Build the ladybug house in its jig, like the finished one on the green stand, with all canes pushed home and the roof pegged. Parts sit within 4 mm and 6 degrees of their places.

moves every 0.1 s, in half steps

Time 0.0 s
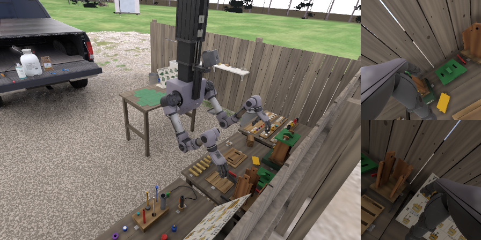C531 R573722474500600500571500430096t515488623i526605624m505606625r484606622l460602603e524729539 L668705573500600500429500570096t515512623i526395624m505394625r484394622l460398603e611721613

hold
R501484494496502498500
R503458486491504495500
R504426480484508492500
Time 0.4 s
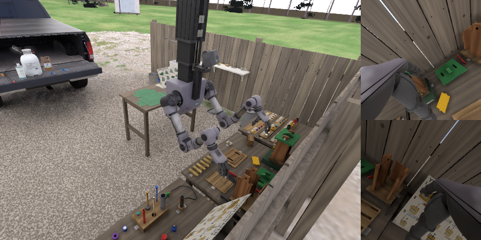C531 R573716472502600496570495428096t515488623i526605624m505606625r484606622l460602603e525728538 L668705573500600500429500570096t515512623i526395624m505394625r484394622l460398603e611721613

R502404474479510489500
R501392473478512486500
R498388474476512485500
R493390478478512486500
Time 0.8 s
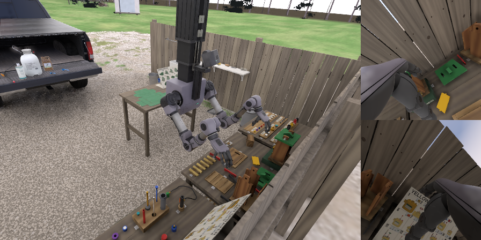C531 R573693466511597479562477425096t515488623i526605624m505606625r484606622l460602603e532720532 L668705573500600500429500570096t515512623i526395624m505394625r484394622l460398603e611721613

R491390484478512486500
R486388488478514486500
R482388491479514484500
R478388495479514484500
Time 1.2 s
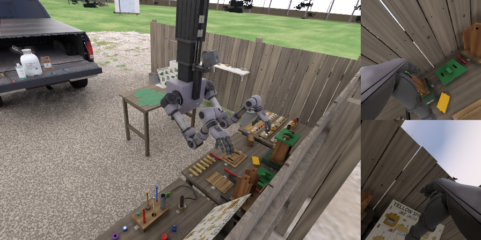C531 R571673463518592465553461424096t515488623i526605624m505606625r484606622l460602603e538711527 L668705573500600500429500570096t515512623i526395624m505394625r484394622l460398603e611721613

R473390499477514483500
R470392505478514482500
R467394507480514482500
R461394509481514481500
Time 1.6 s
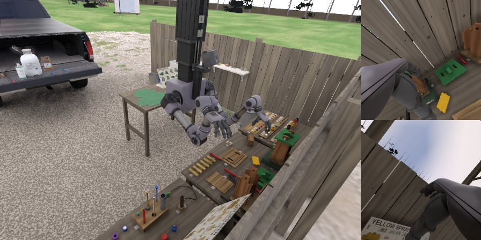C531 R565649463524583449539444427096t515488623i526605624m505606625r484606622l460602603e544700523 L668705573500600500429500570096t515512623i526395624m505394625r484394622l460398603e611721613

R459398512481514481500
R455398517481516481500
R452402522481516481500
R447402526482516479500
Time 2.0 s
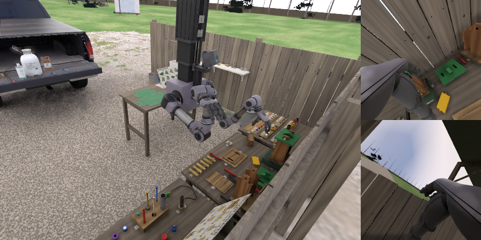C531 R555625467530569434520428433096t515488623i526605624m505606625r484606622l460602603e548688520 L668705573500600500429500570096t515512623i526395624m505394625r484394622l460398603e611721613

R446408530483514477500
R441410534483514477500
R436412539483516477500
R435418540484516475500
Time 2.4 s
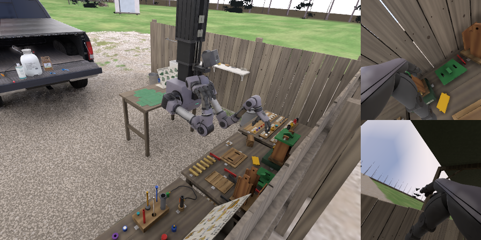C531 R542606474532555423500419442096t515488623i526605624m505606625r484606622l460602603e551675518 L668705573500600500429500570096t515512623i526395624m505394625r484394622l460398603e611721613

R432422543484516475500
R428428546484516475500
R424430550485516474500
R422438553486514472500
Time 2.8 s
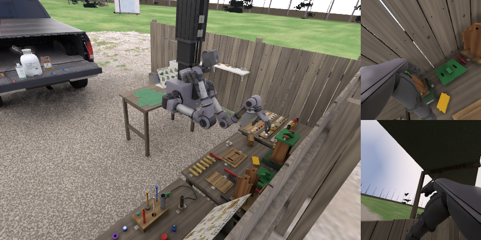C531 R527590484532540414478415452096t515488623i526605624m505606625r484606622l460602603e553661518 L668705573500600500429500570096t515512623i526395624m505394625r484394622l460398603e611721613

R420444557484514471500
R418450561485514469500
R418456561486514470500
R415464561487514468500
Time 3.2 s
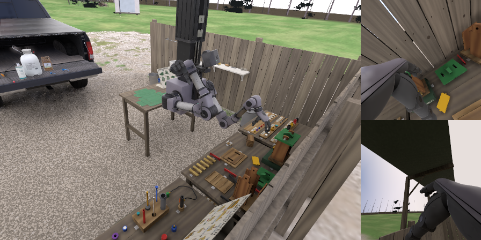C531 R509579496530523408455418465096t515488623i526605624m505606625r484606622l460602603e553646520 L668705573500600500429500570096t515512623i526395624m505394625r484394622l460398603e611721613

R412470567487514466500
R411478568487512466500
R411486568487512466500
R412494567489510465500
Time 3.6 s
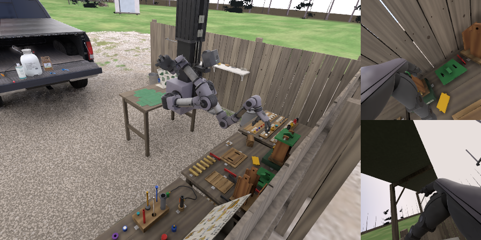C531 R491575510526507404433429477096t515488623i526605624m505606625r484606622l460602603e551630523 L668705573500600500429500570096t515512623i526395624m505394625r484394622l460398603e611721613

R414500568488510462500
R420508566490508463500
R422516565490508463500
R426524563490506463500
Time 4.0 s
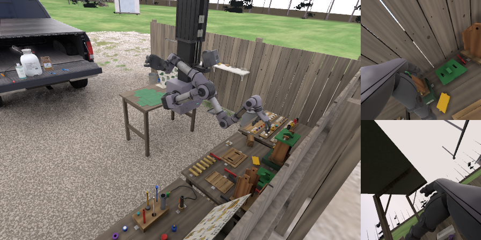C531 R474576524521493402415449486096t515488623i526605624m505606625r484606622l460602603e546615529 L668705573500600500429500570096t515512623i526395624m505394625r484394622l460398603e611721613

R427530561489506460500
R438532553491504466500
R452528543494502472500
R470520527496500482500
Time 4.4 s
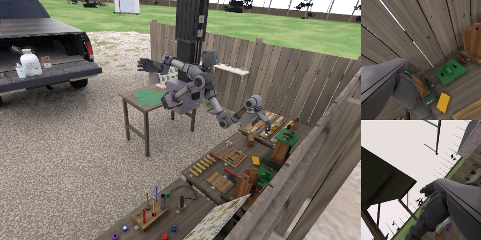C531 R461582535516483403406469490096t515488623i526605624m505606625r484606622l460602603e540602537 L668705573500600500429500570096t515512623i526395624m505394625r484394622l460398603e611721613

hold
R497502501
hold
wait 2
Lr501511501l501502501
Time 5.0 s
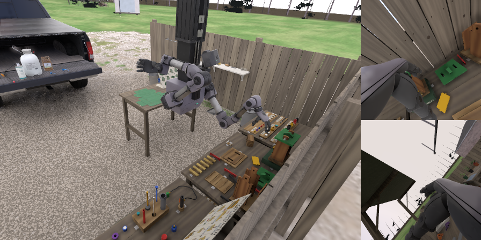C531 R461583535516482403405470490096t515488623i526605624m505606625r484606622l460602603e539600538 L668705573500600500429500570096t515512623i526395624m505394625r484394622l460398603e611721613

Lr504542494l505524507
Lr505563467l511553495
Lr503550447l512560467
Lr501522457l507538454
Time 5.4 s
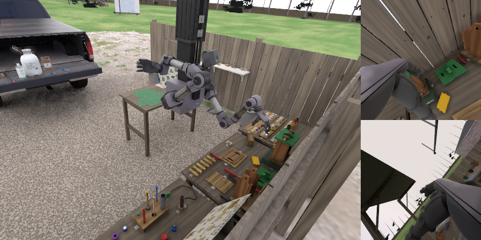C531 R461583535516482403405470490096t515488623i526605624m505606625r484606622l460602603e539601538 L668705573500600500429500570096t515512623i526395624m505394625r489450603l469440606e611721613

Lr500504479l501510466
Lr500501493l499498485
Lr500500495l500499494
L503518499500496500500t500497501i500503501m500504500l500500496
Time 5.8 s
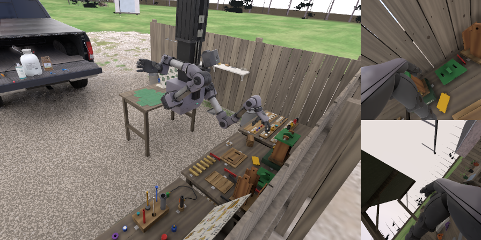C531 R461583535516482403405470490096t515488623i526605624m505606625r484606622l460602603e539601538 L668705573500600500429500570096t515512623i526395624m505394625r489461569l473462562e611721613

L509544500500490500500t500493501i499507501m500507500
L513576500500482500500t500490501i499510501m500510500
L517596498500478500500t500489500i499510500m500511500
L520608497500476500500t500498500i500499500m500501500
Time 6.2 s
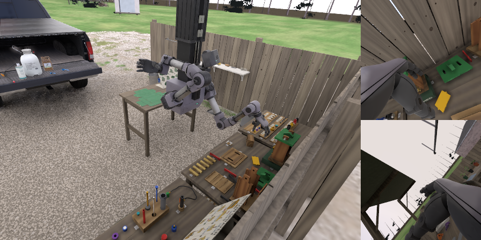C531 R461583535516482403405470490096t515488623i526605624m505606625r484606622l460602603e539601538 L671719573500600500421500562082t515502624i525405626m505404625r489460566l473462559e605727617

L522614498500474500500t500488501i500505500m500506500r500500499l500500499
L522614498498472499500t500497500i500501500m500502500r500499500l500501500
L522614498499472497500t500497500i500503500m500505500r500500501
L522612498501474498500t500501500m500501500r500500501l500500501
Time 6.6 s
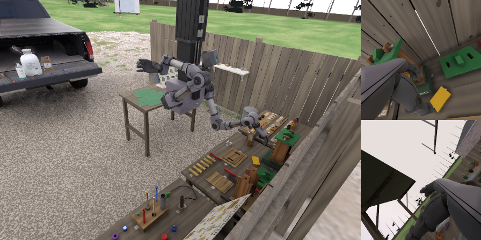C531 R461583535516482403405470490096t515488623i526605624m505606625r484606622l460602603e539601538 L675743572500600500411500545073t515496625i525407626m505408625r489460566l473463559e596734623

L522612498500474500500t500487500i500506500m500507499r500500498l500499499
L522614498498474499500t500501500i500500499m500501500r500500499l500499500
L522612498499474497500t500502499
L517602498501476498500t500507500i500499500r500500501
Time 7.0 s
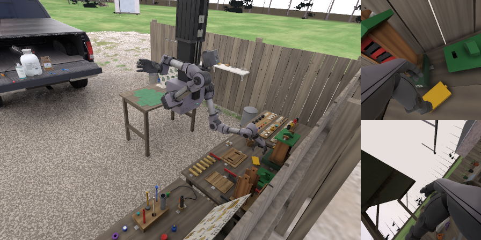C531 R461583535516482403405470490096t515488623i526605624m505606625r484606622l460602603e539601538 L679763572500600500405500530066t515492625i524410625m505412625r489460565l473462559e593736625

L515582497500480500500t500503500
L510554498498486499500m500499500
L506522501
hold
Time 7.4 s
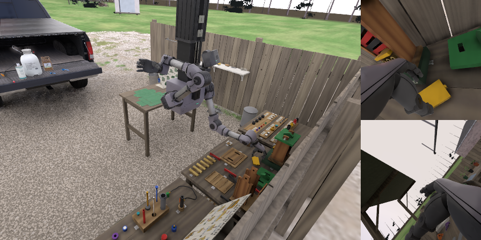C531 R461583535516482403405470490096t515488623i526605624m505606625r484606622l460602603e539600538 L683777571501600499402501518069t515497625i524410626m505416624r489460566l473462559e593736625

Lm500492502
Lt500501500i500499500m500496503
L495526504502500505500t500498500i500503500m500502502
L494548508505500507500t500497500i500504500m500504502
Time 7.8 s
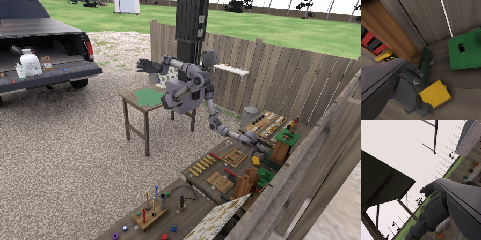C531 R461583535516482403405470490096t515488623i526605624m505606625r484606622l460602603e539600538 L683777571503600499402503518068t515497625i524410626m505418624r489460566l473462559e592736625

L490564510m500504502
L483576511503498511500t500497500i500504500m500501503
L476584512t500497500i500504500m500499505
L470588514t500497500i500504500m500497507
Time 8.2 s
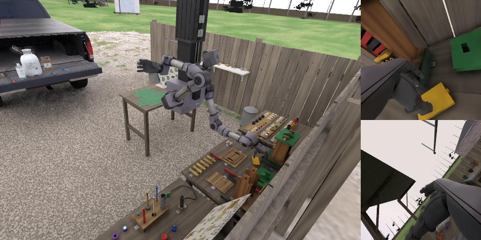C531 R461583535516482403405470490096t515488623i526605624m505606625r484606622l460602603e539600538 L686779570507600499402507518055t515494625i524417626m505430617r489460566l473462559e593736625

L466588516t500496500i500505500
R495498502 L486506504499500502500t500498500i501495500m500483511
L485504503501500503500i501492500m500479512
L490512502m500478509
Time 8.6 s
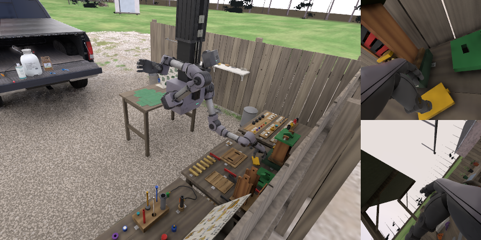C531 R460583535516482403405470490096t515488623i526605624m505606625r484606622l460602603e539601538 L685778571511599498402511518053t515490625i524418625m505426622r489460566l473462559e591737625

Li500498500m500479506
Lm500476506
L497514501i500501500m500473506
L499514502m500471505
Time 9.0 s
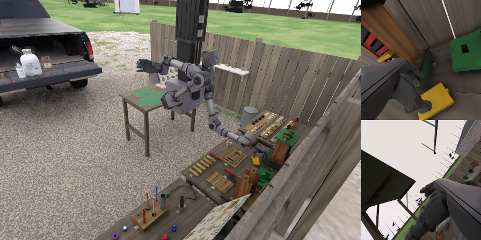C531 R461583535516482403405470490096t515488623i526605624m505606625r484606622l460602603e539601538 L685778571510600498402510517054t515490625i524416625m505427623r489460566l473462559e591737625

L499514502m500470504
L499512502m500470503
Lm500469502
L502510501m500469501
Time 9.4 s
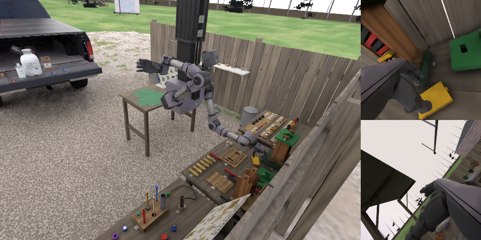C531 R461583535516482403405470490096t515488623i526605624m505606625r484606622l460602603e539601538 L684777571509600498402509517056t515490625i524416625m505423625r489460566l473462559e591737625

Lm500469501
L504508502m500469500
L504506502m500469500
Lm500469500
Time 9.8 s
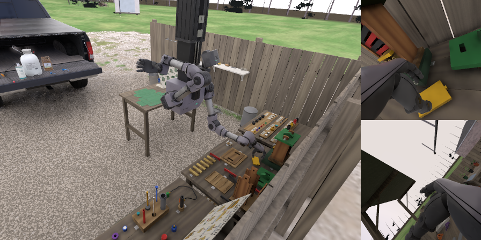C531 R460583535516482403405470490096t515488623i526605624m505606625r484606622l460602603e539601538 L683777571509600499402509517058t515490625i524416625m505419625r489460566l473462559e590737625

L506506501501502507500t500503500i500497500m500466498
L507508504502502510500t500504500i500496500m500465497
L507512504502502513500m500465497
L506514506501502514500m500465497
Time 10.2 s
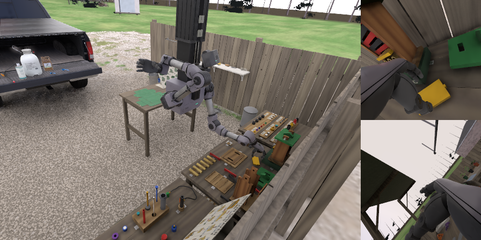C531 R460583535516482403405470490096t515488623i526605624m505606625r484606622l460602603e539600538 L682777571505600499402505518064t515493625i524413625m505415625r489460566l473462559e591737625

L506516506502502513500m500466497
Lm500466496
hold
hold
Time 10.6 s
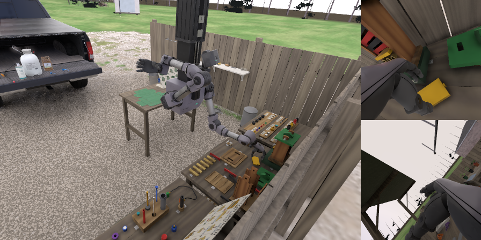C531 R460583535516482403405470490096t515488623i526605624m505606625r484606622l460602603e539601538 L682777571502600499402503519066t515494625i524413625m505414624r489460566l473462559e592737625

L511538508502500510500i500501500m500476500
L513558509502498510500t500497500i500504500m500497502
L508574511503498511500t500496500i500505500m500501504
L495584513i500505500m500499506
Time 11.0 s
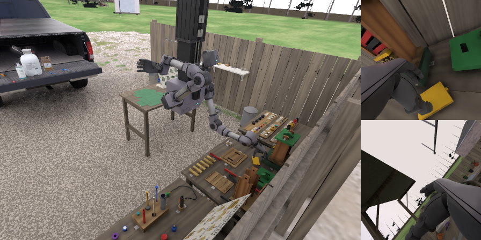C531 R461583535516482403405470490096t515488623i526605624m505606625r484606622l460602603e539600538 L686779570505600498402506518054t515492625i524417625m505429616r489460566l473462559e593736625

L481588515t500497500i500504500m500496509
L488504505501500503500t500500499i501493501m500481511
Li501488501m500475513
Lt500501500m500474509
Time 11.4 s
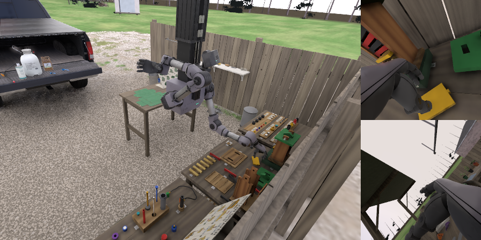C531 R461583535516482403405470490096t515488623i526605624m505606625r484606622l460602603e539601538 L685778571509600498402509518054t515490624i524417626m505427622r489460566l473462559e593737625

Li500499500m500476506
L501516503m500473506
L498518504t500501500i500500499m500469505
L493520505503500511500t500503500i500497499m500465503
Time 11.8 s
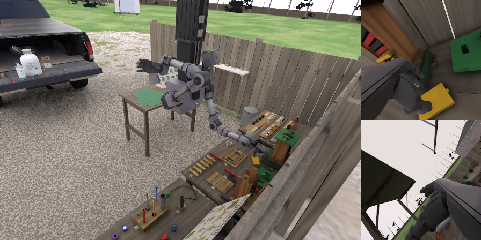C531 R461583535516482403405470490096t515488623i526605624m505606625r484606622l460602603e539601538 L685777571508600498402508518055t515491624i524415626m505426623r489460566l473462559e593736625

L489522508503500515500i500497500m500463502
L486524509504500518500m500463501
L488526510m500465500
L494526508503500511500t500501500m500466500
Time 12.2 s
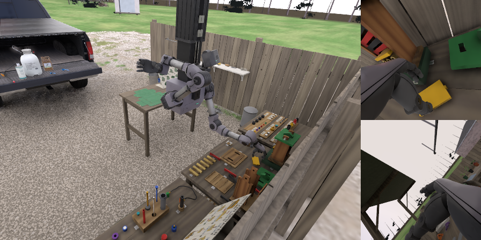C531 R461583535516482403405470490096t515488623i526605624m505606625r484606622l460602603e539600538 L683777571503600499402503518064t515493624i524412626m505418623r489460566l473462559e592736625

hold
hold
L501526507
L500538509503500511500t500496500i500503500m500495503
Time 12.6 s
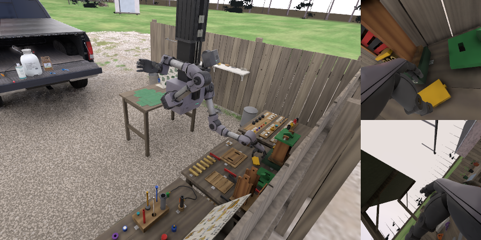C531 R461583535516482403405470490096t515488623i526605624m505606625r484606622l460602603e539601538 L682777571503600499402503517065t515494624i524412626m505415623r489460566l473462559e592736625

L501556512504500514500t500495500i500504500m500502503
L497574514t500495500i500504500m500503503
L484588517t500495500i500504500m500501505
L472594519t500496500i500504500m500497508
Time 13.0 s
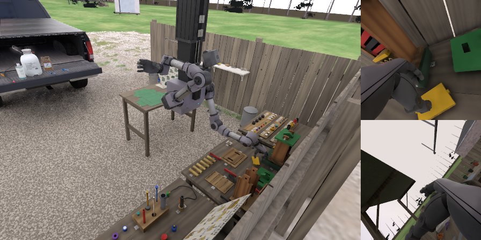C531 R461583535516482403405470490096t515488623i526605624m505606625r484606622l460602603e539600538 L687779570506600499402506518047t515488624i523422625m505431615r489460566l473462559e594736625

L488506505500500500500t500499500i500498500m500488510
Lt500501500i501494500m500484512
Lm500482508
Li500499500m500485506
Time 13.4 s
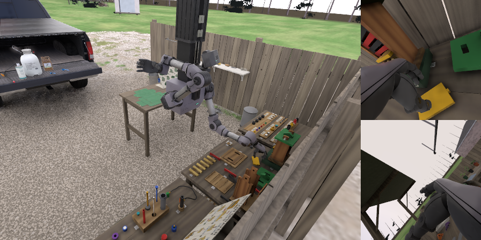C531 R461583535516482403405470490096t515488623i526605624m505606625r484606622l460602603e539601538 L686777570508600498402508518051t515488624i524418625m505427622r489460566l473462559e592736625

Lm500482506
L495518504i500501500m500480506
L493520505502500510500t500503500i500497500m500474505
L487522507503500515500t500506500i501494500m500469504
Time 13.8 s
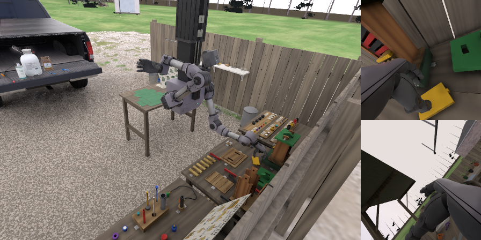C531 R461583535516482403405470490096t515488623i526605624m505606625r484606622l460602603e539601538 L685777571506600498402506518054t515489624i524416625m505424624r489460566l473462559e593736625

L482524508504500518500m500467502
L481526510505500516500m500468501
L484528509504500514500m500469501
Lm500472500
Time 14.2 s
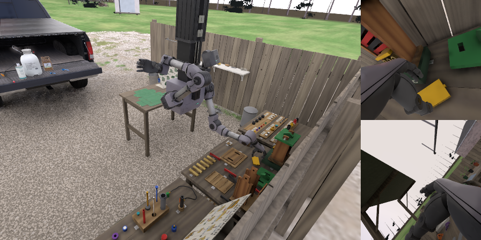C531 R461583535516482403405470490096t515488623i526605624m505606625r484606622l460602603e539600538 L682777571502600500402502517066t515494624i524412625m505414624r489460566l473462559e592736624

hold
hold
L500546509t500498500i500502500m500487502
L499564511t500495500i500505500m500501502
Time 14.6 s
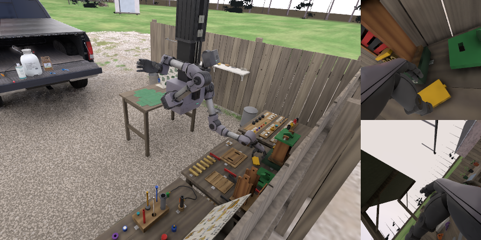C531 R461583535516482403405470490096t515488623i526605624m505606625r484606622l460602603e539600538 L683777571504600499402504517063t515493624i524413625m505417622r489460566l473462559e592736625

L496578512m500503503
L486588513504500518500t500496500i500505500m500501505
L474592515t500496500i500505500m500498507
L488506505500500500500t500499500i500498500m500493508
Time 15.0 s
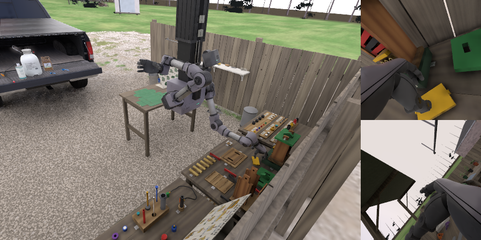C531 R462583535516482403405470490096t515488623i526605624m505606625r484606622l460602603e539600538 L687779570506600499402506518047t515488624i523422625m505430614r489460566l473462559e593736625

L484504505m500488511
Lm500487508
Lt500501500m500487507
Lm500484507
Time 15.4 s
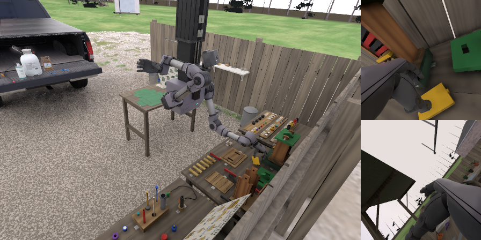C531 R461583535516482403405470490096t515488623i526605624m505606625r484606622l460602603e539601538 L685778570509600498402509517051t515488624i524417625m505428621r489460566l473462559e592737625

Lt500499500i500501500m500480507
L493520505501500512500t500503500i500498500m500475506
L487520507503502515500t500506500i500495500m500470504
L484522509504502518500m500469503
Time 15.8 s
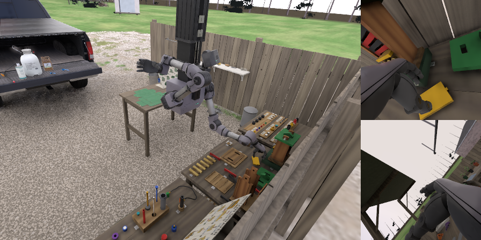C531 R461583535516482403405470490096t515488623i526605624m505606625r484606622l460602603e539600538 L684777571505600499402505518059t515492625i524414625m505422625r489460566l473462559e592736625

L482526508503502520500m500469501
L486526509m500471500
Lm500472500
hold
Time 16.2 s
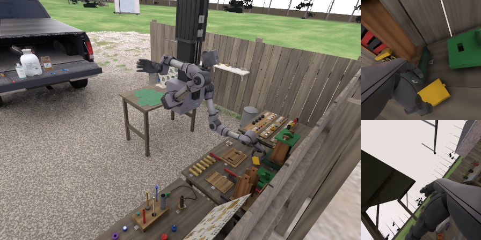C531 R461583535516482403405470490096t515488623i526605624m505606625r484606622l460602603e539601538 L682777571501600499402502518066t515495624i524413625m505414625r489460566l473462559e592736625

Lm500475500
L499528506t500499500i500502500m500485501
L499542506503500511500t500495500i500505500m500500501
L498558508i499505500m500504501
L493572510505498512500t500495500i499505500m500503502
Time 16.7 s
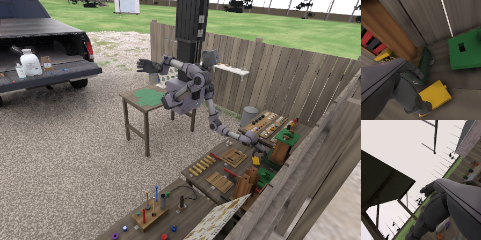C531 R461583535516482403405470490096t515488623i526605624m505606625r484606622l460602603e539600538 L684778571503600499402503518057t515491624i524417625m505421621r489460566l473462559e592736625

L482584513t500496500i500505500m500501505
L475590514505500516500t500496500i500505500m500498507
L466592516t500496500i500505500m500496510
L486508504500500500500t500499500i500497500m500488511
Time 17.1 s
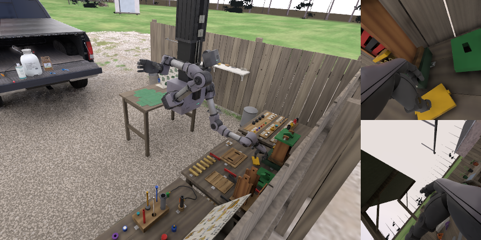C531 R462583535516482403405471490096t515488623i526605624m505606625r484606622l460602603e539600538 L687779570507600499402507518043t515486624i523425625m505433613r489460566l473462559e593736625

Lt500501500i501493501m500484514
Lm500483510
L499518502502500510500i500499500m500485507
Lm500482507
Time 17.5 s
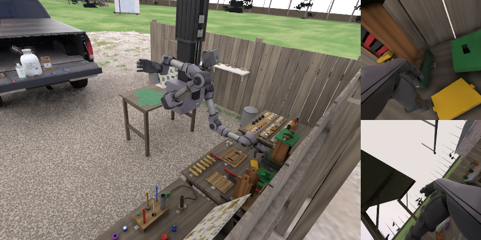C531 R461583535516482403405470490096t515488623i526605624m505606625r484606622l460602603e539601538 L686778570509600499402509517048t515487624i524418626m505429622r489460566l473462559e592736625

L494520506m500479507
L495518522t500503500i500497500m500473505
L495514543t500507500i501493500m500467503
L496506575m500466501
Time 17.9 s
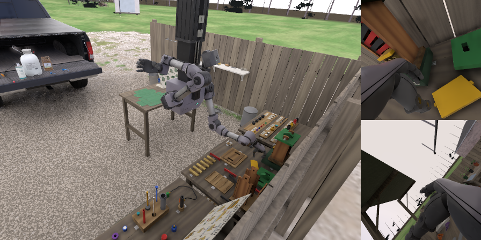C531 R461583535516482403405470490096t515488623i526605624m505606625r484606622l460602603e539601538 L684778573507600498402508518057t515490625i524418625m505418627r489460566l473462559e591738627

L501492596i501493500m500472498
L508482613m500487497
L496476597i500499500m500512500
L489482576m500518500
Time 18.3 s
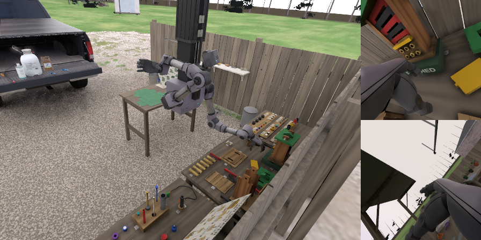C531 R461583535516482403405470490096t515488623i526605624m505606625r484606622l460602603e539601538 L684775593506600499402506518075t514494624i524412626m505396625r489460566l473462559e591742644

L495486561m500516500
L498492533
L499496511
hold
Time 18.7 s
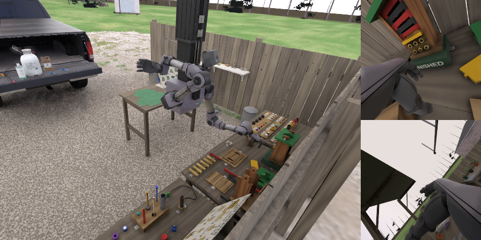C531 R461583535516482403405470490096t515488623i526605624m505606625r484606622l460602603e539601538 L683773601506600499402506518068t514494624i524412626m505412625r489460566l473462559e591742653

hold
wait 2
B501498499
B504490496
B507478492
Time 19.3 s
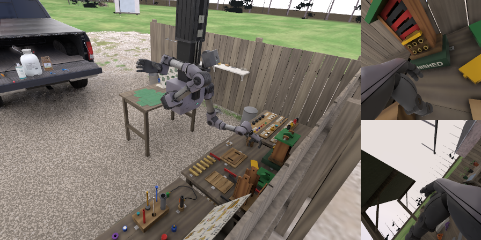C531 R460583534515483403405470490096t515488623i526605624m505606625r484606622l460602603e538601536 L683773600506600499402506518067t514494624i524412626m505412625r489460566l473462559e591742651

B511465487
B514454482
B517446479
B519441478
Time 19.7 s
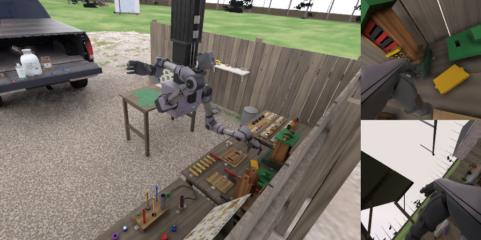C531 R449583523512482402405470494096t515488623i526605624m505606625r484606622l460602603e525601519 L674773579506600499403506522067t514494624i524412626m505412625r489460566l473462559e583742632

B520437476
B519437476
B518439476
B518443478
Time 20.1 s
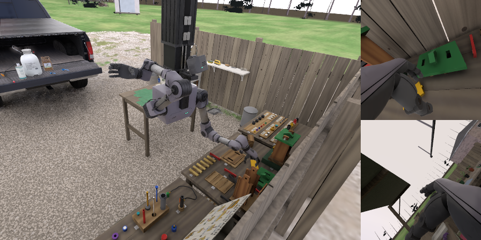C531 R427583502504482402405470501096t515488623i526605624m505606625r484606622l460602603e505601495 L656773541506600499405506529067t514494624i524412626m505412625r489460566l473462559e571742603

B516451481
B513461485
B509471489
B505484493
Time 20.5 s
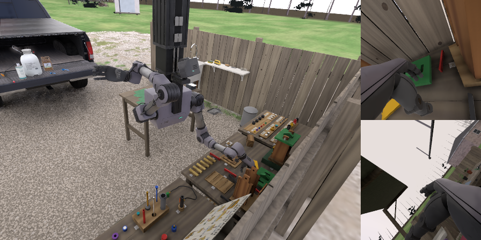C531 R413583490500482402405470506096t515488623i526605624m505606625r484606622l460602603e491600480 L643773518506600498406506534067t514494624i524412626m505412625r489460566l473462559e561742584

hold
hold
hold
hold
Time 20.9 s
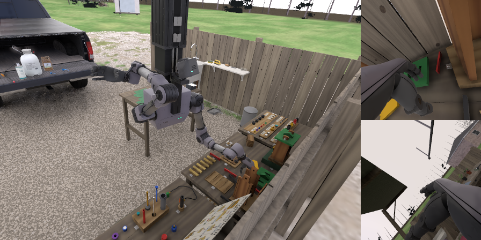C531 R412583490499482402405470506096t515488623i526605624m505606625r484606622l460602603e490601479 L643773517506600498406506534067t514494624i524412626m505412625r489460566l473462559e561742583

hold
hold
L516500520500498500500
L532500542499496502500
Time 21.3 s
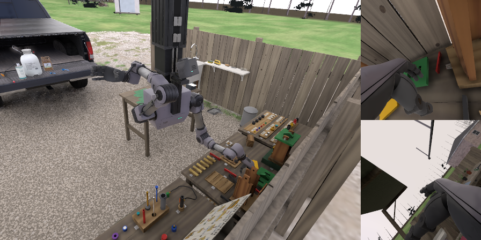C531 R412583489499482402405470506096t515488623i526605624m505606625r484606622l460602603e490601479 L643773517505600498406506534067t515494624i524412626m505412625r489460566l473462559e562742584

L550498567501494503500
L560496579501492503500
L566494585501490503500
L566494585501490503500
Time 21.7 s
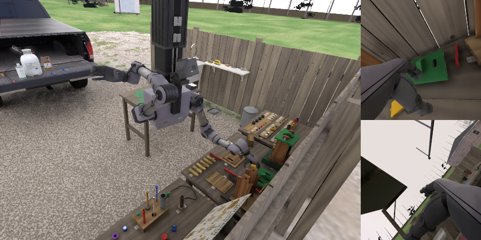C531 R412583489499482402405470506096t515488623i526605624m505606625r484606622l460602603e490601479 L653772530504600499405504529067t515494624i524412626m505412625r489460566l473462559e573737599

L567494588501490503500
L563496586501490503500
L563504586501490503500
L561514580501492503500
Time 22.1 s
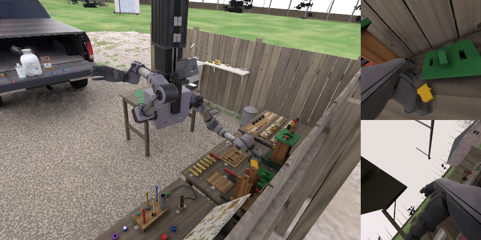C531 R412583489499482402405470506096t515488623i526605624m505606625r484606622l460602603e490600479 L668772550501600499402501522067t515494624i524412626m505412625r489460566l473462559e585727614

L547530561501494503500
L529538538
L511528517500498500500
hold
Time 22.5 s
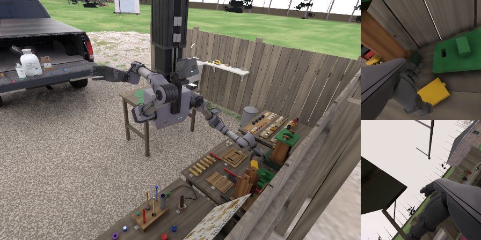C531 R412583489499482402405470506096t515488623i526605624m505606625r484606622l460602603e490601479 L675778560500600500402500519067t515494624i524412626m505412625r489460566l473462559e587724617

hold
hold
L500516500t500499500i500501500m500502500
L500532500503498499500t500496500i500504500m500505500
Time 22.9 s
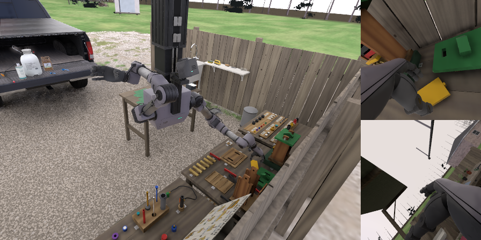C531 R412583489499482402405470506096t515488623i526605624m505606625r484606622l460602603e490601479 L675778560500600500402500519067t515494624i524412626m505412625r489460566l473462559e587725616

L498540499m500505500
L499538497t500496500i500504500m500505500
L500530500t500496500i500505500m500505500
L500520500t500496500m500505500
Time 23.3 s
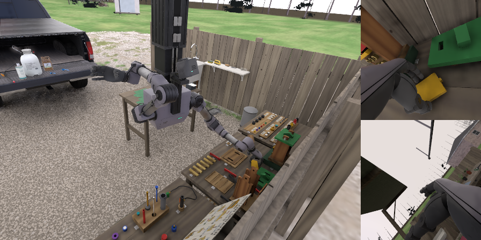C531 R412583489499482402405470506096t515488623i526605624m505606625r484606622l460602603e490601479 L675787560500600501402500518057t515490624i524417626m505419626r489460566l473462559e585728612

L500510500t500496500i500505500m500505500
L500506500t500501500i500505500m500500499
Li500505500m500499500
Lt501492499i500503499m500504499r500500499l500500499
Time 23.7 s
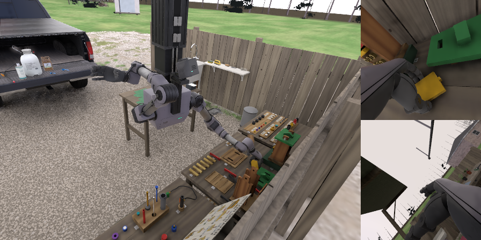C531 R412583489499482402405470506096t515488623i526605624m505606625r484606622l460602603e490601479 L675788560501600501402500518054t514490624i523421626m505420625r489460566l473462559e584728611

Lt502481498i500506499m500509498r500500497l500500497
Lt502474496i499509498m500512497
L500500500i499511499r500500497
Lt502475496i499512498m500513497r500500497l500500498
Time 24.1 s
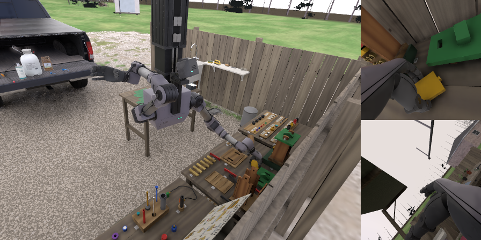C531 R412583489499482402405470506096t515488623i526605624m505606625r484606622l460602603e490601479 L675788560500600501402500518051t515487624i523422625m505422625r489460562l473462557e584728611

L500494500l500500498
L500488500r500500497l500500498
L502476501l500499498
L503466499r500499497l500499498
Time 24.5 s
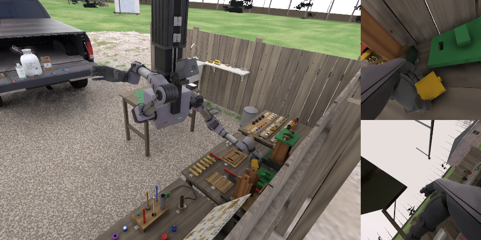C531 R412583489499482402405470506096t515488623i526605624m505606625r484606622l460602603e490601479 L675785560501600501402500518050t515488624i523422625m505422625r489460559l473461554e585728612

L502462501
L500466500r500499498l500499498
L500478500
hold
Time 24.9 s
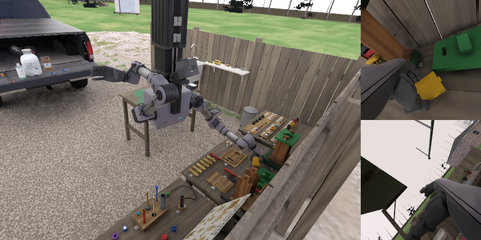C531 R412583489499482402405470506096t515488623i526605624m505606625r484606622l460602603e490601479 L675779560501600501402500518050t515488624i523422625m505422625r488458557l472460552e587725615

Li499511499r500499499l500499499
hold
hold
hold
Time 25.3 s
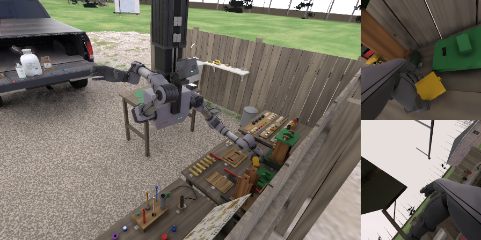C531 R412583489499482402405470506096t515488623i526605624m505606625r484606622l460602603e490601479 L675779560500600501402500518050t515488624i523422625m505422625r488458556l472459551e587725615

L493486496499492502500
L488472493500484504500
L482472488500474504500
L477484483500468504500
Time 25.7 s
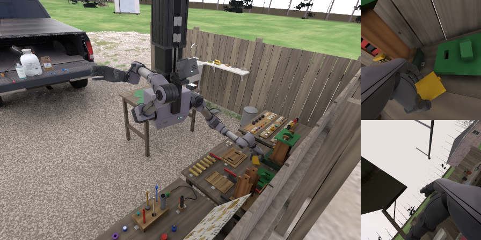C531 R412583489499482402405470506096t515488623i526605624m505606625r484606622l460602603e490601479 L673775559498600501400498508050t515487624i523422625m505422625r488458556l472459551e587725614

L470496480500466504500
L470500480501466503500
L471500478501464503500
L468500474501464503500
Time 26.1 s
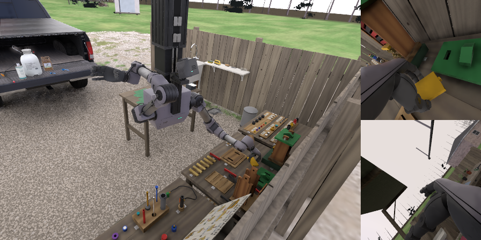C531 R412583489499482402405470506096t515488623i526605624m505606625r484606622l460602603e490601479 L666774554496600499402496479050t515487624i523422625m505422625r488458556l472459551e583731605

L467502473502464501500
L466502475503464499500
L466502475503464499500
L465502472501464498500
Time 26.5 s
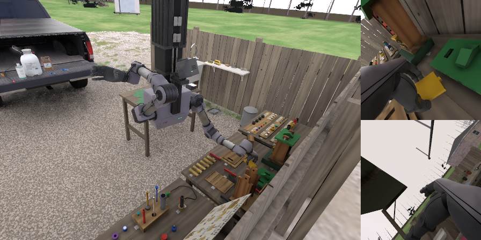C531 R412583489499482402405470506096t515488623i526605624m505606625r484606622l460602603e490601479 L659775548497600499411497454050t515487624i523422625m505422625r488458556l472459551e578735593

L463502471502464496500
L461506470502466496500
L461520470503468495500
L465534472501470494500
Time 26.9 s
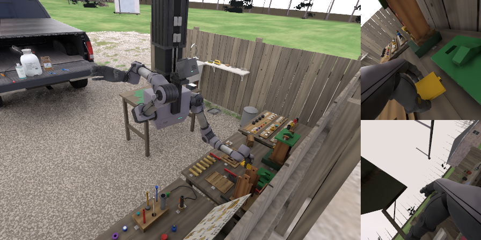C531 R412583489499482402405470506096t515488623i526605624m505606625r484606622l460602603e490601479 L651777542500600500425500434050t515487624i523422625m505422625r488458556l472459551e572738581

L477546483502480496500
L492548494
L500534500500498500500
hold
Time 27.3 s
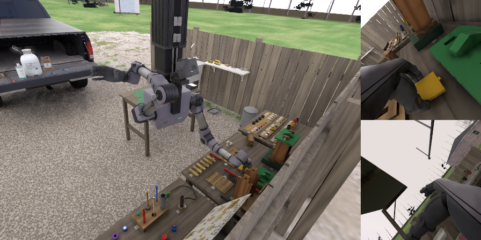C531 R412583489499482402405470506096t515488623i526605624m505606625r484606622l460602603e490601479 L649785541501600500430501429050t515487624i523422625m505422625r488458556l472459551e568739576

hold
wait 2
Lt501475495r500499500
hold
hold
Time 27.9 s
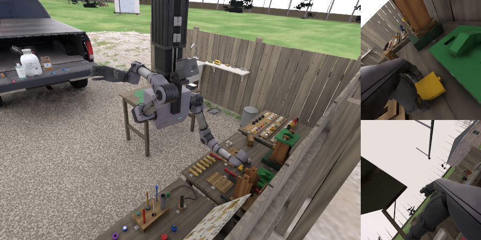C531 R412583489499482402405470506096t515488623i526605624m505606625r484606622l460602603e490601479 L649785541501600500430501429050t514487624i523422625m505422625r488457556l472459551e568739576

L502500501
hold
hold
hold
L499508497
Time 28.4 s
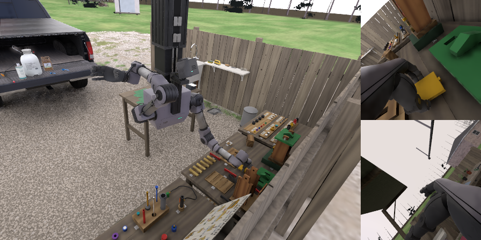C531 R412583489499482402405470506096t515488623i526605624m505606625r484606622l460602603e490601479 L649785541501600500429501429050t514487624i523422625m505422625r488457556l472459551e569739577

L500516496498498499500
L499514497
hold
Lt503476496i499512498
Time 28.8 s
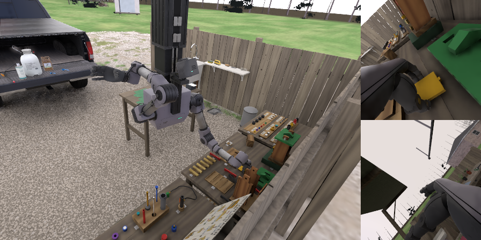C531 R412583489499482402405470506096t515488623i526605624m505606625r484606622l460602603e490601479 L649788540502600500430501428050t514487624i523422625m505422625r488457556l472459551e568739576

hold
Lt502482498i499509499m500510498
L502502501t500494500i500503500m500503500
L502504501t499500500i500499500m500499500
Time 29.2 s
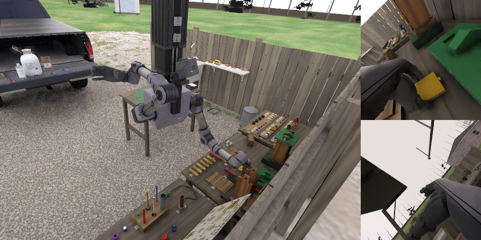C531 R412583489499482402405470506096t515488623i526605624m505606625r484606622l460602603e490601479 L649788540502600500430501428052t514489624i523422626m505421625r488457556l472459551e568739576

hold
Lt500500499i500499500m500499500
Li500499500m500499500
L498500499t500502500i500497500m500497500
L498496499t501506500i501493500m500492500r500501503l500501502
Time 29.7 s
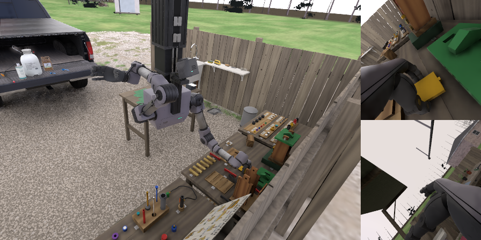C531 R412583489499482402405470506096t515488623i526605624m505606625r484606622l460602603e490601479 L649788540502600500430501428057t513491624i524418626m505418625r488457556l472459551e568739576

L500490500t501506501i501493500m500490500r500502506l501502505
L502474501t501503501m500495500r500503507l501503505
L504456497r500502506l500502505
L516442486500502500500m500501500r500501504l500501504
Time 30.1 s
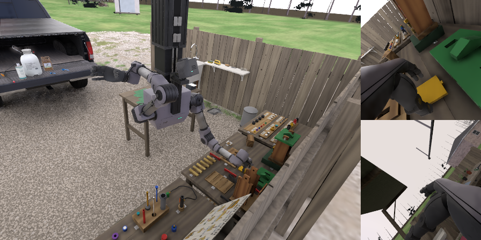C531 R412583489499482402405470506096t515488623i526605624m505606625r484606622l460602603e490601479 L650781540502600500430501429068t514495625i524413626m505411625r489460564l473463557e569739576

L529436475502506501500
L536442471502506501500
L528458477502504501500r500500501
L515478490500502500500
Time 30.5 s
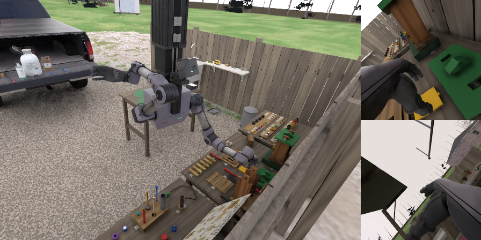C531 R412583489499482402405470506096t515488623i526605624m505606625r484606622l460602603e490601479 L656771535501600500428501431068t514495625i524413626m505412625r489460566l473463559e575735571

L504494497
L500500500
hold
hold
hold
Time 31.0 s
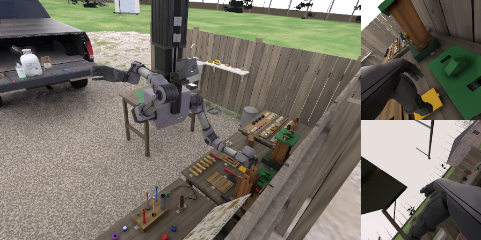C531 R412583489499482402405470506096t515488623i526605624m505606625r484606622l460602603e490601479 L656771535502600500427501431068t514495625i524413626m505412625r489460566l473463559e575735570

R500496500 L500496500
R500486500e500486500 L500486500e500486500
R500472500e500470500 L500472500e500470500
R500458500e500458500 L500456500e500458500
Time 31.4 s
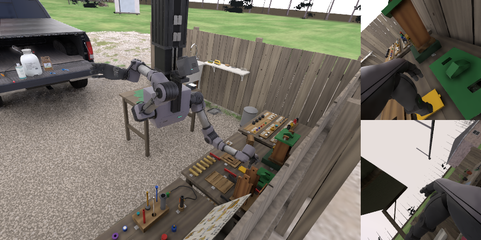C531 R412578489499482402405470506096t515488623i526605624m505606625r484606622l460602603e490598479 L656766535502600500427501431068t514495625i524413626m505412625r489460566l473463559e575732570

R500448500e500458500 L500448500e502456501
R500446500e500458500 L500448500e503456499
R500454500e500458500 L500454500e502456501
R500460500e500458500 L500460500e500458500
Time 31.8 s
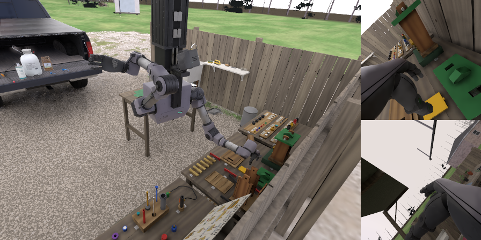C531 R412568489499482402405470506096t515488623i526605624m505606625r484606622l460602603e490589478 L656756535502600500427501431068t514495625i524413626m505412625r489460566l473463559e576723570

R500460500e500458500 L500460500e500458500
R500458500e500458500 L500458500e500458500
R500458500e500458500 L500458500e500458500
R500458500e500458500 L500458500e500458500
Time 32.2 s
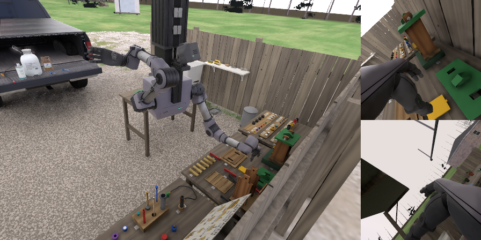C531 R412559489499482402405470506096t515488623i526605624m505606625r484606622l460602603e490580478 L656747535502600500427501431068t514495625i524413626m505412625r489460566l473463559e576714570

R500460500e500458500 L500462500e500458500
R500466500e500458500 L500466500e500458500
R500478500e500462500 L500478500e497464501
L500490500
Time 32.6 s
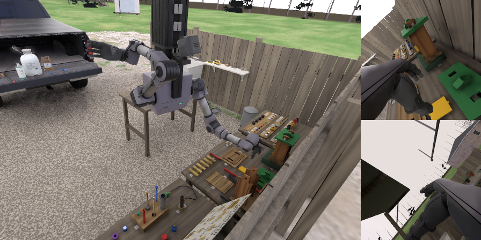C531 R412553489499482402405470506096t515488623i526605624m505606625r484606622l460602603e490571478 L656741535502600500427501431068t514495625i524413626m505412625r489460566l473463559e575705570

hold
hold
hold
R500498500
hold
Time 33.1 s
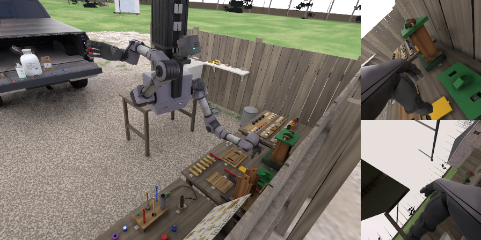C531 R412553489499482402405470506096t515488623i526605624m505606625r484606622l460602603e490571479 L656741535502600500427501431068t514495625i524413626m505412625r489460566l473463559e575705570

B502493502
B505483506
B508470510
B511460513
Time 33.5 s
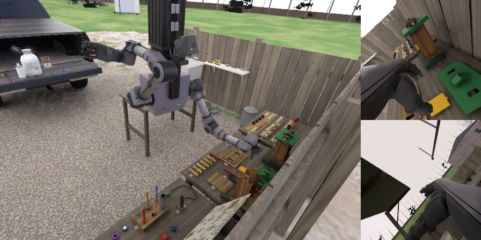C531 R408553481501482402405470505096t515488623i526605624m505606625r484606622l460602603e487571474 L652741532502600500429501430068t514495625i524413626m505412625r489460566l473463559e571705567

B514450516
B516444518
B517439520
B518435522
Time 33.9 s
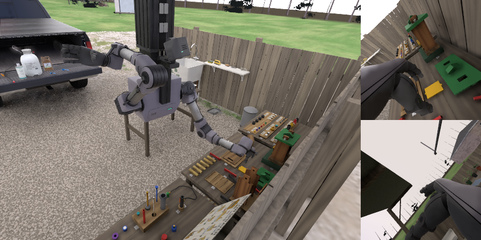C531 R398553458506482402405470499096t515488623i526605624m505606625r484606622l460602603e477571455 L638741521502600500433501426068t514495625i524413626m505412625r489460566l473463559e556705553

B519433522
B519433522
B519436521
B517441519
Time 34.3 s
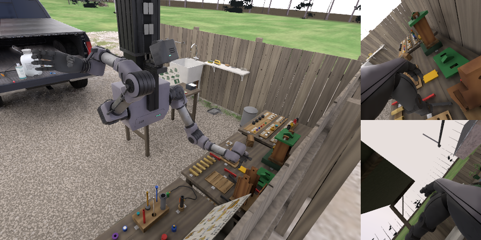C531 R387553430512482402405470493096t515488623i526605624m505606625r484606622l460602603e466571432 L622741508502600500437501422068t514495625i524413626m505412625r489460566l473463559e539705534

B514450516
B512458514
B509466512
B506477508
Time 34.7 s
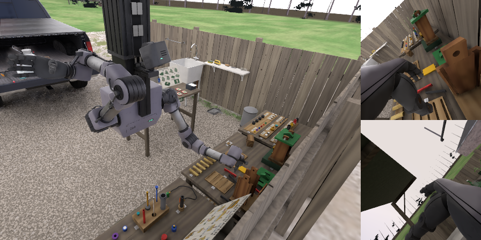C531 R381553412516482403405470490096t515488623i526605624m505606625r484606622l460602603e460571416 L613741499502600500441501420068t514495625i524413626m505412625r489460566l473463559e528705522

B503489504
hold
hold
hold
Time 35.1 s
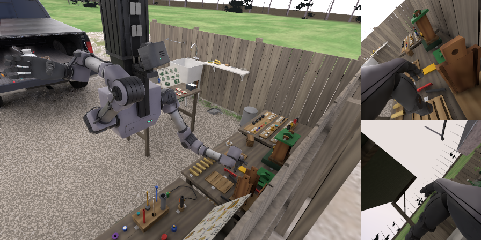C531 R381553411517482403405470489096t515488623i526605624m505606625r484606622l460602603e459571414 L613741499502600500441501419068t514495625i524413626m505412625r489460566l473463559e527705520

hold
hold
L515484490500502500500i500502500m500502500
L533466477500506500500t501496500i499506500m500506500
L554446463500510500500t501493500i499509500m500509500
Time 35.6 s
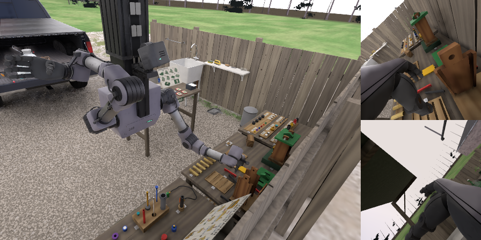C531 R381553411517482403405470489096t515488623i526605624m505606625r484606622l460602603e459571414 L616738497502600500439501420065t515494625i524415626m505414625r489460566l473463559e530703517

L564438457501512503500t500490500i499510500m500511500
L567434454501512503500t500490500i499510500m500511500
L570432453500512500500t500490500i500505500m500507500
L559440461500510500500t500490500i499506500m500505500
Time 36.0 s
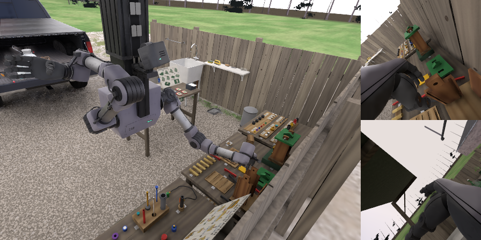C531 R381553411517482403405470489096t515488623i526605624m505606625r484606622l460602603e459571414 L630724488500600501433501426041t515482625i523427626m505427625r489460566l473463559e541691506

L543456471500508500500t500499500i500503500m500502500
L523476483t501493498i499508499m500506499r500500498l500500499
L506494494500502500500t500498500i500501500m500502500r500500501l500500501
L500500500t500493498i500503499m500502499r500500499l500499500
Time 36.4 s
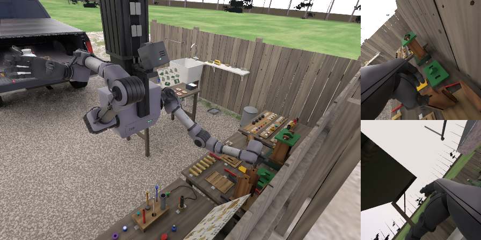C531 R381553411517482403405470489096t515488623i526605624m505606625r484606622l460602603e459571414 L635718484500600501430500428029t515476624i522432625m505431625r489460565l473463559e545685501

Lt499500500i500498500m500499500r500500501l500500501
L500504500i500501500m500501500
L500522500t500499501i500503501m500503501
L499540502498502499500t500497501m500504501
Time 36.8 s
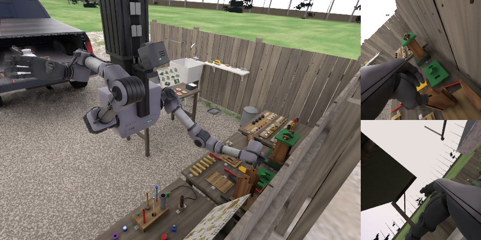C531 R381553411517482403405470489096t515488623i526605624m505606625r484606622l460602603e459571414 L635719484500600501430500429027t515475624i522432625m505432625r489460566l473463560e545685501

L499550502i500505500m500504500
L499552502t500495500i499506500m500505500
L499538497t500495500i499506500m500505500
L499524497t500495500i499506500m500505500
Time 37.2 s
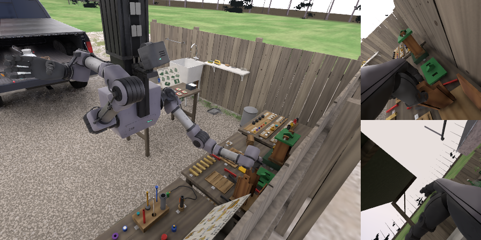C531 R381553411517482403405470489096t515488623i526605624m505606625r484606622l460602603e459571414 L635730484500600500429500429015t515469625i522440626m505438625r489460566l473463560e544687502

L500512500t500495500i499507500m500505500
L500506500t500500499i500502500m500505500
Lt500497499i500503499m500501500
Lt502483495i499509497m500505497r500500499l500500499
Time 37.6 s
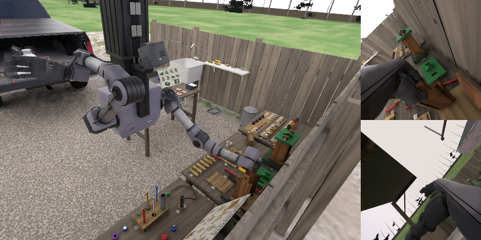C531 R381553411517482403405470489096t515488623i526605624m505606625r484606622l460602603e459571414 L635731484500600500429500429011t515469625i521443626m505442626r489460566l473463560e544687502

Lt503470489i499514494m500511494r500500497l500500497
Lt505464483i498519491m500516491
Lr500500497l500500497
Lt505465483i498521491m500517491r500500497l500500498
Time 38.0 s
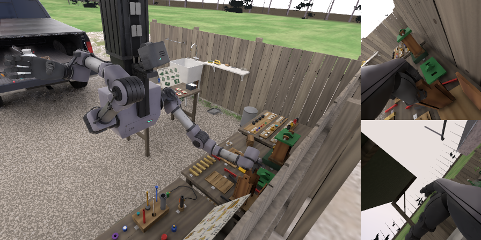C531 R381553411517482403405470489096t515488623i526605624m505606625r484606622l460602603e459571414 L635731484500600500429500429008t514465624i521443626m505442625r489460563l473463557e544687502

Lt505466484l500500498
Lr500500497l500500498
L500494500
L500488500r500499497l500499498
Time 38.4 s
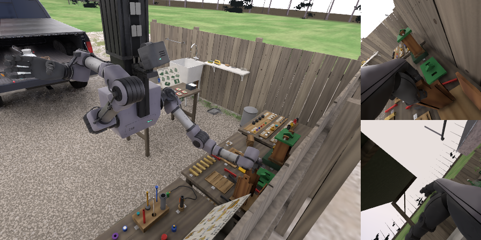C531 R381553411517482403405470489096t515488623i526605624m505606625r484606622l460602603e459571414 L635731484500600500429500429008t514466624i521443626m505443625r489460559l473463554e544687502

L502474501
L502464501
L502460501r500499498l500499498
L500466500
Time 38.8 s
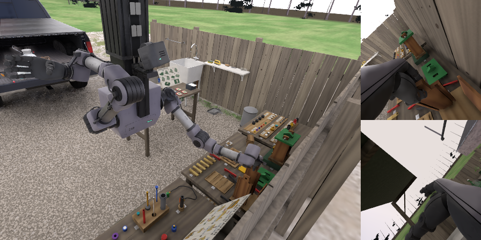C531 R381553411517482403405470489096t515488623i526605624m505606625r484606622l460602603e459571414 L635725484500600500429500429008t514465624i521443626m505442625r488459557l473461552e544687502

L500478500
hold
hold
hold
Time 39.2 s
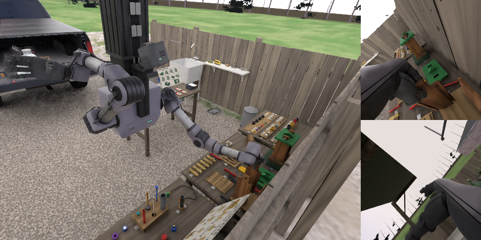C531 R381553411517482403405470489096t515488623i526605624m505606625r484606622l460602603e459571414 L635723484500600500429500429008t514465624i521443626m505442625r488458556l472461551e544686502

L500496525503500499500
L500496555504500497500
L501496587507500495500
L500494602510500494500
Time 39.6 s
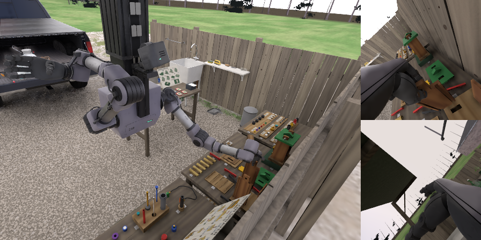C531 R381553411517482403405470489096t515488623i526605624m505606625r484606622l460602603e459571414 L635722494502600503429504429008t514465624i521443626m505442625r488458556l472461551e544690510

L500492606510500494500
L499490608510500494500
L499488608510500494500
L499488608510500494500
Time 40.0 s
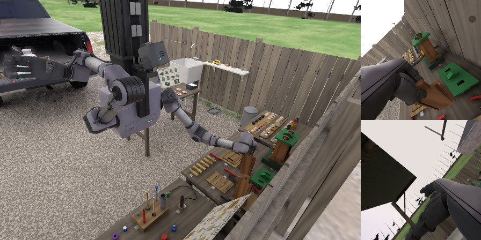C531 R381553411517482403405470489096t515488623i526605624m505606625r484606622l460602603e459571414 L635720514506599509430511430008t514465624i521443626m505442625r488458556l472461551e543695529

L500488611510500494500
L501490609510500494500
L500490606510500494500
L500490606510500494500t506466484r500499500l500499500
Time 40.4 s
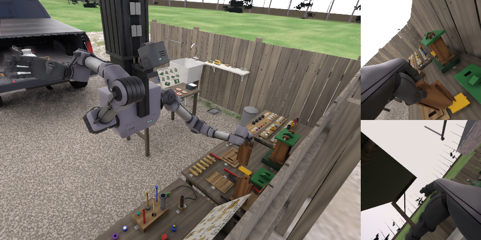C531 R381553411517482403405470489096t515488623i526605624m505606625r484606622l460602603e459571414 L636718540511598517430520431008t514465624i521443626m505442625r488458556l472461551e541693552

L499492608510500494500
L500498611510500494500
L501506609510498494500
L499516599510498494500
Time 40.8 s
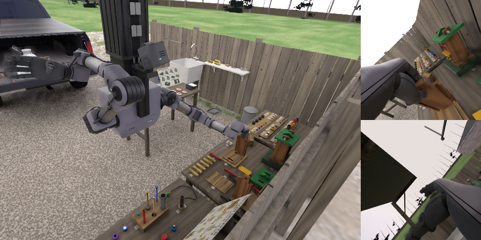C531 R381553411517482403405470489096t515488623i526605624m505606625r484606622l460602603e459571414 L636718563515596524432528432008t515465624i521443626m505443625r488457556l472460551e539682575

L499530574507500495500
L500542543
L500540518503500499500
L500528504
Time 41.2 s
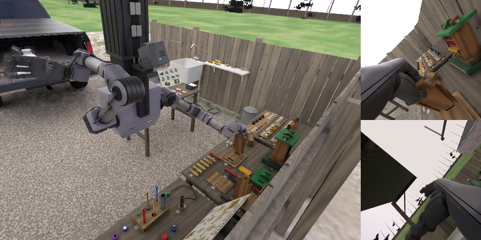C531 R381553411517482403405470489096t515488623i526605624m505606625r484606622l460602603e459571414 L636725574517595526432531433008t515465624i521443626m505443625r488457556l472460551e536680581

L500514500
hold
hold
hold
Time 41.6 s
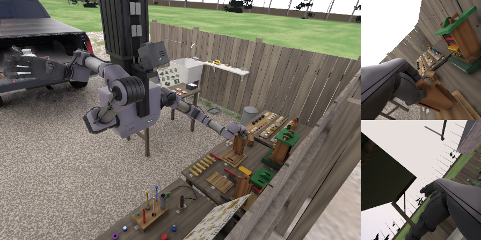C531 R381553411517482403405470489096t515488623i526605624m505606625r484606622l460602603e459571414 L636727574518595527432532434008t515465624i521443626m505443625r488457556l472460551e536681579

L500502500
L500504500
hold
hold
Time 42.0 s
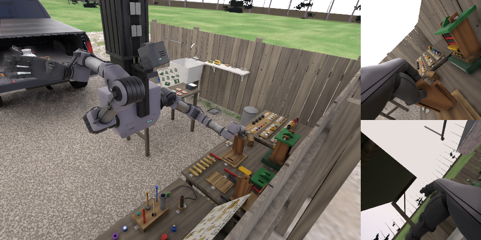C531 R381553411517482403405470489096t515488623i526605624m505606625r484606622l460602603e459571414 L636728574517595527432532434008t515465624i521443626m505443625r488457556l472460551e535682579

hold
L501498498504502497500
L501496498507502495500
L501504498
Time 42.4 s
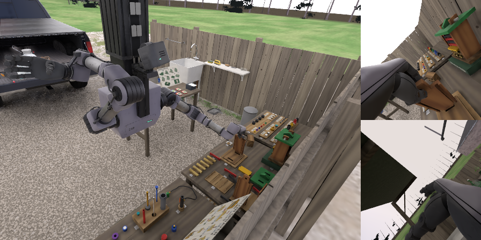C531 R381553411517482403405470489096t515488623i526605624m505606625r484606622l460602603e459571414 L636728574519594529432534435008t515465624i521443626m505443625r488457556l472460551e535683579

L500510500
L500512500
L500508500
L505504496
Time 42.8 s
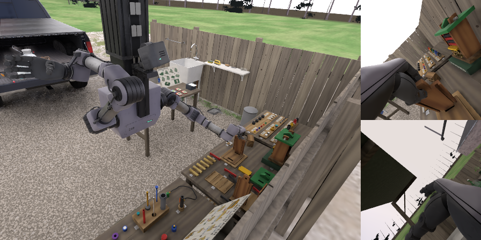C531 R381553411517482403405470489096t515488623i526605624m505606625r484606622l460602603e459571414 L636730574520593530432535435008t515465624i521443626m505443625r488457556l472460551e534685577

L505502496498502499500
L494500508493500492500
L477500522489500487500
L474502518491500491500
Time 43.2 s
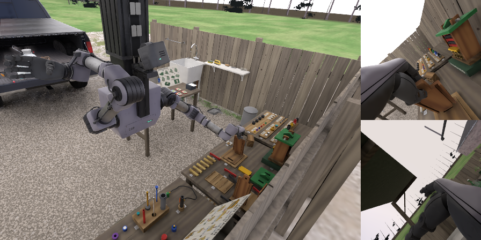C531 R381553411517482403405470489096t515488623i526605624m505606625r484606622l460602603e459571414 L635730574523593527434535434008t515465624i521443626m505443625r488457556l472460551e533681582

L486500506495500497500
L509494514492500507500
L528490533484500517500
L543488543480500521500
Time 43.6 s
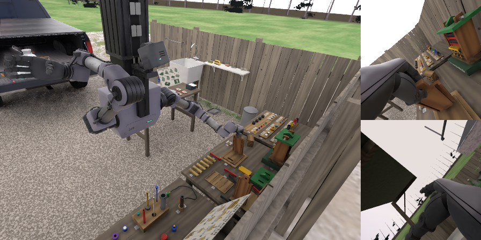C531 R381553411517482403405470489096t515488623i526605624m505606625r484606622l460602603e459571414 L635730579521596519433528432008t515465624i521443626m505443625r488457556l472460551e535674587

L544492544480500521500
L546496545480500521500
L544500546482500517500
L530500529487500511500
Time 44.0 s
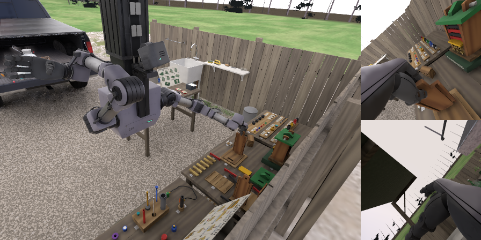C531 R381553411517482403405470489096t515488623i526605624m505606625r484606622l460602603e459571414 L644730588506600504430507429008t515465624i521443626m505443625r488457556l472460551e542670583

hold
hold
hold
L502506501
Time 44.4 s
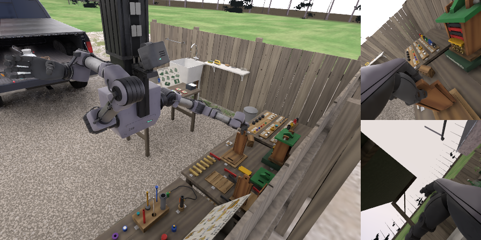C531 R381553411517482403405470489096t515488623i526605624m505606625r484606622l460602603e459571414 L645730589504600502430504429008t515465624i521443626m505443625r488457556l472460551e544671581

L502510501498500499500
L500508500
L502502501498500499500
L502498501
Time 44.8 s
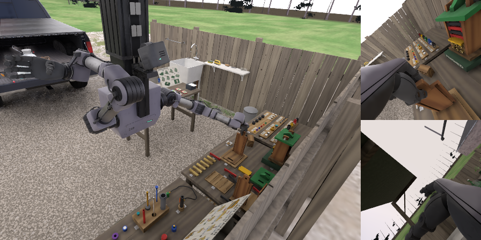C531 R381553411517482403405470489096t515488623i526605624m505606625r484606622l460602603e459571414 L645731589504600501430504429008t515465624i521443626m505443625r488457556l472460551e544672580

hold
L500498500t505474489i499517493m500513493
L500502500t502491497i500506498m500505498
L500504500t500501500i500499500m500499500
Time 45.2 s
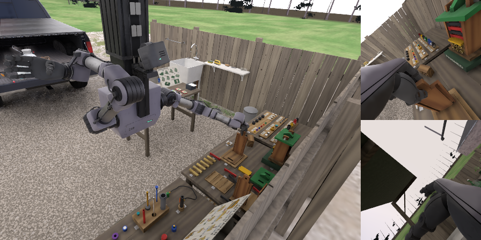C531 R381553411517482403405470489096t515488623i526605624m505606625r484606622l460602603e459571414 L645732589504600501430504429009t515466624i521443626m505443625r488457556l472460551e544672580

hold
Li500499500m500499500
Lt500500499m500499500
Lt500502500i500497500m500497500
L500496500t500506499i501492499m500493499r500501503l500501502
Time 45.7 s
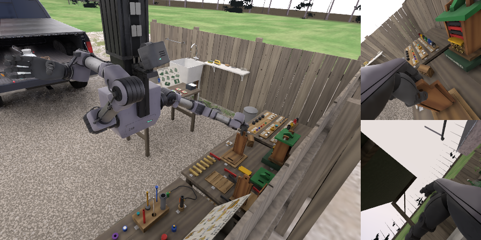C531 R381553411517482403405470489096t515488623i526605624m505606625r484606622l460602603e459571414 L645732589504600501430504429014t515469624i522440626m505440626r488457556l472460551e544672580

L500488500t500507500i501491499m500493500r500501505l501502505
L502466501t500504500i501494499r500501505l501502506
L501444498i500498500r500501505l500501505
L498424483t500499500i500501500r500501505l500500503
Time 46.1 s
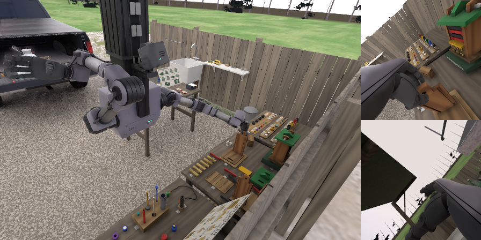C531 R381553411517482403405470489096t515488623i526605624m505606625r484606622l460602603e459571414 L645727589505600501430504429027t515474624i522432625m505433626r488458561l473462556e544666584

L491420461r500501504l500500502
L483438430499500502500
L478460405
L475482394498500504500
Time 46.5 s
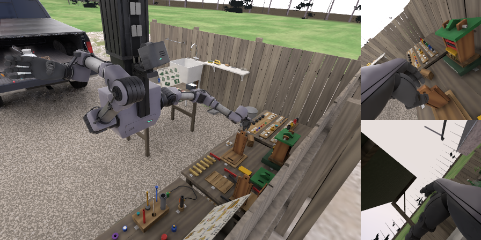C531 R381553411517482403405470489096t515488623i526605624m505606625r484606622l460602603e459571414 L642712576505600501430504429025t515473624i522433625m505433626r489460566l473462559e546653589

L475488389
L476490388
L476490388
L476494388499500502500
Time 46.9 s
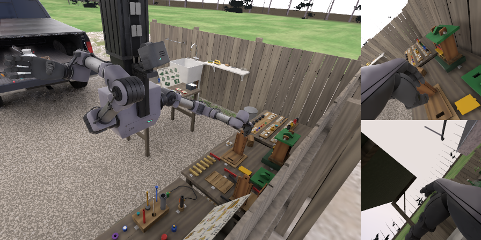C531 R381553411516482403405470489096t515488623i526605624m505606625r484606622l460602603e459571414 L637710554504600501430503429025t515473624i522433625m505433626r489460566l473462559e546674576

L477496386
L478498388
L476500388
L475502389501500503500
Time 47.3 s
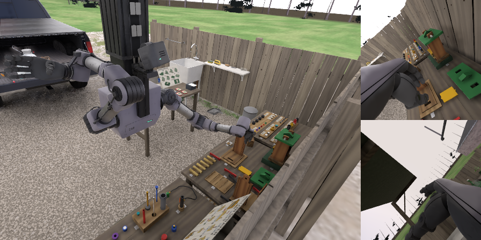C531 R381553411516482403405470489096t515488623i526605624m505606625r484606622l460602603e459571414 L632709530503600500430502429025t515473624i522433625m505433626r489460566l473462559e546689551

L477504390
L477504390499500502500
L475504389
L475506389
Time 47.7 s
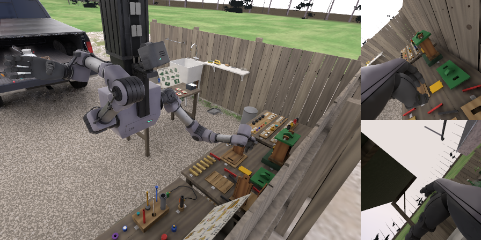C531 R381553411516482403405470489096t515488623i526605624m505606625r484606622l460602603e459571414 L627709508502600500430501429025t515473624i522433625m505433626r489460566l473462559e543694527

L476510388
L478512393499500502500
L478514393
L478518393
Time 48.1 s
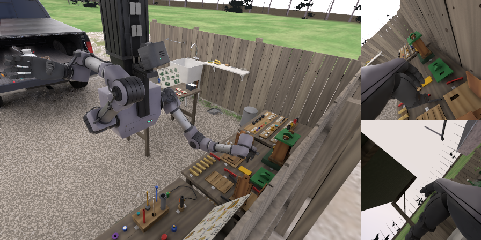C531 R381553411516482403405470489096t515488623i526605624m505606625r484606622l460602603e459571414 L622712485501600500430501429025t515473624i522433625m505433626r489460566l473462559e538693505

L478524397
L481530417
L486532441499502502500
L493522471
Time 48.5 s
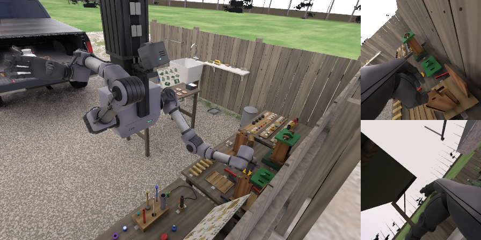C531 R381553411517482403405470489096t515488623i526605624m505606625r484606622l460602603e459571414 L618717467500600500430500429025t515473624i522433625m505433626r489460566l473462559e534690492

L498510490500500500500
hold
hold
L501518503t500499500i500502500m500503500
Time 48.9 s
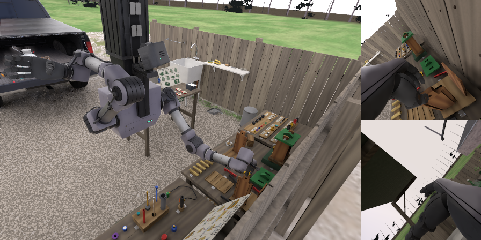C531 R381553411517482403405470489096t515488623i526605624m505606625r484606622l460602603e459571414 L618719466500600500430500429025t515473624i522433625m505433626r489460566l473462559e533690491

L501540503t500496500i500505500m500506500
L498554504
L499552502t500496501i499505500m500506500
L500538500t500497501i499505500m500506500
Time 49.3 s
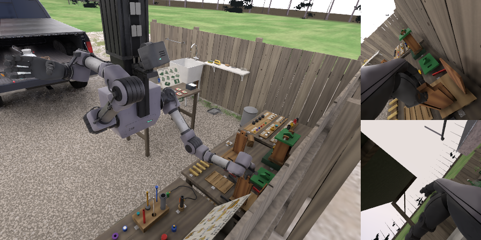C531 R381553411517482403405470489096t515488623i526605624m505606625r484606622l460602603e459571414 L618728466500600500430500429016t515470624i522438625m505439626r489460566l473462559e532692493

L501524498t500496500i499505500m500506500
L500512500i499506500
Lt500499499i499506500m500500499
Lt501491497i500504498m500505497
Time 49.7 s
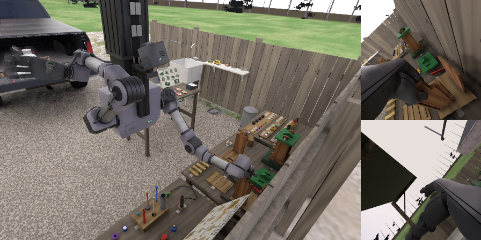C531 R381553411517482403405470489096t515488623i526605624m505606625r484606622l460602603e459571414 L618731466500600500430500429011t515469625i521443626m505443626r489460566l473462559e532692493

Lt502477492i499509496m500511495r500500498l500500498
Lt504465485i499514493m500516492r500500497
Lt505464483i499517492m500517491l500500497
Lt505465484r500500497
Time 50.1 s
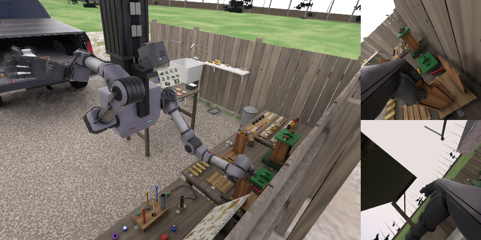C531 R381553411517482403405470489096t515488623i526605624m505606625r484606622l460602603e459571414 L618731466500600500430500429008t515466624i521443625m505444625r489460563l473462557e532692493

Lr500500497l500500498
L500494500l500500498
L500488500r500499497l500500498
L501474498
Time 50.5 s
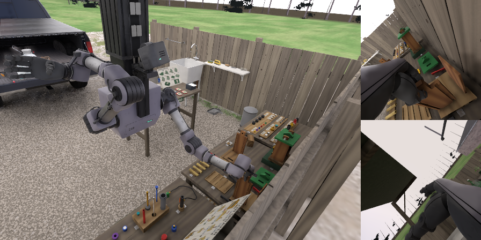C531 R381553411517482403405470489096t515488623i526605624m505606625r484606622l460602603e459571414 L618731466500600500430500429008t515466624i521443625m505444625r489459560l473462554e532692493

L503464499r500499497l500499498
L503462499
L502466501
L500476500i499518492r500499499l500499499
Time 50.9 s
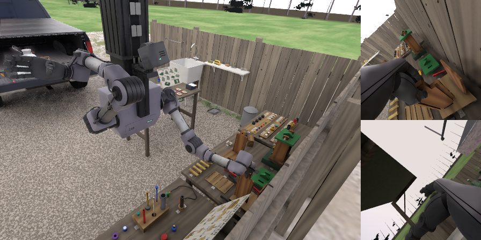C531 R381553411517482403405470489096t515488623i526605624m505606625r484606622l460602603e459571414 L618724466500600500430500429008t515466624i521443625m505444625r488458557l473461552e533691492

hold
hold
hold
hold
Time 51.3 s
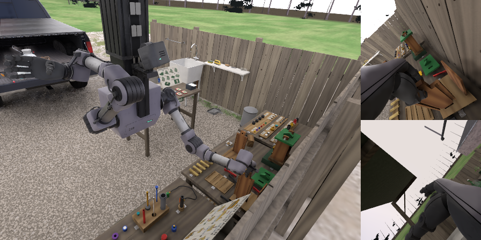C531 R381553411517482403405470489096t515488623i526605624m505606625r484606622l460602603e459571414 L618722466500600500430500429008t515466624i521443625m505444625r488457556l472461552e533691492

L497498505502510501500
L497498510503520504500
L495500518504530505500
L495498518504536505500
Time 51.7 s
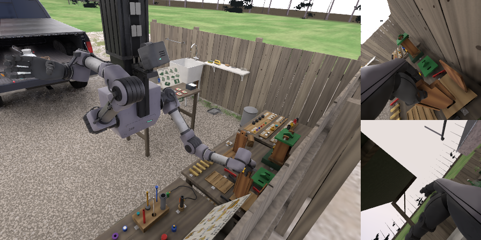C531 R381553411517482403405470489096t515488623i526605624m505606625r484606622l460602603e459571414 L617722468499600502421500438008t515466624i521443625m505444625r488457556l472461552e531694495

L492498519504538505500
L491498520503540506500
L493498521505540507500
L493498521506540506500
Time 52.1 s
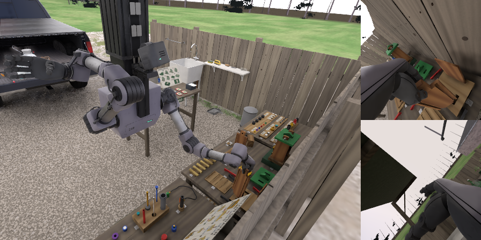C531 R381553411517482403405470489096t515488623i526605624m505606625r484606622l460602603e459571414 L616722472496600505408498460008t515466624i521443625m505444625r488457556l472461552e529699503

L492498519504538505500
L491500520504538505500
L491498520505538507500
L493496521505540507500
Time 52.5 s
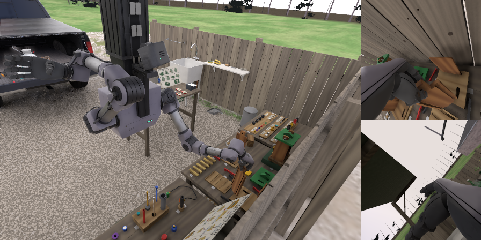C531 R381553411517482403405470489096t515488623i526605624m505606625r484606622l460602603e459571414 L614722476495599511401496487008t515466624i521443625m505444626r488457556l472461552e528702511

L494498520504538505500
L492498519504540505500
L492498519506538506500
L492498519505538507500
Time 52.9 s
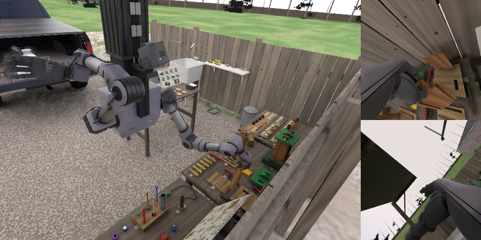C531 R381553411517482403405470489096t515488623i526605624m505606625r484606622l460602603e459571414 L612722481495598517402491519008t515466624i521443625m505444625r488457556l472461552e529704519

L491498520505538507500
L490498522503540506500
L491498520504540505500
L492498519506538506500
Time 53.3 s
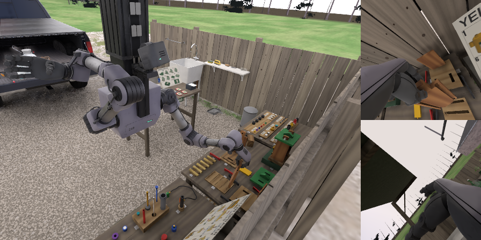C531 R381553411517482403405470489096t515488623i526605624m505606625r484606622l460602603e459571414 L610722486496597522412486545008t515466624i521443625m505444625r488457556l472461552e531703530

L492498519505538507500
L493498521505540507500
L492498523503538506500
L491498520504538505500
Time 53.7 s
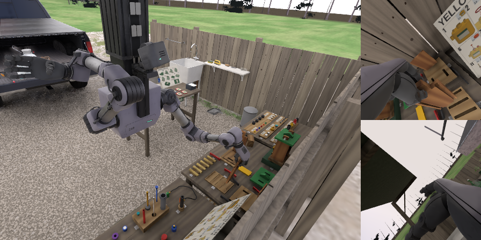C531 R381553411517482403405470489096t515488623i526605624m505606625r484606622l460602603e459571414 L609721490499596527429481567008t515466624i521443625m505444625r488457556l472461552e534701539

L491498520506538506500
L491498520505540507500
L491498520505540507500
L491498520504538505500
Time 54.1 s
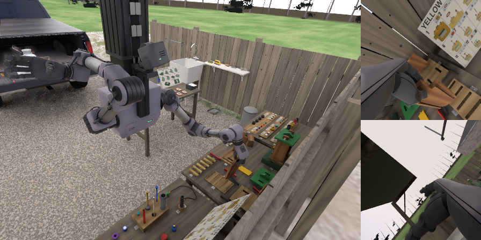C531 R381553411517482403405470489096t515488623i526605624m505606625r484606622l460602603e459571414 L607721494503595530451475584008t515466624i521443625m505444625r488457556l472461552e537697548

L491496520504538505500
L491498520505540507500
L491498520505540507500
L491498520505538507500
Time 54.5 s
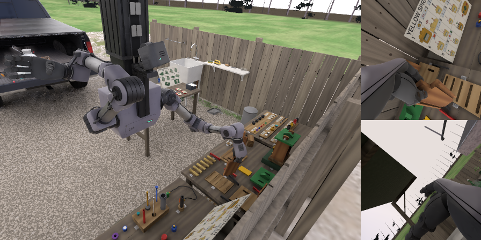C531 R381553411517482403405470489096t515488623i526605624m505606625r484606622l460602603e459571414 L605721498508594532475471592008t515466624i521443625m505444625r488457556l472461552e540693556

L490498522506538506500
L490498522506540506500
L491498520503540506500
L491498520503536506500
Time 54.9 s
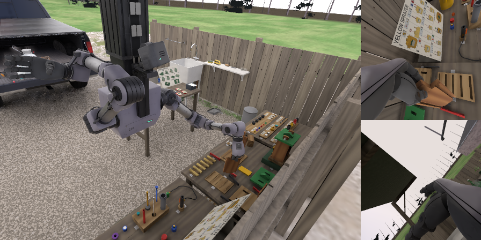C531 R381553411517482403405470489096t515488623i526605624m505606625r484606622l460602603e459571414 L603721503514594532506467594008t515466624i521443625m505444625r488457556l472461552e542688561

L492498519504532505500
L492498514504526505500
L498498508504514502500
L501498503502504501500
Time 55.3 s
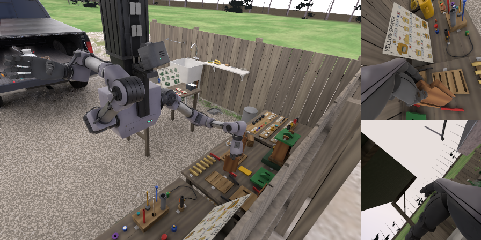C531 R381553411517482403405470489096t515488623i526605624m505606625r484606622l460602603e459571414 L602720506517593532524465590008t515466624i521443625m505444625r488457556l472461552e544686562

hold
hold
B499501500
B496505498
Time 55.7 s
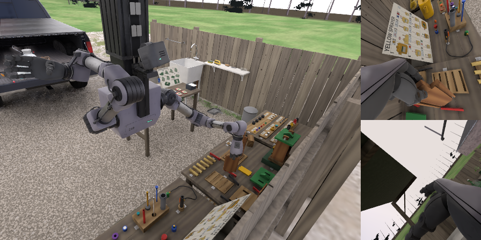C531 R381553411517482403405470489096t515488623i526605624m505606625r484606622l460602603e459571414 L602721506517593532524465590008t515466624i521443625m505444625r488457556l472461552e544686562

B490513494
B482522490
B475531487
B469539483
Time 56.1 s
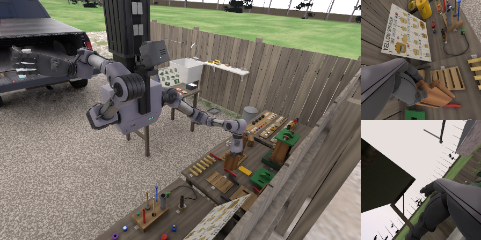C531 R380553420515482403405470491096t515488623i526605624m505606625r484606622l460602603e458571424 L603720511518593531526465590008t515466624i521443625m505444625r488457556l472461552e546686570

B464545480
B461549478
B459552478
B458553477
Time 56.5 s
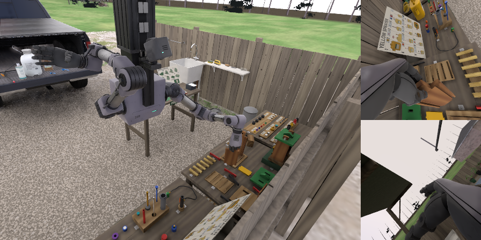C531 R378553453508482402405470498096t515488623i526605624m505606625r484606622l460602603e456571449 L607721528520593530532465588008t515466624i521443625m505444625r488457556l472461552e553686589

B458552477
B460550478
B463546480
B468540483
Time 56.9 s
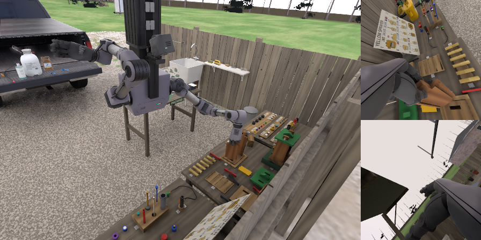C531 R378553483502483402405470503096t515488623i526605624m505606625r484606622l460602603e456571475 L612720544522593529538465586008t515466624i521443625m505444625r488457556l472461552e562686608

B474533485
B481524489
B488515493
hold
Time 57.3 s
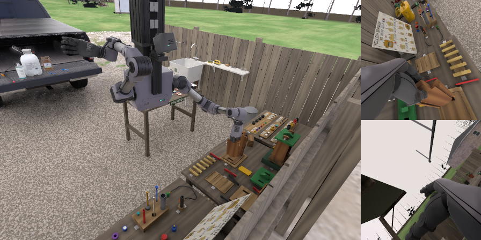C531 R379553499498482402405470507096t515488623i526605624m505606625r484606622l460602603e457571488 L614720552522593528541465584008t515466624i521443625m505444625r488457556l472461552e567686618

hold
hold
hold
hold
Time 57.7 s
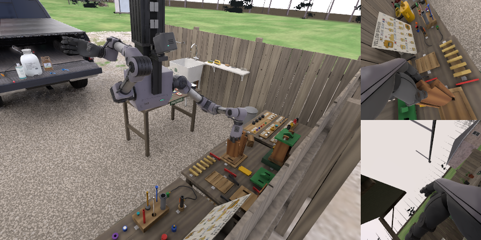C531 R379553499498482402405470507096t515488623i526605624m505606625r484606622l460602603e457571488 L614721552522593528541465584008t515466624i521443625m505444625r488457556l472461552e567686618

hold
hold
L497500505500508500500i498519491m500516492l500499499
L492502511497516501500
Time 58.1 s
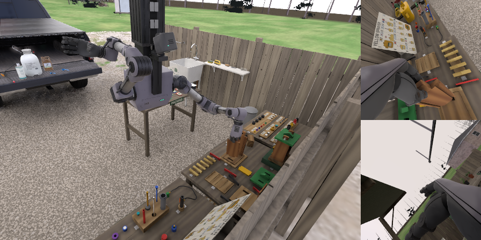C531 R379553499498482402405470507096t515488623i526605624m505606625r484606622l460602603e457571488 L614721552523593527542465584008t515466624i521443625m505444625r488457556l472460551e567686619

L487506520497522501500
L482508525496528503500
L481506526496532503500
L484508526496532503500
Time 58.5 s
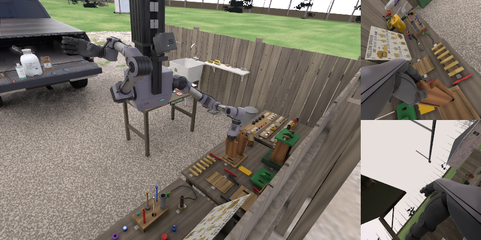C531 R379553499498482402405470507096t515488623i526605624m505606625r484606622l460602603e457571488 L611722557526594520558468575008t515466624i521443625m505444626r488457556l472460551e568680627

L488514518497524501500
L492520511497514501500
L496522507
L498520504500502500500
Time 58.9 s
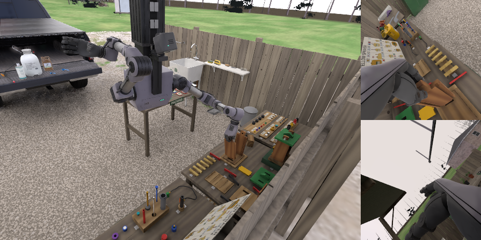C531 R379553499498482402405470507096t515488623i526605624m505606625r484606622l460602603e457571488 L609725559528595515567469568008t515466624i521443625m505444626r488457556l472460551e568678632

L498512499500502500500
hold
hold
hold
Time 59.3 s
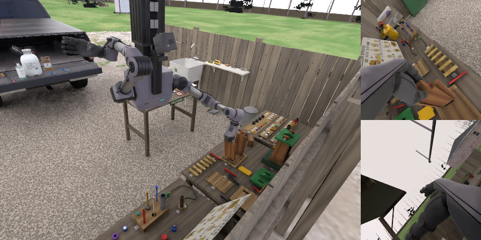C531 R379553499498482402405470507096t515488623i526605624m505606625r484606622l460602603e457571488 L609728559528595515567469567008t515466624i521443625m505444626r488457556l472460551e567680631

hold
hold
hold
L501498498
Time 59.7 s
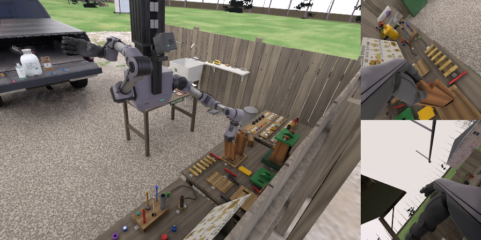C531 R379553499498482402405470507096t515488623i526605624m505606625r484606622l460602603e457571488 L609728559528595515567469567008t515466624i521443625m505444626r488457556l472460551e567680631

hold
hold
L500500500
hold
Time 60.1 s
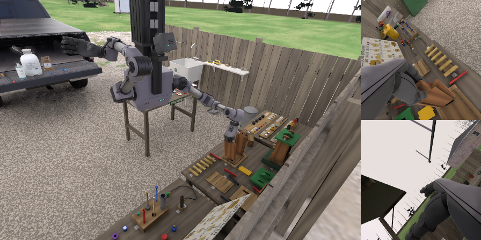C531 R379553499498482402405470507096t515488623i526605624m505606625r484606622l460602603e457571488 L609727559528595515567469567008t515466624i521443625m505444626r488457556l472460551e567680631

L500502500
L500504500
hold
hold
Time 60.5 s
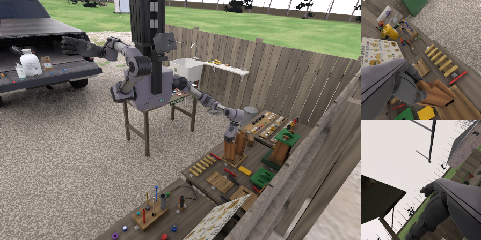C531 R379553499498482402405470507096t515488623i526605624m505606625r484606622l460602603e457571488 L609728559528595515567470567008t515466624i521443625m505444626r488457556l472460551e567680631

hold
L499498502501500494500
L498500504502500488500
L498504504
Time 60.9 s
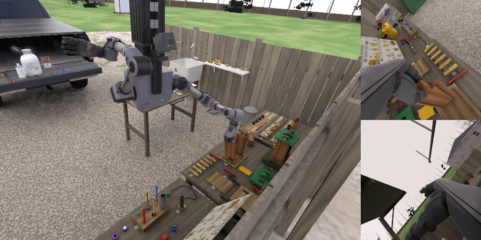C531 R379553499498482402405470507096t515488623i526605624m505606625r484606622l460602603e457571488 L609728559531594515566467567008t515466624i521443625m505444626r488457556l472460551e566680632

L499510502
L500510500
L500508500
L496504503
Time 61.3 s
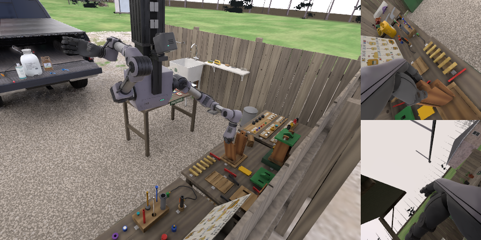C531 R379553499498482402405470507096t515488623i526605624m505606625r484606622l460602603e457571488 L609730560533593516566465567008t515466624i521443625m505444626r488457556l472460551e565682632

L495502504502500501500
L508502493508500506500
L521500477512500511500
L515502472509500509500
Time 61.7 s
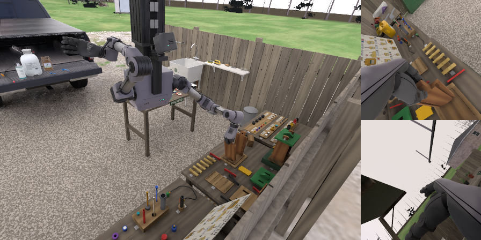C531 R379553499498482402405470507096t515488623i526605624m505606625r484606622l460602603e457571488 L610731558529594520567465566008t515466624i521444625m505444626r488457556l472460551e565686624

L506500485504500505500
L515496510495500509500
L532490526485500515500
L545488542481500519500
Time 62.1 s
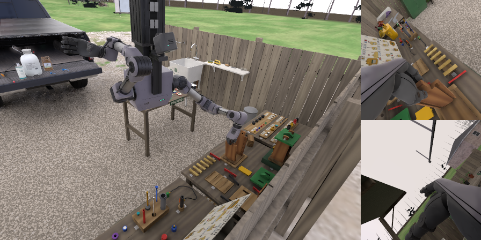C531 R379553499498482402405470507096t515488623i526605624m505606625r484606622l460602603e457571488 L612731558523595518569470566008t515466624i521444625m505444626r488457556l472460551e567684622

L544492544478500520500
L546496545478500520500
L546500545479500518500
L530500529487500511500
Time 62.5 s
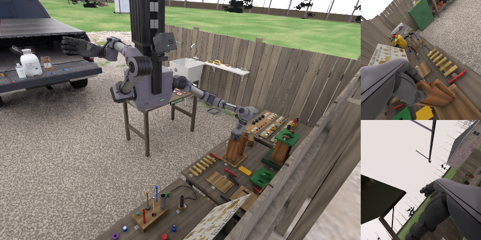C531 R379553500498482402405470507096t515488623i526605624m505606625r484606622l460602603e457571488 L621730567509599504572491569008t515466624i521444625m505444626r488457556l472460551e573675626

hold
hold
hold
L502506501
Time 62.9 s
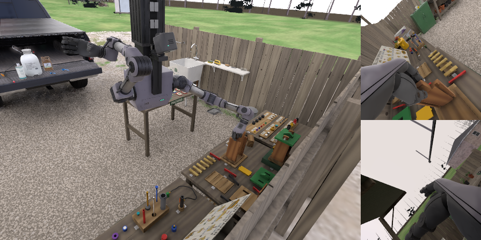C531 R379553499498482402405470507096t515488623i526605624m505606625r484606622l460602603e457571488 L624730569506600500572496569008t515466624i521444625m505444626r488457556l472460551e574674626

L502512501
hold
hold
hold
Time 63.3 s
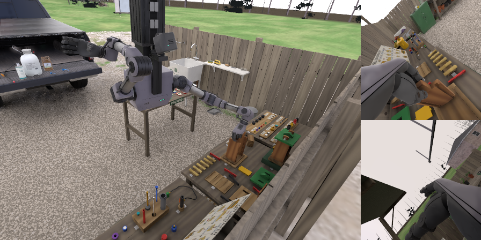C531 R379553499498482402405470507096t515488623i526605624m505606625r484606622l460602603e457571488 L624731569506600500572496569008t515466624i521444625m505444626r488457556l472460551e573675625

L500502500t502482494i499510496m500508496
L500504500t500499500i500501500m500501500
L500504500t500501500i500499500m500499500
hold
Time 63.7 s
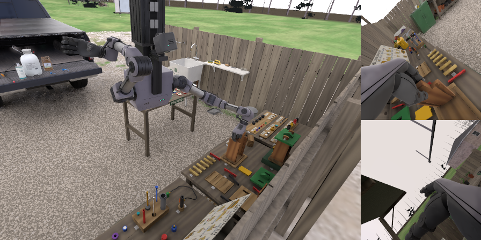C531 R379553499498482402405470507096t515488623i526605624m505606625r484606622l460602603e457571488 L624732569506600500572495569012t515469625i521442625m505443626r488457556l472460551e573675625

Lt500500499i500499500m500499500
L500500500i500499500m500499500
L500496500t500504500i500495500m500495500
L500488500t500507500i501491500m500490499r500502505l500501504
L500468500t500509500i501489500m500489499r500501505
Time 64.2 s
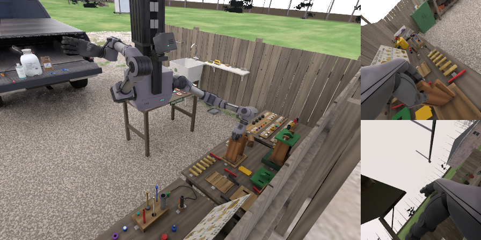C531 R379553499498482402405470507096t515488623i526605624m505606625r484606622l460602603e457571488 L624731569506600500572495569020t515473624i522437625m505437626r488458557l472460552e573675626

L501448503t500509500i501489500m500489500r500501505l500501504
L495434513499506502500t500509500i501490500m500490500r500501505l500501504
L485438528499514502500t501510500i501489500m500489500r500501505l500501504
L473484551501524503500t501511500i501489500m500489500l500501503
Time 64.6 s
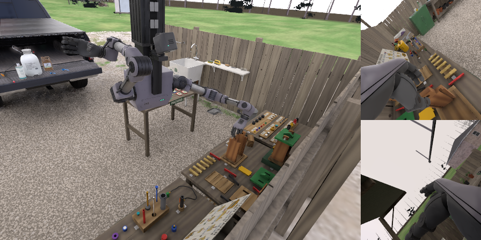C531 R379553499498482402405470507096t515488623i526605624m505606625r484606622l460602603e457571488 L623719572506600500575496566045t515484624i523423625m505423625r489460564l473461557e576665632

L464534567503532504500t500511500i501489500m500489500l500501502
L459568573502536505500t500506500
L461574570500534504500t500503500
L463576569501532503500
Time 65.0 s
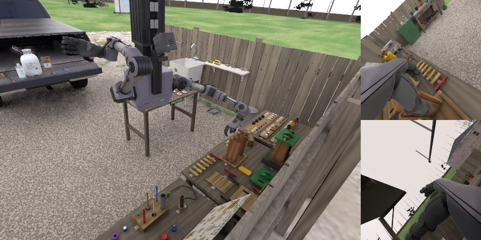C531 R379553499498482402405470507096t515488623i526605624m505606625r484606622l460602603e457571488 L615730586503600499589497546066t515493624i524413625m505413625r489460566l473462559e574662640

L463576566501532503500
L462576568503534504500
L464574567503532504500
L469564558502528501500
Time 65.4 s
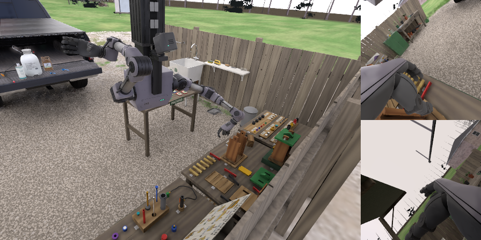C531 R379553499498482402405470507096t515488623i526605624m505606625r484606622l460602603e457571488 L607746600501600500597499524066t515494624i524413625m505413625r489460566l473462559e569668642

L476546544502522501500
L487524525502512501500
L495508509
hold
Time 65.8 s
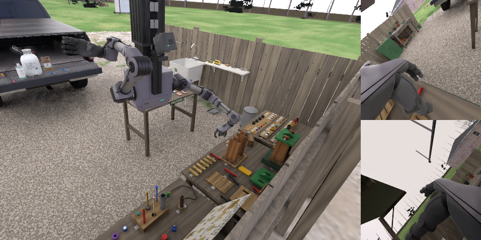C531 R379553499498482402405470507096t515488623i526605624m505606625r484606622l460602603e457571488 L604752606500600500599500514066t515494624i524413625m505413625r489460566l473462559e566671643

hold
hold
B499504498
B496511495
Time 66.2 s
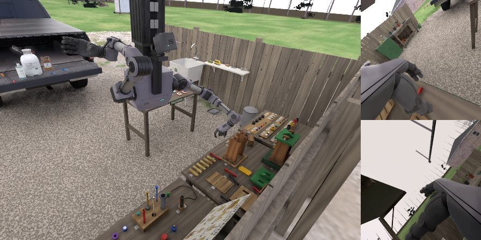C531 R379553500498482402405470507096t515488623i526605624m505606625r484606622l460602603e457571488 L604752606500600500599500514066t515494624i524413625m505413625r489460566l473462559e567671643

B493520492
B490529488
B487536485
B484543481
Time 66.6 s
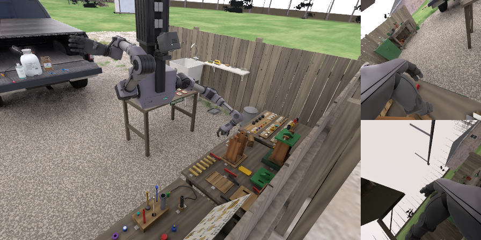C531 R384553512495482402405470510096t515488623i526605624m505606625r484606622l460602603e461571498 L612752611500600500599499511066t515494624i524413625m505413625r489460566l473462559e575671649

B482550479
B481556477
B480560475
B478564473
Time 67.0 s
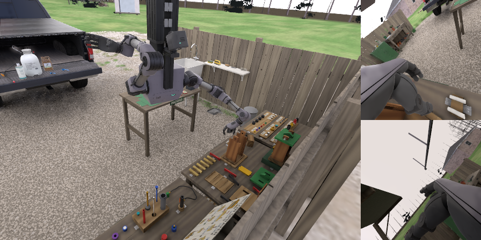C531 R392553532490482402406470515096t515488623i526605624m505606625r484606622l460602603e470571517 L626752618501600500600499505066t515494624i524413625m505413625r489460566l473462559e594671660

B476568471
B476569471
B477569471
B477568471
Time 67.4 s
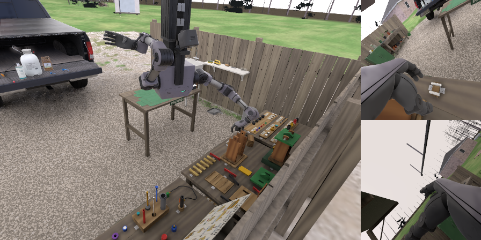C531 R409553565480482404408470524096t515488623i526605624m505606625r484606622l460602603e483571540 L649752629500600500600500496066t515494624i524413625m505413625r489460566l473462559e619671672

B477567472
B478564473
B479560474
B481557475
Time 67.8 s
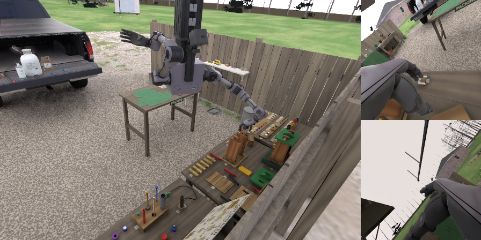C531 R426553592473482405410470532096t515488623i526605624m505606625r484606622l460602603e497571561 L670752636500600500599500488066t515494624i524413625m505413625r489460566l473462559e644671681

B483550479
B484545481
B487537485
B490529488
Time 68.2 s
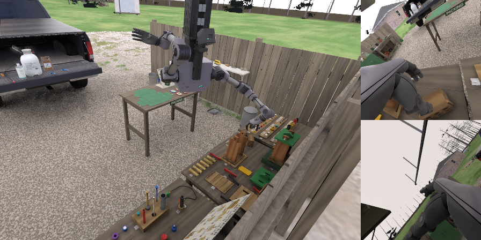C531 R439553610467482407412470537096t515488623i526605624m505606625r484606622l460602603e509571574 L686752640500600500598500482066t515494624i524413625m505413625r489460566l473462559e662671687

B492521491
B495513494
hold
hold
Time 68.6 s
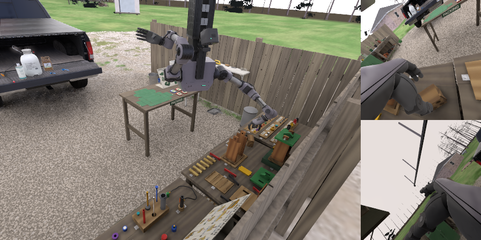C531 R443553615466482408413470538096t515488623i526605624m505606625r484606622l460602603e513571579 L691752641501600500598500480066t515494624i524413625m505413625r489460566l473462559e667671688

hold
hold
hold
hold
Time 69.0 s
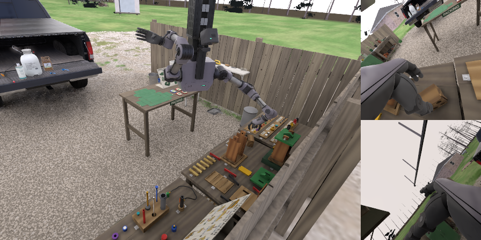C531 R443553615466482408413470538096t515488623i526605624m505606625r484606622l460602603e512571579 L690752641500600500598500480066t515494624i524413625m505413625r489460566l473462559e667671688

L493520492
L486540484
L480552478500502500500
L484546480
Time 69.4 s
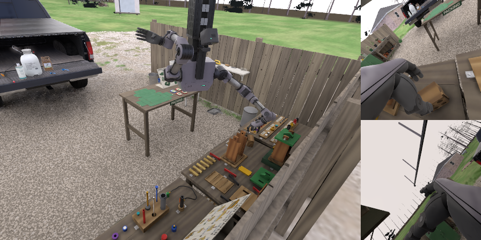C531 R443553615466482408413470538096t515488623i526605624m505606625r484606622l460602603e512571579 L688759638500600500598500480066t515494624i524413625m505413625r489460566l473462559e663679685

L489530487
L496512495
hold
hold
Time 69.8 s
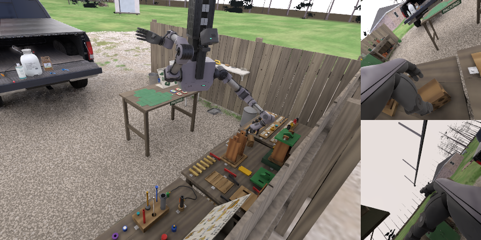C531 R443553615466482408413470538096t515488623i526605624m505606625r484606622l460602603e512571579 L687763637501600500598499480066t515494624i524413625m505413625r489460566l473462559e660684682

L500514500t500498500i500501500m500502500
L503530499499500502500t500495500i500505500m500505500
L499538497t500495500
L499538497t500495500i500505500m500505500
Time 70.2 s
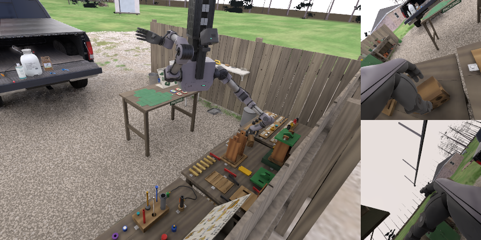C531 R443553615466482408413470538096t515488623i526605624m505606625r484606622l460602603e512571579 L687768637500600500598500480059t515490624i524416625m505416625r489460566l473462559e658687678

L500530500t500496500i500505500m500505500
L500520500t500496500i500505500m500505500
L502510501t500496500i500499500m500499500
L500506500i500501500m500502500
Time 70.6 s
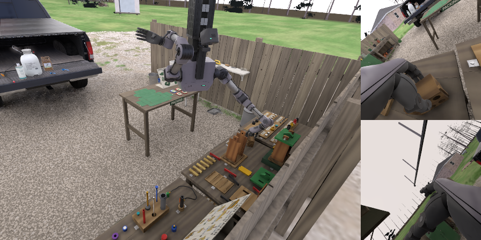C531 R443553615466482408413470538096t515488623i526605624m505606625r484606622l460602603e512571579 L687772637500600500598500479053t515488625i523420626m505420625r489460566l473462559e656690675

L500504500t501487498i500506499m500506498r500500498l500500498
Lt501479497i499512499m500511498r500500497
Lt501477496m500511498l500500497
Lt501476496i499513499m500512498r500500497
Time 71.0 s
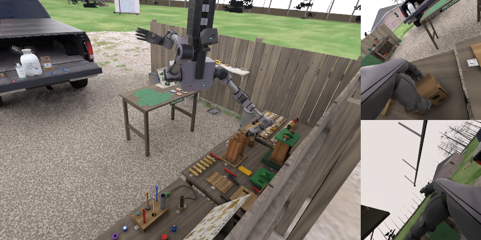C531 R443553615466482408413470538096t515488623i526605624m505606625r484606622l460602603e512571579 L687773637500600500598500480050t515486624i523421625m505421625r489460563l473462557e655690674

Li499512498r500500497l500500498
Lt502476495l500500498
L500494500r500500497l500500498
L500488500
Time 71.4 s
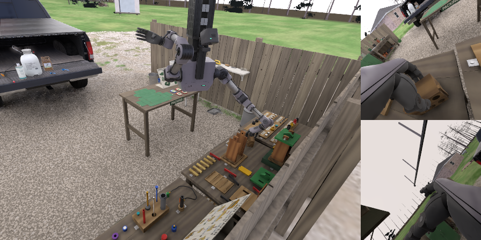C531 R443553615466482408413470538096t515488623i526605624m505606625r484606622l460602603e512571579 L687773637500600500598500480049t514486624i523422625m505421625r489460561l473462555e656690675

L500476500t503476495m500512497r500499497l500499498
L500466500
L502462501
L502464501r500499499l500499498
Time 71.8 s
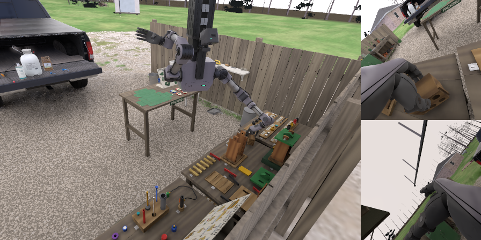C531 R443553615466482408413470538096t515488623i526605624m505606625r484606622l460602603e512571579 L687767636500600500598500479049t515485624i523421625m505421626r488459557l473461553e658686679

L500478500
hold
hold
hold
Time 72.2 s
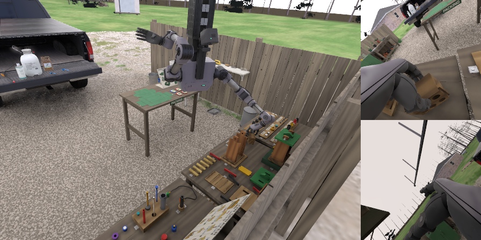C531 R443553615466482408413470538096t515488623i526605624m505606625r484606622l460602603e512571579 L687764637500600500598500479049t515485624i523421625m505421626r488458557l472461551e660684681

B500499501
B501494506
B502484515
B503472526
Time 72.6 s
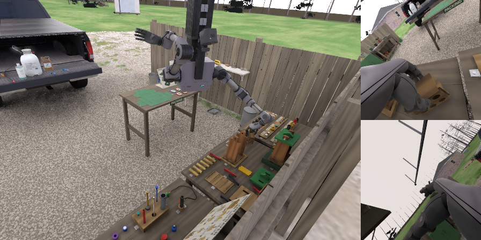C531 R442553612467482407412470537096t515488623i526605624m505606625r484606622l460602603e512571577 L685763638500600500598500481049t515485624i523421625m505421626r488458557l472461551e657684682

B504461536
B505451545
B507443553
B508437559
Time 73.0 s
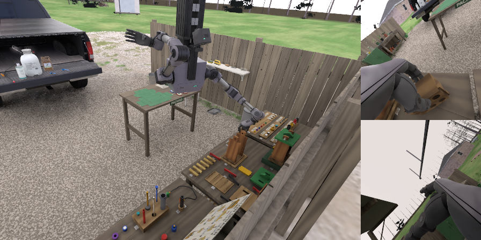C531 R431553593479482404408470526096t515488623i526605624m505606625r484606622l460602603e504571567 L669764649500600500600500494049t515485624i523421625m505421626r488458557l472461551e636684689

B509433563
B509432564
B509433563
B509436560
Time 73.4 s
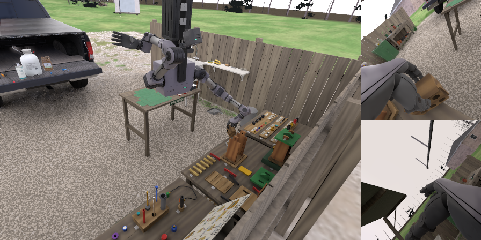C531 R418553559499482402405470506096t515488623i526605624m505606625r484606622l460602603e497571550 L640764662500600499599500514049t515485624i523421625m505421626r488458557l472461551e603684695

B508438558
B507444553
B505455543
B504465534
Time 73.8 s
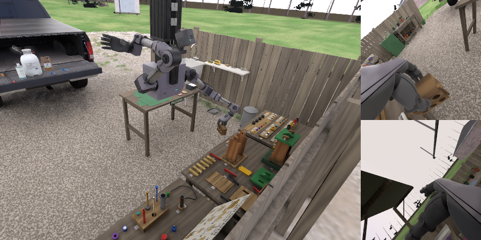C531 R414553534514482403405470492096t515488623i526605624m505606625r484606622l460602603e492571535 L618764668500600499596500528049t515485624i523421625m505421626r488458557l472461551e576684694

B503476523
B502486513
hold
hold
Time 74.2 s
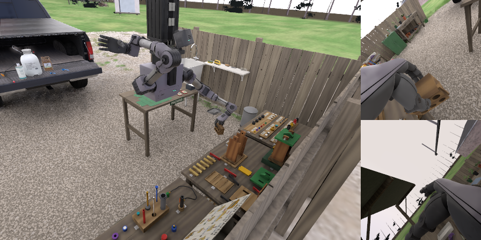C531 R414553527517482403405470489096t515488623i526605624m505606625r484606622l460602603e492571531 L613764668500600500595500531049t515485624i523421625m505421626r488458557l472461551e568684693

hold
hold
hold
hold
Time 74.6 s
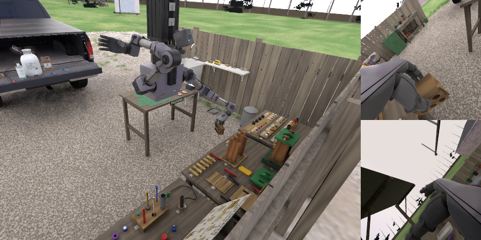C531 R414553528517482403405470489096t515488623i526605624m505606625r484606622l460602603e492571531 L614764669500600500595500531049t515485624i523421625m505421626r488458557l472461551e568684693

L503488486500490500500
L504476471500480500500
L507462456499472497500
L509454448499466497500
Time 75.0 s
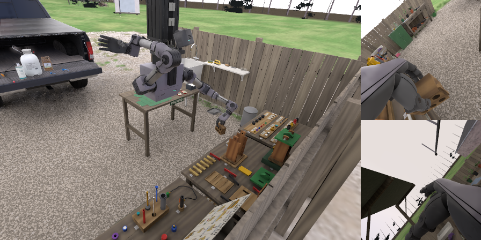C531 R414553528517482403405470489096t515488623i526605624m505606625r484606622l460602603e492571531 L615758662501600500589499546049t515485624i523421625m505421625r488458557l472461551e569681696

L511450445499462497500
L511446440497460496500
L510444439497460496500
L510444442496462498500
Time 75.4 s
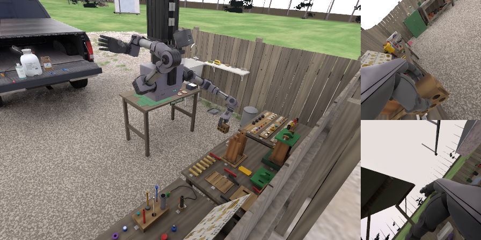C531 R414553528517482403405470489096t515488623i526605624m505606625r484606622l460602603e492571531 L617747650503600500573497569049t515485624i523421625m505421626r488458557l472461551e571672702

L511444440498462499500
L510444442499462497500
L509442441497460496500
L510442442497460496500
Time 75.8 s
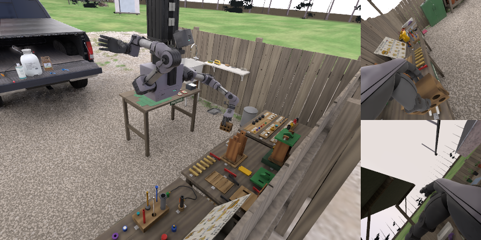C531 R414553528517482403405470489096t515488623i526605624m505606625r484606622l460602603e492571531 L619736638505600501551497586049t515485624i523421625m505421625r488458557l472461551e575660706

L513442441497462496500
L511442438496462498500
L510442439496462498500
L509442441499460497500
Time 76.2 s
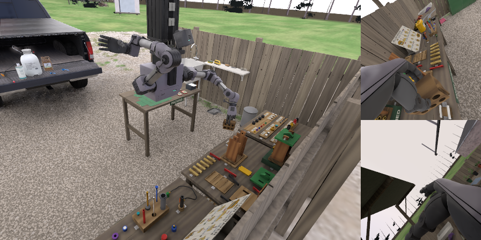C531 R414553528517482403405470489096t515488623i526605624m505606625r484606622l460602603e492571531 L621724625506600501525497597049t515485624i523421625m505421625r488458557l472461551e578650707

L510442442499460497500
L510444439499462497500
L510446439497462496500
L511446438497460496500
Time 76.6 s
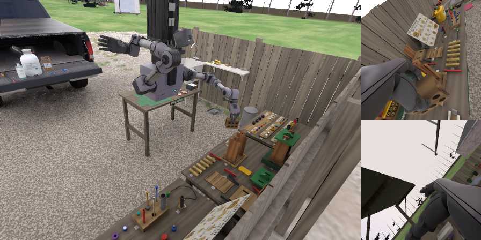C531 R414553528517482403405470489096t515488623i526605624m505606625r484606622l460602603e492571531 L623712613508600503497497600049t515485624i523421625m505421626r488458557l472461551e578656705

L513448441499460497500
L511450440499462497500
L510450439499462497500
L510452442499462497500
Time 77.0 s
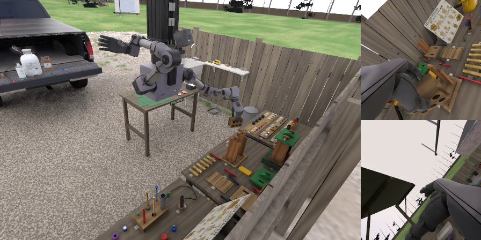C531 R414553528517482403405470489096t515488623i526605624m505606625r484606622l460602603e492571531 L625701601508600504470499595049t515485624i523421625m505421626r488458557l472461551e575682688

L510454439499460497500
L510460442502460496500
L510468439502462496500
L508478438501462498500
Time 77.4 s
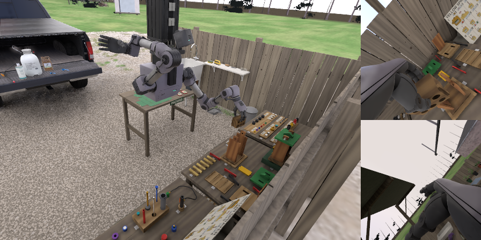C531 R414553528517482403405470489096t515488623i526605624m505606625r484606622l460602603e492571531 L627694590509599505447500585049t515485624i523421625m505421626r488458557l472461551e570699653

L508504443501464498500
L507532449502468496500
L504554468504480497500
L500560487503492499500
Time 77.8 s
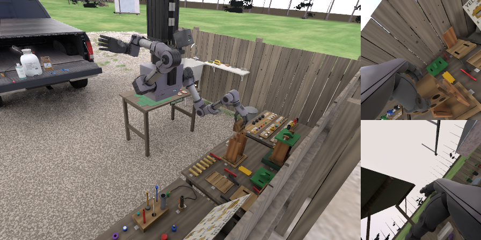C531 R414553528517482403405470489096t515488623i526605624m505606625r484606622l460602603e492571531 L629700580508599507429501570049t515485624i523421625m505421626r488458557l472461551e560703630

L501542498
L500518500
hold
hold
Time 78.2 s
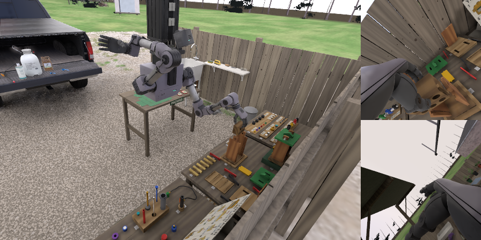C531 R414553528517482403405470489096t515488623i526605624m505606625r484606622l460602603e492571531 L629704580508599508429500570049t515485624i523421625m505421626r488458557l472461551e557705630

hold
hold
L500504500501500498500
L498510499
L498512499
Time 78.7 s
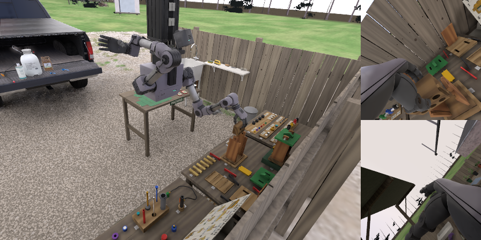C531 R414553528517482403405470489096t515488623i526605624m505606625r484606622l460602603e492571531 L629705580509599508429501570049t515485624i523421625m505421626r488458557l472461551e556705630

L500510500
L502506501496500503500
L501504503494500506500
L503502504494500506500
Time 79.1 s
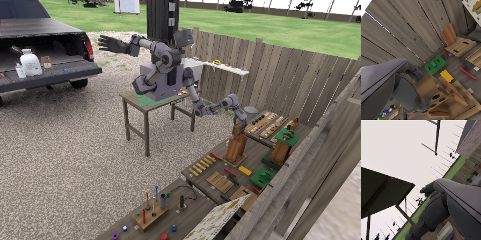C531 R414553528517482403405470489096t515488623i526605624m505606625r484606622l460602603e492571531 L629707580507600506429501570049t515485624i523421625m505421626r488458557l472461551e556706633

L504504505495500504500
L504510502
L502512501
L500508500
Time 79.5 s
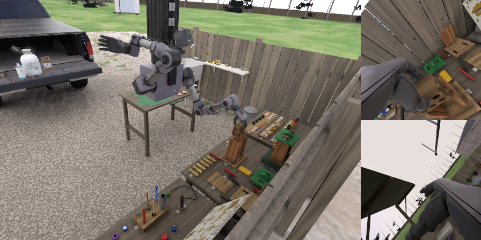C531 R414553528517482403405470489096t515488623i526605624m505606625r484606622l460602603e492571531 L629709580505600504429501570049t515485624i523421625m505421626r488458557l472461551e557706635

hold
hold
hold
L504506497504500505500
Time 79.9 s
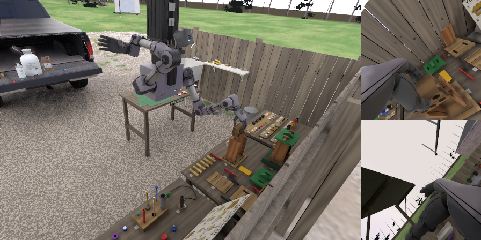C531 R414553528517482403405470489096t515488623i526605624m505606625r484606622l460602603e492571531 L629709580505600504429500570049t515485624i523421625m505421626r488458557l472461551e557706636

L505516496509500509500
L509522491511502513500
L509526491515502515500
L508524493514500512500t503477496m500513496r500499499l500499500
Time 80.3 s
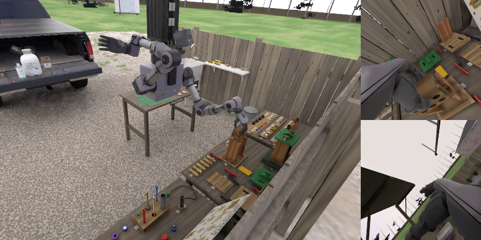C531 R414553528517482403405470489096t515488623i526605624m505606625r484606622l460602603e492571531 L630714579495599513430487570049t515485624i523421625m505421625r488458557l472461551e559704631

L506520494512500511500
L502516496
L501510498
L500510500
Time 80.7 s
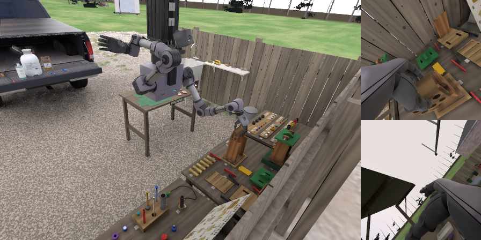C531 R414553528517482403405470489096t515488623i526605624m505606625r484606622l460602603e492571531 L631717579492598517431482570049t516486624i523421625m505422625r488457556l472460551e560703628

L503508499
L503506499
L502504496
L505502496
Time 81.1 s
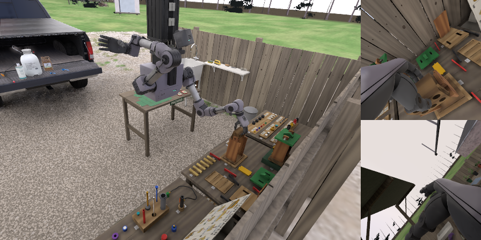C531 R414553528517482403405470489096t515488623i526605624m505606625r484606622l460602603e492571531 L631719578492598517431482570049t516486624i523421625m505422625r488457556l472460551e560703628

L506502494
L500502500493500492500
L491498509485500485500t501476496
L484502517481500481500
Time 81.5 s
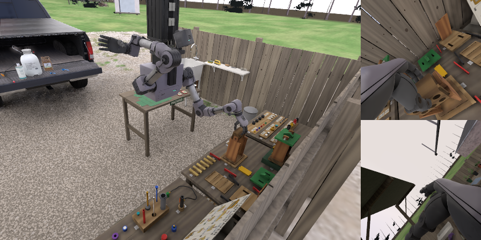C531 R414553528517482403405470489096t515488623i526605624m505606625r484606622l460602603e492571531 L631719579498599511430491571050t516486624i523421625m505422625r488457556l472460551e558705631

L485502515483500482500
L491502509488500489500
hold
hold
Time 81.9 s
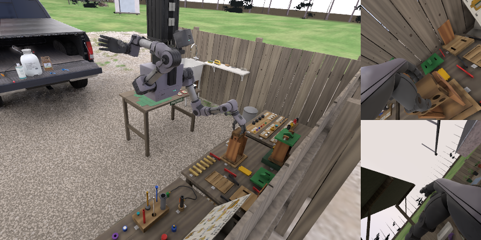C531 R414553528517482403405470489096t515488623i526605624m505606625r484606622l460602603e492571531 L629719580505600504430501571050t515486624i523421625m505422625r488457556l472460551e553708639

hold
L500524500
L503554499499500502500
L500584500
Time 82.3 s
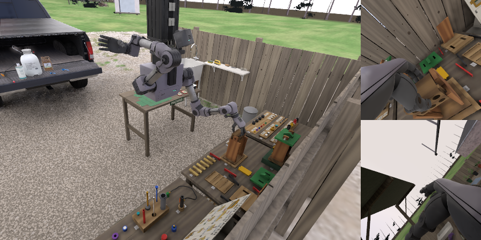C531 R414553528517482403405470489096t515488623i526605624m505606625r484606622l460602603e492571531 L629725580504600504429500571049t515486624i523421625m505422625r488457556l472460551e552709639

L500598500
L500608500
L500610500
L500610500
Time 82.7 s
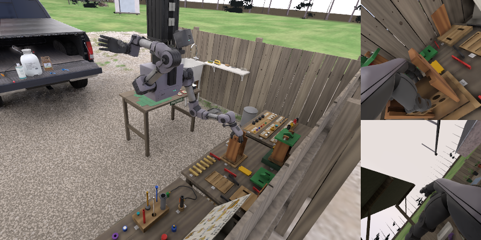C531 R414553528517482403405470489096t515488623i526605624m505606625r484606622l460602603e492571531 L630749580503600504430500571050t515486624i523422625m505422625r488457556l472460551e546711641

L500606500
L500586500
L500560500
L500530500
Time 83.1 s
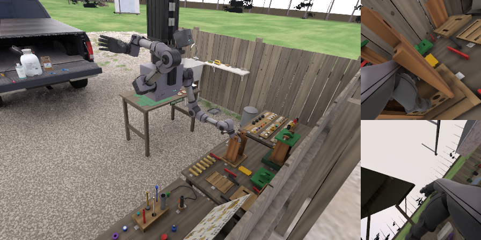C531 R414553528517482403405470489096t515488623i526605624m505606625r484606622l460602603e492571531 L629765580504600503430500571049t515486624i523422625m505422625r488457556l472460551e544712640

L500510500
hold
hold
hold
L501502498t501481497i500508499m500509498
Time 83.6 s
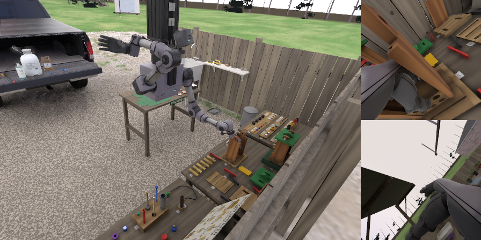C531 R414553528517482403405470489096t515488623i526605624m505606625r484606622l460602603e492571531 L629766580504600503430500571049t515486624i523422625m505422625r488457556l472460551e544712640

L501504498t500494500i500503500m500503500
Lt500501500i500499500m500499500
hold
Li500499500m500499500
Lt500501500i500499500m500499500
L500496500t500502500i500497500m500497500
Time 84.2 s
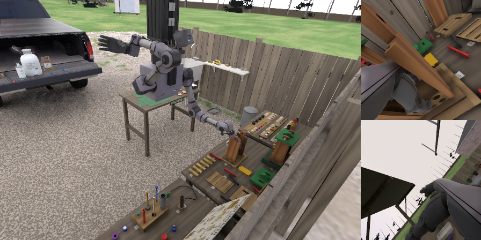C531 R414553528517482403405470489096t515488623i526605624m505606625r484606622l460602603e492571531 L629767580504600503429500571054t515489625i524420625m505420625r488457556l472460551e544712640

L500488500t500506500i501494500m500494500r500501503l500501502
L499470502i501494500m500494500r500502506l500501504
L499450502r500503507l500501504
L502426501t500501500r500502506l500501505
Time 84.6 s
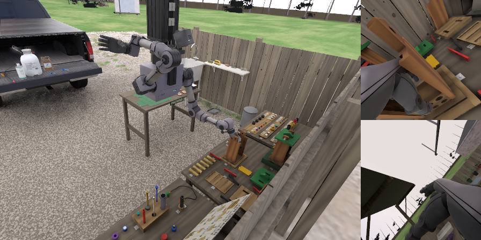C531 R414553528517482403405470489096t515488623i526605624m505606625r484606622l460602603e492571531 L629761580504600503430501571066t515494625i524413625m505414625r489459561l473461554e544712641

L503406499r500501504l500501504
L503398499r500500503l500501504
L500394500
L500396500
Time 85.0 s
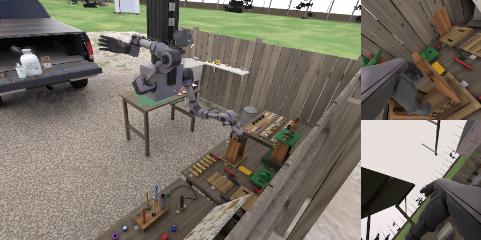C531 R414553528517482403405470489096t515488623i526605624m505606625r484606622l460602603e492571531 L630741580504600503429501571066t515494625i524413625m505413625r489460566l473462559e547711642

L500396500
L504400497501498503500
L508410498501494503500
L515432497499488502500
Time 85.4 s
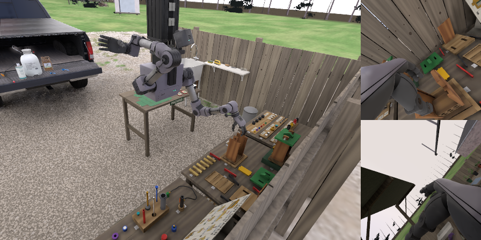C531 R414553528517482403405470489096t515488623i526605624m505606625r484606622l460602603e492571531 L630720580504600503428500570066t515494625i524413625m505413625r489460566l473462560e554708638

L517460498496484503500
L511482497
hold
L500500500
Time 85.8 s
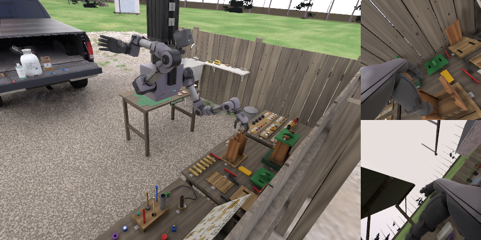C531 R414553528517482403405470489096t515488623i526605624m505606625r484606622l460602603e492571531 L633714579502600502423501564066t515494625i524413625m505413625r489460566l473462560e557706636

hold
hold
hold
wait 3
B503500497
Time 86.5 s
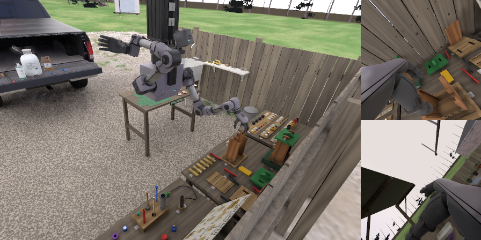C531 R414553528517482403405470489096t515488623i526605624m505606625r484606622l460602603e492571531 L632715579502600502423500564066t515494625i524413625m505413625r489460566l473462560e557706636

B512499490
L501500498500498500500 B525497480
B538494470
B548492461
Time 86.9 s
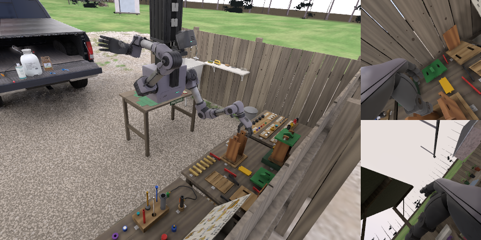C531 R415553523510482402405470495096t515488623i526605624m505606625r484606622l460602603e493571523 L637715560502600502427500569066t515494625i524413625m505413625r489460566l473462560e563706624

B557491453
B563490448
B565489447
B563489449
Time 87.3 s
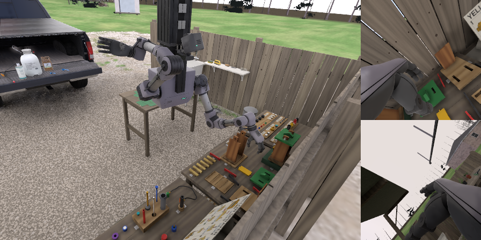C531 R417553510496482402405470510096t515488623i526605624m505606625r484606622l460602603e494571500 L642715514503600502438500579066t515494625i524413625m505413625r489460566l473462560e578706590

B559490451
B553491456
B544493464
B532495474
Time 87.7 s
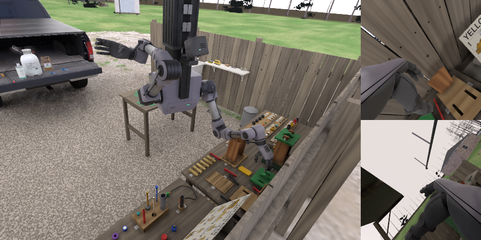C531 R417553500484482403407470521096t515488623i526605624m505606625r484606622l460602603e492571479 L641714476503600501448500585066t515494625i524413625m505413625r489460566l473462560e587706557

B519497484
L500502504
hold
hold
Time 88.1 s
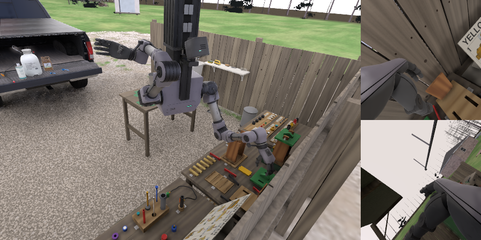C531 R417553499482482403407470523096t515488623i526605624m505606625r484606622l460602603e491571475 L640715472503600501450500586066t515494625i524413625m505413625r489460566l473462560e588706550

hold
hold
hold
L502520483500494500500t500498500i500503500m500502500
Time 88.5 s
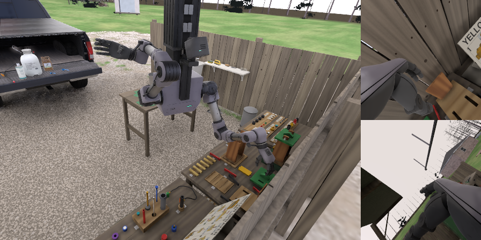C531 R417553499482482403407470523096t515488623i526605624m505606625r484606622l460602603e491571475 L640715472503600501449500586066t515494625i524413625m505413625r489460566l473462560e588706551

L507544465499488502500t500495500i499507500m500506500
L509564446498482504500t500492500i499510500m500509500
L512574439499478502500t500490500i499511500m500511500
L509570441497480501500t500489500i499510500m500511500
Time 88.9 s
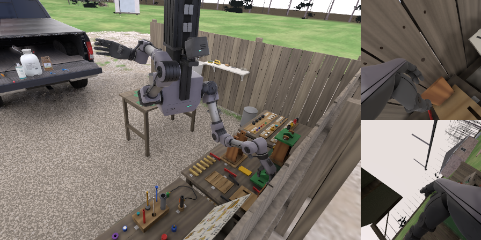C531 R417553499482482403407470523096t515488623i526605624m505606625r484606622l460602603e491571475 L642729460500600501438499579046t515485625i523425625m505424625r489460566l473462560e583705543

L507558454497484501500t500490500i499510500m500511500
L504532475498490499500t500490500i500505500m500505500
Lt500497500i500504500m500505500
Lt500496500
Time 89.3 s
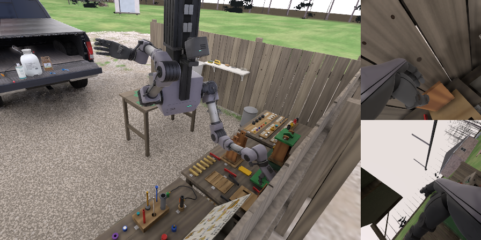C531 R417553499482482403407470523096t515488623i526605624m505606625r484606622l460602603e491571475 L643734456500600500434500575028t515476625i522432625m505432625r489460566l473462560e581704538

Lt500497499i500502500m500502499
Lt501489497i500505499m500505498r500500498l500500498
Lt500499500i500501500m500501500r500500501l500501500
Lt500501501i500499500m500499501r500500501
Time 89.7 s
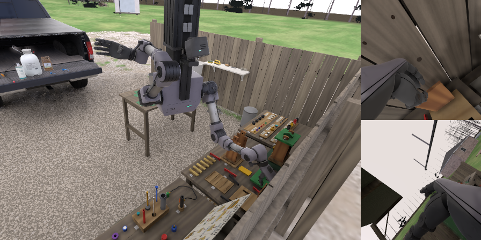C531 R417553499482482403407470523096t515488623i526605624m505606625r484606622l460602603e491571475 L643734456501600500434500575020t515470624i522435625m505436625r489460566l473463559e581704538

Lr500500501l500500501
hold
hold
L499520502t500496500i500503500m500504500
L499540502t500494500i500504500m500505500
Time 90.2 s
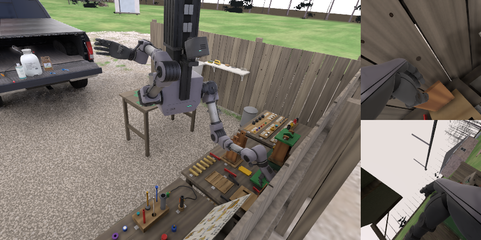C531 R417553499482482403407470523096t515488623i526605624m505606625r484606622l460602603e491571475 L643737456500600500434500575020t515471625i522435625m505436625r489460566l473462560e581704539

L499554502t500494500i500504500m500505500
L500550500t500495500i500504500m500505500
L500540500t500495500i500504500m500505500
L500524500t500495500i500504500m500505500
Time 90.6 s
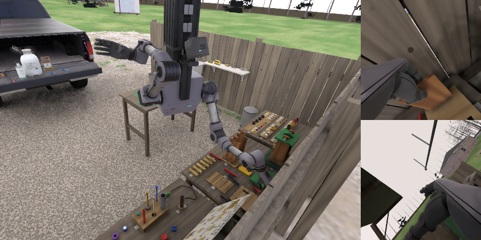C531 R417553499482482403407470523096t515488623i526605624m505606625r484606622l460602603e491571475 L643746456500600500434500575008t515464625i522440625m505442626r489460566l473462560e580705540

L500512500t500495500i500504500m500506500
Lt500499500i500505500m500501500
Li500505500
L500502500t501490497i500502499m500505498
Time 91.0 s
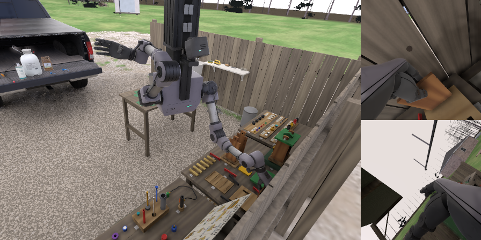C531 R417553499482482403407470523096t515488623i526605624m505606625r484606622l460602603e491571475 L643747456501600500434500575006t515464625i521443626m505444626r489460566l473462560e580705540

Lt502476491i499508496m500511495r500500497l500500498
Lt504465483i499514493m500516491
Lt505464482i499517493m500518490r500500497l500500497
Li499517493r500500497
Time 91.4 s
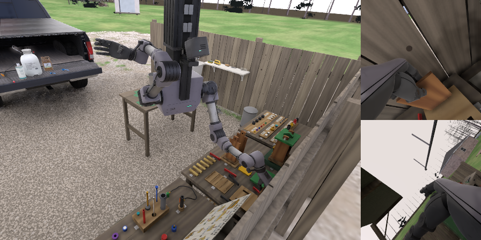C531 R417553499482482403407470523096t515488623i526605624m505606625r484606622l460602603e491571475 L643747456500600500434500575002t515461624i521443625m505445626r489460563l473462557e580705540

Lr500500497l500500498
Lr500500497l500500498
L500494500r500499497l500500498
L500488500
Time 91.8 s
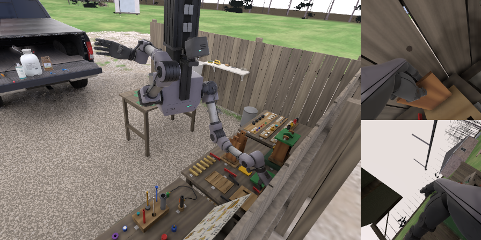C531 R417553499482482403407470523096t515488623i526605624m505606625r484606622l460602603e491571475 L643747456500600500434500575002t515461625i521443625m505445626r488459559l473462554e580705540

L500474500r500499497l500499498
L500466500
L500462500
L500466500r500499499l500499498
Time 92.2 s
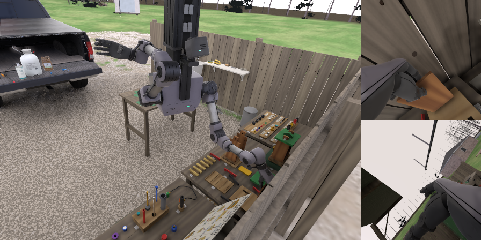C531 R417553499482482403407470523096t515488623i526605624m505606625r484606622l460602603e491571475 L643740456501600500434501575002t515461625i521443625m505445626r488459556l473461553e580705540

L501478498
hold
hold
hold
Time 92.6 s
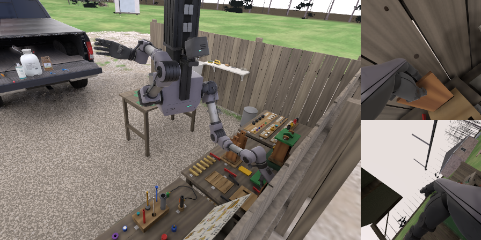C531 R417553499482482403407470523096t515488623i526605624m505606625r484606622l460602603e491571475 L643738456500600500434500575002t515461625i521443625m505445626r488458556l472461551e580704539

L482484500
L462468498
L441454496502500501500
L432448496
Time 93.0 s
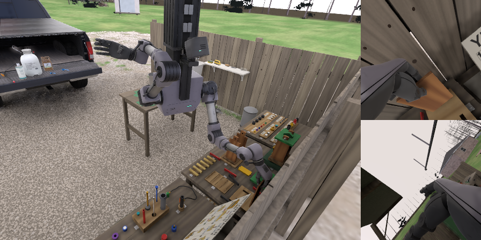C531 R417553499482482403407470523096t515488623i526605624m505606625r484606622l460602603e491571475 L634731455500600500434500575002t515461625i521443625m505445626r488458556l472461551e575705538

L437450496
L449462498504500502500
L473478499
hold
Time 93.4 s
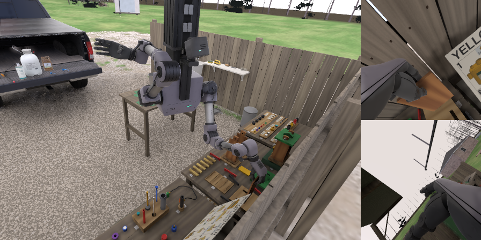C531 R417553499482482403407470523096t515488623i526605624m505606625r484606622l460602603e491571475 L625724455500600502434499575002t515461625i521443625m505445626r488458556l472461551e567705534

hold
hold
B499500500
B494500502
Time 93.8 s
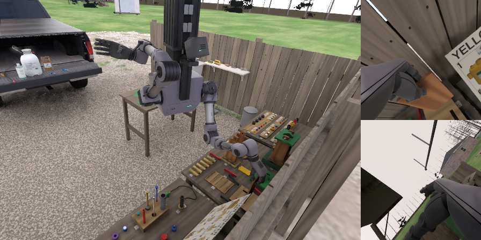C531 R417553499482482403407470523096t515488623i526605624m505606625r484606622l460602603e491571475 L625724455500600502434498575002t515461625i521443625m505445626r488458556l472461551e567705534

B484501505
Lt506466482i499517492m500519489r500499500l500499500 B471502509
B460503512
B450503515
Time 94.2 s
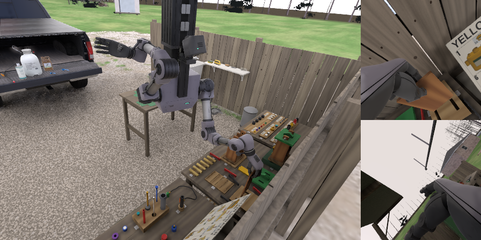C531 R414553509485482403407470520096t515488623i526605624m505606625r484606622l460602603e489571484 L624724470499600502432498573002t515460624i521443625m505445626r488457556l472460551e564705546

B442504518
B437504520
B433504521
B432504521
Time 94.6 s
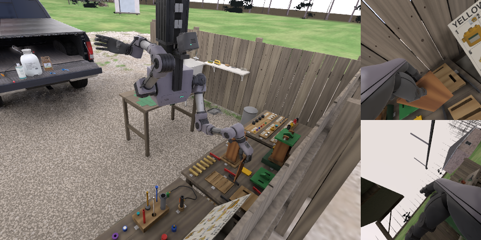C531 R407553528490482402406470515096t515488623i526605624m505606625r484606622l460602603e484571508 L618725503499600502428498569002t515460624i521443625m505445626r488457556l472460551e555705573

B433504520
B435504520
B441503518
B448503516
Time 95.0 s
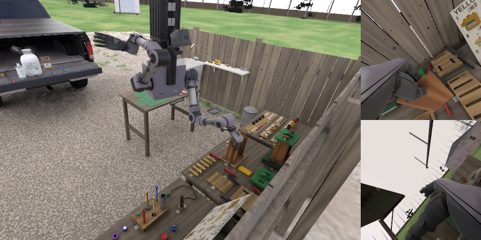C531 R398553548496482402405470509096t515488623i526605624m505606625r484606622l460602603e476571532 L611725534499600502424498565002t515460624i521443625m505445626r488457556l472460551e543705601

B457502513
B468502510
B479501507
B491501503
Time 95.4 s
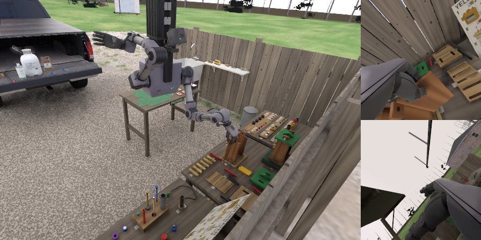C531 R394553556499482402405470507096t515488623i526605624m505606625r484606622l460602603e472571545 L607725548499600502422498563002t515460624i521443625m505445626r488457556l472460551e536705616

hold
hold
L500498500
hold
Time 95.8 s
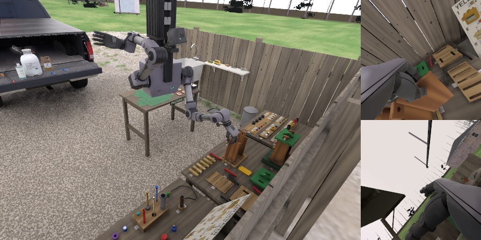C531 R394553556498482402405470507096t515488623i526605624m505606625r484606622l460602603e472571545 L607724548499600502422498563002t515460624i521443625m505445626r488457556l472460551e536705616

hold
hold
L517488489502502501500
L536474474504502502500
L558456463505504503500
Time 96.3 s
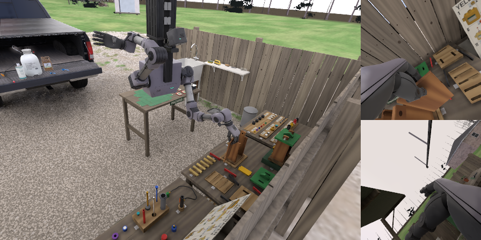C531 R394553556499482402405470507096t515488623i526605624m505606625r484606622l460602603e472571545 L611722545499600503423497564002t515460624i521443625m505445626r488457556l472460551e540702613

L568446461506506506500
L577434466509508505500
L576428477509508505500
L572426493509508505500
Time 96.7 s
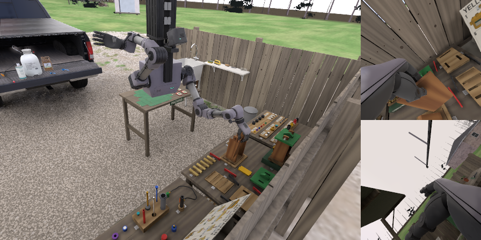C531 R394553556499482402405470507096t515488623i526605624m505606625r484606622l460602603e472571545 L623712539496600508426491567002t515460624i521443625m505445626r488457556l472460551e557689604

L568424509508508506500
L565422528510508507500t505467483
L556424543511508506500
L547432561509508505500
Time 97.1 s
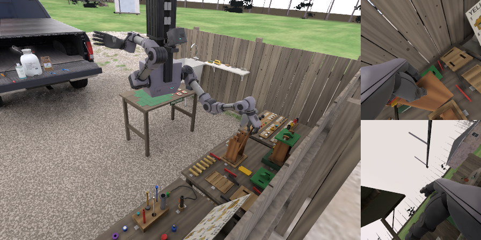C531 R394553556499482402405470507096t515488623i526605624m505606625r484606622l460602603e472571545 L638694544491598516431482570002t515460624i521443625m505445626r488457556l472460551e571675602

L538442573509506505500
L531466578509506505500
L521492575507506504500
L511520551504504505500
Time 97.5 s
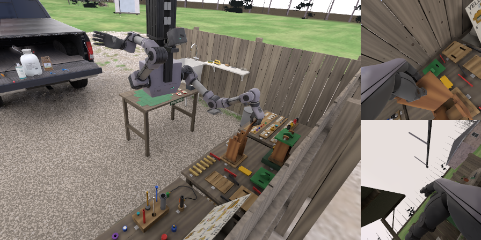C531 R394553556499482402405470507096t515488623i526605624m505606625r484606622l460602603e472571545 L645686560489597522435477572002t515460624i521443625m505445626r488457556l472460551e579673609

L503534520
L501524503
L500510500
hold
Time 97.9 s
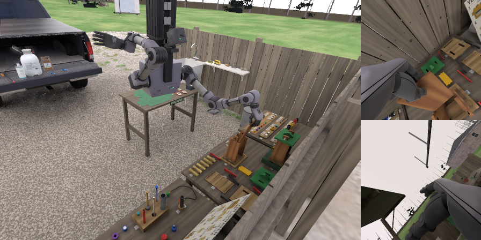C531 R394553556498482402405470507096t515488623i526605624m505606625r484606622l460602603e472571545 L645691562488597523436475572002t515460624i521443625m505445626r488457556l472460551e579675612

hold
hold
hold
L501500498
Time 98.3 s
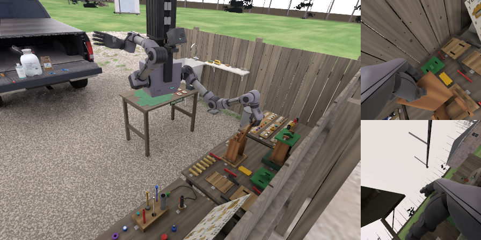C531 R394553556498482402405470507096t515488623i526605624m505606625r484606622l460602603e472571545 L645691562488597523436475572002t515460624i521443625m505445626r488457556l472460551e580675612

L500500496
hold
hold
hold
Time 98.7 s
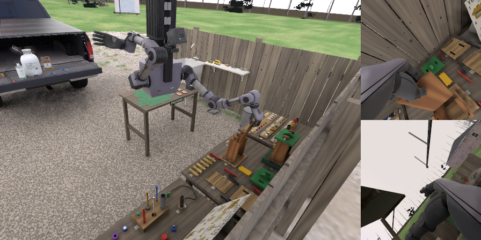C531 R394553556498482402405470507096t515488623i526605624m505606625r484606622l460602603e472571545 L645691562488597523436475572002t515460624i521443625m505445626r488457556l472460551e579675612

L502504501503502499500
L502508501504506500500
L502510501m500520488
L503510499
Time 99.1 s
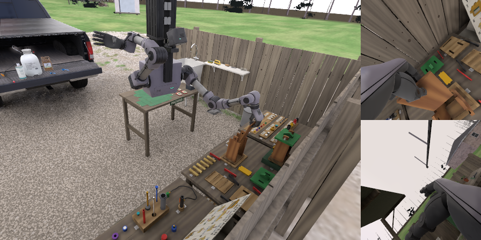C531 R394553556498482402405470507096t515488623i526605624m505606625r484606622l460602603e472571545 L646693562489596525438474574002t515460624i521443625m505445626r488457556l472460551e579675612

L502508501
L503506504499500502500
L504504505495500504500
L506504506494500506500
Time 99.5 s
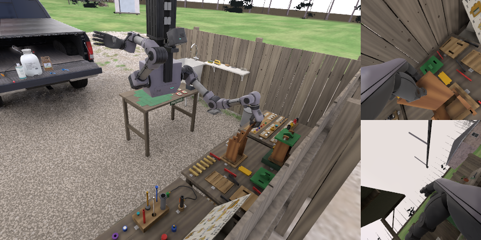C531 R394553556499482402405470507096t515488623i526605624m505606625r484606622l460602603e472571545 L646694562487596523438474574001t515461624i521443625m505445626r488457556l472460551e580675613

L508502506494500506500
L509502505495500504500
L511502501496500503500
L509502500496500500500
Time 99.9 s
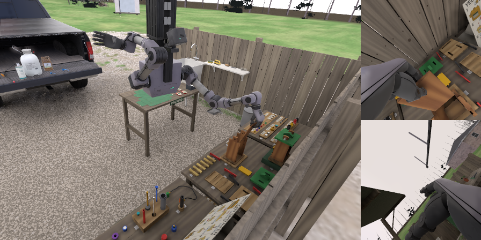C531 R394553556498482402405470507096t515488623i526605624m505606625r484606622l460602603e472571545 L648695563484597520439474575002t515461624i521443625m505445626r488457556l472460551e582674615

L492498516488500489500
L472496535479500480500
L457502547475500475500
L456504544475500475500
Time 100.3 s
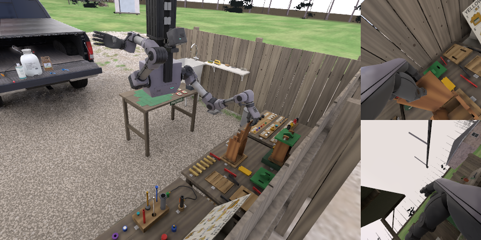C531 R394553556498482402405470507096t515488623i526605624m505606625r484606622l460602603e472571545 L643695569498600506437494577001t515461624i521443625m505445626r488457556l472460551e580686628

L469504529482500483500
L488502510
hold
L501498498
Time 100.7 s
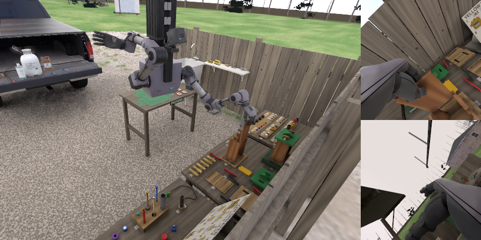C531 R394553556498482402405470507096t515488623i526605624m505606625r484606622l460602603e472571545 L640695571503600500437502577001t515461624i521443625m505445626r488457556l472460551e577692639

hold
hold
L499516502
L498540504498502499500
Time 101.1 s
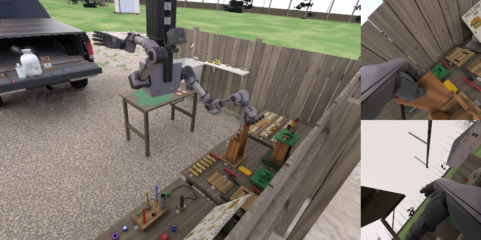C531 R394553556498482402405470507096t515488623i526605624m505606625r484606622l460602603e472571545 L640697572503600500437502577001t515461624i521443625m505445626r488457556l472460551e577692639

L496572503
L499592502
L500606500
L500612500
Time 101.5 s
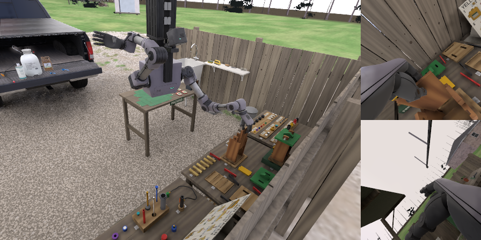C531 R394553556498482402405470507096t515488623i526605624m505606625r484606622l460602603e472571545 L640717572503600499437502578001t515461624i521443625m505445626r488457556l472460551e571698644

L500610500
L500610500
L498596499
L500576500
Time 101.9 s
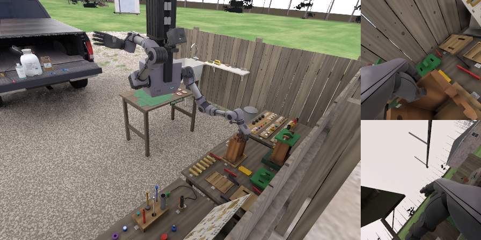C531 R394553556498482402405470507096t515488623i526605624m505606625r484606622l460602603e472571545 L640738572503600499437502578001t515461624i521443625m505445626r488457556l472460551e565702645

L500546500
hold
hold
hold
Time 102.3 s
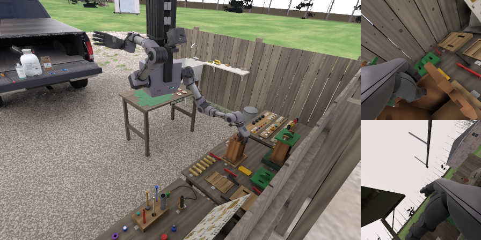C531 R394553556498482402405470507096t515488623i526605624m505606625r484606622l460602603e472571545 L640742572503600499437503578001t515461624i521443625m505445626r488457556l472460551e563703644

L500500500t504469485
L500502500t502484494i499508497m500510495
L500504500t501500500i500499500m500501500
Lt500501500m500499500
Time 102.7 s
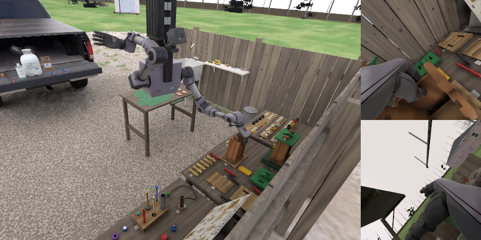C531 R394553556498482402405470507096t515488623i526605624m505606625r484606622l460602603e472571545 L640742572503600499437503578003t515462625i521442625m505445626r488457556l472460551e563703644

Li500499500
L500500500m500499500
Lt500500499i500499500m500499500
L500496500t500505499i501495499m500494499r500501501l500500501
L500488500t500510499i501490500m500491499r500502505l500501504
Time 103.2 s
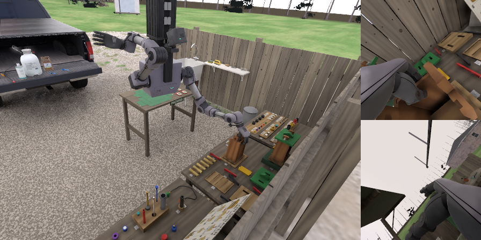C531 R394553556498482402405470507096t515488623i526605624m505606625r484606622l460602603e472571545 L640742572503600499437503578011t515465624i522438625m505440625r488457557l472460552e563703644

L500466500t500512500i501489500m500490499r500503506l500501504
L500440500t500508500i501493500r500502506l500501505
L503412499t500503500i500498500m500497500r500501505l500501504
L502396501500498500500i500501500r500500504l500501503
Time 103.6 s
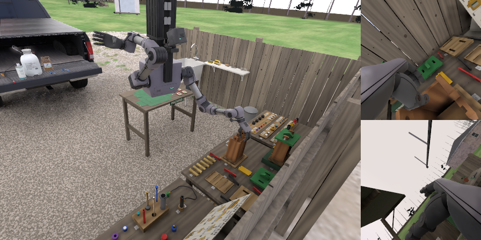C531 R394553556499482402405470507096t515488623i526605624m505606625r484606622l460602603e472571545 L640731572503600499437503578029t515475624i523430625m505432625r489460563l473461557e566702645

L498394512498492499500i500502500l500501502
L493406526498482499500
L489436542499472497500
L485470549499466497500
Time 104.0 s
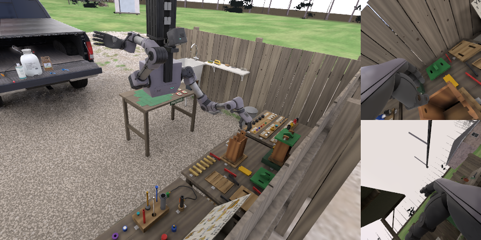C531 R394553556498482402405470507096t515488623i526605624m505606625r484606622l460602603e472571545 L639712576505600498429505570028t515475624i522431625m505432625r489460566l473462559e570700649

L483492557499462497500
L485504558499460497500
L485512558499458497500
L484516555497460496500
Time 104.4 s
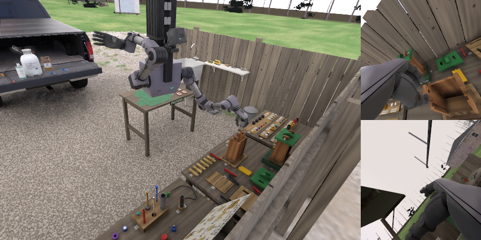C531 R394553556498482402405470507096t515488623i526605624m505606625r484606622l460602603e472571545 L635712590508600499410508543028t515475624i522431625m505432625r489460566l473462559e566703657

L484520555497460496500
L484524555499462497500
L484526555499462497500
L483528557500460496500
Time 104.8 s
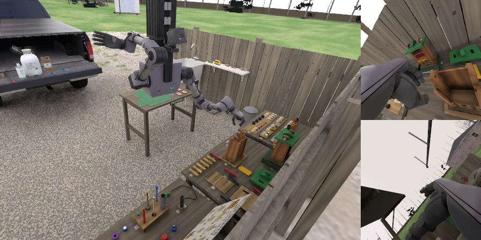C531 R394553556498482402405470507096t515488623i526605624m505606625r484606622l460602603e472571545 L633716600510599499403510520028t515475624i522431625m505432625r489460566l473462559e560706665

L485530558500460496500
L484534555499462497500
L486534556499462497500
L486536556497460496500
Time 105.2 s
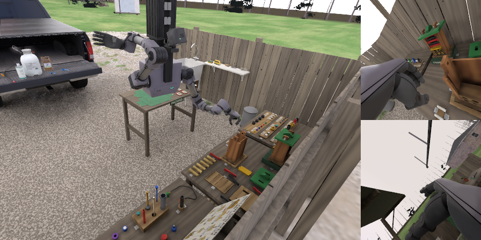C531 R394553556498482402405470507096t515488623i526605624m505606625r484606622l460602603e472571545 L629723613513599502402513488028t515475624i522431625m505432625r489460566l473462559e554707671

L484540555497460496500
L484542555499460497500
L484544555499460497500
L486544556500462496500
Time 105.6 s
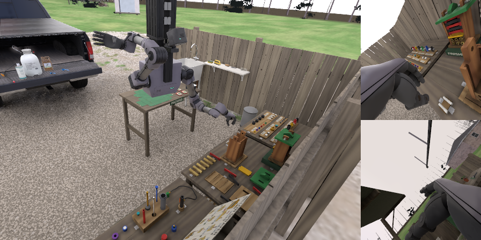C531 R394553556498482402405470507096t515488623i526605624m505606625r484606622l460602603e472571545 L626731624515599504408515463028t515475624i522431625m505432625r489460566l473462559e548709676

L486548556500462496500
L486552556499460497500
L484554555497460496500
L484558555497460496500
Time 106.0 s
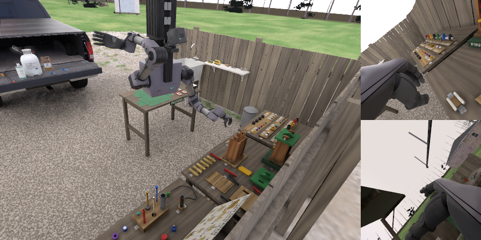C531 R394553556498482402405470507096t515488623i526605624m505606625r484606622l460602603e472571545 L623743637516598507425517436028t515475624i522431625m505432625r489460566l473462559e544709679

L484564555499460497500
L487572554499462497500
L487582554499462497500
L487590550499466497500
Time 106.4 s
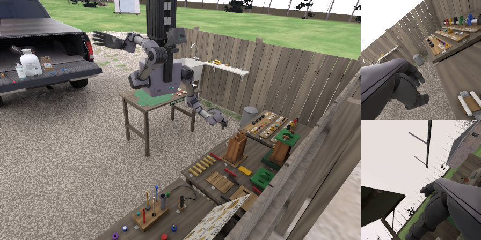C531 R394553556498482402405470507096t515488623i526605624m505606625r484606622l460602603e472571545 L620759649516598511446518418028t515475624i522431625m505432625r489460566l473462559e541709680

L491584534499476497500
L494570520499486497500
L498540508
L499514502500498500500
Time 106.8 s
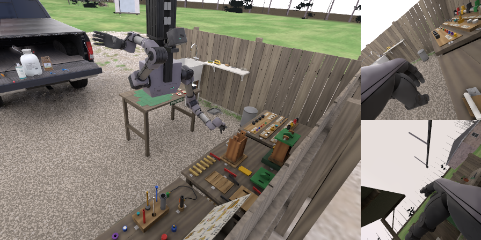C531 R394553556498482402405470507096t515488623i526605624m505606625r484606622l460602603e472571545 L619771653516598512454518413028t515475624i522431625m505432625r489460566l473462559e540711677

hold
hold
L500498500 B500499497
B500494487
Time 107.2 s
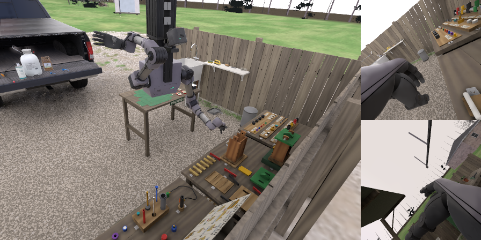C531 R394553556498482402405470507096t515488623i526605624m505606625r484606622l460602603e471571545 L619771652516598512454518413028t515475624i522431625m505432625r489460566l473462559e540711677

B499488472
B497482457
B496477443
B495473434
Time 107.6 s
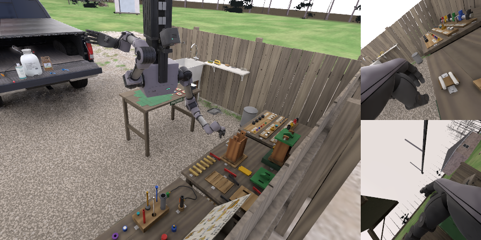C531 R377553564485482403407470520096t515488623i526605624m505606625r484606622l460602603e455571542 L613771628517598510443518420028t515475624i522431625m505432625r489460566l473462559e538711665

B495471429
B494469425
B494470425
B494471428
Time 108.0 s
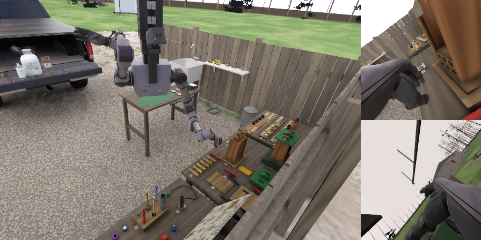C531 R353553580464482408413470540096t515488623i526605624m505606625r484606622l460602603e425571542 L597771592519598506427518434028t515475624i522431625m505432625r489460566l473462559e532711645

B495473434
B496477445
B497483458
B498489472
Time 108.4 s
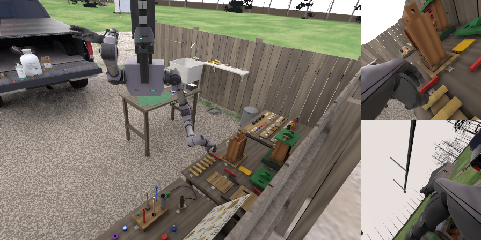C531 R338553594451482415420470552096t515488623i526605624m505606625r484606622l460602603e401571547 L581771569520598503418518446028t515475624i522431625m505432625r489460566l473462559e524711630

B500495487
hold
hold
hold
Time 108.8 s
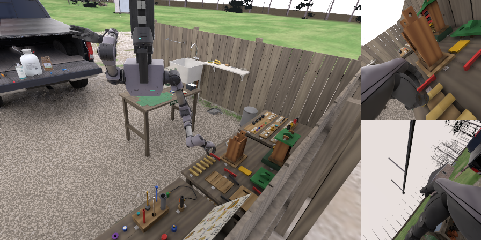C531 R337553596450482415421470553096t515488623i526605624m505606625r484606622l460602603e398571547 L580771567520598503417518447028t515475624i522431625m505432625r489460566l473462559e523711628

hold
hold
hold
L496512516500496496500
L489524533498492492500
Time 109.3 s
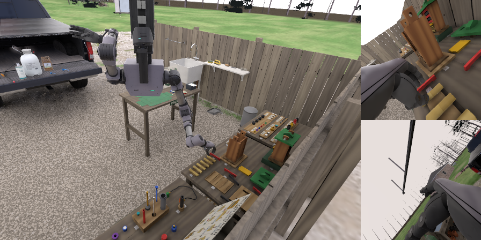C531 R337553596450482415421470553096t515488623i526605624m505606625r484606622l460602603e399571547 L580772568521598503418519446028t515475624i522431625m505432625r489460566l473462559e523711629

L486532543497490489500
L488528539498492490500
L492518523498496495500
hold
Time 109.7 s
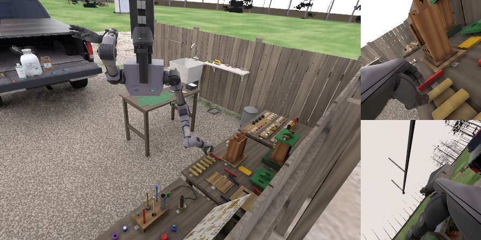C531 R337553596450482415421470553096t515488623i526605624m505606625r484606622l460602603e398571547 L578777576526596503422523442028t515475624i522431625m505432625r489460566l473462559e519711633

hold
hold
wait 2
L502500501
hold
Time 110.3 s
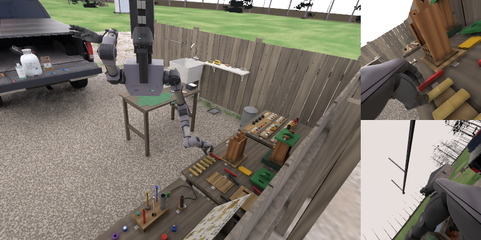C531 R337553596450482415421470553096t515488623i526605624m505606625r484606622l460602603e398571547 L578777576527596502422523442028t515475624i522431625m505432625r489460566l473462559e519711633

hold
hold
L502520501500498500500
L502540501
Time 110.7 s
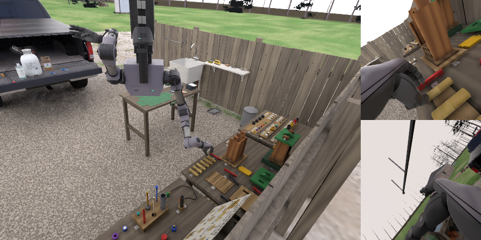C531 R337553596450482415421470553096t515488623i526605624m505606625r484606622l460602603e398571547 L578780576526596503422523441028t515475624i522431625m505432625r489460566l473462559e519712632

L498544499
L498538499
L500522500
hold
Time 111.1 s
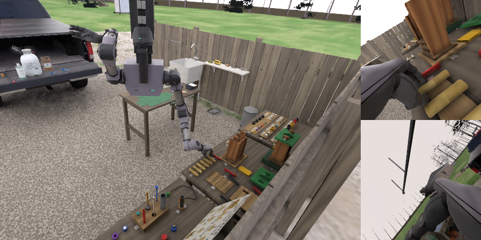C531 R337553596450482415421470553096t515488623i526605624m505606625r484606622l460602603e398571547 L578786576527596503423523441028t515475624i522431625m505432625r489460566l473462559e517713628

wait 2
Lt500498500i500502500m500503500
Lt500496500i500503500m500504500
Lm500504500
Lt500497500i500503500m500504500
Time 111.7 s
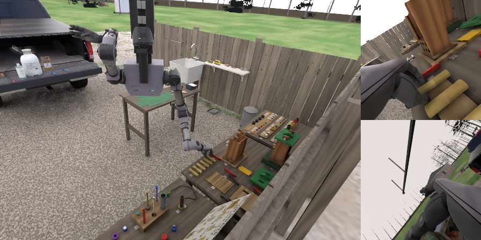C531 R337553596450482415421470553096t515488623i526605624m505606625r484606622l460602603e398571547 L578786576526596502423523441022t515472624i522434625m505435625r489460566l473462559e517713628

Lt500497500i500503500m500504500
Lt500501500i500503500m500504500
Li500503500m500505500
Li500503500m500505500
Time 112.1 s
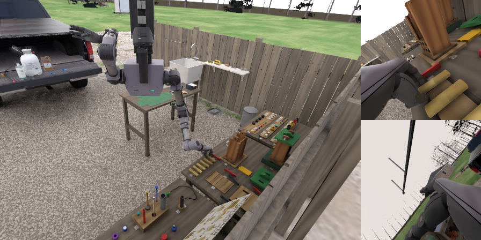C531 R337553596450482415421470553096t515488623i526605624m505606625r484606622l460602603e398571547 L578786576526596502423523441018t515472624i522437625m505440625r489460566l473462559e517713628

Li500503500m500505500
Li500503500m500499500
Li500504500
Li500502500
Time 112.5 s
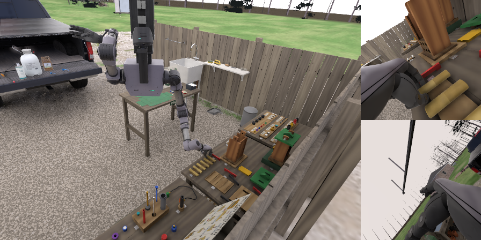C531 R337553596450482415421470553096t515488623i526605624m505606625r484606622l460602603e398571547 L578786576527596503423523441018t515473624i522440625m505441625r489460566l473462559e517713628

Lt500493499m500505499
Lt501486497i500504498m500508497r500500497l500500498
Lt501482495i499507497m500510496
Li499508497r500500497l500500497
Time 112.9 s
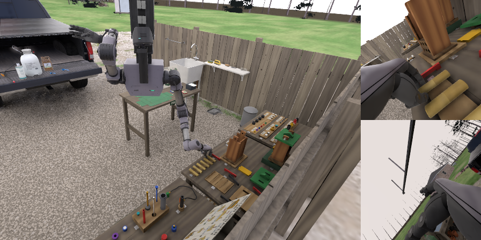C531 R337553596450482415421470553096t515488623i526605624m505606625r484606622l460602603e398571547 L578786576526596503423523441014t515471624i522441625m505443625r489460564l473462558e517713628

L500496500t501483495i499509497m500510496r500500497
L500492500t502483495l500500498
L500482500i499508497r500500497l500500498
L500472500
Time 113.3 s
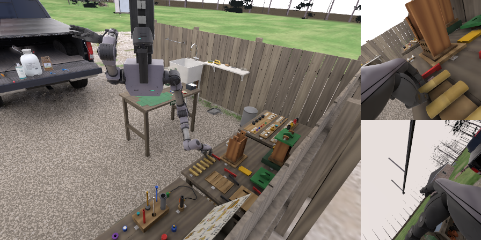C531 R337553596450482415421470553096t515488623i526605624m505606625r484606622l460602603e398571547 L578785576526596502422523441014t515471624i521441625m505443625r489460560l473462555e517712629

L500464500m500509496r500499497l500499498
L501464498
L500472500
Lr500499498l500499498
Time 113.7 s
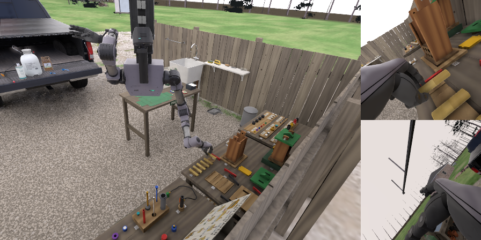C531 R337553596450482415421470553096t515488623i526605624m505606625r484606622l460602603e398571547 L578778576526596502423523441014t515471624i521441625m505443625r488459558l473461553e519711633

hold
hold
hold
L512486511
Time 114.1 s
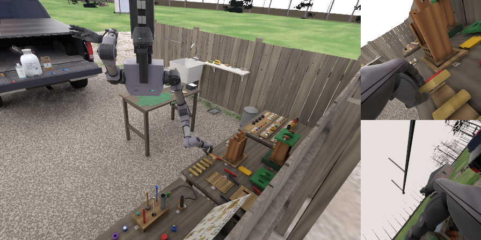C531 R337553596450482415421470553096t515488623i526605624m505606625r484606622l460602603e398571547 L578777576526596502423523441014t515471624i521441625m505443625r488458556l472460551e519711633

L526474528499502497500
L548482550498504495500
L562502567497506494500
L570514573495506493500
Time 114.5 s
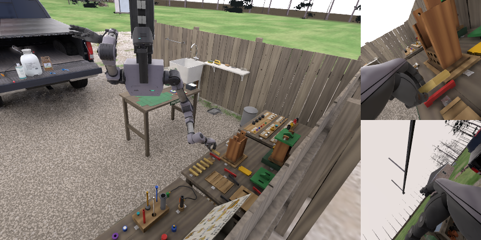C531 R337553596450482415421470553096t515488623i526605624m505606625r484606622l460602603e398571547 L589775587530595500422525443014t515471624i521441625m505443625r488458556l472460551e527706642

L572518577495506493500
L572518577495506493500
L570516573494506494500
L571510574495508497500
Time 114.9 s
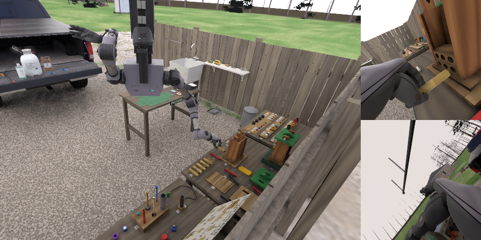C531 R337553596450482415421470553096t515488623i526605624m505606625r484606622l460602603e398571547 L602778600534594495420526445014t515471624i521441625m505443625r488458556l472460551e536698652

L573506571495508497500
L566504542496506498500
L552504509
L529502493
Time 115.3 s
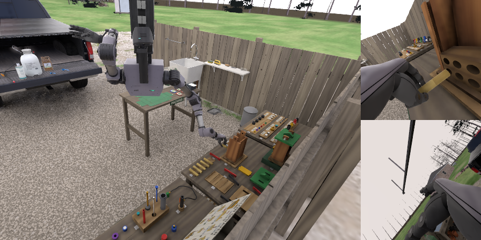C531 R337553596450482415421470553096t515488623i526605624m505606625r484606622l460602603e398571547 L616779609534594492418525448014t515471624i521441625m505443625r488458556l472460551e543692655

hold
L502500501500500500500
L500500500
hold
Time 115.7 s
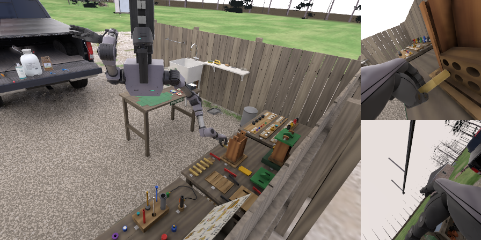C531 R337553596450482415421470553096t515488623i526605624m505606625r484606622l460602603e398571547 L617779609534594491418525448014t515471624i521441625m505443625r488458556l472460551e544692654

L500502500
L504504497
L510508494500498500500
L514510496
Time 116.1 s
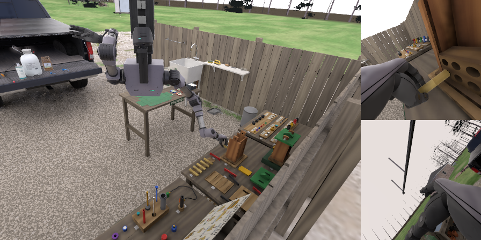C531 R337553596450482415421470553096t515488623i526605624m505606625r484606622l460602603e398571547 L619781608534594492419525447014t515471624i521441625m505443625r488458556l472460551e544693652

L512510499
L510508503
L508508502
L507506499
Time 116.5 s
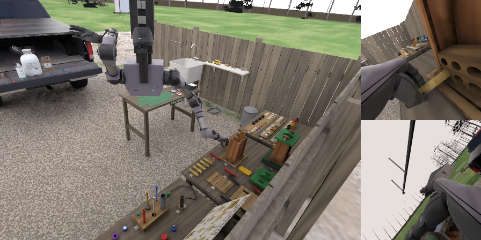C531 R337553596450482415421470553096t515488623i526605624m505606625r484606622l460602603e398571547 L621783608534594492419525447014t515471624i521441625m505443625r488458556l472460551e543694650

L506504501502498501500
L505498496504494505500
L501492489507490508500i500507498m500510495r500499500l500499499
L498486483510486510500
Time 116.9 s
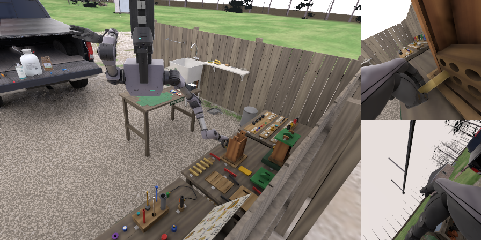C531 R337553596450482415421470553096t515488623i526605624m505606625r484606622l460602603e398571547 L621782607531595497420524444014t515471624i521441625m505443626r488457556l472460551e544695647

L497486485512484511500
L501488480510488510500
L508490481507492508500
L516496479
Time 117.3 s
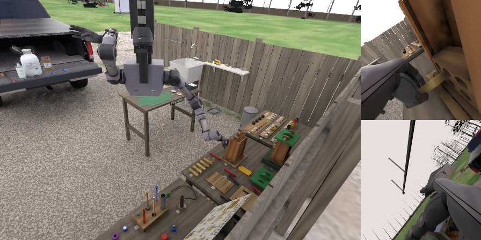C531 R337553596450482415421470553096t515488623i526605624m505606625r484606622l460602603e398571547 L621780604525597505424522439014t515471624i521441625m505443625r488457556l472459550e546696641

L523498478
L524500476
L522500480
L514500487
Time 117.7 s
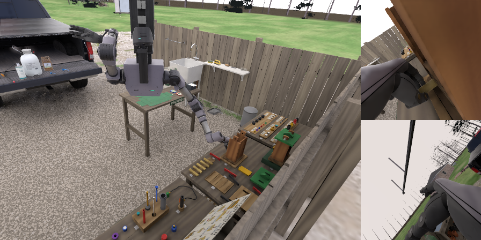C531 R337553596450482415421470553096t515488623i526605624m505606625r484606622l460602603e398571547 L626780600524597505424522439014t515471624i521441625m505443625r488457556l472459550e547697634

hold
L500500500
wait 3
L501500498t501491498i500504499m500505498
L504500497t501500500i500501500m500501500
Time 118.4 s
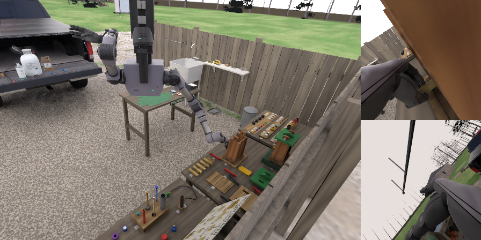C531 R337553596450482415421470553096t515488623i526605624m505606625r484606622l460602603e398571547 L626780599525597505424522439014t515471624i522441625m505443625r488457556l472459550e547697633

Lt500501500i500499500m500499500
hold
Lt500500499i500499500m500499500
Lt500501500i500498500m500499500
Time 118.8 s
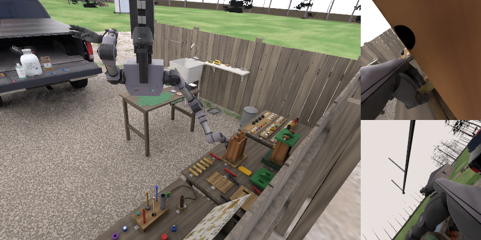C531 R337553596450482415421470553096t515488623i526605624m505606625r484606622l460602603e398571547 L627780599525597505424522439018t515474624i522440625m505442626r488457556l472459550e547697633

L495500504t500504500i500495500m500494500
L488500510t500505500i501493500m500491499r500502505l500501504
L481500519t500503500m500491500r500503506l501503505
L477500522498500499500t500499500m500495500r500503507l501502506
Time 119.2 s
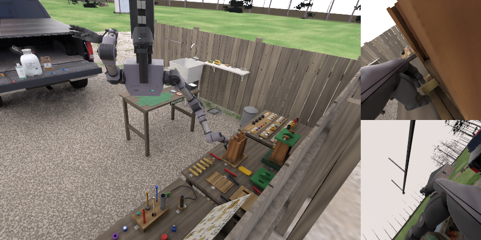C531 R337553596450482415421470553096t515488623i526605624m505606625r484606622l460602603e398571547 L625780600525597505424523439028t515477624i522434625m505435625r488459559l472460552e547697636

L471504521493502492500r500501505l500501505
L467506514484506483500t500497500i500499500r500500504l500500504
L471508507481508481500
L482508500481510481500
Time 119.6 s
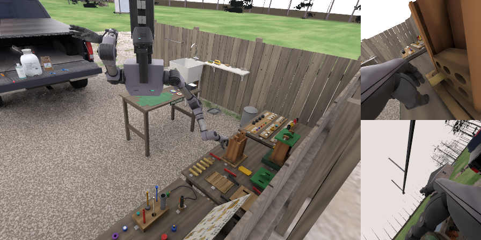C531 R337553596450482415421470553096t515488623i526605624m505606625r484606622l460602603e398571547 L619780604534594496424525440028t515475624i522432625m505432625r489460565l473462559e543696645

L489508492481508481500
L489508492481508481500
L496504491488506489500
L508502489
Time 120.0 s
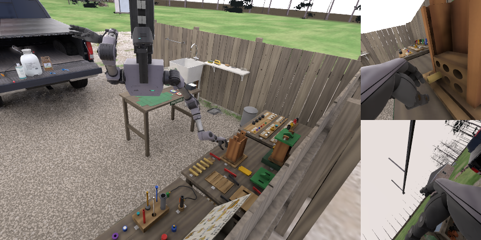C531 R337553596450482415421470553096t515488623i526605624m505606625r484606622l460602603e398571547 L617782602544588483424527441028t515475624i522432625m505432625r489460566l473462559e539698648

L519498481
L523500474
L524500476
L523500478
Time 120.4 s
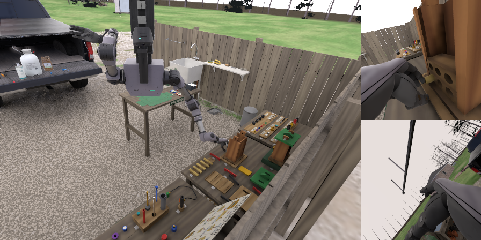C531 R337553596450482415421470553096t515488623i526605624m505606625r484606622l460602603e398571547 L622782597544588482424526441028t515475624i522432625m505432625r489460566l473462559e540699642

L517498484
L511500488
L506500494
hold
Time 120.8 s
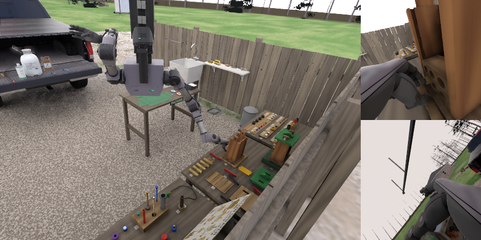C531 R337553596450482415421470553096t515488623i526605624m505606625r484606622l460602603e398571547 L624782595544588482424527441028t515475624i522432625m505432625r489460566l473462559e541700639

hold
L484494512
L462488520
L435488506504498505500
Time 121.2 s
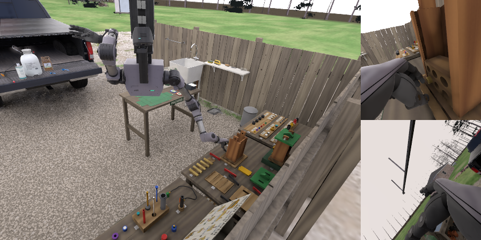C531 R337553596450482415421470553096t515488623i526605624m505606625r484606622l460602603e398571547 L621780597544588482424527441028t515475624i522432625m505432625r489460566l473462559e540699644

L418486475507498508500
L410482448509498509500
L412482444510496510500
L414482441510496510500
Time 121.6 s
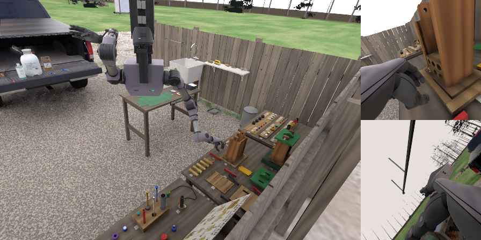C531 R337553596450482415421470553096t515488623i526605624m505606625r484606622l460602603e399571547 L603777590539591489423526441028t515475624i522432625m505432625r489460566l473462559e534702645

L415480439510496510500
L412480440510498510500
L414484441510498510500
L412492440510496512500
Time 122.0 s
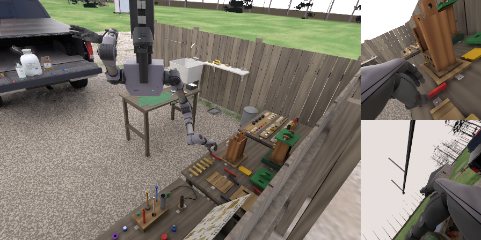C531 R337553596450482415421470553096t515488623i526605624m505606625r484606622l460602603e399571547 L585773577533594496423525441028t515475624i522432625m505432625r489460566l473462559e524709638

L417502442509496509500
L434518454507498508500
L459530471
L482524488503500504500
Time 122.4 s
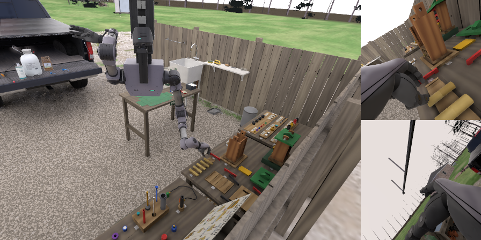C531 R337553596450482415421470553096t515488623i526605624m505606625r484606622l460602603e399571547 L571776568527596502423523441028t515475624i522432625m505432625r489460566l473462559e513714627

L493510496
L500500500500500500500
hold
hold
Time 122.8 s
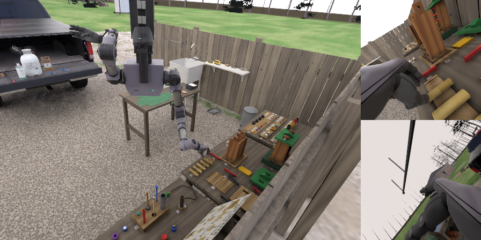C531 R337553596450482415421470553096t515488623i526605624m505606625r484606622l460602603e398571547 L570777568527596502422523441028t515475624i522432625m505432625r489460566l473462559e512714626

L502522501
L502542501
L500546500
L498536499
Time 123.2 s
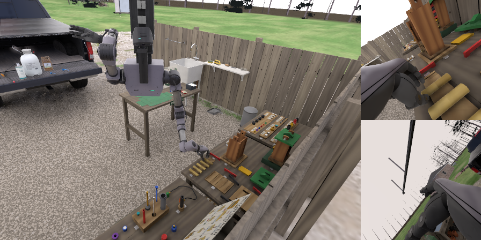C531 R337553596450482415421470553096t515488623i526605624m505606625r484606622l460602603e398571547 L570784568527596502422523441028t515475624i522432625m505432625r489460566l473462559e511714623

L500520500
L500508500
hold
hold
Lt500499500i500501500m500502500
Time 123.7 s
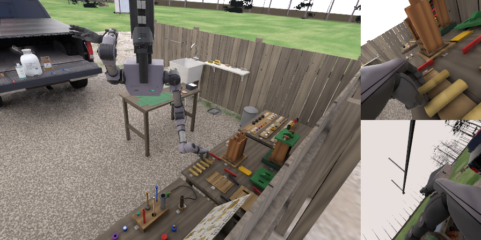C531 R337553596450482415421470553096t515488623i526605624m505606625r484606622l460602603e398571547 L570786568527596502422523441028t515475624i522432625m505432625r489460566l473462559e511715622

Lt500495500i500504500m500505500
Li500505500m500505500
Lt500496500i500505500m500505500
Lt500496500i500505500m500505500
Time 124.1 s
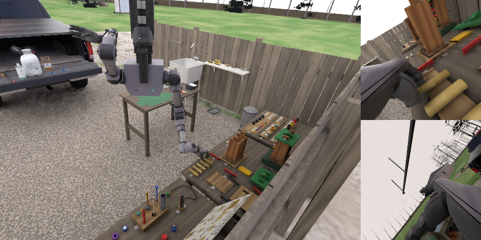C531 R337553596450482415421470553096t515488623i526605624m505606625r484606622l460602603e398571547 L570786567527596502422523441018t515471624i522437625m505438626r489460566l473462559e511715622

Lt500501500i500505500m500505500
Li500501500m500506500
Lt500495499i500502499m500502499
Lt501486497i500504499m500502498r500500498l500500498
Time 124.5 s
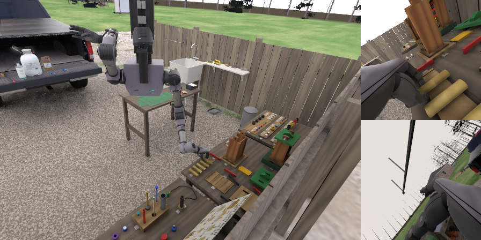C531 R337553596450482415421470553096t515488623i526605624m505606625r484606622l460602603e398571547 L570786568527596502422523441016t515471625i522439625m505441626r489460566l473462559e511715622

Lt502480495i499507498m500505497r500500497
Lt502481494i499508497m500507496l500500497
L500494500i499510496m500509496r500500497
L500486500i499510497r500500497l500500498
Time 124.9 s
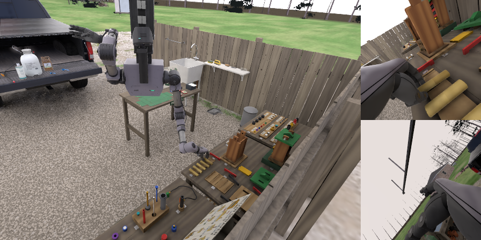C531 R337553596450482415421470553096t515488623i526605624m505606625r484606622l460602603e398571547 L570786567527596502422523441014t515468624i522439625m505440625r489460562l473462556e511715622

L502476501l500500498
L501468503r500500497l500500498
L500466500
L500468500r500499497l500499498
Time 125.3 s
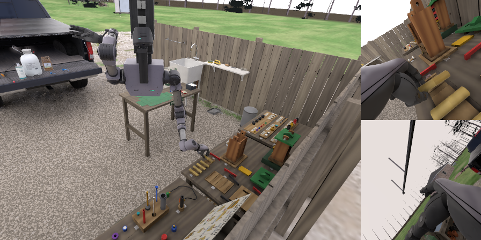C531 R337553596450482415421470553096t515488623i526605624m505606625r484606622l460602603e398571547 L570779568527596502422523441014t515468624i522439626m505440625r489460559l473462554e512714625

L500480500
hold
Lr500499499l500499498
hold
L504500502
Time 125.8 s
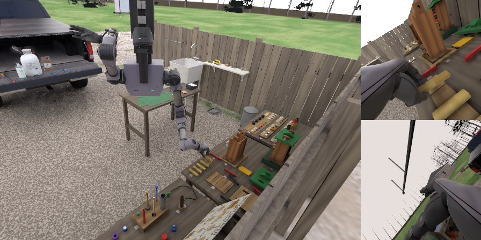C531 R337553596450482415421470553096t515488623i526605624m505606625r484606622l460602603e398571547 L570777568527596502422523441014t515468624i522439626m505440625r488458556l472460551e512714626

L517498518498502499500r500499499
L537496540496504495500
L559494563494504494500
L570490573492504494500
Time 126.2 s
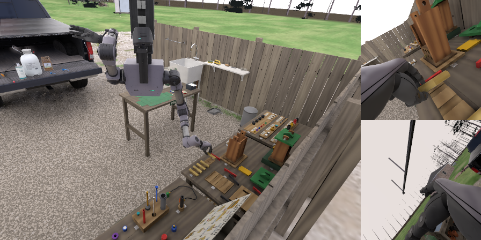C531 R337553596450482415421470553096t515488623i526605624m505606625r484606622l460602603e398571547 L579777577530596498422523442014t515468624i522439626m505440625r488457556l472460551e518712634

L576486579491506491500
L574486582491506491500
L574488582491506491500
L575492581493506492500
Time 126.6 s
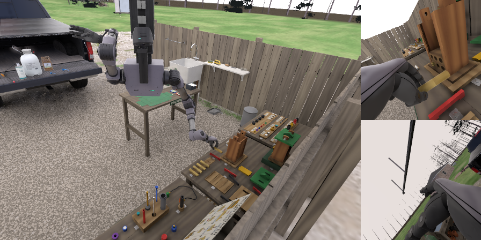C531 R337553596450482415421470553096t515488623i526605624m505606625r484606622l460602603e398571547 L595774593535593491421525444014t515468624i522439626m505440625r488457556l472460551e531701651

L575508581493506492500
L568524568492504494500
L559532538
L546528504496502498500
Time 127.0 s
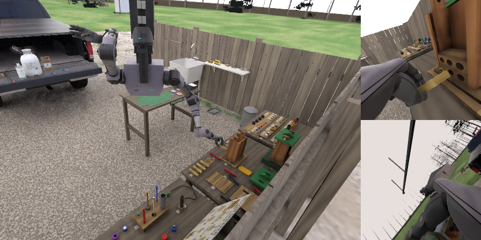C531 R337553596450482415421470553096t515488623i526605624m505606625r484606622l460602603e398571547 L609779604538591486420525445014t515468624i522439626m505440625r488457556l472460551e539694656

L524516488
L507506495
hold
hold
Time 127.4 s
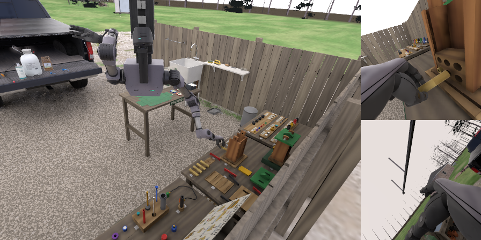C531 R337553596450482415421470553096t515488623i526605624m505606625r484606622l460602603e398571547 L611780603539591485420525446014t515468624i522439626m505440625r488457556l472460551e539695654

L506504497503498499500
L514508496
L514510496
L512508499
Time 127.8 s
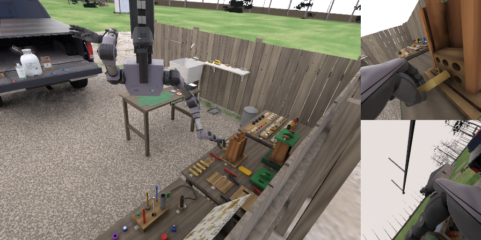C531 R337553596450482415421470553096t515488623i526605624m505606625r484606622l460602603e398571547 L613782603539591487420526445014t515468624i522439626m505440625r488457556l472460551e539697651

L511508501
L511508501
L509506500
L505504498
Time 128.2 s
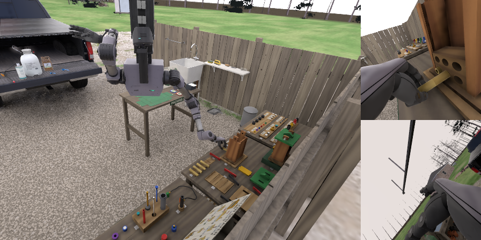C531 R337553596450482415421470553096t515488623i526605624m505606625r484606622l460602603e398571547 L615783603539591487420526445014t515468624i522439626m505440625r488457556l472460551e539698649

L502498496504494505500
L500492491507488508500
L500486484510486510500
L498486483512486511500
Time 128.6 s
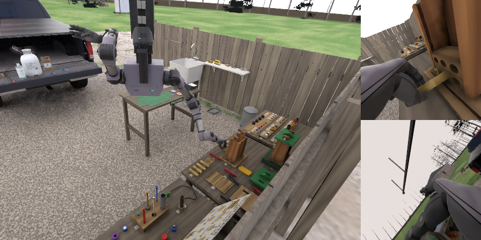C531 R337553596450482415421470553096t515488623i526605624m505606625r484606622l460602603e398571547 L615781601534594495423525441014t514469624i522439625m505440625r488457556l472460551e540698646

L500488482510488510500
L508492481507492508500
L516496479
L522498476502498501500
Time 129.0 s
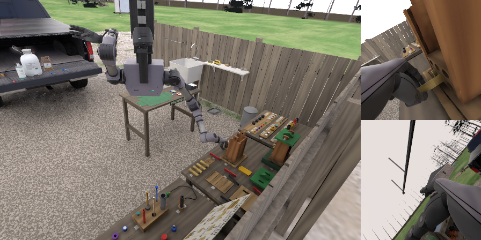C531 R337553596450482415421470553096t515488623i526605624m505606625r484606622l460602603e398571547 L617780597530595500425524438014t515469624i522439626m505440625r488457556l472460551e542699640

L522500476
L521500477
L514500487t503483495i499511496m500508497l500499500
hold
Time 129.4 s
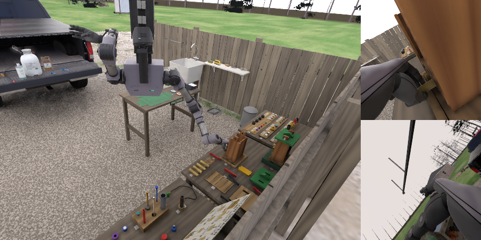C531 R337553596450482415421470553096t515488623i526605624m505606625r484606622l460602603e398571547 L620780593530595501426524438014t515469624i522439625m505440625r488457556l472460551e543700634

hold
hold
hold
L501500498t501491498i500505499m500504499
L504500497t500499500i500501500m500501500
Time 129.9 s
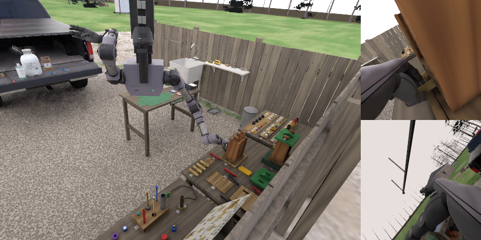C531 R337553596450482415421470553096t515488623i526605624m505606625r484606622l460602603e398571547 L620780593530595501426524438015t515470625i522439626m505440626r488457556l472459551e543700633

Lt500501500i500499500m500499500
hold
Lt500500499i500499500m500499500
Lt500501500i500499500m500499500
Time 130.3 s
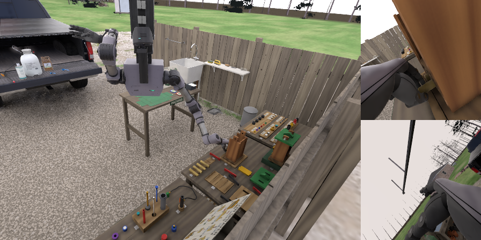C531 R337553596450482415421470553096t515488623i526605624m505606625r484606622l460602603e398571547 L621780593530595501426524438018t515471625i522438626m505439626r488457556l472459551e543700633

L495500504t500504500i500495500m500495500r500500501
L488500510t500505500i501494500m500493500r500502505l500502504
L482500517t500503500r500501505l500501504
L478500520498500499500r500501505l500501504
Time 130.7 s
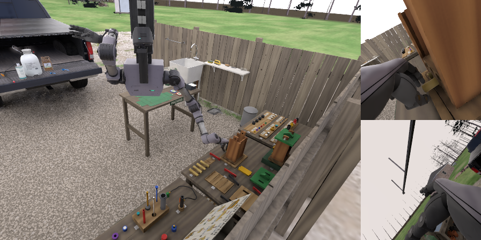C531 R337553596450482415421470553096t515488623i526605624m505606625r484606622l460602603e398571547 L618780595530595501426524438028t515476625i522432626m505432626r488459560l473461554e542700636

L473502522494504494500t500499500r500501505l500501504
L469506515488506489500r500501505l500501504
L474508506485508485500l500501503
L483508498486508484500l500501502
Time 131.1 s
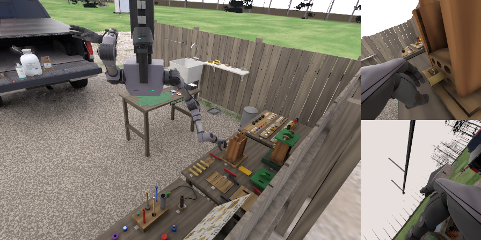C531 R337553596450482415421470553096t515488623i526605624m505606625r484606622l460602603e398571547 L613781597538592491425525439028t515475625i522431626m505432626r489460565l473462559e539699644

L489506494486508484500r500500501
L492508494487508486500
L500504491
L508502489496502498500
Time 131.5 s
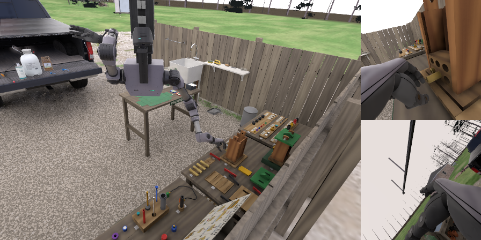C531 R337553596450482415421470553096t515488623i526605624m505606625r484606622l460602603e398571547 L612782596544588483424527440028t515475625i522431626m505432626r489460566l473463559e536701645

L519498481
L524500476
L525500475
L523500478
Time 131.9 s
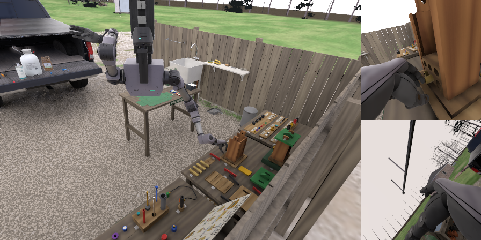C531 R337553596450482415421470553096t515488623i526605624m505606625r484606622l460602603e398571547 L616782591544588483424526440028t515475625i522431626m505432626r489460566l473463559e537702640

L517498484
L511500488
L506500494
hold
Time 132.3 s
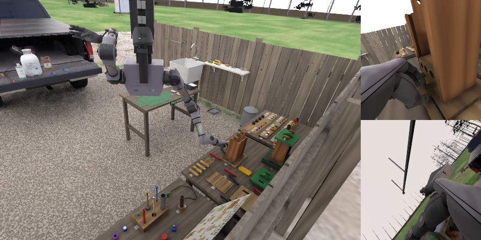C531 R337553596450482415421470553096t515488623i526605624m505606625r484606622l460602603e398571547 L619782589544588483424527440027t515475625i522432625m505432626r489460566l473463559e538702637

Li500499500
hold
L498498499m500500499
L482490513i500498500
L462482525
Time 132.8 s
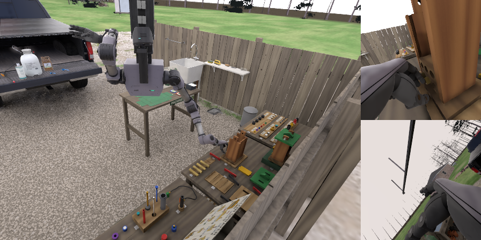C531 R337553596450482415421470553096t515488623i526605624m505606625r484606622l460602603e398571547 L617781590544588483424526440028t515475625i522432625m505432625r489460566l473463559e538702639

L438472510505498503500
L423464475509498505500
L415470443510496507500i500501500
L410482439510496507500
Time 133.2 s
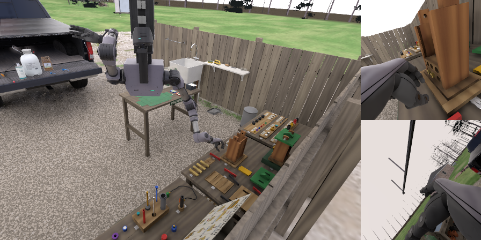C531 R337553596450482415421470553096t515488623i526605624m505606625r484606622l460602603e399571547 L605775588543589487424527441028t515475625i522431625m505432625r489460566l473463559e534703644

L408492435510496507500
L407494432510498510500
L409496433510498512500
L409498433510498512500
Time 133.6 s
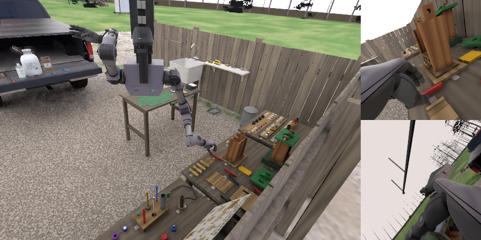C531 R337553596450482415421470553096t515488623i526605624m505606625r484606622l460602603e399571547 L586773576537593494424527441028t515475625i522432625m505432625r489460566l473463559e521711634

L409502436510498512500
L411506437510498512500
L430516449506498510500
L451526465503498506500
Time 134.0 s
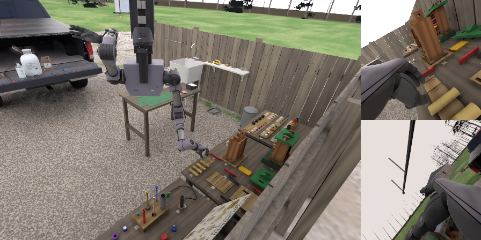C531 R337553596450482415421470553096t515488623i526605624m505606625r484606622l460602603e399571547 L565775561528596501423524441028t515475625i522432625m505432625r489460566l473463559e508715621

L474520484503500504500
hold
hold
hold
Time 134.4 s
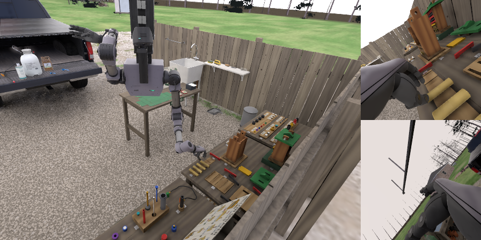C531 R337553596450482415421470553096t515488623i526605624m505606625r484606622l460602603e398571547 L562777559527596503422523441028t515475625i522432625m505432625r489460566l473463559e505715618

L500522500
L502542501
L502544501
L502534501
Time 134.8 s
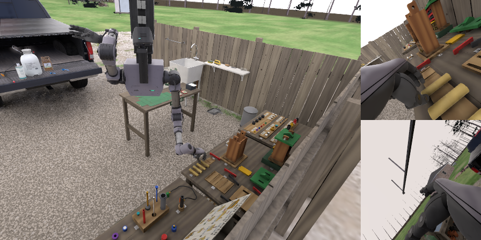C531 R337553596450482415421470553096t515488623i526605624m505606625r484606622l460602603e398571547 L562784560527596503422523441028t515475625i522432625m505432625r489460566l473463559e505715616

L500520500
hold
hold
L500500500
Lt500497500i500501500m500501500
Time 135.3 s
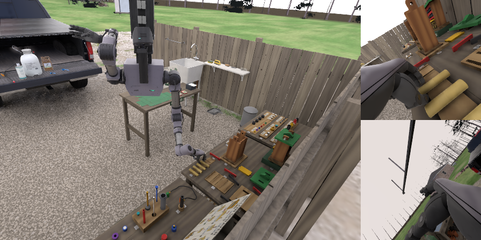C531 R337553596450482415421470553096t515488623i526605624m505606625r484606622l460602603e398571547 L562786560527596503422523441028t515475625i522432625m505432625r489460566l473463559e505715615

Lt500494500i500505500m500504500
hold
Lt500495500i500505500m500504500
Lt500500499i500505500m500504500
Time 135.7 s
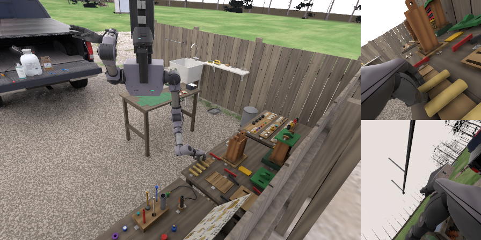C531 R337553596450482415421470553096t515488623i526605624m505606625r484606622l460602603e398571547 L562786559527596503422523441018t515470625i522437625m505437625r489460566l473463559e505715615

Li500505500m500504500
Li500500499m500504501
Li500499499m500504500
Lt501500500m500505500
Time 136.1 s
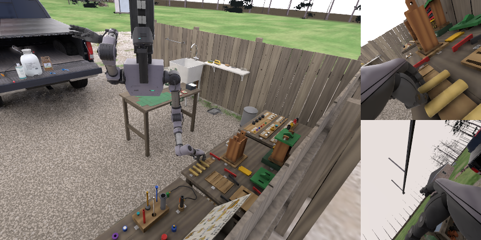C531 R337553596450482415421470553096t515488623i526605624m505606625r484606622l460602603e398571547 L562786560527596503422523441018t515472624i522438625m505441626r489460566l473463559e505715615

Lt501499500m500501499
Lt501492498i500503499m500503498r500500499l500500499
Lt501485496i499506499m500505497r500500497l500500497
Lt501482495i499508498m500508496
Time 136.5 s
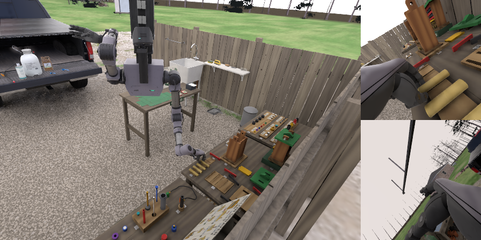C531 R337553596450482415421470553096t515488623i526605624m505606625r484606622l460602603e398571547 L562786560527596503422523441015t515470624i522439625m505441625r489460564l473463558e505715615

L500494500t501484495r500500497l500500497
L500486500t501485496r500500497l500500498
L500476500m500509497l500500498
L500468500r500500497l500500498
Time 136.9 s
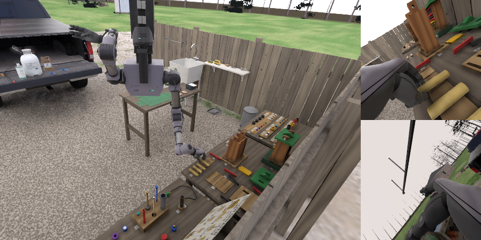C531 R337553596450482415421470553096t515488623i526605624m505606625r484606622l460602603e398571547 L562783560527596503422523441014t515470624i522439625m505442625r489460561l473463555e505715616

L501466498l500499498
L500468500r500499497l500499498
L500480500
hold
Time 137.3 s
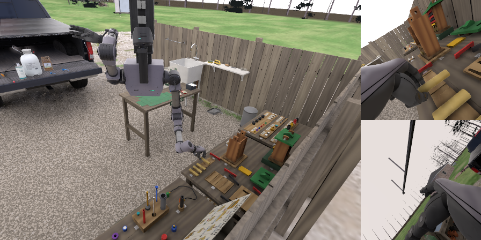C531 R337553596450482415421470553096t515488623i526605624m505606625r484606622l460602603e398571547 L562777560527596503422523441014t515470624i522439625m505442626r488459558l473462553e505715618

Lr500499498l500499499
hold
L504500502
L516498517498500499500t501484495r500499499l500499499
L531498535496502498500
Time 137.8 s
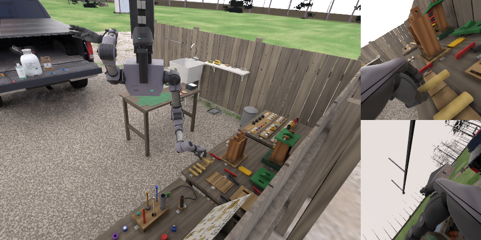C531 R337553596450482415421470553096t515488623i526605624m505606625r484606622l460602603e398571547 L563777560527596502422523441014t515470624i522439625m505442626r488458556l472461552e506715619

L551496554496506495500
L563492565494506494500
L568490572494506494500
L569488575494506494500
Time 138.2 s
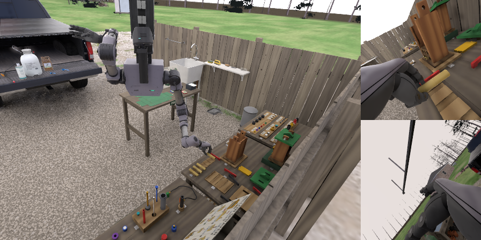C531 R337553596450482415421470553096t515488623i526605624m505606625r484606622l460602603e398571547 L575776573530595497421523443014t515470624i522439625m505442626r488457555l472460551e516712634

L569488575495506493500
L570488573495508493500
L569492571494508494500
L566500571496506495500
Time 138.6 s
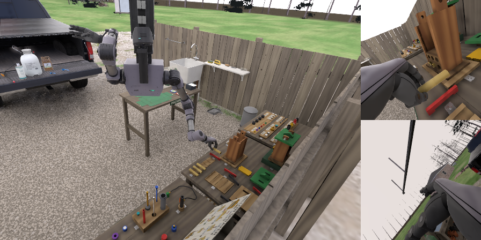C531 R337553596450482415421470553096t515488623i526605624m505606625r484606622l460602603e398571547 L592774590534593491419525447014t515470624i522439625m505442626r488457555l472460551e529703649

L565516569496506495500
L559530559496504495500
L552532530497502496500
L541524499499502497500
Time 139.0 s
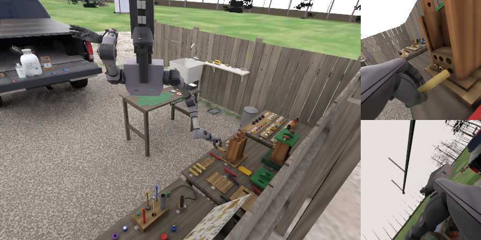C531 R337553596450482415421470553096t515488623i526605624m505606625r484606622l460602603e398571547 L604779599537592488418526449014t515470624i522439625m505442626r488457555l472460551e536697654

L525512486
L509504496500500500500
hold
L498500499
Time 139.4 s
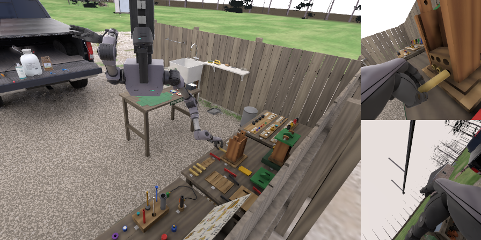C531 R337553596450482415421470553096t515488623i526605624m505606625r484606622l460602603e398571547 L606780598537592488418526449014t515470624i522439625m505442626r488457555l472460551e536698652

hold
hold
L505504498500498500500
L511508497499496502500
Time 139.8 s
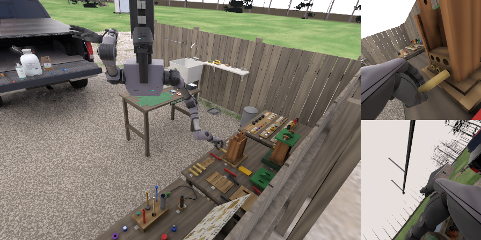C531 R337553596450482415421470553096t515488623i526605624m505606625r484606622l460602603e398571547 L606781598537592488419526448014t515470624i522439625m505442626r488457555l472460551e536698651

L512510495
L513510498
L511508501
L510508503
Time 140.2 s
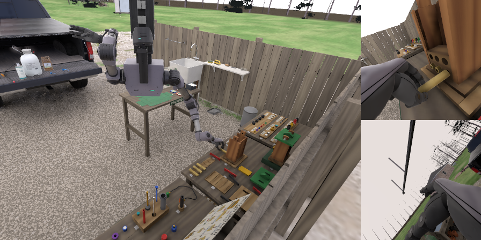C531 R337553596450482415421470553096t515488623i526605624m505606625r484606622l460602603e398571547 L609783597536592488419525447014t515470624i522439625m505442626r488457555l472460551e537699648

L509506500
L507506499
L503498495505494503500t500485496
L498492490510488507500
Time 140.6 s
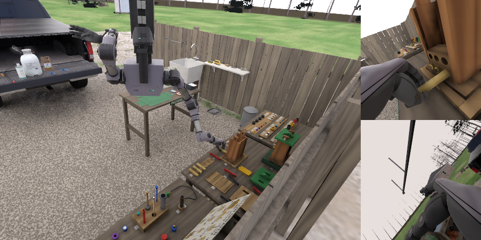C531 R337553596450482415421470553096t515488623i526605624m505606625r484606622l460602603e398571547 L610783597535593491420525446014t514470624i522439625m505442626r488457555l472460551e537700646

L497486485510486510500
L498486483511486513500
L500488482510488510500
L507490479508492506500
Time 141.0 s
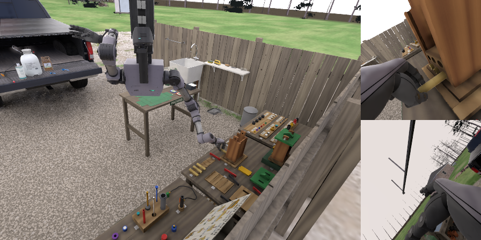C531 R337553596450482415421470553096t515488623i526605624m505606625r484606622l460602603e398571547 L609781594529596500423523441014t514470624i522439625m505442626r488457555l472460551e539701641

L516494479
L524498476
L525500475
L521500477
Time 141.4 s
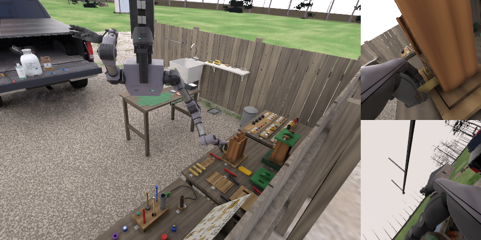C531 R337553596450482415421470553096t515488623i526605624m505606625r484606622l460602603e398571547 L614780589528596502424523440014t514470624i522439625m505442626r488457555l472460551e540702634

L511500488
L505500496
Lt502484495
hold
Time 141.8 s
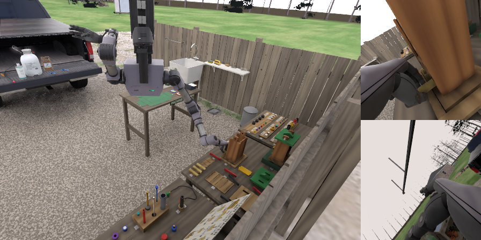C531 R337553596450482415421470553096t515488623i526605624m505606625r484606622l460602603e398571547 L615780588528596502424523440014t514470624i522439625m505442626r488457555l472460551e540702631

Lt501488497i500505499m500506497
L501500498t500496499i500502499m500502499
L502500496t499500500i500500499m500499500
Lt500501500i500499500
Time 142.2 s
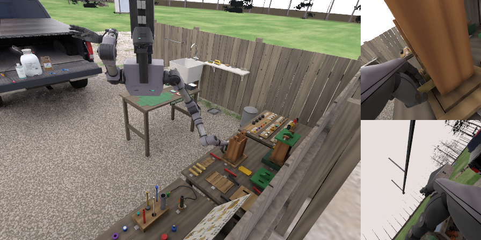C531 R337553596450482415421470553096t515488623i526605624m505606625r484606622l460602603e398571547 L615780587528596502424523440017t514471624i522438625m505440626r488457555l472460551e540702631

Lt500501500m500499500
Lt500501500i500499500
L499500502t500503500i500497500m500497500
L494500506t500505500i501494500m500493500r500501503l500501502
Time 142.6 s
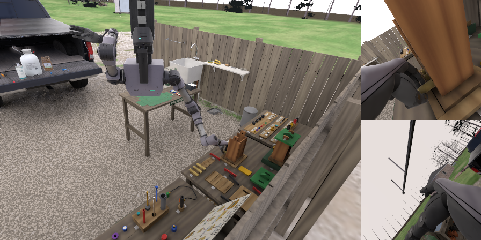C531 R337553596450482415421470553096t515488623i526605624m505606625r484606622l460602603e398571547 L615780588528596502424523440021t514473624i522436625m505438626r488457555l472460551e540702631

L490500510500498500500m500492499r500501505l501502505
L484500517t501501500i500497500r500501506l501502506
L479500518498500499500t501499500r500501506l500501505
L471504521492504494500r500501505l500500504
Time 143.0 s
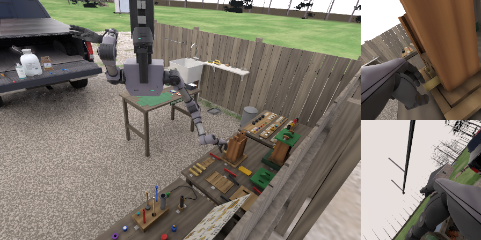C531 R337553596450482415421470553096t515488623i526605624m505606625r484606622l460602603e398571547 L611780591529596501424524439029t515475624i522432625m505431625r489459563l473462557e540702635

L468506517486506488500r500501504
L474506506483506484500
L484506496484506483500
L489506492484506483500
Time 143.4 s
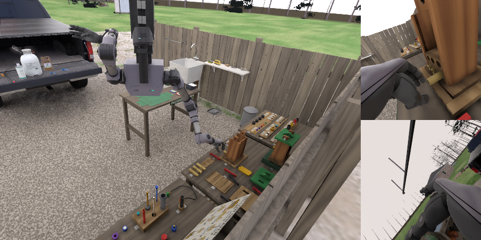C531 R337553596450482415421470553096t515488623i526605624m505606625r484606622l460602603e398571547 L607781591539591489424525440029t515475624i522432625m505431625r489460566l473462559e535702642

L490506493484506483500
L498506492490504490500
L508502489
L519498481
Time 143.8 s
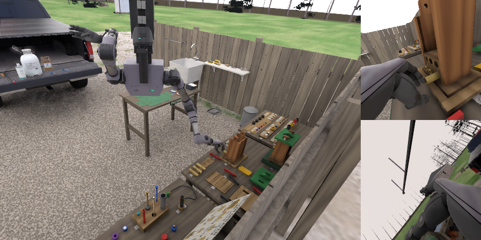C531 R337553596450482415421470553096t515488623i526605624m505606625r484606622l460602603e398571547 L608782589544588483424526440029t515475624i522432625m505431625r489460566l473462559e533704642

L524498476
L525500475
L523500478
L517500484
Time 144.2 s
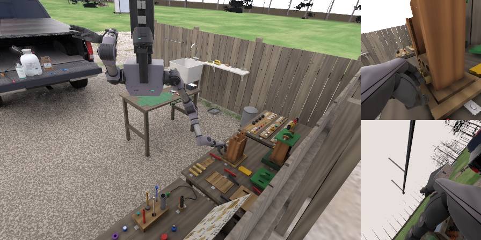C531 R337553596450482415421470553096t515488623i526605624m505606625r484606622l460602603e398571547 L612782584544588483424526440029t515475624i522432625m505431625r489460566l473462559e535704636

L511500488
L506500494
hold
Li500499501
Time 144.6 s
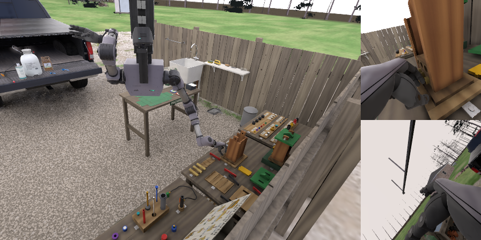C531 R337553596450482415421470553096t515488623i526605624m505606625r484606622l460602603e398571547 L613782584544588483424526440028t515475624i522433625m505431625r489460566l473462559e535705635

hold
L500498500
L484494512i500498500
L467486523i500498500
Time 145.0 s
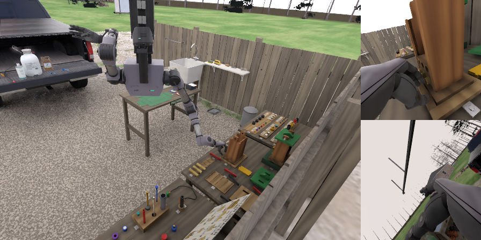C531 R337553596450482415421470553096t515488623i526605624m505606625r484606622l460602603e398571547 L611781585544588483424526440029t515475624i522431625m505431625r489460566l473462559e535704636

L444474511504500502500i500499500
L432464484507498504500
L423468457508496506500i500501500m500501500
L419484448508496506500
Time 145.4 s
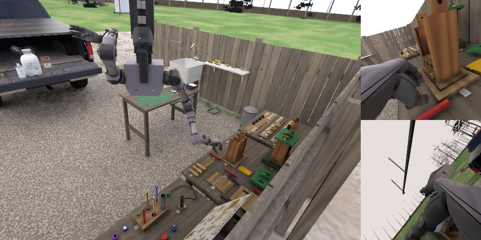C531 R337553596450482415421470553096t515488623i526605624m505606625r484606622l460602603e399571547 L597775581542590487425527440029t515475624i522431625m505431625r489460566l473462559e531705642

L415492439510496507500
L417496440510496507500
L419496439509496509500
L418498441509498509500
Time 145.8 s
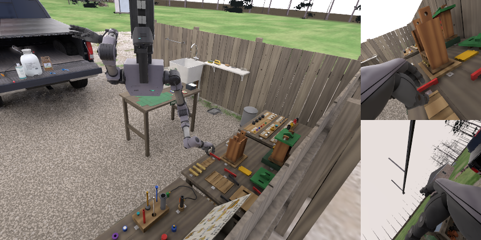C531 R337553596450482415421470553096t515488623i526605624m505606625r484606622l460602603e399571547 L579774569537593495425526440028t515475624i522432625m505432625r489460566l473462559e518712631

L419496439507498508500
L418498441506498510500
L418502441508500511500
L424506443508500511500
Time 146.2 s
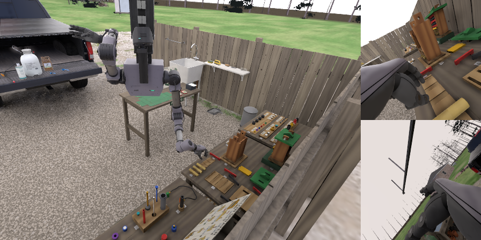C531 R337553596450482415421470553096t515488623i526605624m505606625r484606622l460602603e399571547 L562774557530595500423524441028t515475624i522432625m505432625r489460566l473462559e506715619

L437516453505500507500
L454524467503500506500
L476518485
L492506494
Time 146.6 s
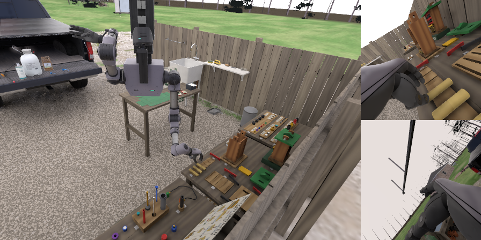C531 R337553596450482415421470553096t515488623i526605624m505606625r484606622l460602603e398571547 L553777551527596502422523441028t515475624i522432625m505432625r489460566l473462559e499715610

hold
hold
L501522503
L501542503
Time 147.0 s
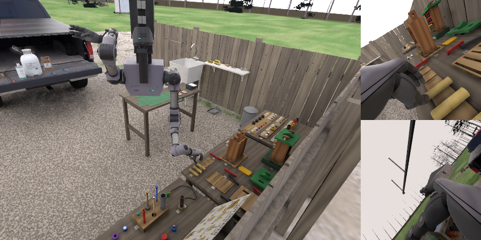C531 R337553596450482415421470553096t515488623i526605624m505606625r484606622l460602603e398571547 L554780551527596502422523441028t515475624i522432625m505432625r489460566l473462559e499715610

L502546501
L501534498
L500520500
hold
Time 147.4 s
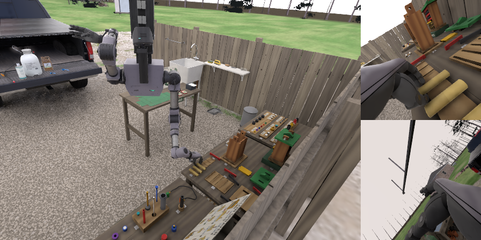C531 R337553596450482415421470553096t515488623i526605624m505606625r484606622l460602603e398571547 L554786551527596502422523441028t515475624i522432625m505432625r489460566l473462559e499715607

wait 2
Lt500498500i500502500m500501500
Lt500495500i500505500m500505500
Lt500495500i500505500
Lt500495500i499505500m500505500
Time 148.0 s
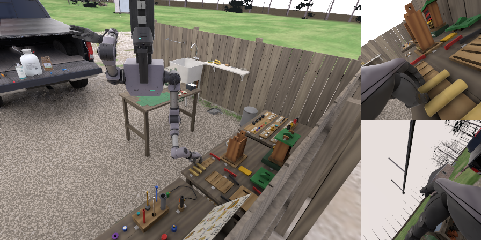C531 R337553596450482415421470553096t515488623i526605624m505606625r484606622l460602603e398571547 L554786551527596502422523441021t515471624i522436625m505436625r489460566l473462559e499715607

Lt500495500i499505500m500505500
Lt500501500i499506500m500505500
Li500501499m500505500
Lt501494499i500503499m500501500
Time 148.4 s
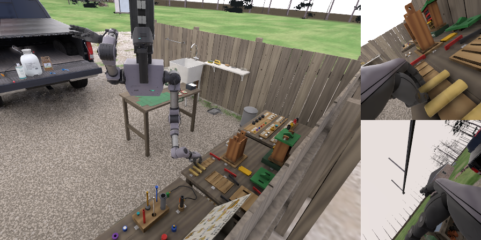C531 R337553596450482415421470553096t515488623i526605624m505606625r484606622l460602603e398571547 L554786551527596502422523441017t515472625i522439626m505441625r489460566l473462559e499715607

Lt501485496i500505498m500502498r500500498l500500498
Lt502479494i499508498m500504497r500500497
Li499510497m500507496l500500497
L500494500r500500497
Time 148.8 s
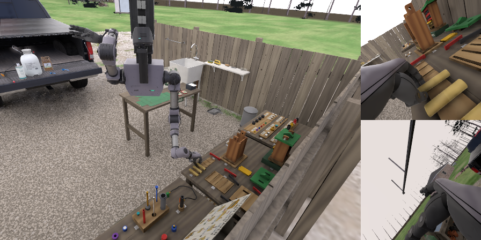C531 R337553596450482415421470553096t515488623i526605624m505606625r484606622l460602603e398571547 L554786551527596502422523441014t515468624i522438626m505440625r489460564l473462558e499715607

L502488501m500508496r500500497l500500498
L500476500m500508497l500500498
L500468500r500500497l500500498
L500464500
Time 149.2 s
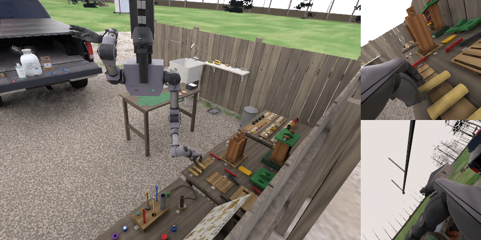C531 R337553596450482415421470553096t515488623i526605624m505606625r484606622l460602603e398571547 L554782551527596502422523441014t515468624i522439626m505440625r489460560l473462555e499715609

L500468500r500499497l500499498
L500480500
hold
Lr500499499l500499498
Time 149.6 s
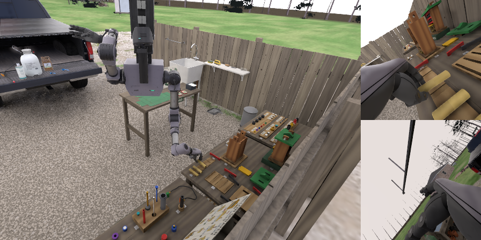C531 R337553596450482415421470553096t515488623i526605624m505606625r484606622l460602603e398571547 L554777551526596502422523441014t515468624i522439626m505440625r488459557l473461553e499715611

hold
L504498502
L521496520499500497500
L540496544497502496500
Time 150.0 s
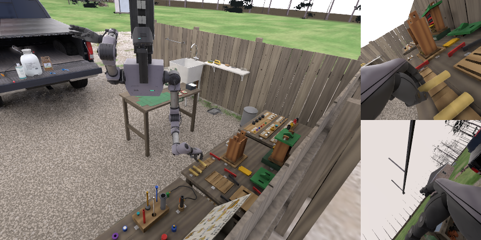C531 R337553595450482415421470553096t515488623i526605624m505606625r484606622l460602603e398571547 L556777554528596502423523441014t515468624i522439626m505440625r488458556l472460551e500716612

L562494567496504495500
L573492580494504494500
L580490583494504494500
L581490586494504494500
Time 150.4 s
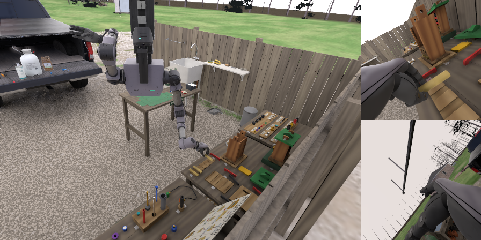C531 R337553596450482415421470553096t515488623i526605624m505606625r484606622l460602603e398571547 L572775570531595497422524443014t515468624i522439626m505440625r488458556l472460551e511714629

L581490586494504494500
L579490585494504494500
L580490583495504493500
L580490583495504493500
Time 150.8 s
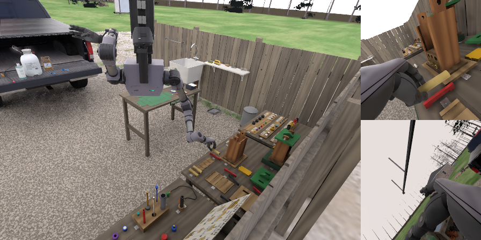C531 R337553596450482415421470553096t515488623i526605624m505606625r484606622l460602603e398571547 L586774585534594492421524444014t515468624i522439626m505440625r488458556l472460551e526705647

L579490585494504494500
L581490586494504494500
L580490583496504495500
L577490577496504495500
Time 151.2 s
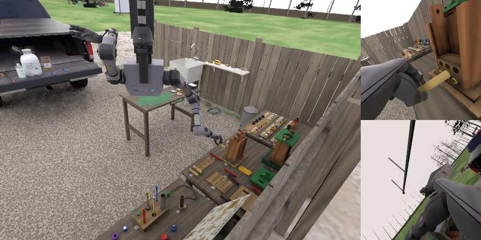C531 R337553596450482415421470553096t515488623i526605624m505606625r484606622l460602603e398571547 L603772602537592487420525445014t515468624i522439626m505440625r488458556l472460551e541691659

L573494550496504495500
L562502519
L535504498
hold
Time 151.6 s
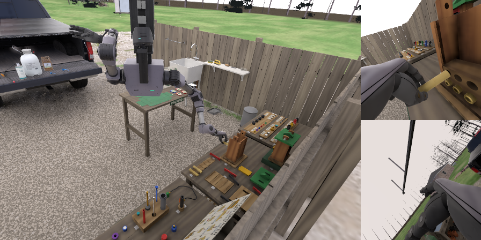C531 R337553596450482415421470553096t515488623i526605624m505606625r484606622l460602603e398571547 L616771609539591485420525446014t515468624i522439626m505440625r488458556l472460551e547685660

hold
hold
L506504497501500498500
L513508498
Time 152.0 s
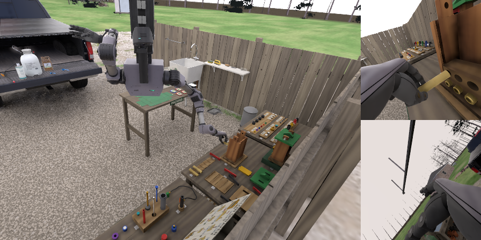C531 R337553596450482415421470553096t515488623i526605624m505606625r484606622l460602603e398571547 L617772608539591485420526446014t515468624i522439626m505440625r488458556l472460551e547685659

L514510499
L513508500
L511508501
L509508500
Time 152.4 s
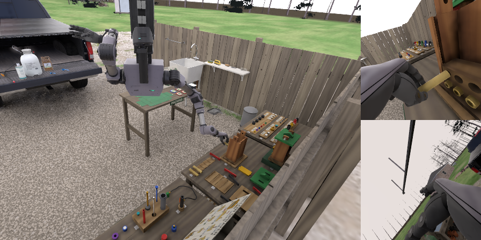C531 R337553596450482415421470553096t515488623i526605624m505606625r484606622l460602603e398571547 L619774608539591485420526446014t515468624i522439626m505440625r488458556l472460551e547687657

L509508500
L507504499
L502498496503496504500
L498492490507490508500
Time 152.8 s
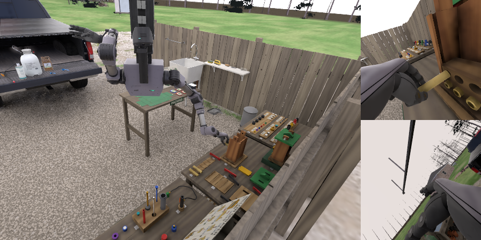C531 R337553596450482415421470553096t515488623i526605624m505606625r484606622l460602603e398571547 L620774608538592487421525445014t515468624i522439626m505440625r488458556l472460551e547688656

L497486485510486510500
L498484483512484511500
L502488483510488510500
L507492479507492508500
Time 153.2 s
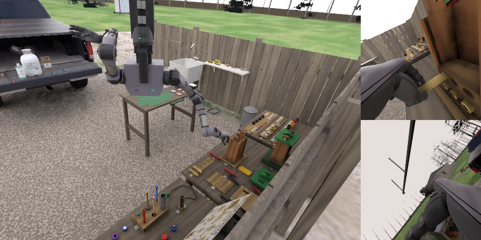C531 R337553596450482415421470553096t515488623i526605624m505606625r484606622l460602603e398571547 L620772605532595497424524439014t515468624i522439626m505440625r488458556l472460551e550688651

L516496479
L521498477
L524498476
L520500479
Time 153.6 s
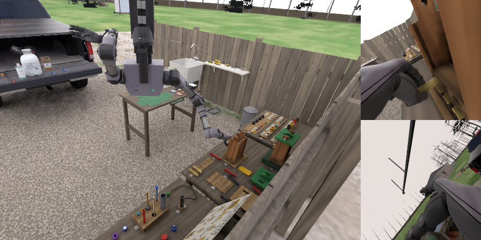C531 R337553596450482415421470553096t515488623i526605624m505606625r484606622l460602603e398571547 L624771600531595499425524439014t515468624i522439626m505440625r488458556l472460551e550690645

L514500487
hold
hold
hold
L501500498t501491497i500505498m500504498
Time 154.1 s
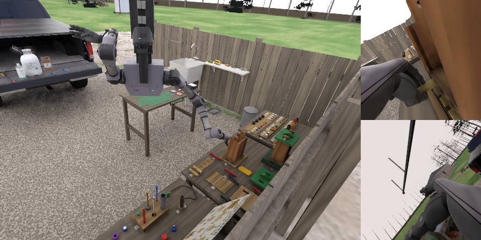C531 R337553596450482415421470553096t515488623i526605624m505606625r484606622l460602603e398571547 L626771599531595498425524439014t515468624i522439626m505440625r488458556l472460551e550691643

L502500496t501500500i500501500m500501500
L502500496t500501500i500499500m500499500
hold
Lt499500500i500499500m500499500
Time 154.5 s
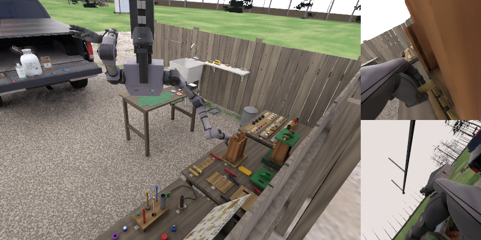C531 R337553596450482415421470553096t515488623i526605624m505606625r484606622l460602603e398571547 L626771599531595498425524439018t515471625i522437626m505439625r488458556l472460551e550692643

Lt500501500i500499500m500498500
L495500504t500504500i501495500m500494500
L490500510t500506500i501494500m500493500r500501504l500501504
L483500518t500503500m500495500r500502506l501502505
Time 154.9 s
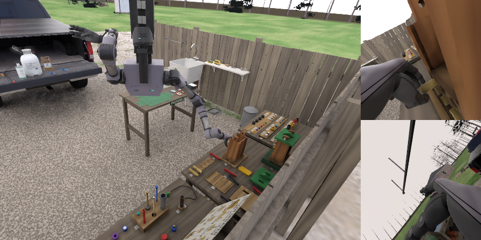C531 R337553596450482415421470553096t515488623i526605624m505606625r484606622l460602603e398571547 L624771600531595498425524439028t515475625i522432626m505433625r488459558l473461553e550691644

L478500520498500499500r500502507l501502506
L474502520494502494500i500500499r500501505l500501505
L470506514489506487500r500500504
L471510503484510480500
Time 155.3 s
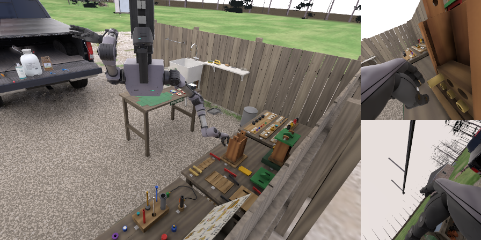C531 R337553596450482415421470553096t515488623i526605624m505606625r484606622l460602603e398571547 L619772603537593492424525439028t515475625i522432625m505432625r489460565l473462559e548690650

L479512493478512477500
L491508486483510484500
L505502487
L519498481
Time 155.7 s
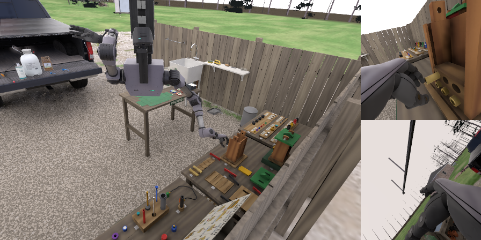C531 R337553596450482415421470553096t515488623i526605624m505606625r484606622l460602603e398571547 L618773601544588482424527441028t515475625i522431625m505432625r489460566l473462559e544692653

L526500477
L524500476
L521500477
L518500483
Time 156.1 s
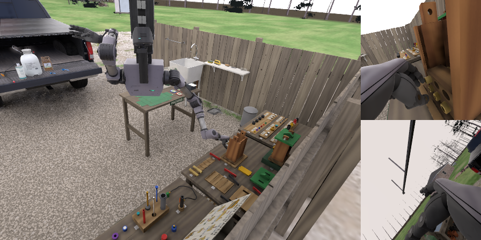C531 R337553596450482415421470553096t515488623i526605624m505606625r484606622l460602603e398571547 L623773596544588482424527441028t515475625i522432625m505432625r489460566l473462559e545694647

L513500489
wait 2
L502498496i500499501
hold
L498498499
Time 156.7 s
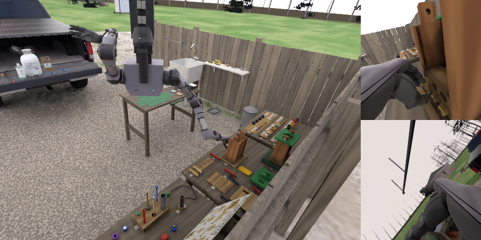C531 R337553596450482415421470553096t515488623i526605624m505606625r484606622l460602603e398571547 L624773595544588482424527441028t515475625i522433625m505432625r489460566l473462559e545695645

L483494511
L463492519i500498500
L436494500504500502500i500499500
L419498468506498506500i500500499
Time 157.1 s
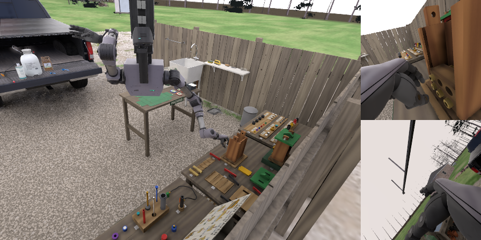C531 R337553596450482415421470553096t515488623i526605624m505606625r484606622l460602603e399571547 L617772597544588483424527441029t515475625i522431626m505432625r489460566l473462559e544694651

L413500442505498507500i500501500
L416500437505498507500
L416498433506498506500
L417496431508498506500
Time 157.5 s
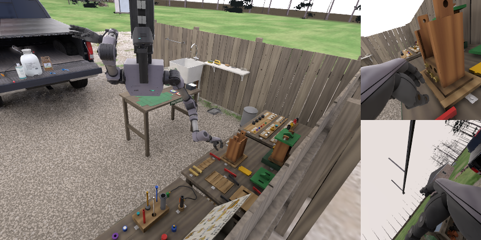C531 R337553596450482415421470553096t515488623i526605624m505606625r484606622l460602603e399571547 L599771584540591488423526441028t515475625i522432626m505432625r489460566l473462559e533702645

L418498433507498508500
L416496433507498508500
L416498433506498506500
L418498433506498506500
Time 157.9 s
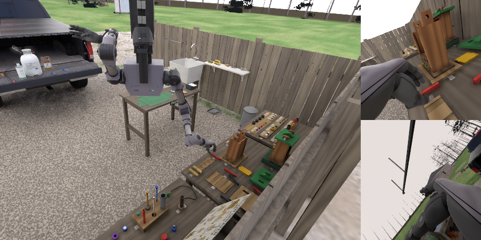C531 R337553596450482415421470553096t515488623i526605624m505606625r484606622l460602603e399571547 L581770571536593493423525441028t515475625i522432626m505432625r489460566l473462559e520711634

L417498435505498507500
L416498433505498507500
L416502433508498506500
L419506434508498506500
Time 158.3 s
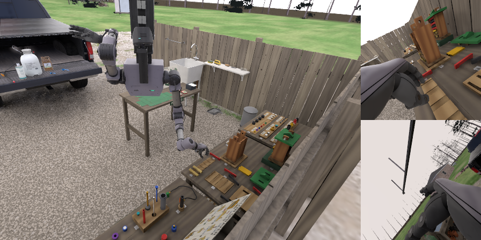C531 R337553596450482415421470553096t515488623i526605624m505606625r484606622l460602603e399571547 L564770557531595498423524441028t515475625i522432626m505432625r489460566l473462559e506715620

L418512436505498507500
L424518439505498507500
L439528452504498505500
L461534468503500504500
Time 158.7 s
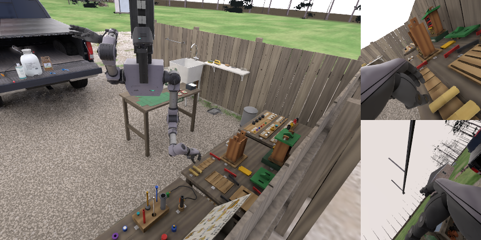C531 R337553596450482415421470553096t515488623i526605624m505606625r484606622l460602603e398571547 L549773546528596502423524441028t515475625i522432626m505432625r489460566l473462559e495715605

L480524487501500503500
L493508496
hold
hold
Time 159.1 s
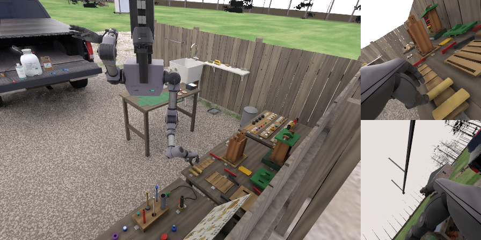C531 R337553596450482415421470553096t515488623i526605624m505606625r484606622l460602603e398571547 L545777543526596503422523441028t515475625i522432626m505432625r489460566l473462559e493714602

hold
hold
L502522501
L502542501
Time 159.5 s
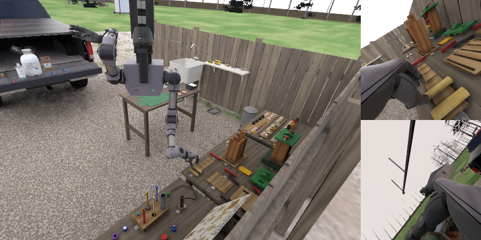C531 R337553596450482415421470553096t515488623i526605624m505606625r484606622l460602603e398571547 L545780543526596503422523441028t515475625i522432626m505432625r489460566l473462559e494714602

L502544501
L501534498500498500500
L500522500
hold
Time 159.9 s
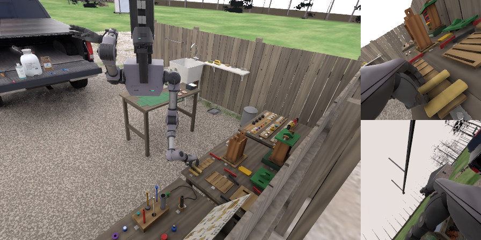C531 R337553596450482415421470553096t515488623i526605624m505606625r484606622l460602603e398571547 L546786543527596503423523441028t515475625i522432626m505432625r489460566l473462559e494713598

hold
hold
Lt500495500i500504500m500504500
Lt500494500i499506500m500505500
Lt500494500i499506500m500505500
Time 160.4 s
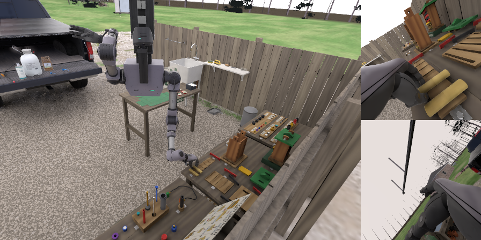C531 R337553596450482415421470553096t515488623i526605624m505606625r484606622l460602603e398571547 L545786543526596503423523441020t515471625i522436626m505436625r489460566l473462559e494713598

Lt500495500i499506500m500505500
Lt500499500i499506500m500505500
Li500501499m500505500
Lm500506500
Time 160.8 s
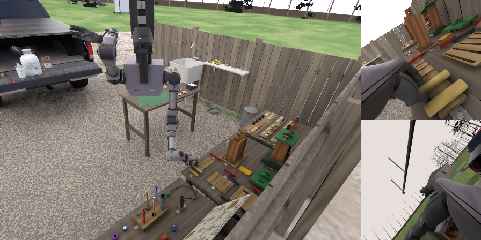C531 R337553596450482415421470553096t515488623i526605624m505606625r484606622l460602603e398571547 L546786543526596503423523441017t514471625i522439626m505441626r489460566l473462559e494713598

Lt501491498i500505499m500501499
Lt502484496i499509499m500503498r500500498l500500498
Lt502479493i499512497m500506496r500500497
L500496500i499512496m500508496l500500497
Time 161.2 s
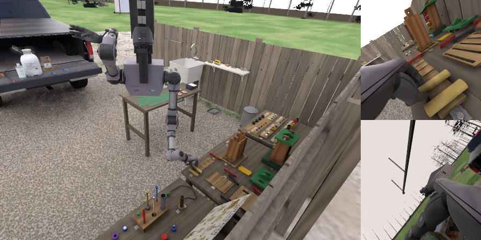C531 R337553596450482415421470553096t515488623i526605624m505606625r484606622l460602603e398571547 L545786543526596503423523441014t515468625i522439626m505440626r489460564l473462557e494713598

L500492500r500500497
L500482500i499512496m500508496r500500497l500500498
L500470500l500500498
L500464500r500500497l500500498
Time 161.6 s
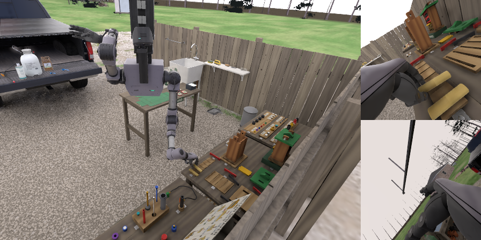C531 R337553596450482415421470553096t515488623i526605624m505606625r484606622l460602603e398571547 L546782543526596503423523441014t514469624i522440626m505440625r489460561l473462555e494714600

L500466500
L500474500r500499497l500499498
hold
hold
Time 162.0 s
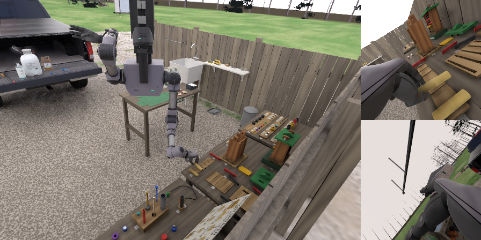C531 R337553596450482415421470553096t515488623i526605624m505606625r484606622l460602603e398571547 L546777543526596503423523441014t514469624i522440626m505440625r488459557l473462553e494714602

Lr500499499l500499499
hold
L510498507
L527496526498502499500r500499499l500499499
L546496550497502496500
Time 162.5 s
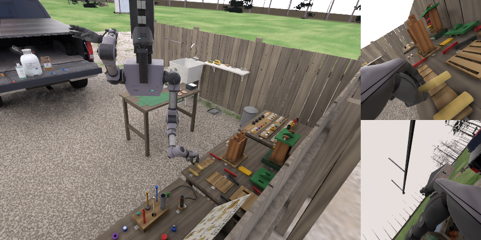C531 R337553596450482415421470553096t515488623i526605624m505606625r484606622l460602603e398571547 L547777544526596503423523441014t514469624i522440626m505440625r488458557l472461552e495715604

L564494568496502495500
L571492574496502495500
L576490579494504494500
L572490577494504494500
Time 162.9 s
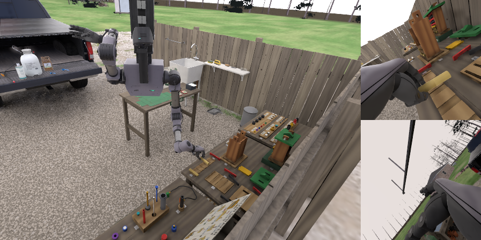C531 R337553596450482415421470553096t515488623i526605624m505606625r484606622l460602603e398571547 L562775560530595499422523442014t514469624i522440626m505440625r488457556l472460551e505715621

L575490581496502495500
L574492578496502495500
L573492575497502494500
L574492578497502494500
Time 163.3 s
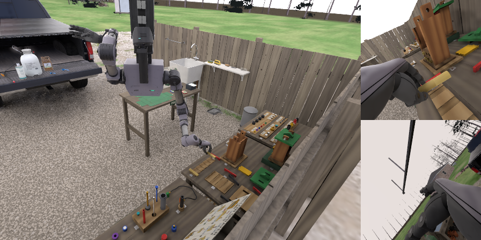C531 R337553596450482415421470553096t515488623i526605624m505606625r484606622l460602603e398571547 L578774576533594495422524442014t514469624i522440626m505440625r488457556l472460551e518711638

L576490579494502494500
L574490578494502494500
L572490577496502495500
L574490578496502495500
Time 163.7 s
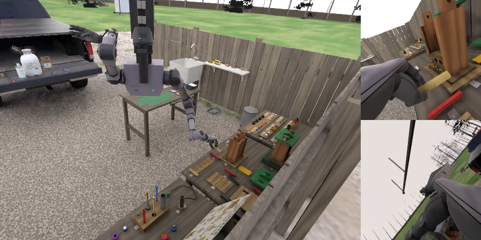C531 R337553596450482415421470553096t515488623i526605624m505606625r484606622l460602603e398571547 L593772592536593491422525442014t514469624i522440626m505440625r488457556l472460551e532700652

L576490579496502495500
L570494560496502495500
L563500527497502496500
L543504500
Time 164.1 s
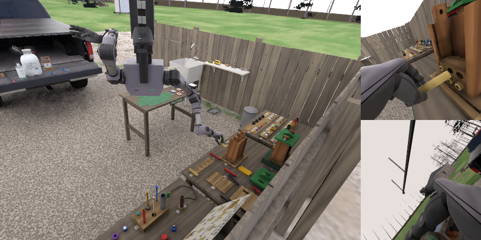C531 R337553596450482415421470553096t515488623i526605624m505606625r484606622l460602603e398571547 L607770604539591487422525443014t514469624i522440626m505440625r488457556l472460551e543689658

L521502495
L504500500500500500500
hold
hold
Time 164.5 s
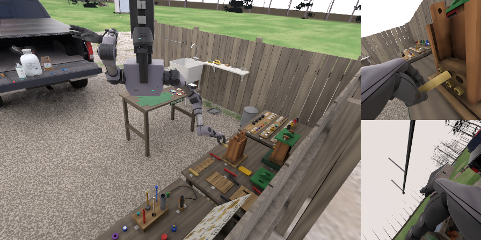C531 R337553596450482415421470553096t515488623i526605624m505606625r484606622l460602603e398571547 L611771603539591487422525443014t514469624i522440626m505440625r488457556l472460551e545689657

hold
hold
L498502499
hold
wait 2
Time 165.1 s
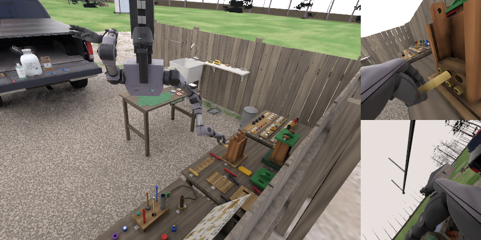C531 R337553596450482415421470553096t515488623i526605624m505606625r484606622l460602603e398571547 L611771603539591487422525443014t514469624i522440626m505440625r488457556l472460551e544690657

L507504499t504481494i499512495
L513508498498502499500
L514510499
L512508499
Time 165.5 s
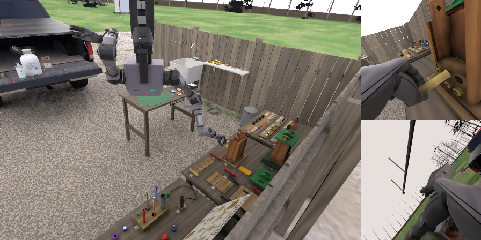C531 R337553596450482415421470553096t515488623i526605624m505606625r484606622l460602603e398571547 L613773603539591486421525444014t515469625i522440626m505441625r488457556l472460551e544690656

L509508500
L509508500
L508506502
L507504499500498500500
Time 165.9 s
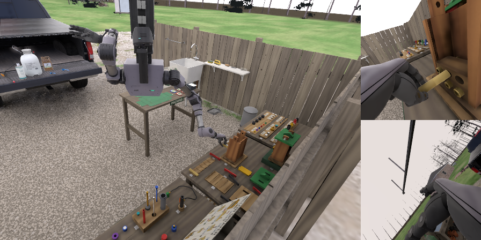C531 R337553596450482415421470553096t515488623i526605624m505606625r484606622l460602603e398571547 L615774603539591486421525444014t515469625i522440626m505441625r488457556l472460551e544691655

L505498496504494505500
L499492488508490506500
L499484486510486510500
L497486485511484513500
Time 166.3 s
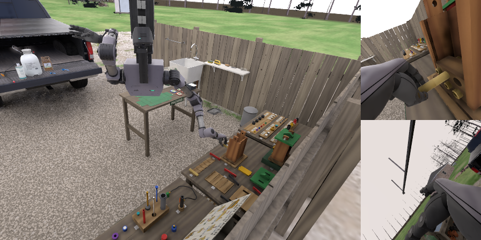C531 R337553596450482415421470553096t515488623i526605624m505606625r484606622l460602603e398571547 L614772601535594494425524439014t515469625i522440625m505441625r488457556l472460551e545692651

L501488480510488510500
L509492480508492506500
L516494479t502481494i499512496
L523496478502498501500
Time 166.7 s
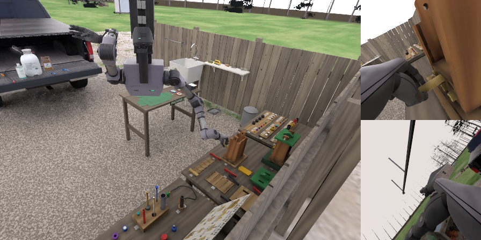C531 R337553596450482415421470553096t515488623i526605624m505606625r484606622l460602603e398571547 L616771597531595500427524436014t515469625i522440626m505441625r488457556l472460551e547693645

L524500476
L521500477
L512500486
L505500496
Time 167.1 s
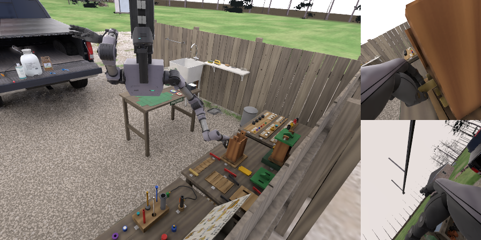C531 R337553596450482415421470553096t515488623i526605624m505606625r484606622l460602603e398571547 L620771593531595500427524436014t515469625i522440626m505441625r488457556l472460551e548695640

hold
hold
L501500498t501490498i500506499m500504499
L504500497t501500500i500501500m500501500
Lt500501500i500499500m500499500
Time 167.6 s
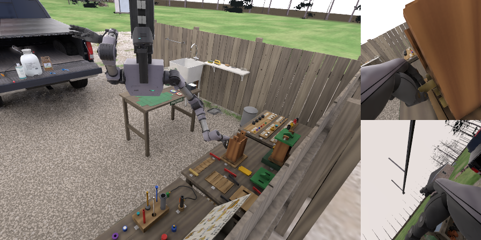C531 R337553596450482415421470553096t515488623i526605624m505606625r484606622l460602603e398571547 L620771593531595500427524436015t515470625i522439626m505440625r488457556l472460551e548695639

hold
Lt500500499i500499499m500499499
L499500502i500499500m500499500
L495500504t500504500i501495500m500495500
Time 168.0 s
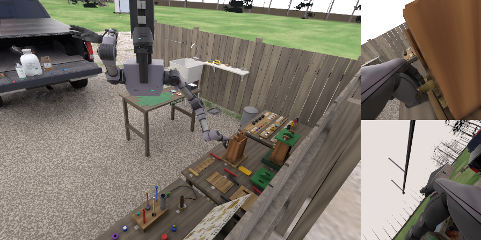C531 R337553596450482415421470553096t515488623i526605624m505606625r484606622l460602603e398571547 L620771593531595500427524436019t515472624i522437626m505439625r488457556l472460551e548695639

L490500510t500506500i501493500m500493500r500502505l500501504
L483500516t500504500m500494500r500503506
L478500520498500499500t500501500i500498500r500502508l500501504
L471504521494504494500t500499500l500501504
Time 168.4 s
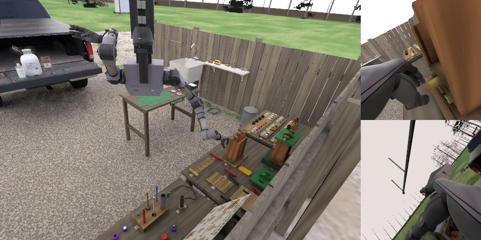C531 R337553596450482415421470553096t515488623i526605624m505606625r484606622l460602603e398571547 L617771597532595499427524436029t515476624i522431626m505432625r489460563l473461555e547694643

L471506516490508490500r500500504l500501504
L476508507487510486500l500501503
L484508496487510486500
L489508492487510486500
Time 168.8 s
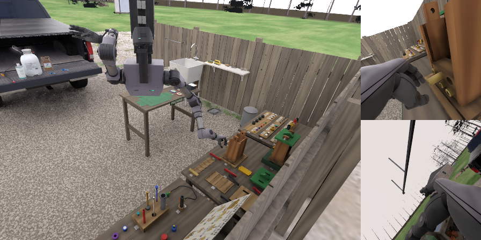C531 R337553596450482415421470553096t515488623i526605624m505606625r484606622l460602603e398571547 L612772597540591489425525439028t515475624i522432626m505432625r489460566l473462559e543694650

L492506494487510486500l500500501
L498504495
L508502489497502496500
L518500478
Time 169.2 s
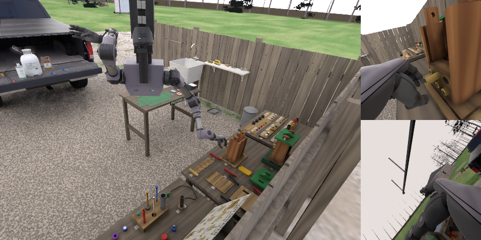C531 R337553596450482415421470553096t515488623i526605624m505606625r484606622l460602603e398571547 L613773595544588483424527441028t515475624i522432626m505432625r489460566l473462560e541696650

L524500476
L526498477
L522498480
L516500483
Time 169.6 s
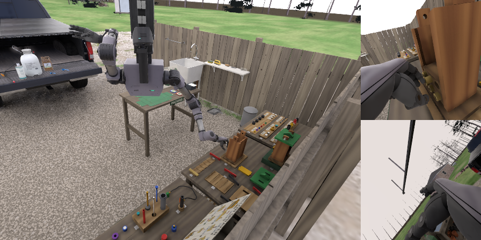C531 R337553596450482415421470553096t515488623i526605624m505606625r484606622l460602603e398571547 L617773591544588483424527441028t515475624i522432626m505432625r489460566l473462560e542697645

L511500488
L506500492
hold
Li500499500
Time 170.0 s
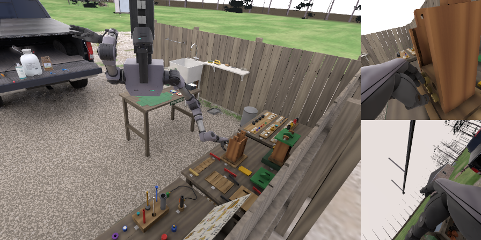C531 R337553596450482415421470553096t515488623i526605624m505606625r484606622l460602603e398571547 L619773589544588483424527440028t515475624i522433626m505432625r489460566l473462560e542698643

hold
L499498502
L482494513i500498500
L460492520
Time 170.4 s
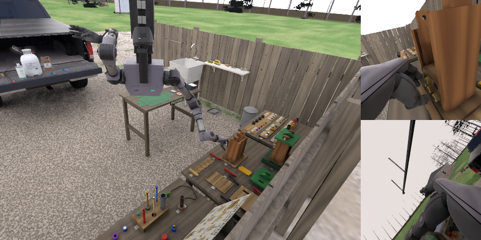C531 R337553596450482415421470553096t515488623i526605624m505606625r484606622l460602603e398571547 L616772591544588483424527440029t515475624i522431626m505432625r489460566l473462560e542697645

L432494500503500504500
L417498465504500505500i500501500
L411500437506498506500i500501500
L413500433506498506500
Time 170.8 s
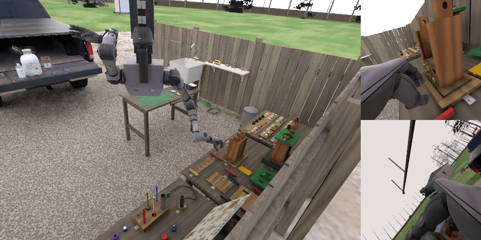C531 R337553596450482415421470553096t515488623i526605624m505606625r484606622l460602603e399571547 L602772585542590486424526441029t515475624i522432625m505432625r489460566l473462560e534702646

L415498430505498507500
L412498431505498507500
L416496433508498506500
L414496432508498506500
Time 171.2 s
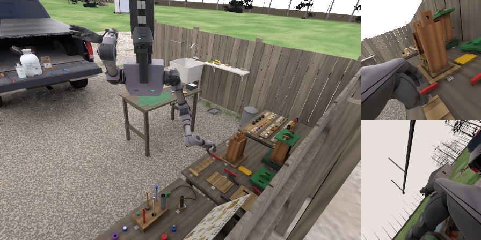C531 R337553596450482415421470553096t515488623i526605624m505606625r484606622l460602603e399571547 L581771569538592491423526441028t515475624i522432625m505432625r489460566l473462560e521710635

L415498430505498507500
L414498432505500507500
L416498433506500506500
L414500432506498506500
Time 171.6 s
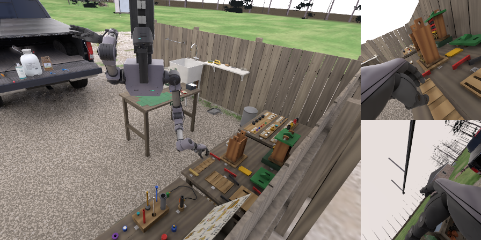C531 R337553596450482415421470553096t515488623i526605624m505606625r484606622l460602603e399571547 L563770555534594496423525441028t515475624i522432625m505432625r489460566l473462560e507715621

L413502429505498507500
L414504432505498507500
L417512435506498506500
L418518436506498506500
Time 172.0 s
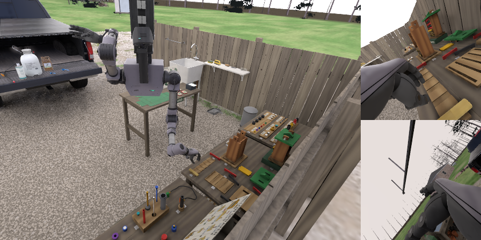C531 R337553596450482415421470553096t515488623i526605624m505606625r484606622l460602603e399571547 L545772541529596500423524441028t515475624i522432625m505432625r489460566l473462560e494715605

L435528447504498505500
L461534468503500504500
L481526485
hold
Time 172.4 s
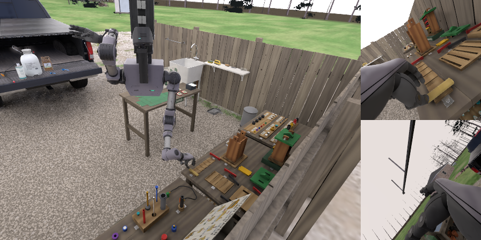C531 R337553596450482415421470553096t515488623i526605624m505606625r484606622l460602603e398571547 L537777535528596502423524441028t515475624i522432625m505432625r489460566l473462560e489712595

hold
L502500501
hold
hold
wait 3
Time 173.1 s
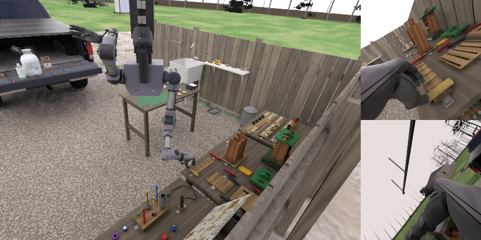C531 R337553596450482415421470553096t515488623i526605624m505606625r484606622l460602603e398571547 L537777535527596502422523441028t515475624i522432625m505432625r489460566l473462560e489712595

L503520499
L503540499
L501544498
L498536499
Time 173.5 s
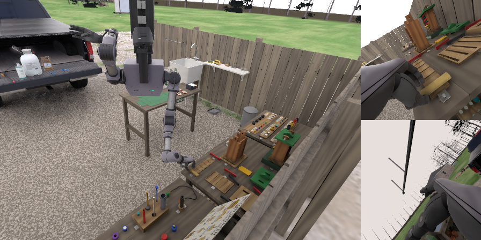C531 R337553596450482415421470553096t515488623i526605624m505606625r484606622l460602603e398571547 L538785535528596502422524441028t515475624i522432625m505432625r489460566l473462560e490711592

L500520500
hold
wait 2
Lt500498500i500502500m500501500
Lt500494500i499505500m500504500
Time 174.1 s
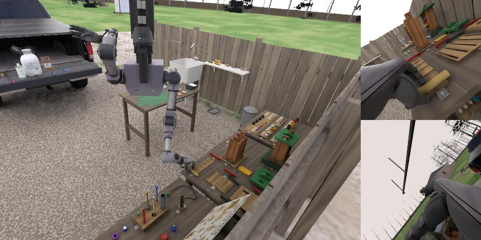C531 R337553596450482415421470553096t515488623i526605624m505606625r484606622l460602603e398571547 L538786535527596502422523441028t515475624i522432625m505432625r489460566l473462560e490711590

Li499506500
Lt500495500i499506500m500504500
Lt501500500i499506500m500504500
L500502500t500501500i500501500m500504501
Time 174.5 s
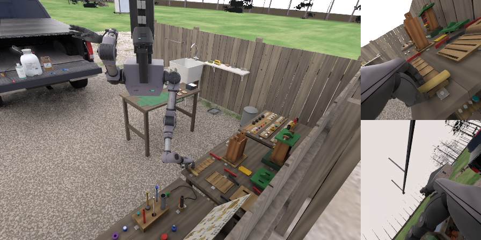C531 R337553596450482415421470553096t515488623i526605624m505606625r484606622l460602603e398571547 L538786535527596502422523441018t515471625i522438626m505437625r489460566l473462560e490711590

Lm500504500
Lm500505500
Lm500506500
Lt500497499i500502499m500501499
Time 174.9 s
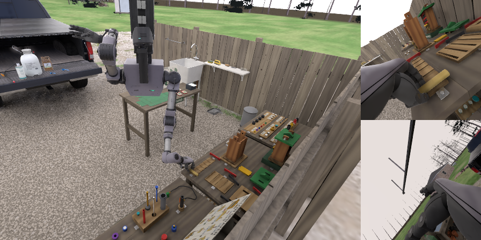C531 R337553596450482415421470553096t515488623i526605624m505606625r484606622l460602603e398571547 L538786535527596502422523441017t515472625i522438626m505442626r489460566l473462560e490711590

Lt501489497i500505498m500502498r500500499l500500499
Lt502483496i499508498m500505497r500500497l500500497
L500498500t502481494i499509497m500508496
L500494500r500500497
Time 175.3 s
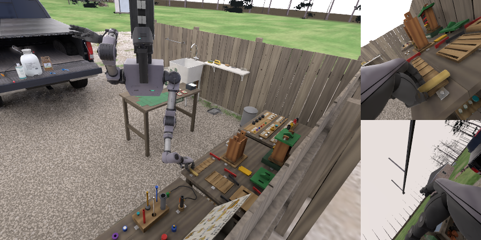C531 R337553596450482415421470553096t515488623i526605624m505606625r484606622l460602603e398571547 L538786535527596502422523441014t515470624i522439625m505441625r489460564l473462558e490711590

L500488500t502483495i499510497m500509496r500500497l500500498
L500476500l500500498
L500466500r500500497l500500498
L500464500l500500498
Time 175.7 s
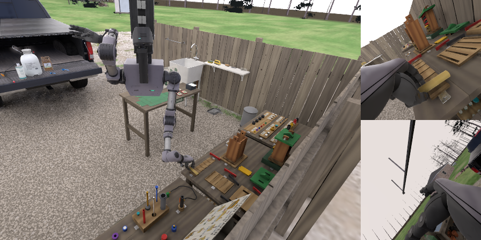C531 R337553596450482415421470553096t515488623i526605624m505606625r484606622l460602603e398571547 L538783535527596502422523441014t515470624i522440625m505442625r489460561l473462555e489712593

L500468500r500499497l500499498
L500480500
Lr500499498l500499498
hold
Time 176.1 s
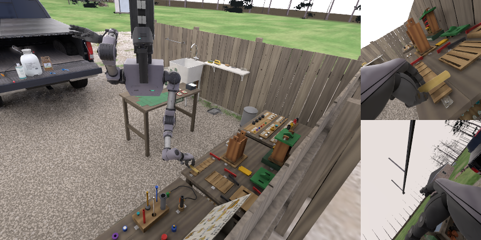C531 R337553596450482415421470553096t515488623i526605624m505606625r484606622l460602603e398571547 L537777535527596502422523441014t515470624i522440625m505442625r488459557l473461552e489712595

hold
L519498519498500499500m500508497r500499499l500499499
L539496541
L561494564497502496500
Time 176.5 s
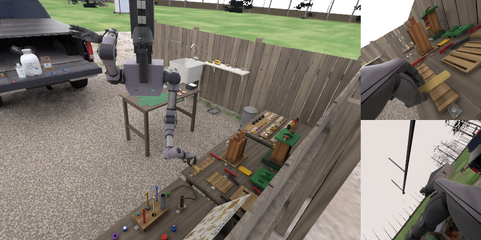C531 R337553596450482415421470553096t515488623i526605624m505606625r484606622l460602603e398571547 L543777540528596501422523441014t515470624i522440625m505442625r488458556l472460551e491714599

L572492573496504495500
L578492580496504495500
L577492582496504495500
L577490582494504494500
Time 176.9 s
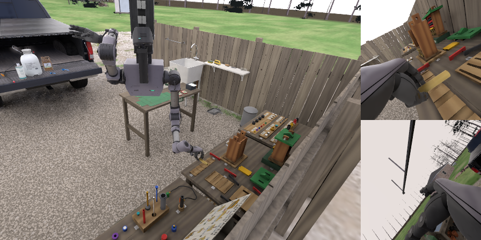C531 R337553596450482415421470553096t515488623i526605624m505606625r484606622l460602603e398571547 L559775557531595497421524443014t515470624i522440625m505442625r488458556l472460551e501716617

L578492580494504494500
L579492581497504494500
L578492580497502494500
L577490582496502495500
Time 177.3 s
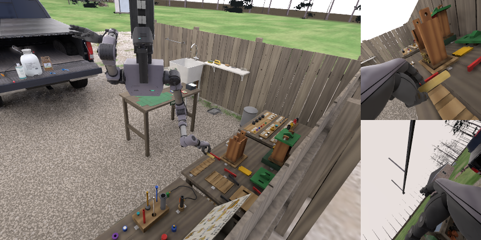C531 R337553596450482415421470553096t515488623i526605624m505606625r484606622l460602603e398571547 L575773573535594492421525444014t515470624i522440625m505442625r488458556l472460551e514712635

L575490581496504495500
L578490580496504495500
L576492579496504495500
L578492580496504495500
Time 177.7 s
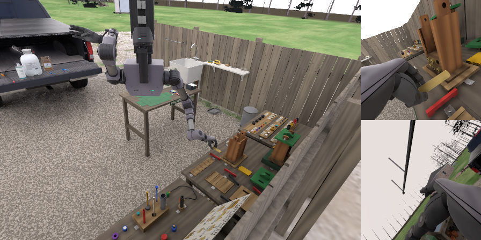C531 R337553596450482415421470553096t515488623i526605624m505606625r484606622l460602603e398571547 L592771590537592488420525446014t515470624i522440625m505442625r488458556l472460551e529702651

L575492576496502495500
L569496546497502496500
L557502512
L535504498
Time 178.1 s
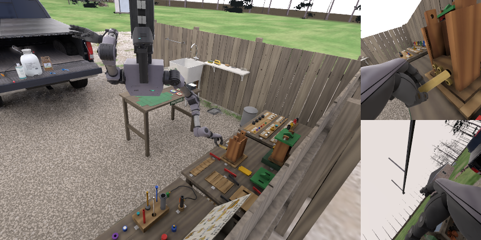C531 R337553596450482415421470553096t515488623i526605624m505606625r484606622l460602603e398571547 L605771597539591486420526446014t515470624i522440625m505442625r488458556l472460551e540693657

hold
hold
L498500499
hold
hold
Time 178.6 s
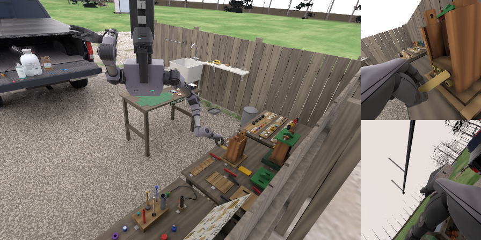C531 R337553596450482415421470553096t515488623i526605624m505606625r484606622l460602603e398571547 L606771598539591486420526446014t515470624i522440625m505442625r488458556l472460551e541693656

L505504498
L513508498500502500500
L514510499
L512510499
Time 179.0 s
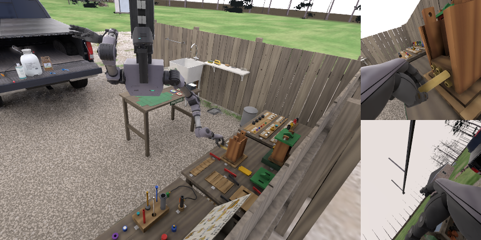C531 R337553596450482415421470553096t515488623i526605624m505606625r484606622l460602603e398571547 L608772597538591486419526447014t515470624i522440625m505442625r488458556l472460551e541693655

L509508500
L509508500
L509506500
L507504499502500501500
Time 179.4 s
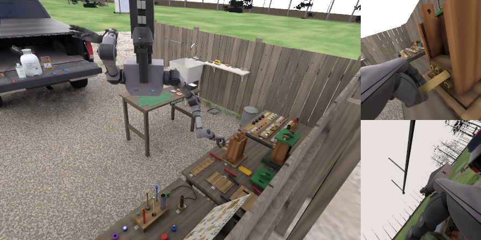C531 R337553596450482415421470553096t515488623i526605624m505606625r484606622l460602603e398571547 L609774597538591486419526447014t515470624i522440625m505442625r488458556l472460551e541694653

L503498495504494505500
L500492491507490508500
L497486485510486510500
L498486483512484511500
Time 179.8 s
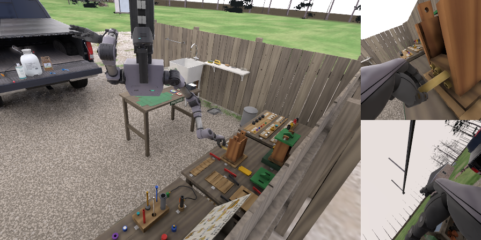C531 R337553596450482415421470553096t515488623i526605624m505606625r484606622l460602603e398571547 L610773596535593491421525444014t515470624i522440625m505442625r488458556l472460551e542695650

L501488480510488510500
L508492481507492508500
L515494481
L522498476
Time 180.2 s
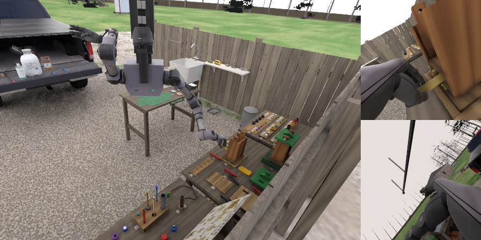C531 R337553596450482415421470553096t515488623i526605624m505606625r484606622l460602603e398571547 L611771592529596500424523439014t515470624i522440626m505442625r488458556l472460551e544696644

L525500475
L521500477
L514498487
hold
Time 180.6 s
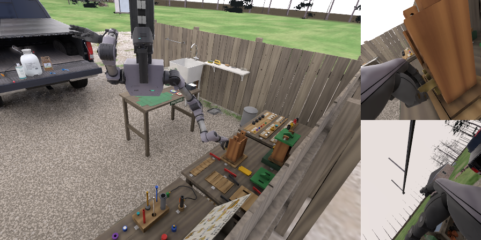C531 R337553596450482415421470553096t515488623i526605624m505606625r484606622l460602603e398571547 L615771588529596500424523439014t515470624i522440626m505442625r488458556l472460551e545697638

L500500500
hold
hold
Lt501483495m500508496r500499500
L501500498t500492498i500505498m500504498
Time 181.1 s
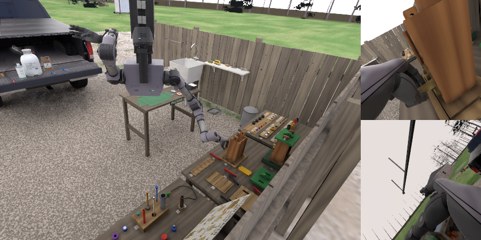C531 R337553596450482415421470553096t515488623i526605624m505606625r484606622l460602603e398571547 L615771588530596500424523439014t515470624i522440626m505442625r488457556l472460551e545697638

L502500496t501500500i500500501m500501500r500501500
Lt500501500i500499500m500499500r500501500
Li500499500m500499500
Lt500500499m500499500
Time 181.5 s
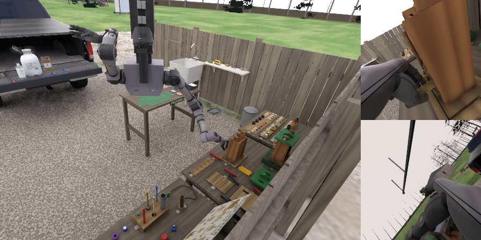C531 R337553596450482415421470553096t515488623i526605624m505606625r484606622l460602603e398571547 L615771588530596500424523439018t515472625i522438626m505440626r488458556l472460551e545698638

Lt500501500i500499500m500499500
L498500504t500505500i501495500m500495500
L494500508t500506500i501493499m500492499r500501505l500501504
L488500514t500503500m500493500r500502506l501502505
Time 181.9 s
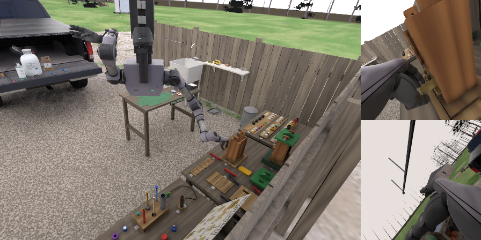C531 R337553596450482415421470553096t515488623i526605624m505606625r484606622l460602603e398571547 L614771589530596500424523439028t515477624i522433625m505434625r488459558l473461553e545697639

L481500519t500499500i500497500m500496500r500502506l501502506
L475502521497502496500r500501505l500501504
L468504517491504491500r500500504l500500503
L469506511487506486500i500501500
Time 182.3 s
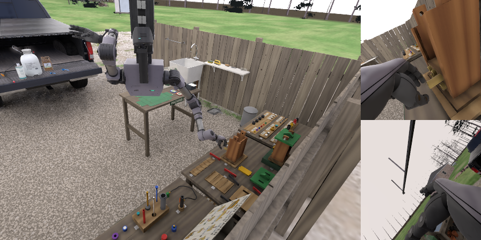C531 R337553596450482415421470553096t515488623i526605624m505606625r484606622l460602603e398571547 L609771592534594495424524440029t515475624i522431626m505432625r489460565l473462559e543697645

L478508502485506485500
L487508495485506485500r500500501
L489508492485508485500
L493506492489506487500
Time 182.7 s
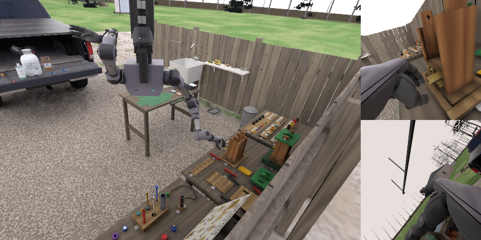C531 R337553596450482415421470553096t515488623i526605624m505606625r484606622l460602603e398571547 L607773591542590485424526441028t515475624i522432625m505432625r489460566l473462559e538698649

L503502490
L515500485
L523498478
L525500475
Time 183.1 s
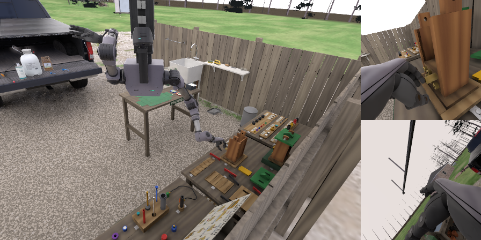C531 R337553596450482415421470553096t515488623i526605624m505606625r484606622l460602603e398571547 L609773587544588483424527441028t515475624i522432625m505432625r489460566l473462559e538700646

L524500476
L521500482
L514498487
L509498491
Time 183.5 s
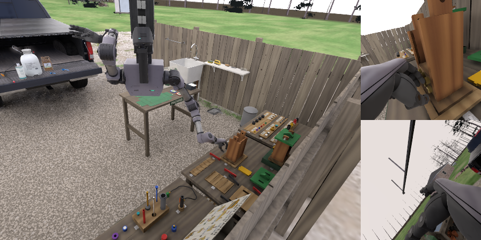C531 R337553596450482415421470553096t515488623i526605624m505606625r484606622l460602603e398571547 L613773584544588483424527441028t515475624i522432625m505432625r489460566l473462559e539701641

hold
L502500496i500499500
L502500496
Li500498500
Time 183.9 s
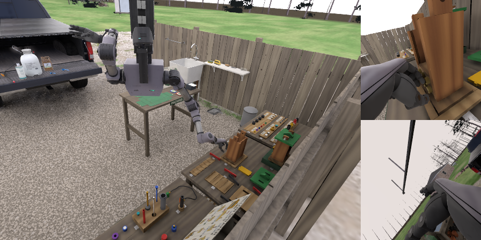C531 R337553596450482415421470553096t515488623i526605624m505606625r484606622l460602603e398571547 L613773584544588483424527441028t515475624i522433625m505432625r489460566l473462559e539701641

L493496505t500503500i501494500m500497500
L478490520t500507500i501490500m500493500
L464480517501500503500t500510500i501488500m500490500
L456468490503496506500t500511500i501490500m500489500
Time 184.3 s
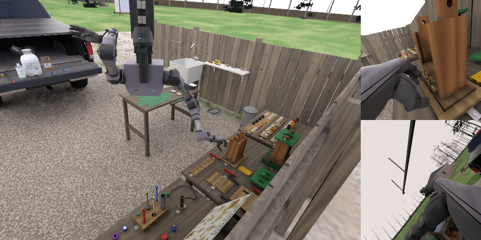C531 R337553596450482415421470553096t515488623i526605624m505606625r484606622l460602603e398571547 L608770586543589483424526441045t515483624i523421625m505423625r489460566l473462559e539699646

L454470450506494510500t500511500i501491500m500489500
L451490426508492515500t500510500i501492500m500491500
L448506415510494519500m500494500
L446512415509496521500
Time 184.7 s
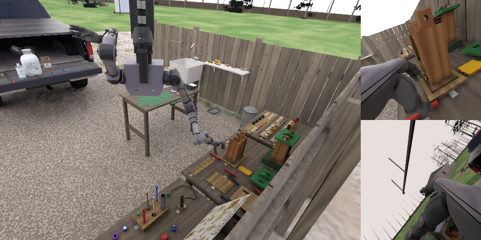C531 R337553596450482415421470553096t515488623i526605624m505606625r484606622l460602603e398571547 L597768572534594490424521439066t515494624i524412625m505413625r489460566l473462559e534705636

L448510415508498520500
L445506416507500522500
L449500425506502519500
L459496442505502516500
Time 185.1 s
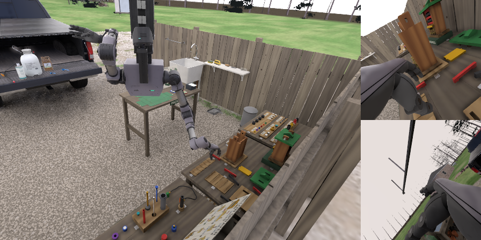C531 R337553596450482415421470553096t515488623i526605624m505606625r484606622l460602603e398571547 L586769556521598495421513440067t515494624i524412625m505412625r489460566l473462559e527710619

L472494460503502511500
L487496482502500505500
hold
hold
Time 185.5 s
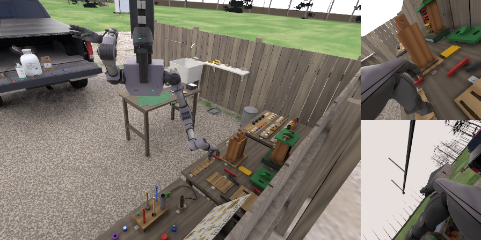C531 R337553596450482415421470553096t515488623i526605624m505606625r484606622l460602603e398571547 L583769552517599496421511440067t515494624i524412625m505412625r489460566l473462559e525711614

hold
B502502501
B508507504
B517515508
B526524512
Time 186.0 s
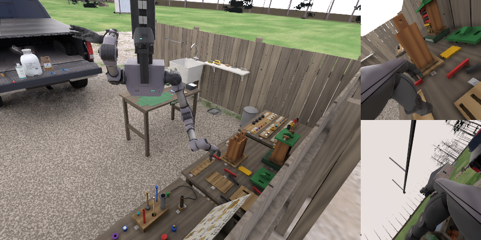C531 R339553593450482415420470553096t515488623i526605624m505606625r484606622l460602603e402571544 L585769552517599496421511439067t515494624i524412625m505412625r489460566l473462559e528711612

B534531516
B540537518
B545541521
B549545523
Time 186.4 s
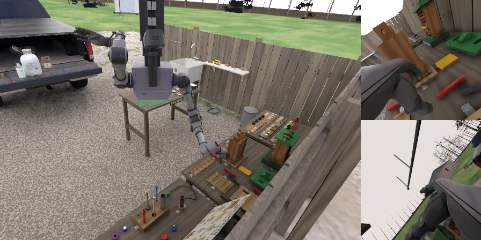C531 R358553572455482412418470548096t515488623i526605624m505606625r484606622l460602603e423571528 L607769544517598497425511435067t515494624i524412625m505412625r489460566l473462559e545711602

B550546524
B549546523
B547544522
B544540520
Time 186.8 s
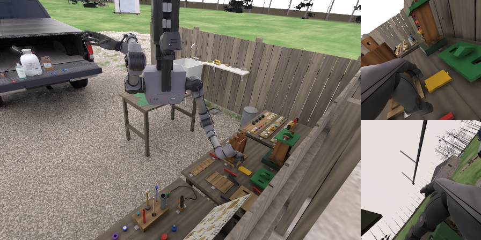C531 R383553548461482410415470543096t515488623i526605624m505606625r484606622l460602603e450571509 L633768537517598498429511430067t515494624i524412625m505412625r489460566l473462559e567710591

B539535518
L500500500 B532529515
B523521511
B515513507
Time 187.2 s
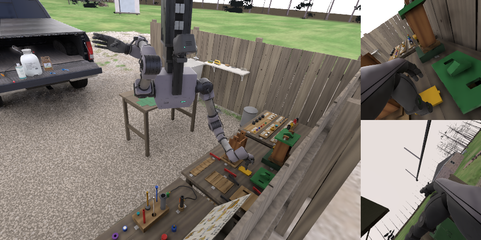C531 R401553533465482408413470539096t515488623i526605624m505606625r484606622l460602603e470571496 L651768533517598499433511427067t515494624i524412625m505412625r489460566l473462559e583710584

hold
hold
hold
hold
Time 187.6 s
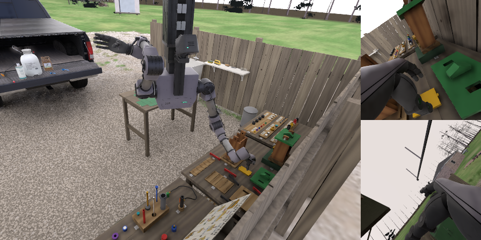C531 R402553532466482408413470538096t515488623i526605624m505606625r484606622l460602603e472571495 L653769533517599499433511427067t515494624i524412625m505412625r489460566l473462559e584710583

hold
hold
hold
L499510506500502504500
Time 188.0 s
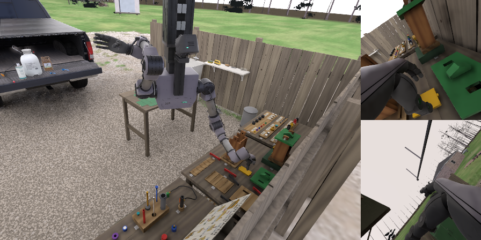C531 R402553532466482408413470538096t515488623i526605624m505606625r484606622l460602603e472571495 L653769533517599499433511427067t515494624i524412625m505412625r489460566l473462559e584710583

L498520512501502512500
L497532519502504517500
L496538520501504519500
L496534520501504519500
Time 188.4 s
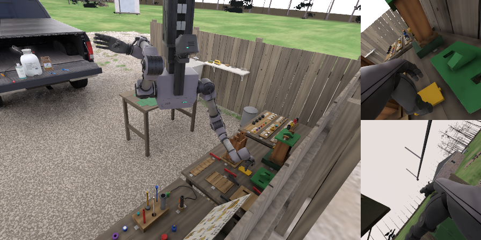C531 R402553532466482408413470538096t515488623i526605624m505606625r484606622l460602603e472571495 L651776537505600500430503429067t515494624i524412625m505412625r489460566l473462559e586710585

L496526516501504514500
L499514506
L499506502499500502500
hold
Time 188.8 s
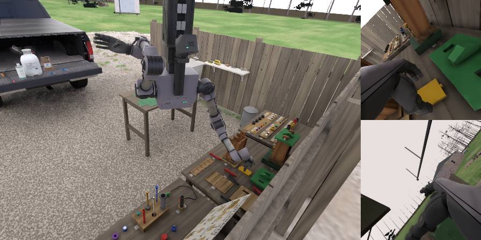C531 R402553532466482408413470538096t515488623i526605624m505606625r484606622l460602603e472571495 L651778538500600500429500429067t515494624i524412625m505412625r489460566l473462559e587709586

hold
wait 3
L497500501
hold
hold
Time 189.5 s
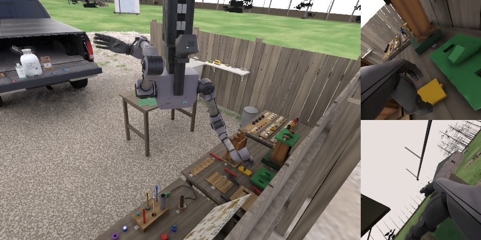C531 R402553532466482408413470538096t515488623i526605624m505606625r484606622l460602603e472571495 L651778539500600500429500429067t515494624i524412625m505412625r489460566l473462559e587709586

hold
L500516500502500501500t500498500i500503500m500502500
L500532500t500495500i499506500m500505500
L500538500t500495500
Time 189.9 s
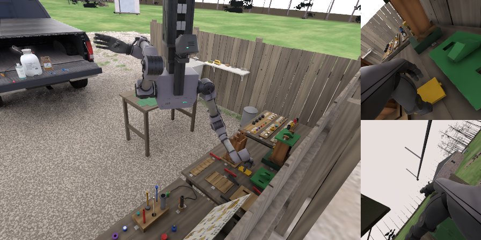C531 R402553532466482408413470538096t515488623i526605624m505606625r484606622l460602603e472571495 L651780539500600501429500429065t515493624i524414625m505413625r489460566l473462559e586710584

L500536500t500495500i499506500m500505500
L502530501t500496500i499505500m500505500
L500520500t500496500i500505500m500505500
L500510500t500501500i500500501m500505500
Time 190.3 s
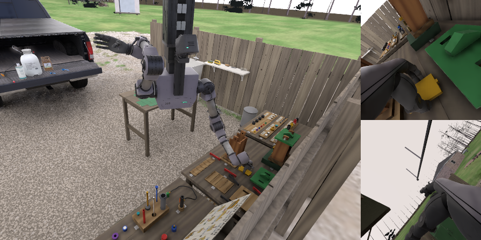C531 R402553532466482408413470538096t515488623i526605624m505606625r484606622l460602603e472571495 L651787539500600501429500429053t515488625i523420625m505420626r489460566l473462559e585710581

Lt501492499i500503500m500503499r500500499
L498504499t501483498i499508499m500506498r500500497l500500498
Lt502475496i499512498m500509497
Lm500510497r500500497l500500497
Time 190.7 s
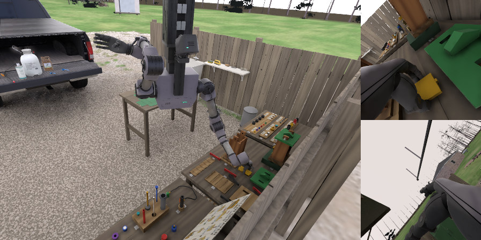C531 R402553532466482408413470538096t515488623i526605624m505606625r484606622l460602603e472571495 L651788539500600500429500429051t514487624i523421625m505421625r489460564l473462558e585710580

L499502502t502475496i499513498m500512498r500500497
Lt502476496l500500498
L499500502r500500497l500500498
L499496502
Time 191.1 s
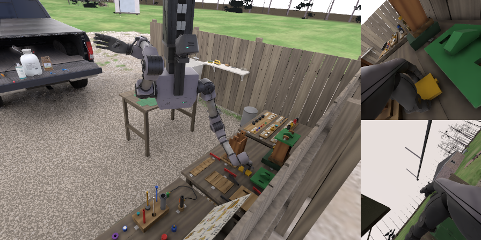C531 R402553532466482408413470538096t515488623i526605624m505606625r484606622l460602603e472571495 L651788539500600500429500429051t514487624i523421625m505421625r489460561l473462555e585710580

L499488502r500499497l500499498
L500476500
L501466498r500499498l500499498
L501464498
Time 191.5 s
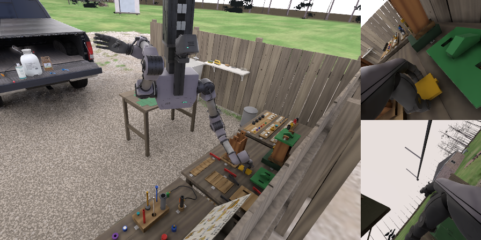C531 R402553532466482408413470538096t515488623i526605624m505606625r484606622l460602603e472571495 L651784539500600500429500429051t514487624i523421625m505421625r488459557l473461553e585710583

L502466501
L501480503r500499499l500499499
L500492500
hold
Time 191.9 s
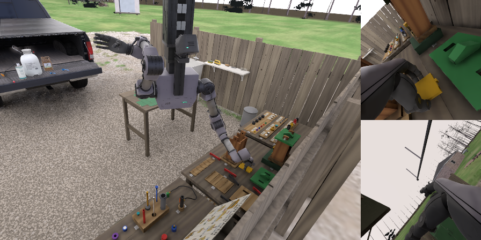C531 R402553532466482408413470538096t515488623i526605624m505606625r484606622l460602603e472571495 L651779539500600501429500429051t514487624i523421625m505421625r488458556l472460551e586710585

hold
L497488494502510501500
L491476486502520501500
L485464481500528500500
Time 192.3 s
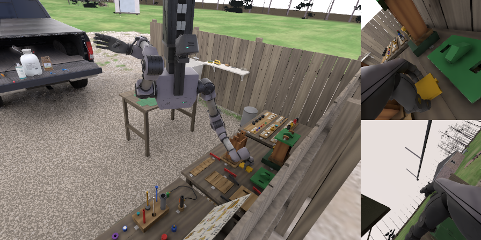C531 R402553532466482408413470538096t515488623i526605624m505606625r484606622l460602603e472571495 L650776537500600501423501436051t514487624i523421625m505421625r488458556l472460551e586710587

L483456477500534500500
L482452474500538500500
L483450473500538500500
L482454474499538502500
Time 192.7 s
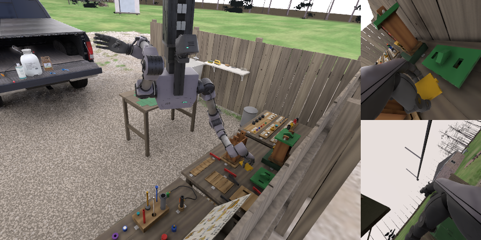C531 R402553532466482408413470538096t515488623i526605624m505606625r484606622l460602603e472571495 L646766532500600501409501459051t514487624i523421625m505421625r488458556l472460551e584710593

L482452474500538500500
L482452474500538500500
L480452474500538500500
L482452474500536500500
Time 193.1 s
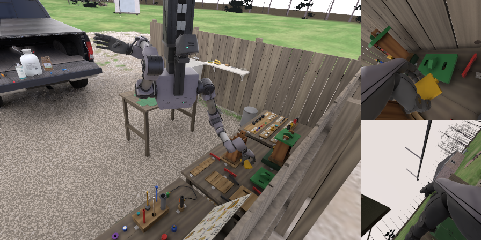C531 R402553532466482408413470538096t515488623i526605624m505606625r484606622l460602603e472571495 L642756526501600502401501486051t514487624i523421625m505421625r488458556l472460551e584709598

L482450474500538500500
L483450473500538500500
L482452474500538500500
L481452472500538500500
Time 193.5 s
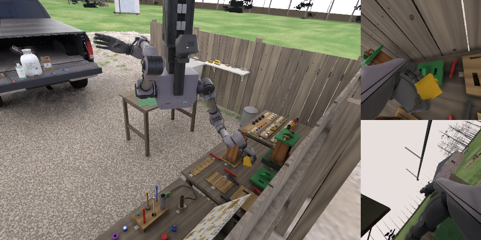C531 R402553532466482408413470538096t515488623i526605624m505606625r484606622l460602603e472571495 L638746521501600502401501513051t514487624i523421625m505421625r488458556l472460551e586708601

L482452474501538503500t503475496r500499500
L482452474501538503500
L482452474500538500500
L482452474500536500500
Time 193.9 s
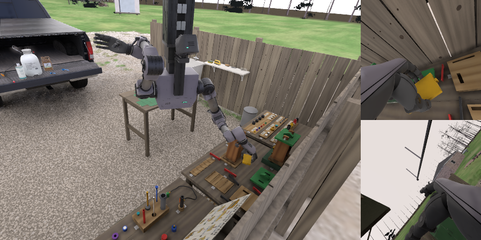C531 R402553532466482408413470538096t515488623i526605624m505606625r484606622l460602603e472571495 L634737516501600502407501536050t515487624i523421625m505421625r488457556l472460551e590706602

L482452474500538500500
L482452474500538500500
L482452474500538500500
L483450473499538502500
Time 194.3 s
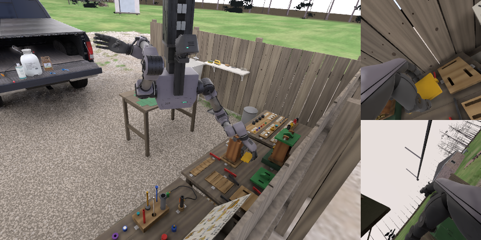C531 R402553532466482408413470538096t515488623i526605624m505606625r484606622l460602603e472571495 L630725510502600502423501563050t515487624i523421625m505421625r488457556l472460551e597702603

L485452474499536502500
L482452474499536502500
L480452474500536500500
L484458478500532500500
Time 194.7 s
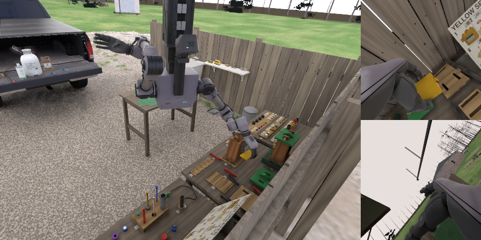C531 R402553532466482408413470538096t515488623i526605624m505606625r484606622l460602603e472571495 L626715505503600501442501581050t515487624i523421625m505421625r488457556l472460551e607695602

L489470483500524500500
L493484492500514500500
hold
L500498500
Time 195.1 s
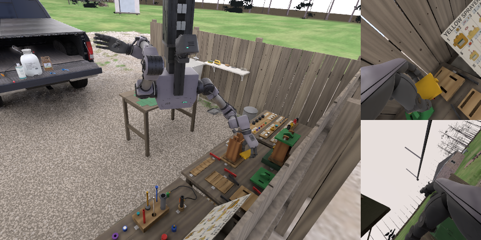C531 R402553532466482408413470538096t515488623i526605624m505606625r484606622l460602603e472571495 L625712503503600501449501586050t515487624i523421625m505421625r488457556l472460551e612691602

hold
hold
B499500501
B493501509
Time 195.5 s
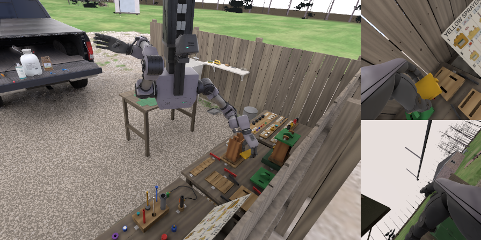C531 R402553532466482408412470538096t515488623i526605624m505606625r484606622l460602603e472571495 L625712504503600501449501586050t515487624i523421625m505421625r488457556l472460551e612691602

B483503525
B470505542
B460506557
B453506565
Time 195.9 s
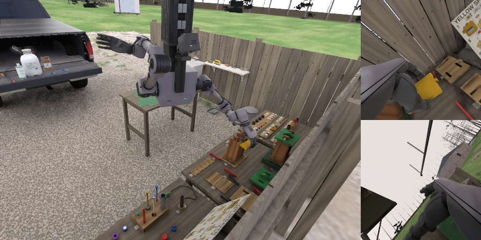C531 R407553533476482405409470529096t515488623i526605624m505606625r484606622l460602603e479571504 L631712528502600501440500580050t515487624i523421625m505421625r488457556l472460551e607691625

B452506568
B454506565
B460505556
B469504545
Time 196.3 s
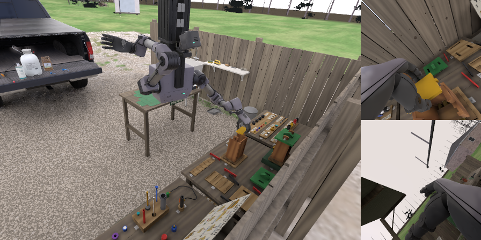C531 R414553536496482402405470510096t515488623i526605624m505606625r484606622l460602603e490571521 L634712577502600501425501566050t515487624i523421625m505421625r488457556l472460551e593690664

B481503528
hold
hold
hold
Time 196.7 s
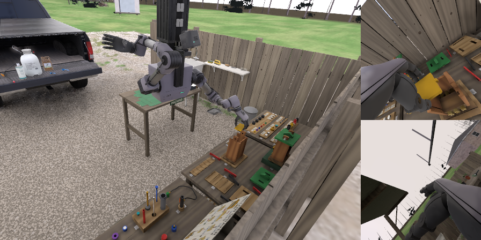C531 R415553536499482402405470506096t515488623i526605624m505606625r484606622l460602603e492571525 L634712584502600501423501564050t515487624i523421625m505421625r488457556l472460551e588690674

hold
hold
hold
L480506499501508498500
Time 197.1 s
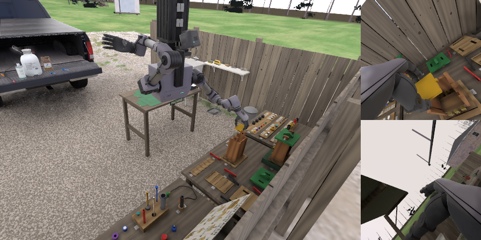C531 R415553536499482402405470506096t515488623i526605624m505606625r484606622l460602603e492571525 L634712584502600502423501564050t515487624i523421625m505421625r488457556l472460551e588691673

L463516496500516496500
L462532495500516496500
L472540497501512498500
L488530498
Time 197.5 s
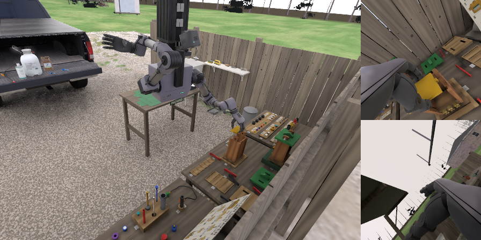C531 R415553536499482402405470506096t515488623i526605624m505606625r484606622l460602603e492571525 L627718584505600502430502571050t515487624i523421625m505421625r488457556l472460551e579697672

L497512501
hold
hold
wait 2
L501498498
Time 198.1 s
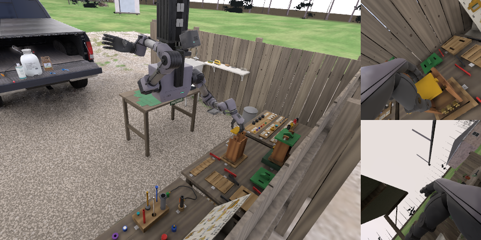C531 R415553536499482402405470506096t515488623i526605624m505606625r484606622l460602603e492571525 L627719584505600502430502572050t515487624i523421625m505421625r488457556l472460551e578698672

hold
hold
hold
L502500501503500495500
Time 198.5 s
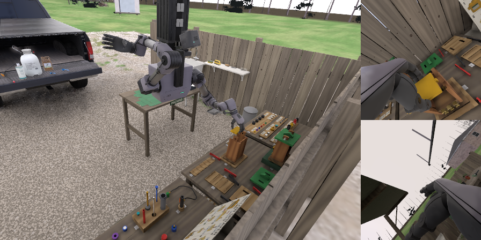C531 R415553536499482402405470506096t515488623i526605624m505606625r484606622l460602603e492571525 L627719584505600502430502572050t515487624i523421625m505421625r488457556l472460551e578698672

L501502503506498492500
L497506501
L500510500
L502510501
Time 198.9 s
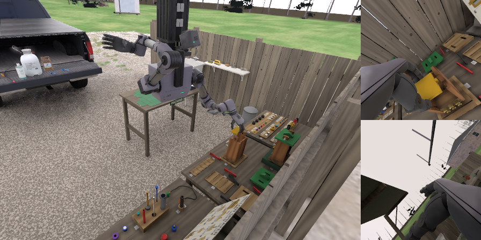C531 R415553536499482402405470506096t515488623i526605624m505606625r484606622l460602603e492571525 L627721584508600505430502571050t515487624i523421625m505421625r488457556l472460551e573702668

L500508500t501476496m500512497
L498506499496500503500
L498506499494500506500
L500504500494500506500
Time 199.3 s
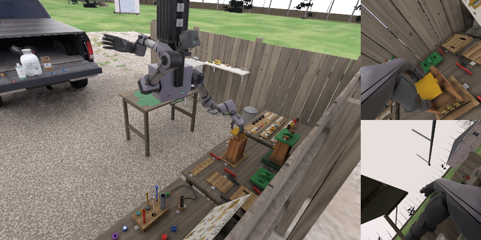C531 R415553536499482402405470506096t515488623i526605624m505606625r484606622l460602603e492571525 L627722584505600503430502571050t514487624i523421625m505421625r488457556l472460551e574701670

L500506500494500506500
L502510501
L502514501
L500510500
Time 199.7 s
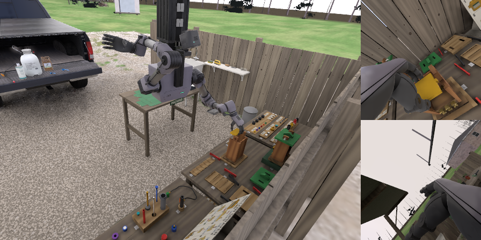C531 R415553536499482402405470506096t515488623i526605624m505606625r484606622l460602603e492571525 L627724584503600501430502571050t514487624i523421625m505421625r488457556l472460551e575700672

hold
hold
L500500500
L500502500t503475496i499512499
L500506500504500502500
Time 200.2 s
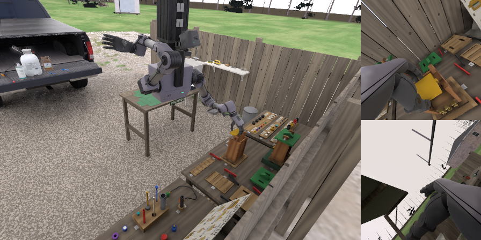C531 R415553536499482402405470506096t515488623i526605624m505606625r484606622l460602603e492571525 L627725584503600501430502571050t514487624i523421625m505421625r488457556l472460551e575700672

L500512500510500507500
L501520498514498512500
L501524498518498514500
L499522497516498513500
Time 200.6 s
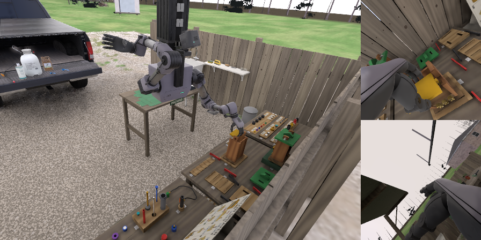C531 R415553536499482402405470506096t515488623i526605624m505606625r484606622l460602603e492571525 L627728584496599510429491570050t515487624i523421626m505421625r488457556l472460551e574704665

L499518497512500511500
L500512500
L502510501504500502500
L500510500
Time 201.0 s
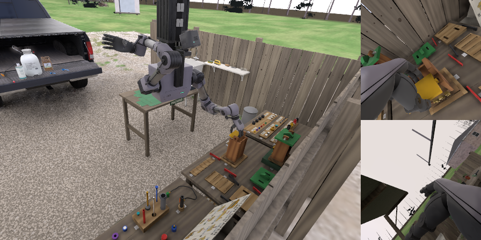C531 R415553536499482402405470506096t515488623i526605624m505606625r484606622l460602603e492571525 L627731584491598515430483569050t515487624i523421626m505421625r488457556l472460551e573706660

L501508498
L501506498
L504504497
L505504496
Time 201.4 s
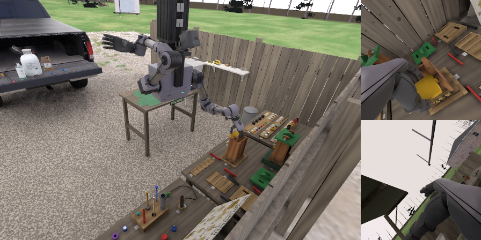C531 R415553536499482402405470506096t515488623i526605624m505606625r484606622l460602603e492571525 L627733584491598515430483569050t515487624i523421626m505421625r488457556l472460551e572706659

L506504494498500499500
L504506497492500494500
L499506502485500485500
L494508506483500482500
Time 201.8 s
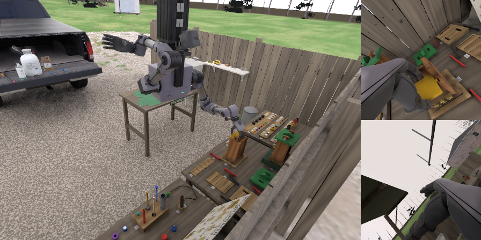C531 R415553536499482402405470506096t515488623i526605624m505606625r484606622l460602603e492571525 L628734583494599512429487570050t514487624i523422626m505421625r488457556l472460551e571706661

L493508505483500482500
L495506504488500489500
hold
hold
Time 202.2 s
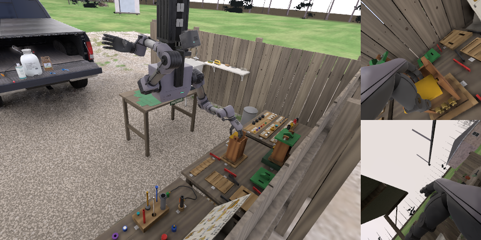C531 R415553536499482402405470506096t515488623i526605624m505606625r484606622l460602603e492571525 L627735584505600502429502570050t514487624i523422626m505421625r488457556l472460551e566705668

hold
hold
hold
L502504501495500504500
L501506503488500510500
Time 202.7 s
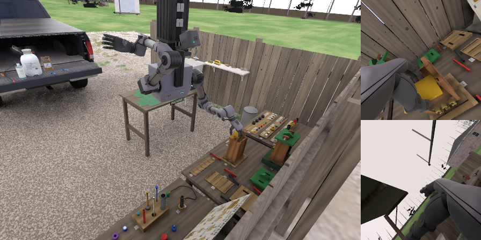C531 R415553536499482402405470506096t515488623i526605624m505606625r484606622l460602603e492571525 L627735584504600502429502570050t514487624i523422626m505421625r488457556l472460551e567705669

L502508505485500515500
L503516504485500515500
L502548501490500510500
L499584502
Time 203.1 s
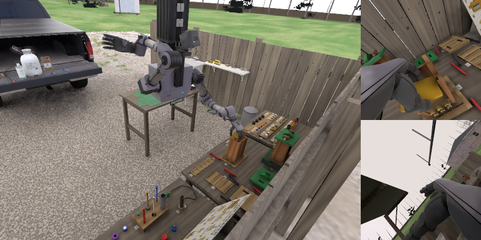C531 R415553536499482402405470506096t515488623i526605624m505606625r484606622l460602603e492571525 L628739584495600492429502570050t514487624i523422626m505422625r488457556l472460551e571700675

L496602500
L498600499
L500580500
L500560500
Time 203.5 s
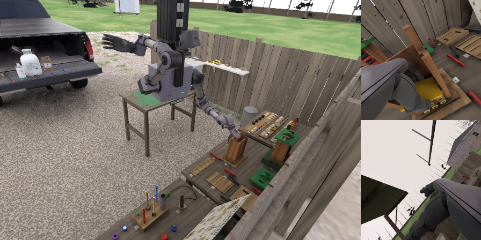C531 R415553536499482402405470506096t515488623i526605624m505606625r484606622l460602603e492571525 L627758584494599491429502570050t515487625i523422626m505421625r488457556l472460551e562707669

L500530500
hold
hold
hold
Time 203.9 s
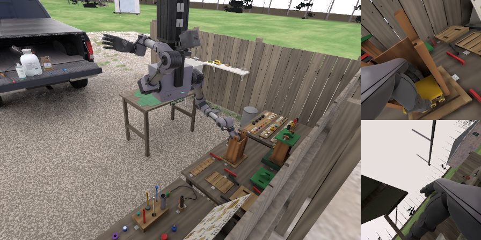C531 R415553536499482402405470506096t515488623i526605624m505606625r484606622l460602603e492571525 L627763584494599491429502570050t514487624i523422626m505421625r488457556l472460551e560707667

L500504500t503481497i499509499m500509498
L500506500t501494500i500503500m500503500
Lt500501500i500499500m500499500
hold
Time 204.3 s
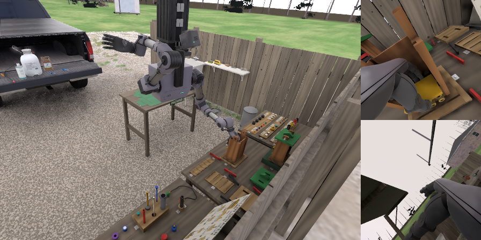C531 R415553536499482402405470506096t515488623i526605624m505606625r484606622l460602603e492571525 L627764584494599491429502570052t515488625i523421626m505421626r488457556l472460551e560708667

Li500499500m500499500
Lt499500500i500499500m500499500
L500496500t500502500i500497500m500497500
L500488500t500506500i501493500m500492500r500501503l500501502
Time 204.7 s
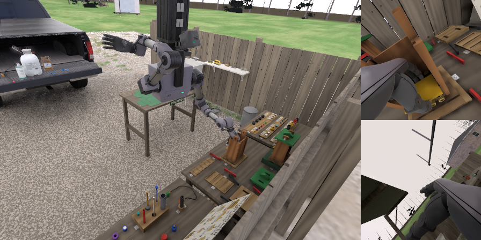C531 R415553536499482402405470506096t515488623i526605624m505606625r484606622l460602603e492571525 L627764584494599491429502570056t514490625i524419626m505419626r488457556l472460551e560708667

L500470500t501506500i501493500r500501505l500501504
L500450500t501504500r500501505l500501504
L500426500t500501500r500501505l500501505
L500406500r500501504l500501504
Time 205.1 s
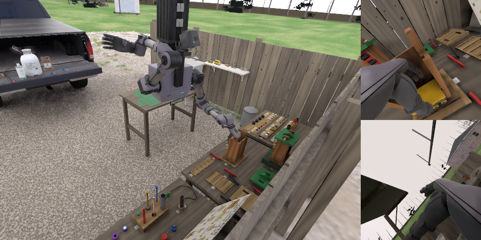C531 R415553536499482402405470506096t515488623i526605624m505606625r484606622l460602603e492571525 L627754584494599491429502570068t515495625i524412626m505412626r488458562l473461556e563705671

L503396499t500499500r500502504l500501503
L503396499
L500400500499500502500
L498398499
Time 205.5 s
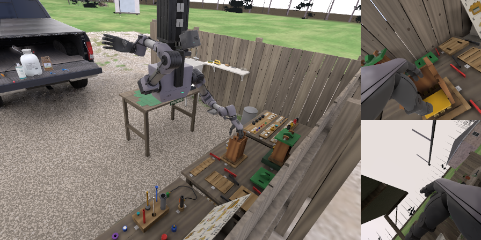C531 R415553536499482402405470506096t515488623i526605624m505606625r484606622l460602603e492571525 L627732584494599491429502570067t515494625i524412626m505412626r489460566l473462559e576695679

L491402491
L481410481
L474430477
L477450479
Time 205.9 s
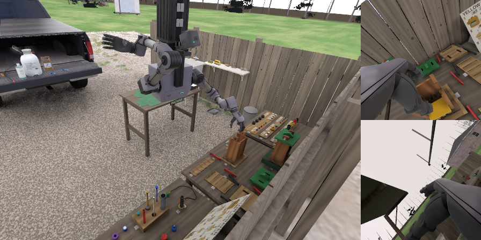C531 R415553536499482402405470506096t515488623i526605624m505606625r484606622l460602603e492571525 L624714581494599491429502570067t515494625i524412626m505412626r489460566l473462559e587687680

L485474485
hold
L500500500
hold
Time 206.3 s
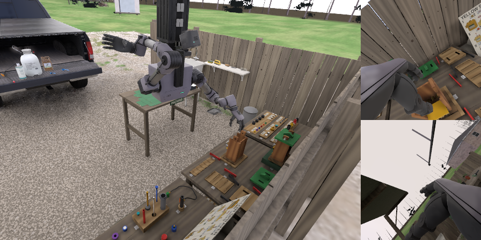C531 R415553536499482402405470506096t515488623i526605624m505606625r484606622l460602603e492571525 L622711579494599491429502570067t515494625i524412626m505412626r489460566l473462559e586690676

B501500499
B506502494
B515505484
B527508473
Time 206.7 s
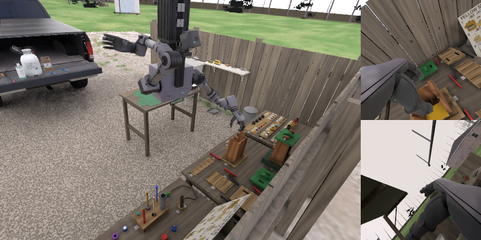C531 R415553536497482402405470508096t515488623i526605624m505606625r484606622l460602603e493571524 L623711575494599491430502571067t515494625i524412626m505412626r489460566l473462559e590690673

B539511462
B548513452
B556515444
B561516438
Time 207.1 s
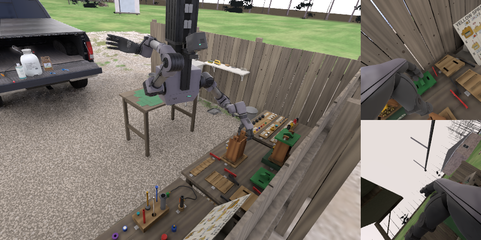C531 R421553534484482403407470520096t515488623i526605624m505606625r484606622l460602603e496571511 L632711545493599492440502580067t515494625i524412626m505412626r489460566l473462559e611690646

B565517435
B565517434
B566517434
B563517437
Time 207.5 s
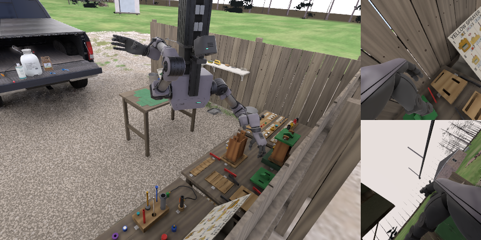C531 R428553529466482408412470538096t515488623i526605624m505606625r484606622l460602603e498571493 L638711500491599494456502590067t515494625i524412626m505412626r489460566l473462559e636691603

B557515442
B550514449
B541511459
B530509470
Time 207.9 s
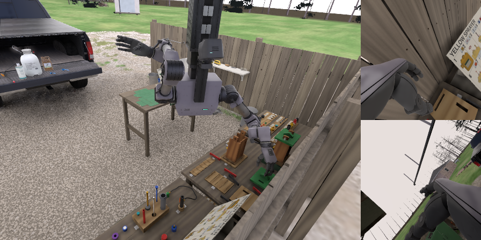C531 R434553524452482414419470551096t515488623i526605624m505606625r484606622l460602603e497571478 L637710464490599495470502595067t515494625i524412626m505412626r489460566l473462559e650690566

B519506480
hold
hold
hold
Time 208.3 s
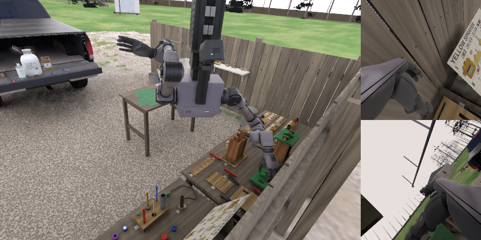C531 R434553523449482416421470554096t515488623i526605624m505606625r484606622l460602603e496571475 L635711456490599495474502596067t515494625i524412626m505412626r489460566l473462559e653690557

hold
hold
hold
L494514515500508500500t500499500i500499500m500502500
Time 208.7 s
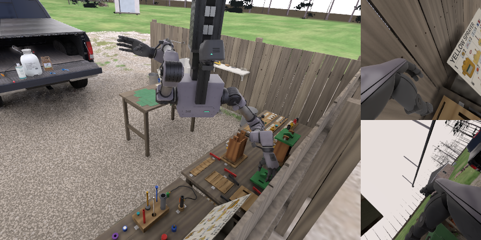C531 R434553523450482416421470553096t515488623i526605624m505606625r484606622l460602603e496571475 L635711456490599495474502596067t515494625i524412626m505412626r489460566l473462559e653690558

L486530531499518497500t500496500i500503500m500505500
L481546549499528497500t500492500i499506500m500509500
L477556556499534497500t500490500i499509500m500510500
L483560557501536498500t500489500i499509500m500511500
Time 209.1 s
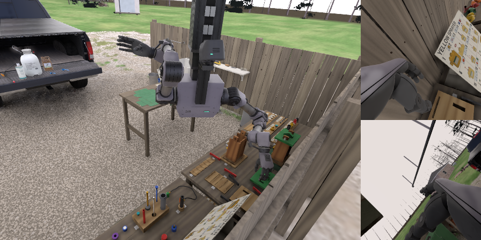C531 R434553523450482416421470553096t515488623i526605624m505606625r484606622l460602603e496571475 L632719465492600497491503600053t515487625i524417626m505420626r489460566l473462559e661677569

L485562553501536498500t500490500i499510500m500511500
L489562551499538497500t500490500i499510500m500506500
L494562549499538497500t500492500m500506500
L502562544501536498500t500497500i499507500
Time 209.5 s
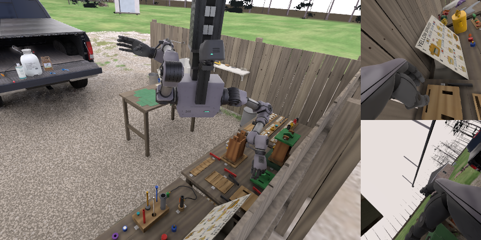C531 R434553523450482416421470553096t515488623i526605624m505606625r484606622l460602603e496571475 L630732476493600498518503598030t515475625i523429626m505430626r489460566l473462559e666665575

L509560539501536498500t500499499i500504499m500502499
L515560535499536497500t501492498i499507498m500505498r500499499l500500499
L522560532499536497500t500498500i500501500m500501500r500499500l500500501
L525560529501536498500r500500501
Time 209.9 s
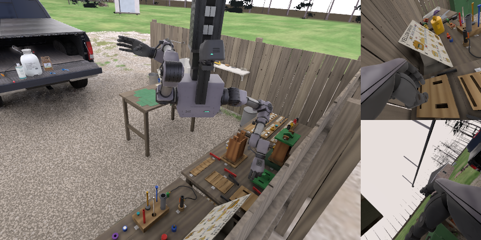C531 R435553523450482416421470553096t515488623i526605624m505606625r484606622l460602603e496571475 L633745484495600500543502590019t515470624i522436625m505435624r489460565l473462559e666663576

L530560525501536498500l500500501
L538562522500538496500i500499500
L540562519500538496500
L544560515499538497500
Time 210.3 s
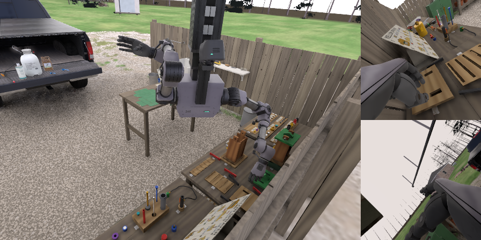C531 R434553523450482416421470553096t515488623i526605624m505606625r484606622l460602603e496571475 L640758489498600501565501576023t515472624i522434626m505434625r489460566l473462560e664668575

L551558511499538497500
L557558508500538496500
L559558504500536496500
L554550501501530498500
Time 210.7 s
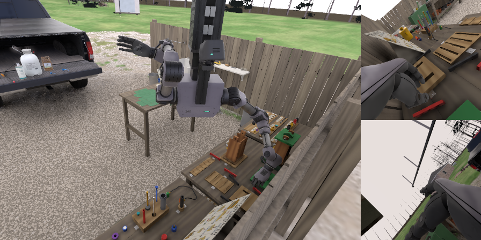C531 R434553523450482416421470553096t515488623i526605624m505606625r484606622l460602603e496571475 L652770490500600501583500556024t515472624i522433626m505434625r489460566l473462560e659680569

L543538500501524498500
L525520500501514498500
hold
hold
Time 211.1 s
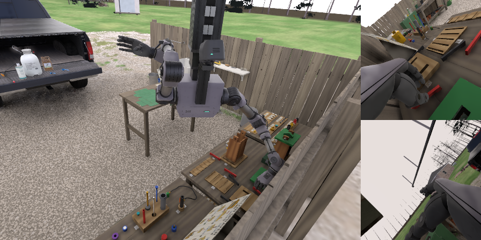C531 R434553523450482416421470553096t515488623i526605624m505606625r484606622l460602603e496571475 L657775490500600501588499547024t515472624i522433626m505434625r489460566l473462560e656686563

hold
L500500500
hold
L501502503
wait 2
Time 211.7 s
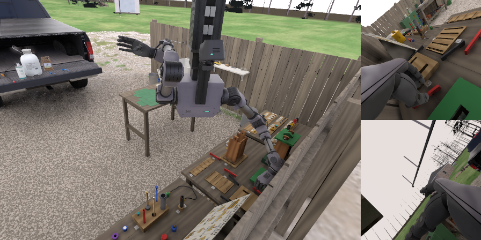C531 R434553523450482416421470553096t515488623i526605624m505606625r484606622l460602603e496571475 L658776491500600501588499547024t515472624i522433626m505434625r489460566l473462560e656686563

hold
L499516502498500499500t500496500i500504500m500504500
L502532501497502501500t500495500i499506500m500505500
L500538500t500495500m500505500
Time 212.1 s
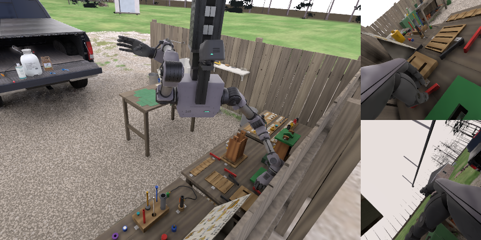C531 R434553523450482416421470553096t515488623i526605624m505606625r484606622l460602603e496571475 L658779491500600500589500546018t515469625i522437626m505437625r489460566l473462560e654688562

L501536498498500499500t500495500i499506500m500505500
L500530500t500495500i499506500m500505500
L499522502t500495500i499506500m500505500
L501510498t500495500i499507500m500506500
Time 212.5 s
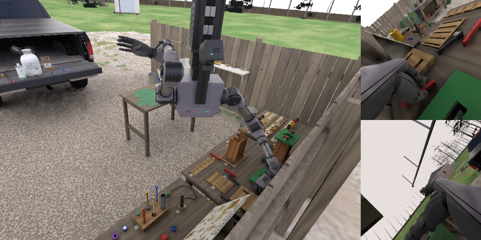C531 R434553523450482416421470553096t515488623i526605624m505606625r484606622l460602603e496571475 L657785491500600499589500546006t515464625i521443626m505443626r489460566l473462560e650693559

Lt500500499i500502499m500506500
Lt500495498i500505498m500502499r500500499
L501502503t501485495i499508497m500504497r500500497l500500498
Lt503477491i499510496m500507495
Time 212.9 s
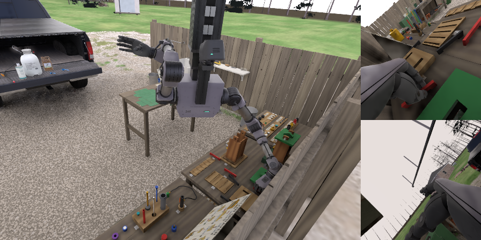C531 R434553523450482416421470553096t515488623i526605624m505606625r484606622l460602603e496571475 L658786491501600500589500546004t515464624i521445626m505445626r489460565l473462559e650693559

Lt503476491i499512495m500509495r500500497l500500497
Lr500500497
Lt503478492i499513495m500510495r500500497l500500498
Lr500500497l500500498
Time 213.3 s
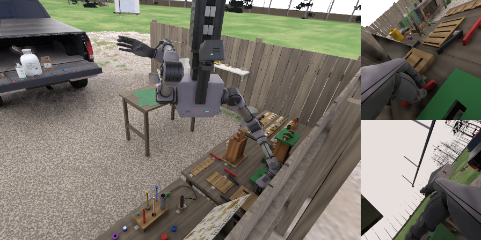C531 R434553523450482416421470553096t515488623i526605624m505606625r484606622l460602603e496571475 L658786491501600500589500546002t515462624i521445626m505445625r489460562l473462556e650693559

Lr500500497l500500498
L498494499
L498488499r500499498l500499498
L500476500
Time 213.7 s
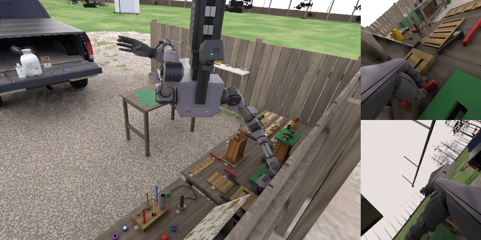C531 R434553523450482416421470553096t515488623i526605624m505606625r484606622l460602603e496571475 L657784491501600500589500546002t515462624i521445626m505445625r489460558l473462554e650692560

L500468500
L500464500r500499498l500499498
L500466500
L502480501
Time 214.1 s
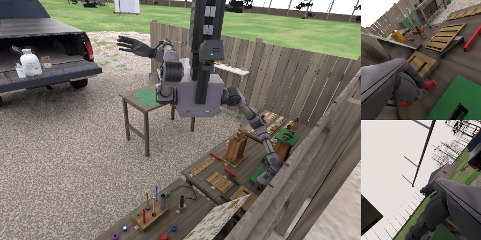C531 R434553523450482416421470553096t515488623i526605624m505606625r484606622l460602603e496571475 L658778491501600500589499546002t515462624i521445626m505445625r488458556l472461552e655687563

Lr500499499l500499499
L498500499
hold
L499496497
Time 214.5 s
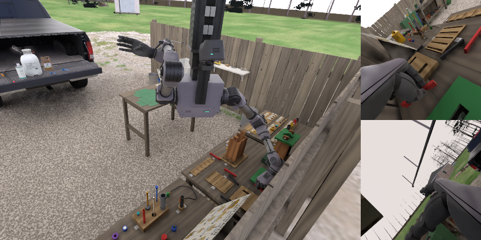C531 R434553523450482416421470553096t515488623i526605624m505606625r484606622l460602603e496571475 L658777491501600500589500546002t515462624i521445626m505445625r488457555l472460551e656686563

L487478491503498499500
L475454480504494497500
L460430469505490496500
L450414462505488496500
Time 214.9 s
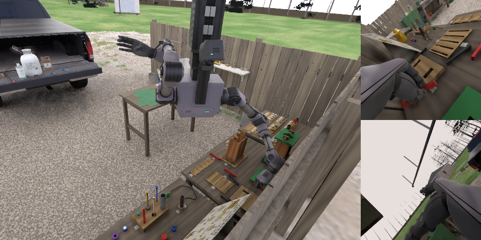C531 R434553523450482416421470553096t515488623i526605624m505606625r484606622l460602603e496571475 L653768487503600502587497550002t515462624i521445626m505445625r488457555l472460551e659682565

L445406459505486496500
L445408459506486494500
L443406458506486494500
L446412460505488496500
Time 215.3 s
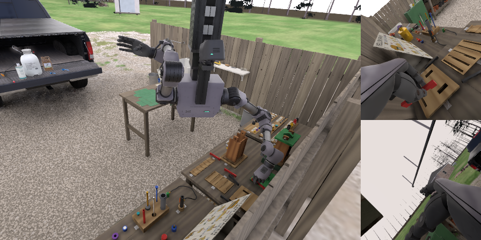C531 R434553523450482416421470554096t515488623i526605624m505606625r484606622l460602603e496571475 L641749479507600506581491558002t515462624i521445626m505445625r488457555l472460551e664675565

L455420465505488496500
L465440472504490497500
L479466484
hold
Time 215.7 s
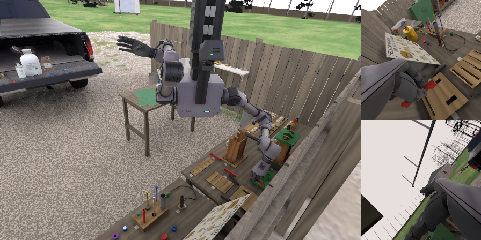C531 R434553523449482416421470554096t515488623i526605624m505606625r484606622l460602603e496571475 L634736473509599509577488563002t515462624i521445626m505445625r488457555l472460551e664676562

hold
hold
hold
B500497504
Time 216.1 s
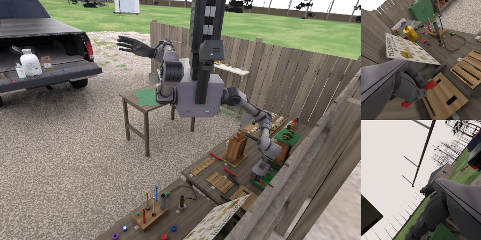C531 R434553523450482415421470553096t515488623i526605624m505606625r484606622l460602603e496571475 L634735473508599509577488562002t515462624i521445626m505445625r488457555l472460551e664676561

B501493512
B503488521
B505483530
Lt504479492 B506478538
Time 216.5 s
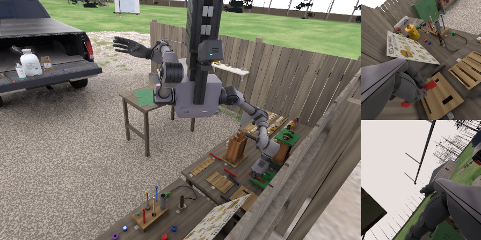C531 R431553515455482412418470548096t515488623i526605624m505606625r484606622l460602603e496571471 L634735478508599509573488567002t515462624i521445626m505445625r488457555l472460551e659676567

B507474546
B509470554
L498500499501500498500 B511466560
B512463566
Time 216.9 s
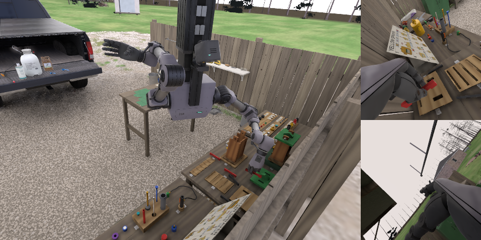C531 R426553493470482406411470534096t515488623i526605624m505606625r484606622l460602603e497571461 L631735489506599511561488578002t515462624i521445626m505445625r488457555l472460551e643676580

B512461570
B514457577
B514456579
B515454583
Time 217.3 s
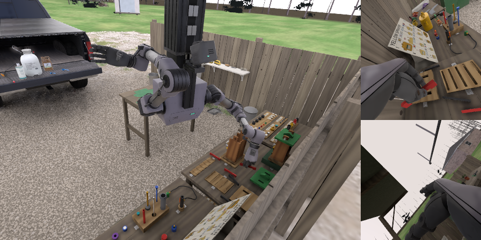C531 R425553462491482402406470514096t515488623i526605624m505606625r484606622l460602603e500571447 L626735504504599512542488590002t515462624i521445626m505445625r488457555l472460551e618677595

B516453585
B516452586
B516452585
B516453585
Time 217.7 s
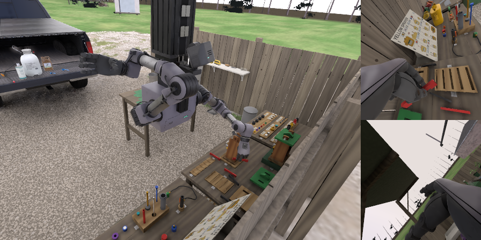C531 R432553428516482403405470490096t515488623i526605624m505606625r484606622l460602603e508571432 L616735518501599513519487597002t515462624i521445626m505445625r488457555l472460551e586677604

B516453584
L500500500 B514455580
B514456578
B513459574
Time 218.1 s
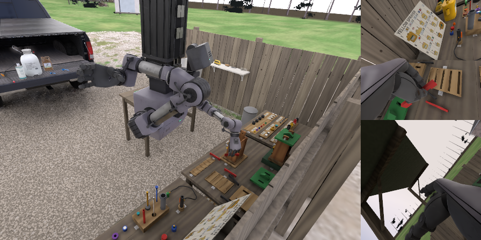C531 R445553399538482409410470468096t515488623i526605624m505606625r484606622l460602603e519571420 L604736529498599512496487599002t515462624i521445626m505445625r488457555l472460551e554677606

B512462569
B511465563
B510469556
B508473548
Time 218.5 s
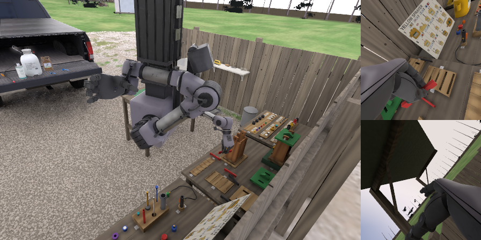C531 R460553379553482417417470453096t515488623i526605624m505606625r484606622l460602603e530571413 L593736535496599512478487597002t515462624i521445626m505445625r488457555l472460551e530677602

B507477541
B505481534
B503486524
B502491516
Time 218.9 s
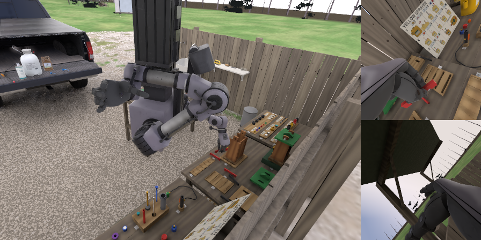C531 R469553370560482422422470446096t515488623i526605624m505606625r484606622l460602603e536571410 L587736538495599512470487594002t515462624i521445626m505445625r488457555l472460551e516677598

hold
hold
hold
hold
hold
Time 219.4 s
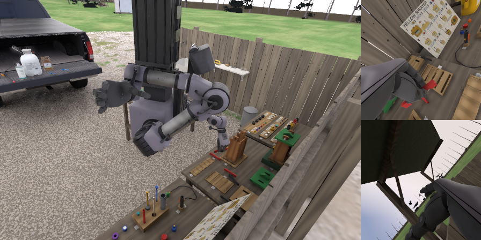C531 R469553370561482423422470445096t515488623i526605624m505606625r484606622l460602603e536571410 L587736538495599512469487594002t515462624i521445626m505445625r488457555l472460551e515677597

hold
L518478500500498500500
L540456501503494499500
L569440507504490500500
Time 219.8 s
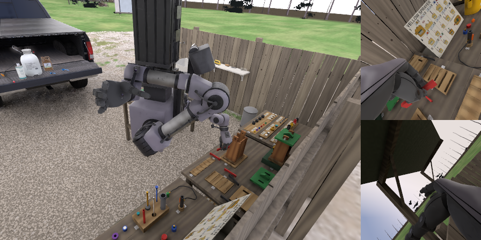C531 R469553370561482423422470445096t515488623i526605624m505606625r484606622l460602603e536571410 L593730538495599513467486593002t515462624i521445626m505445625r488457555l472460551e518676597

L586438509504486500500
L596440519504484500500
L594446532505482498500
L590450548505480498500
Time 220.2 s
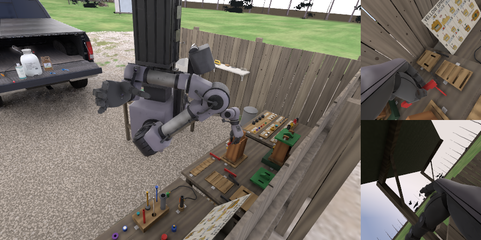C531 R469553370561482423422470445096t515488623i526605624m505606625r484606622l460602603e536571410 L612717543493599515456484588002t515462624i521445626m505445625r488457555l472460551e531682589

L582456564507478499500
L568464581507476499500
L552476598508476498500
L533494608508478498500
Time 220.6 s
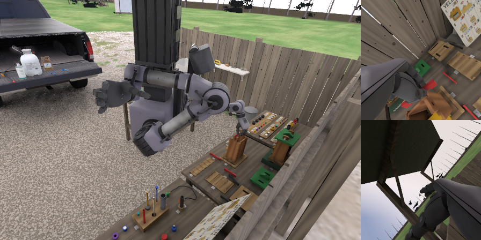C531 R469553370561482423422470445096t515488623i526605624m505606625r484606622l460602603e536571410 L625711561491598518441480578002t515462624i521445626m505445625r488457555l472460551e540677588

L516512606507482499500
L503540597507484499500
L497564582505488498500
L496576550503492499500
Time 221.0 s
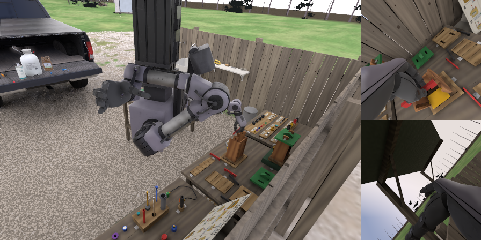C531 R469553370561482423422470445096t515488623i526605624m505606625r484606622l460602603e536571410 L626718579489597520434477572002t515462624i521445626m505445625r488457555l472460551e537671594

L497568523
L500540504
L499516502
hold
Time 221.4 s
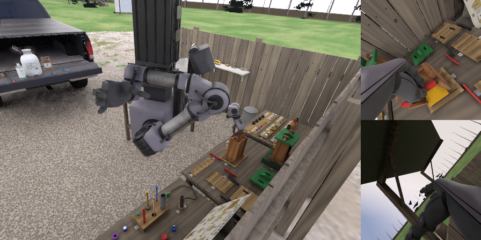C531 R469553370561482423422470445096t515488623i526605624m505606625r484606622l460602603e536571410 L626728582489597520433477570002t515462624i521445626m505445625r488457555l472460551e536675592

hold
hold
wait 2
L503500499
hold
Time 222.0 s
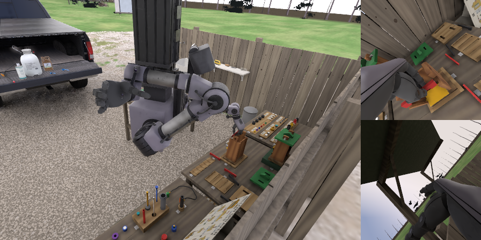C531 R469553370561482423422470445096t515488623i526605624m505606625r484606622l460602603e536571410 L626728582489597521433477571002t515462624i521445626m505445625r488457555l472460551e536675592

hold
L500498500
hold
L500502500
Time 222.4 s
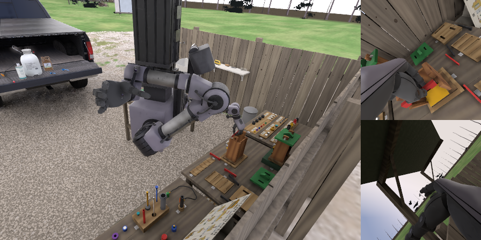C531 R469553370561482423422470445096t515488623i526605624m505606625r484606622l460602603e536571410 L626727582489597521433477571002t515462624i521445626m505445625r488457555l472460551e536675592

L499508502500502500500
L496510503500504500500
L499510502
L500508500499500502500
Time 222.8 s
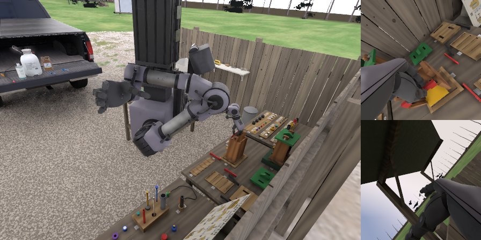C531 R469553370561482423422470445096t515488623i526605624m505606625r484606622l460602603e536571410 L626729582489597521434477572002t515462624i521445626m505445625r488457555l472460551e536676591

L501506498
L500504500496500503500
L498504499495500504500
L499504497494500506500
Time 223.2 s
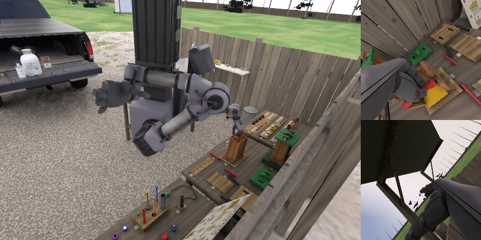C531 R469553370561482423422470445096t515488623i526605624m505606625r484606622l460602603e536571410 L625730582486597518435477572002t515462624i521445626m505445625r488457555l472460551e537677590

L501504498494500506500
L505502498495500504500
L507504495496500503500
L505504496493500496500
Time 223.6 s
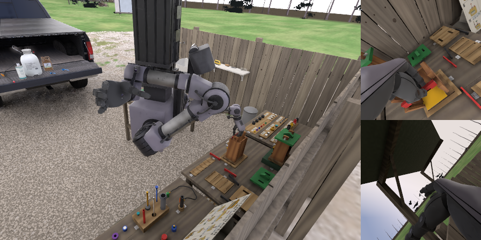C531 R469553370561482423422470445096t515488623i526605624m505606625r484606622l460602603e536571410 L627731581484598515435478573002t515462624i521445626m505445625r488457555l472460551e540678587

L498504504483500484500
L493504512476502476500
L489508512472500472500
L494506508476500476500
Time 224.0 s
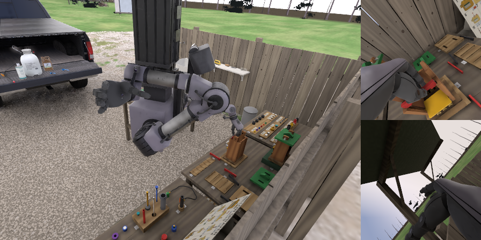C531 R469553370561482423422470445096t515488623i526605624m505606625r484606622l460602603e536571410 L626732582500600499434501575002t515462624i521445626m505445625r488457555l472460551e533671596

hold
hold
hold
hold
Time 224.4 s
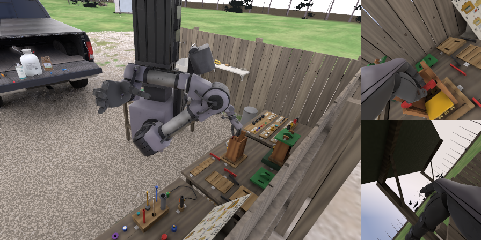C531 R469553370561482423422470445096t515488623i526605624m505606625r484606622l460602603e536571410 L626732582503600496434505575002t515462624i521445626m505445625r488457555l472460551e532668598

L498528499
L498560499499500497500
L499590497
L500602500t502479492
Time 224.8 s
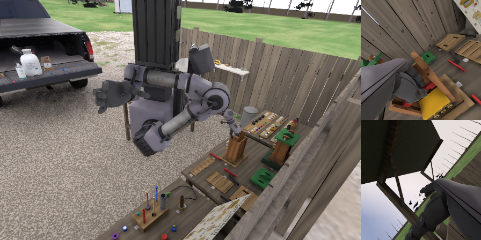C531 R469553370561482423422470445096t515488623i526605624m505606625r484606622l460602603e536571410 L626743582504600495434506575002t515462624i521445626m505445625r488457555l472460551e532676593

L501592498
L499568497502502501500
L500538500
hold
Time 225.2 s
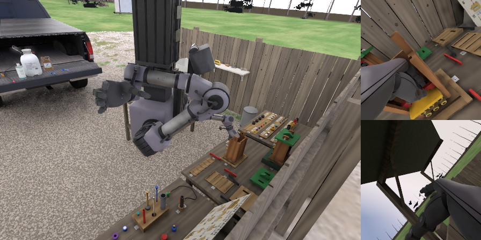C531 R469553370561482423422470445096t515488623i526605624m505606625r484606622l460602603e536571410 L625758582503600495435506576002t515463625i521445626m505446625r488457555l472460551e537685584

hold
hold
L502502501t502484494i499510496m500507496
L502504501t501494498i500503499m500502499
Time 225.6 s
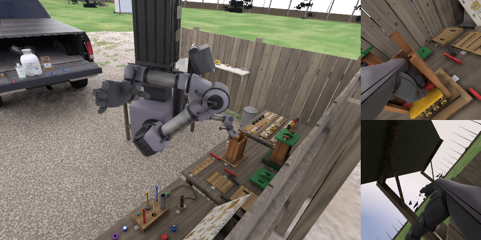C531 R469553370561482423422470445096t515488623i526605624m505606625r484606622l460602603e536571410 L626758582503600495435506575003t515463625i521444626m505445625r488457555l472460551e537685583

Lt500501500i500499500m500499500
hold
Lt500501500i500499500m500499500
L500498500
L500496500t500502500i500497500m500497500
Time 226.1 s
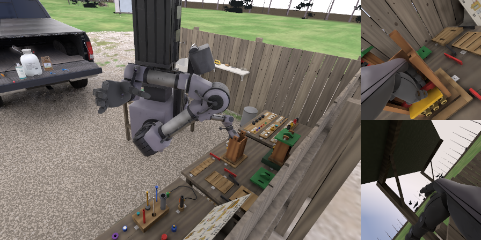C531 R469553370561482423422470445096t515488623i526605624m505606625r484606622l460602603e536571410 L626758582504600495435506576007t515465625i521443626m505444626r488457555l472460551e537685583

L499490502t500506500i501493500m500494500r500501503l500501502
L494472508t500507500i501493500m500493500r500501505l500501504
L482460517t500504500i500496499r500500506l500501505
L458468541t500501500r500501506l500501505
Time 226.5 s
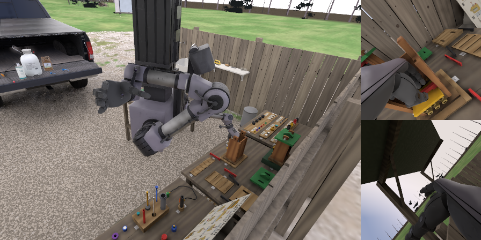C531 R469553370561482423422470445096t515488623i526605624m505606625r484606622l460602603e536571410 L624753584504600496435506576020t515471625i522436626m505437625r488458560l473461554e534681588

L434486560500498500500r500501505l500501504
L422500549501492507500r500502504l500501503
L419508520503486515500l500501502
L423524486505478521500
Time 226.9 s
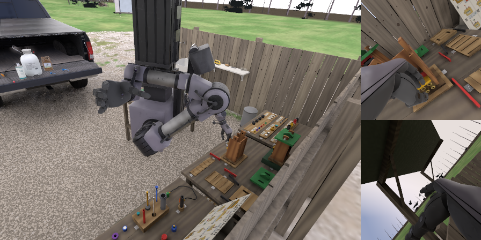C531 R469553370561482423422470445096t515488623i526605624m505606625r484606622l460602603e536571410 L609752593499600497430501572020t515471625i522436625m505436626r489460565l473462559e524668601

L428540469506474523500
L438550455506470523500
L445550450507468522500
L457546445508468518500
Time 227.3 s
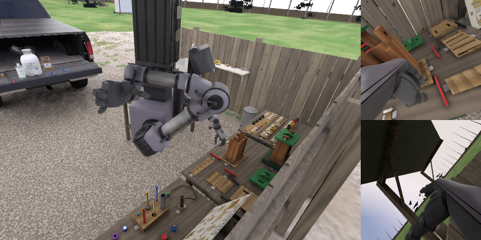C531 R469553370561482423422470445096t515488623i526605624m505606625r484606622l460602603e536571410 L595761585483599500418486556020t515471625i522436625m505436626r489460566l473463559e514669602

L465544438509466516500
L477540433511466513500
L486536429513464509500
L497530424512464507500
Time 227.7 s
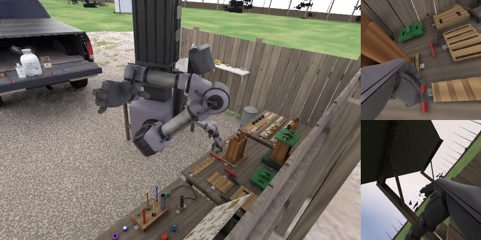C531 R469553370561482423422470445096t515488623i526605624m505606625r484606622l460602603e536571410 L589769573474596502410475536020t515471625i522436625m505436626r489460566l473463559e505687590

L509522419512462504500
L521516414512462499500
L530510410512464495500
L540504408511466492500
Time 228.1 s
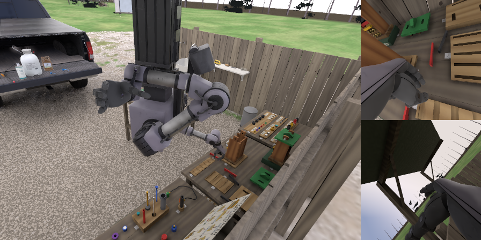C531 R469553370561482423422470445096t515488623i526605624m505606625r484606622l460602603e537571410 L591773556472596501404472508020t515471625i522436625m505436626r489460566l473463559e503706566

L548498405510466490500
L555492405509466487500
L559488407507468483500
L563486411505470482500
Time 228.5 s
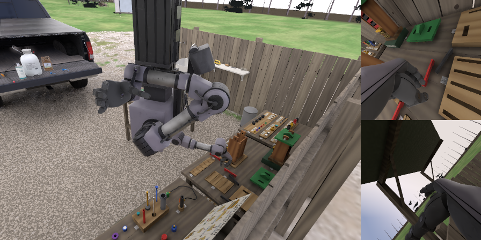C531 R469553370561482423422470445096t515488623i526605624m505606625r484606622l460602603e536571410 L603772534481598501404481480020t515471625i522436625m505436626r489460566l473463559e508715538

L567486413503472481500
L569492417504474480500
L566502422502476479500
L553520435500482482500
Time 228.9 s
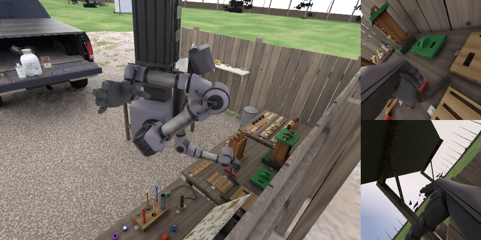C531 R469553370561482423422470445096t515488623i526605624m505606625r484606622l460602603e536571410 L616770518492600500407493463020t515471625i522436625m505436626r489460566l473463559e517715518

L535534460500490487500
L516528483501496494500
hold
L500502500
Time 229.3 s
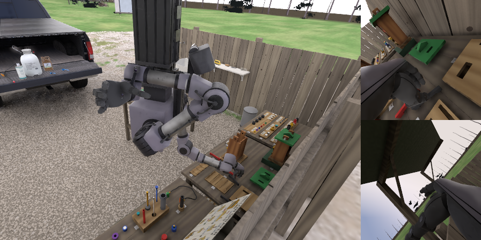C531 R469553370561482423422470445096t515488623i526605624m505606625r484606622l460602603e536571410 L623775511500600500410500457020t515471625i522436625m505436626r489460566l473463559e521713513

hold
L499504502t500497500i500501500m500502500
L499516502497500501500t500493500i500505500m500505500
L499532502m500505500
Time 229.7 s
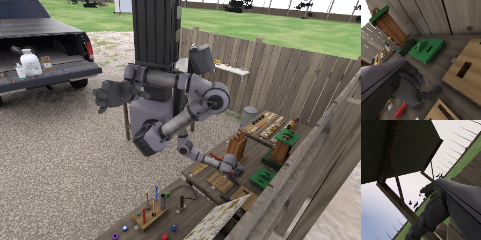C531 R469553370561482423422470445096t515488623i526605624m505606625r484606622l460602603e536571410 L622777511500600500410500457015t515468625i522437625m505438626r489460566l473463559e521713513

L500538500t500494500i500505500m500506500
L500536500t500494500i500505500m500506500
L502528501t500494500i500505500m500506500
L501520503t500494500i500505500m500506500
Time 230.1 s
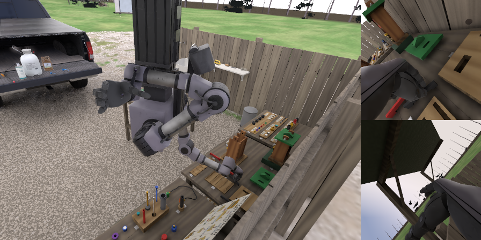C531 R469553370561482423422470445096t515488623i526605624m505606625r484606622l460602603e536571410 L623784511500600499410499457003t515463625i521443626m505445626r489460566l473463559e523713514

L499514502t501492498i500502500m500502499
L496510500t502485495i500504498m500504497r500499499l500500499
Lt502484494r500500497l500500498
Li500506498m500506497l500500497
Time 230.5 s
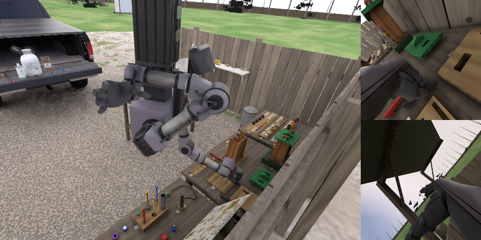C531 R469553370561482423422470445096t515488623i526605624m505606625r484606622l460602603e536571410 L623785511500600499410499457003t515462625i521443626m505444626r489460564l473463558e524713514

Lt502485494i499507497m500508496r500500497
hold
Lt502483494i499509497m500509496r500499497l500499498
hold
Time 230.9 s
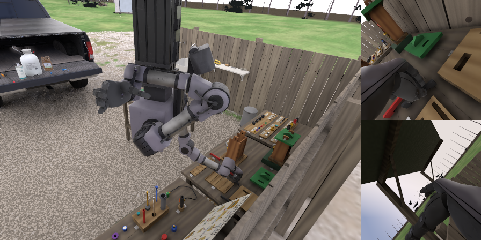C531 R469553370561482423422470445096t515488623i526605624m505606625r484606622l460602603e536571410 L623785511500600499410499457003t515462625i521443625m505444626r489460561l473462556e524713514

L500496500t503481493i499509497m500509496r500499498l500499498
L500490500t503479492i499509496r500499498l500499498
L500476500t503478492i499510496m500510495r500499498
L500466500
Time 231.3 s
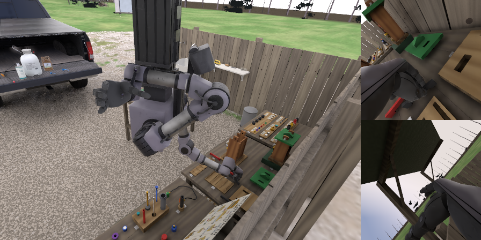C531 R469553370561482423422470445096t515488623i526605624m505606625r484606622l460602603e536571410 L623783511500600499410499457003t515461625i521443625m505444626r488458558l473461553e523713514

L500464500t503477491i499511496m500511495r500499498l500499498
L500468500
L500480500
L500492500
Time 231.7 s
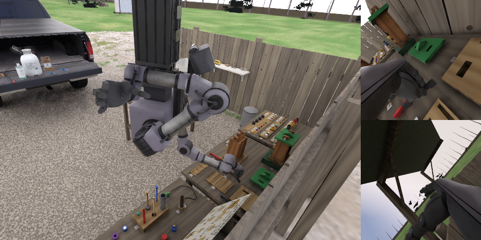C531 R469553370561482423422470445096t515488623i526605624m505606625r484606622l460602603e536571410 L622777511500600499410499457002t515461625i521443625m505444626r488457556l472460551e521713514

hold
hold
L510474507499504502500
L521448520501510503500
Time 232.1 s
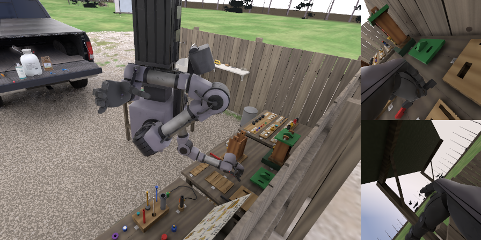C531 R469553370561482423422470445096t515488623i526605624m505606625r484606622l460602603e536571410 L623773512499600499409499459002t515461625i521443625m505444626r488457556l472460551e521713514

L535424537503518504500
L541416547503526504500
L546410554502530505500
L546412558503532506500
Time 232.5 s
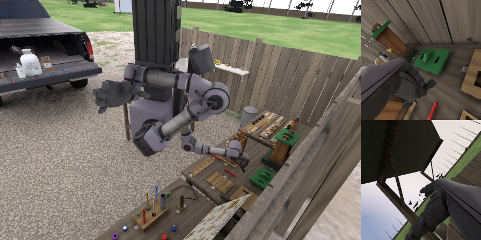C531 R469553370561482423422470445096t515488623i526605624m505606625r484606622l460602603e536571410 L632756522496600501403496476002t515461625i521443625m505444626r488457556l472460551e528713522

L544410562503534506500
L536414564503534506500
L530414568503536506500
L526414570503538506500
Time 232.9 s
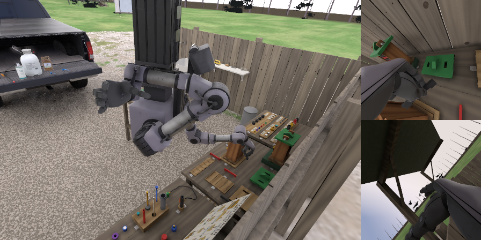C531 R469553370561482423422470445096t515488623i526605624m505606625r484606622l460602603e536571410 L639738535492600506400492502002t515461625i521443625m505444626r488457556l472460551e539708538

L518416573505540507500
L512420572503538506500
L503426572503538506500
L496430575503538506500
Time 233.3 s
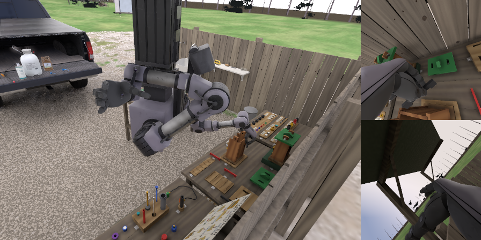C531 R469553370561482423422470445096t515488623i526605624m505606625r484606622l460602603e536571410 L641722551490599512405487529002t515461625i521443625m505444626r488457556l472460551e546698558

L488438573502538508500
L479444573502538508500
L471450575502540508500
L464464576502540508500t504476490i499512495m500512493
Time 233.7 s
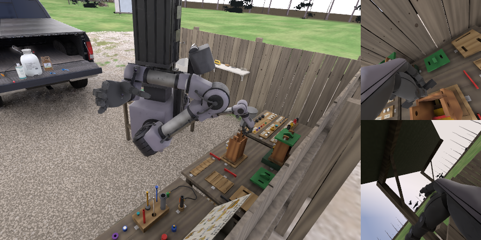C531 R469553370561482423422470445096t515488623i526605624m505606625r484606622l460602603e536571410 L636710567489598517418481554002t515461625i521443625m505444626r488457556l472460551e546683579

L456484574503538506500
L451508571503536506500
L455546560502530505500
L468578539500522504500
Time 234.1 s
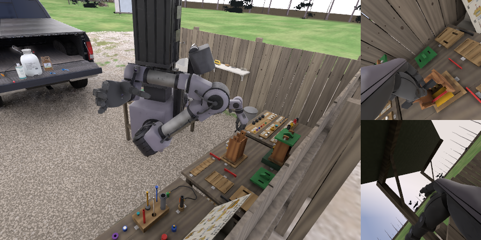C531 R469553370561482423422470445096t515488623i526605624m505606625r484606622l460602603e536571410 L627715580490597522434477571002t515461625i521443625m505445625r488457556l472460551e538669594

L480586521501512503500
L491574509
L498540504500500500500t503476490m500511495
hold
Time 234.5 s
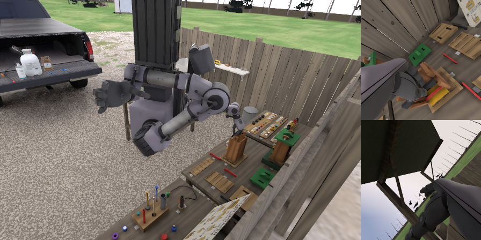C531 R469553370561482423422470445096t515488623i526605624m505606625r484606622l460602603e536571410 L625727582490597523437476574002t515461625i521443625m505445625r488457556l472460551e536675592

L500500500
hold
hold
hold
L500506500500502500500
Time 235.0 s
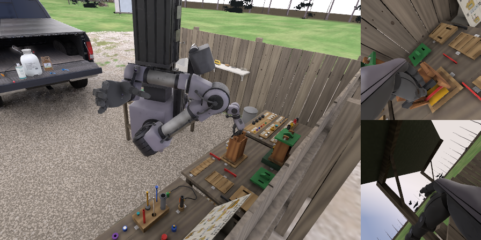C531 R469553370561482423422470445096t515488623i526605624m505606625r484606622l460602603e536571410 L625727582490597523437476574002t515461625i521443625m505445626r488457556l472460551e536675592

L500510500
L500512500
L500508500
L500508500499500502500
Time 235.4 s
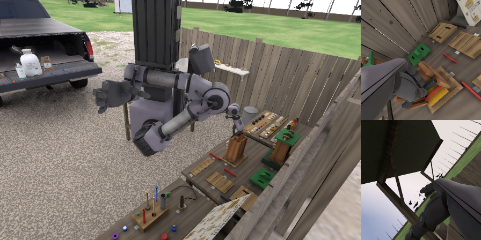C531 R469553370561482423422470445096t515488623i526605624m505606625r484606622l460602603e536571410 L625729582490597523437476574002t515461625i521443625m505445626r488457556l472460551e536676591

L500506500
L501504498498500504500
L499502497495500504500
L501502498494500506500
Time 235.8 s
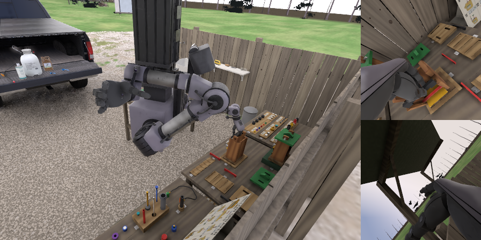C531 R469553370561482423422470445096t515488623i526605624m505606625r484606622l460602603e536571410 L625730582488597521438476575002t515461625i521443625m505444626r488457556l472460551e537677590

L503502499494500506500
L506504497495500504500
L507504495496500500500
L503504499488500489500
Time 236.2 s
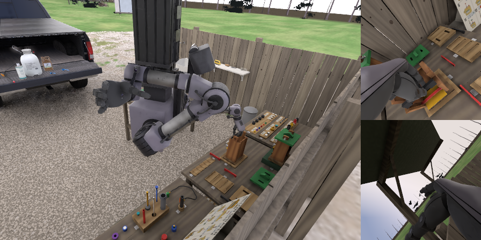C531 R469553370561482423422470445096t515488623i526605624m505606625r484606622l460602603e536571410 L626731581485597517439477576002t515461625i521443625m505445626r488457556l472460551e540678587

L494504506479500480500
L489506512473500474500
L490508510474500472500
L494506506484498483500
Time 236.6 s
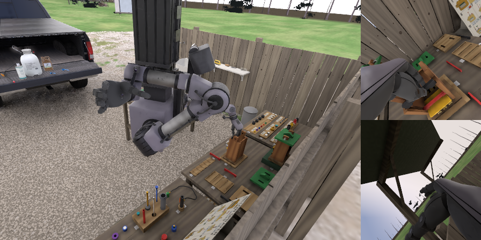C531 R469553370561482423422470445096t515488623i526605624m505606625r484606622l460602603e536571410 L625732582501600501437500578002t515461625i521443625m505445626r488457556l472460551e532669597

L498502504
L500500500498500499500
hold
L500500500
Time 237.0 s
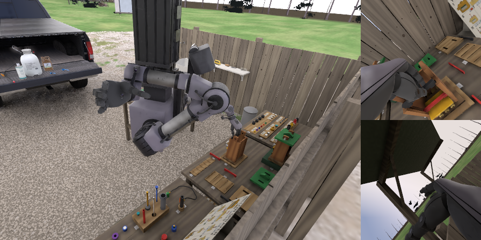C531 R469553370561482423422470445096t515488623i526605624m505606625r484606622l460602603e536571410 L625732582504600498437504577002t515461625i521443625m505445626r488457556l472460551e531667599

L500504500
L500520500
L499542502498502499500
L500568500
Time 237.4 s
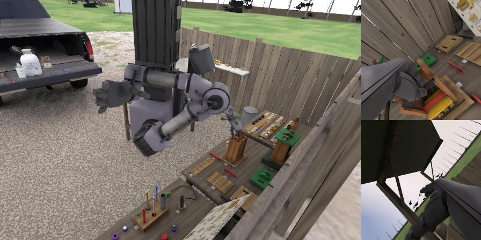C531 R469553370561482423422470445096t515488623i526605624m505606625r484606622l460602603e536571410 L625737583505600498437505578002t515461625i521443625m505445626r488457556l472460551e531671596

L500582500
L498572499
L498554499
L502528501503500499500
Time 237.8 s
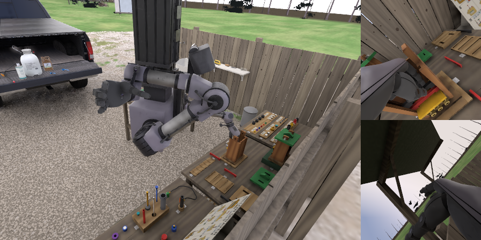C531 R469553370561482423422470445096t515488623i526605624m505606625r484606622l460602603e536571410 L625750582505600497437505578002t515461625i521443625m505445626r488457556l472460551e534681588

hold
hold
hold
hold
hold
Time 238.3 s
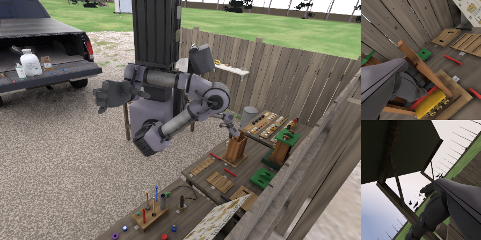C531 R469553370561482423422470445096t515488623i526605624m505606625r484606622l460602603e536571410 L625752583505600498437504578002t515461625i521443625m505445626r488457556l472460551e534682587

L500502500t502488496i500506498m500506497
Lt501500500i500501500m500501500
L500502500t500501500i500499500m500499500
hold
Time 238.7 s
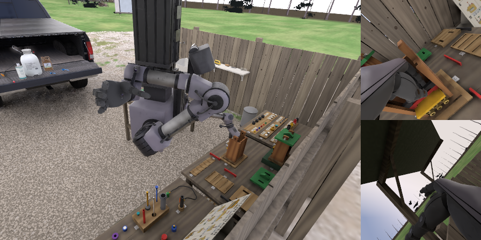C531 R469553370561482423422470445096t515488623i526605624m505606625r484606622l460602603e536571410 L625753583505600498437504578006t515464625i521442626m505444626r488457556l472460551e534682587

Lt500500499i500499500m500499500
Li500499500m500499500
L500496500t500504500i500495500m500495500
L499490502t500509499i501492499m500492499r500502504l500501504
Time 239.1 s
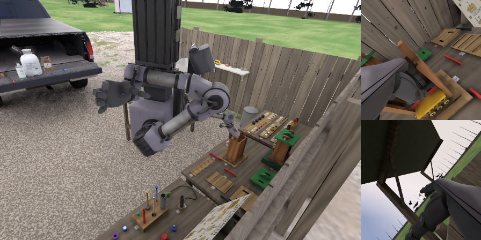C531 R469553370561482423422470445096t515488623i526605624m505606625r484606622l460602603e536571410 L625752583505600498437504578011t515466625i522439625m505440626r488457556l472460551e534682587

L494474508t500507500i501494500m500494500r500503506l501502505
L484460517t500503499i500497500m500497499r500502507l501502506
L458468541i500501500r500500505l500501504
L434486560499498502500t500499500i500502500r500500504l500500503
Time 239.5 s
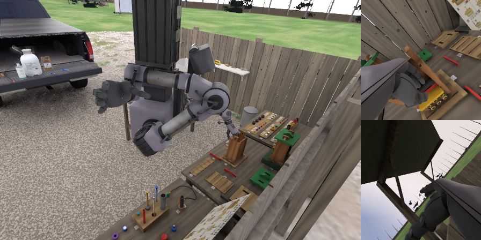C531 R469553370561482423422470445096t515488623i526605624m505606625r484606622l460602603e536571410 L621746586505600498437504578020t515470624i522434625m505436625r489460564l473462558e530674595

L421498555501492507500
L423506534501486514500l500500501
L429524505501478519500
L435540490504474522500
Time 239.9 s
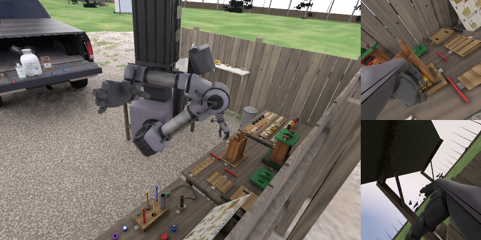C531 R469553370561482423422470445096t515488623i526605624m505606625r484606622l460602603e536571410 L603749594495600500428496569019t515470624i522436625m505436625r489460566l473462559e523657605

L441550480506470523500
L447552476507468522500
L453550473506468519500
L461548470507468517500
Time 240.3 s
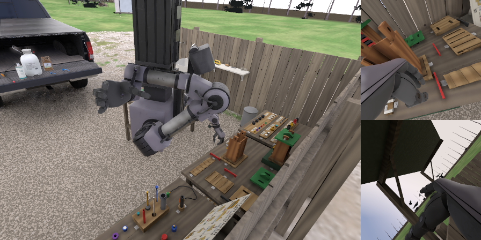C531 R469553370561482423422470445096t515488623i526605624m505606625r484606622l460602603e536571410 L592760589479598501416482551019t515470624i522436625m505436625r489460566l473462559e516661605

L470546466509466514500
L475546462510464512500
L483542459510466512500
L489538458510464510500
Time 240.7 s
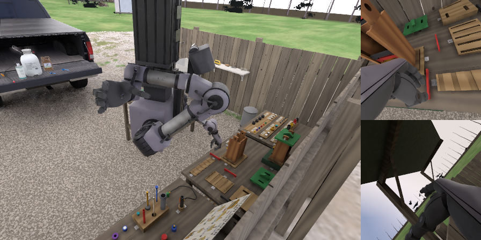C531 R469553370561482423422470445096t515488623i526605624m505606625r484606622l460602603e536571410 L587769581470595501408471528019t515470624i522436625m505436625r489460566l473462559e507678597

L498534453511464506500
L501532451512464504500
L510528447510464503500
L517522446511464501500
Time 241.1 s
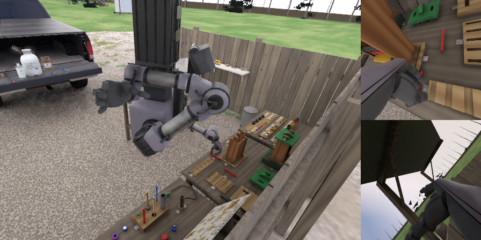C531 R469553370561482423422470445096t515488623i526605624m505606625r484606622l460602603e536571410 L587774572467594499406467503019t515470624i522436625m505436625r489460566l473462559e503695582

L524518442511464497500
L529514441510464494500
L535510439511464492500
L542506438512466490500
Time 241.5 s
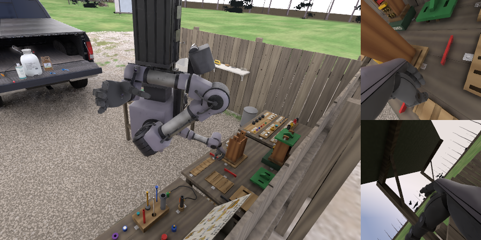C531 R469553370561482423422470445096t515488623i526605624m505606625r484606622l460602603e536571410 L594778558472596497408472473019t515470624i522436625m505436625r489460566l473462559e505708563

L547500437509466487500
L551496434508466484500
L555492434508468484500
L561488433508468481500
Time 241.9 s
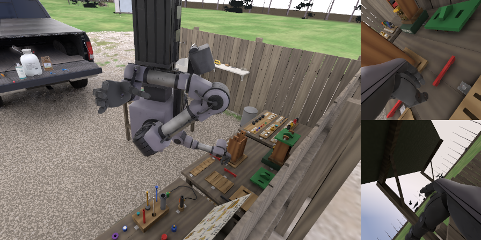C531 R469553370561482423422470445096t515488623i526605624m505606625r484606622l460602603e536571410 L606777544483598497415484450019t515470624i522436625m505436625r489460566l473462559e511714543

L565486433507468479500
L562488435507472479500
L555496443506476480500
L542504459504482484500
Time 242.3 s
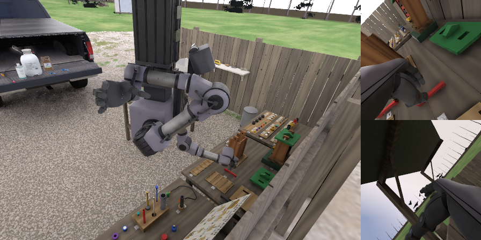C531 R469553370561482423422470445096t515488623i526605624m505606625r484606622l460602603e536571410 L619775531497600499425498434019t515470624i522436625m505436625r489460566l473462559e520715525

L522506480
L508504493
hold
hold
hold
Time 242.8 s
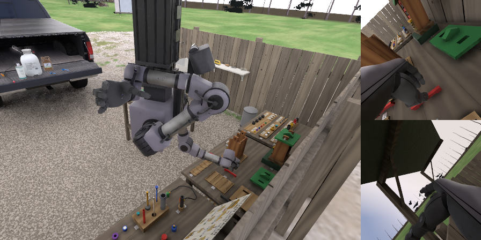C531 R469553370561482423422470445096t515488623i526605624m505606625r484606622l460602603e536571410 L621776530500600500427500432019t515470624i522436625m505436625r489460566l473462559e522714522

hold
L499500502
hold
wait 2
L498516499501498498500t500499500i500501500m500501500
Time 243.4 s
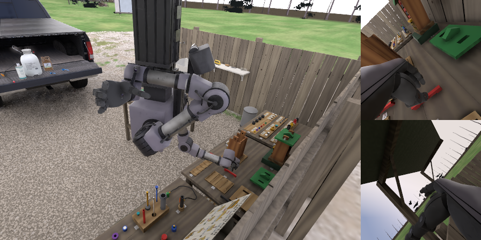C531 R469553370561482423422470445096t515488623i526605624m505606625r484606622l460602603e536571410 L621776530500600500427500432019t515470624i522436625m505436625r489460566l473462559e522714523

L498532499502498496500t500495500i500505500m500504500
L496538498
L500536500t500495500i500505500m500504500
L500528500t500496500i500505500m500504500
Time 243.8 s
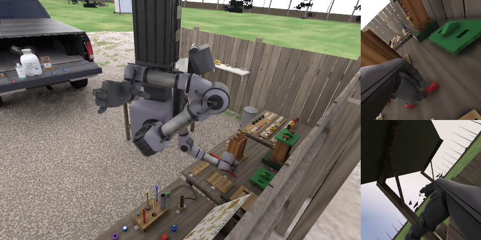C531 R469553370561482423422470445096t515488623i526605624m505606625r484606622l460602603e536571410 L620783530501600501427501431010t515465624i522441625m505440625r489460566l473462559e523714522

L500520500t500496500i500505500m500504500
L500512500t500498500i499505500m500504500
Lt500501500i500500499m500504501
Lm500504500
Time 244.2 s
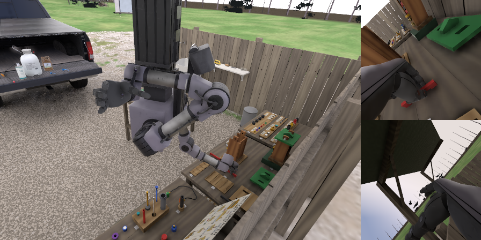C531 R469553370561482423422470445096t515488623i526605624m505606625r484606622l460602603e536571410 L620786530501600501427501431006t515465625i521444626m505444625r489460566l473462559e524714522

Lt500497499i500501499m500500499
Lt501488497i499507499m500503498r500500499l500500499
Lt502481493i499510497m500506496r500500497l500500497
Lt503477491i499513496m500510495
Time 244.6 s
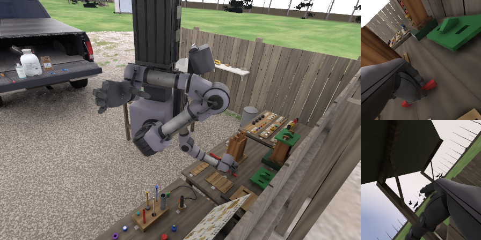C531 R469553370561482423422470445096t515488623i526605624m505606625r484606622l460602603e536571410 L620786530501600501427501431003t515463624i521444626m505445625r489460565l473462558e524714522

Li499513495r500500497
L500496500m500510495r500500497l500500498
L500488500l500500498
L500476500r500500497l500500498
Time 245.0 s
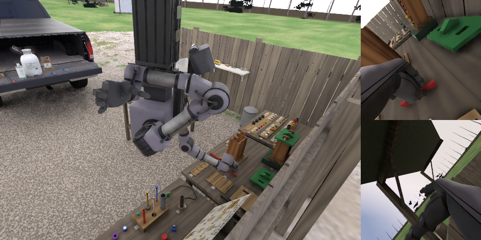C531 R469553370561482423422470445096t515488623i526605624m505606625r484606622l460602603e536571410 L620785530501600501427501431003t515463624i521445626m505445625r489460561l473462555e524714522

L500466500r500499497l500499498
L500464500
L500468500r500499498l500499498
L500480500
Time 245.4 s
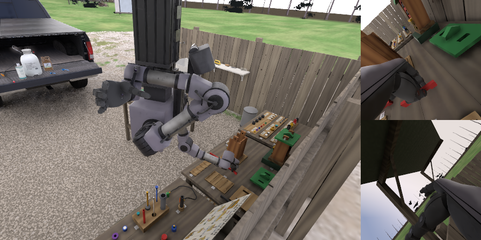C531 R469553370561482423422470445096t515488623i526605624m505606625r484606622l460602603e536571410 L621778530501600501427501431003t515463624i521445626m505445625r488459558l473461553e522714522

hold
Lt503479492r500499499l500499499
hold
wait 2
L501500498
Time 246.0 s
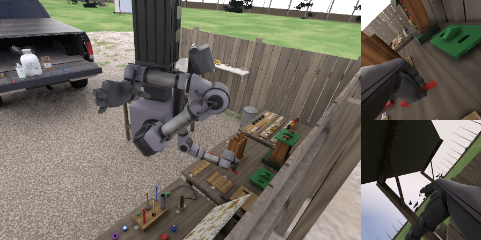C531 R469553370561482423422470445096t515488623i526605624m505606625r484606622l460602603e536571410 L620777530501600501427501431003t515463624i521445626m505445625r488458556l472460551e522714522

hold
hold
hold
L524490506499508502500
L550478513501516503500
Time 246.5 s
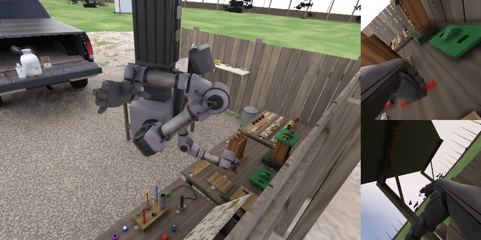C531 R469553370561482423422470445096t515488623i526605624m505606625r484606622l460602603e536571410 L622776530501600500426501433003t515463624i521445626m505445625r488458556l472460551e523714522

L578462523503524504500
L587454528502528505500i499514494m500509496r500499499
L588444531502532505500
L586438534502534505500
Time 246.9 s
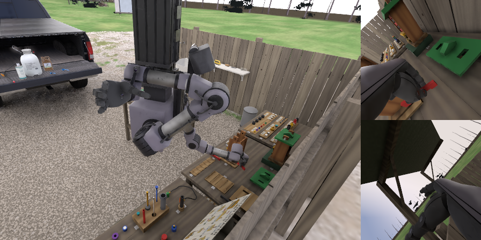C531 R469553370561482423422470445096t515488623i526605624m505606625r484606622l460602603e536571410 L639767535497600502414499449002t515463624i521445625m505445625r488457556l472460551e538709527

L577434534499536506500
L571428538499538506500
L562424540502538505500
L551426541502536505500
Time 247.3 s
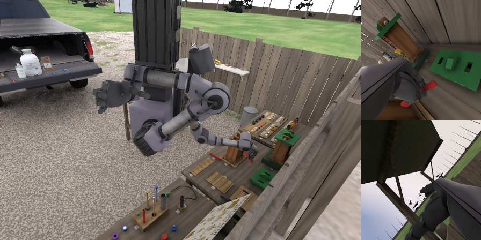C531 R469553370561482423422470445096t515488623i526605624m505606625r484606622l460602603e536571410 L654753543494600503404495473002t515463624i521445625m505445625r488457556l472460551e552701534

L537426540502536505500
L528424542501538507500
L517424541501538507500
L509422543502538505500
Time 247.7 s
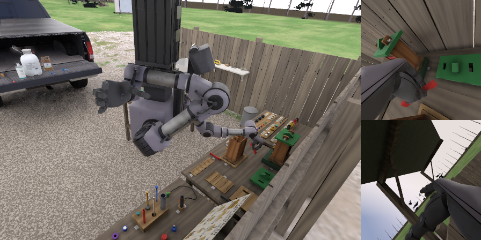C531 R469553370561482423422470445096t515488623i526605624m505606625r484606622l460602603e536571410 L660737552490599506400490499002t515463624i521445625m505445625r488457556l472460551e560693543

L494426545502538505500
L485430544501536507500
L476432546501536507500
L466436547501536507500
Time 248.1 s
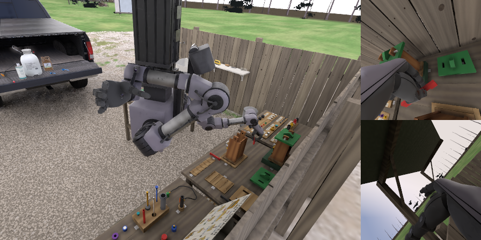C531 R469553370561482423422470445096t515488623i526605624m505606625r484606622l460602603e536571410 L657722561489599510404486526002t515463624i521445625m505445625r488457556l472460551e562687555

L451440549501538507500
L440446549501536507500
L427454552501538507500
L419468554501536507500
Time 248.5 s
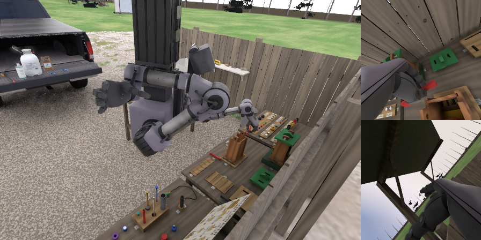C531 R469553370561482423422470445096t515488623i526605624m505606625r484606622l460602603e536571410 L645710571488598515416482550002t515463624i521445625m505445625r488457556l472460551e555681574

L414494551500534509500
L412520546500532509500
L430556533499524506500
L452582522498514504500
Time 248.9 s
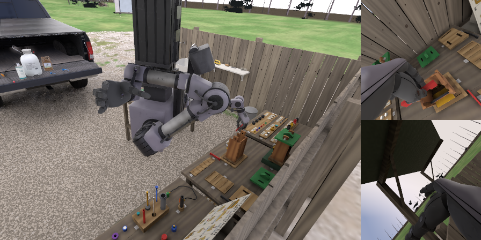C531 R469553370561482423422470445096t515488623i526605624m505606625r484606622l460602603e536571410 L629713581487597519430478568002t515463624i521445625m505445625r488457556l472460551e540670593

L474586511499506502500
L488570505
L500538500
L500514500500500500500
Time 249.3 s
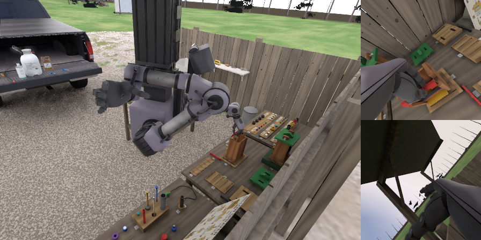C531 R469553370561482423422470445096t515488623i526605624m505606625r484606622l460602603e536571410 L625727582487597519432477570002t515463624i521445625m505445625r488457556l472460551e536675592

hold
hold
L500500500
hold
L502506501
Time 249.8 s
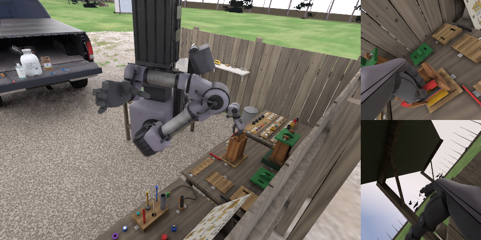C531 R469553370561482423422470445096t515488623i526605624m505606625r484606622l460602603e536571410 L626727582487597519432477570002t515463624i521445625m505445625r488457556l472460551e536675592

L502510501501498498500
L500512500
L499510502
L500508500499500502500
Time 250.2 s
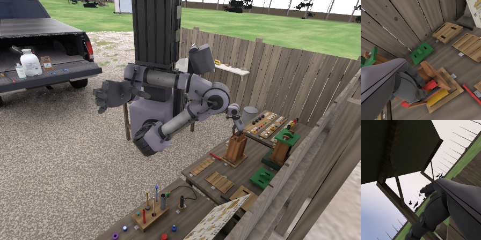C531 R469553370561482423422470445096t515488623i526605624m505606625r484606622l460602603e536571410 L626730582488597519432478569002t515463624i521445625m505445625r488457556l472460551e536676591

L501506498t504480492i499515494m500508496
L501504498496500503500
L499502497493500505500
L501502498494500506500
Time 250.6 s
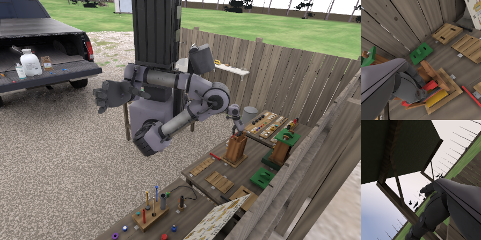C531 R469553370561482423422470445096t515488623i526605624m505606625r484606622l460602603e536571410 L626730582485598517432478570003t515463624i521446625m505445625r488457556l472460551e537677590

L503504499494500506500
L505504496
L507504495496500500500
L503506499488502489500
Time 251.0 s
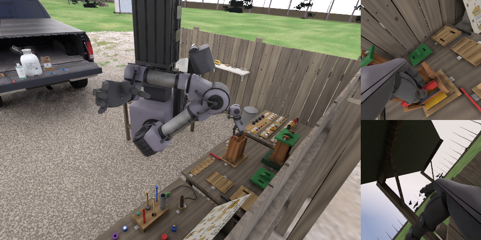C531 R469553370561482423422470445096t515488623i526605624m505606625r484606622l460602603e536571410 L626731581483598514433478571003t515463624i521446625m505446625r488457556l472460551e540678587

L496504507479502480500
L489506512473500474500
L490508510473498474500
L494504506484498483500
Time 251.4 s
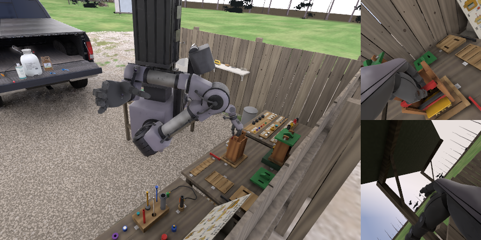C531 R469553370561482423422470445096t515488623i526605624m505606625r484606622l460602603e536571410 L626733582499600497431502573003t515463624i521446626m505446625r488457556l472460551e532670597

hold
L500500500498500499500
hold
hold
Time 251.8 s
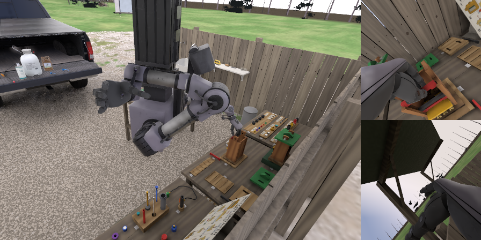C531 R469553370561482423422470445096t515488623i526605624m505606625r484606622l460602603e536571410 L626733582502600494431506572003t515463624i521446626m505446625r488457556l472460551e531668598

L500516500
L500534500498500499500
L498550499
L500556500
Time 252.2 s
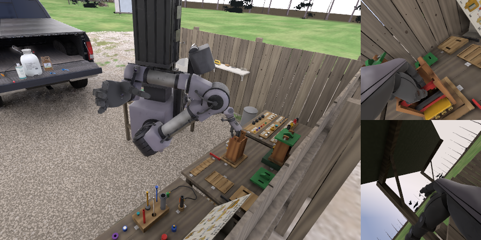C531 R469553370561482423422470445096t515488623i526605624m505606625r484606622l460602603e536571410 L626739582502600493431507572003t515463624i521446626m505446625r488457556l472460551e532673595

L500552500
L500538500
L499520502
L500506500
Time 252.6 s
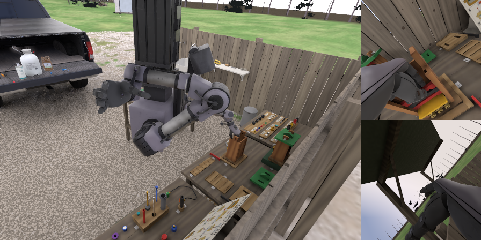C531 R469553370561482423422470445096t515488623i526605624m505606625r484606622l460602603e536571410 L626747582502600493431507572003t515463624i521446626m505446625r488457556l472460551e533679590

hold
hold
L500502500t501489497i499508497m500503499
L500504500t500499500i500501500m500501500
Lt500501500i500499500m500499500
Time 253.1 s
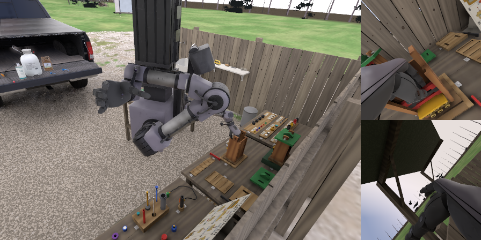C531 R469553370561482423422470445096t515488623i526605624m505606625r484606622l460602603e536571410 L626747582502600493431506572004t515464625i521445626m505445625r488457556l472460551e533679590

hold
Lt500500499i500499499m500499499
L500500500t500501500i500499500m500499500
L500496500t500504500i501495500m500495500
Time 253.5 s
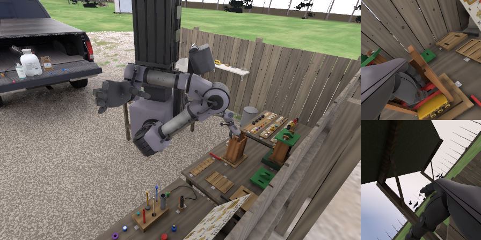C531 R469553370561482423422470445096t515488623i526605624m505606625r484606622l460602603e536571410 L626747582502600493431506572007t515466625i521444625m505444625r488457556l472460551e533679590

L499488502t501507500i501491500m500493500r500502505l500501504
L494472508t500505500i501493500r500501505
L483460518t500501500m500496500r500501505l500501505
L458470541r500501505l500501504
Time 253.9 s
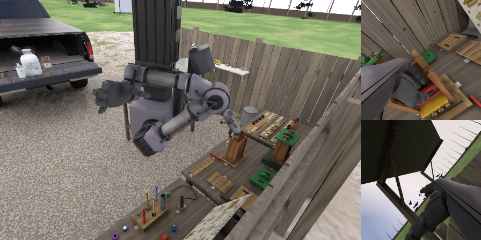C531 R469553370561482423422470445096t515488623i526605624m505606625r484606622l460602603e536571410 L624742584502600494431506572020t515471625i522436626m505437625r488458560l473461556e531674595

L431488558500502500500r500501505l500501504
L408506549499508502500r500501504
L401516520499514502500
L400526488500520504500
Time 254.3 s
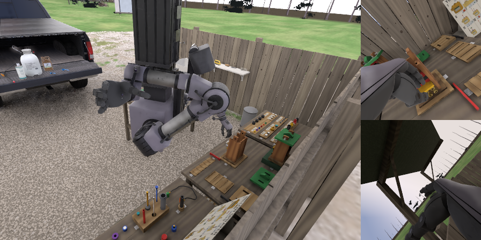C531 R469553370561482423422470445096t515488623i526605624m505606625r484606622l460602603e536571410 L607742593502600494435506576019t515470625i522436626m505436625r489460566l473462559e525652606

L401530465499524506500
L412530444499528506500
L422528429500530504500
L443524411501532503500
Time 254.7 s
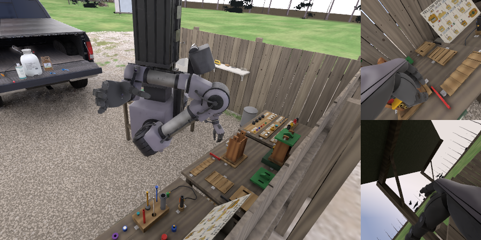C531 R469553370561482423422470445096t515488623i526605624m505606625r484606622l460602603e536571410 L589749583498600495450504587019t515470625i522436626m505436625r489460566l473462559e528640608

L469520397502532501500
L503514393501530498500
L528508397502524496500
L538504412503518495500
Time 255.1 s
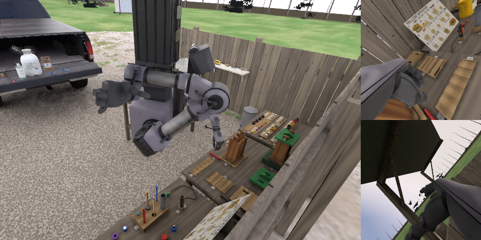C531 R469553370561482423422470445096t515488623i526605624m505606625r484606622l460602603e537571410 L587752561497600496470503595019t515470625i522436626m505436625r489460566l473462559e517662605

L537500436503514495500
L522500467
L509500487
hold
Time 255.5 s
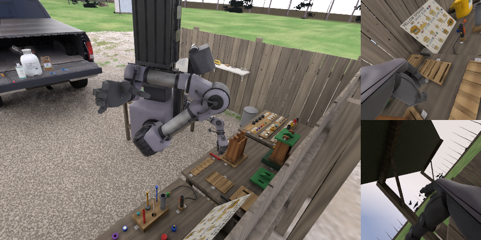C531 R469553370561482423422470445096t515488623i526605624m505606625r484606622l460602603e536571410 L592752552499600497476502597019t515470625i522436626m505436625r489460566l473462559e516677597

hold
B500500499
B498502494
B495504485
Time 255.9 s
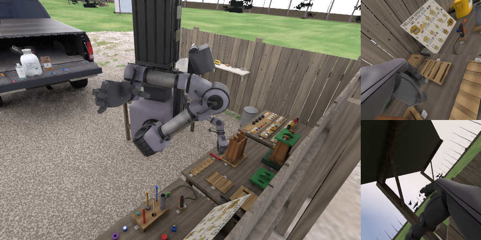C531 R469553370560482422422470446096t515488623i526605624m505606625r484606622l460602603e536571410 L592752552499600497476502597019t515470625i522436626m505436625r489460566l473462559e516677597

B491506474
B487509462
B484512452
B481514443
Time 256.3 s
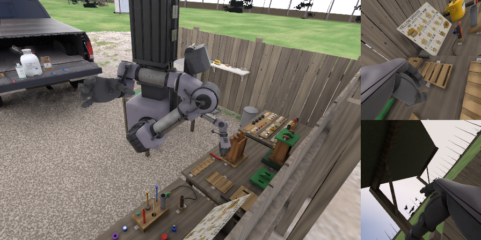C531 R454553376552482417417470454096t515488623i526605624m505606625r484606622l460602603e525571409 L596752545499600498486502599019t515470625i522436626m505436625r489460566l473462559e525677598

B478516436
B476518429
B474519423
B474520421
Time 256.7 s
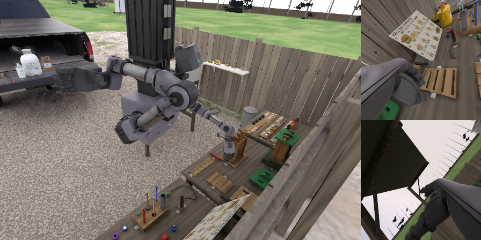C531 R428553393535482408409470471096t515488623i526605624m505606625r484606622l460602603e504571411 L600752530498600498506502600019t515470625i522436626m505436625r489460566l473462559e542677596

L500500500 B473521417
B473522416
B472521417
B474520422
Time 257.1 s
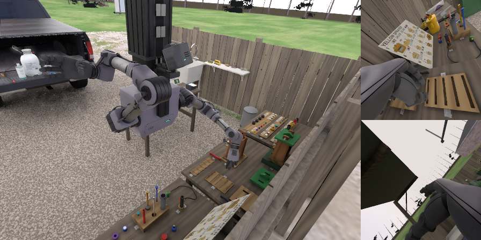C531 R402553420512482402405470494096t515488623i526605624m505606625r484606622l460602603e480571419 L602752512498600499530502595019t515470625i522436626m505436625r489460566l473462559e561677589

B476519426
B478517431
B479515437
B481513445
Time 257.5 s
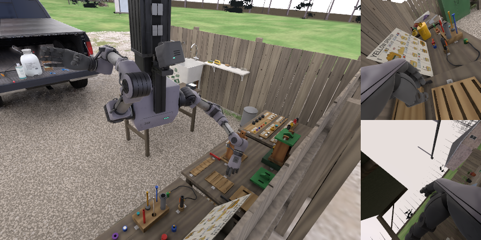C531 R386553447492482402406470513096t515488623i526605624m505606625r484606622l460602603e462571430 L600752496497600499549502587019t515470625i522436626m505436625r489460566l473462559e575677580

B485511455
B489509466
B492506477
B495503488
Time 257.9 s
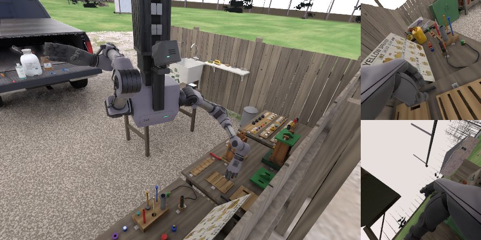C531 R379553462481482403408470523096t515488623i526605624m505606625r484606622l460602603e454571437 L598752488497600499558502582019t515470625i522436626m505436625r489460566l473462559e582676575

hold
hold
L501502498
L499516488500504500500
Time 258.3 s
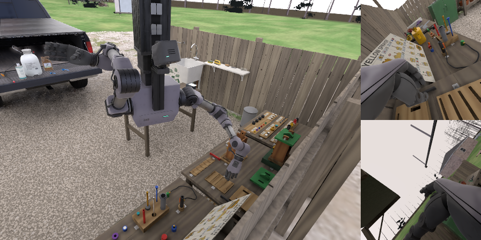C531 R379553463481482404408470524096t515488623i526605624m505606625r484606622l460602603e453571437 L598752488497600499558502581019t515470625i522436626m505436625r489460566l473462559e583677574

L497532476500508500500
L492552460501514498500
L492566451499518497500
L491572445499520497500
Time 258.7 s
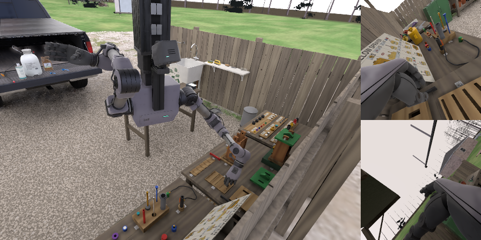C531 R379553463480482404408470524096t515488623i526605624m505606625r484606622l460602603e453571438 L597762480498600499565502576019t515470625i522436626m505436625r489460566l473462559e573693562

L493570449502520496500
L494558456502516496500
L494542465501512498500
L498524483
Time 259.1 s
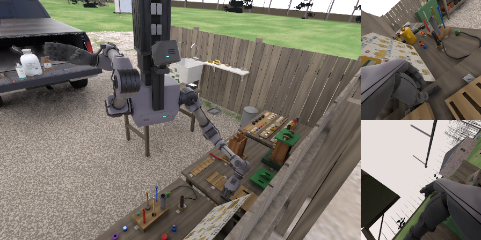C531 R379553463480482404408470524096t515488623i526605624m505606625r484606622l460602603e453571438 L595774471499600500574501567019t515470625i522436626m505436625r489460566l473462559e566703543

hold
hold
hold
L500516500501500498500t500497500i500503500m500501501
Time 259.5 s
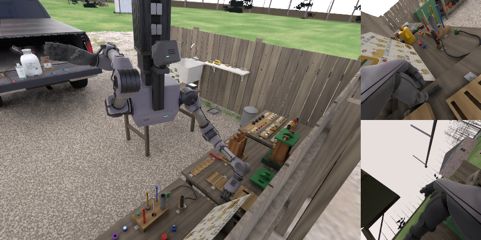C531 R379553463481482404408470524096t515488623i526605624m505606625r484606622l460602603e453571438 L595776470499600500575501567019t515470625i522436626m505436625r489460566l473462559e565703541

L500532500504500497500t500494500i499506500m500505501
L498540499t500494500m500505500
L499538497t500494500i499506500m500506500
L501530498t500494500i499506500m500506500
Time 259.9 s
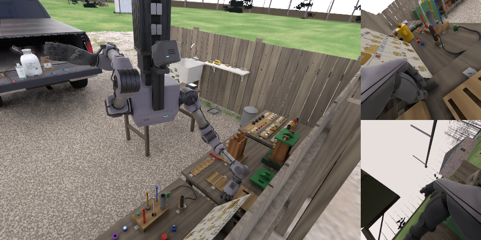C531 R379553463481482404408470524096t515488623i526605624m505606625r484606622l460602603e453571438 L595783470500600502575499567007t515464625i521442626m505441626r489460566l473462559e563705536

L500520500t500495500i499507500m500506500
L502510501t500499499i500502499m500507499
Lt501490496i499506497m500504497l500500499
L499504502t502481493i499509496m500506496r500500497l500500497
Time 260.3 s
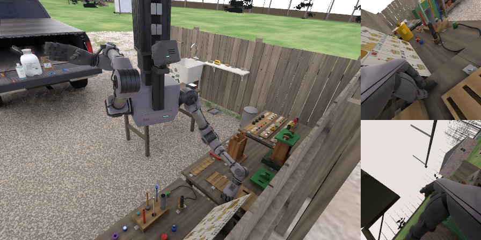C531 R379553463481482404408470524096t515488623i526605624m505606625r484606622l460602603e453571438 L595785470500600502575499567005t515465625i521444626m505446626r489460566l473462559e563705534

Lt503474490i499512496m500508495
Li499512495m500509495r500500497
Lt503477491i499513495r500500497l500500498
Lm500510495l500500498
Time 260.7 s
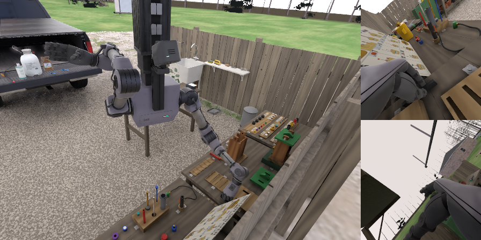C531 R379553463481482404408470524096t515488623i526605624m505606625r484606622l460602603e453571438 L595786470500600502575499567002t514462625i521444626m505445625r489460562l473462556e563705534

L500500500r500500497l500500498
L500496500r500499497l500500498
L500488500
L500476500r500499497l500499498
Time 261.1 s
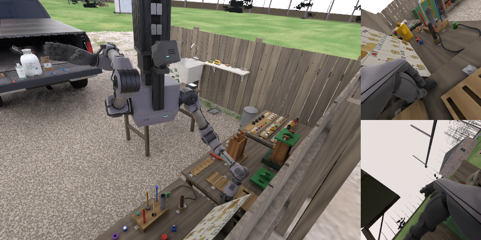C531 R379553463481482404408470524096t515488623i526605624m505606625r484606622l460602603e453571438 L595785470500600502575499567002t514462625i521444626m505445625r488459558l473462554e563705535

L500466500
L500464500
L500468500r500499499l500499499
L500480500
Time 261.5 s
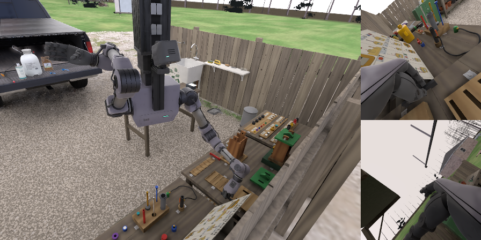C531 R379553463481482404408470524096t515488623i526605624m505606625r484606622l460602603e453571438 L595778470500600502575499567002t514462625i521444626m505445625r488458556l473461552e564704540

hold
L500500500
hold
L500496500
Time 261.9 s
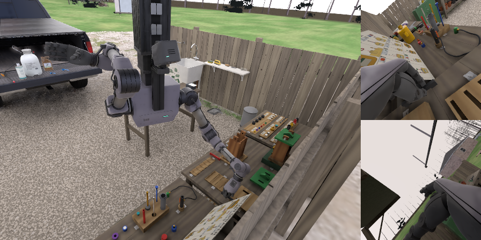C531 R379553463481482404408470524096t515488623i526605624m505606625r484606622l460602603e453571438 L595777470500600502575499567002t514462625i521444626m505445625r488458556l472460552e564704540

L496480500502498501500
L487462500504496500500
L466450500510490498500
L442444503515484497500
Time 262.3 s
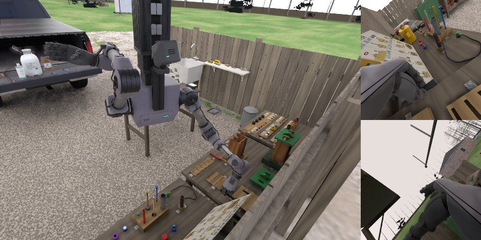C531 R379553463480482404408470524096t515488623i526605624m505606625r484606622l460602603e453571438 L590768471501600507571495570002t514462625i521444626m505445625r488458556l472460552e564704545

L426448506516478495500
L426454508514476496500
L439460508511478497500
L455466508508482498500
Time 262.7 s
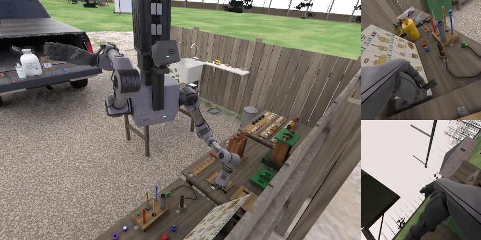C531 R379553463480482404408470524096t515488623i526605624m505606625r484606622l460602603e453571438 L576759473502599516559486580002t514462625i521444626m505445625r488458556l472460552e555707553

L478480504
hold
hold
hold
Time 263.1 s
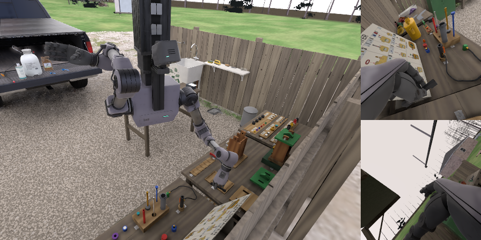C531 R379553463481482404408470524096t515488623i526605624m505606625r484606622l460602603e453571438 L575757473502599517557485581002t514462625i521444626m505445625r488458556l472460552e553708554

B497502503
B491507513
L501500503500498500500 B481514527
B471521542
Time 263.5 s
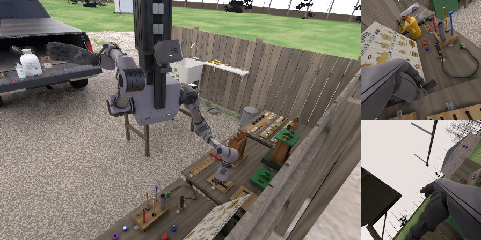C531 R383553464485482403407470520096t515488623i526605624m505606625r484606622l460602603e457571441 L578757484501599517552485584002t514462625i521444626m505445625r488458556l472460552e553708562

B461527556
B455531565
B449535573
B448536575
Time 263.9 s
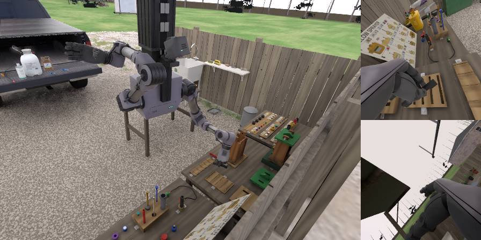C531 R397553472501482402405470504096t515488623i526605624m505606625r484606622l460602603e475571463 L586757523498599517537485592002t514462625i521444626m505445625r488458556l472460552e548708598

B446536577
B448534574
B452532568
B460527558
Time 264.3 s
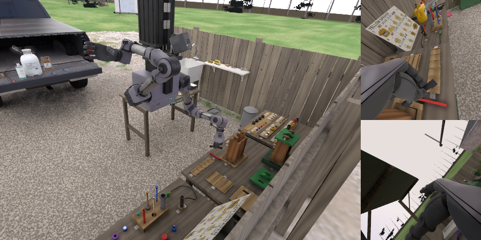C531 R413553484522482404406470484096t515488623i526605624m505606625r484606622l460602603e491571492 L587757575495599516517485597002t514462625i521444626m505445625r488458556l472460552e533707640

B468522548
B477516535
B487510520
hold
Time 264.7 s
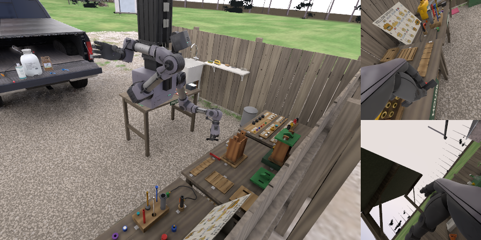C531 R420553492533482407408470473096t515488623i526605624m505606625r484606622l460602603e496571508 L582757602493599515506485599002t514462625i521444626m505445625r488458556l472460552e522707660

L501500494
Lt504477491i499514495m500509496l500499499
hold
hold
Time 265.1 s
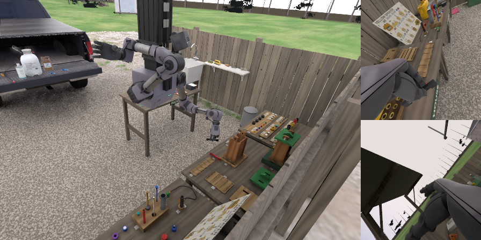C531 R420553491533482407408470473096t515488623i526605624m505606625r484606622l460602603e496571507 L583757600493599516506485599002t515462625i521444626m505445626r488458556l472460551e522708659

hold
L517484493503492499500
L537466486503482499500
L556448475504472497500
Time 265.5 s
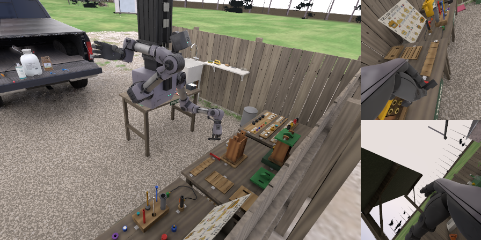C531 R420553491533482407408470473096t515488623i526605624m505606625r484606622l460602603e496571508 L588753598492598516498484599002t515462625i521444626m505445626r488458556l472460551e525708658

L565436471505466498500
L571430470505464498500
L575426470506462497500
L572428471506464497500
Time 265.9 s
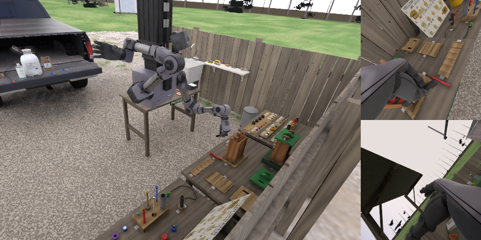C531 R420553491533482407408470473096t515488623i526605624m505606625r484606622l460602603e496571508 L602738592489598518472480594002t515462625i521444626m505445626r488458556l472460551e535707648

L571428470506464497500
L573428469506462497500
L572434471506462497500
L573446469506462497500
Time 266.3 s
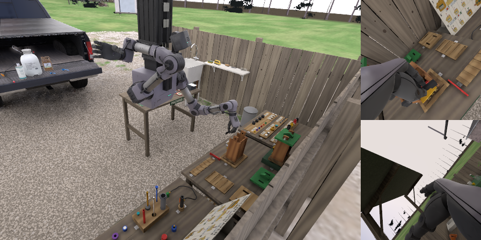C531 R420553491533482407408470473096t515488623i526605624m505606625r484606622l460602603e496571508 L615725587486597518450477584002t515462625i521444626m505445626r488458556l472460551e546704633

L567466472506466497500
L547504480505478498500
L523538492503490499500
L505538498
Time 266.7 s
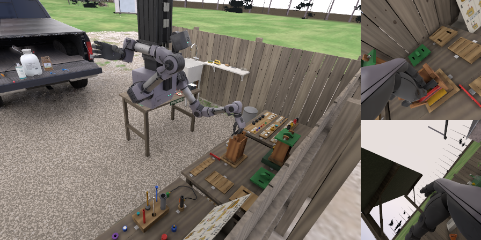C531 R420553491533482407408470473096t515488623i526605624m505606625r484606622l460602603e496571508 L625726583483597519436475573002t515462625i521444626m505445626r488458556l472460551e551701622

L500516500501498498500
L500502500
hold
hold
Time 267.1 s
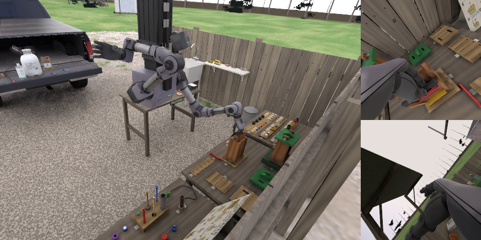C531 R420553491533482407408470473096t515488623i526605624m505606625r484606622l460602603e496571508 L625726583484597519435475572002t515462625i521444626m505445626r488458556l472460551e550702622

hold
hold
L501500498
hold
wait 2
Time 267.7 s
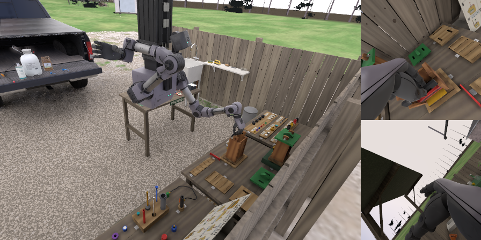C531 R420553491533482407408470473096t515488623i526605624m505606625r484606622l460602603e496571508 L626726582484597519435475572002t515462625i521444626m505445626r488458556l472460551e550702622

L498502499500498496500
L498506499500496491500
L498510499
L500510500
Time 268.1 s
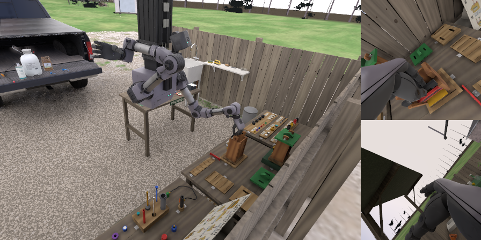C531 R420553491533482407408470473096t515488623i526605624m505606625r484606622l460602603e496571508 L625728582487597519433478571002t515462625i521444626m505445626r488458556l472460551e548703622

L502510501
L500510500
L500508500498500499500
L502506501497500501500
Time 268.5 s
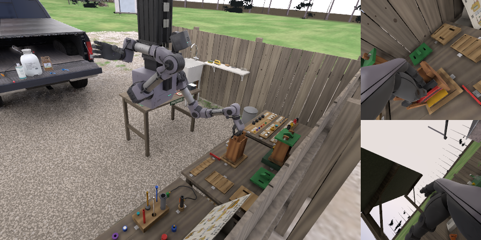C531 R420553491533482407408470473096t515488623i526605624m505606625r484606622l460602603e496571508 L625729582488598518433478571002t515462625i521444626m505445626r488458556l472460551e548704622

L500504500495500504500
L499502497494500506500
L501502498494500506500
L503502499495500504500
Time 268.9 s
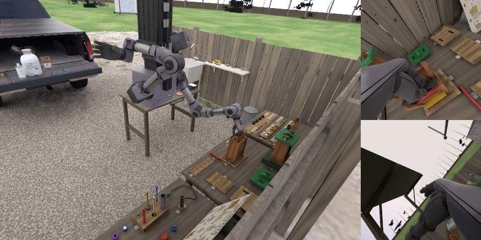C531 R420553491533482407408470473096t515488623i526605624m505606625r484606622l460602603e496571508 L626730582484598515434478572002t515462625i521444626m505445626r488458556l472460551e549703624

L508502498496500503500
L509502496496500500500
L504502500487500491500
L494504508479500480500t505478491i499515493
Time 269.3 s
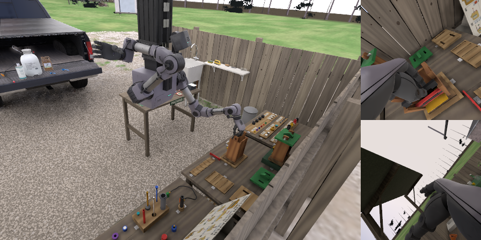C531 R420553491533482407408470473096t515488623i526605624m505606625r484606622l460602603e496571508 L627731581487599508433486573002t515462625i521444626m505445626r488458556l472460551e549703626

L489508512474500472500
L488510510473500474500
L492506507482500483500
hold
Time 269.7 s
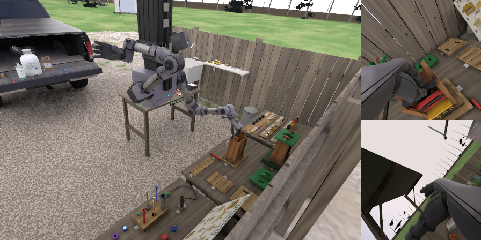C531 R420553491533482407408470473096t515488623i526605624m505606625r484606622l460602603e496571508 L625732583502600493433506574002t515462625i521444626m505445626r488458556l472460551e540707640

L503500499
hold
L500504500
L500518500501502498500
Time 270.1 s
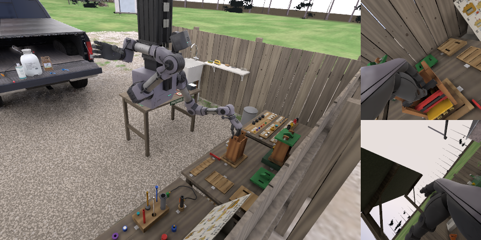C531 R420553491533482407408470473096t515488623i526605624m505606625r484606622l460602603e496571508 L626733583502600493433506574002t515462625i521444626m505445626r488458556l472460551e540707641

L499534502504504497500
L499542502503504499500
L500538500
L500524500t503478491i499514494
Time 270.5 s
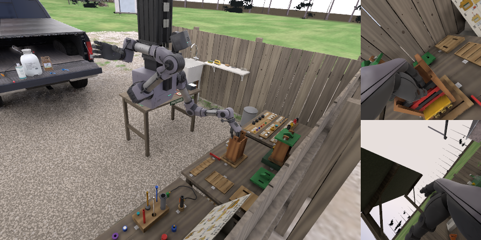C531 R420553491533482407408470473096t515488623i526605624m505606625r484606622l460602603e496571508 L625740583502600495435506575002t515462625i521444626m505445626r488458556l472460551e538708639

L500510500
hold
hold
L500502500t502483494i499511496m500507497
Lt501494498i500504499m500502499
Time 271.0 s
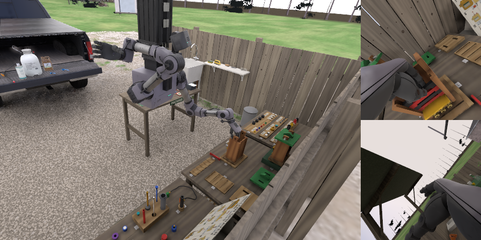C531 R420553491533482407408470473096t515488623i526605624m505606625r484606622l460602603e496571508 L626741583503600495435506575002t515462625i521444626m505445626r488458556l472460551e538708639

L500502500t500501500i500499500m500499500
hold
Lt500501500i500499500m500499500
hold
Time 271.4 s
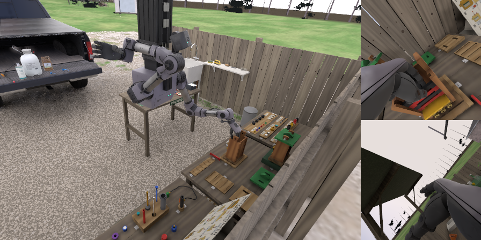C531 R420553491533482407408470473096t515488623i526605624m505606625r484606622l460602603e496571508 L626741583503600495435506575006t515464625i521442626m505443626r488458556l472460551e538708639

L500496500t500502500i500497500m500497500
L499490502t500506499i501494499m500494499r500501503l500501502
L494472508t500506499m500494499r500502506l501502505
L482460517r500502507l501503505
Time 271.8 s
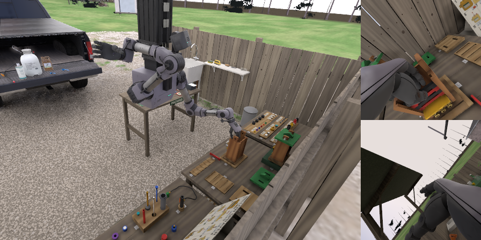C531 R420553491533482407408470473096t515488623i526605624m505606625r484606622l460602603e496571508 L625740583503600495435506575014t515467624i522438625m505439625r488458557l472460552e538708640

L458468545t500502500r500501506l500502505
L435484563500502500500r500500504l500501504
L434484556500512500500r500500503l500500503
L452478527500524500500
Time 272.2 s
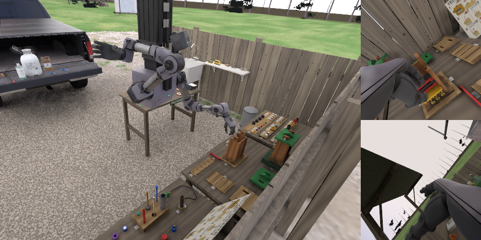C531 R420553491533482407408470473096t515488623i526605624m505606625r484606622l460602603e496571508 L616734593503600495435506576020t515471624i522436625m505436625r489460565l473463558e533704659

L471482503500534500500
L477496492499538502500
L480506487499540502500
L480510487500540500500
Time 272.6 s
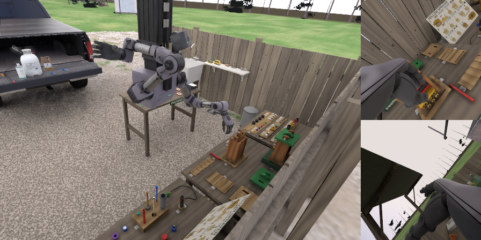C531 R420553491533482407408470473096t515488623i526605624m505606625r484606622l460602603e496571508 L608732593502600494459506591020t515471624i522436625m505436625r489460566l473463559e535700666

L482514488502538501500
L482518488502538501500
L481520485500540500500
L480522487500540500500
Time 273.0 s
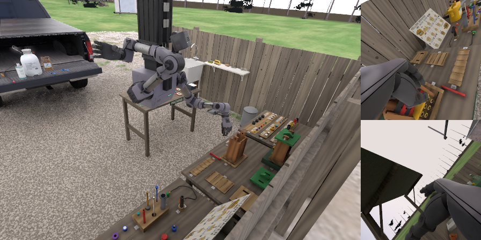C531 R420553491533482407408470473096t515488623i526605624m505606625r484606622l460602603e496571508 L604735590501600495487505599020t515471624i522436625m505436625r489460566l473463559e538701662

L479524489500538500500
L482526488500540500500
L480530487502540501500
L480530487502538501500
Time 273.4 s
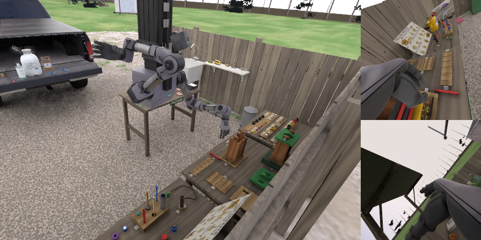C531 R420553491533482407408470473096t515488623i526605624m505606625r484606622l460602603e496571508 L600741588499600495515505599020t515471624i522436625m505436625r489460566l473463559e539703655

L480534487502540501500
L480538487501540498500
L480540487501540498500
L479546489502540501500
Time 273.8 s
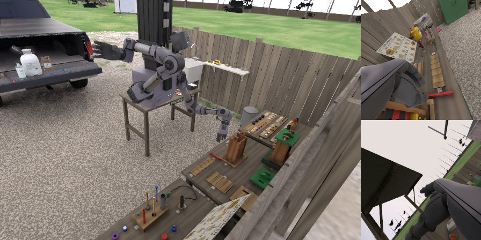C531 R420553491533482407408470473096t515488623i526605624m505606625r484606622l460602603e497571508 L596749585499600496543504590020t515471624i522436625m505436625r489460566l473463559e539706645

L482550488502540501500
L481558485501538498500
L480574487501538498500
L482586488503536499500
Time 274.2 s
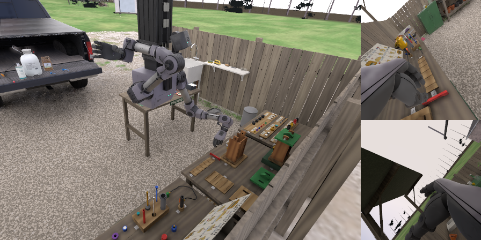C531 R420553491533482407408470473096t515488623i526605624m505606625r484606622l460602603e496571508 L592761582498600497566504575020t515471624i522436625m505436625r489460566l473463559e539708632

L487582491502526501500
L493568496501514498500
L497540501501506498500
hold
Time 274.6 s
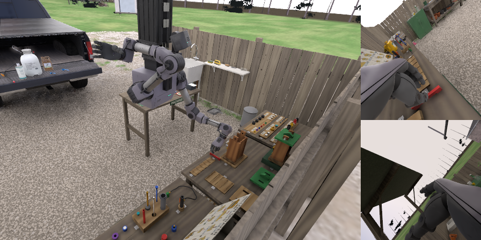C531 R420553491533482407408470473096t515488623i526605624m505606625r484606622l460602603e496571508 L590775581497600498575503566020t515471624i522436625m505436625r489460566l473463559e540708623

hold
hold
L502514501501498498500t500499500i500501500m500501500
L502530501t500495500i500504500m500505500
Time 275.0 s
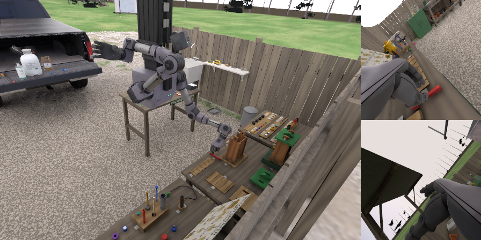C531 R420553491533482407408470473096t515488623i526605624m505606625r484606622l460602603e496571508 L589776581498600498576503565020t515471624i522436625m505436625r489460566l473463559e540708623

L500538500i500504500
L500536500501500498500t500496500i500505500m500505500
L500528500t500496500i500505500m500505500
L500520500t500496500i500505500m500505500
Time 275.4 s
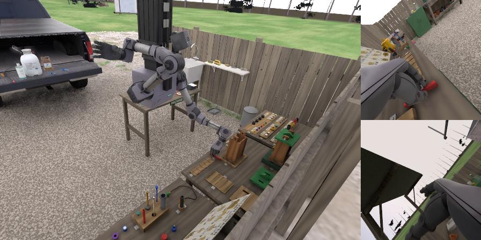C531 R420553491533482407408470473096t515488623i526605624m505606625r484606622l460602603e496571508 L590783582499600499575502566009t515466624i522441625m505442625r489460566l473463559e542707620

L500512500t500496500i500505500m500505500
Lt500499500i500501500m500501500
L500502500t501491497i500504498m500504498r500500499l500500499
Lt502483494i499507497m500507496r500500497l500500498
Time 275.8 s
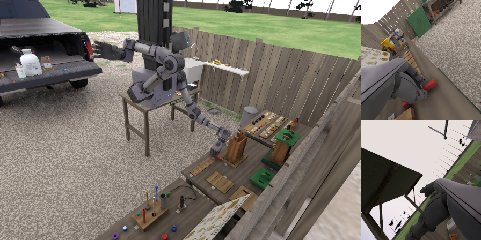C531 R420553491533482407408470473096t515488623i526605624m505606625r484606622l460602603e496571508 L590785581499600499575501566005t515464625i521444626m505445626r489460566l473463559e542706619

Lt503479491i499510495m500510494l500500497
Li499510496r500500497
Lt502480492i499511496m500510495r500500497l500500498
Ll500500498
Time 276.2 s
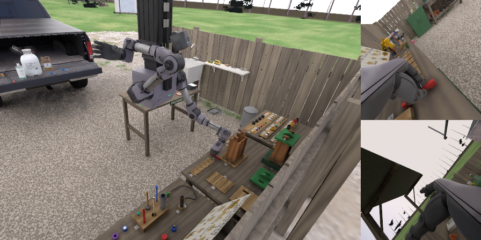C531 R420553491533482407408470473096t515488623i526605624m505606625r484606622l460602603e496571508 L590786581499600499575501566002t515462624i521444625m505445625r489460562l473463556e542706619

L500494500r500500497l500500498
L500486500
L500476500r500499497l500499498
L500468500
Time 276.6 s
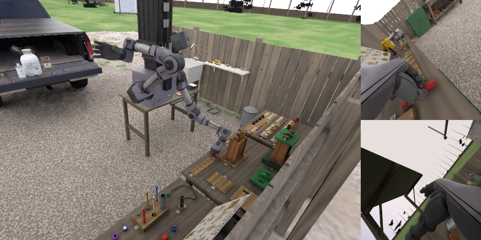C531 R420553491533482407408470473096t515488623i526605624m505606625r484606622l460602603e496571508 L590784581499600499575501566003t515462624i521444625m505445625r489460559l473463554e541707620

L500464500
L502468501r500499498l500499498
L500482500
L500494500
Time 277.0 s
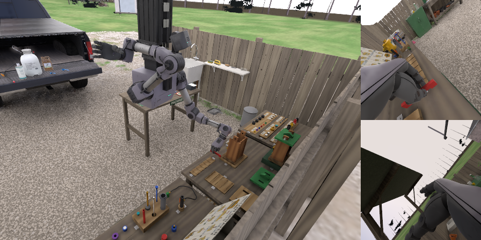C531 R420553491533482407408470473096t515488623i526605624m505606625r484606622l460602603e496571508 L590777582499600499575501566003t515462624i521444625m505445625r488458556l472461551e539708623

hold
hold
L506490523500492500500
L512480550503484499500
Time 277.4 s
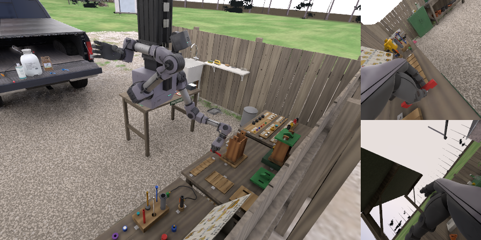C531 R420553491533482407408470473096t515488623i526605624m505606625r484606622l460602603e496571508 L591775584499600499573501569003t515462624i521444625m505445625r488458556l472461551e539708625

L519470578504476500500
L522464586504470500500
L525458588505466498500
L526458584505464498500
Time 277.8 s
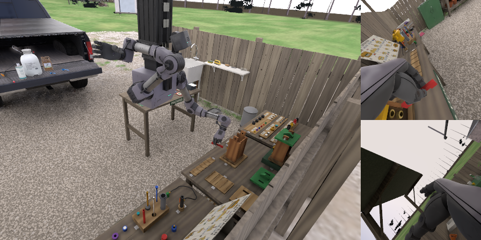C531 R420553491533482407408470473096t515488623i526605624m505606625r484606622l460602603e496571508 L595767602500600503556497583002t515462624i521444625m505445625r488458556l472461551e539706645

L529456574505462498500
L529458565507462499500
L528456554507462499500
L528456540505464498500
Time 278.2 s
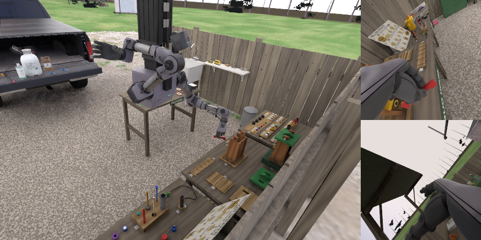C531 R420553491533482407408470473096t515488623i526605624m505606625r484606622l460602603e496571508 L601758615499600508531492595002t515462624i521444625m505445625r488458556l472461551e540699664

L529458531505464498500
L529458522505464498500
L531456510505462498500
L530456500505462498500
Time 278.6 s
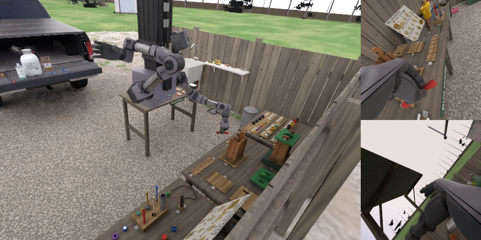C531 R420553491533482407408470473096t515488623i526605624m505606625r484606622l460602603e496571508 L607749619497599512505488599002t515462624i521444625m505445625r488458556l472461551e542692674

L532456487505464498500
L531456480507464499500
L531456467507464499500
L532456458508464498500
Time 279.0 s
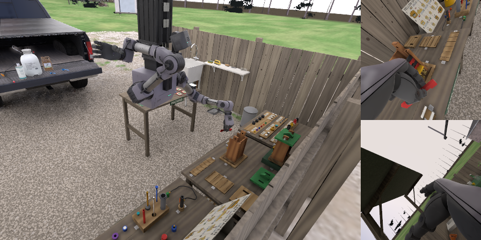C531 R420553491533482407408470473096t515488623i526605624m505606625r484606622l460602603e496571508 L614740614494599516479484596002t515462624i521444625m505445625r488458556l472461551e544692672

L531458446506464497500
L531456437505462498500
L531456424507462499500
L534456414508464498500
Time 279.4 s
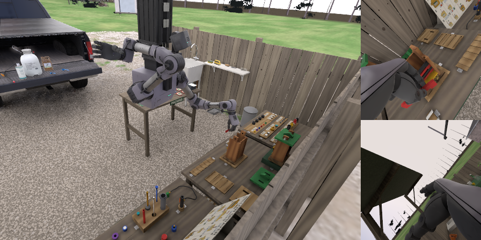C531 R420553491533482407408470473096t515488623i526605624m505606625r484606622l460602603e497571508 L620731600491598518453480586002t515462624i521444625m505445625r488458556l472461551e547699654

L532458406508466498500
L529466411507468499500
L521490430505476498500
L512512452504486497500
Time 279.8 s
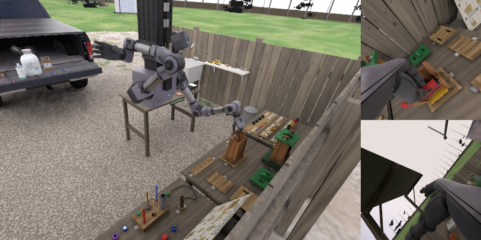C531 R420553491533482407408470473096t515488623i526605624m505606625r484606622l460602603e497571508 L626726584488597520437477574002t515462624i521444625m505445625r488458556l472461551e550702626

L504518480503494499500
hold
L501500498
hold
hold
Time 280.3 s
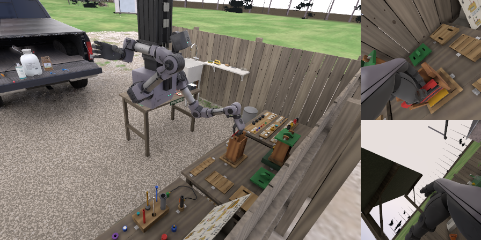C531 R420553491533482407408470473096t515488623i526605624m505606625r484606622l460602603e496571508 L626727582488597520436477573002t515462624i521444625m505445625r488458556l472461551e549703621

L499506502498500499500
L499512502
L499514502498502499500
L500510500
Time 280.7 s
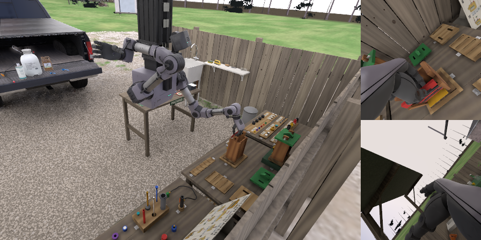C531 R420553491533482407408470473096t515488623i526605624m505606625r484606622l460602603e496571508 L626729582488597519436478573002t515462624i521444625m505445625r488458556l472461551e548703622

L500508500
L500506500499500502500
L499504497495500504500
L499502497494500506500
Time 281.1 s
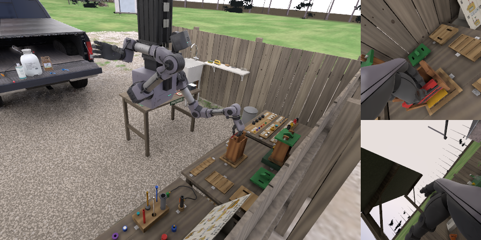C531 R420553491533482407408470473096t515488623i526605624m505606625r484606622l460602603e496571508 L626730582487598518436478574002t515462624i521444625m505445625r488458556l472461551e548703623

L501502498494500506500
L503502499495500504500
L506504497496500503500
L507504495496500500500
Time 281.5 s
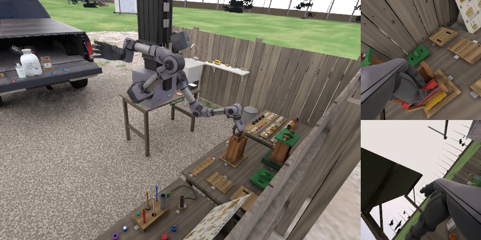C531 R420553491533482407408470473096t515488623i526605624m505606625r484606622l460602603e496571508 L626731581484598515437478575002t514462624i521444625m505445625r488458556l472461551e550702624

L503504499487500491500
L496504507479500480500
L491508513474500472500
L490508510474500472500
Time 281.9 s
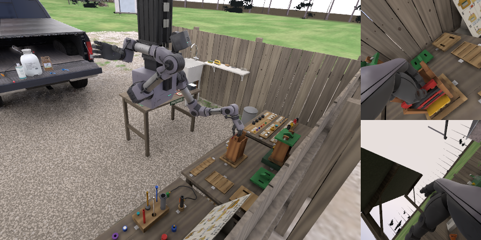C531 R420553491533482407408470473096t515488623i526605624m505606625r484606622l460602603e496571508 L626732582495600502436495576002t515462624i521444625m505445625r488458556l472461551e545705634

L492506507482500483500
Lt503481493i499512495r500499500l500499500
hold
hold
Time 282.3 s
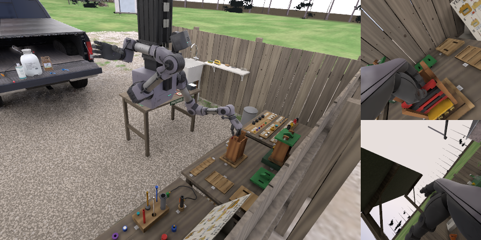C531 R420553491533482407408470473096t515488623i526605624m505606625r484606622l460602603e496571508 L626733582503600494436506576003t515463624i521444625m505446625r488457556l472460551e541706640

L500512500499500497500
L500522500498500495500
L497520501
hold
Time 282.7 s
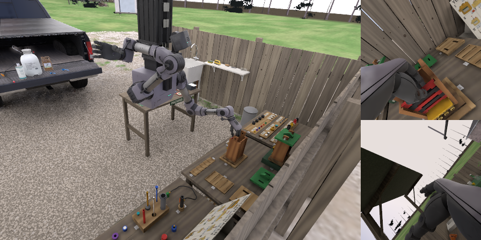C531 R420553491533482407408470473096t515488623i526605624m505606625r484606622l460602603e496571508 L625736582505600494436508576002t515463624i521444625m505446625r488457556l472460551e539707641

hold
hold
L500502500t502485495i499509497m500508496
Lt500495499i500503499m500503499
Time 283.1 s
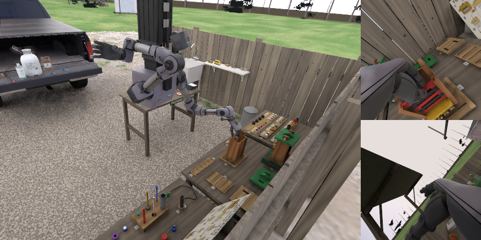C531 R420553491533482407408470473096t515488623i526605624m505606625r484606622l460602603e496571508 L626736582505600494436508576003t515463624i521444625m505446625r488457556l472460551e539707641

L500502500t500501500i500499500m500499500
L500502500
Li500499500m500499500
L500500500t500500499i500499500m500499500
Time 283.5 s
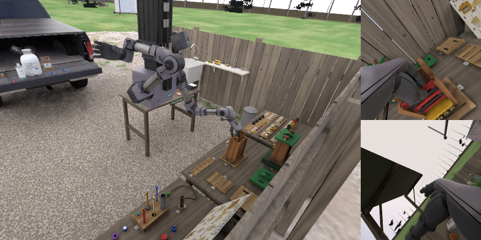C531 R420553491533482407408470473096t515488623i526605624m505606625r484606622l460602603e496571508 L626736582505600494436508576006t515465624i521443625m505444625r488457556l472460551e539707641

L500496500t500503500i500497500m500497500
L500488500t500507500i501493500m500492500r500501503l500501502
L500466500t500510500i501491500m500489500r500501505l501502505
L500440500t500511500i501489500m500488500r500501505l501502506
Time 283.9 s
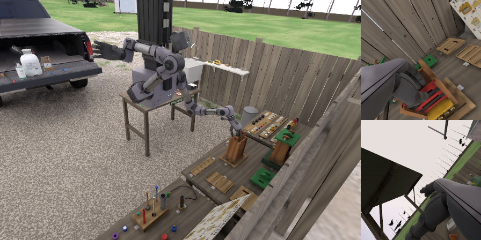C531 R420553491533482407408470473096t515488623i526605624m505606625r484606622l460602603e496571508 L625733582505600494436508576019t515471624i522436625m505437625r488458558l473461553e539707641

L497412496500502500500i501492500m500491500r500501505l500501505
L487404491r500501505l500500504
L454432476502504501500r500501504l500500502
L421472460502504501500
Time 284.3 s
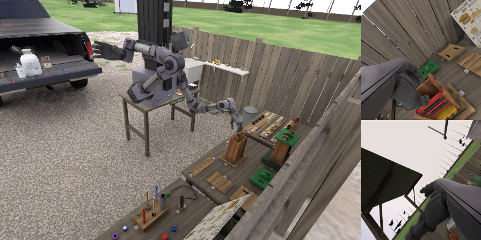C531 R420553491533482407408470473096t515488623i526605624m505606625r484606622l460602603e496571508 L624717581506600494437508577035t515478624i523429625m505428625r489459564l473462559e543705640

L400506454r500501501
L396516461500500500500
L410514473500498500500
L429506485499496502500
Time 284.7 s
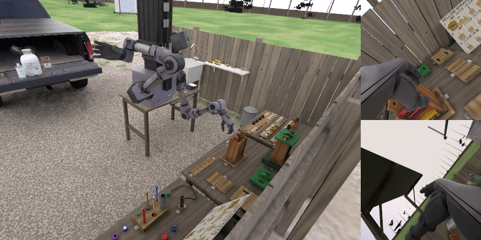C531 R420553491533482407408470473096t515488623i526605624m505606625r484606622l460602603e497571508 L604717573506600494437508578036t515479624i523428625m505428625r489460566l473462559e524713627

L461502493
hold
L500500500
hold
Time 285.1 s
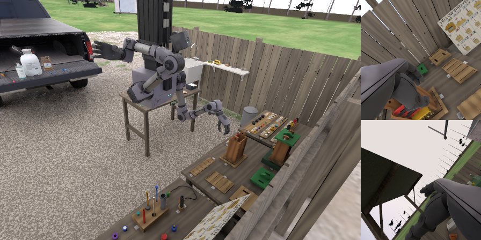C531 R420553491533482407408470473096t515488623i526605624m505606625r484606622l460602603e497571508 L596718572505600494436508576036t515479624i523428625m505428625r489460566l473462559e519714624

B501500499
B506501494
B516503485
B528505473
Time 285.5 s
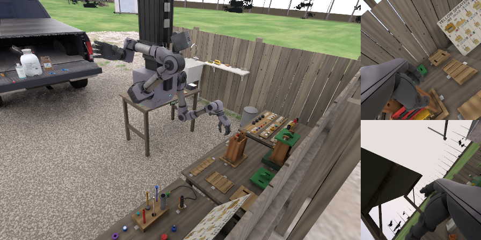C531 R420553491531482407408470475096t515488623i526605624m505606625r484606622l460602603e497571506 L598718568505600494438508578036t515479624i523428625m505428625r489460566l473462559e522714621

B539506462
B549507452
B556508445
B562509440
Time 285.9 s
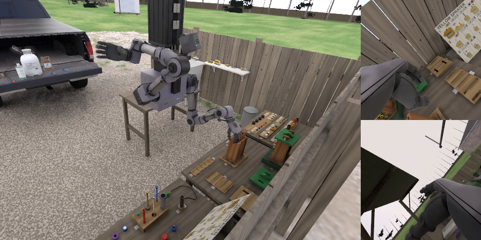C531 R426553488519482403406470487096t515488623i526605624m505606625r484606622l460602603e504571493 L612718542504600493448508585036t515479624i523428625m505428625r489460566l473462559e543714604

B566510436
B569510433
B567509434
B564508438
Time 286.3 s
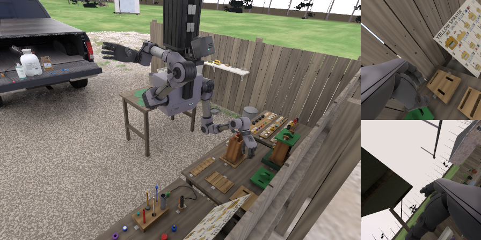C531 R433553484500482402405470505096t515488623i526605624m505606625r484606622l460602603e510571474 L626718500503600493465508593036t515479624i523428625m505428625r489460566l473462559e570714575

B558508444
B553508449
B543507457
B532505468
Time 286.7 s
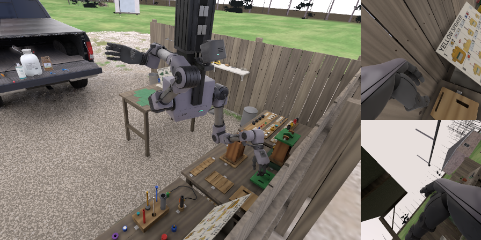C531 R437553479485482403407470520096t515488623i526605624m505606625r484606622l460602603e512571458 L631717466501600492480508598036t515479624i523428625m505428625r489460566l473462559e587714549

B521503479
hold
hold
hold
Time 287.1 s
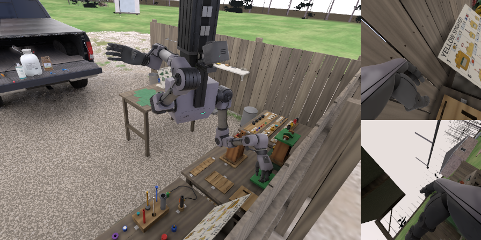C531 R438553478482482403407470523096t515488623i526605624m505606625r484606622l460602603e512571453 L631718458501600492483508598036t515479624i523428625m505428625r489460566l473462559e590714542

hold
hold
hold
L486502518504508497500
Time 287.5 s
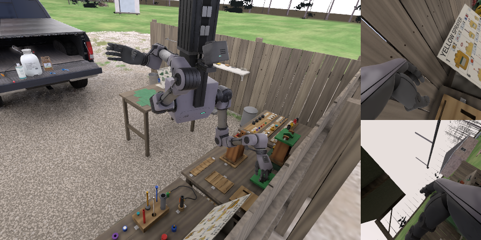C531 R438553478482482403407470523096t515488623i526605624m505606625r484606622l460602603e512571454 L631718459501600492483508598036t515479624i523428625m505428625r489460566l473462559e590714543

L470504536508518498500
L456520553513526498500
L452538565514532496500
L453552575515536497500
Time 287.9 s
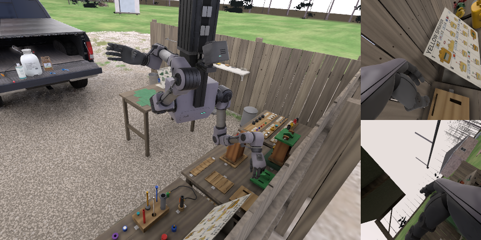C531 R438553478482482403407470523096t515488623i526605624m505606625r484606622l460602603e512571454 L623722469503600499500501600036t515479624i523428625m505428625r489460566l473462559e586716550

L457558581514538499500
L468560581513536500500
L475564584512538502500
L490566583512536504500
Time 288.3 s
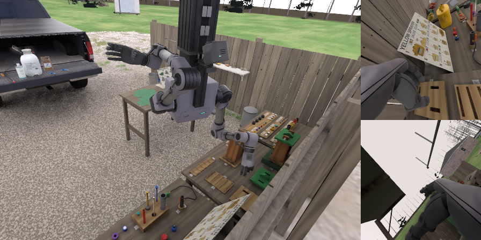C531 R438553478482482403407470523096t515488623i526605624m505606625r484606622l460602603e512571454 L616733484505600507524492597036t515479624i523428625m505428625r489460566l473462559e587714570

L502566585511536506500
L517568586510536507500
L535566584507534508500
L557560576502530508500
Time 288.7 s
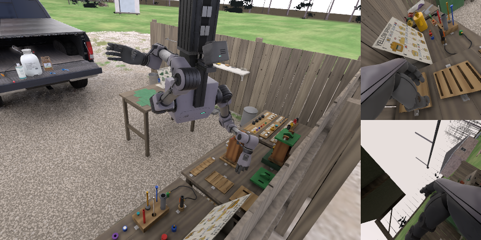C531 R438553478482482403407470523096t515488623i526605624m505606625r484606622l460602603e512571453 L619748504504599514551486585036t515479624i523428625m505428625r489460566l473462559e607701593

L573552568500526509500
L588544556498522508500
L597536543494516506500
L606530531493512505500
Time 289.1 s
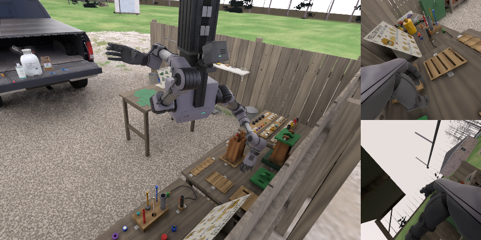C531 R438553478482482403407470523096t515488623i526605624m505606625r484606622l460602603e512571454 L636758516500599512565491576036t515479624i523428625m505428625r489460566l473462559e630682600

L610522523493510505500
L610518511492508502500
L609516504491506500500
L609516499491504500500
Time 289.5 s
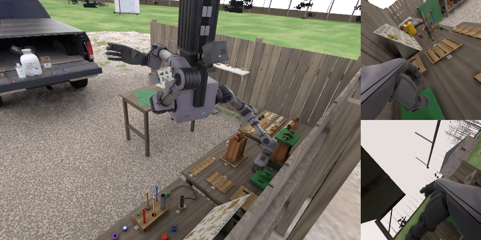C531 R438553478482482403407470523096t515488623i526605624m505606625r484606622l460602603e512571454 L659762519499600506569496572036t515479624i523428625m505428625r489460566l473462559e638679592

L609516495491502500500
L591520494492502498500
L566524495
L533518497499500497500
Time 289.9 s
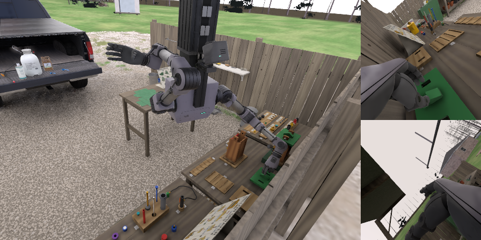C531 R438553478482482403407470523096t515488623i526605624m505606625r484606622l460602603e512571454 L677765518499600500570501571036t515479624i523428625m505428625r489460566l473462559e640685578

hold
hold
hold
hold
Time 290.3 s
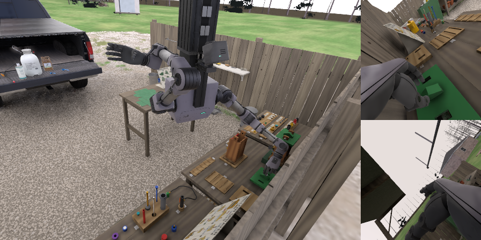C531 R438553478482482403407470523096t515488623i526605624m505606625r484606622l460602603e512571454 L679767517500600500570500571036t515479624i523428625m505428625r489460566l473462559e640686576

hold
hold
L501500503
hold
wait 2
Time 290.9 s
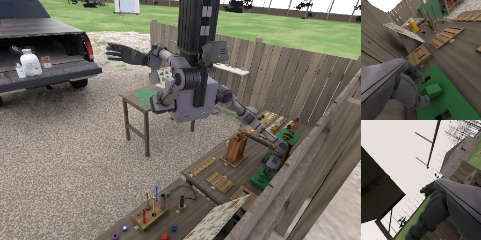C531 R438553478482482403407470523096t515488623i526605624m505606625r484606622l460602603e512571454 L679767518500600500570500571036t515479624i523428625m505428625r489460566l473462559e640686576

L498518499t500499500i500502500m500502500
L498534499498502499500t500496500i500505500m500505500
L496544498m500505500
L500540500t500496500i499505500m500505500
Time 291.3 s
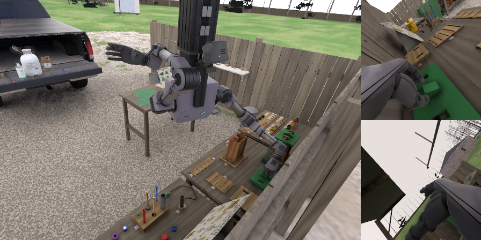C531 R438553478482482403407470523096t515488623i526605624m505606625r484606622l460602603e512571454 L679773518500600500571500571029t515476624i522432625m505432626r489460566l473462559e639689572

L500532500t500496500i499505500m500505500
L500522500i499505500m500505500
Lt500497501i500500499m500506500
L502504501t501500500i500502499m500501499
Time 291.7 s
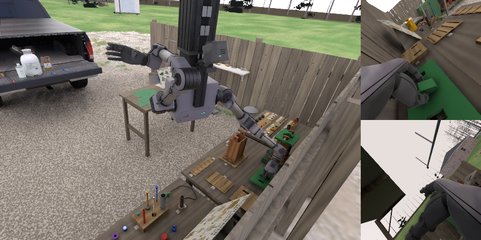C531 R438553478482482403407470523096t515488623i526605624m505606625r484606622l460602603e512571454 L679777518500600499571500571022t515473625i522436626m505436626r489460566l473462559e637691568

Lt501487496i499508498m500506497r500500499l500500499
L500502500t503474490i499514496m500512494r500500497l500500497
Lt504466486i499517494m500516493
Lr500500497
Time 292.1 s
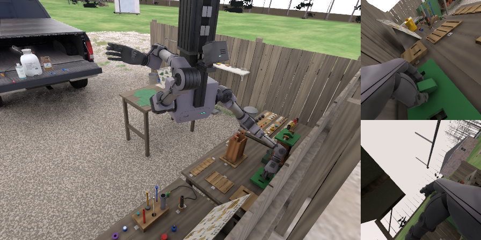C531 R438553478482482403407470523096t515488623i526605624m505606625r484606622l460602603e512571454 L679778518500600500571500571018t515471624i522438625m505438625r489460563l473462557e637691567

Lt504467486i499518494m500516493r500500497l500500498
Ll500500498
L500494500r500500497l500500498
L500488500r500499497l500499498
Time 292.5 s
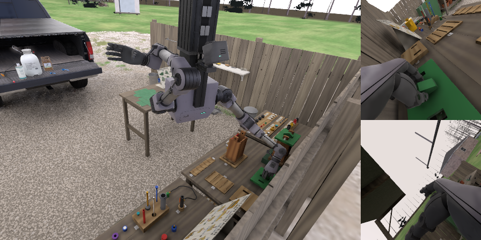C531 R438553478482482403407470523096t515488623i526605624m505606625r484606622l460602603e512571454 L679777518500600500571500571018t515471624i522438625m505438625r489460560l473462554e637691568

L500476500
L500464500
L502460501r500499498l500499498
L500464500
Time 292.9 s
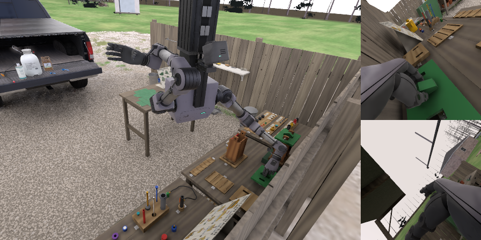C531 R438553478482482403407470523096t515488623i526605624m505606625r484606622l460602603e512571454 L679771518500600500571500571018t515471624i522438626m505438625r488459557l473461553e639688573

L501478498
L500492500i499518493r500498499l500499499
hold
hold
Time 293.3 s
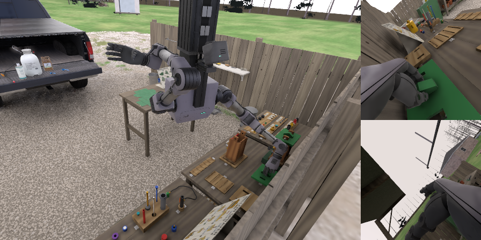C531 R438553478482482403407470523096t515488623i526605624m505606625r484606622l460602603e512571454 L679769518500600500571500571018t515471624i522438625m505438625r488457556l472460551e640687575

L490476488
L477452474500502500500
L463430462500506500500
L455420458501508503500
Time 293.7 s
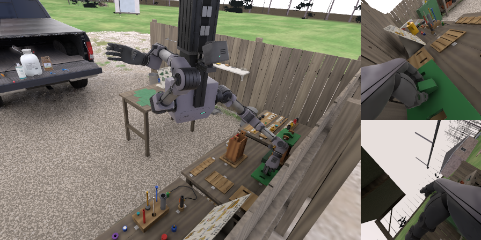C531 R438553478482482403407470523096t515488623i526605624m505606625r484606622l460602603e512571454 L675760513501600500572500569018t515471624i522438625m505438625r488457555l472460551e641683580

L450412453501506503500
L451410451499506502500
L451410451499506502500
L449412450498508504500
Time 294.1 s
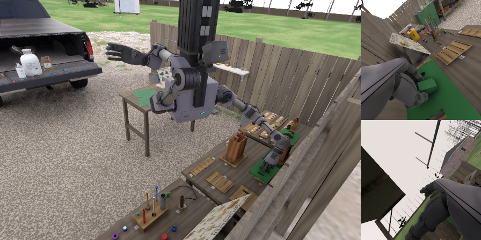C531 R438553478482482403407470523096t515488623i526605624m505606625r484606622l460602603e512571454 L664742503500600500575500566018t515471624i522438625m505438625r488457555l472460551e645675584

L451412451499508502500
L451410451499506502500
L452410450501506503500
L453414452501506503500
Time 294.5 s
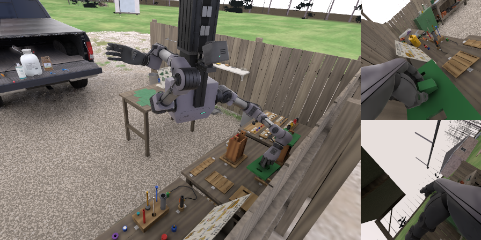C531 R438553478482482403407470523096t515488623i526605624m505606625r484606622l460602603e512571454 L655726495499600500578501563018t515471624i522438625m505438625r488457555l472460551e648673582

L451412451499508502500
L453414452499508502500
L459426458
L468442467499504502500
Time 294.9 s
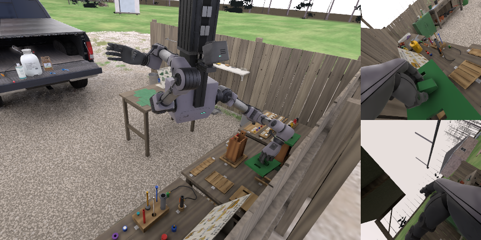C531 R438553478482482403407470523096t515488623i526605624m505606625r484606622l460602603e512571454 L645708485498600500581502558018t515471624i522438625m505438625r488457555l472460551e648678572

L483466482
hold
hold
hold
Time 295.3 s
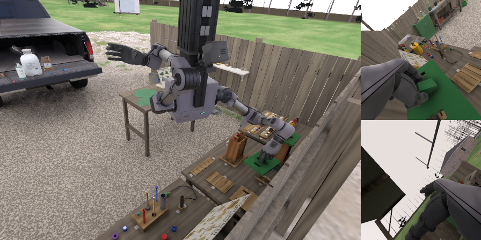C531 R438553478482482403407470523096t515488623i526605624m505606625r484606622l460602603e512571454 L642703481497600500582502557018t515471624i522438625m505438625r488457555l472460551e648680568

hold
B499500500
B494501502
B485504505
Li498519492m500515493 B474507508
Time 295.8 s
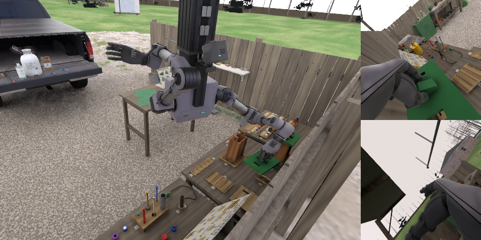C531 R438553479482482403407470523096t515488623i526605624m505606625r484606622l460602603e512571456 L642703483497600500582502558018t515471624i522438625m505438625r488457555l472460551e647680571

B463510511
B454512514
B447514516
B440515518
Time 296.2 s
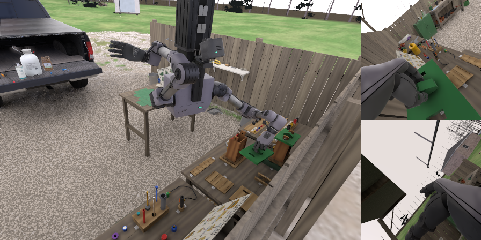C531 R437553492485482403407470520096t515488623i526605624m505606625r484606622l460602603e512571474 L640703503497600499580502560018t514471624i522438625m505438625r488457555l472460551e642680594

B436516519
B432517521
B433517520
B434517520
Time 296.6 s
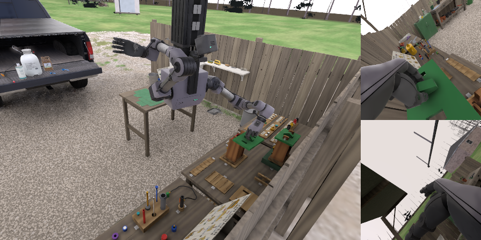C531 R434553518492482402406470513096t515488623i526605624m505606625r484606622l460602603e510571501 L636703542497600499576502565018t514471624i522438625m505438625r488457555l472460551e633679629

B436516519
L499500502 B441514518
B448513516
B457511513
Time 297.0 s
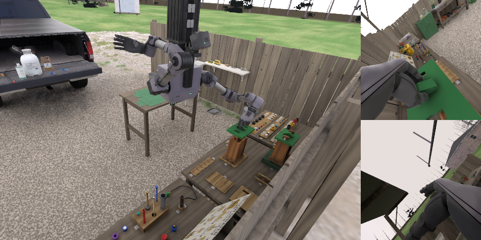C531 R429553538497482402405470508096t515488623i526605624m505606625r484606622l460602603e507571526 L630703573497600499572502569018t514471624i522438625m505438625r488457555l472460551e623679660

B466509510
B476506507
B487504504
hold
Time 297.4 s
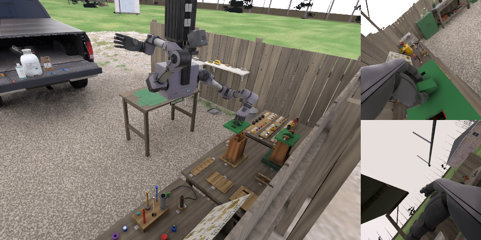C531 R427553547499482402405470506096t515488623i526605624m505606625r484606622l460602603e505571537 L627703587497600499570502571018t514471624i522438625m505438625r488457555l472460551e618679673

hold
hold
hold
hold
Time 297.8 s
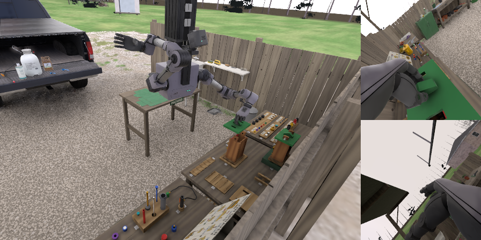C531 R427553547499482402405470506096t515488623i526605624m505606625r484606622l460602603e505571536 L627703587497600499570502571018t514471624i522438625m505438625r488457555l472460551e618679673

L510506490
L523516478
L534528466
L538534463
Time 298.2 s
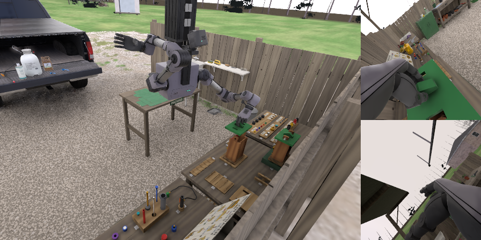C531 R427553547499482402405470506096t515488623i526605624m505606625r484606622l460602603e505571537 L630705584497600499570503571018t514471624i522438625m505438625r488457555l472460551e616686665

L524538472
L511536488
L503524499
hold
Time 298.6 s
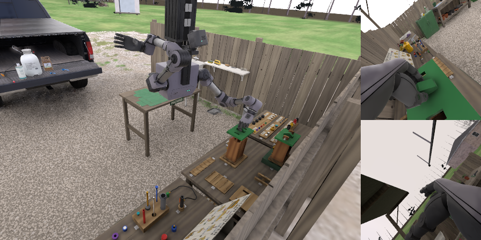C531 R427553547499482402405470506096t515488623i526605624m505606625r484606622l460602603e505571537 L635713579497600499570503571018t514471624i522438625m505438625r488457555l472460551e612691657

Lt506467486m500514494
hold
hold
hold
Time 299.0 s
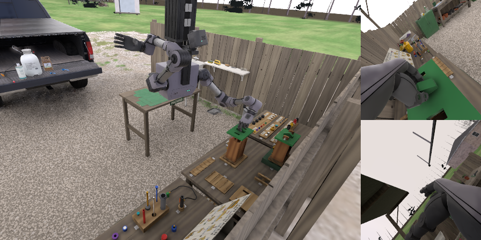C531 R427553547499482402405470506096t515488623i526605624m505606625r484606622l460602603e505571537 L635714579497600499570502571018t515471624i522438625m505438625r488457555l472460551e612691657

L501498498
L502498496
hold
hold
hold
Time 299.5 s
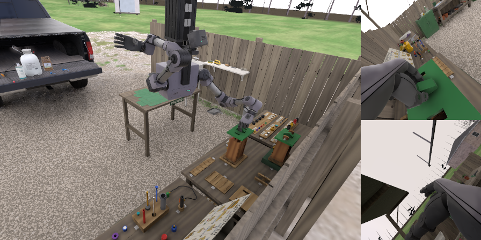C531 R427553547499482402405470506096t515488623i526605624m505606625r484606622l460602603e505571537 L635714579497600499570502571018t515471624i522438625m505438625r488457555l472460551e612692657

L501504498500502500500
L501510498
L501512498
L500510500
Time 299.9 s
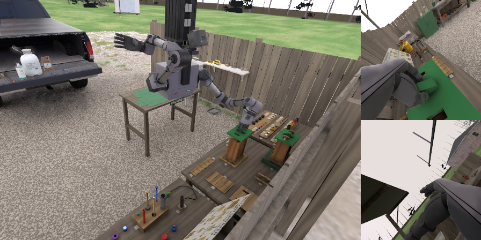C531 R427553547499482402405470506096t515488623i526605624m505606625r484606622l460602603e505571537 L635715579497600499571502570018t515471624i522438625m505438625r488457555l472460551e611692656

L500508500
L500506500501500498500
L500508500
L500508500
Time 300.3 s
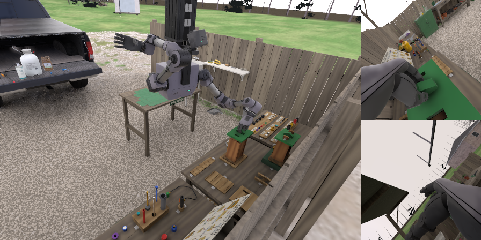C531 R427553547499482402405470506096t515488623i526605624m505606625r484606622l460602603e505571537 L635718579498600500571502570018t515471624i522438625m505438625r488457555l472460551e610693655

hold
hold
hold
L500514500
L500532500
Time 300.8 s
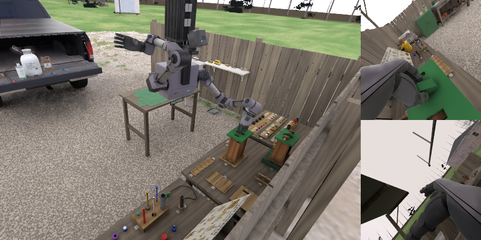C531 R427553547499482402405470506096t515488623i526605624m505606625r484606622l460602603e505571537 L635719579498600500571502570018t515471624i522438625m505438625r488457555l472460551e609694655

L499542502
L500534500
L502522501
L500508500
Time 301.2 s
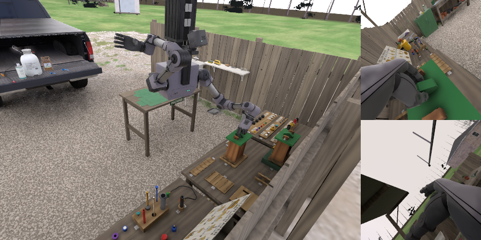C531 R427553547499482402405470506096t515488623i526605624m505606625r484606622l460602603e505571537 L635727579498600500571502570018t515471624i522438625m505438625r488457555l472460551e606697655

hold
Lt504467486i498520492m500513495
L500500500t503475491i499515494m500510496
Lt501491498i500505499m500504499
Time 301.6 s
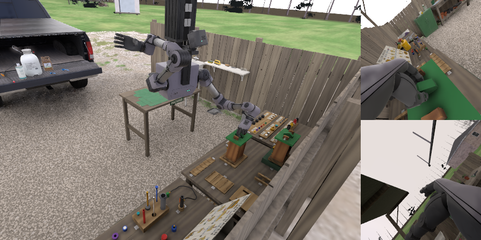C531 R427553547499482402405470506096t515488623i526605624m505606625r484606622l460602603e505571537 L635727579498600500571502570018t515471624i522438625m505438626r488457555l472460551e606697655

L500502500t501500500i500499500m500500499
Lt500501500m500499500
Li500499500
Lt500500499m500499500
Lt500502500i500497500m500497500
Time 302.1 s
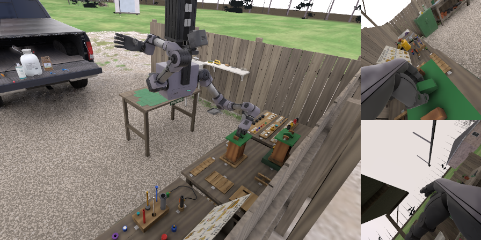C531 R427553547499482402405470506096t515488623i526605624m505606625r484606622l460602603e505571537 L635727579498600500571502570023t515473624i522436626m505436626r488457555l472460551e606697655

L500496500t500506500i501493500m500493500r500501503l500501502
L500490500t500506500i501491499m500492499r500501505l501502505
L500474500t500504500i501495499m500495499r500501505l501503506
L500460500t500501500i500498500m500498500r500501505l500502505
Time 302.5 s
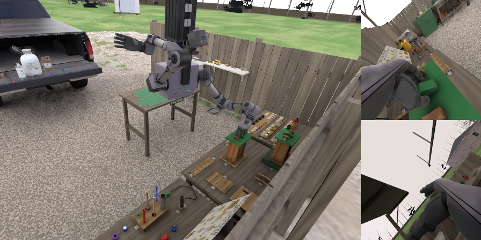C531 R427553547499482402405470506096t515488623i526605624m505606625r484606622l460602603e505571537 L635725579498600500571502570036t515479624i523428625m505428625r488458560l473462555e607696655

L500454500r500501505l500500504
L500456500r500502504
L500472500t500499500r500501503
Ll500500501
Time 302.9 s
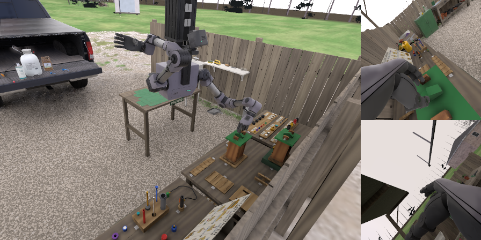C531 R427553547499482402405470506096t515488623i526605624m505606625r484606622l460602603e505571537 L635716579498600500571502570036t515479624i523428625m505428625r489460565l473462559e610693656

hold
hold
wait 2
Lt500504501i500495501m500504498
Lt500514502i502485502m500517487
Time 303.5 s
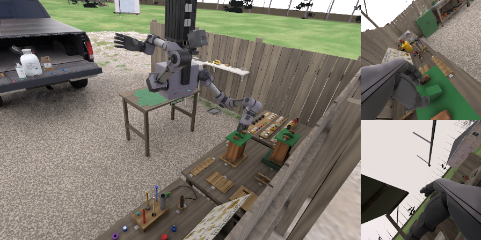C531 R427553547499482402405470506096t515488623i526605624m505606625r484606622l460602603e505571537 L635716579498600500571502570036t515479624i523427626m505429625r489460566l473462560e611693656

Lt500525501i502478501m500527469
Lt500528498i502474498m500523460
Lt500520497m500510468
Lm500502481
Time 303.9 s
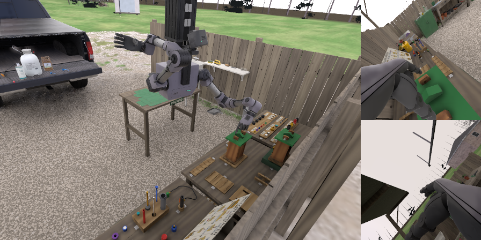C531 R427553547499482402405470506096t515488623i526605624m505606625r484606622l460602603e505571537 L635716579498600500571502570068t515510624i526396625m505456581r489460566l473462560e611693656

Lm500500491
hold
L497498501t500499500i500501500m500500498
L480494508500492500500t500496501i499505501
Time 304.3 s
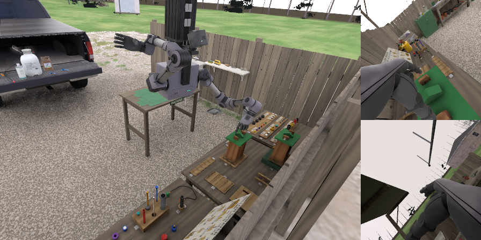C531 R427553547499482402405470506096t515488623i526605624m505606625r484606622l460602603e505571537 L634716579498600500571502571069t515511623i526397625m505456575r489460566l473462560e611693656

L458494516500484500500t500493501i499508501
L431508527500474500500t500490501i499509501
L416526535499468502500t500489500i499510499
L411540539499462502500t500489496i499510495
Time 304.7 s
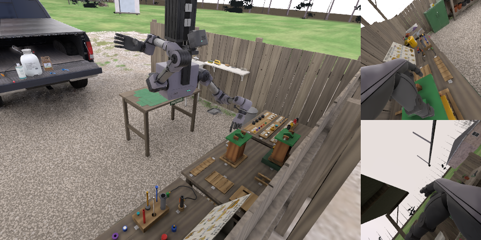C531 R427553547499482402405470506096t515488623i526605624m505606625r484606622l460602603e505571537 L620719585498600499555501583050t515499624i524410626m505456574r489459566l473462560e607692673

L420544539501462503500t500489491i499510491
L427548538501462503500t500490487i499509488
L436550539499464502500t500490488i499509489
L445552539499464502500t500490492i499509492
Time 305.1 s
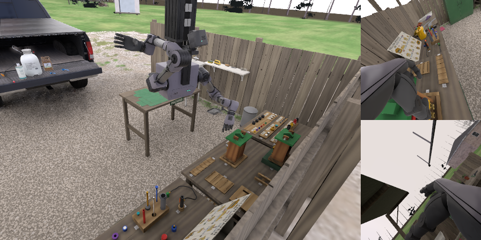C531 R427553547499482402405470506096t515488623i526605624m505606625r484606622l460602603e505571537 L607728592497600499534502594032t515486612i524422613m505456574r489459566l473462560e594692691

L455552537499462502500t500490497i499509497
L463552539500462500500t500491499i499509499
L471554541502462501500t500490500i499510500
L480554542502464501500t500492500i499505500
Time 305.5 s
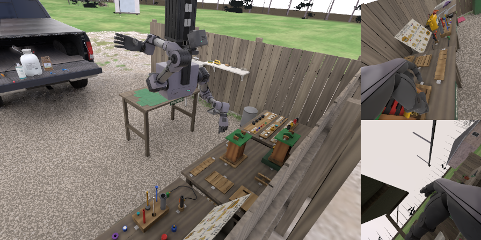C531 R427553547499482402405470506096t515488623i526605624m505606625r484606622l460602603e505571537 L598740602496600498503502600012t515473609i523435610m505456574r489460566l473462560e572695700

L490556540502464501500t501496500
L497556539500462500500t501502498i500504498m500500499r500500499l500500499
L505556541500462500500t500506500i500502500m500500499r500501500l500501500
L514554542502462501500t500502500m500501500
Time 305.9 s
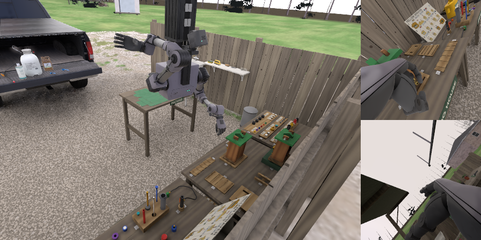C531 R427553547499482402405470506096t515488623i526605624m505606625r484606622l460602603e505571537 L597750609496600497479502598010t516473608i522438609m505456574r489460565l473462559e556694704

L523556542502462501500t500497501m500500501r500500501
L530556541502462501500t500498499i500502499
L538556543500462500500t500491497i499509496m500500498r500499498l500499498
L550556542501462498500t500499500i500500501m500500499r500500499l500499500
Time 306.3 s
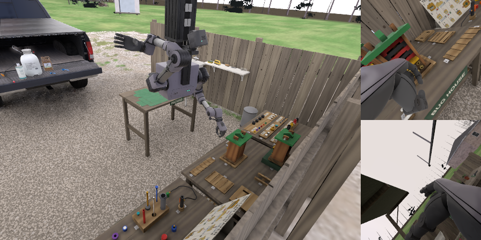C531 R427553547499482402405470506096t515488623i526605624m505606625r484606622l460602603e505571537 L605763619495600497451500587003t516468607i522443607m505457573r489459565l473462559e552693706

L557554542503462499500t500499501i500497502r500501500
L566554542502462501500m500500501r500500501l500500501
L573552541500462500500i500498500r500500501
L582552541500462500500
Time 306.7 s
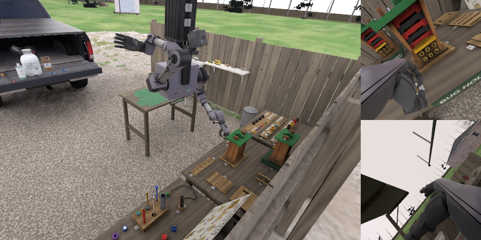C531 R427553547499482402405470506096t515488623i526605624m505606625r484606622l460602603e505571537 L617773627495600497432499573006t516469609i522438610m505457574r489460566l473462559e557693706

L584550538501464498500
L580540533501470498500
L563530527503476499500
L535516514
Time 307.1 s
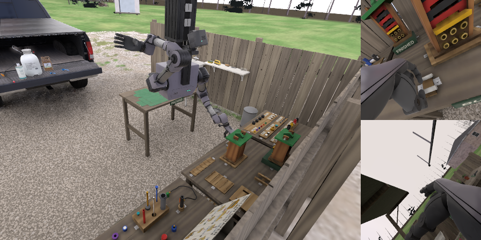C531 R427553547499482402405470506096t515488623i526605624m505606625r484606622l460602603e505571537 L633782634496600496417499555007t516469609i522438610m505457574r489460566l473462559e564695702

L512506502500496500500
hold
hold
L500516500499500502500
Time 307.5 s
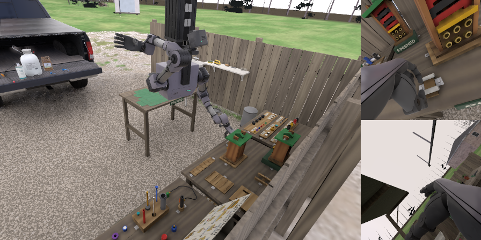C531 R427553547499482402405470506096t515488623i526605624m505606625r484606622l460602603e505571537 L634783634496600496416499555007t516469609i522438610m505457574r489460566l473462559e565696701

L499534502496498503500
L499538502
L499530502497500501500
L500518500
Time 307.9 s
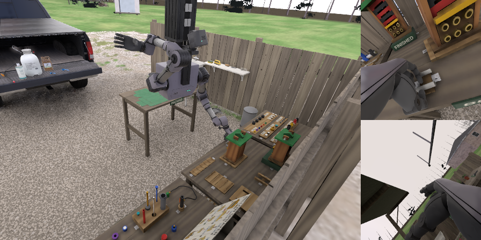C531 R427553547499482402405470506096t515488623i526605624m505606625r484606622l460602603e505571537 L633790634494600493416499554006t516469609i522439609m505457574r489460566l473462559e564699697

hold
hold
Li500498501
hold
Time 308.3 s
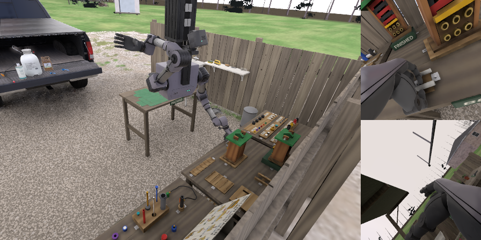C531 R427553547499482402405470506096t515488623i526605624m505606625r484606622l460602603e505571537 L633790634494600493416499554006t516469609i522440609m505457574r489460566l473462559e564699697

Lt500496500i500502501
Lt500494500i500504501
hold
Lt500501500i500505500
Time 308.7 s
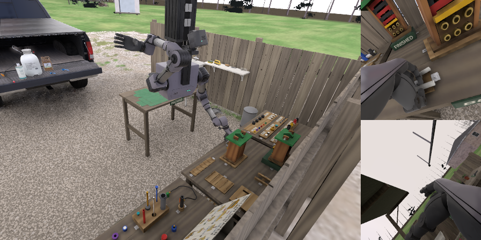C531 R427553547499482402405470506096t515488623i526605624m505606625r484606622l460602603e505571537 L633790634494600494416499554000t515465609i522443610m505457574r489460566l473462559e564700697

Lt500501499i500501499
Lt501498498i500503498m500500499r500500499l500500499
Lt501494497i500503497m500500497r500500497l500500497
hold
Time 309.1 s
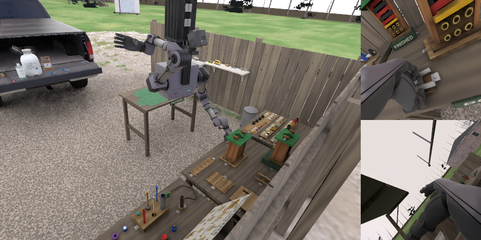C531 R427553547499482402405470506096t515488623i526605624m505606625r484606622l460602603e505571537 L633790634494600494416499554000t516465608i522444609m505457572r489460564l473462558e564700697

L500496500i500504498m500500497r500500497
L500492500m500500497r500500497l500500498
L502486501t501496499m500500497l500500498
L500480500m500500497r500500497l500500498
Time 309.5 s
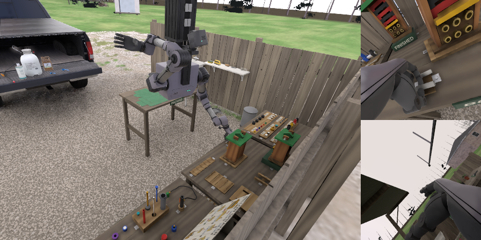C531 R427553547499482402405470506096t515488623i526605624m505606625r484606622l460602603e505571537 L633789634494600494416499555000t515465608i522444609m505457569r489460561l473462555e564699698

L500474500m500500497l500500498
L500470500i500505498m500500497r500499497l500499498
L500474500
Lm500500497r500499498l500499498
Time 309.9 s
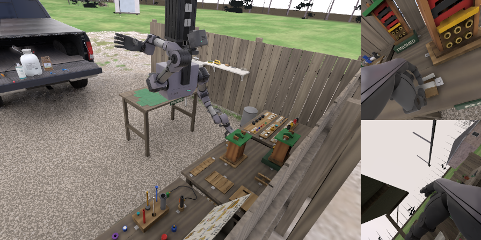C531 R427553547499482402405470506096t515488623i526605624m505606625r484606622l460602603e505571537 L633783634494600494416499554000t515465608i522444609m505457565r488459558l473461553e566696701

hold
Lm500499498r500499498l500499498
hold
L512490499
L532472499
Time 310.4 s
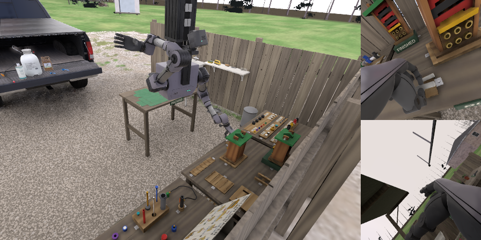C531 R427553547499482402405470506096t515488623i526605624m505606625r484606622l460602603e505571537 L633783634494600494416499554000t515465608i522444610m505456563r488458556l472460551e566695702

L556450498500498500500
L571434495
L575424488
L573414482500498500500
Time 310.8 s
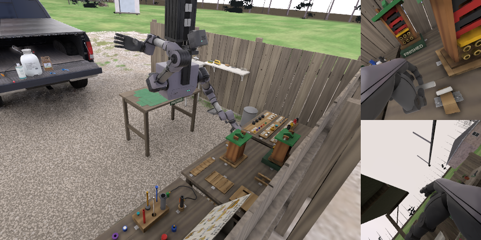C531 R427553547499482402405470506096t515488623i526605624m505606625r484606622l460602603e505571537 L645772633494600494416499554000t515465608i522444610m505456563r488458556l472460551e581686705

L562410474
L552408466500498500500
L541408456500498500500
L530406448499498502500
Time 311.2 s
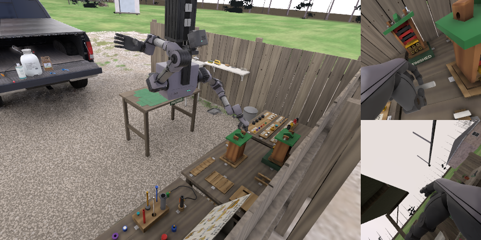C531 R427553547499482402405470506096t515488623i526605624m505606625r484606622l460602603e505571537 L659751626494600493415499552000t515465608i522444610m505456563r488458556l472460551e600671707

L519404440499498502500
L505410435500498500500
L494416426500496500500
L482426423
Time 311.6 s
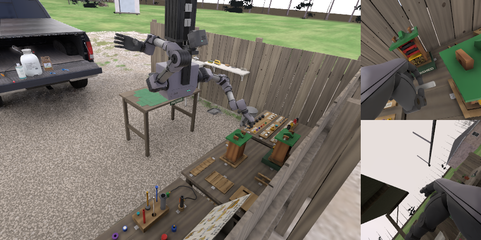C531 R428553547499482402405470506096t515488623i526605624m505606625r484606622l460602603e505571537 L661731613494600493414498550000t515465608i522444610m505456563r488458556l472460551e611661702

L476450426
L474490438500500500500
L478522456
L484536475
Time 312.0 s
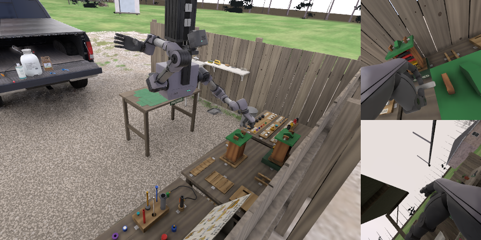C531 R427553547499482402405470506096t515488623i526605624m505606625r484606622l460602603e505571537 L656727600493599493413498550000t515465608i522444610m505456563r488458556l472460551e600689689

L495530493
hold
hold
L500500500
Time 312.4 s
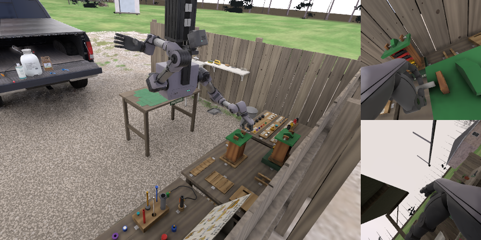C531 R427553547499482402405470506096t515488623i526605624m505606625r484606622l460602603e505571537 L655731599494600493413498550000t515465608i522444610m505456563r488458556l472460551e596694685

hold
hold
L496502498503500499500
L494504494504500497500
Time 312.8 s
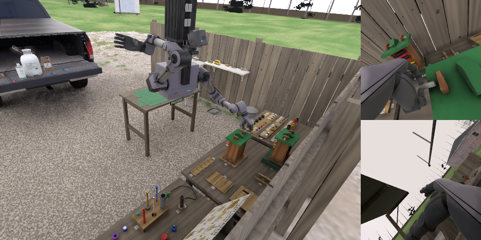C531 R427553547499482402405470506096t515488623i526605624m505606625r484606622l460602603e505571537 L655731599494600494413498550000t515465608i522444610m505456563r488458556l472460551e595695685

L492504494
L494502494
L496500495
L497500494
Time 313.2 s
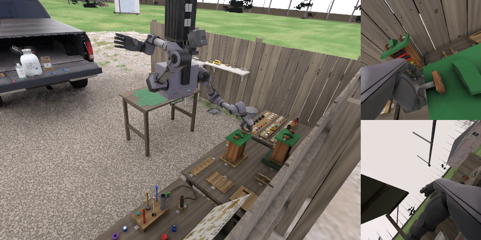C531 R427553547499482402405470506096t515488623i526605624m505606625r484606622l460602603e505571537 L653732597495600494413498550000t515465608i522444610m505456563r488458556l472460551e592698682

L496500495
L495500497
L496500495
L496500495
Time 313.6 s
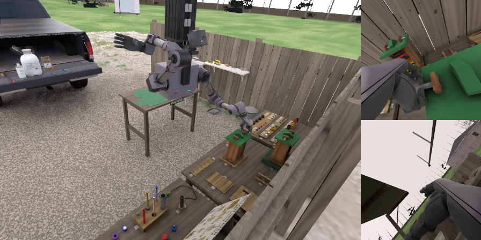C531 R427553547499482402405470506096t515488623i526605624m505606625r484606622l460602603e505571537 L652732596495600494413498550000t515465608i522444610m505456563r488458556l472460551e591699680

hold
hold
hold
Lt500497499r500499500
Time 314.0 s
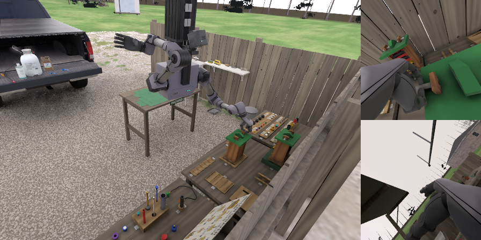C531 R427553547499482402405470506096t515488623i526605624m505606625r484606622l460602603e505571537 L652732596495600494413498550000t515465608i522444610m505456563r488458556l472460551e591700680

Lt500499500i500501499r500499500
Lt500501500i500499500r500501500
Lr500501500
Lt500501500i500499500
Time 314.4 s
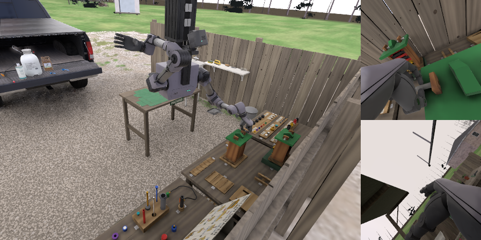C531 R427553547499482402405470506096t515488623i526605624m505606625r484606622l460602603e505571537 L652732596495600494413498550002t515466608i522443610m505456563r488458556l472460551e591700680

Lt500501500i500499500
Lt500503500i500497500
Lt500504500i500496500
Lt500502500i500496500m500501505r500501505l500501504
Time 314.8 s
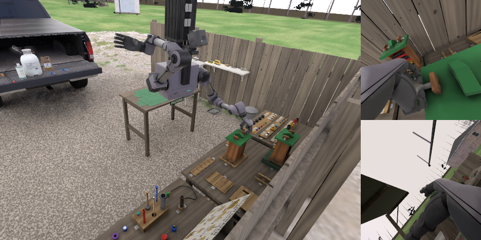C531 R427553547499482402405470506096t515488623i526605624m505606625r484606622l460602603e505571537 L652732596495600494413498550006t515469608i522440610m505456563r488458556l472460551e591700680

Lm500501506r500501506
L502500501m500500506r500500507l500501505
L508500506m500500506r500501506l500501505
L517500516m500500505
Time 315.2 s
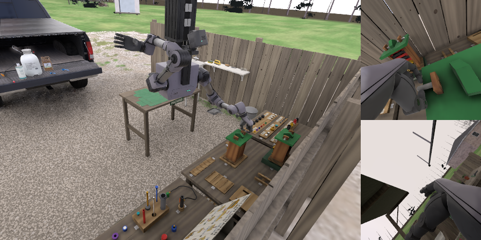C531 R427553547499482402405470506096t515488623i526605624m505606625r484606622l460602603e505571537 L653732596495600494413498550007t515469608i522438610m505456570r489459563l473462556e592699681

L523500526m500500504l500501503
L522500532r500500501
L505500530499506502500
L489500526497510501500
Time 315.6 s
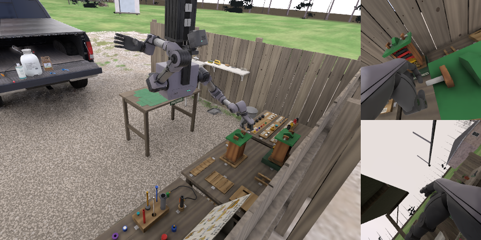C531 R427553547499482402405470506096t515488623i526605624m505606625r484606622l460602603e505571537 L656732602494600494414498551007t515469608i522438610m505456574r489460566l473463559e598689690

L485500515
L493500505499502502500
hold
hold
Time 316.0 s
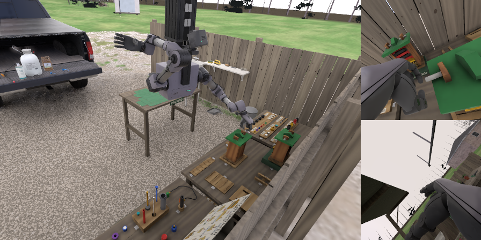C531 R427553547499482402405470506096t515488623i526605624m505606625r484606622l460602603e505571537 L654732604494600494416498554007t515469608i522438610m505456574r489460566l473463559e600684695

L492500494
L485500485
L482500483
L482500483
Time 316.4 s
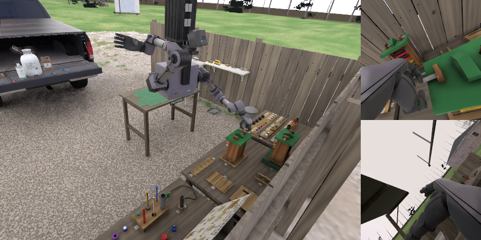C531 R427553547499482402405470506096t515488623i526605624m505606625r484606622l460602603e505571537 L651732602494600494416498554007t515469608i522438610m505456574r489460566l473463559e597688692

L483500482
L483500482
L488500489
L496500495
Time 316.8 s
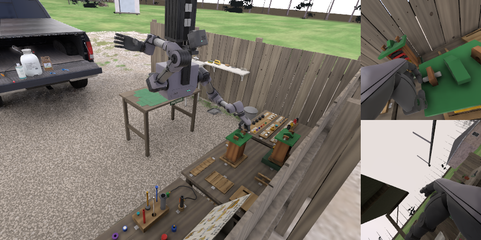C531 R427553547499482402405470506096t515488623i526605624m505606625r484606622l460602603e505571537 L648732599494600494416498554007t515469608i522438610m505456574r489460566l473463559e592695687

hold
hold
L507482508
L516468517
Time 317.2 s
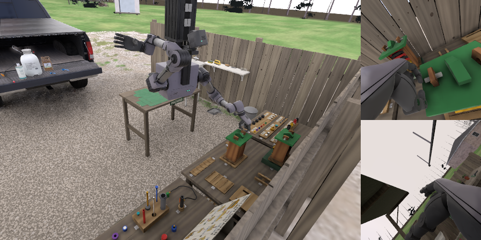C531 R427553547499482402405470506096t515488623i526605624m505606625r484606622l460602603e505571537 L649729599494600494416498554007t515469608i522438610m505456574r489460566l473463559e594693688

L524482527498500499500
L524516531496498500500
L517556536496496500500
L511582540496496500500
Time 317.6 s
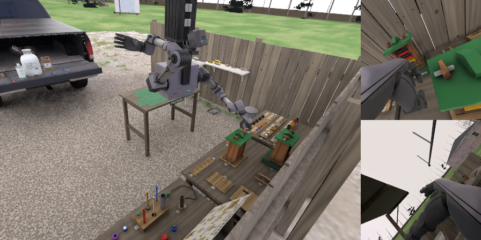C531 R428553547499482402405470506096t515488623i526605624m505606625r484606622l460602603e505571537 L654735606494599491415499552007t515469608i522438610m505456574r489460566l473463559e599682697

L500596543
L490594544499498497500
L482592547502498496500
L473590547
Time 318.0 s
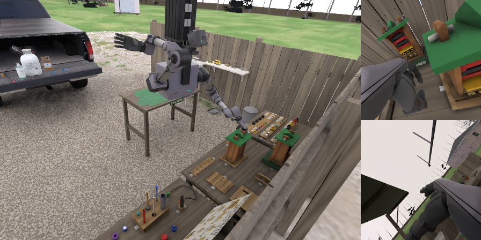C531 R427553547499482402405470506096t515488623i526605624m505606625r484606622l460602603e505571537 L651754615495599491414500551007t515469608i522438610m505456574r489460566l473463559e588689698

L469586545503500499500
L463588544504502500500
L460588540
L463584535504502500500
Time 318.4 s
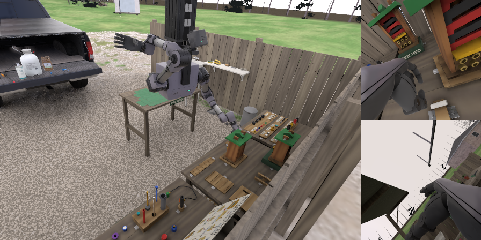C531 R427553547499482402405470506096t515488623i526605624m505606625r484606622l460602603e505571537 L645770623495600493415499552007t515469608i522438610m505456574r489460566l473463559e576695698

L471574525
L480556512
L492532507
hold
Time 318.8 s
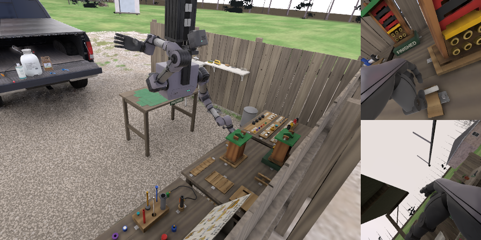C531 R427553547499482402405470506096t515488623i526605624m505606625r484606622l460602603e505571537 L640783627495600495415499553007t515469608i522438610m505456574r489460566l473463559e569700694

hold
L500498500
L500502500
L499518502
L499534502499496502500
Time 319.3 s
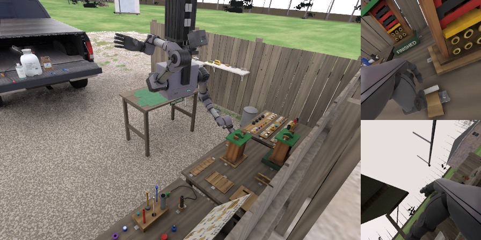C531 R427553547499482402405470506096t515488623i526605624m505606625r484606622l460602603e505571537 L640784628495600495415499552007t515469608i522438610m505456574r489460566l473463559e568701694

L500536500
L501530498499498502500
L502516501
L500506500
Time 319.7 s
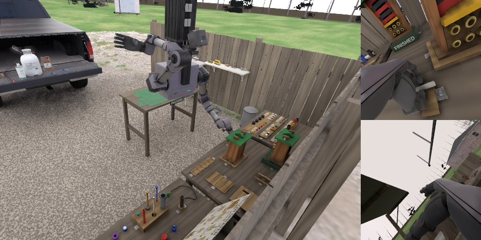C531 R427553547499482402405470506096t515488623i526605624m505606625r484606622l460602603e505571537 L640790627494600494414498551007t515469608i522438610m505456574r489460566l473463559e568703689

hold
hold
Lt501498500i500502500
Lt500495500i499505500
hold
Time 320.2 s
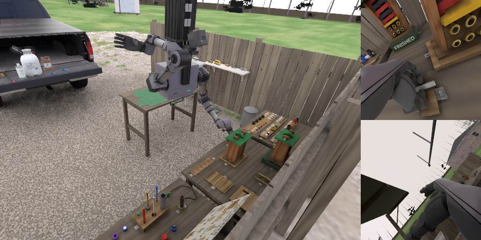C531 R427553547499482402405470506096t515488623i526605624m505606625r484606622l460602603e505571537 L640790627494600494414498551004t516467608i522440610m505456574r489460566l473463559e567703689

Li500505500
Lt500497500
Lt501500499i500502498
Lt501498498i500504497m500500497r500500497l500500498
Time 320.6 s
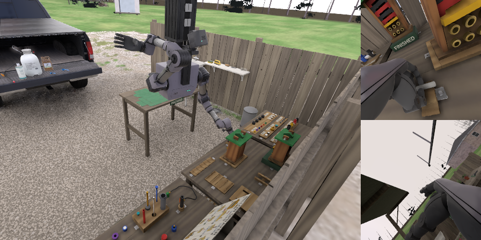C531 R427553547499482402405470506096t515488623i526605624m505606625r484606622l460602603e505571537 L640790627494600494414498551000t515465609i522443610m505456574r489460566l473463559e567703689

Lt501497497
L500500500t501495498i500504498m500500497r500500497l500500497
L500494500m500500497r500500497
L500488500m500500497l500500498
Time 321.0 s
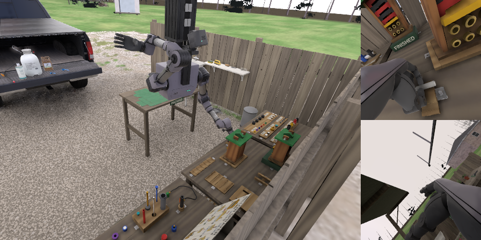C531 R427553547499482402405470506096t515488623i526605624m505606625r484606622l460602603e505571537 L640790627494600494414498551000t515465608i522444609m505456570r489460562l473463556e568703690

L500482500m500500497r500500497l500500498
L500476500i500505498m500500497r500499497l500500498
L500472500
L500470500m500500497r500499497l500499498
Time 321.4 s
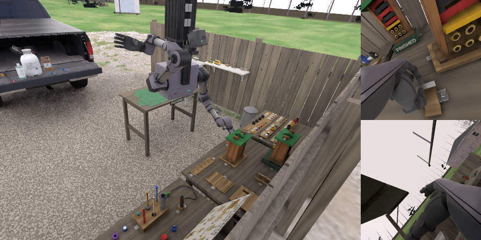C531 R427553547499482402405470506096t515488623i526605624m505606625r484606622l460602603e505571537 L640785628494600494414498551000t515465608i522444609m505456566r488459558l473463554e568701693

L501480498
hold
L500500500m500499498r500499499l500499498
hold
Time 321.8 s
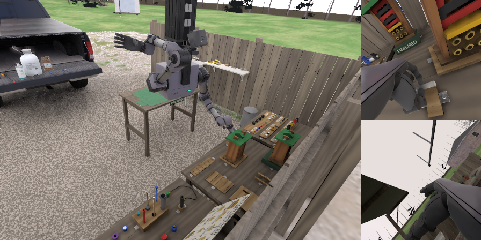C531 R427553547499482402405470506096t515488623i526605624m505606625r484606622l460602603e505571537 L640783627494600494414498551000t515465608i522444610m505456563r488458556l473461552e569700694

L498498499
L494494494500510500500
L488488489503520499500r500499500l500499500
L483482484504528500500
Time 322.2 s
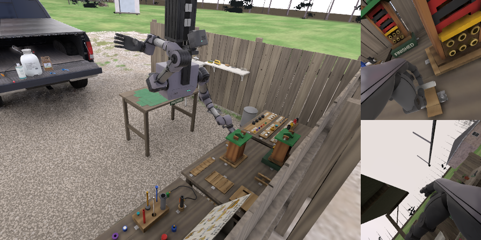C531 R427553547499482402405470506096t515488623i526605624m505606625r484606622l460602603e505571537 L639781626494600496419497559000t515465608i522444610m505455563r488457556l472461551e569699695

L480478482506534501500
L477478483506540501500
L476478485506540501500
L474480489507540504500
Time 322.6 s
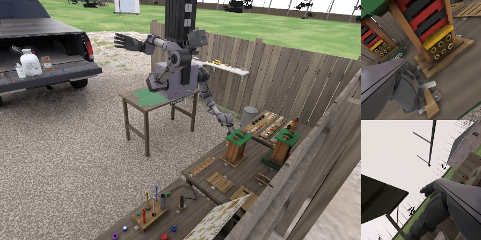C531 R427553547499482402405470506096t515488623i526605624m505606625r484606622l460602603e505571537 L634777623493600502435494576000t515465608i522444610m505455563r488457556l472460551e572697698

L477480492506540506500
L477482497504538505500
L475482496504538505500
L474482498504538505500
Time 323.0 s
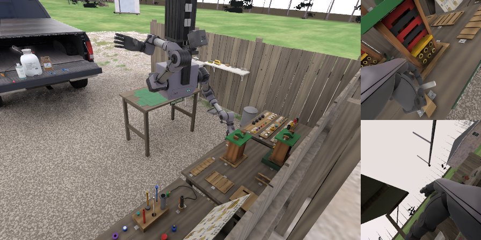C531 R427553547499482402405470506096t515488623i526605624m505606625r484606622l460602603e505571537 L628773622492599509463489592000t515465608i522444610m505455563r488457556l472460551e577693700

L479480498503540504500
L479478500503540504500
L479476500502540505500
L482476500502540505500
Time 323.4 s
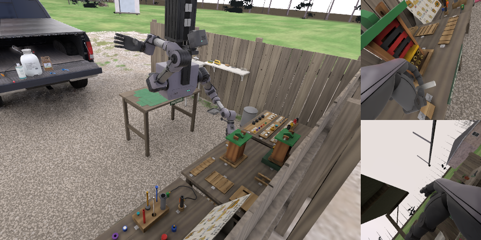C531 R427553547499482402405470506096t515488623i526605624m505606625r484606622l460602603e505571537 L624768622493599513491487599000t515465608i522444610m505455563r488457556l472460551e584688703

L484476500502538505500
L484474500502538505500
L484470500501538507500
L488468501501538507500
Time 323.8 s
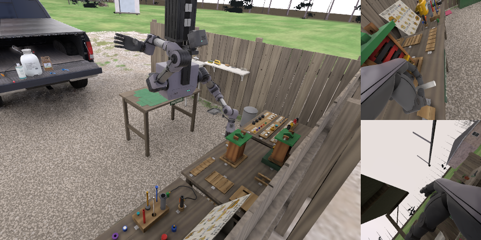C531 R427553547499482402405470506096t515488623i526605624m505606625r484606622l460602603e505571537 L620762623493599515519486597000t515465608i522444610m505455563r488457556l472460551e592682703

L491466500500538504500
L491464500500538504500
L493462501499540506500
L496460500497540505500
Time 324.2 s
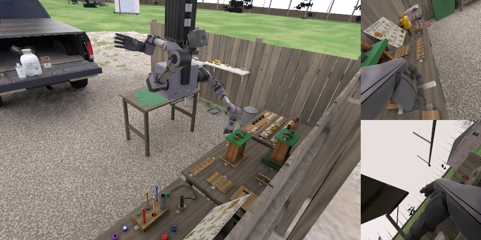C531 R427553547499482402405470506096t515488623i526605624m505606625r484606622l460602603e505571537 L619756623494598517543487589000t515465608i522444610m505455563r488457556l472460551e600676702

L497456501497540505500
L499454502497538505500
L502452501497538505500
L503450499497538505500
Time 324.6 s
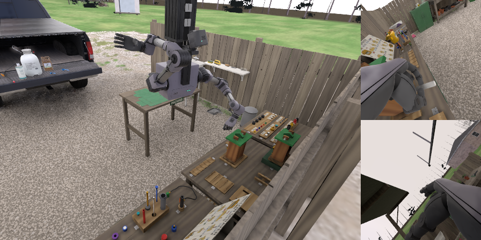C531 R427553547499482402405470506096t515488623i526605624m505606625r484606622l460602603e505571537 L619745623496599516570491571000t515465608i522444610m505455563r488457556l472460551e609668700

L504446500498540504500
L506444501496538503500
L507440504495538504500
L510438503495540504500
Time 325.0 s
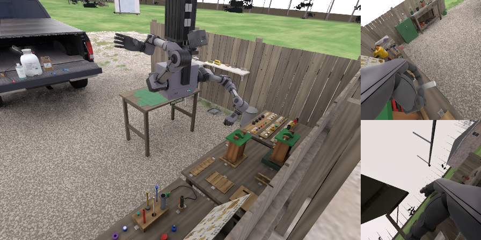C531 R427553547499482402405470506096t515488623i526605624m505606625r484606622l460602603e505571537 L620733623498599513587495550000t515465608i522444610m505455563r488457556l472460551e616659697

L510436503496540503500t500496499
L510432503496540503500
L511434506496536503500
L509440505496532503500
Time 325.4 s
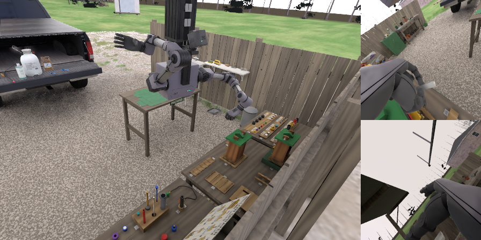C531 R427553547499482402405470506096t515488623i526605624m505606625r484606622l460602603e505571537 L622719623500599510597497524000t515465608i522444610m505455563r488457556l472460551e622649694

L509452505499526502500
L505474503499514502500
hold
hold
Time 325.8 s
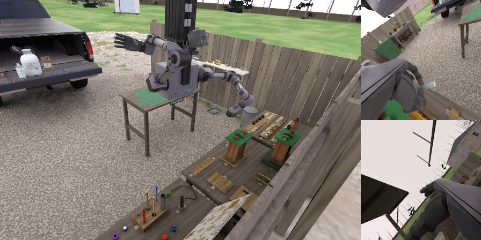C531 R427553547499482402405470506096t515488623i526605624m505606625r484606622l460602603e505571537 L623714624501600509599498515000t515465608i522444610m505455563r488457556l472460551e624645693

hold
L500500500
hold
B500500497
B499502489
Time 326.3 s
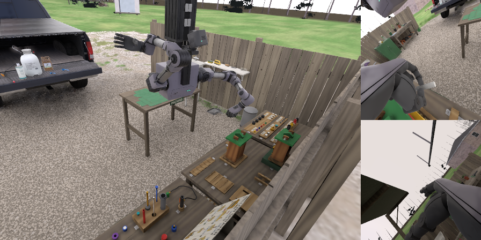C531 R427553548499482402405470507096t515488623i526605624m505606625r484606622l460602603e505571537 L623714623500600510599498515000t515465608i522444610m505455563r488457556l472460551e624645693

B498504476
B497506463
B496508451
B495509442
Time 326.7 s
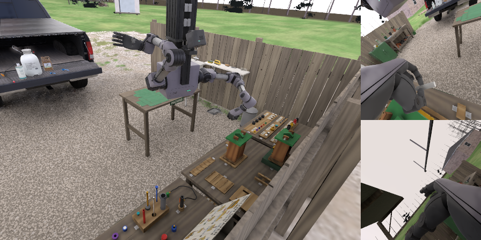C531 R420553560487482402406470518096t515488623i526605624m505606625r484606622l460602603e497571539 L624714612502600510600498503000t515465608i522444610m505455563r488457556l472460551e631645683

B494510434
B494512427
B494513423
B493513420
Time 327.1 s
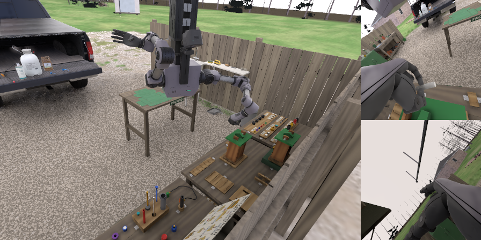C531 R412553580470482406411470535096t515488623i526605624m505606625r484606622l460602603e483571546 L622714594503600509599498485000t515465608i522444610m505455563r488457556l472460551e644645659

B493513419
B493513421
B494512427
B495511433
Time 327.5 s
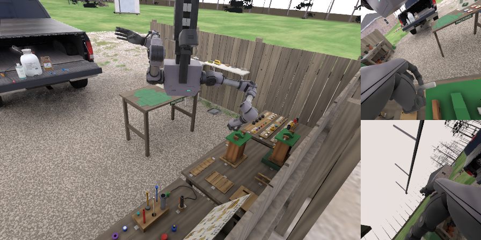C531 R408553609447482417422470556096t515488623i526605624m505606625r484606622l460602603e469571558 L615714570506600508592498461000t515465608i522444610m505455563r488457556l472460551e651645632

B495509442
B496508450
B497506463
B498504475
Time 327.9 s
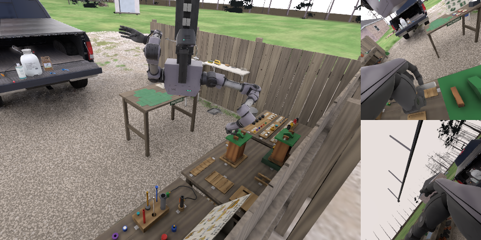C531 R408553624437482425431470565096t515488623i526605624m505606625r484606622l460602603e462571566 L608714559507600507586498449000t515465608i522444610m505455563r488457556l472460551e653645613

B499502489
hold
hold
hold
hold
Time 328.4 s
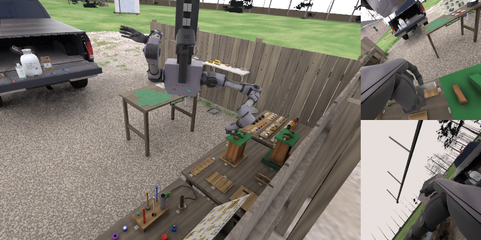C531 R409553625436482425431470566096t515488623i526605624m505606625r484606622l460602603e461571567 L608714558507600507585498448000t515465608i522444610m505455563r488457556l472460551e653645610

hold
L515522501
L529546504
L535562507
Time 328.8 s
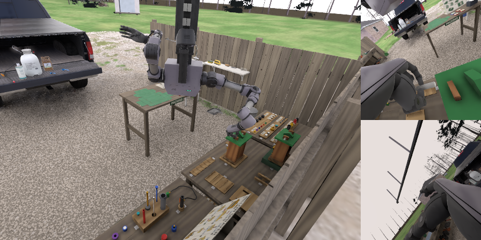C531 R409553625436482425431470566096t515488623i526605624m505606625r484606622l460602603e461571567 L612720558506600507585498448000t515465608i522444610m505455563r488457556l472460551e652648612

L535564507
L521556507
L511542506
L504522502
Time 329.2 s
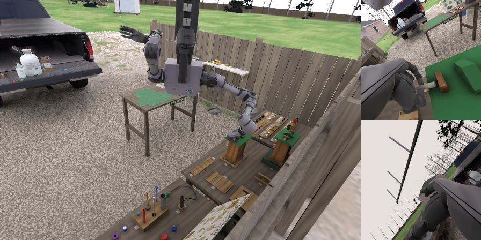C531 R409553626436482425431470566096t515488623i526605624m505606625r484606622l460602603e461571567 L615731560506600507585499448000t515465608i522444610m505455563r488457556l472460551e649661615

hold
L500500500
hold
hold
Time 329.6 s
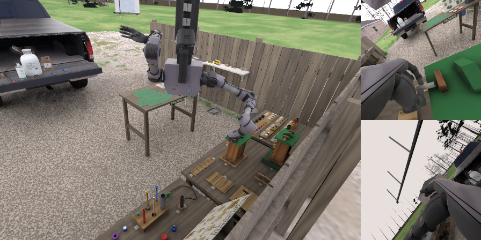C531 R409553625436482425431470566096t515488623i526605624m505606625r484606622l460602603e461571567 L616731560506600507585498448000t515465608i522444610m505455563r488457556l472460551e648662616

L504500505501498498500
L509502509501496498500
L509502509501496498500
L508502506
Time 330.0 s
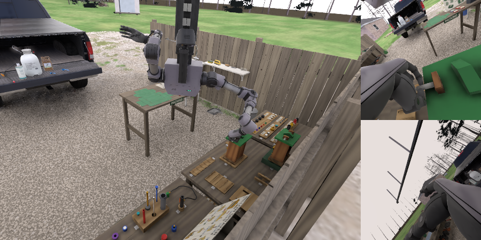C531 R409553625436482425431470566096t515488623i526605624m505606625r484606622l460602603e461571567 L617731561507599508586497450000t515465608i522444610m505455563r488457556l472460551e650658616

L504500505t501494498
L504500505
L504500505
L506500506
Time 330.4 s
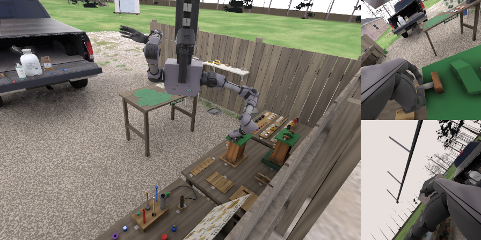C531 R409553625436482425431470566096t515488623i526605624m505606625r484606622l460602603e461571567 L618732562508599508586497450000t515464608i522444610m505455563r488457556l472460551e651655616

L504500505
L504500505
hold
hold
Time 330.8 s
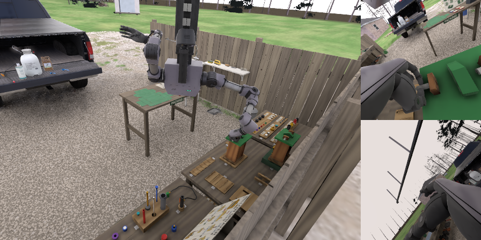C531 R409553625436482425431470566096t515488623i526605624m505606625r484606622l460602603e461571567 L619732563508599508586497450000t515464608i522444610m505455563r488457556l472460551e652652615

hold
Lt501498499i500503499
Lt501500500i500501500
Lt500501500i500499500
hold
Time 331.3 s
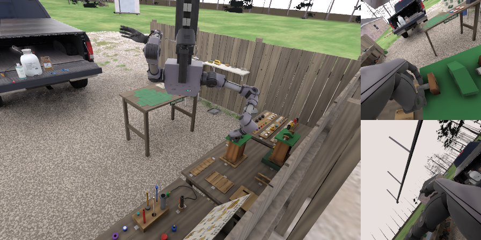C531 R409553625436482425431470566096t515488623i526605624m505606625r484606622l460602603e461571567 L619732563507599508586497450001t515465609i522444610m505455563r488457556l472460551e652652615

Lt499501500i500498500
Lt500502500i500498500
Lt500504500i500495500m500500501r500501501l500500501
Lm500501505r500502505l500501504
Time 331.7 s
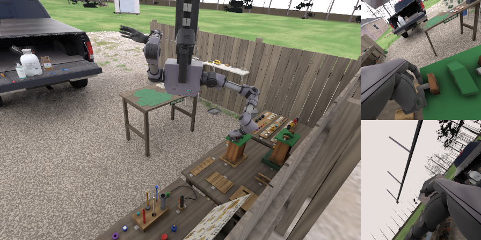C531 R409553625436482425431470566096t515488623i526605624m505606625r484606622l460602603e461571567 L619732563507599508586497450003t515466608i522441610m505455563r488457556l472460551e652652615

Lm500502507r500503506l500501504
Lt501501500m500501507r500502506l500501505
L496500495m500500506r500501505l500501504
L487500486r500500504l500501504
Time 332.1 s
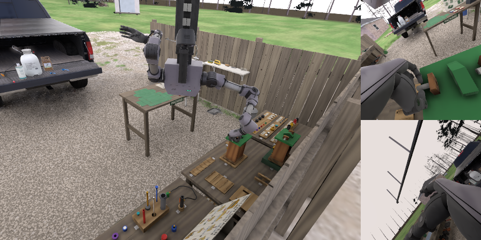C531 R409553625436482425431470566096t515488623i526605624m505606625r484606622l460602603e461571567 L618732563508599508586498450007t515469608i522438610m505457571r489460563l473462557e651653615

L478500477m500500503
L475500471
L485500469499504502500m500500501
L504502471498508504500
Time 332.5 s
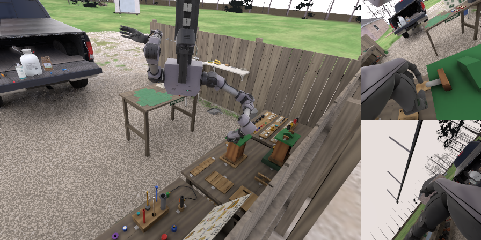C531 R409553625436482425431470566096t515488623i526605624m505606625r484606622l460602603e461571567 L614732557507599508586498449007t516470608i522438610m505457574r489460566l473462559e645669615

L516500479497508501500
L510500490
L503500499500502500500
L500500500
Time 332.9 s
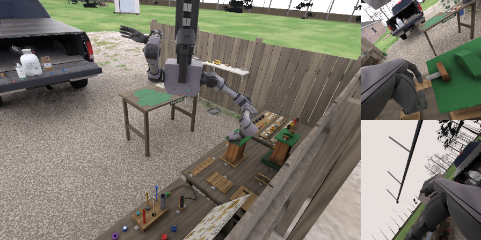C531 R409553625436482425431470566096t515488623i526605624m505606625r484606622l460602603e461571567 L616732554506600506584498446007t516470608i522438610m505457574r489460566l473462559e643673613

hold
hold
L503502504
L506502510
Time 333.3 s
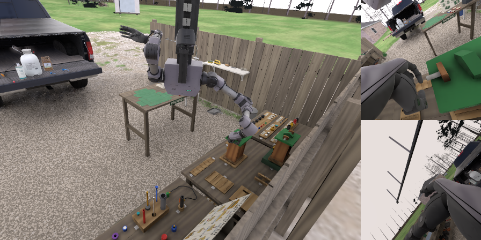C531 R409553625436482425431470566096t515488623i526605624m505606625r484606622l460602603e461571567 L616732554506600506584498446007t516470608i522438610m505457574r489460566l473462559e643673613

L511500513
L513498514
L514498512
L516500513
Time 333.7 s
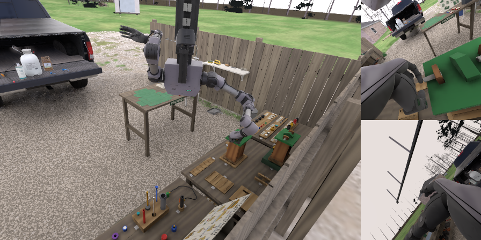C531 R409553625436482425431470566096t515488623i526605624m505606625r484606622l460602603e461571567 L618732557506600506584498446007t516470608i522438610m505457574r489460566l473462559e646666615

L517500516
L517500516
hold
L503500504
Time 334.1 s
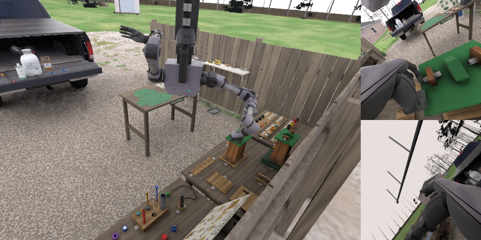C531 R409553625436482425431470566096t515488623i526605624m505606625r484606622l460602603e461571567 L622732560506600507584498446007t516470608i522438610m505457574r489460566l473462559e649659615

hold
hold
L493482492t500501500i500499500
L486464484t500505500i501495500
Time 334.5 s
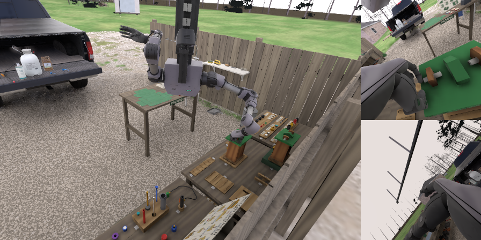C531 R409553626436482425431470566096t515488623i526605624m505606625r484606622l460602603e461571567 L621731559506600507584499446007t516470608i522438610m505457574r489460566l473462559e650658615

L478440477t500508500i501492499
L473426474t500510501i501490500
L468420467i501493500
L463426462t500504500
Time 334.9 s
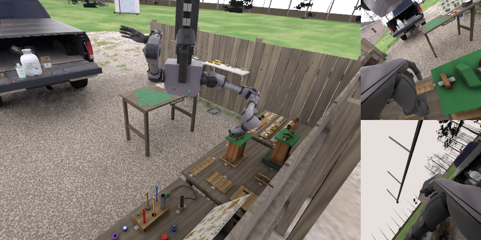C531 R409553625436482425431470566096t515488623i526605624m505606625r484606622l460602603e461571567 L616716554506600506584498446022t516479609i523427610m505457574r489460566l473462559e651653611

L464442465500500500500
L473458474
L485476485
hold
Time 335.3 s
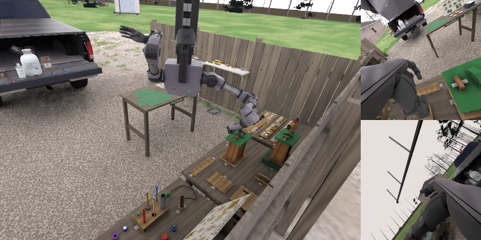C531 R409553625436482425431470566096t515488623i526605624m505606625r484606622l460602603e461571567 L610707548507600506584498446024t516481609i523426610m505457574r489460566l473462559e647661606

hold
hold
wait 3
L499502502
hold
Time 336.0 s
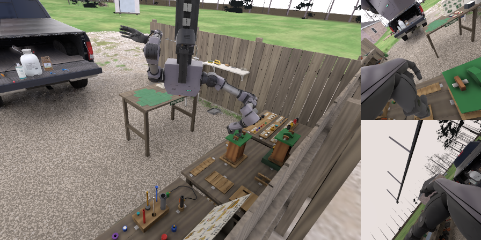C531 R409553625436482425431470566096t515488623i526605624m505606625r484606622l460602603e461571567 L610707548506600506584498446024t516481609i523426610m505457574r489460566l473462559e647662606

L500500500
hold
hold
hold
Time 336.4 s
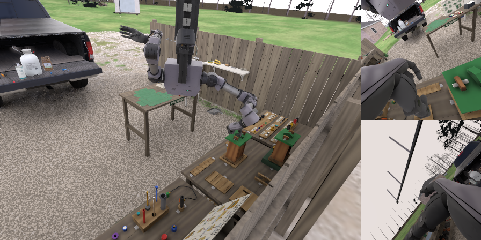C531 R409553625436482425431470566096t515488623i526605624m505606625r484606622l460602603e461571567 L610707548506600506584498446024t516481609i523426610m505457574r489460566l473462559e647662606

hold
hold
hold
hold
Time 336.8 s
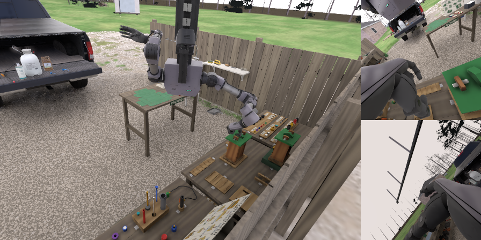C531 R409553625436482425431470566096t515488623i526605624m505606625r484606622l460602603e461571567 L610707548506600506584498446024t516481609i523426610m505457574r489460566l473462559e647662606

done
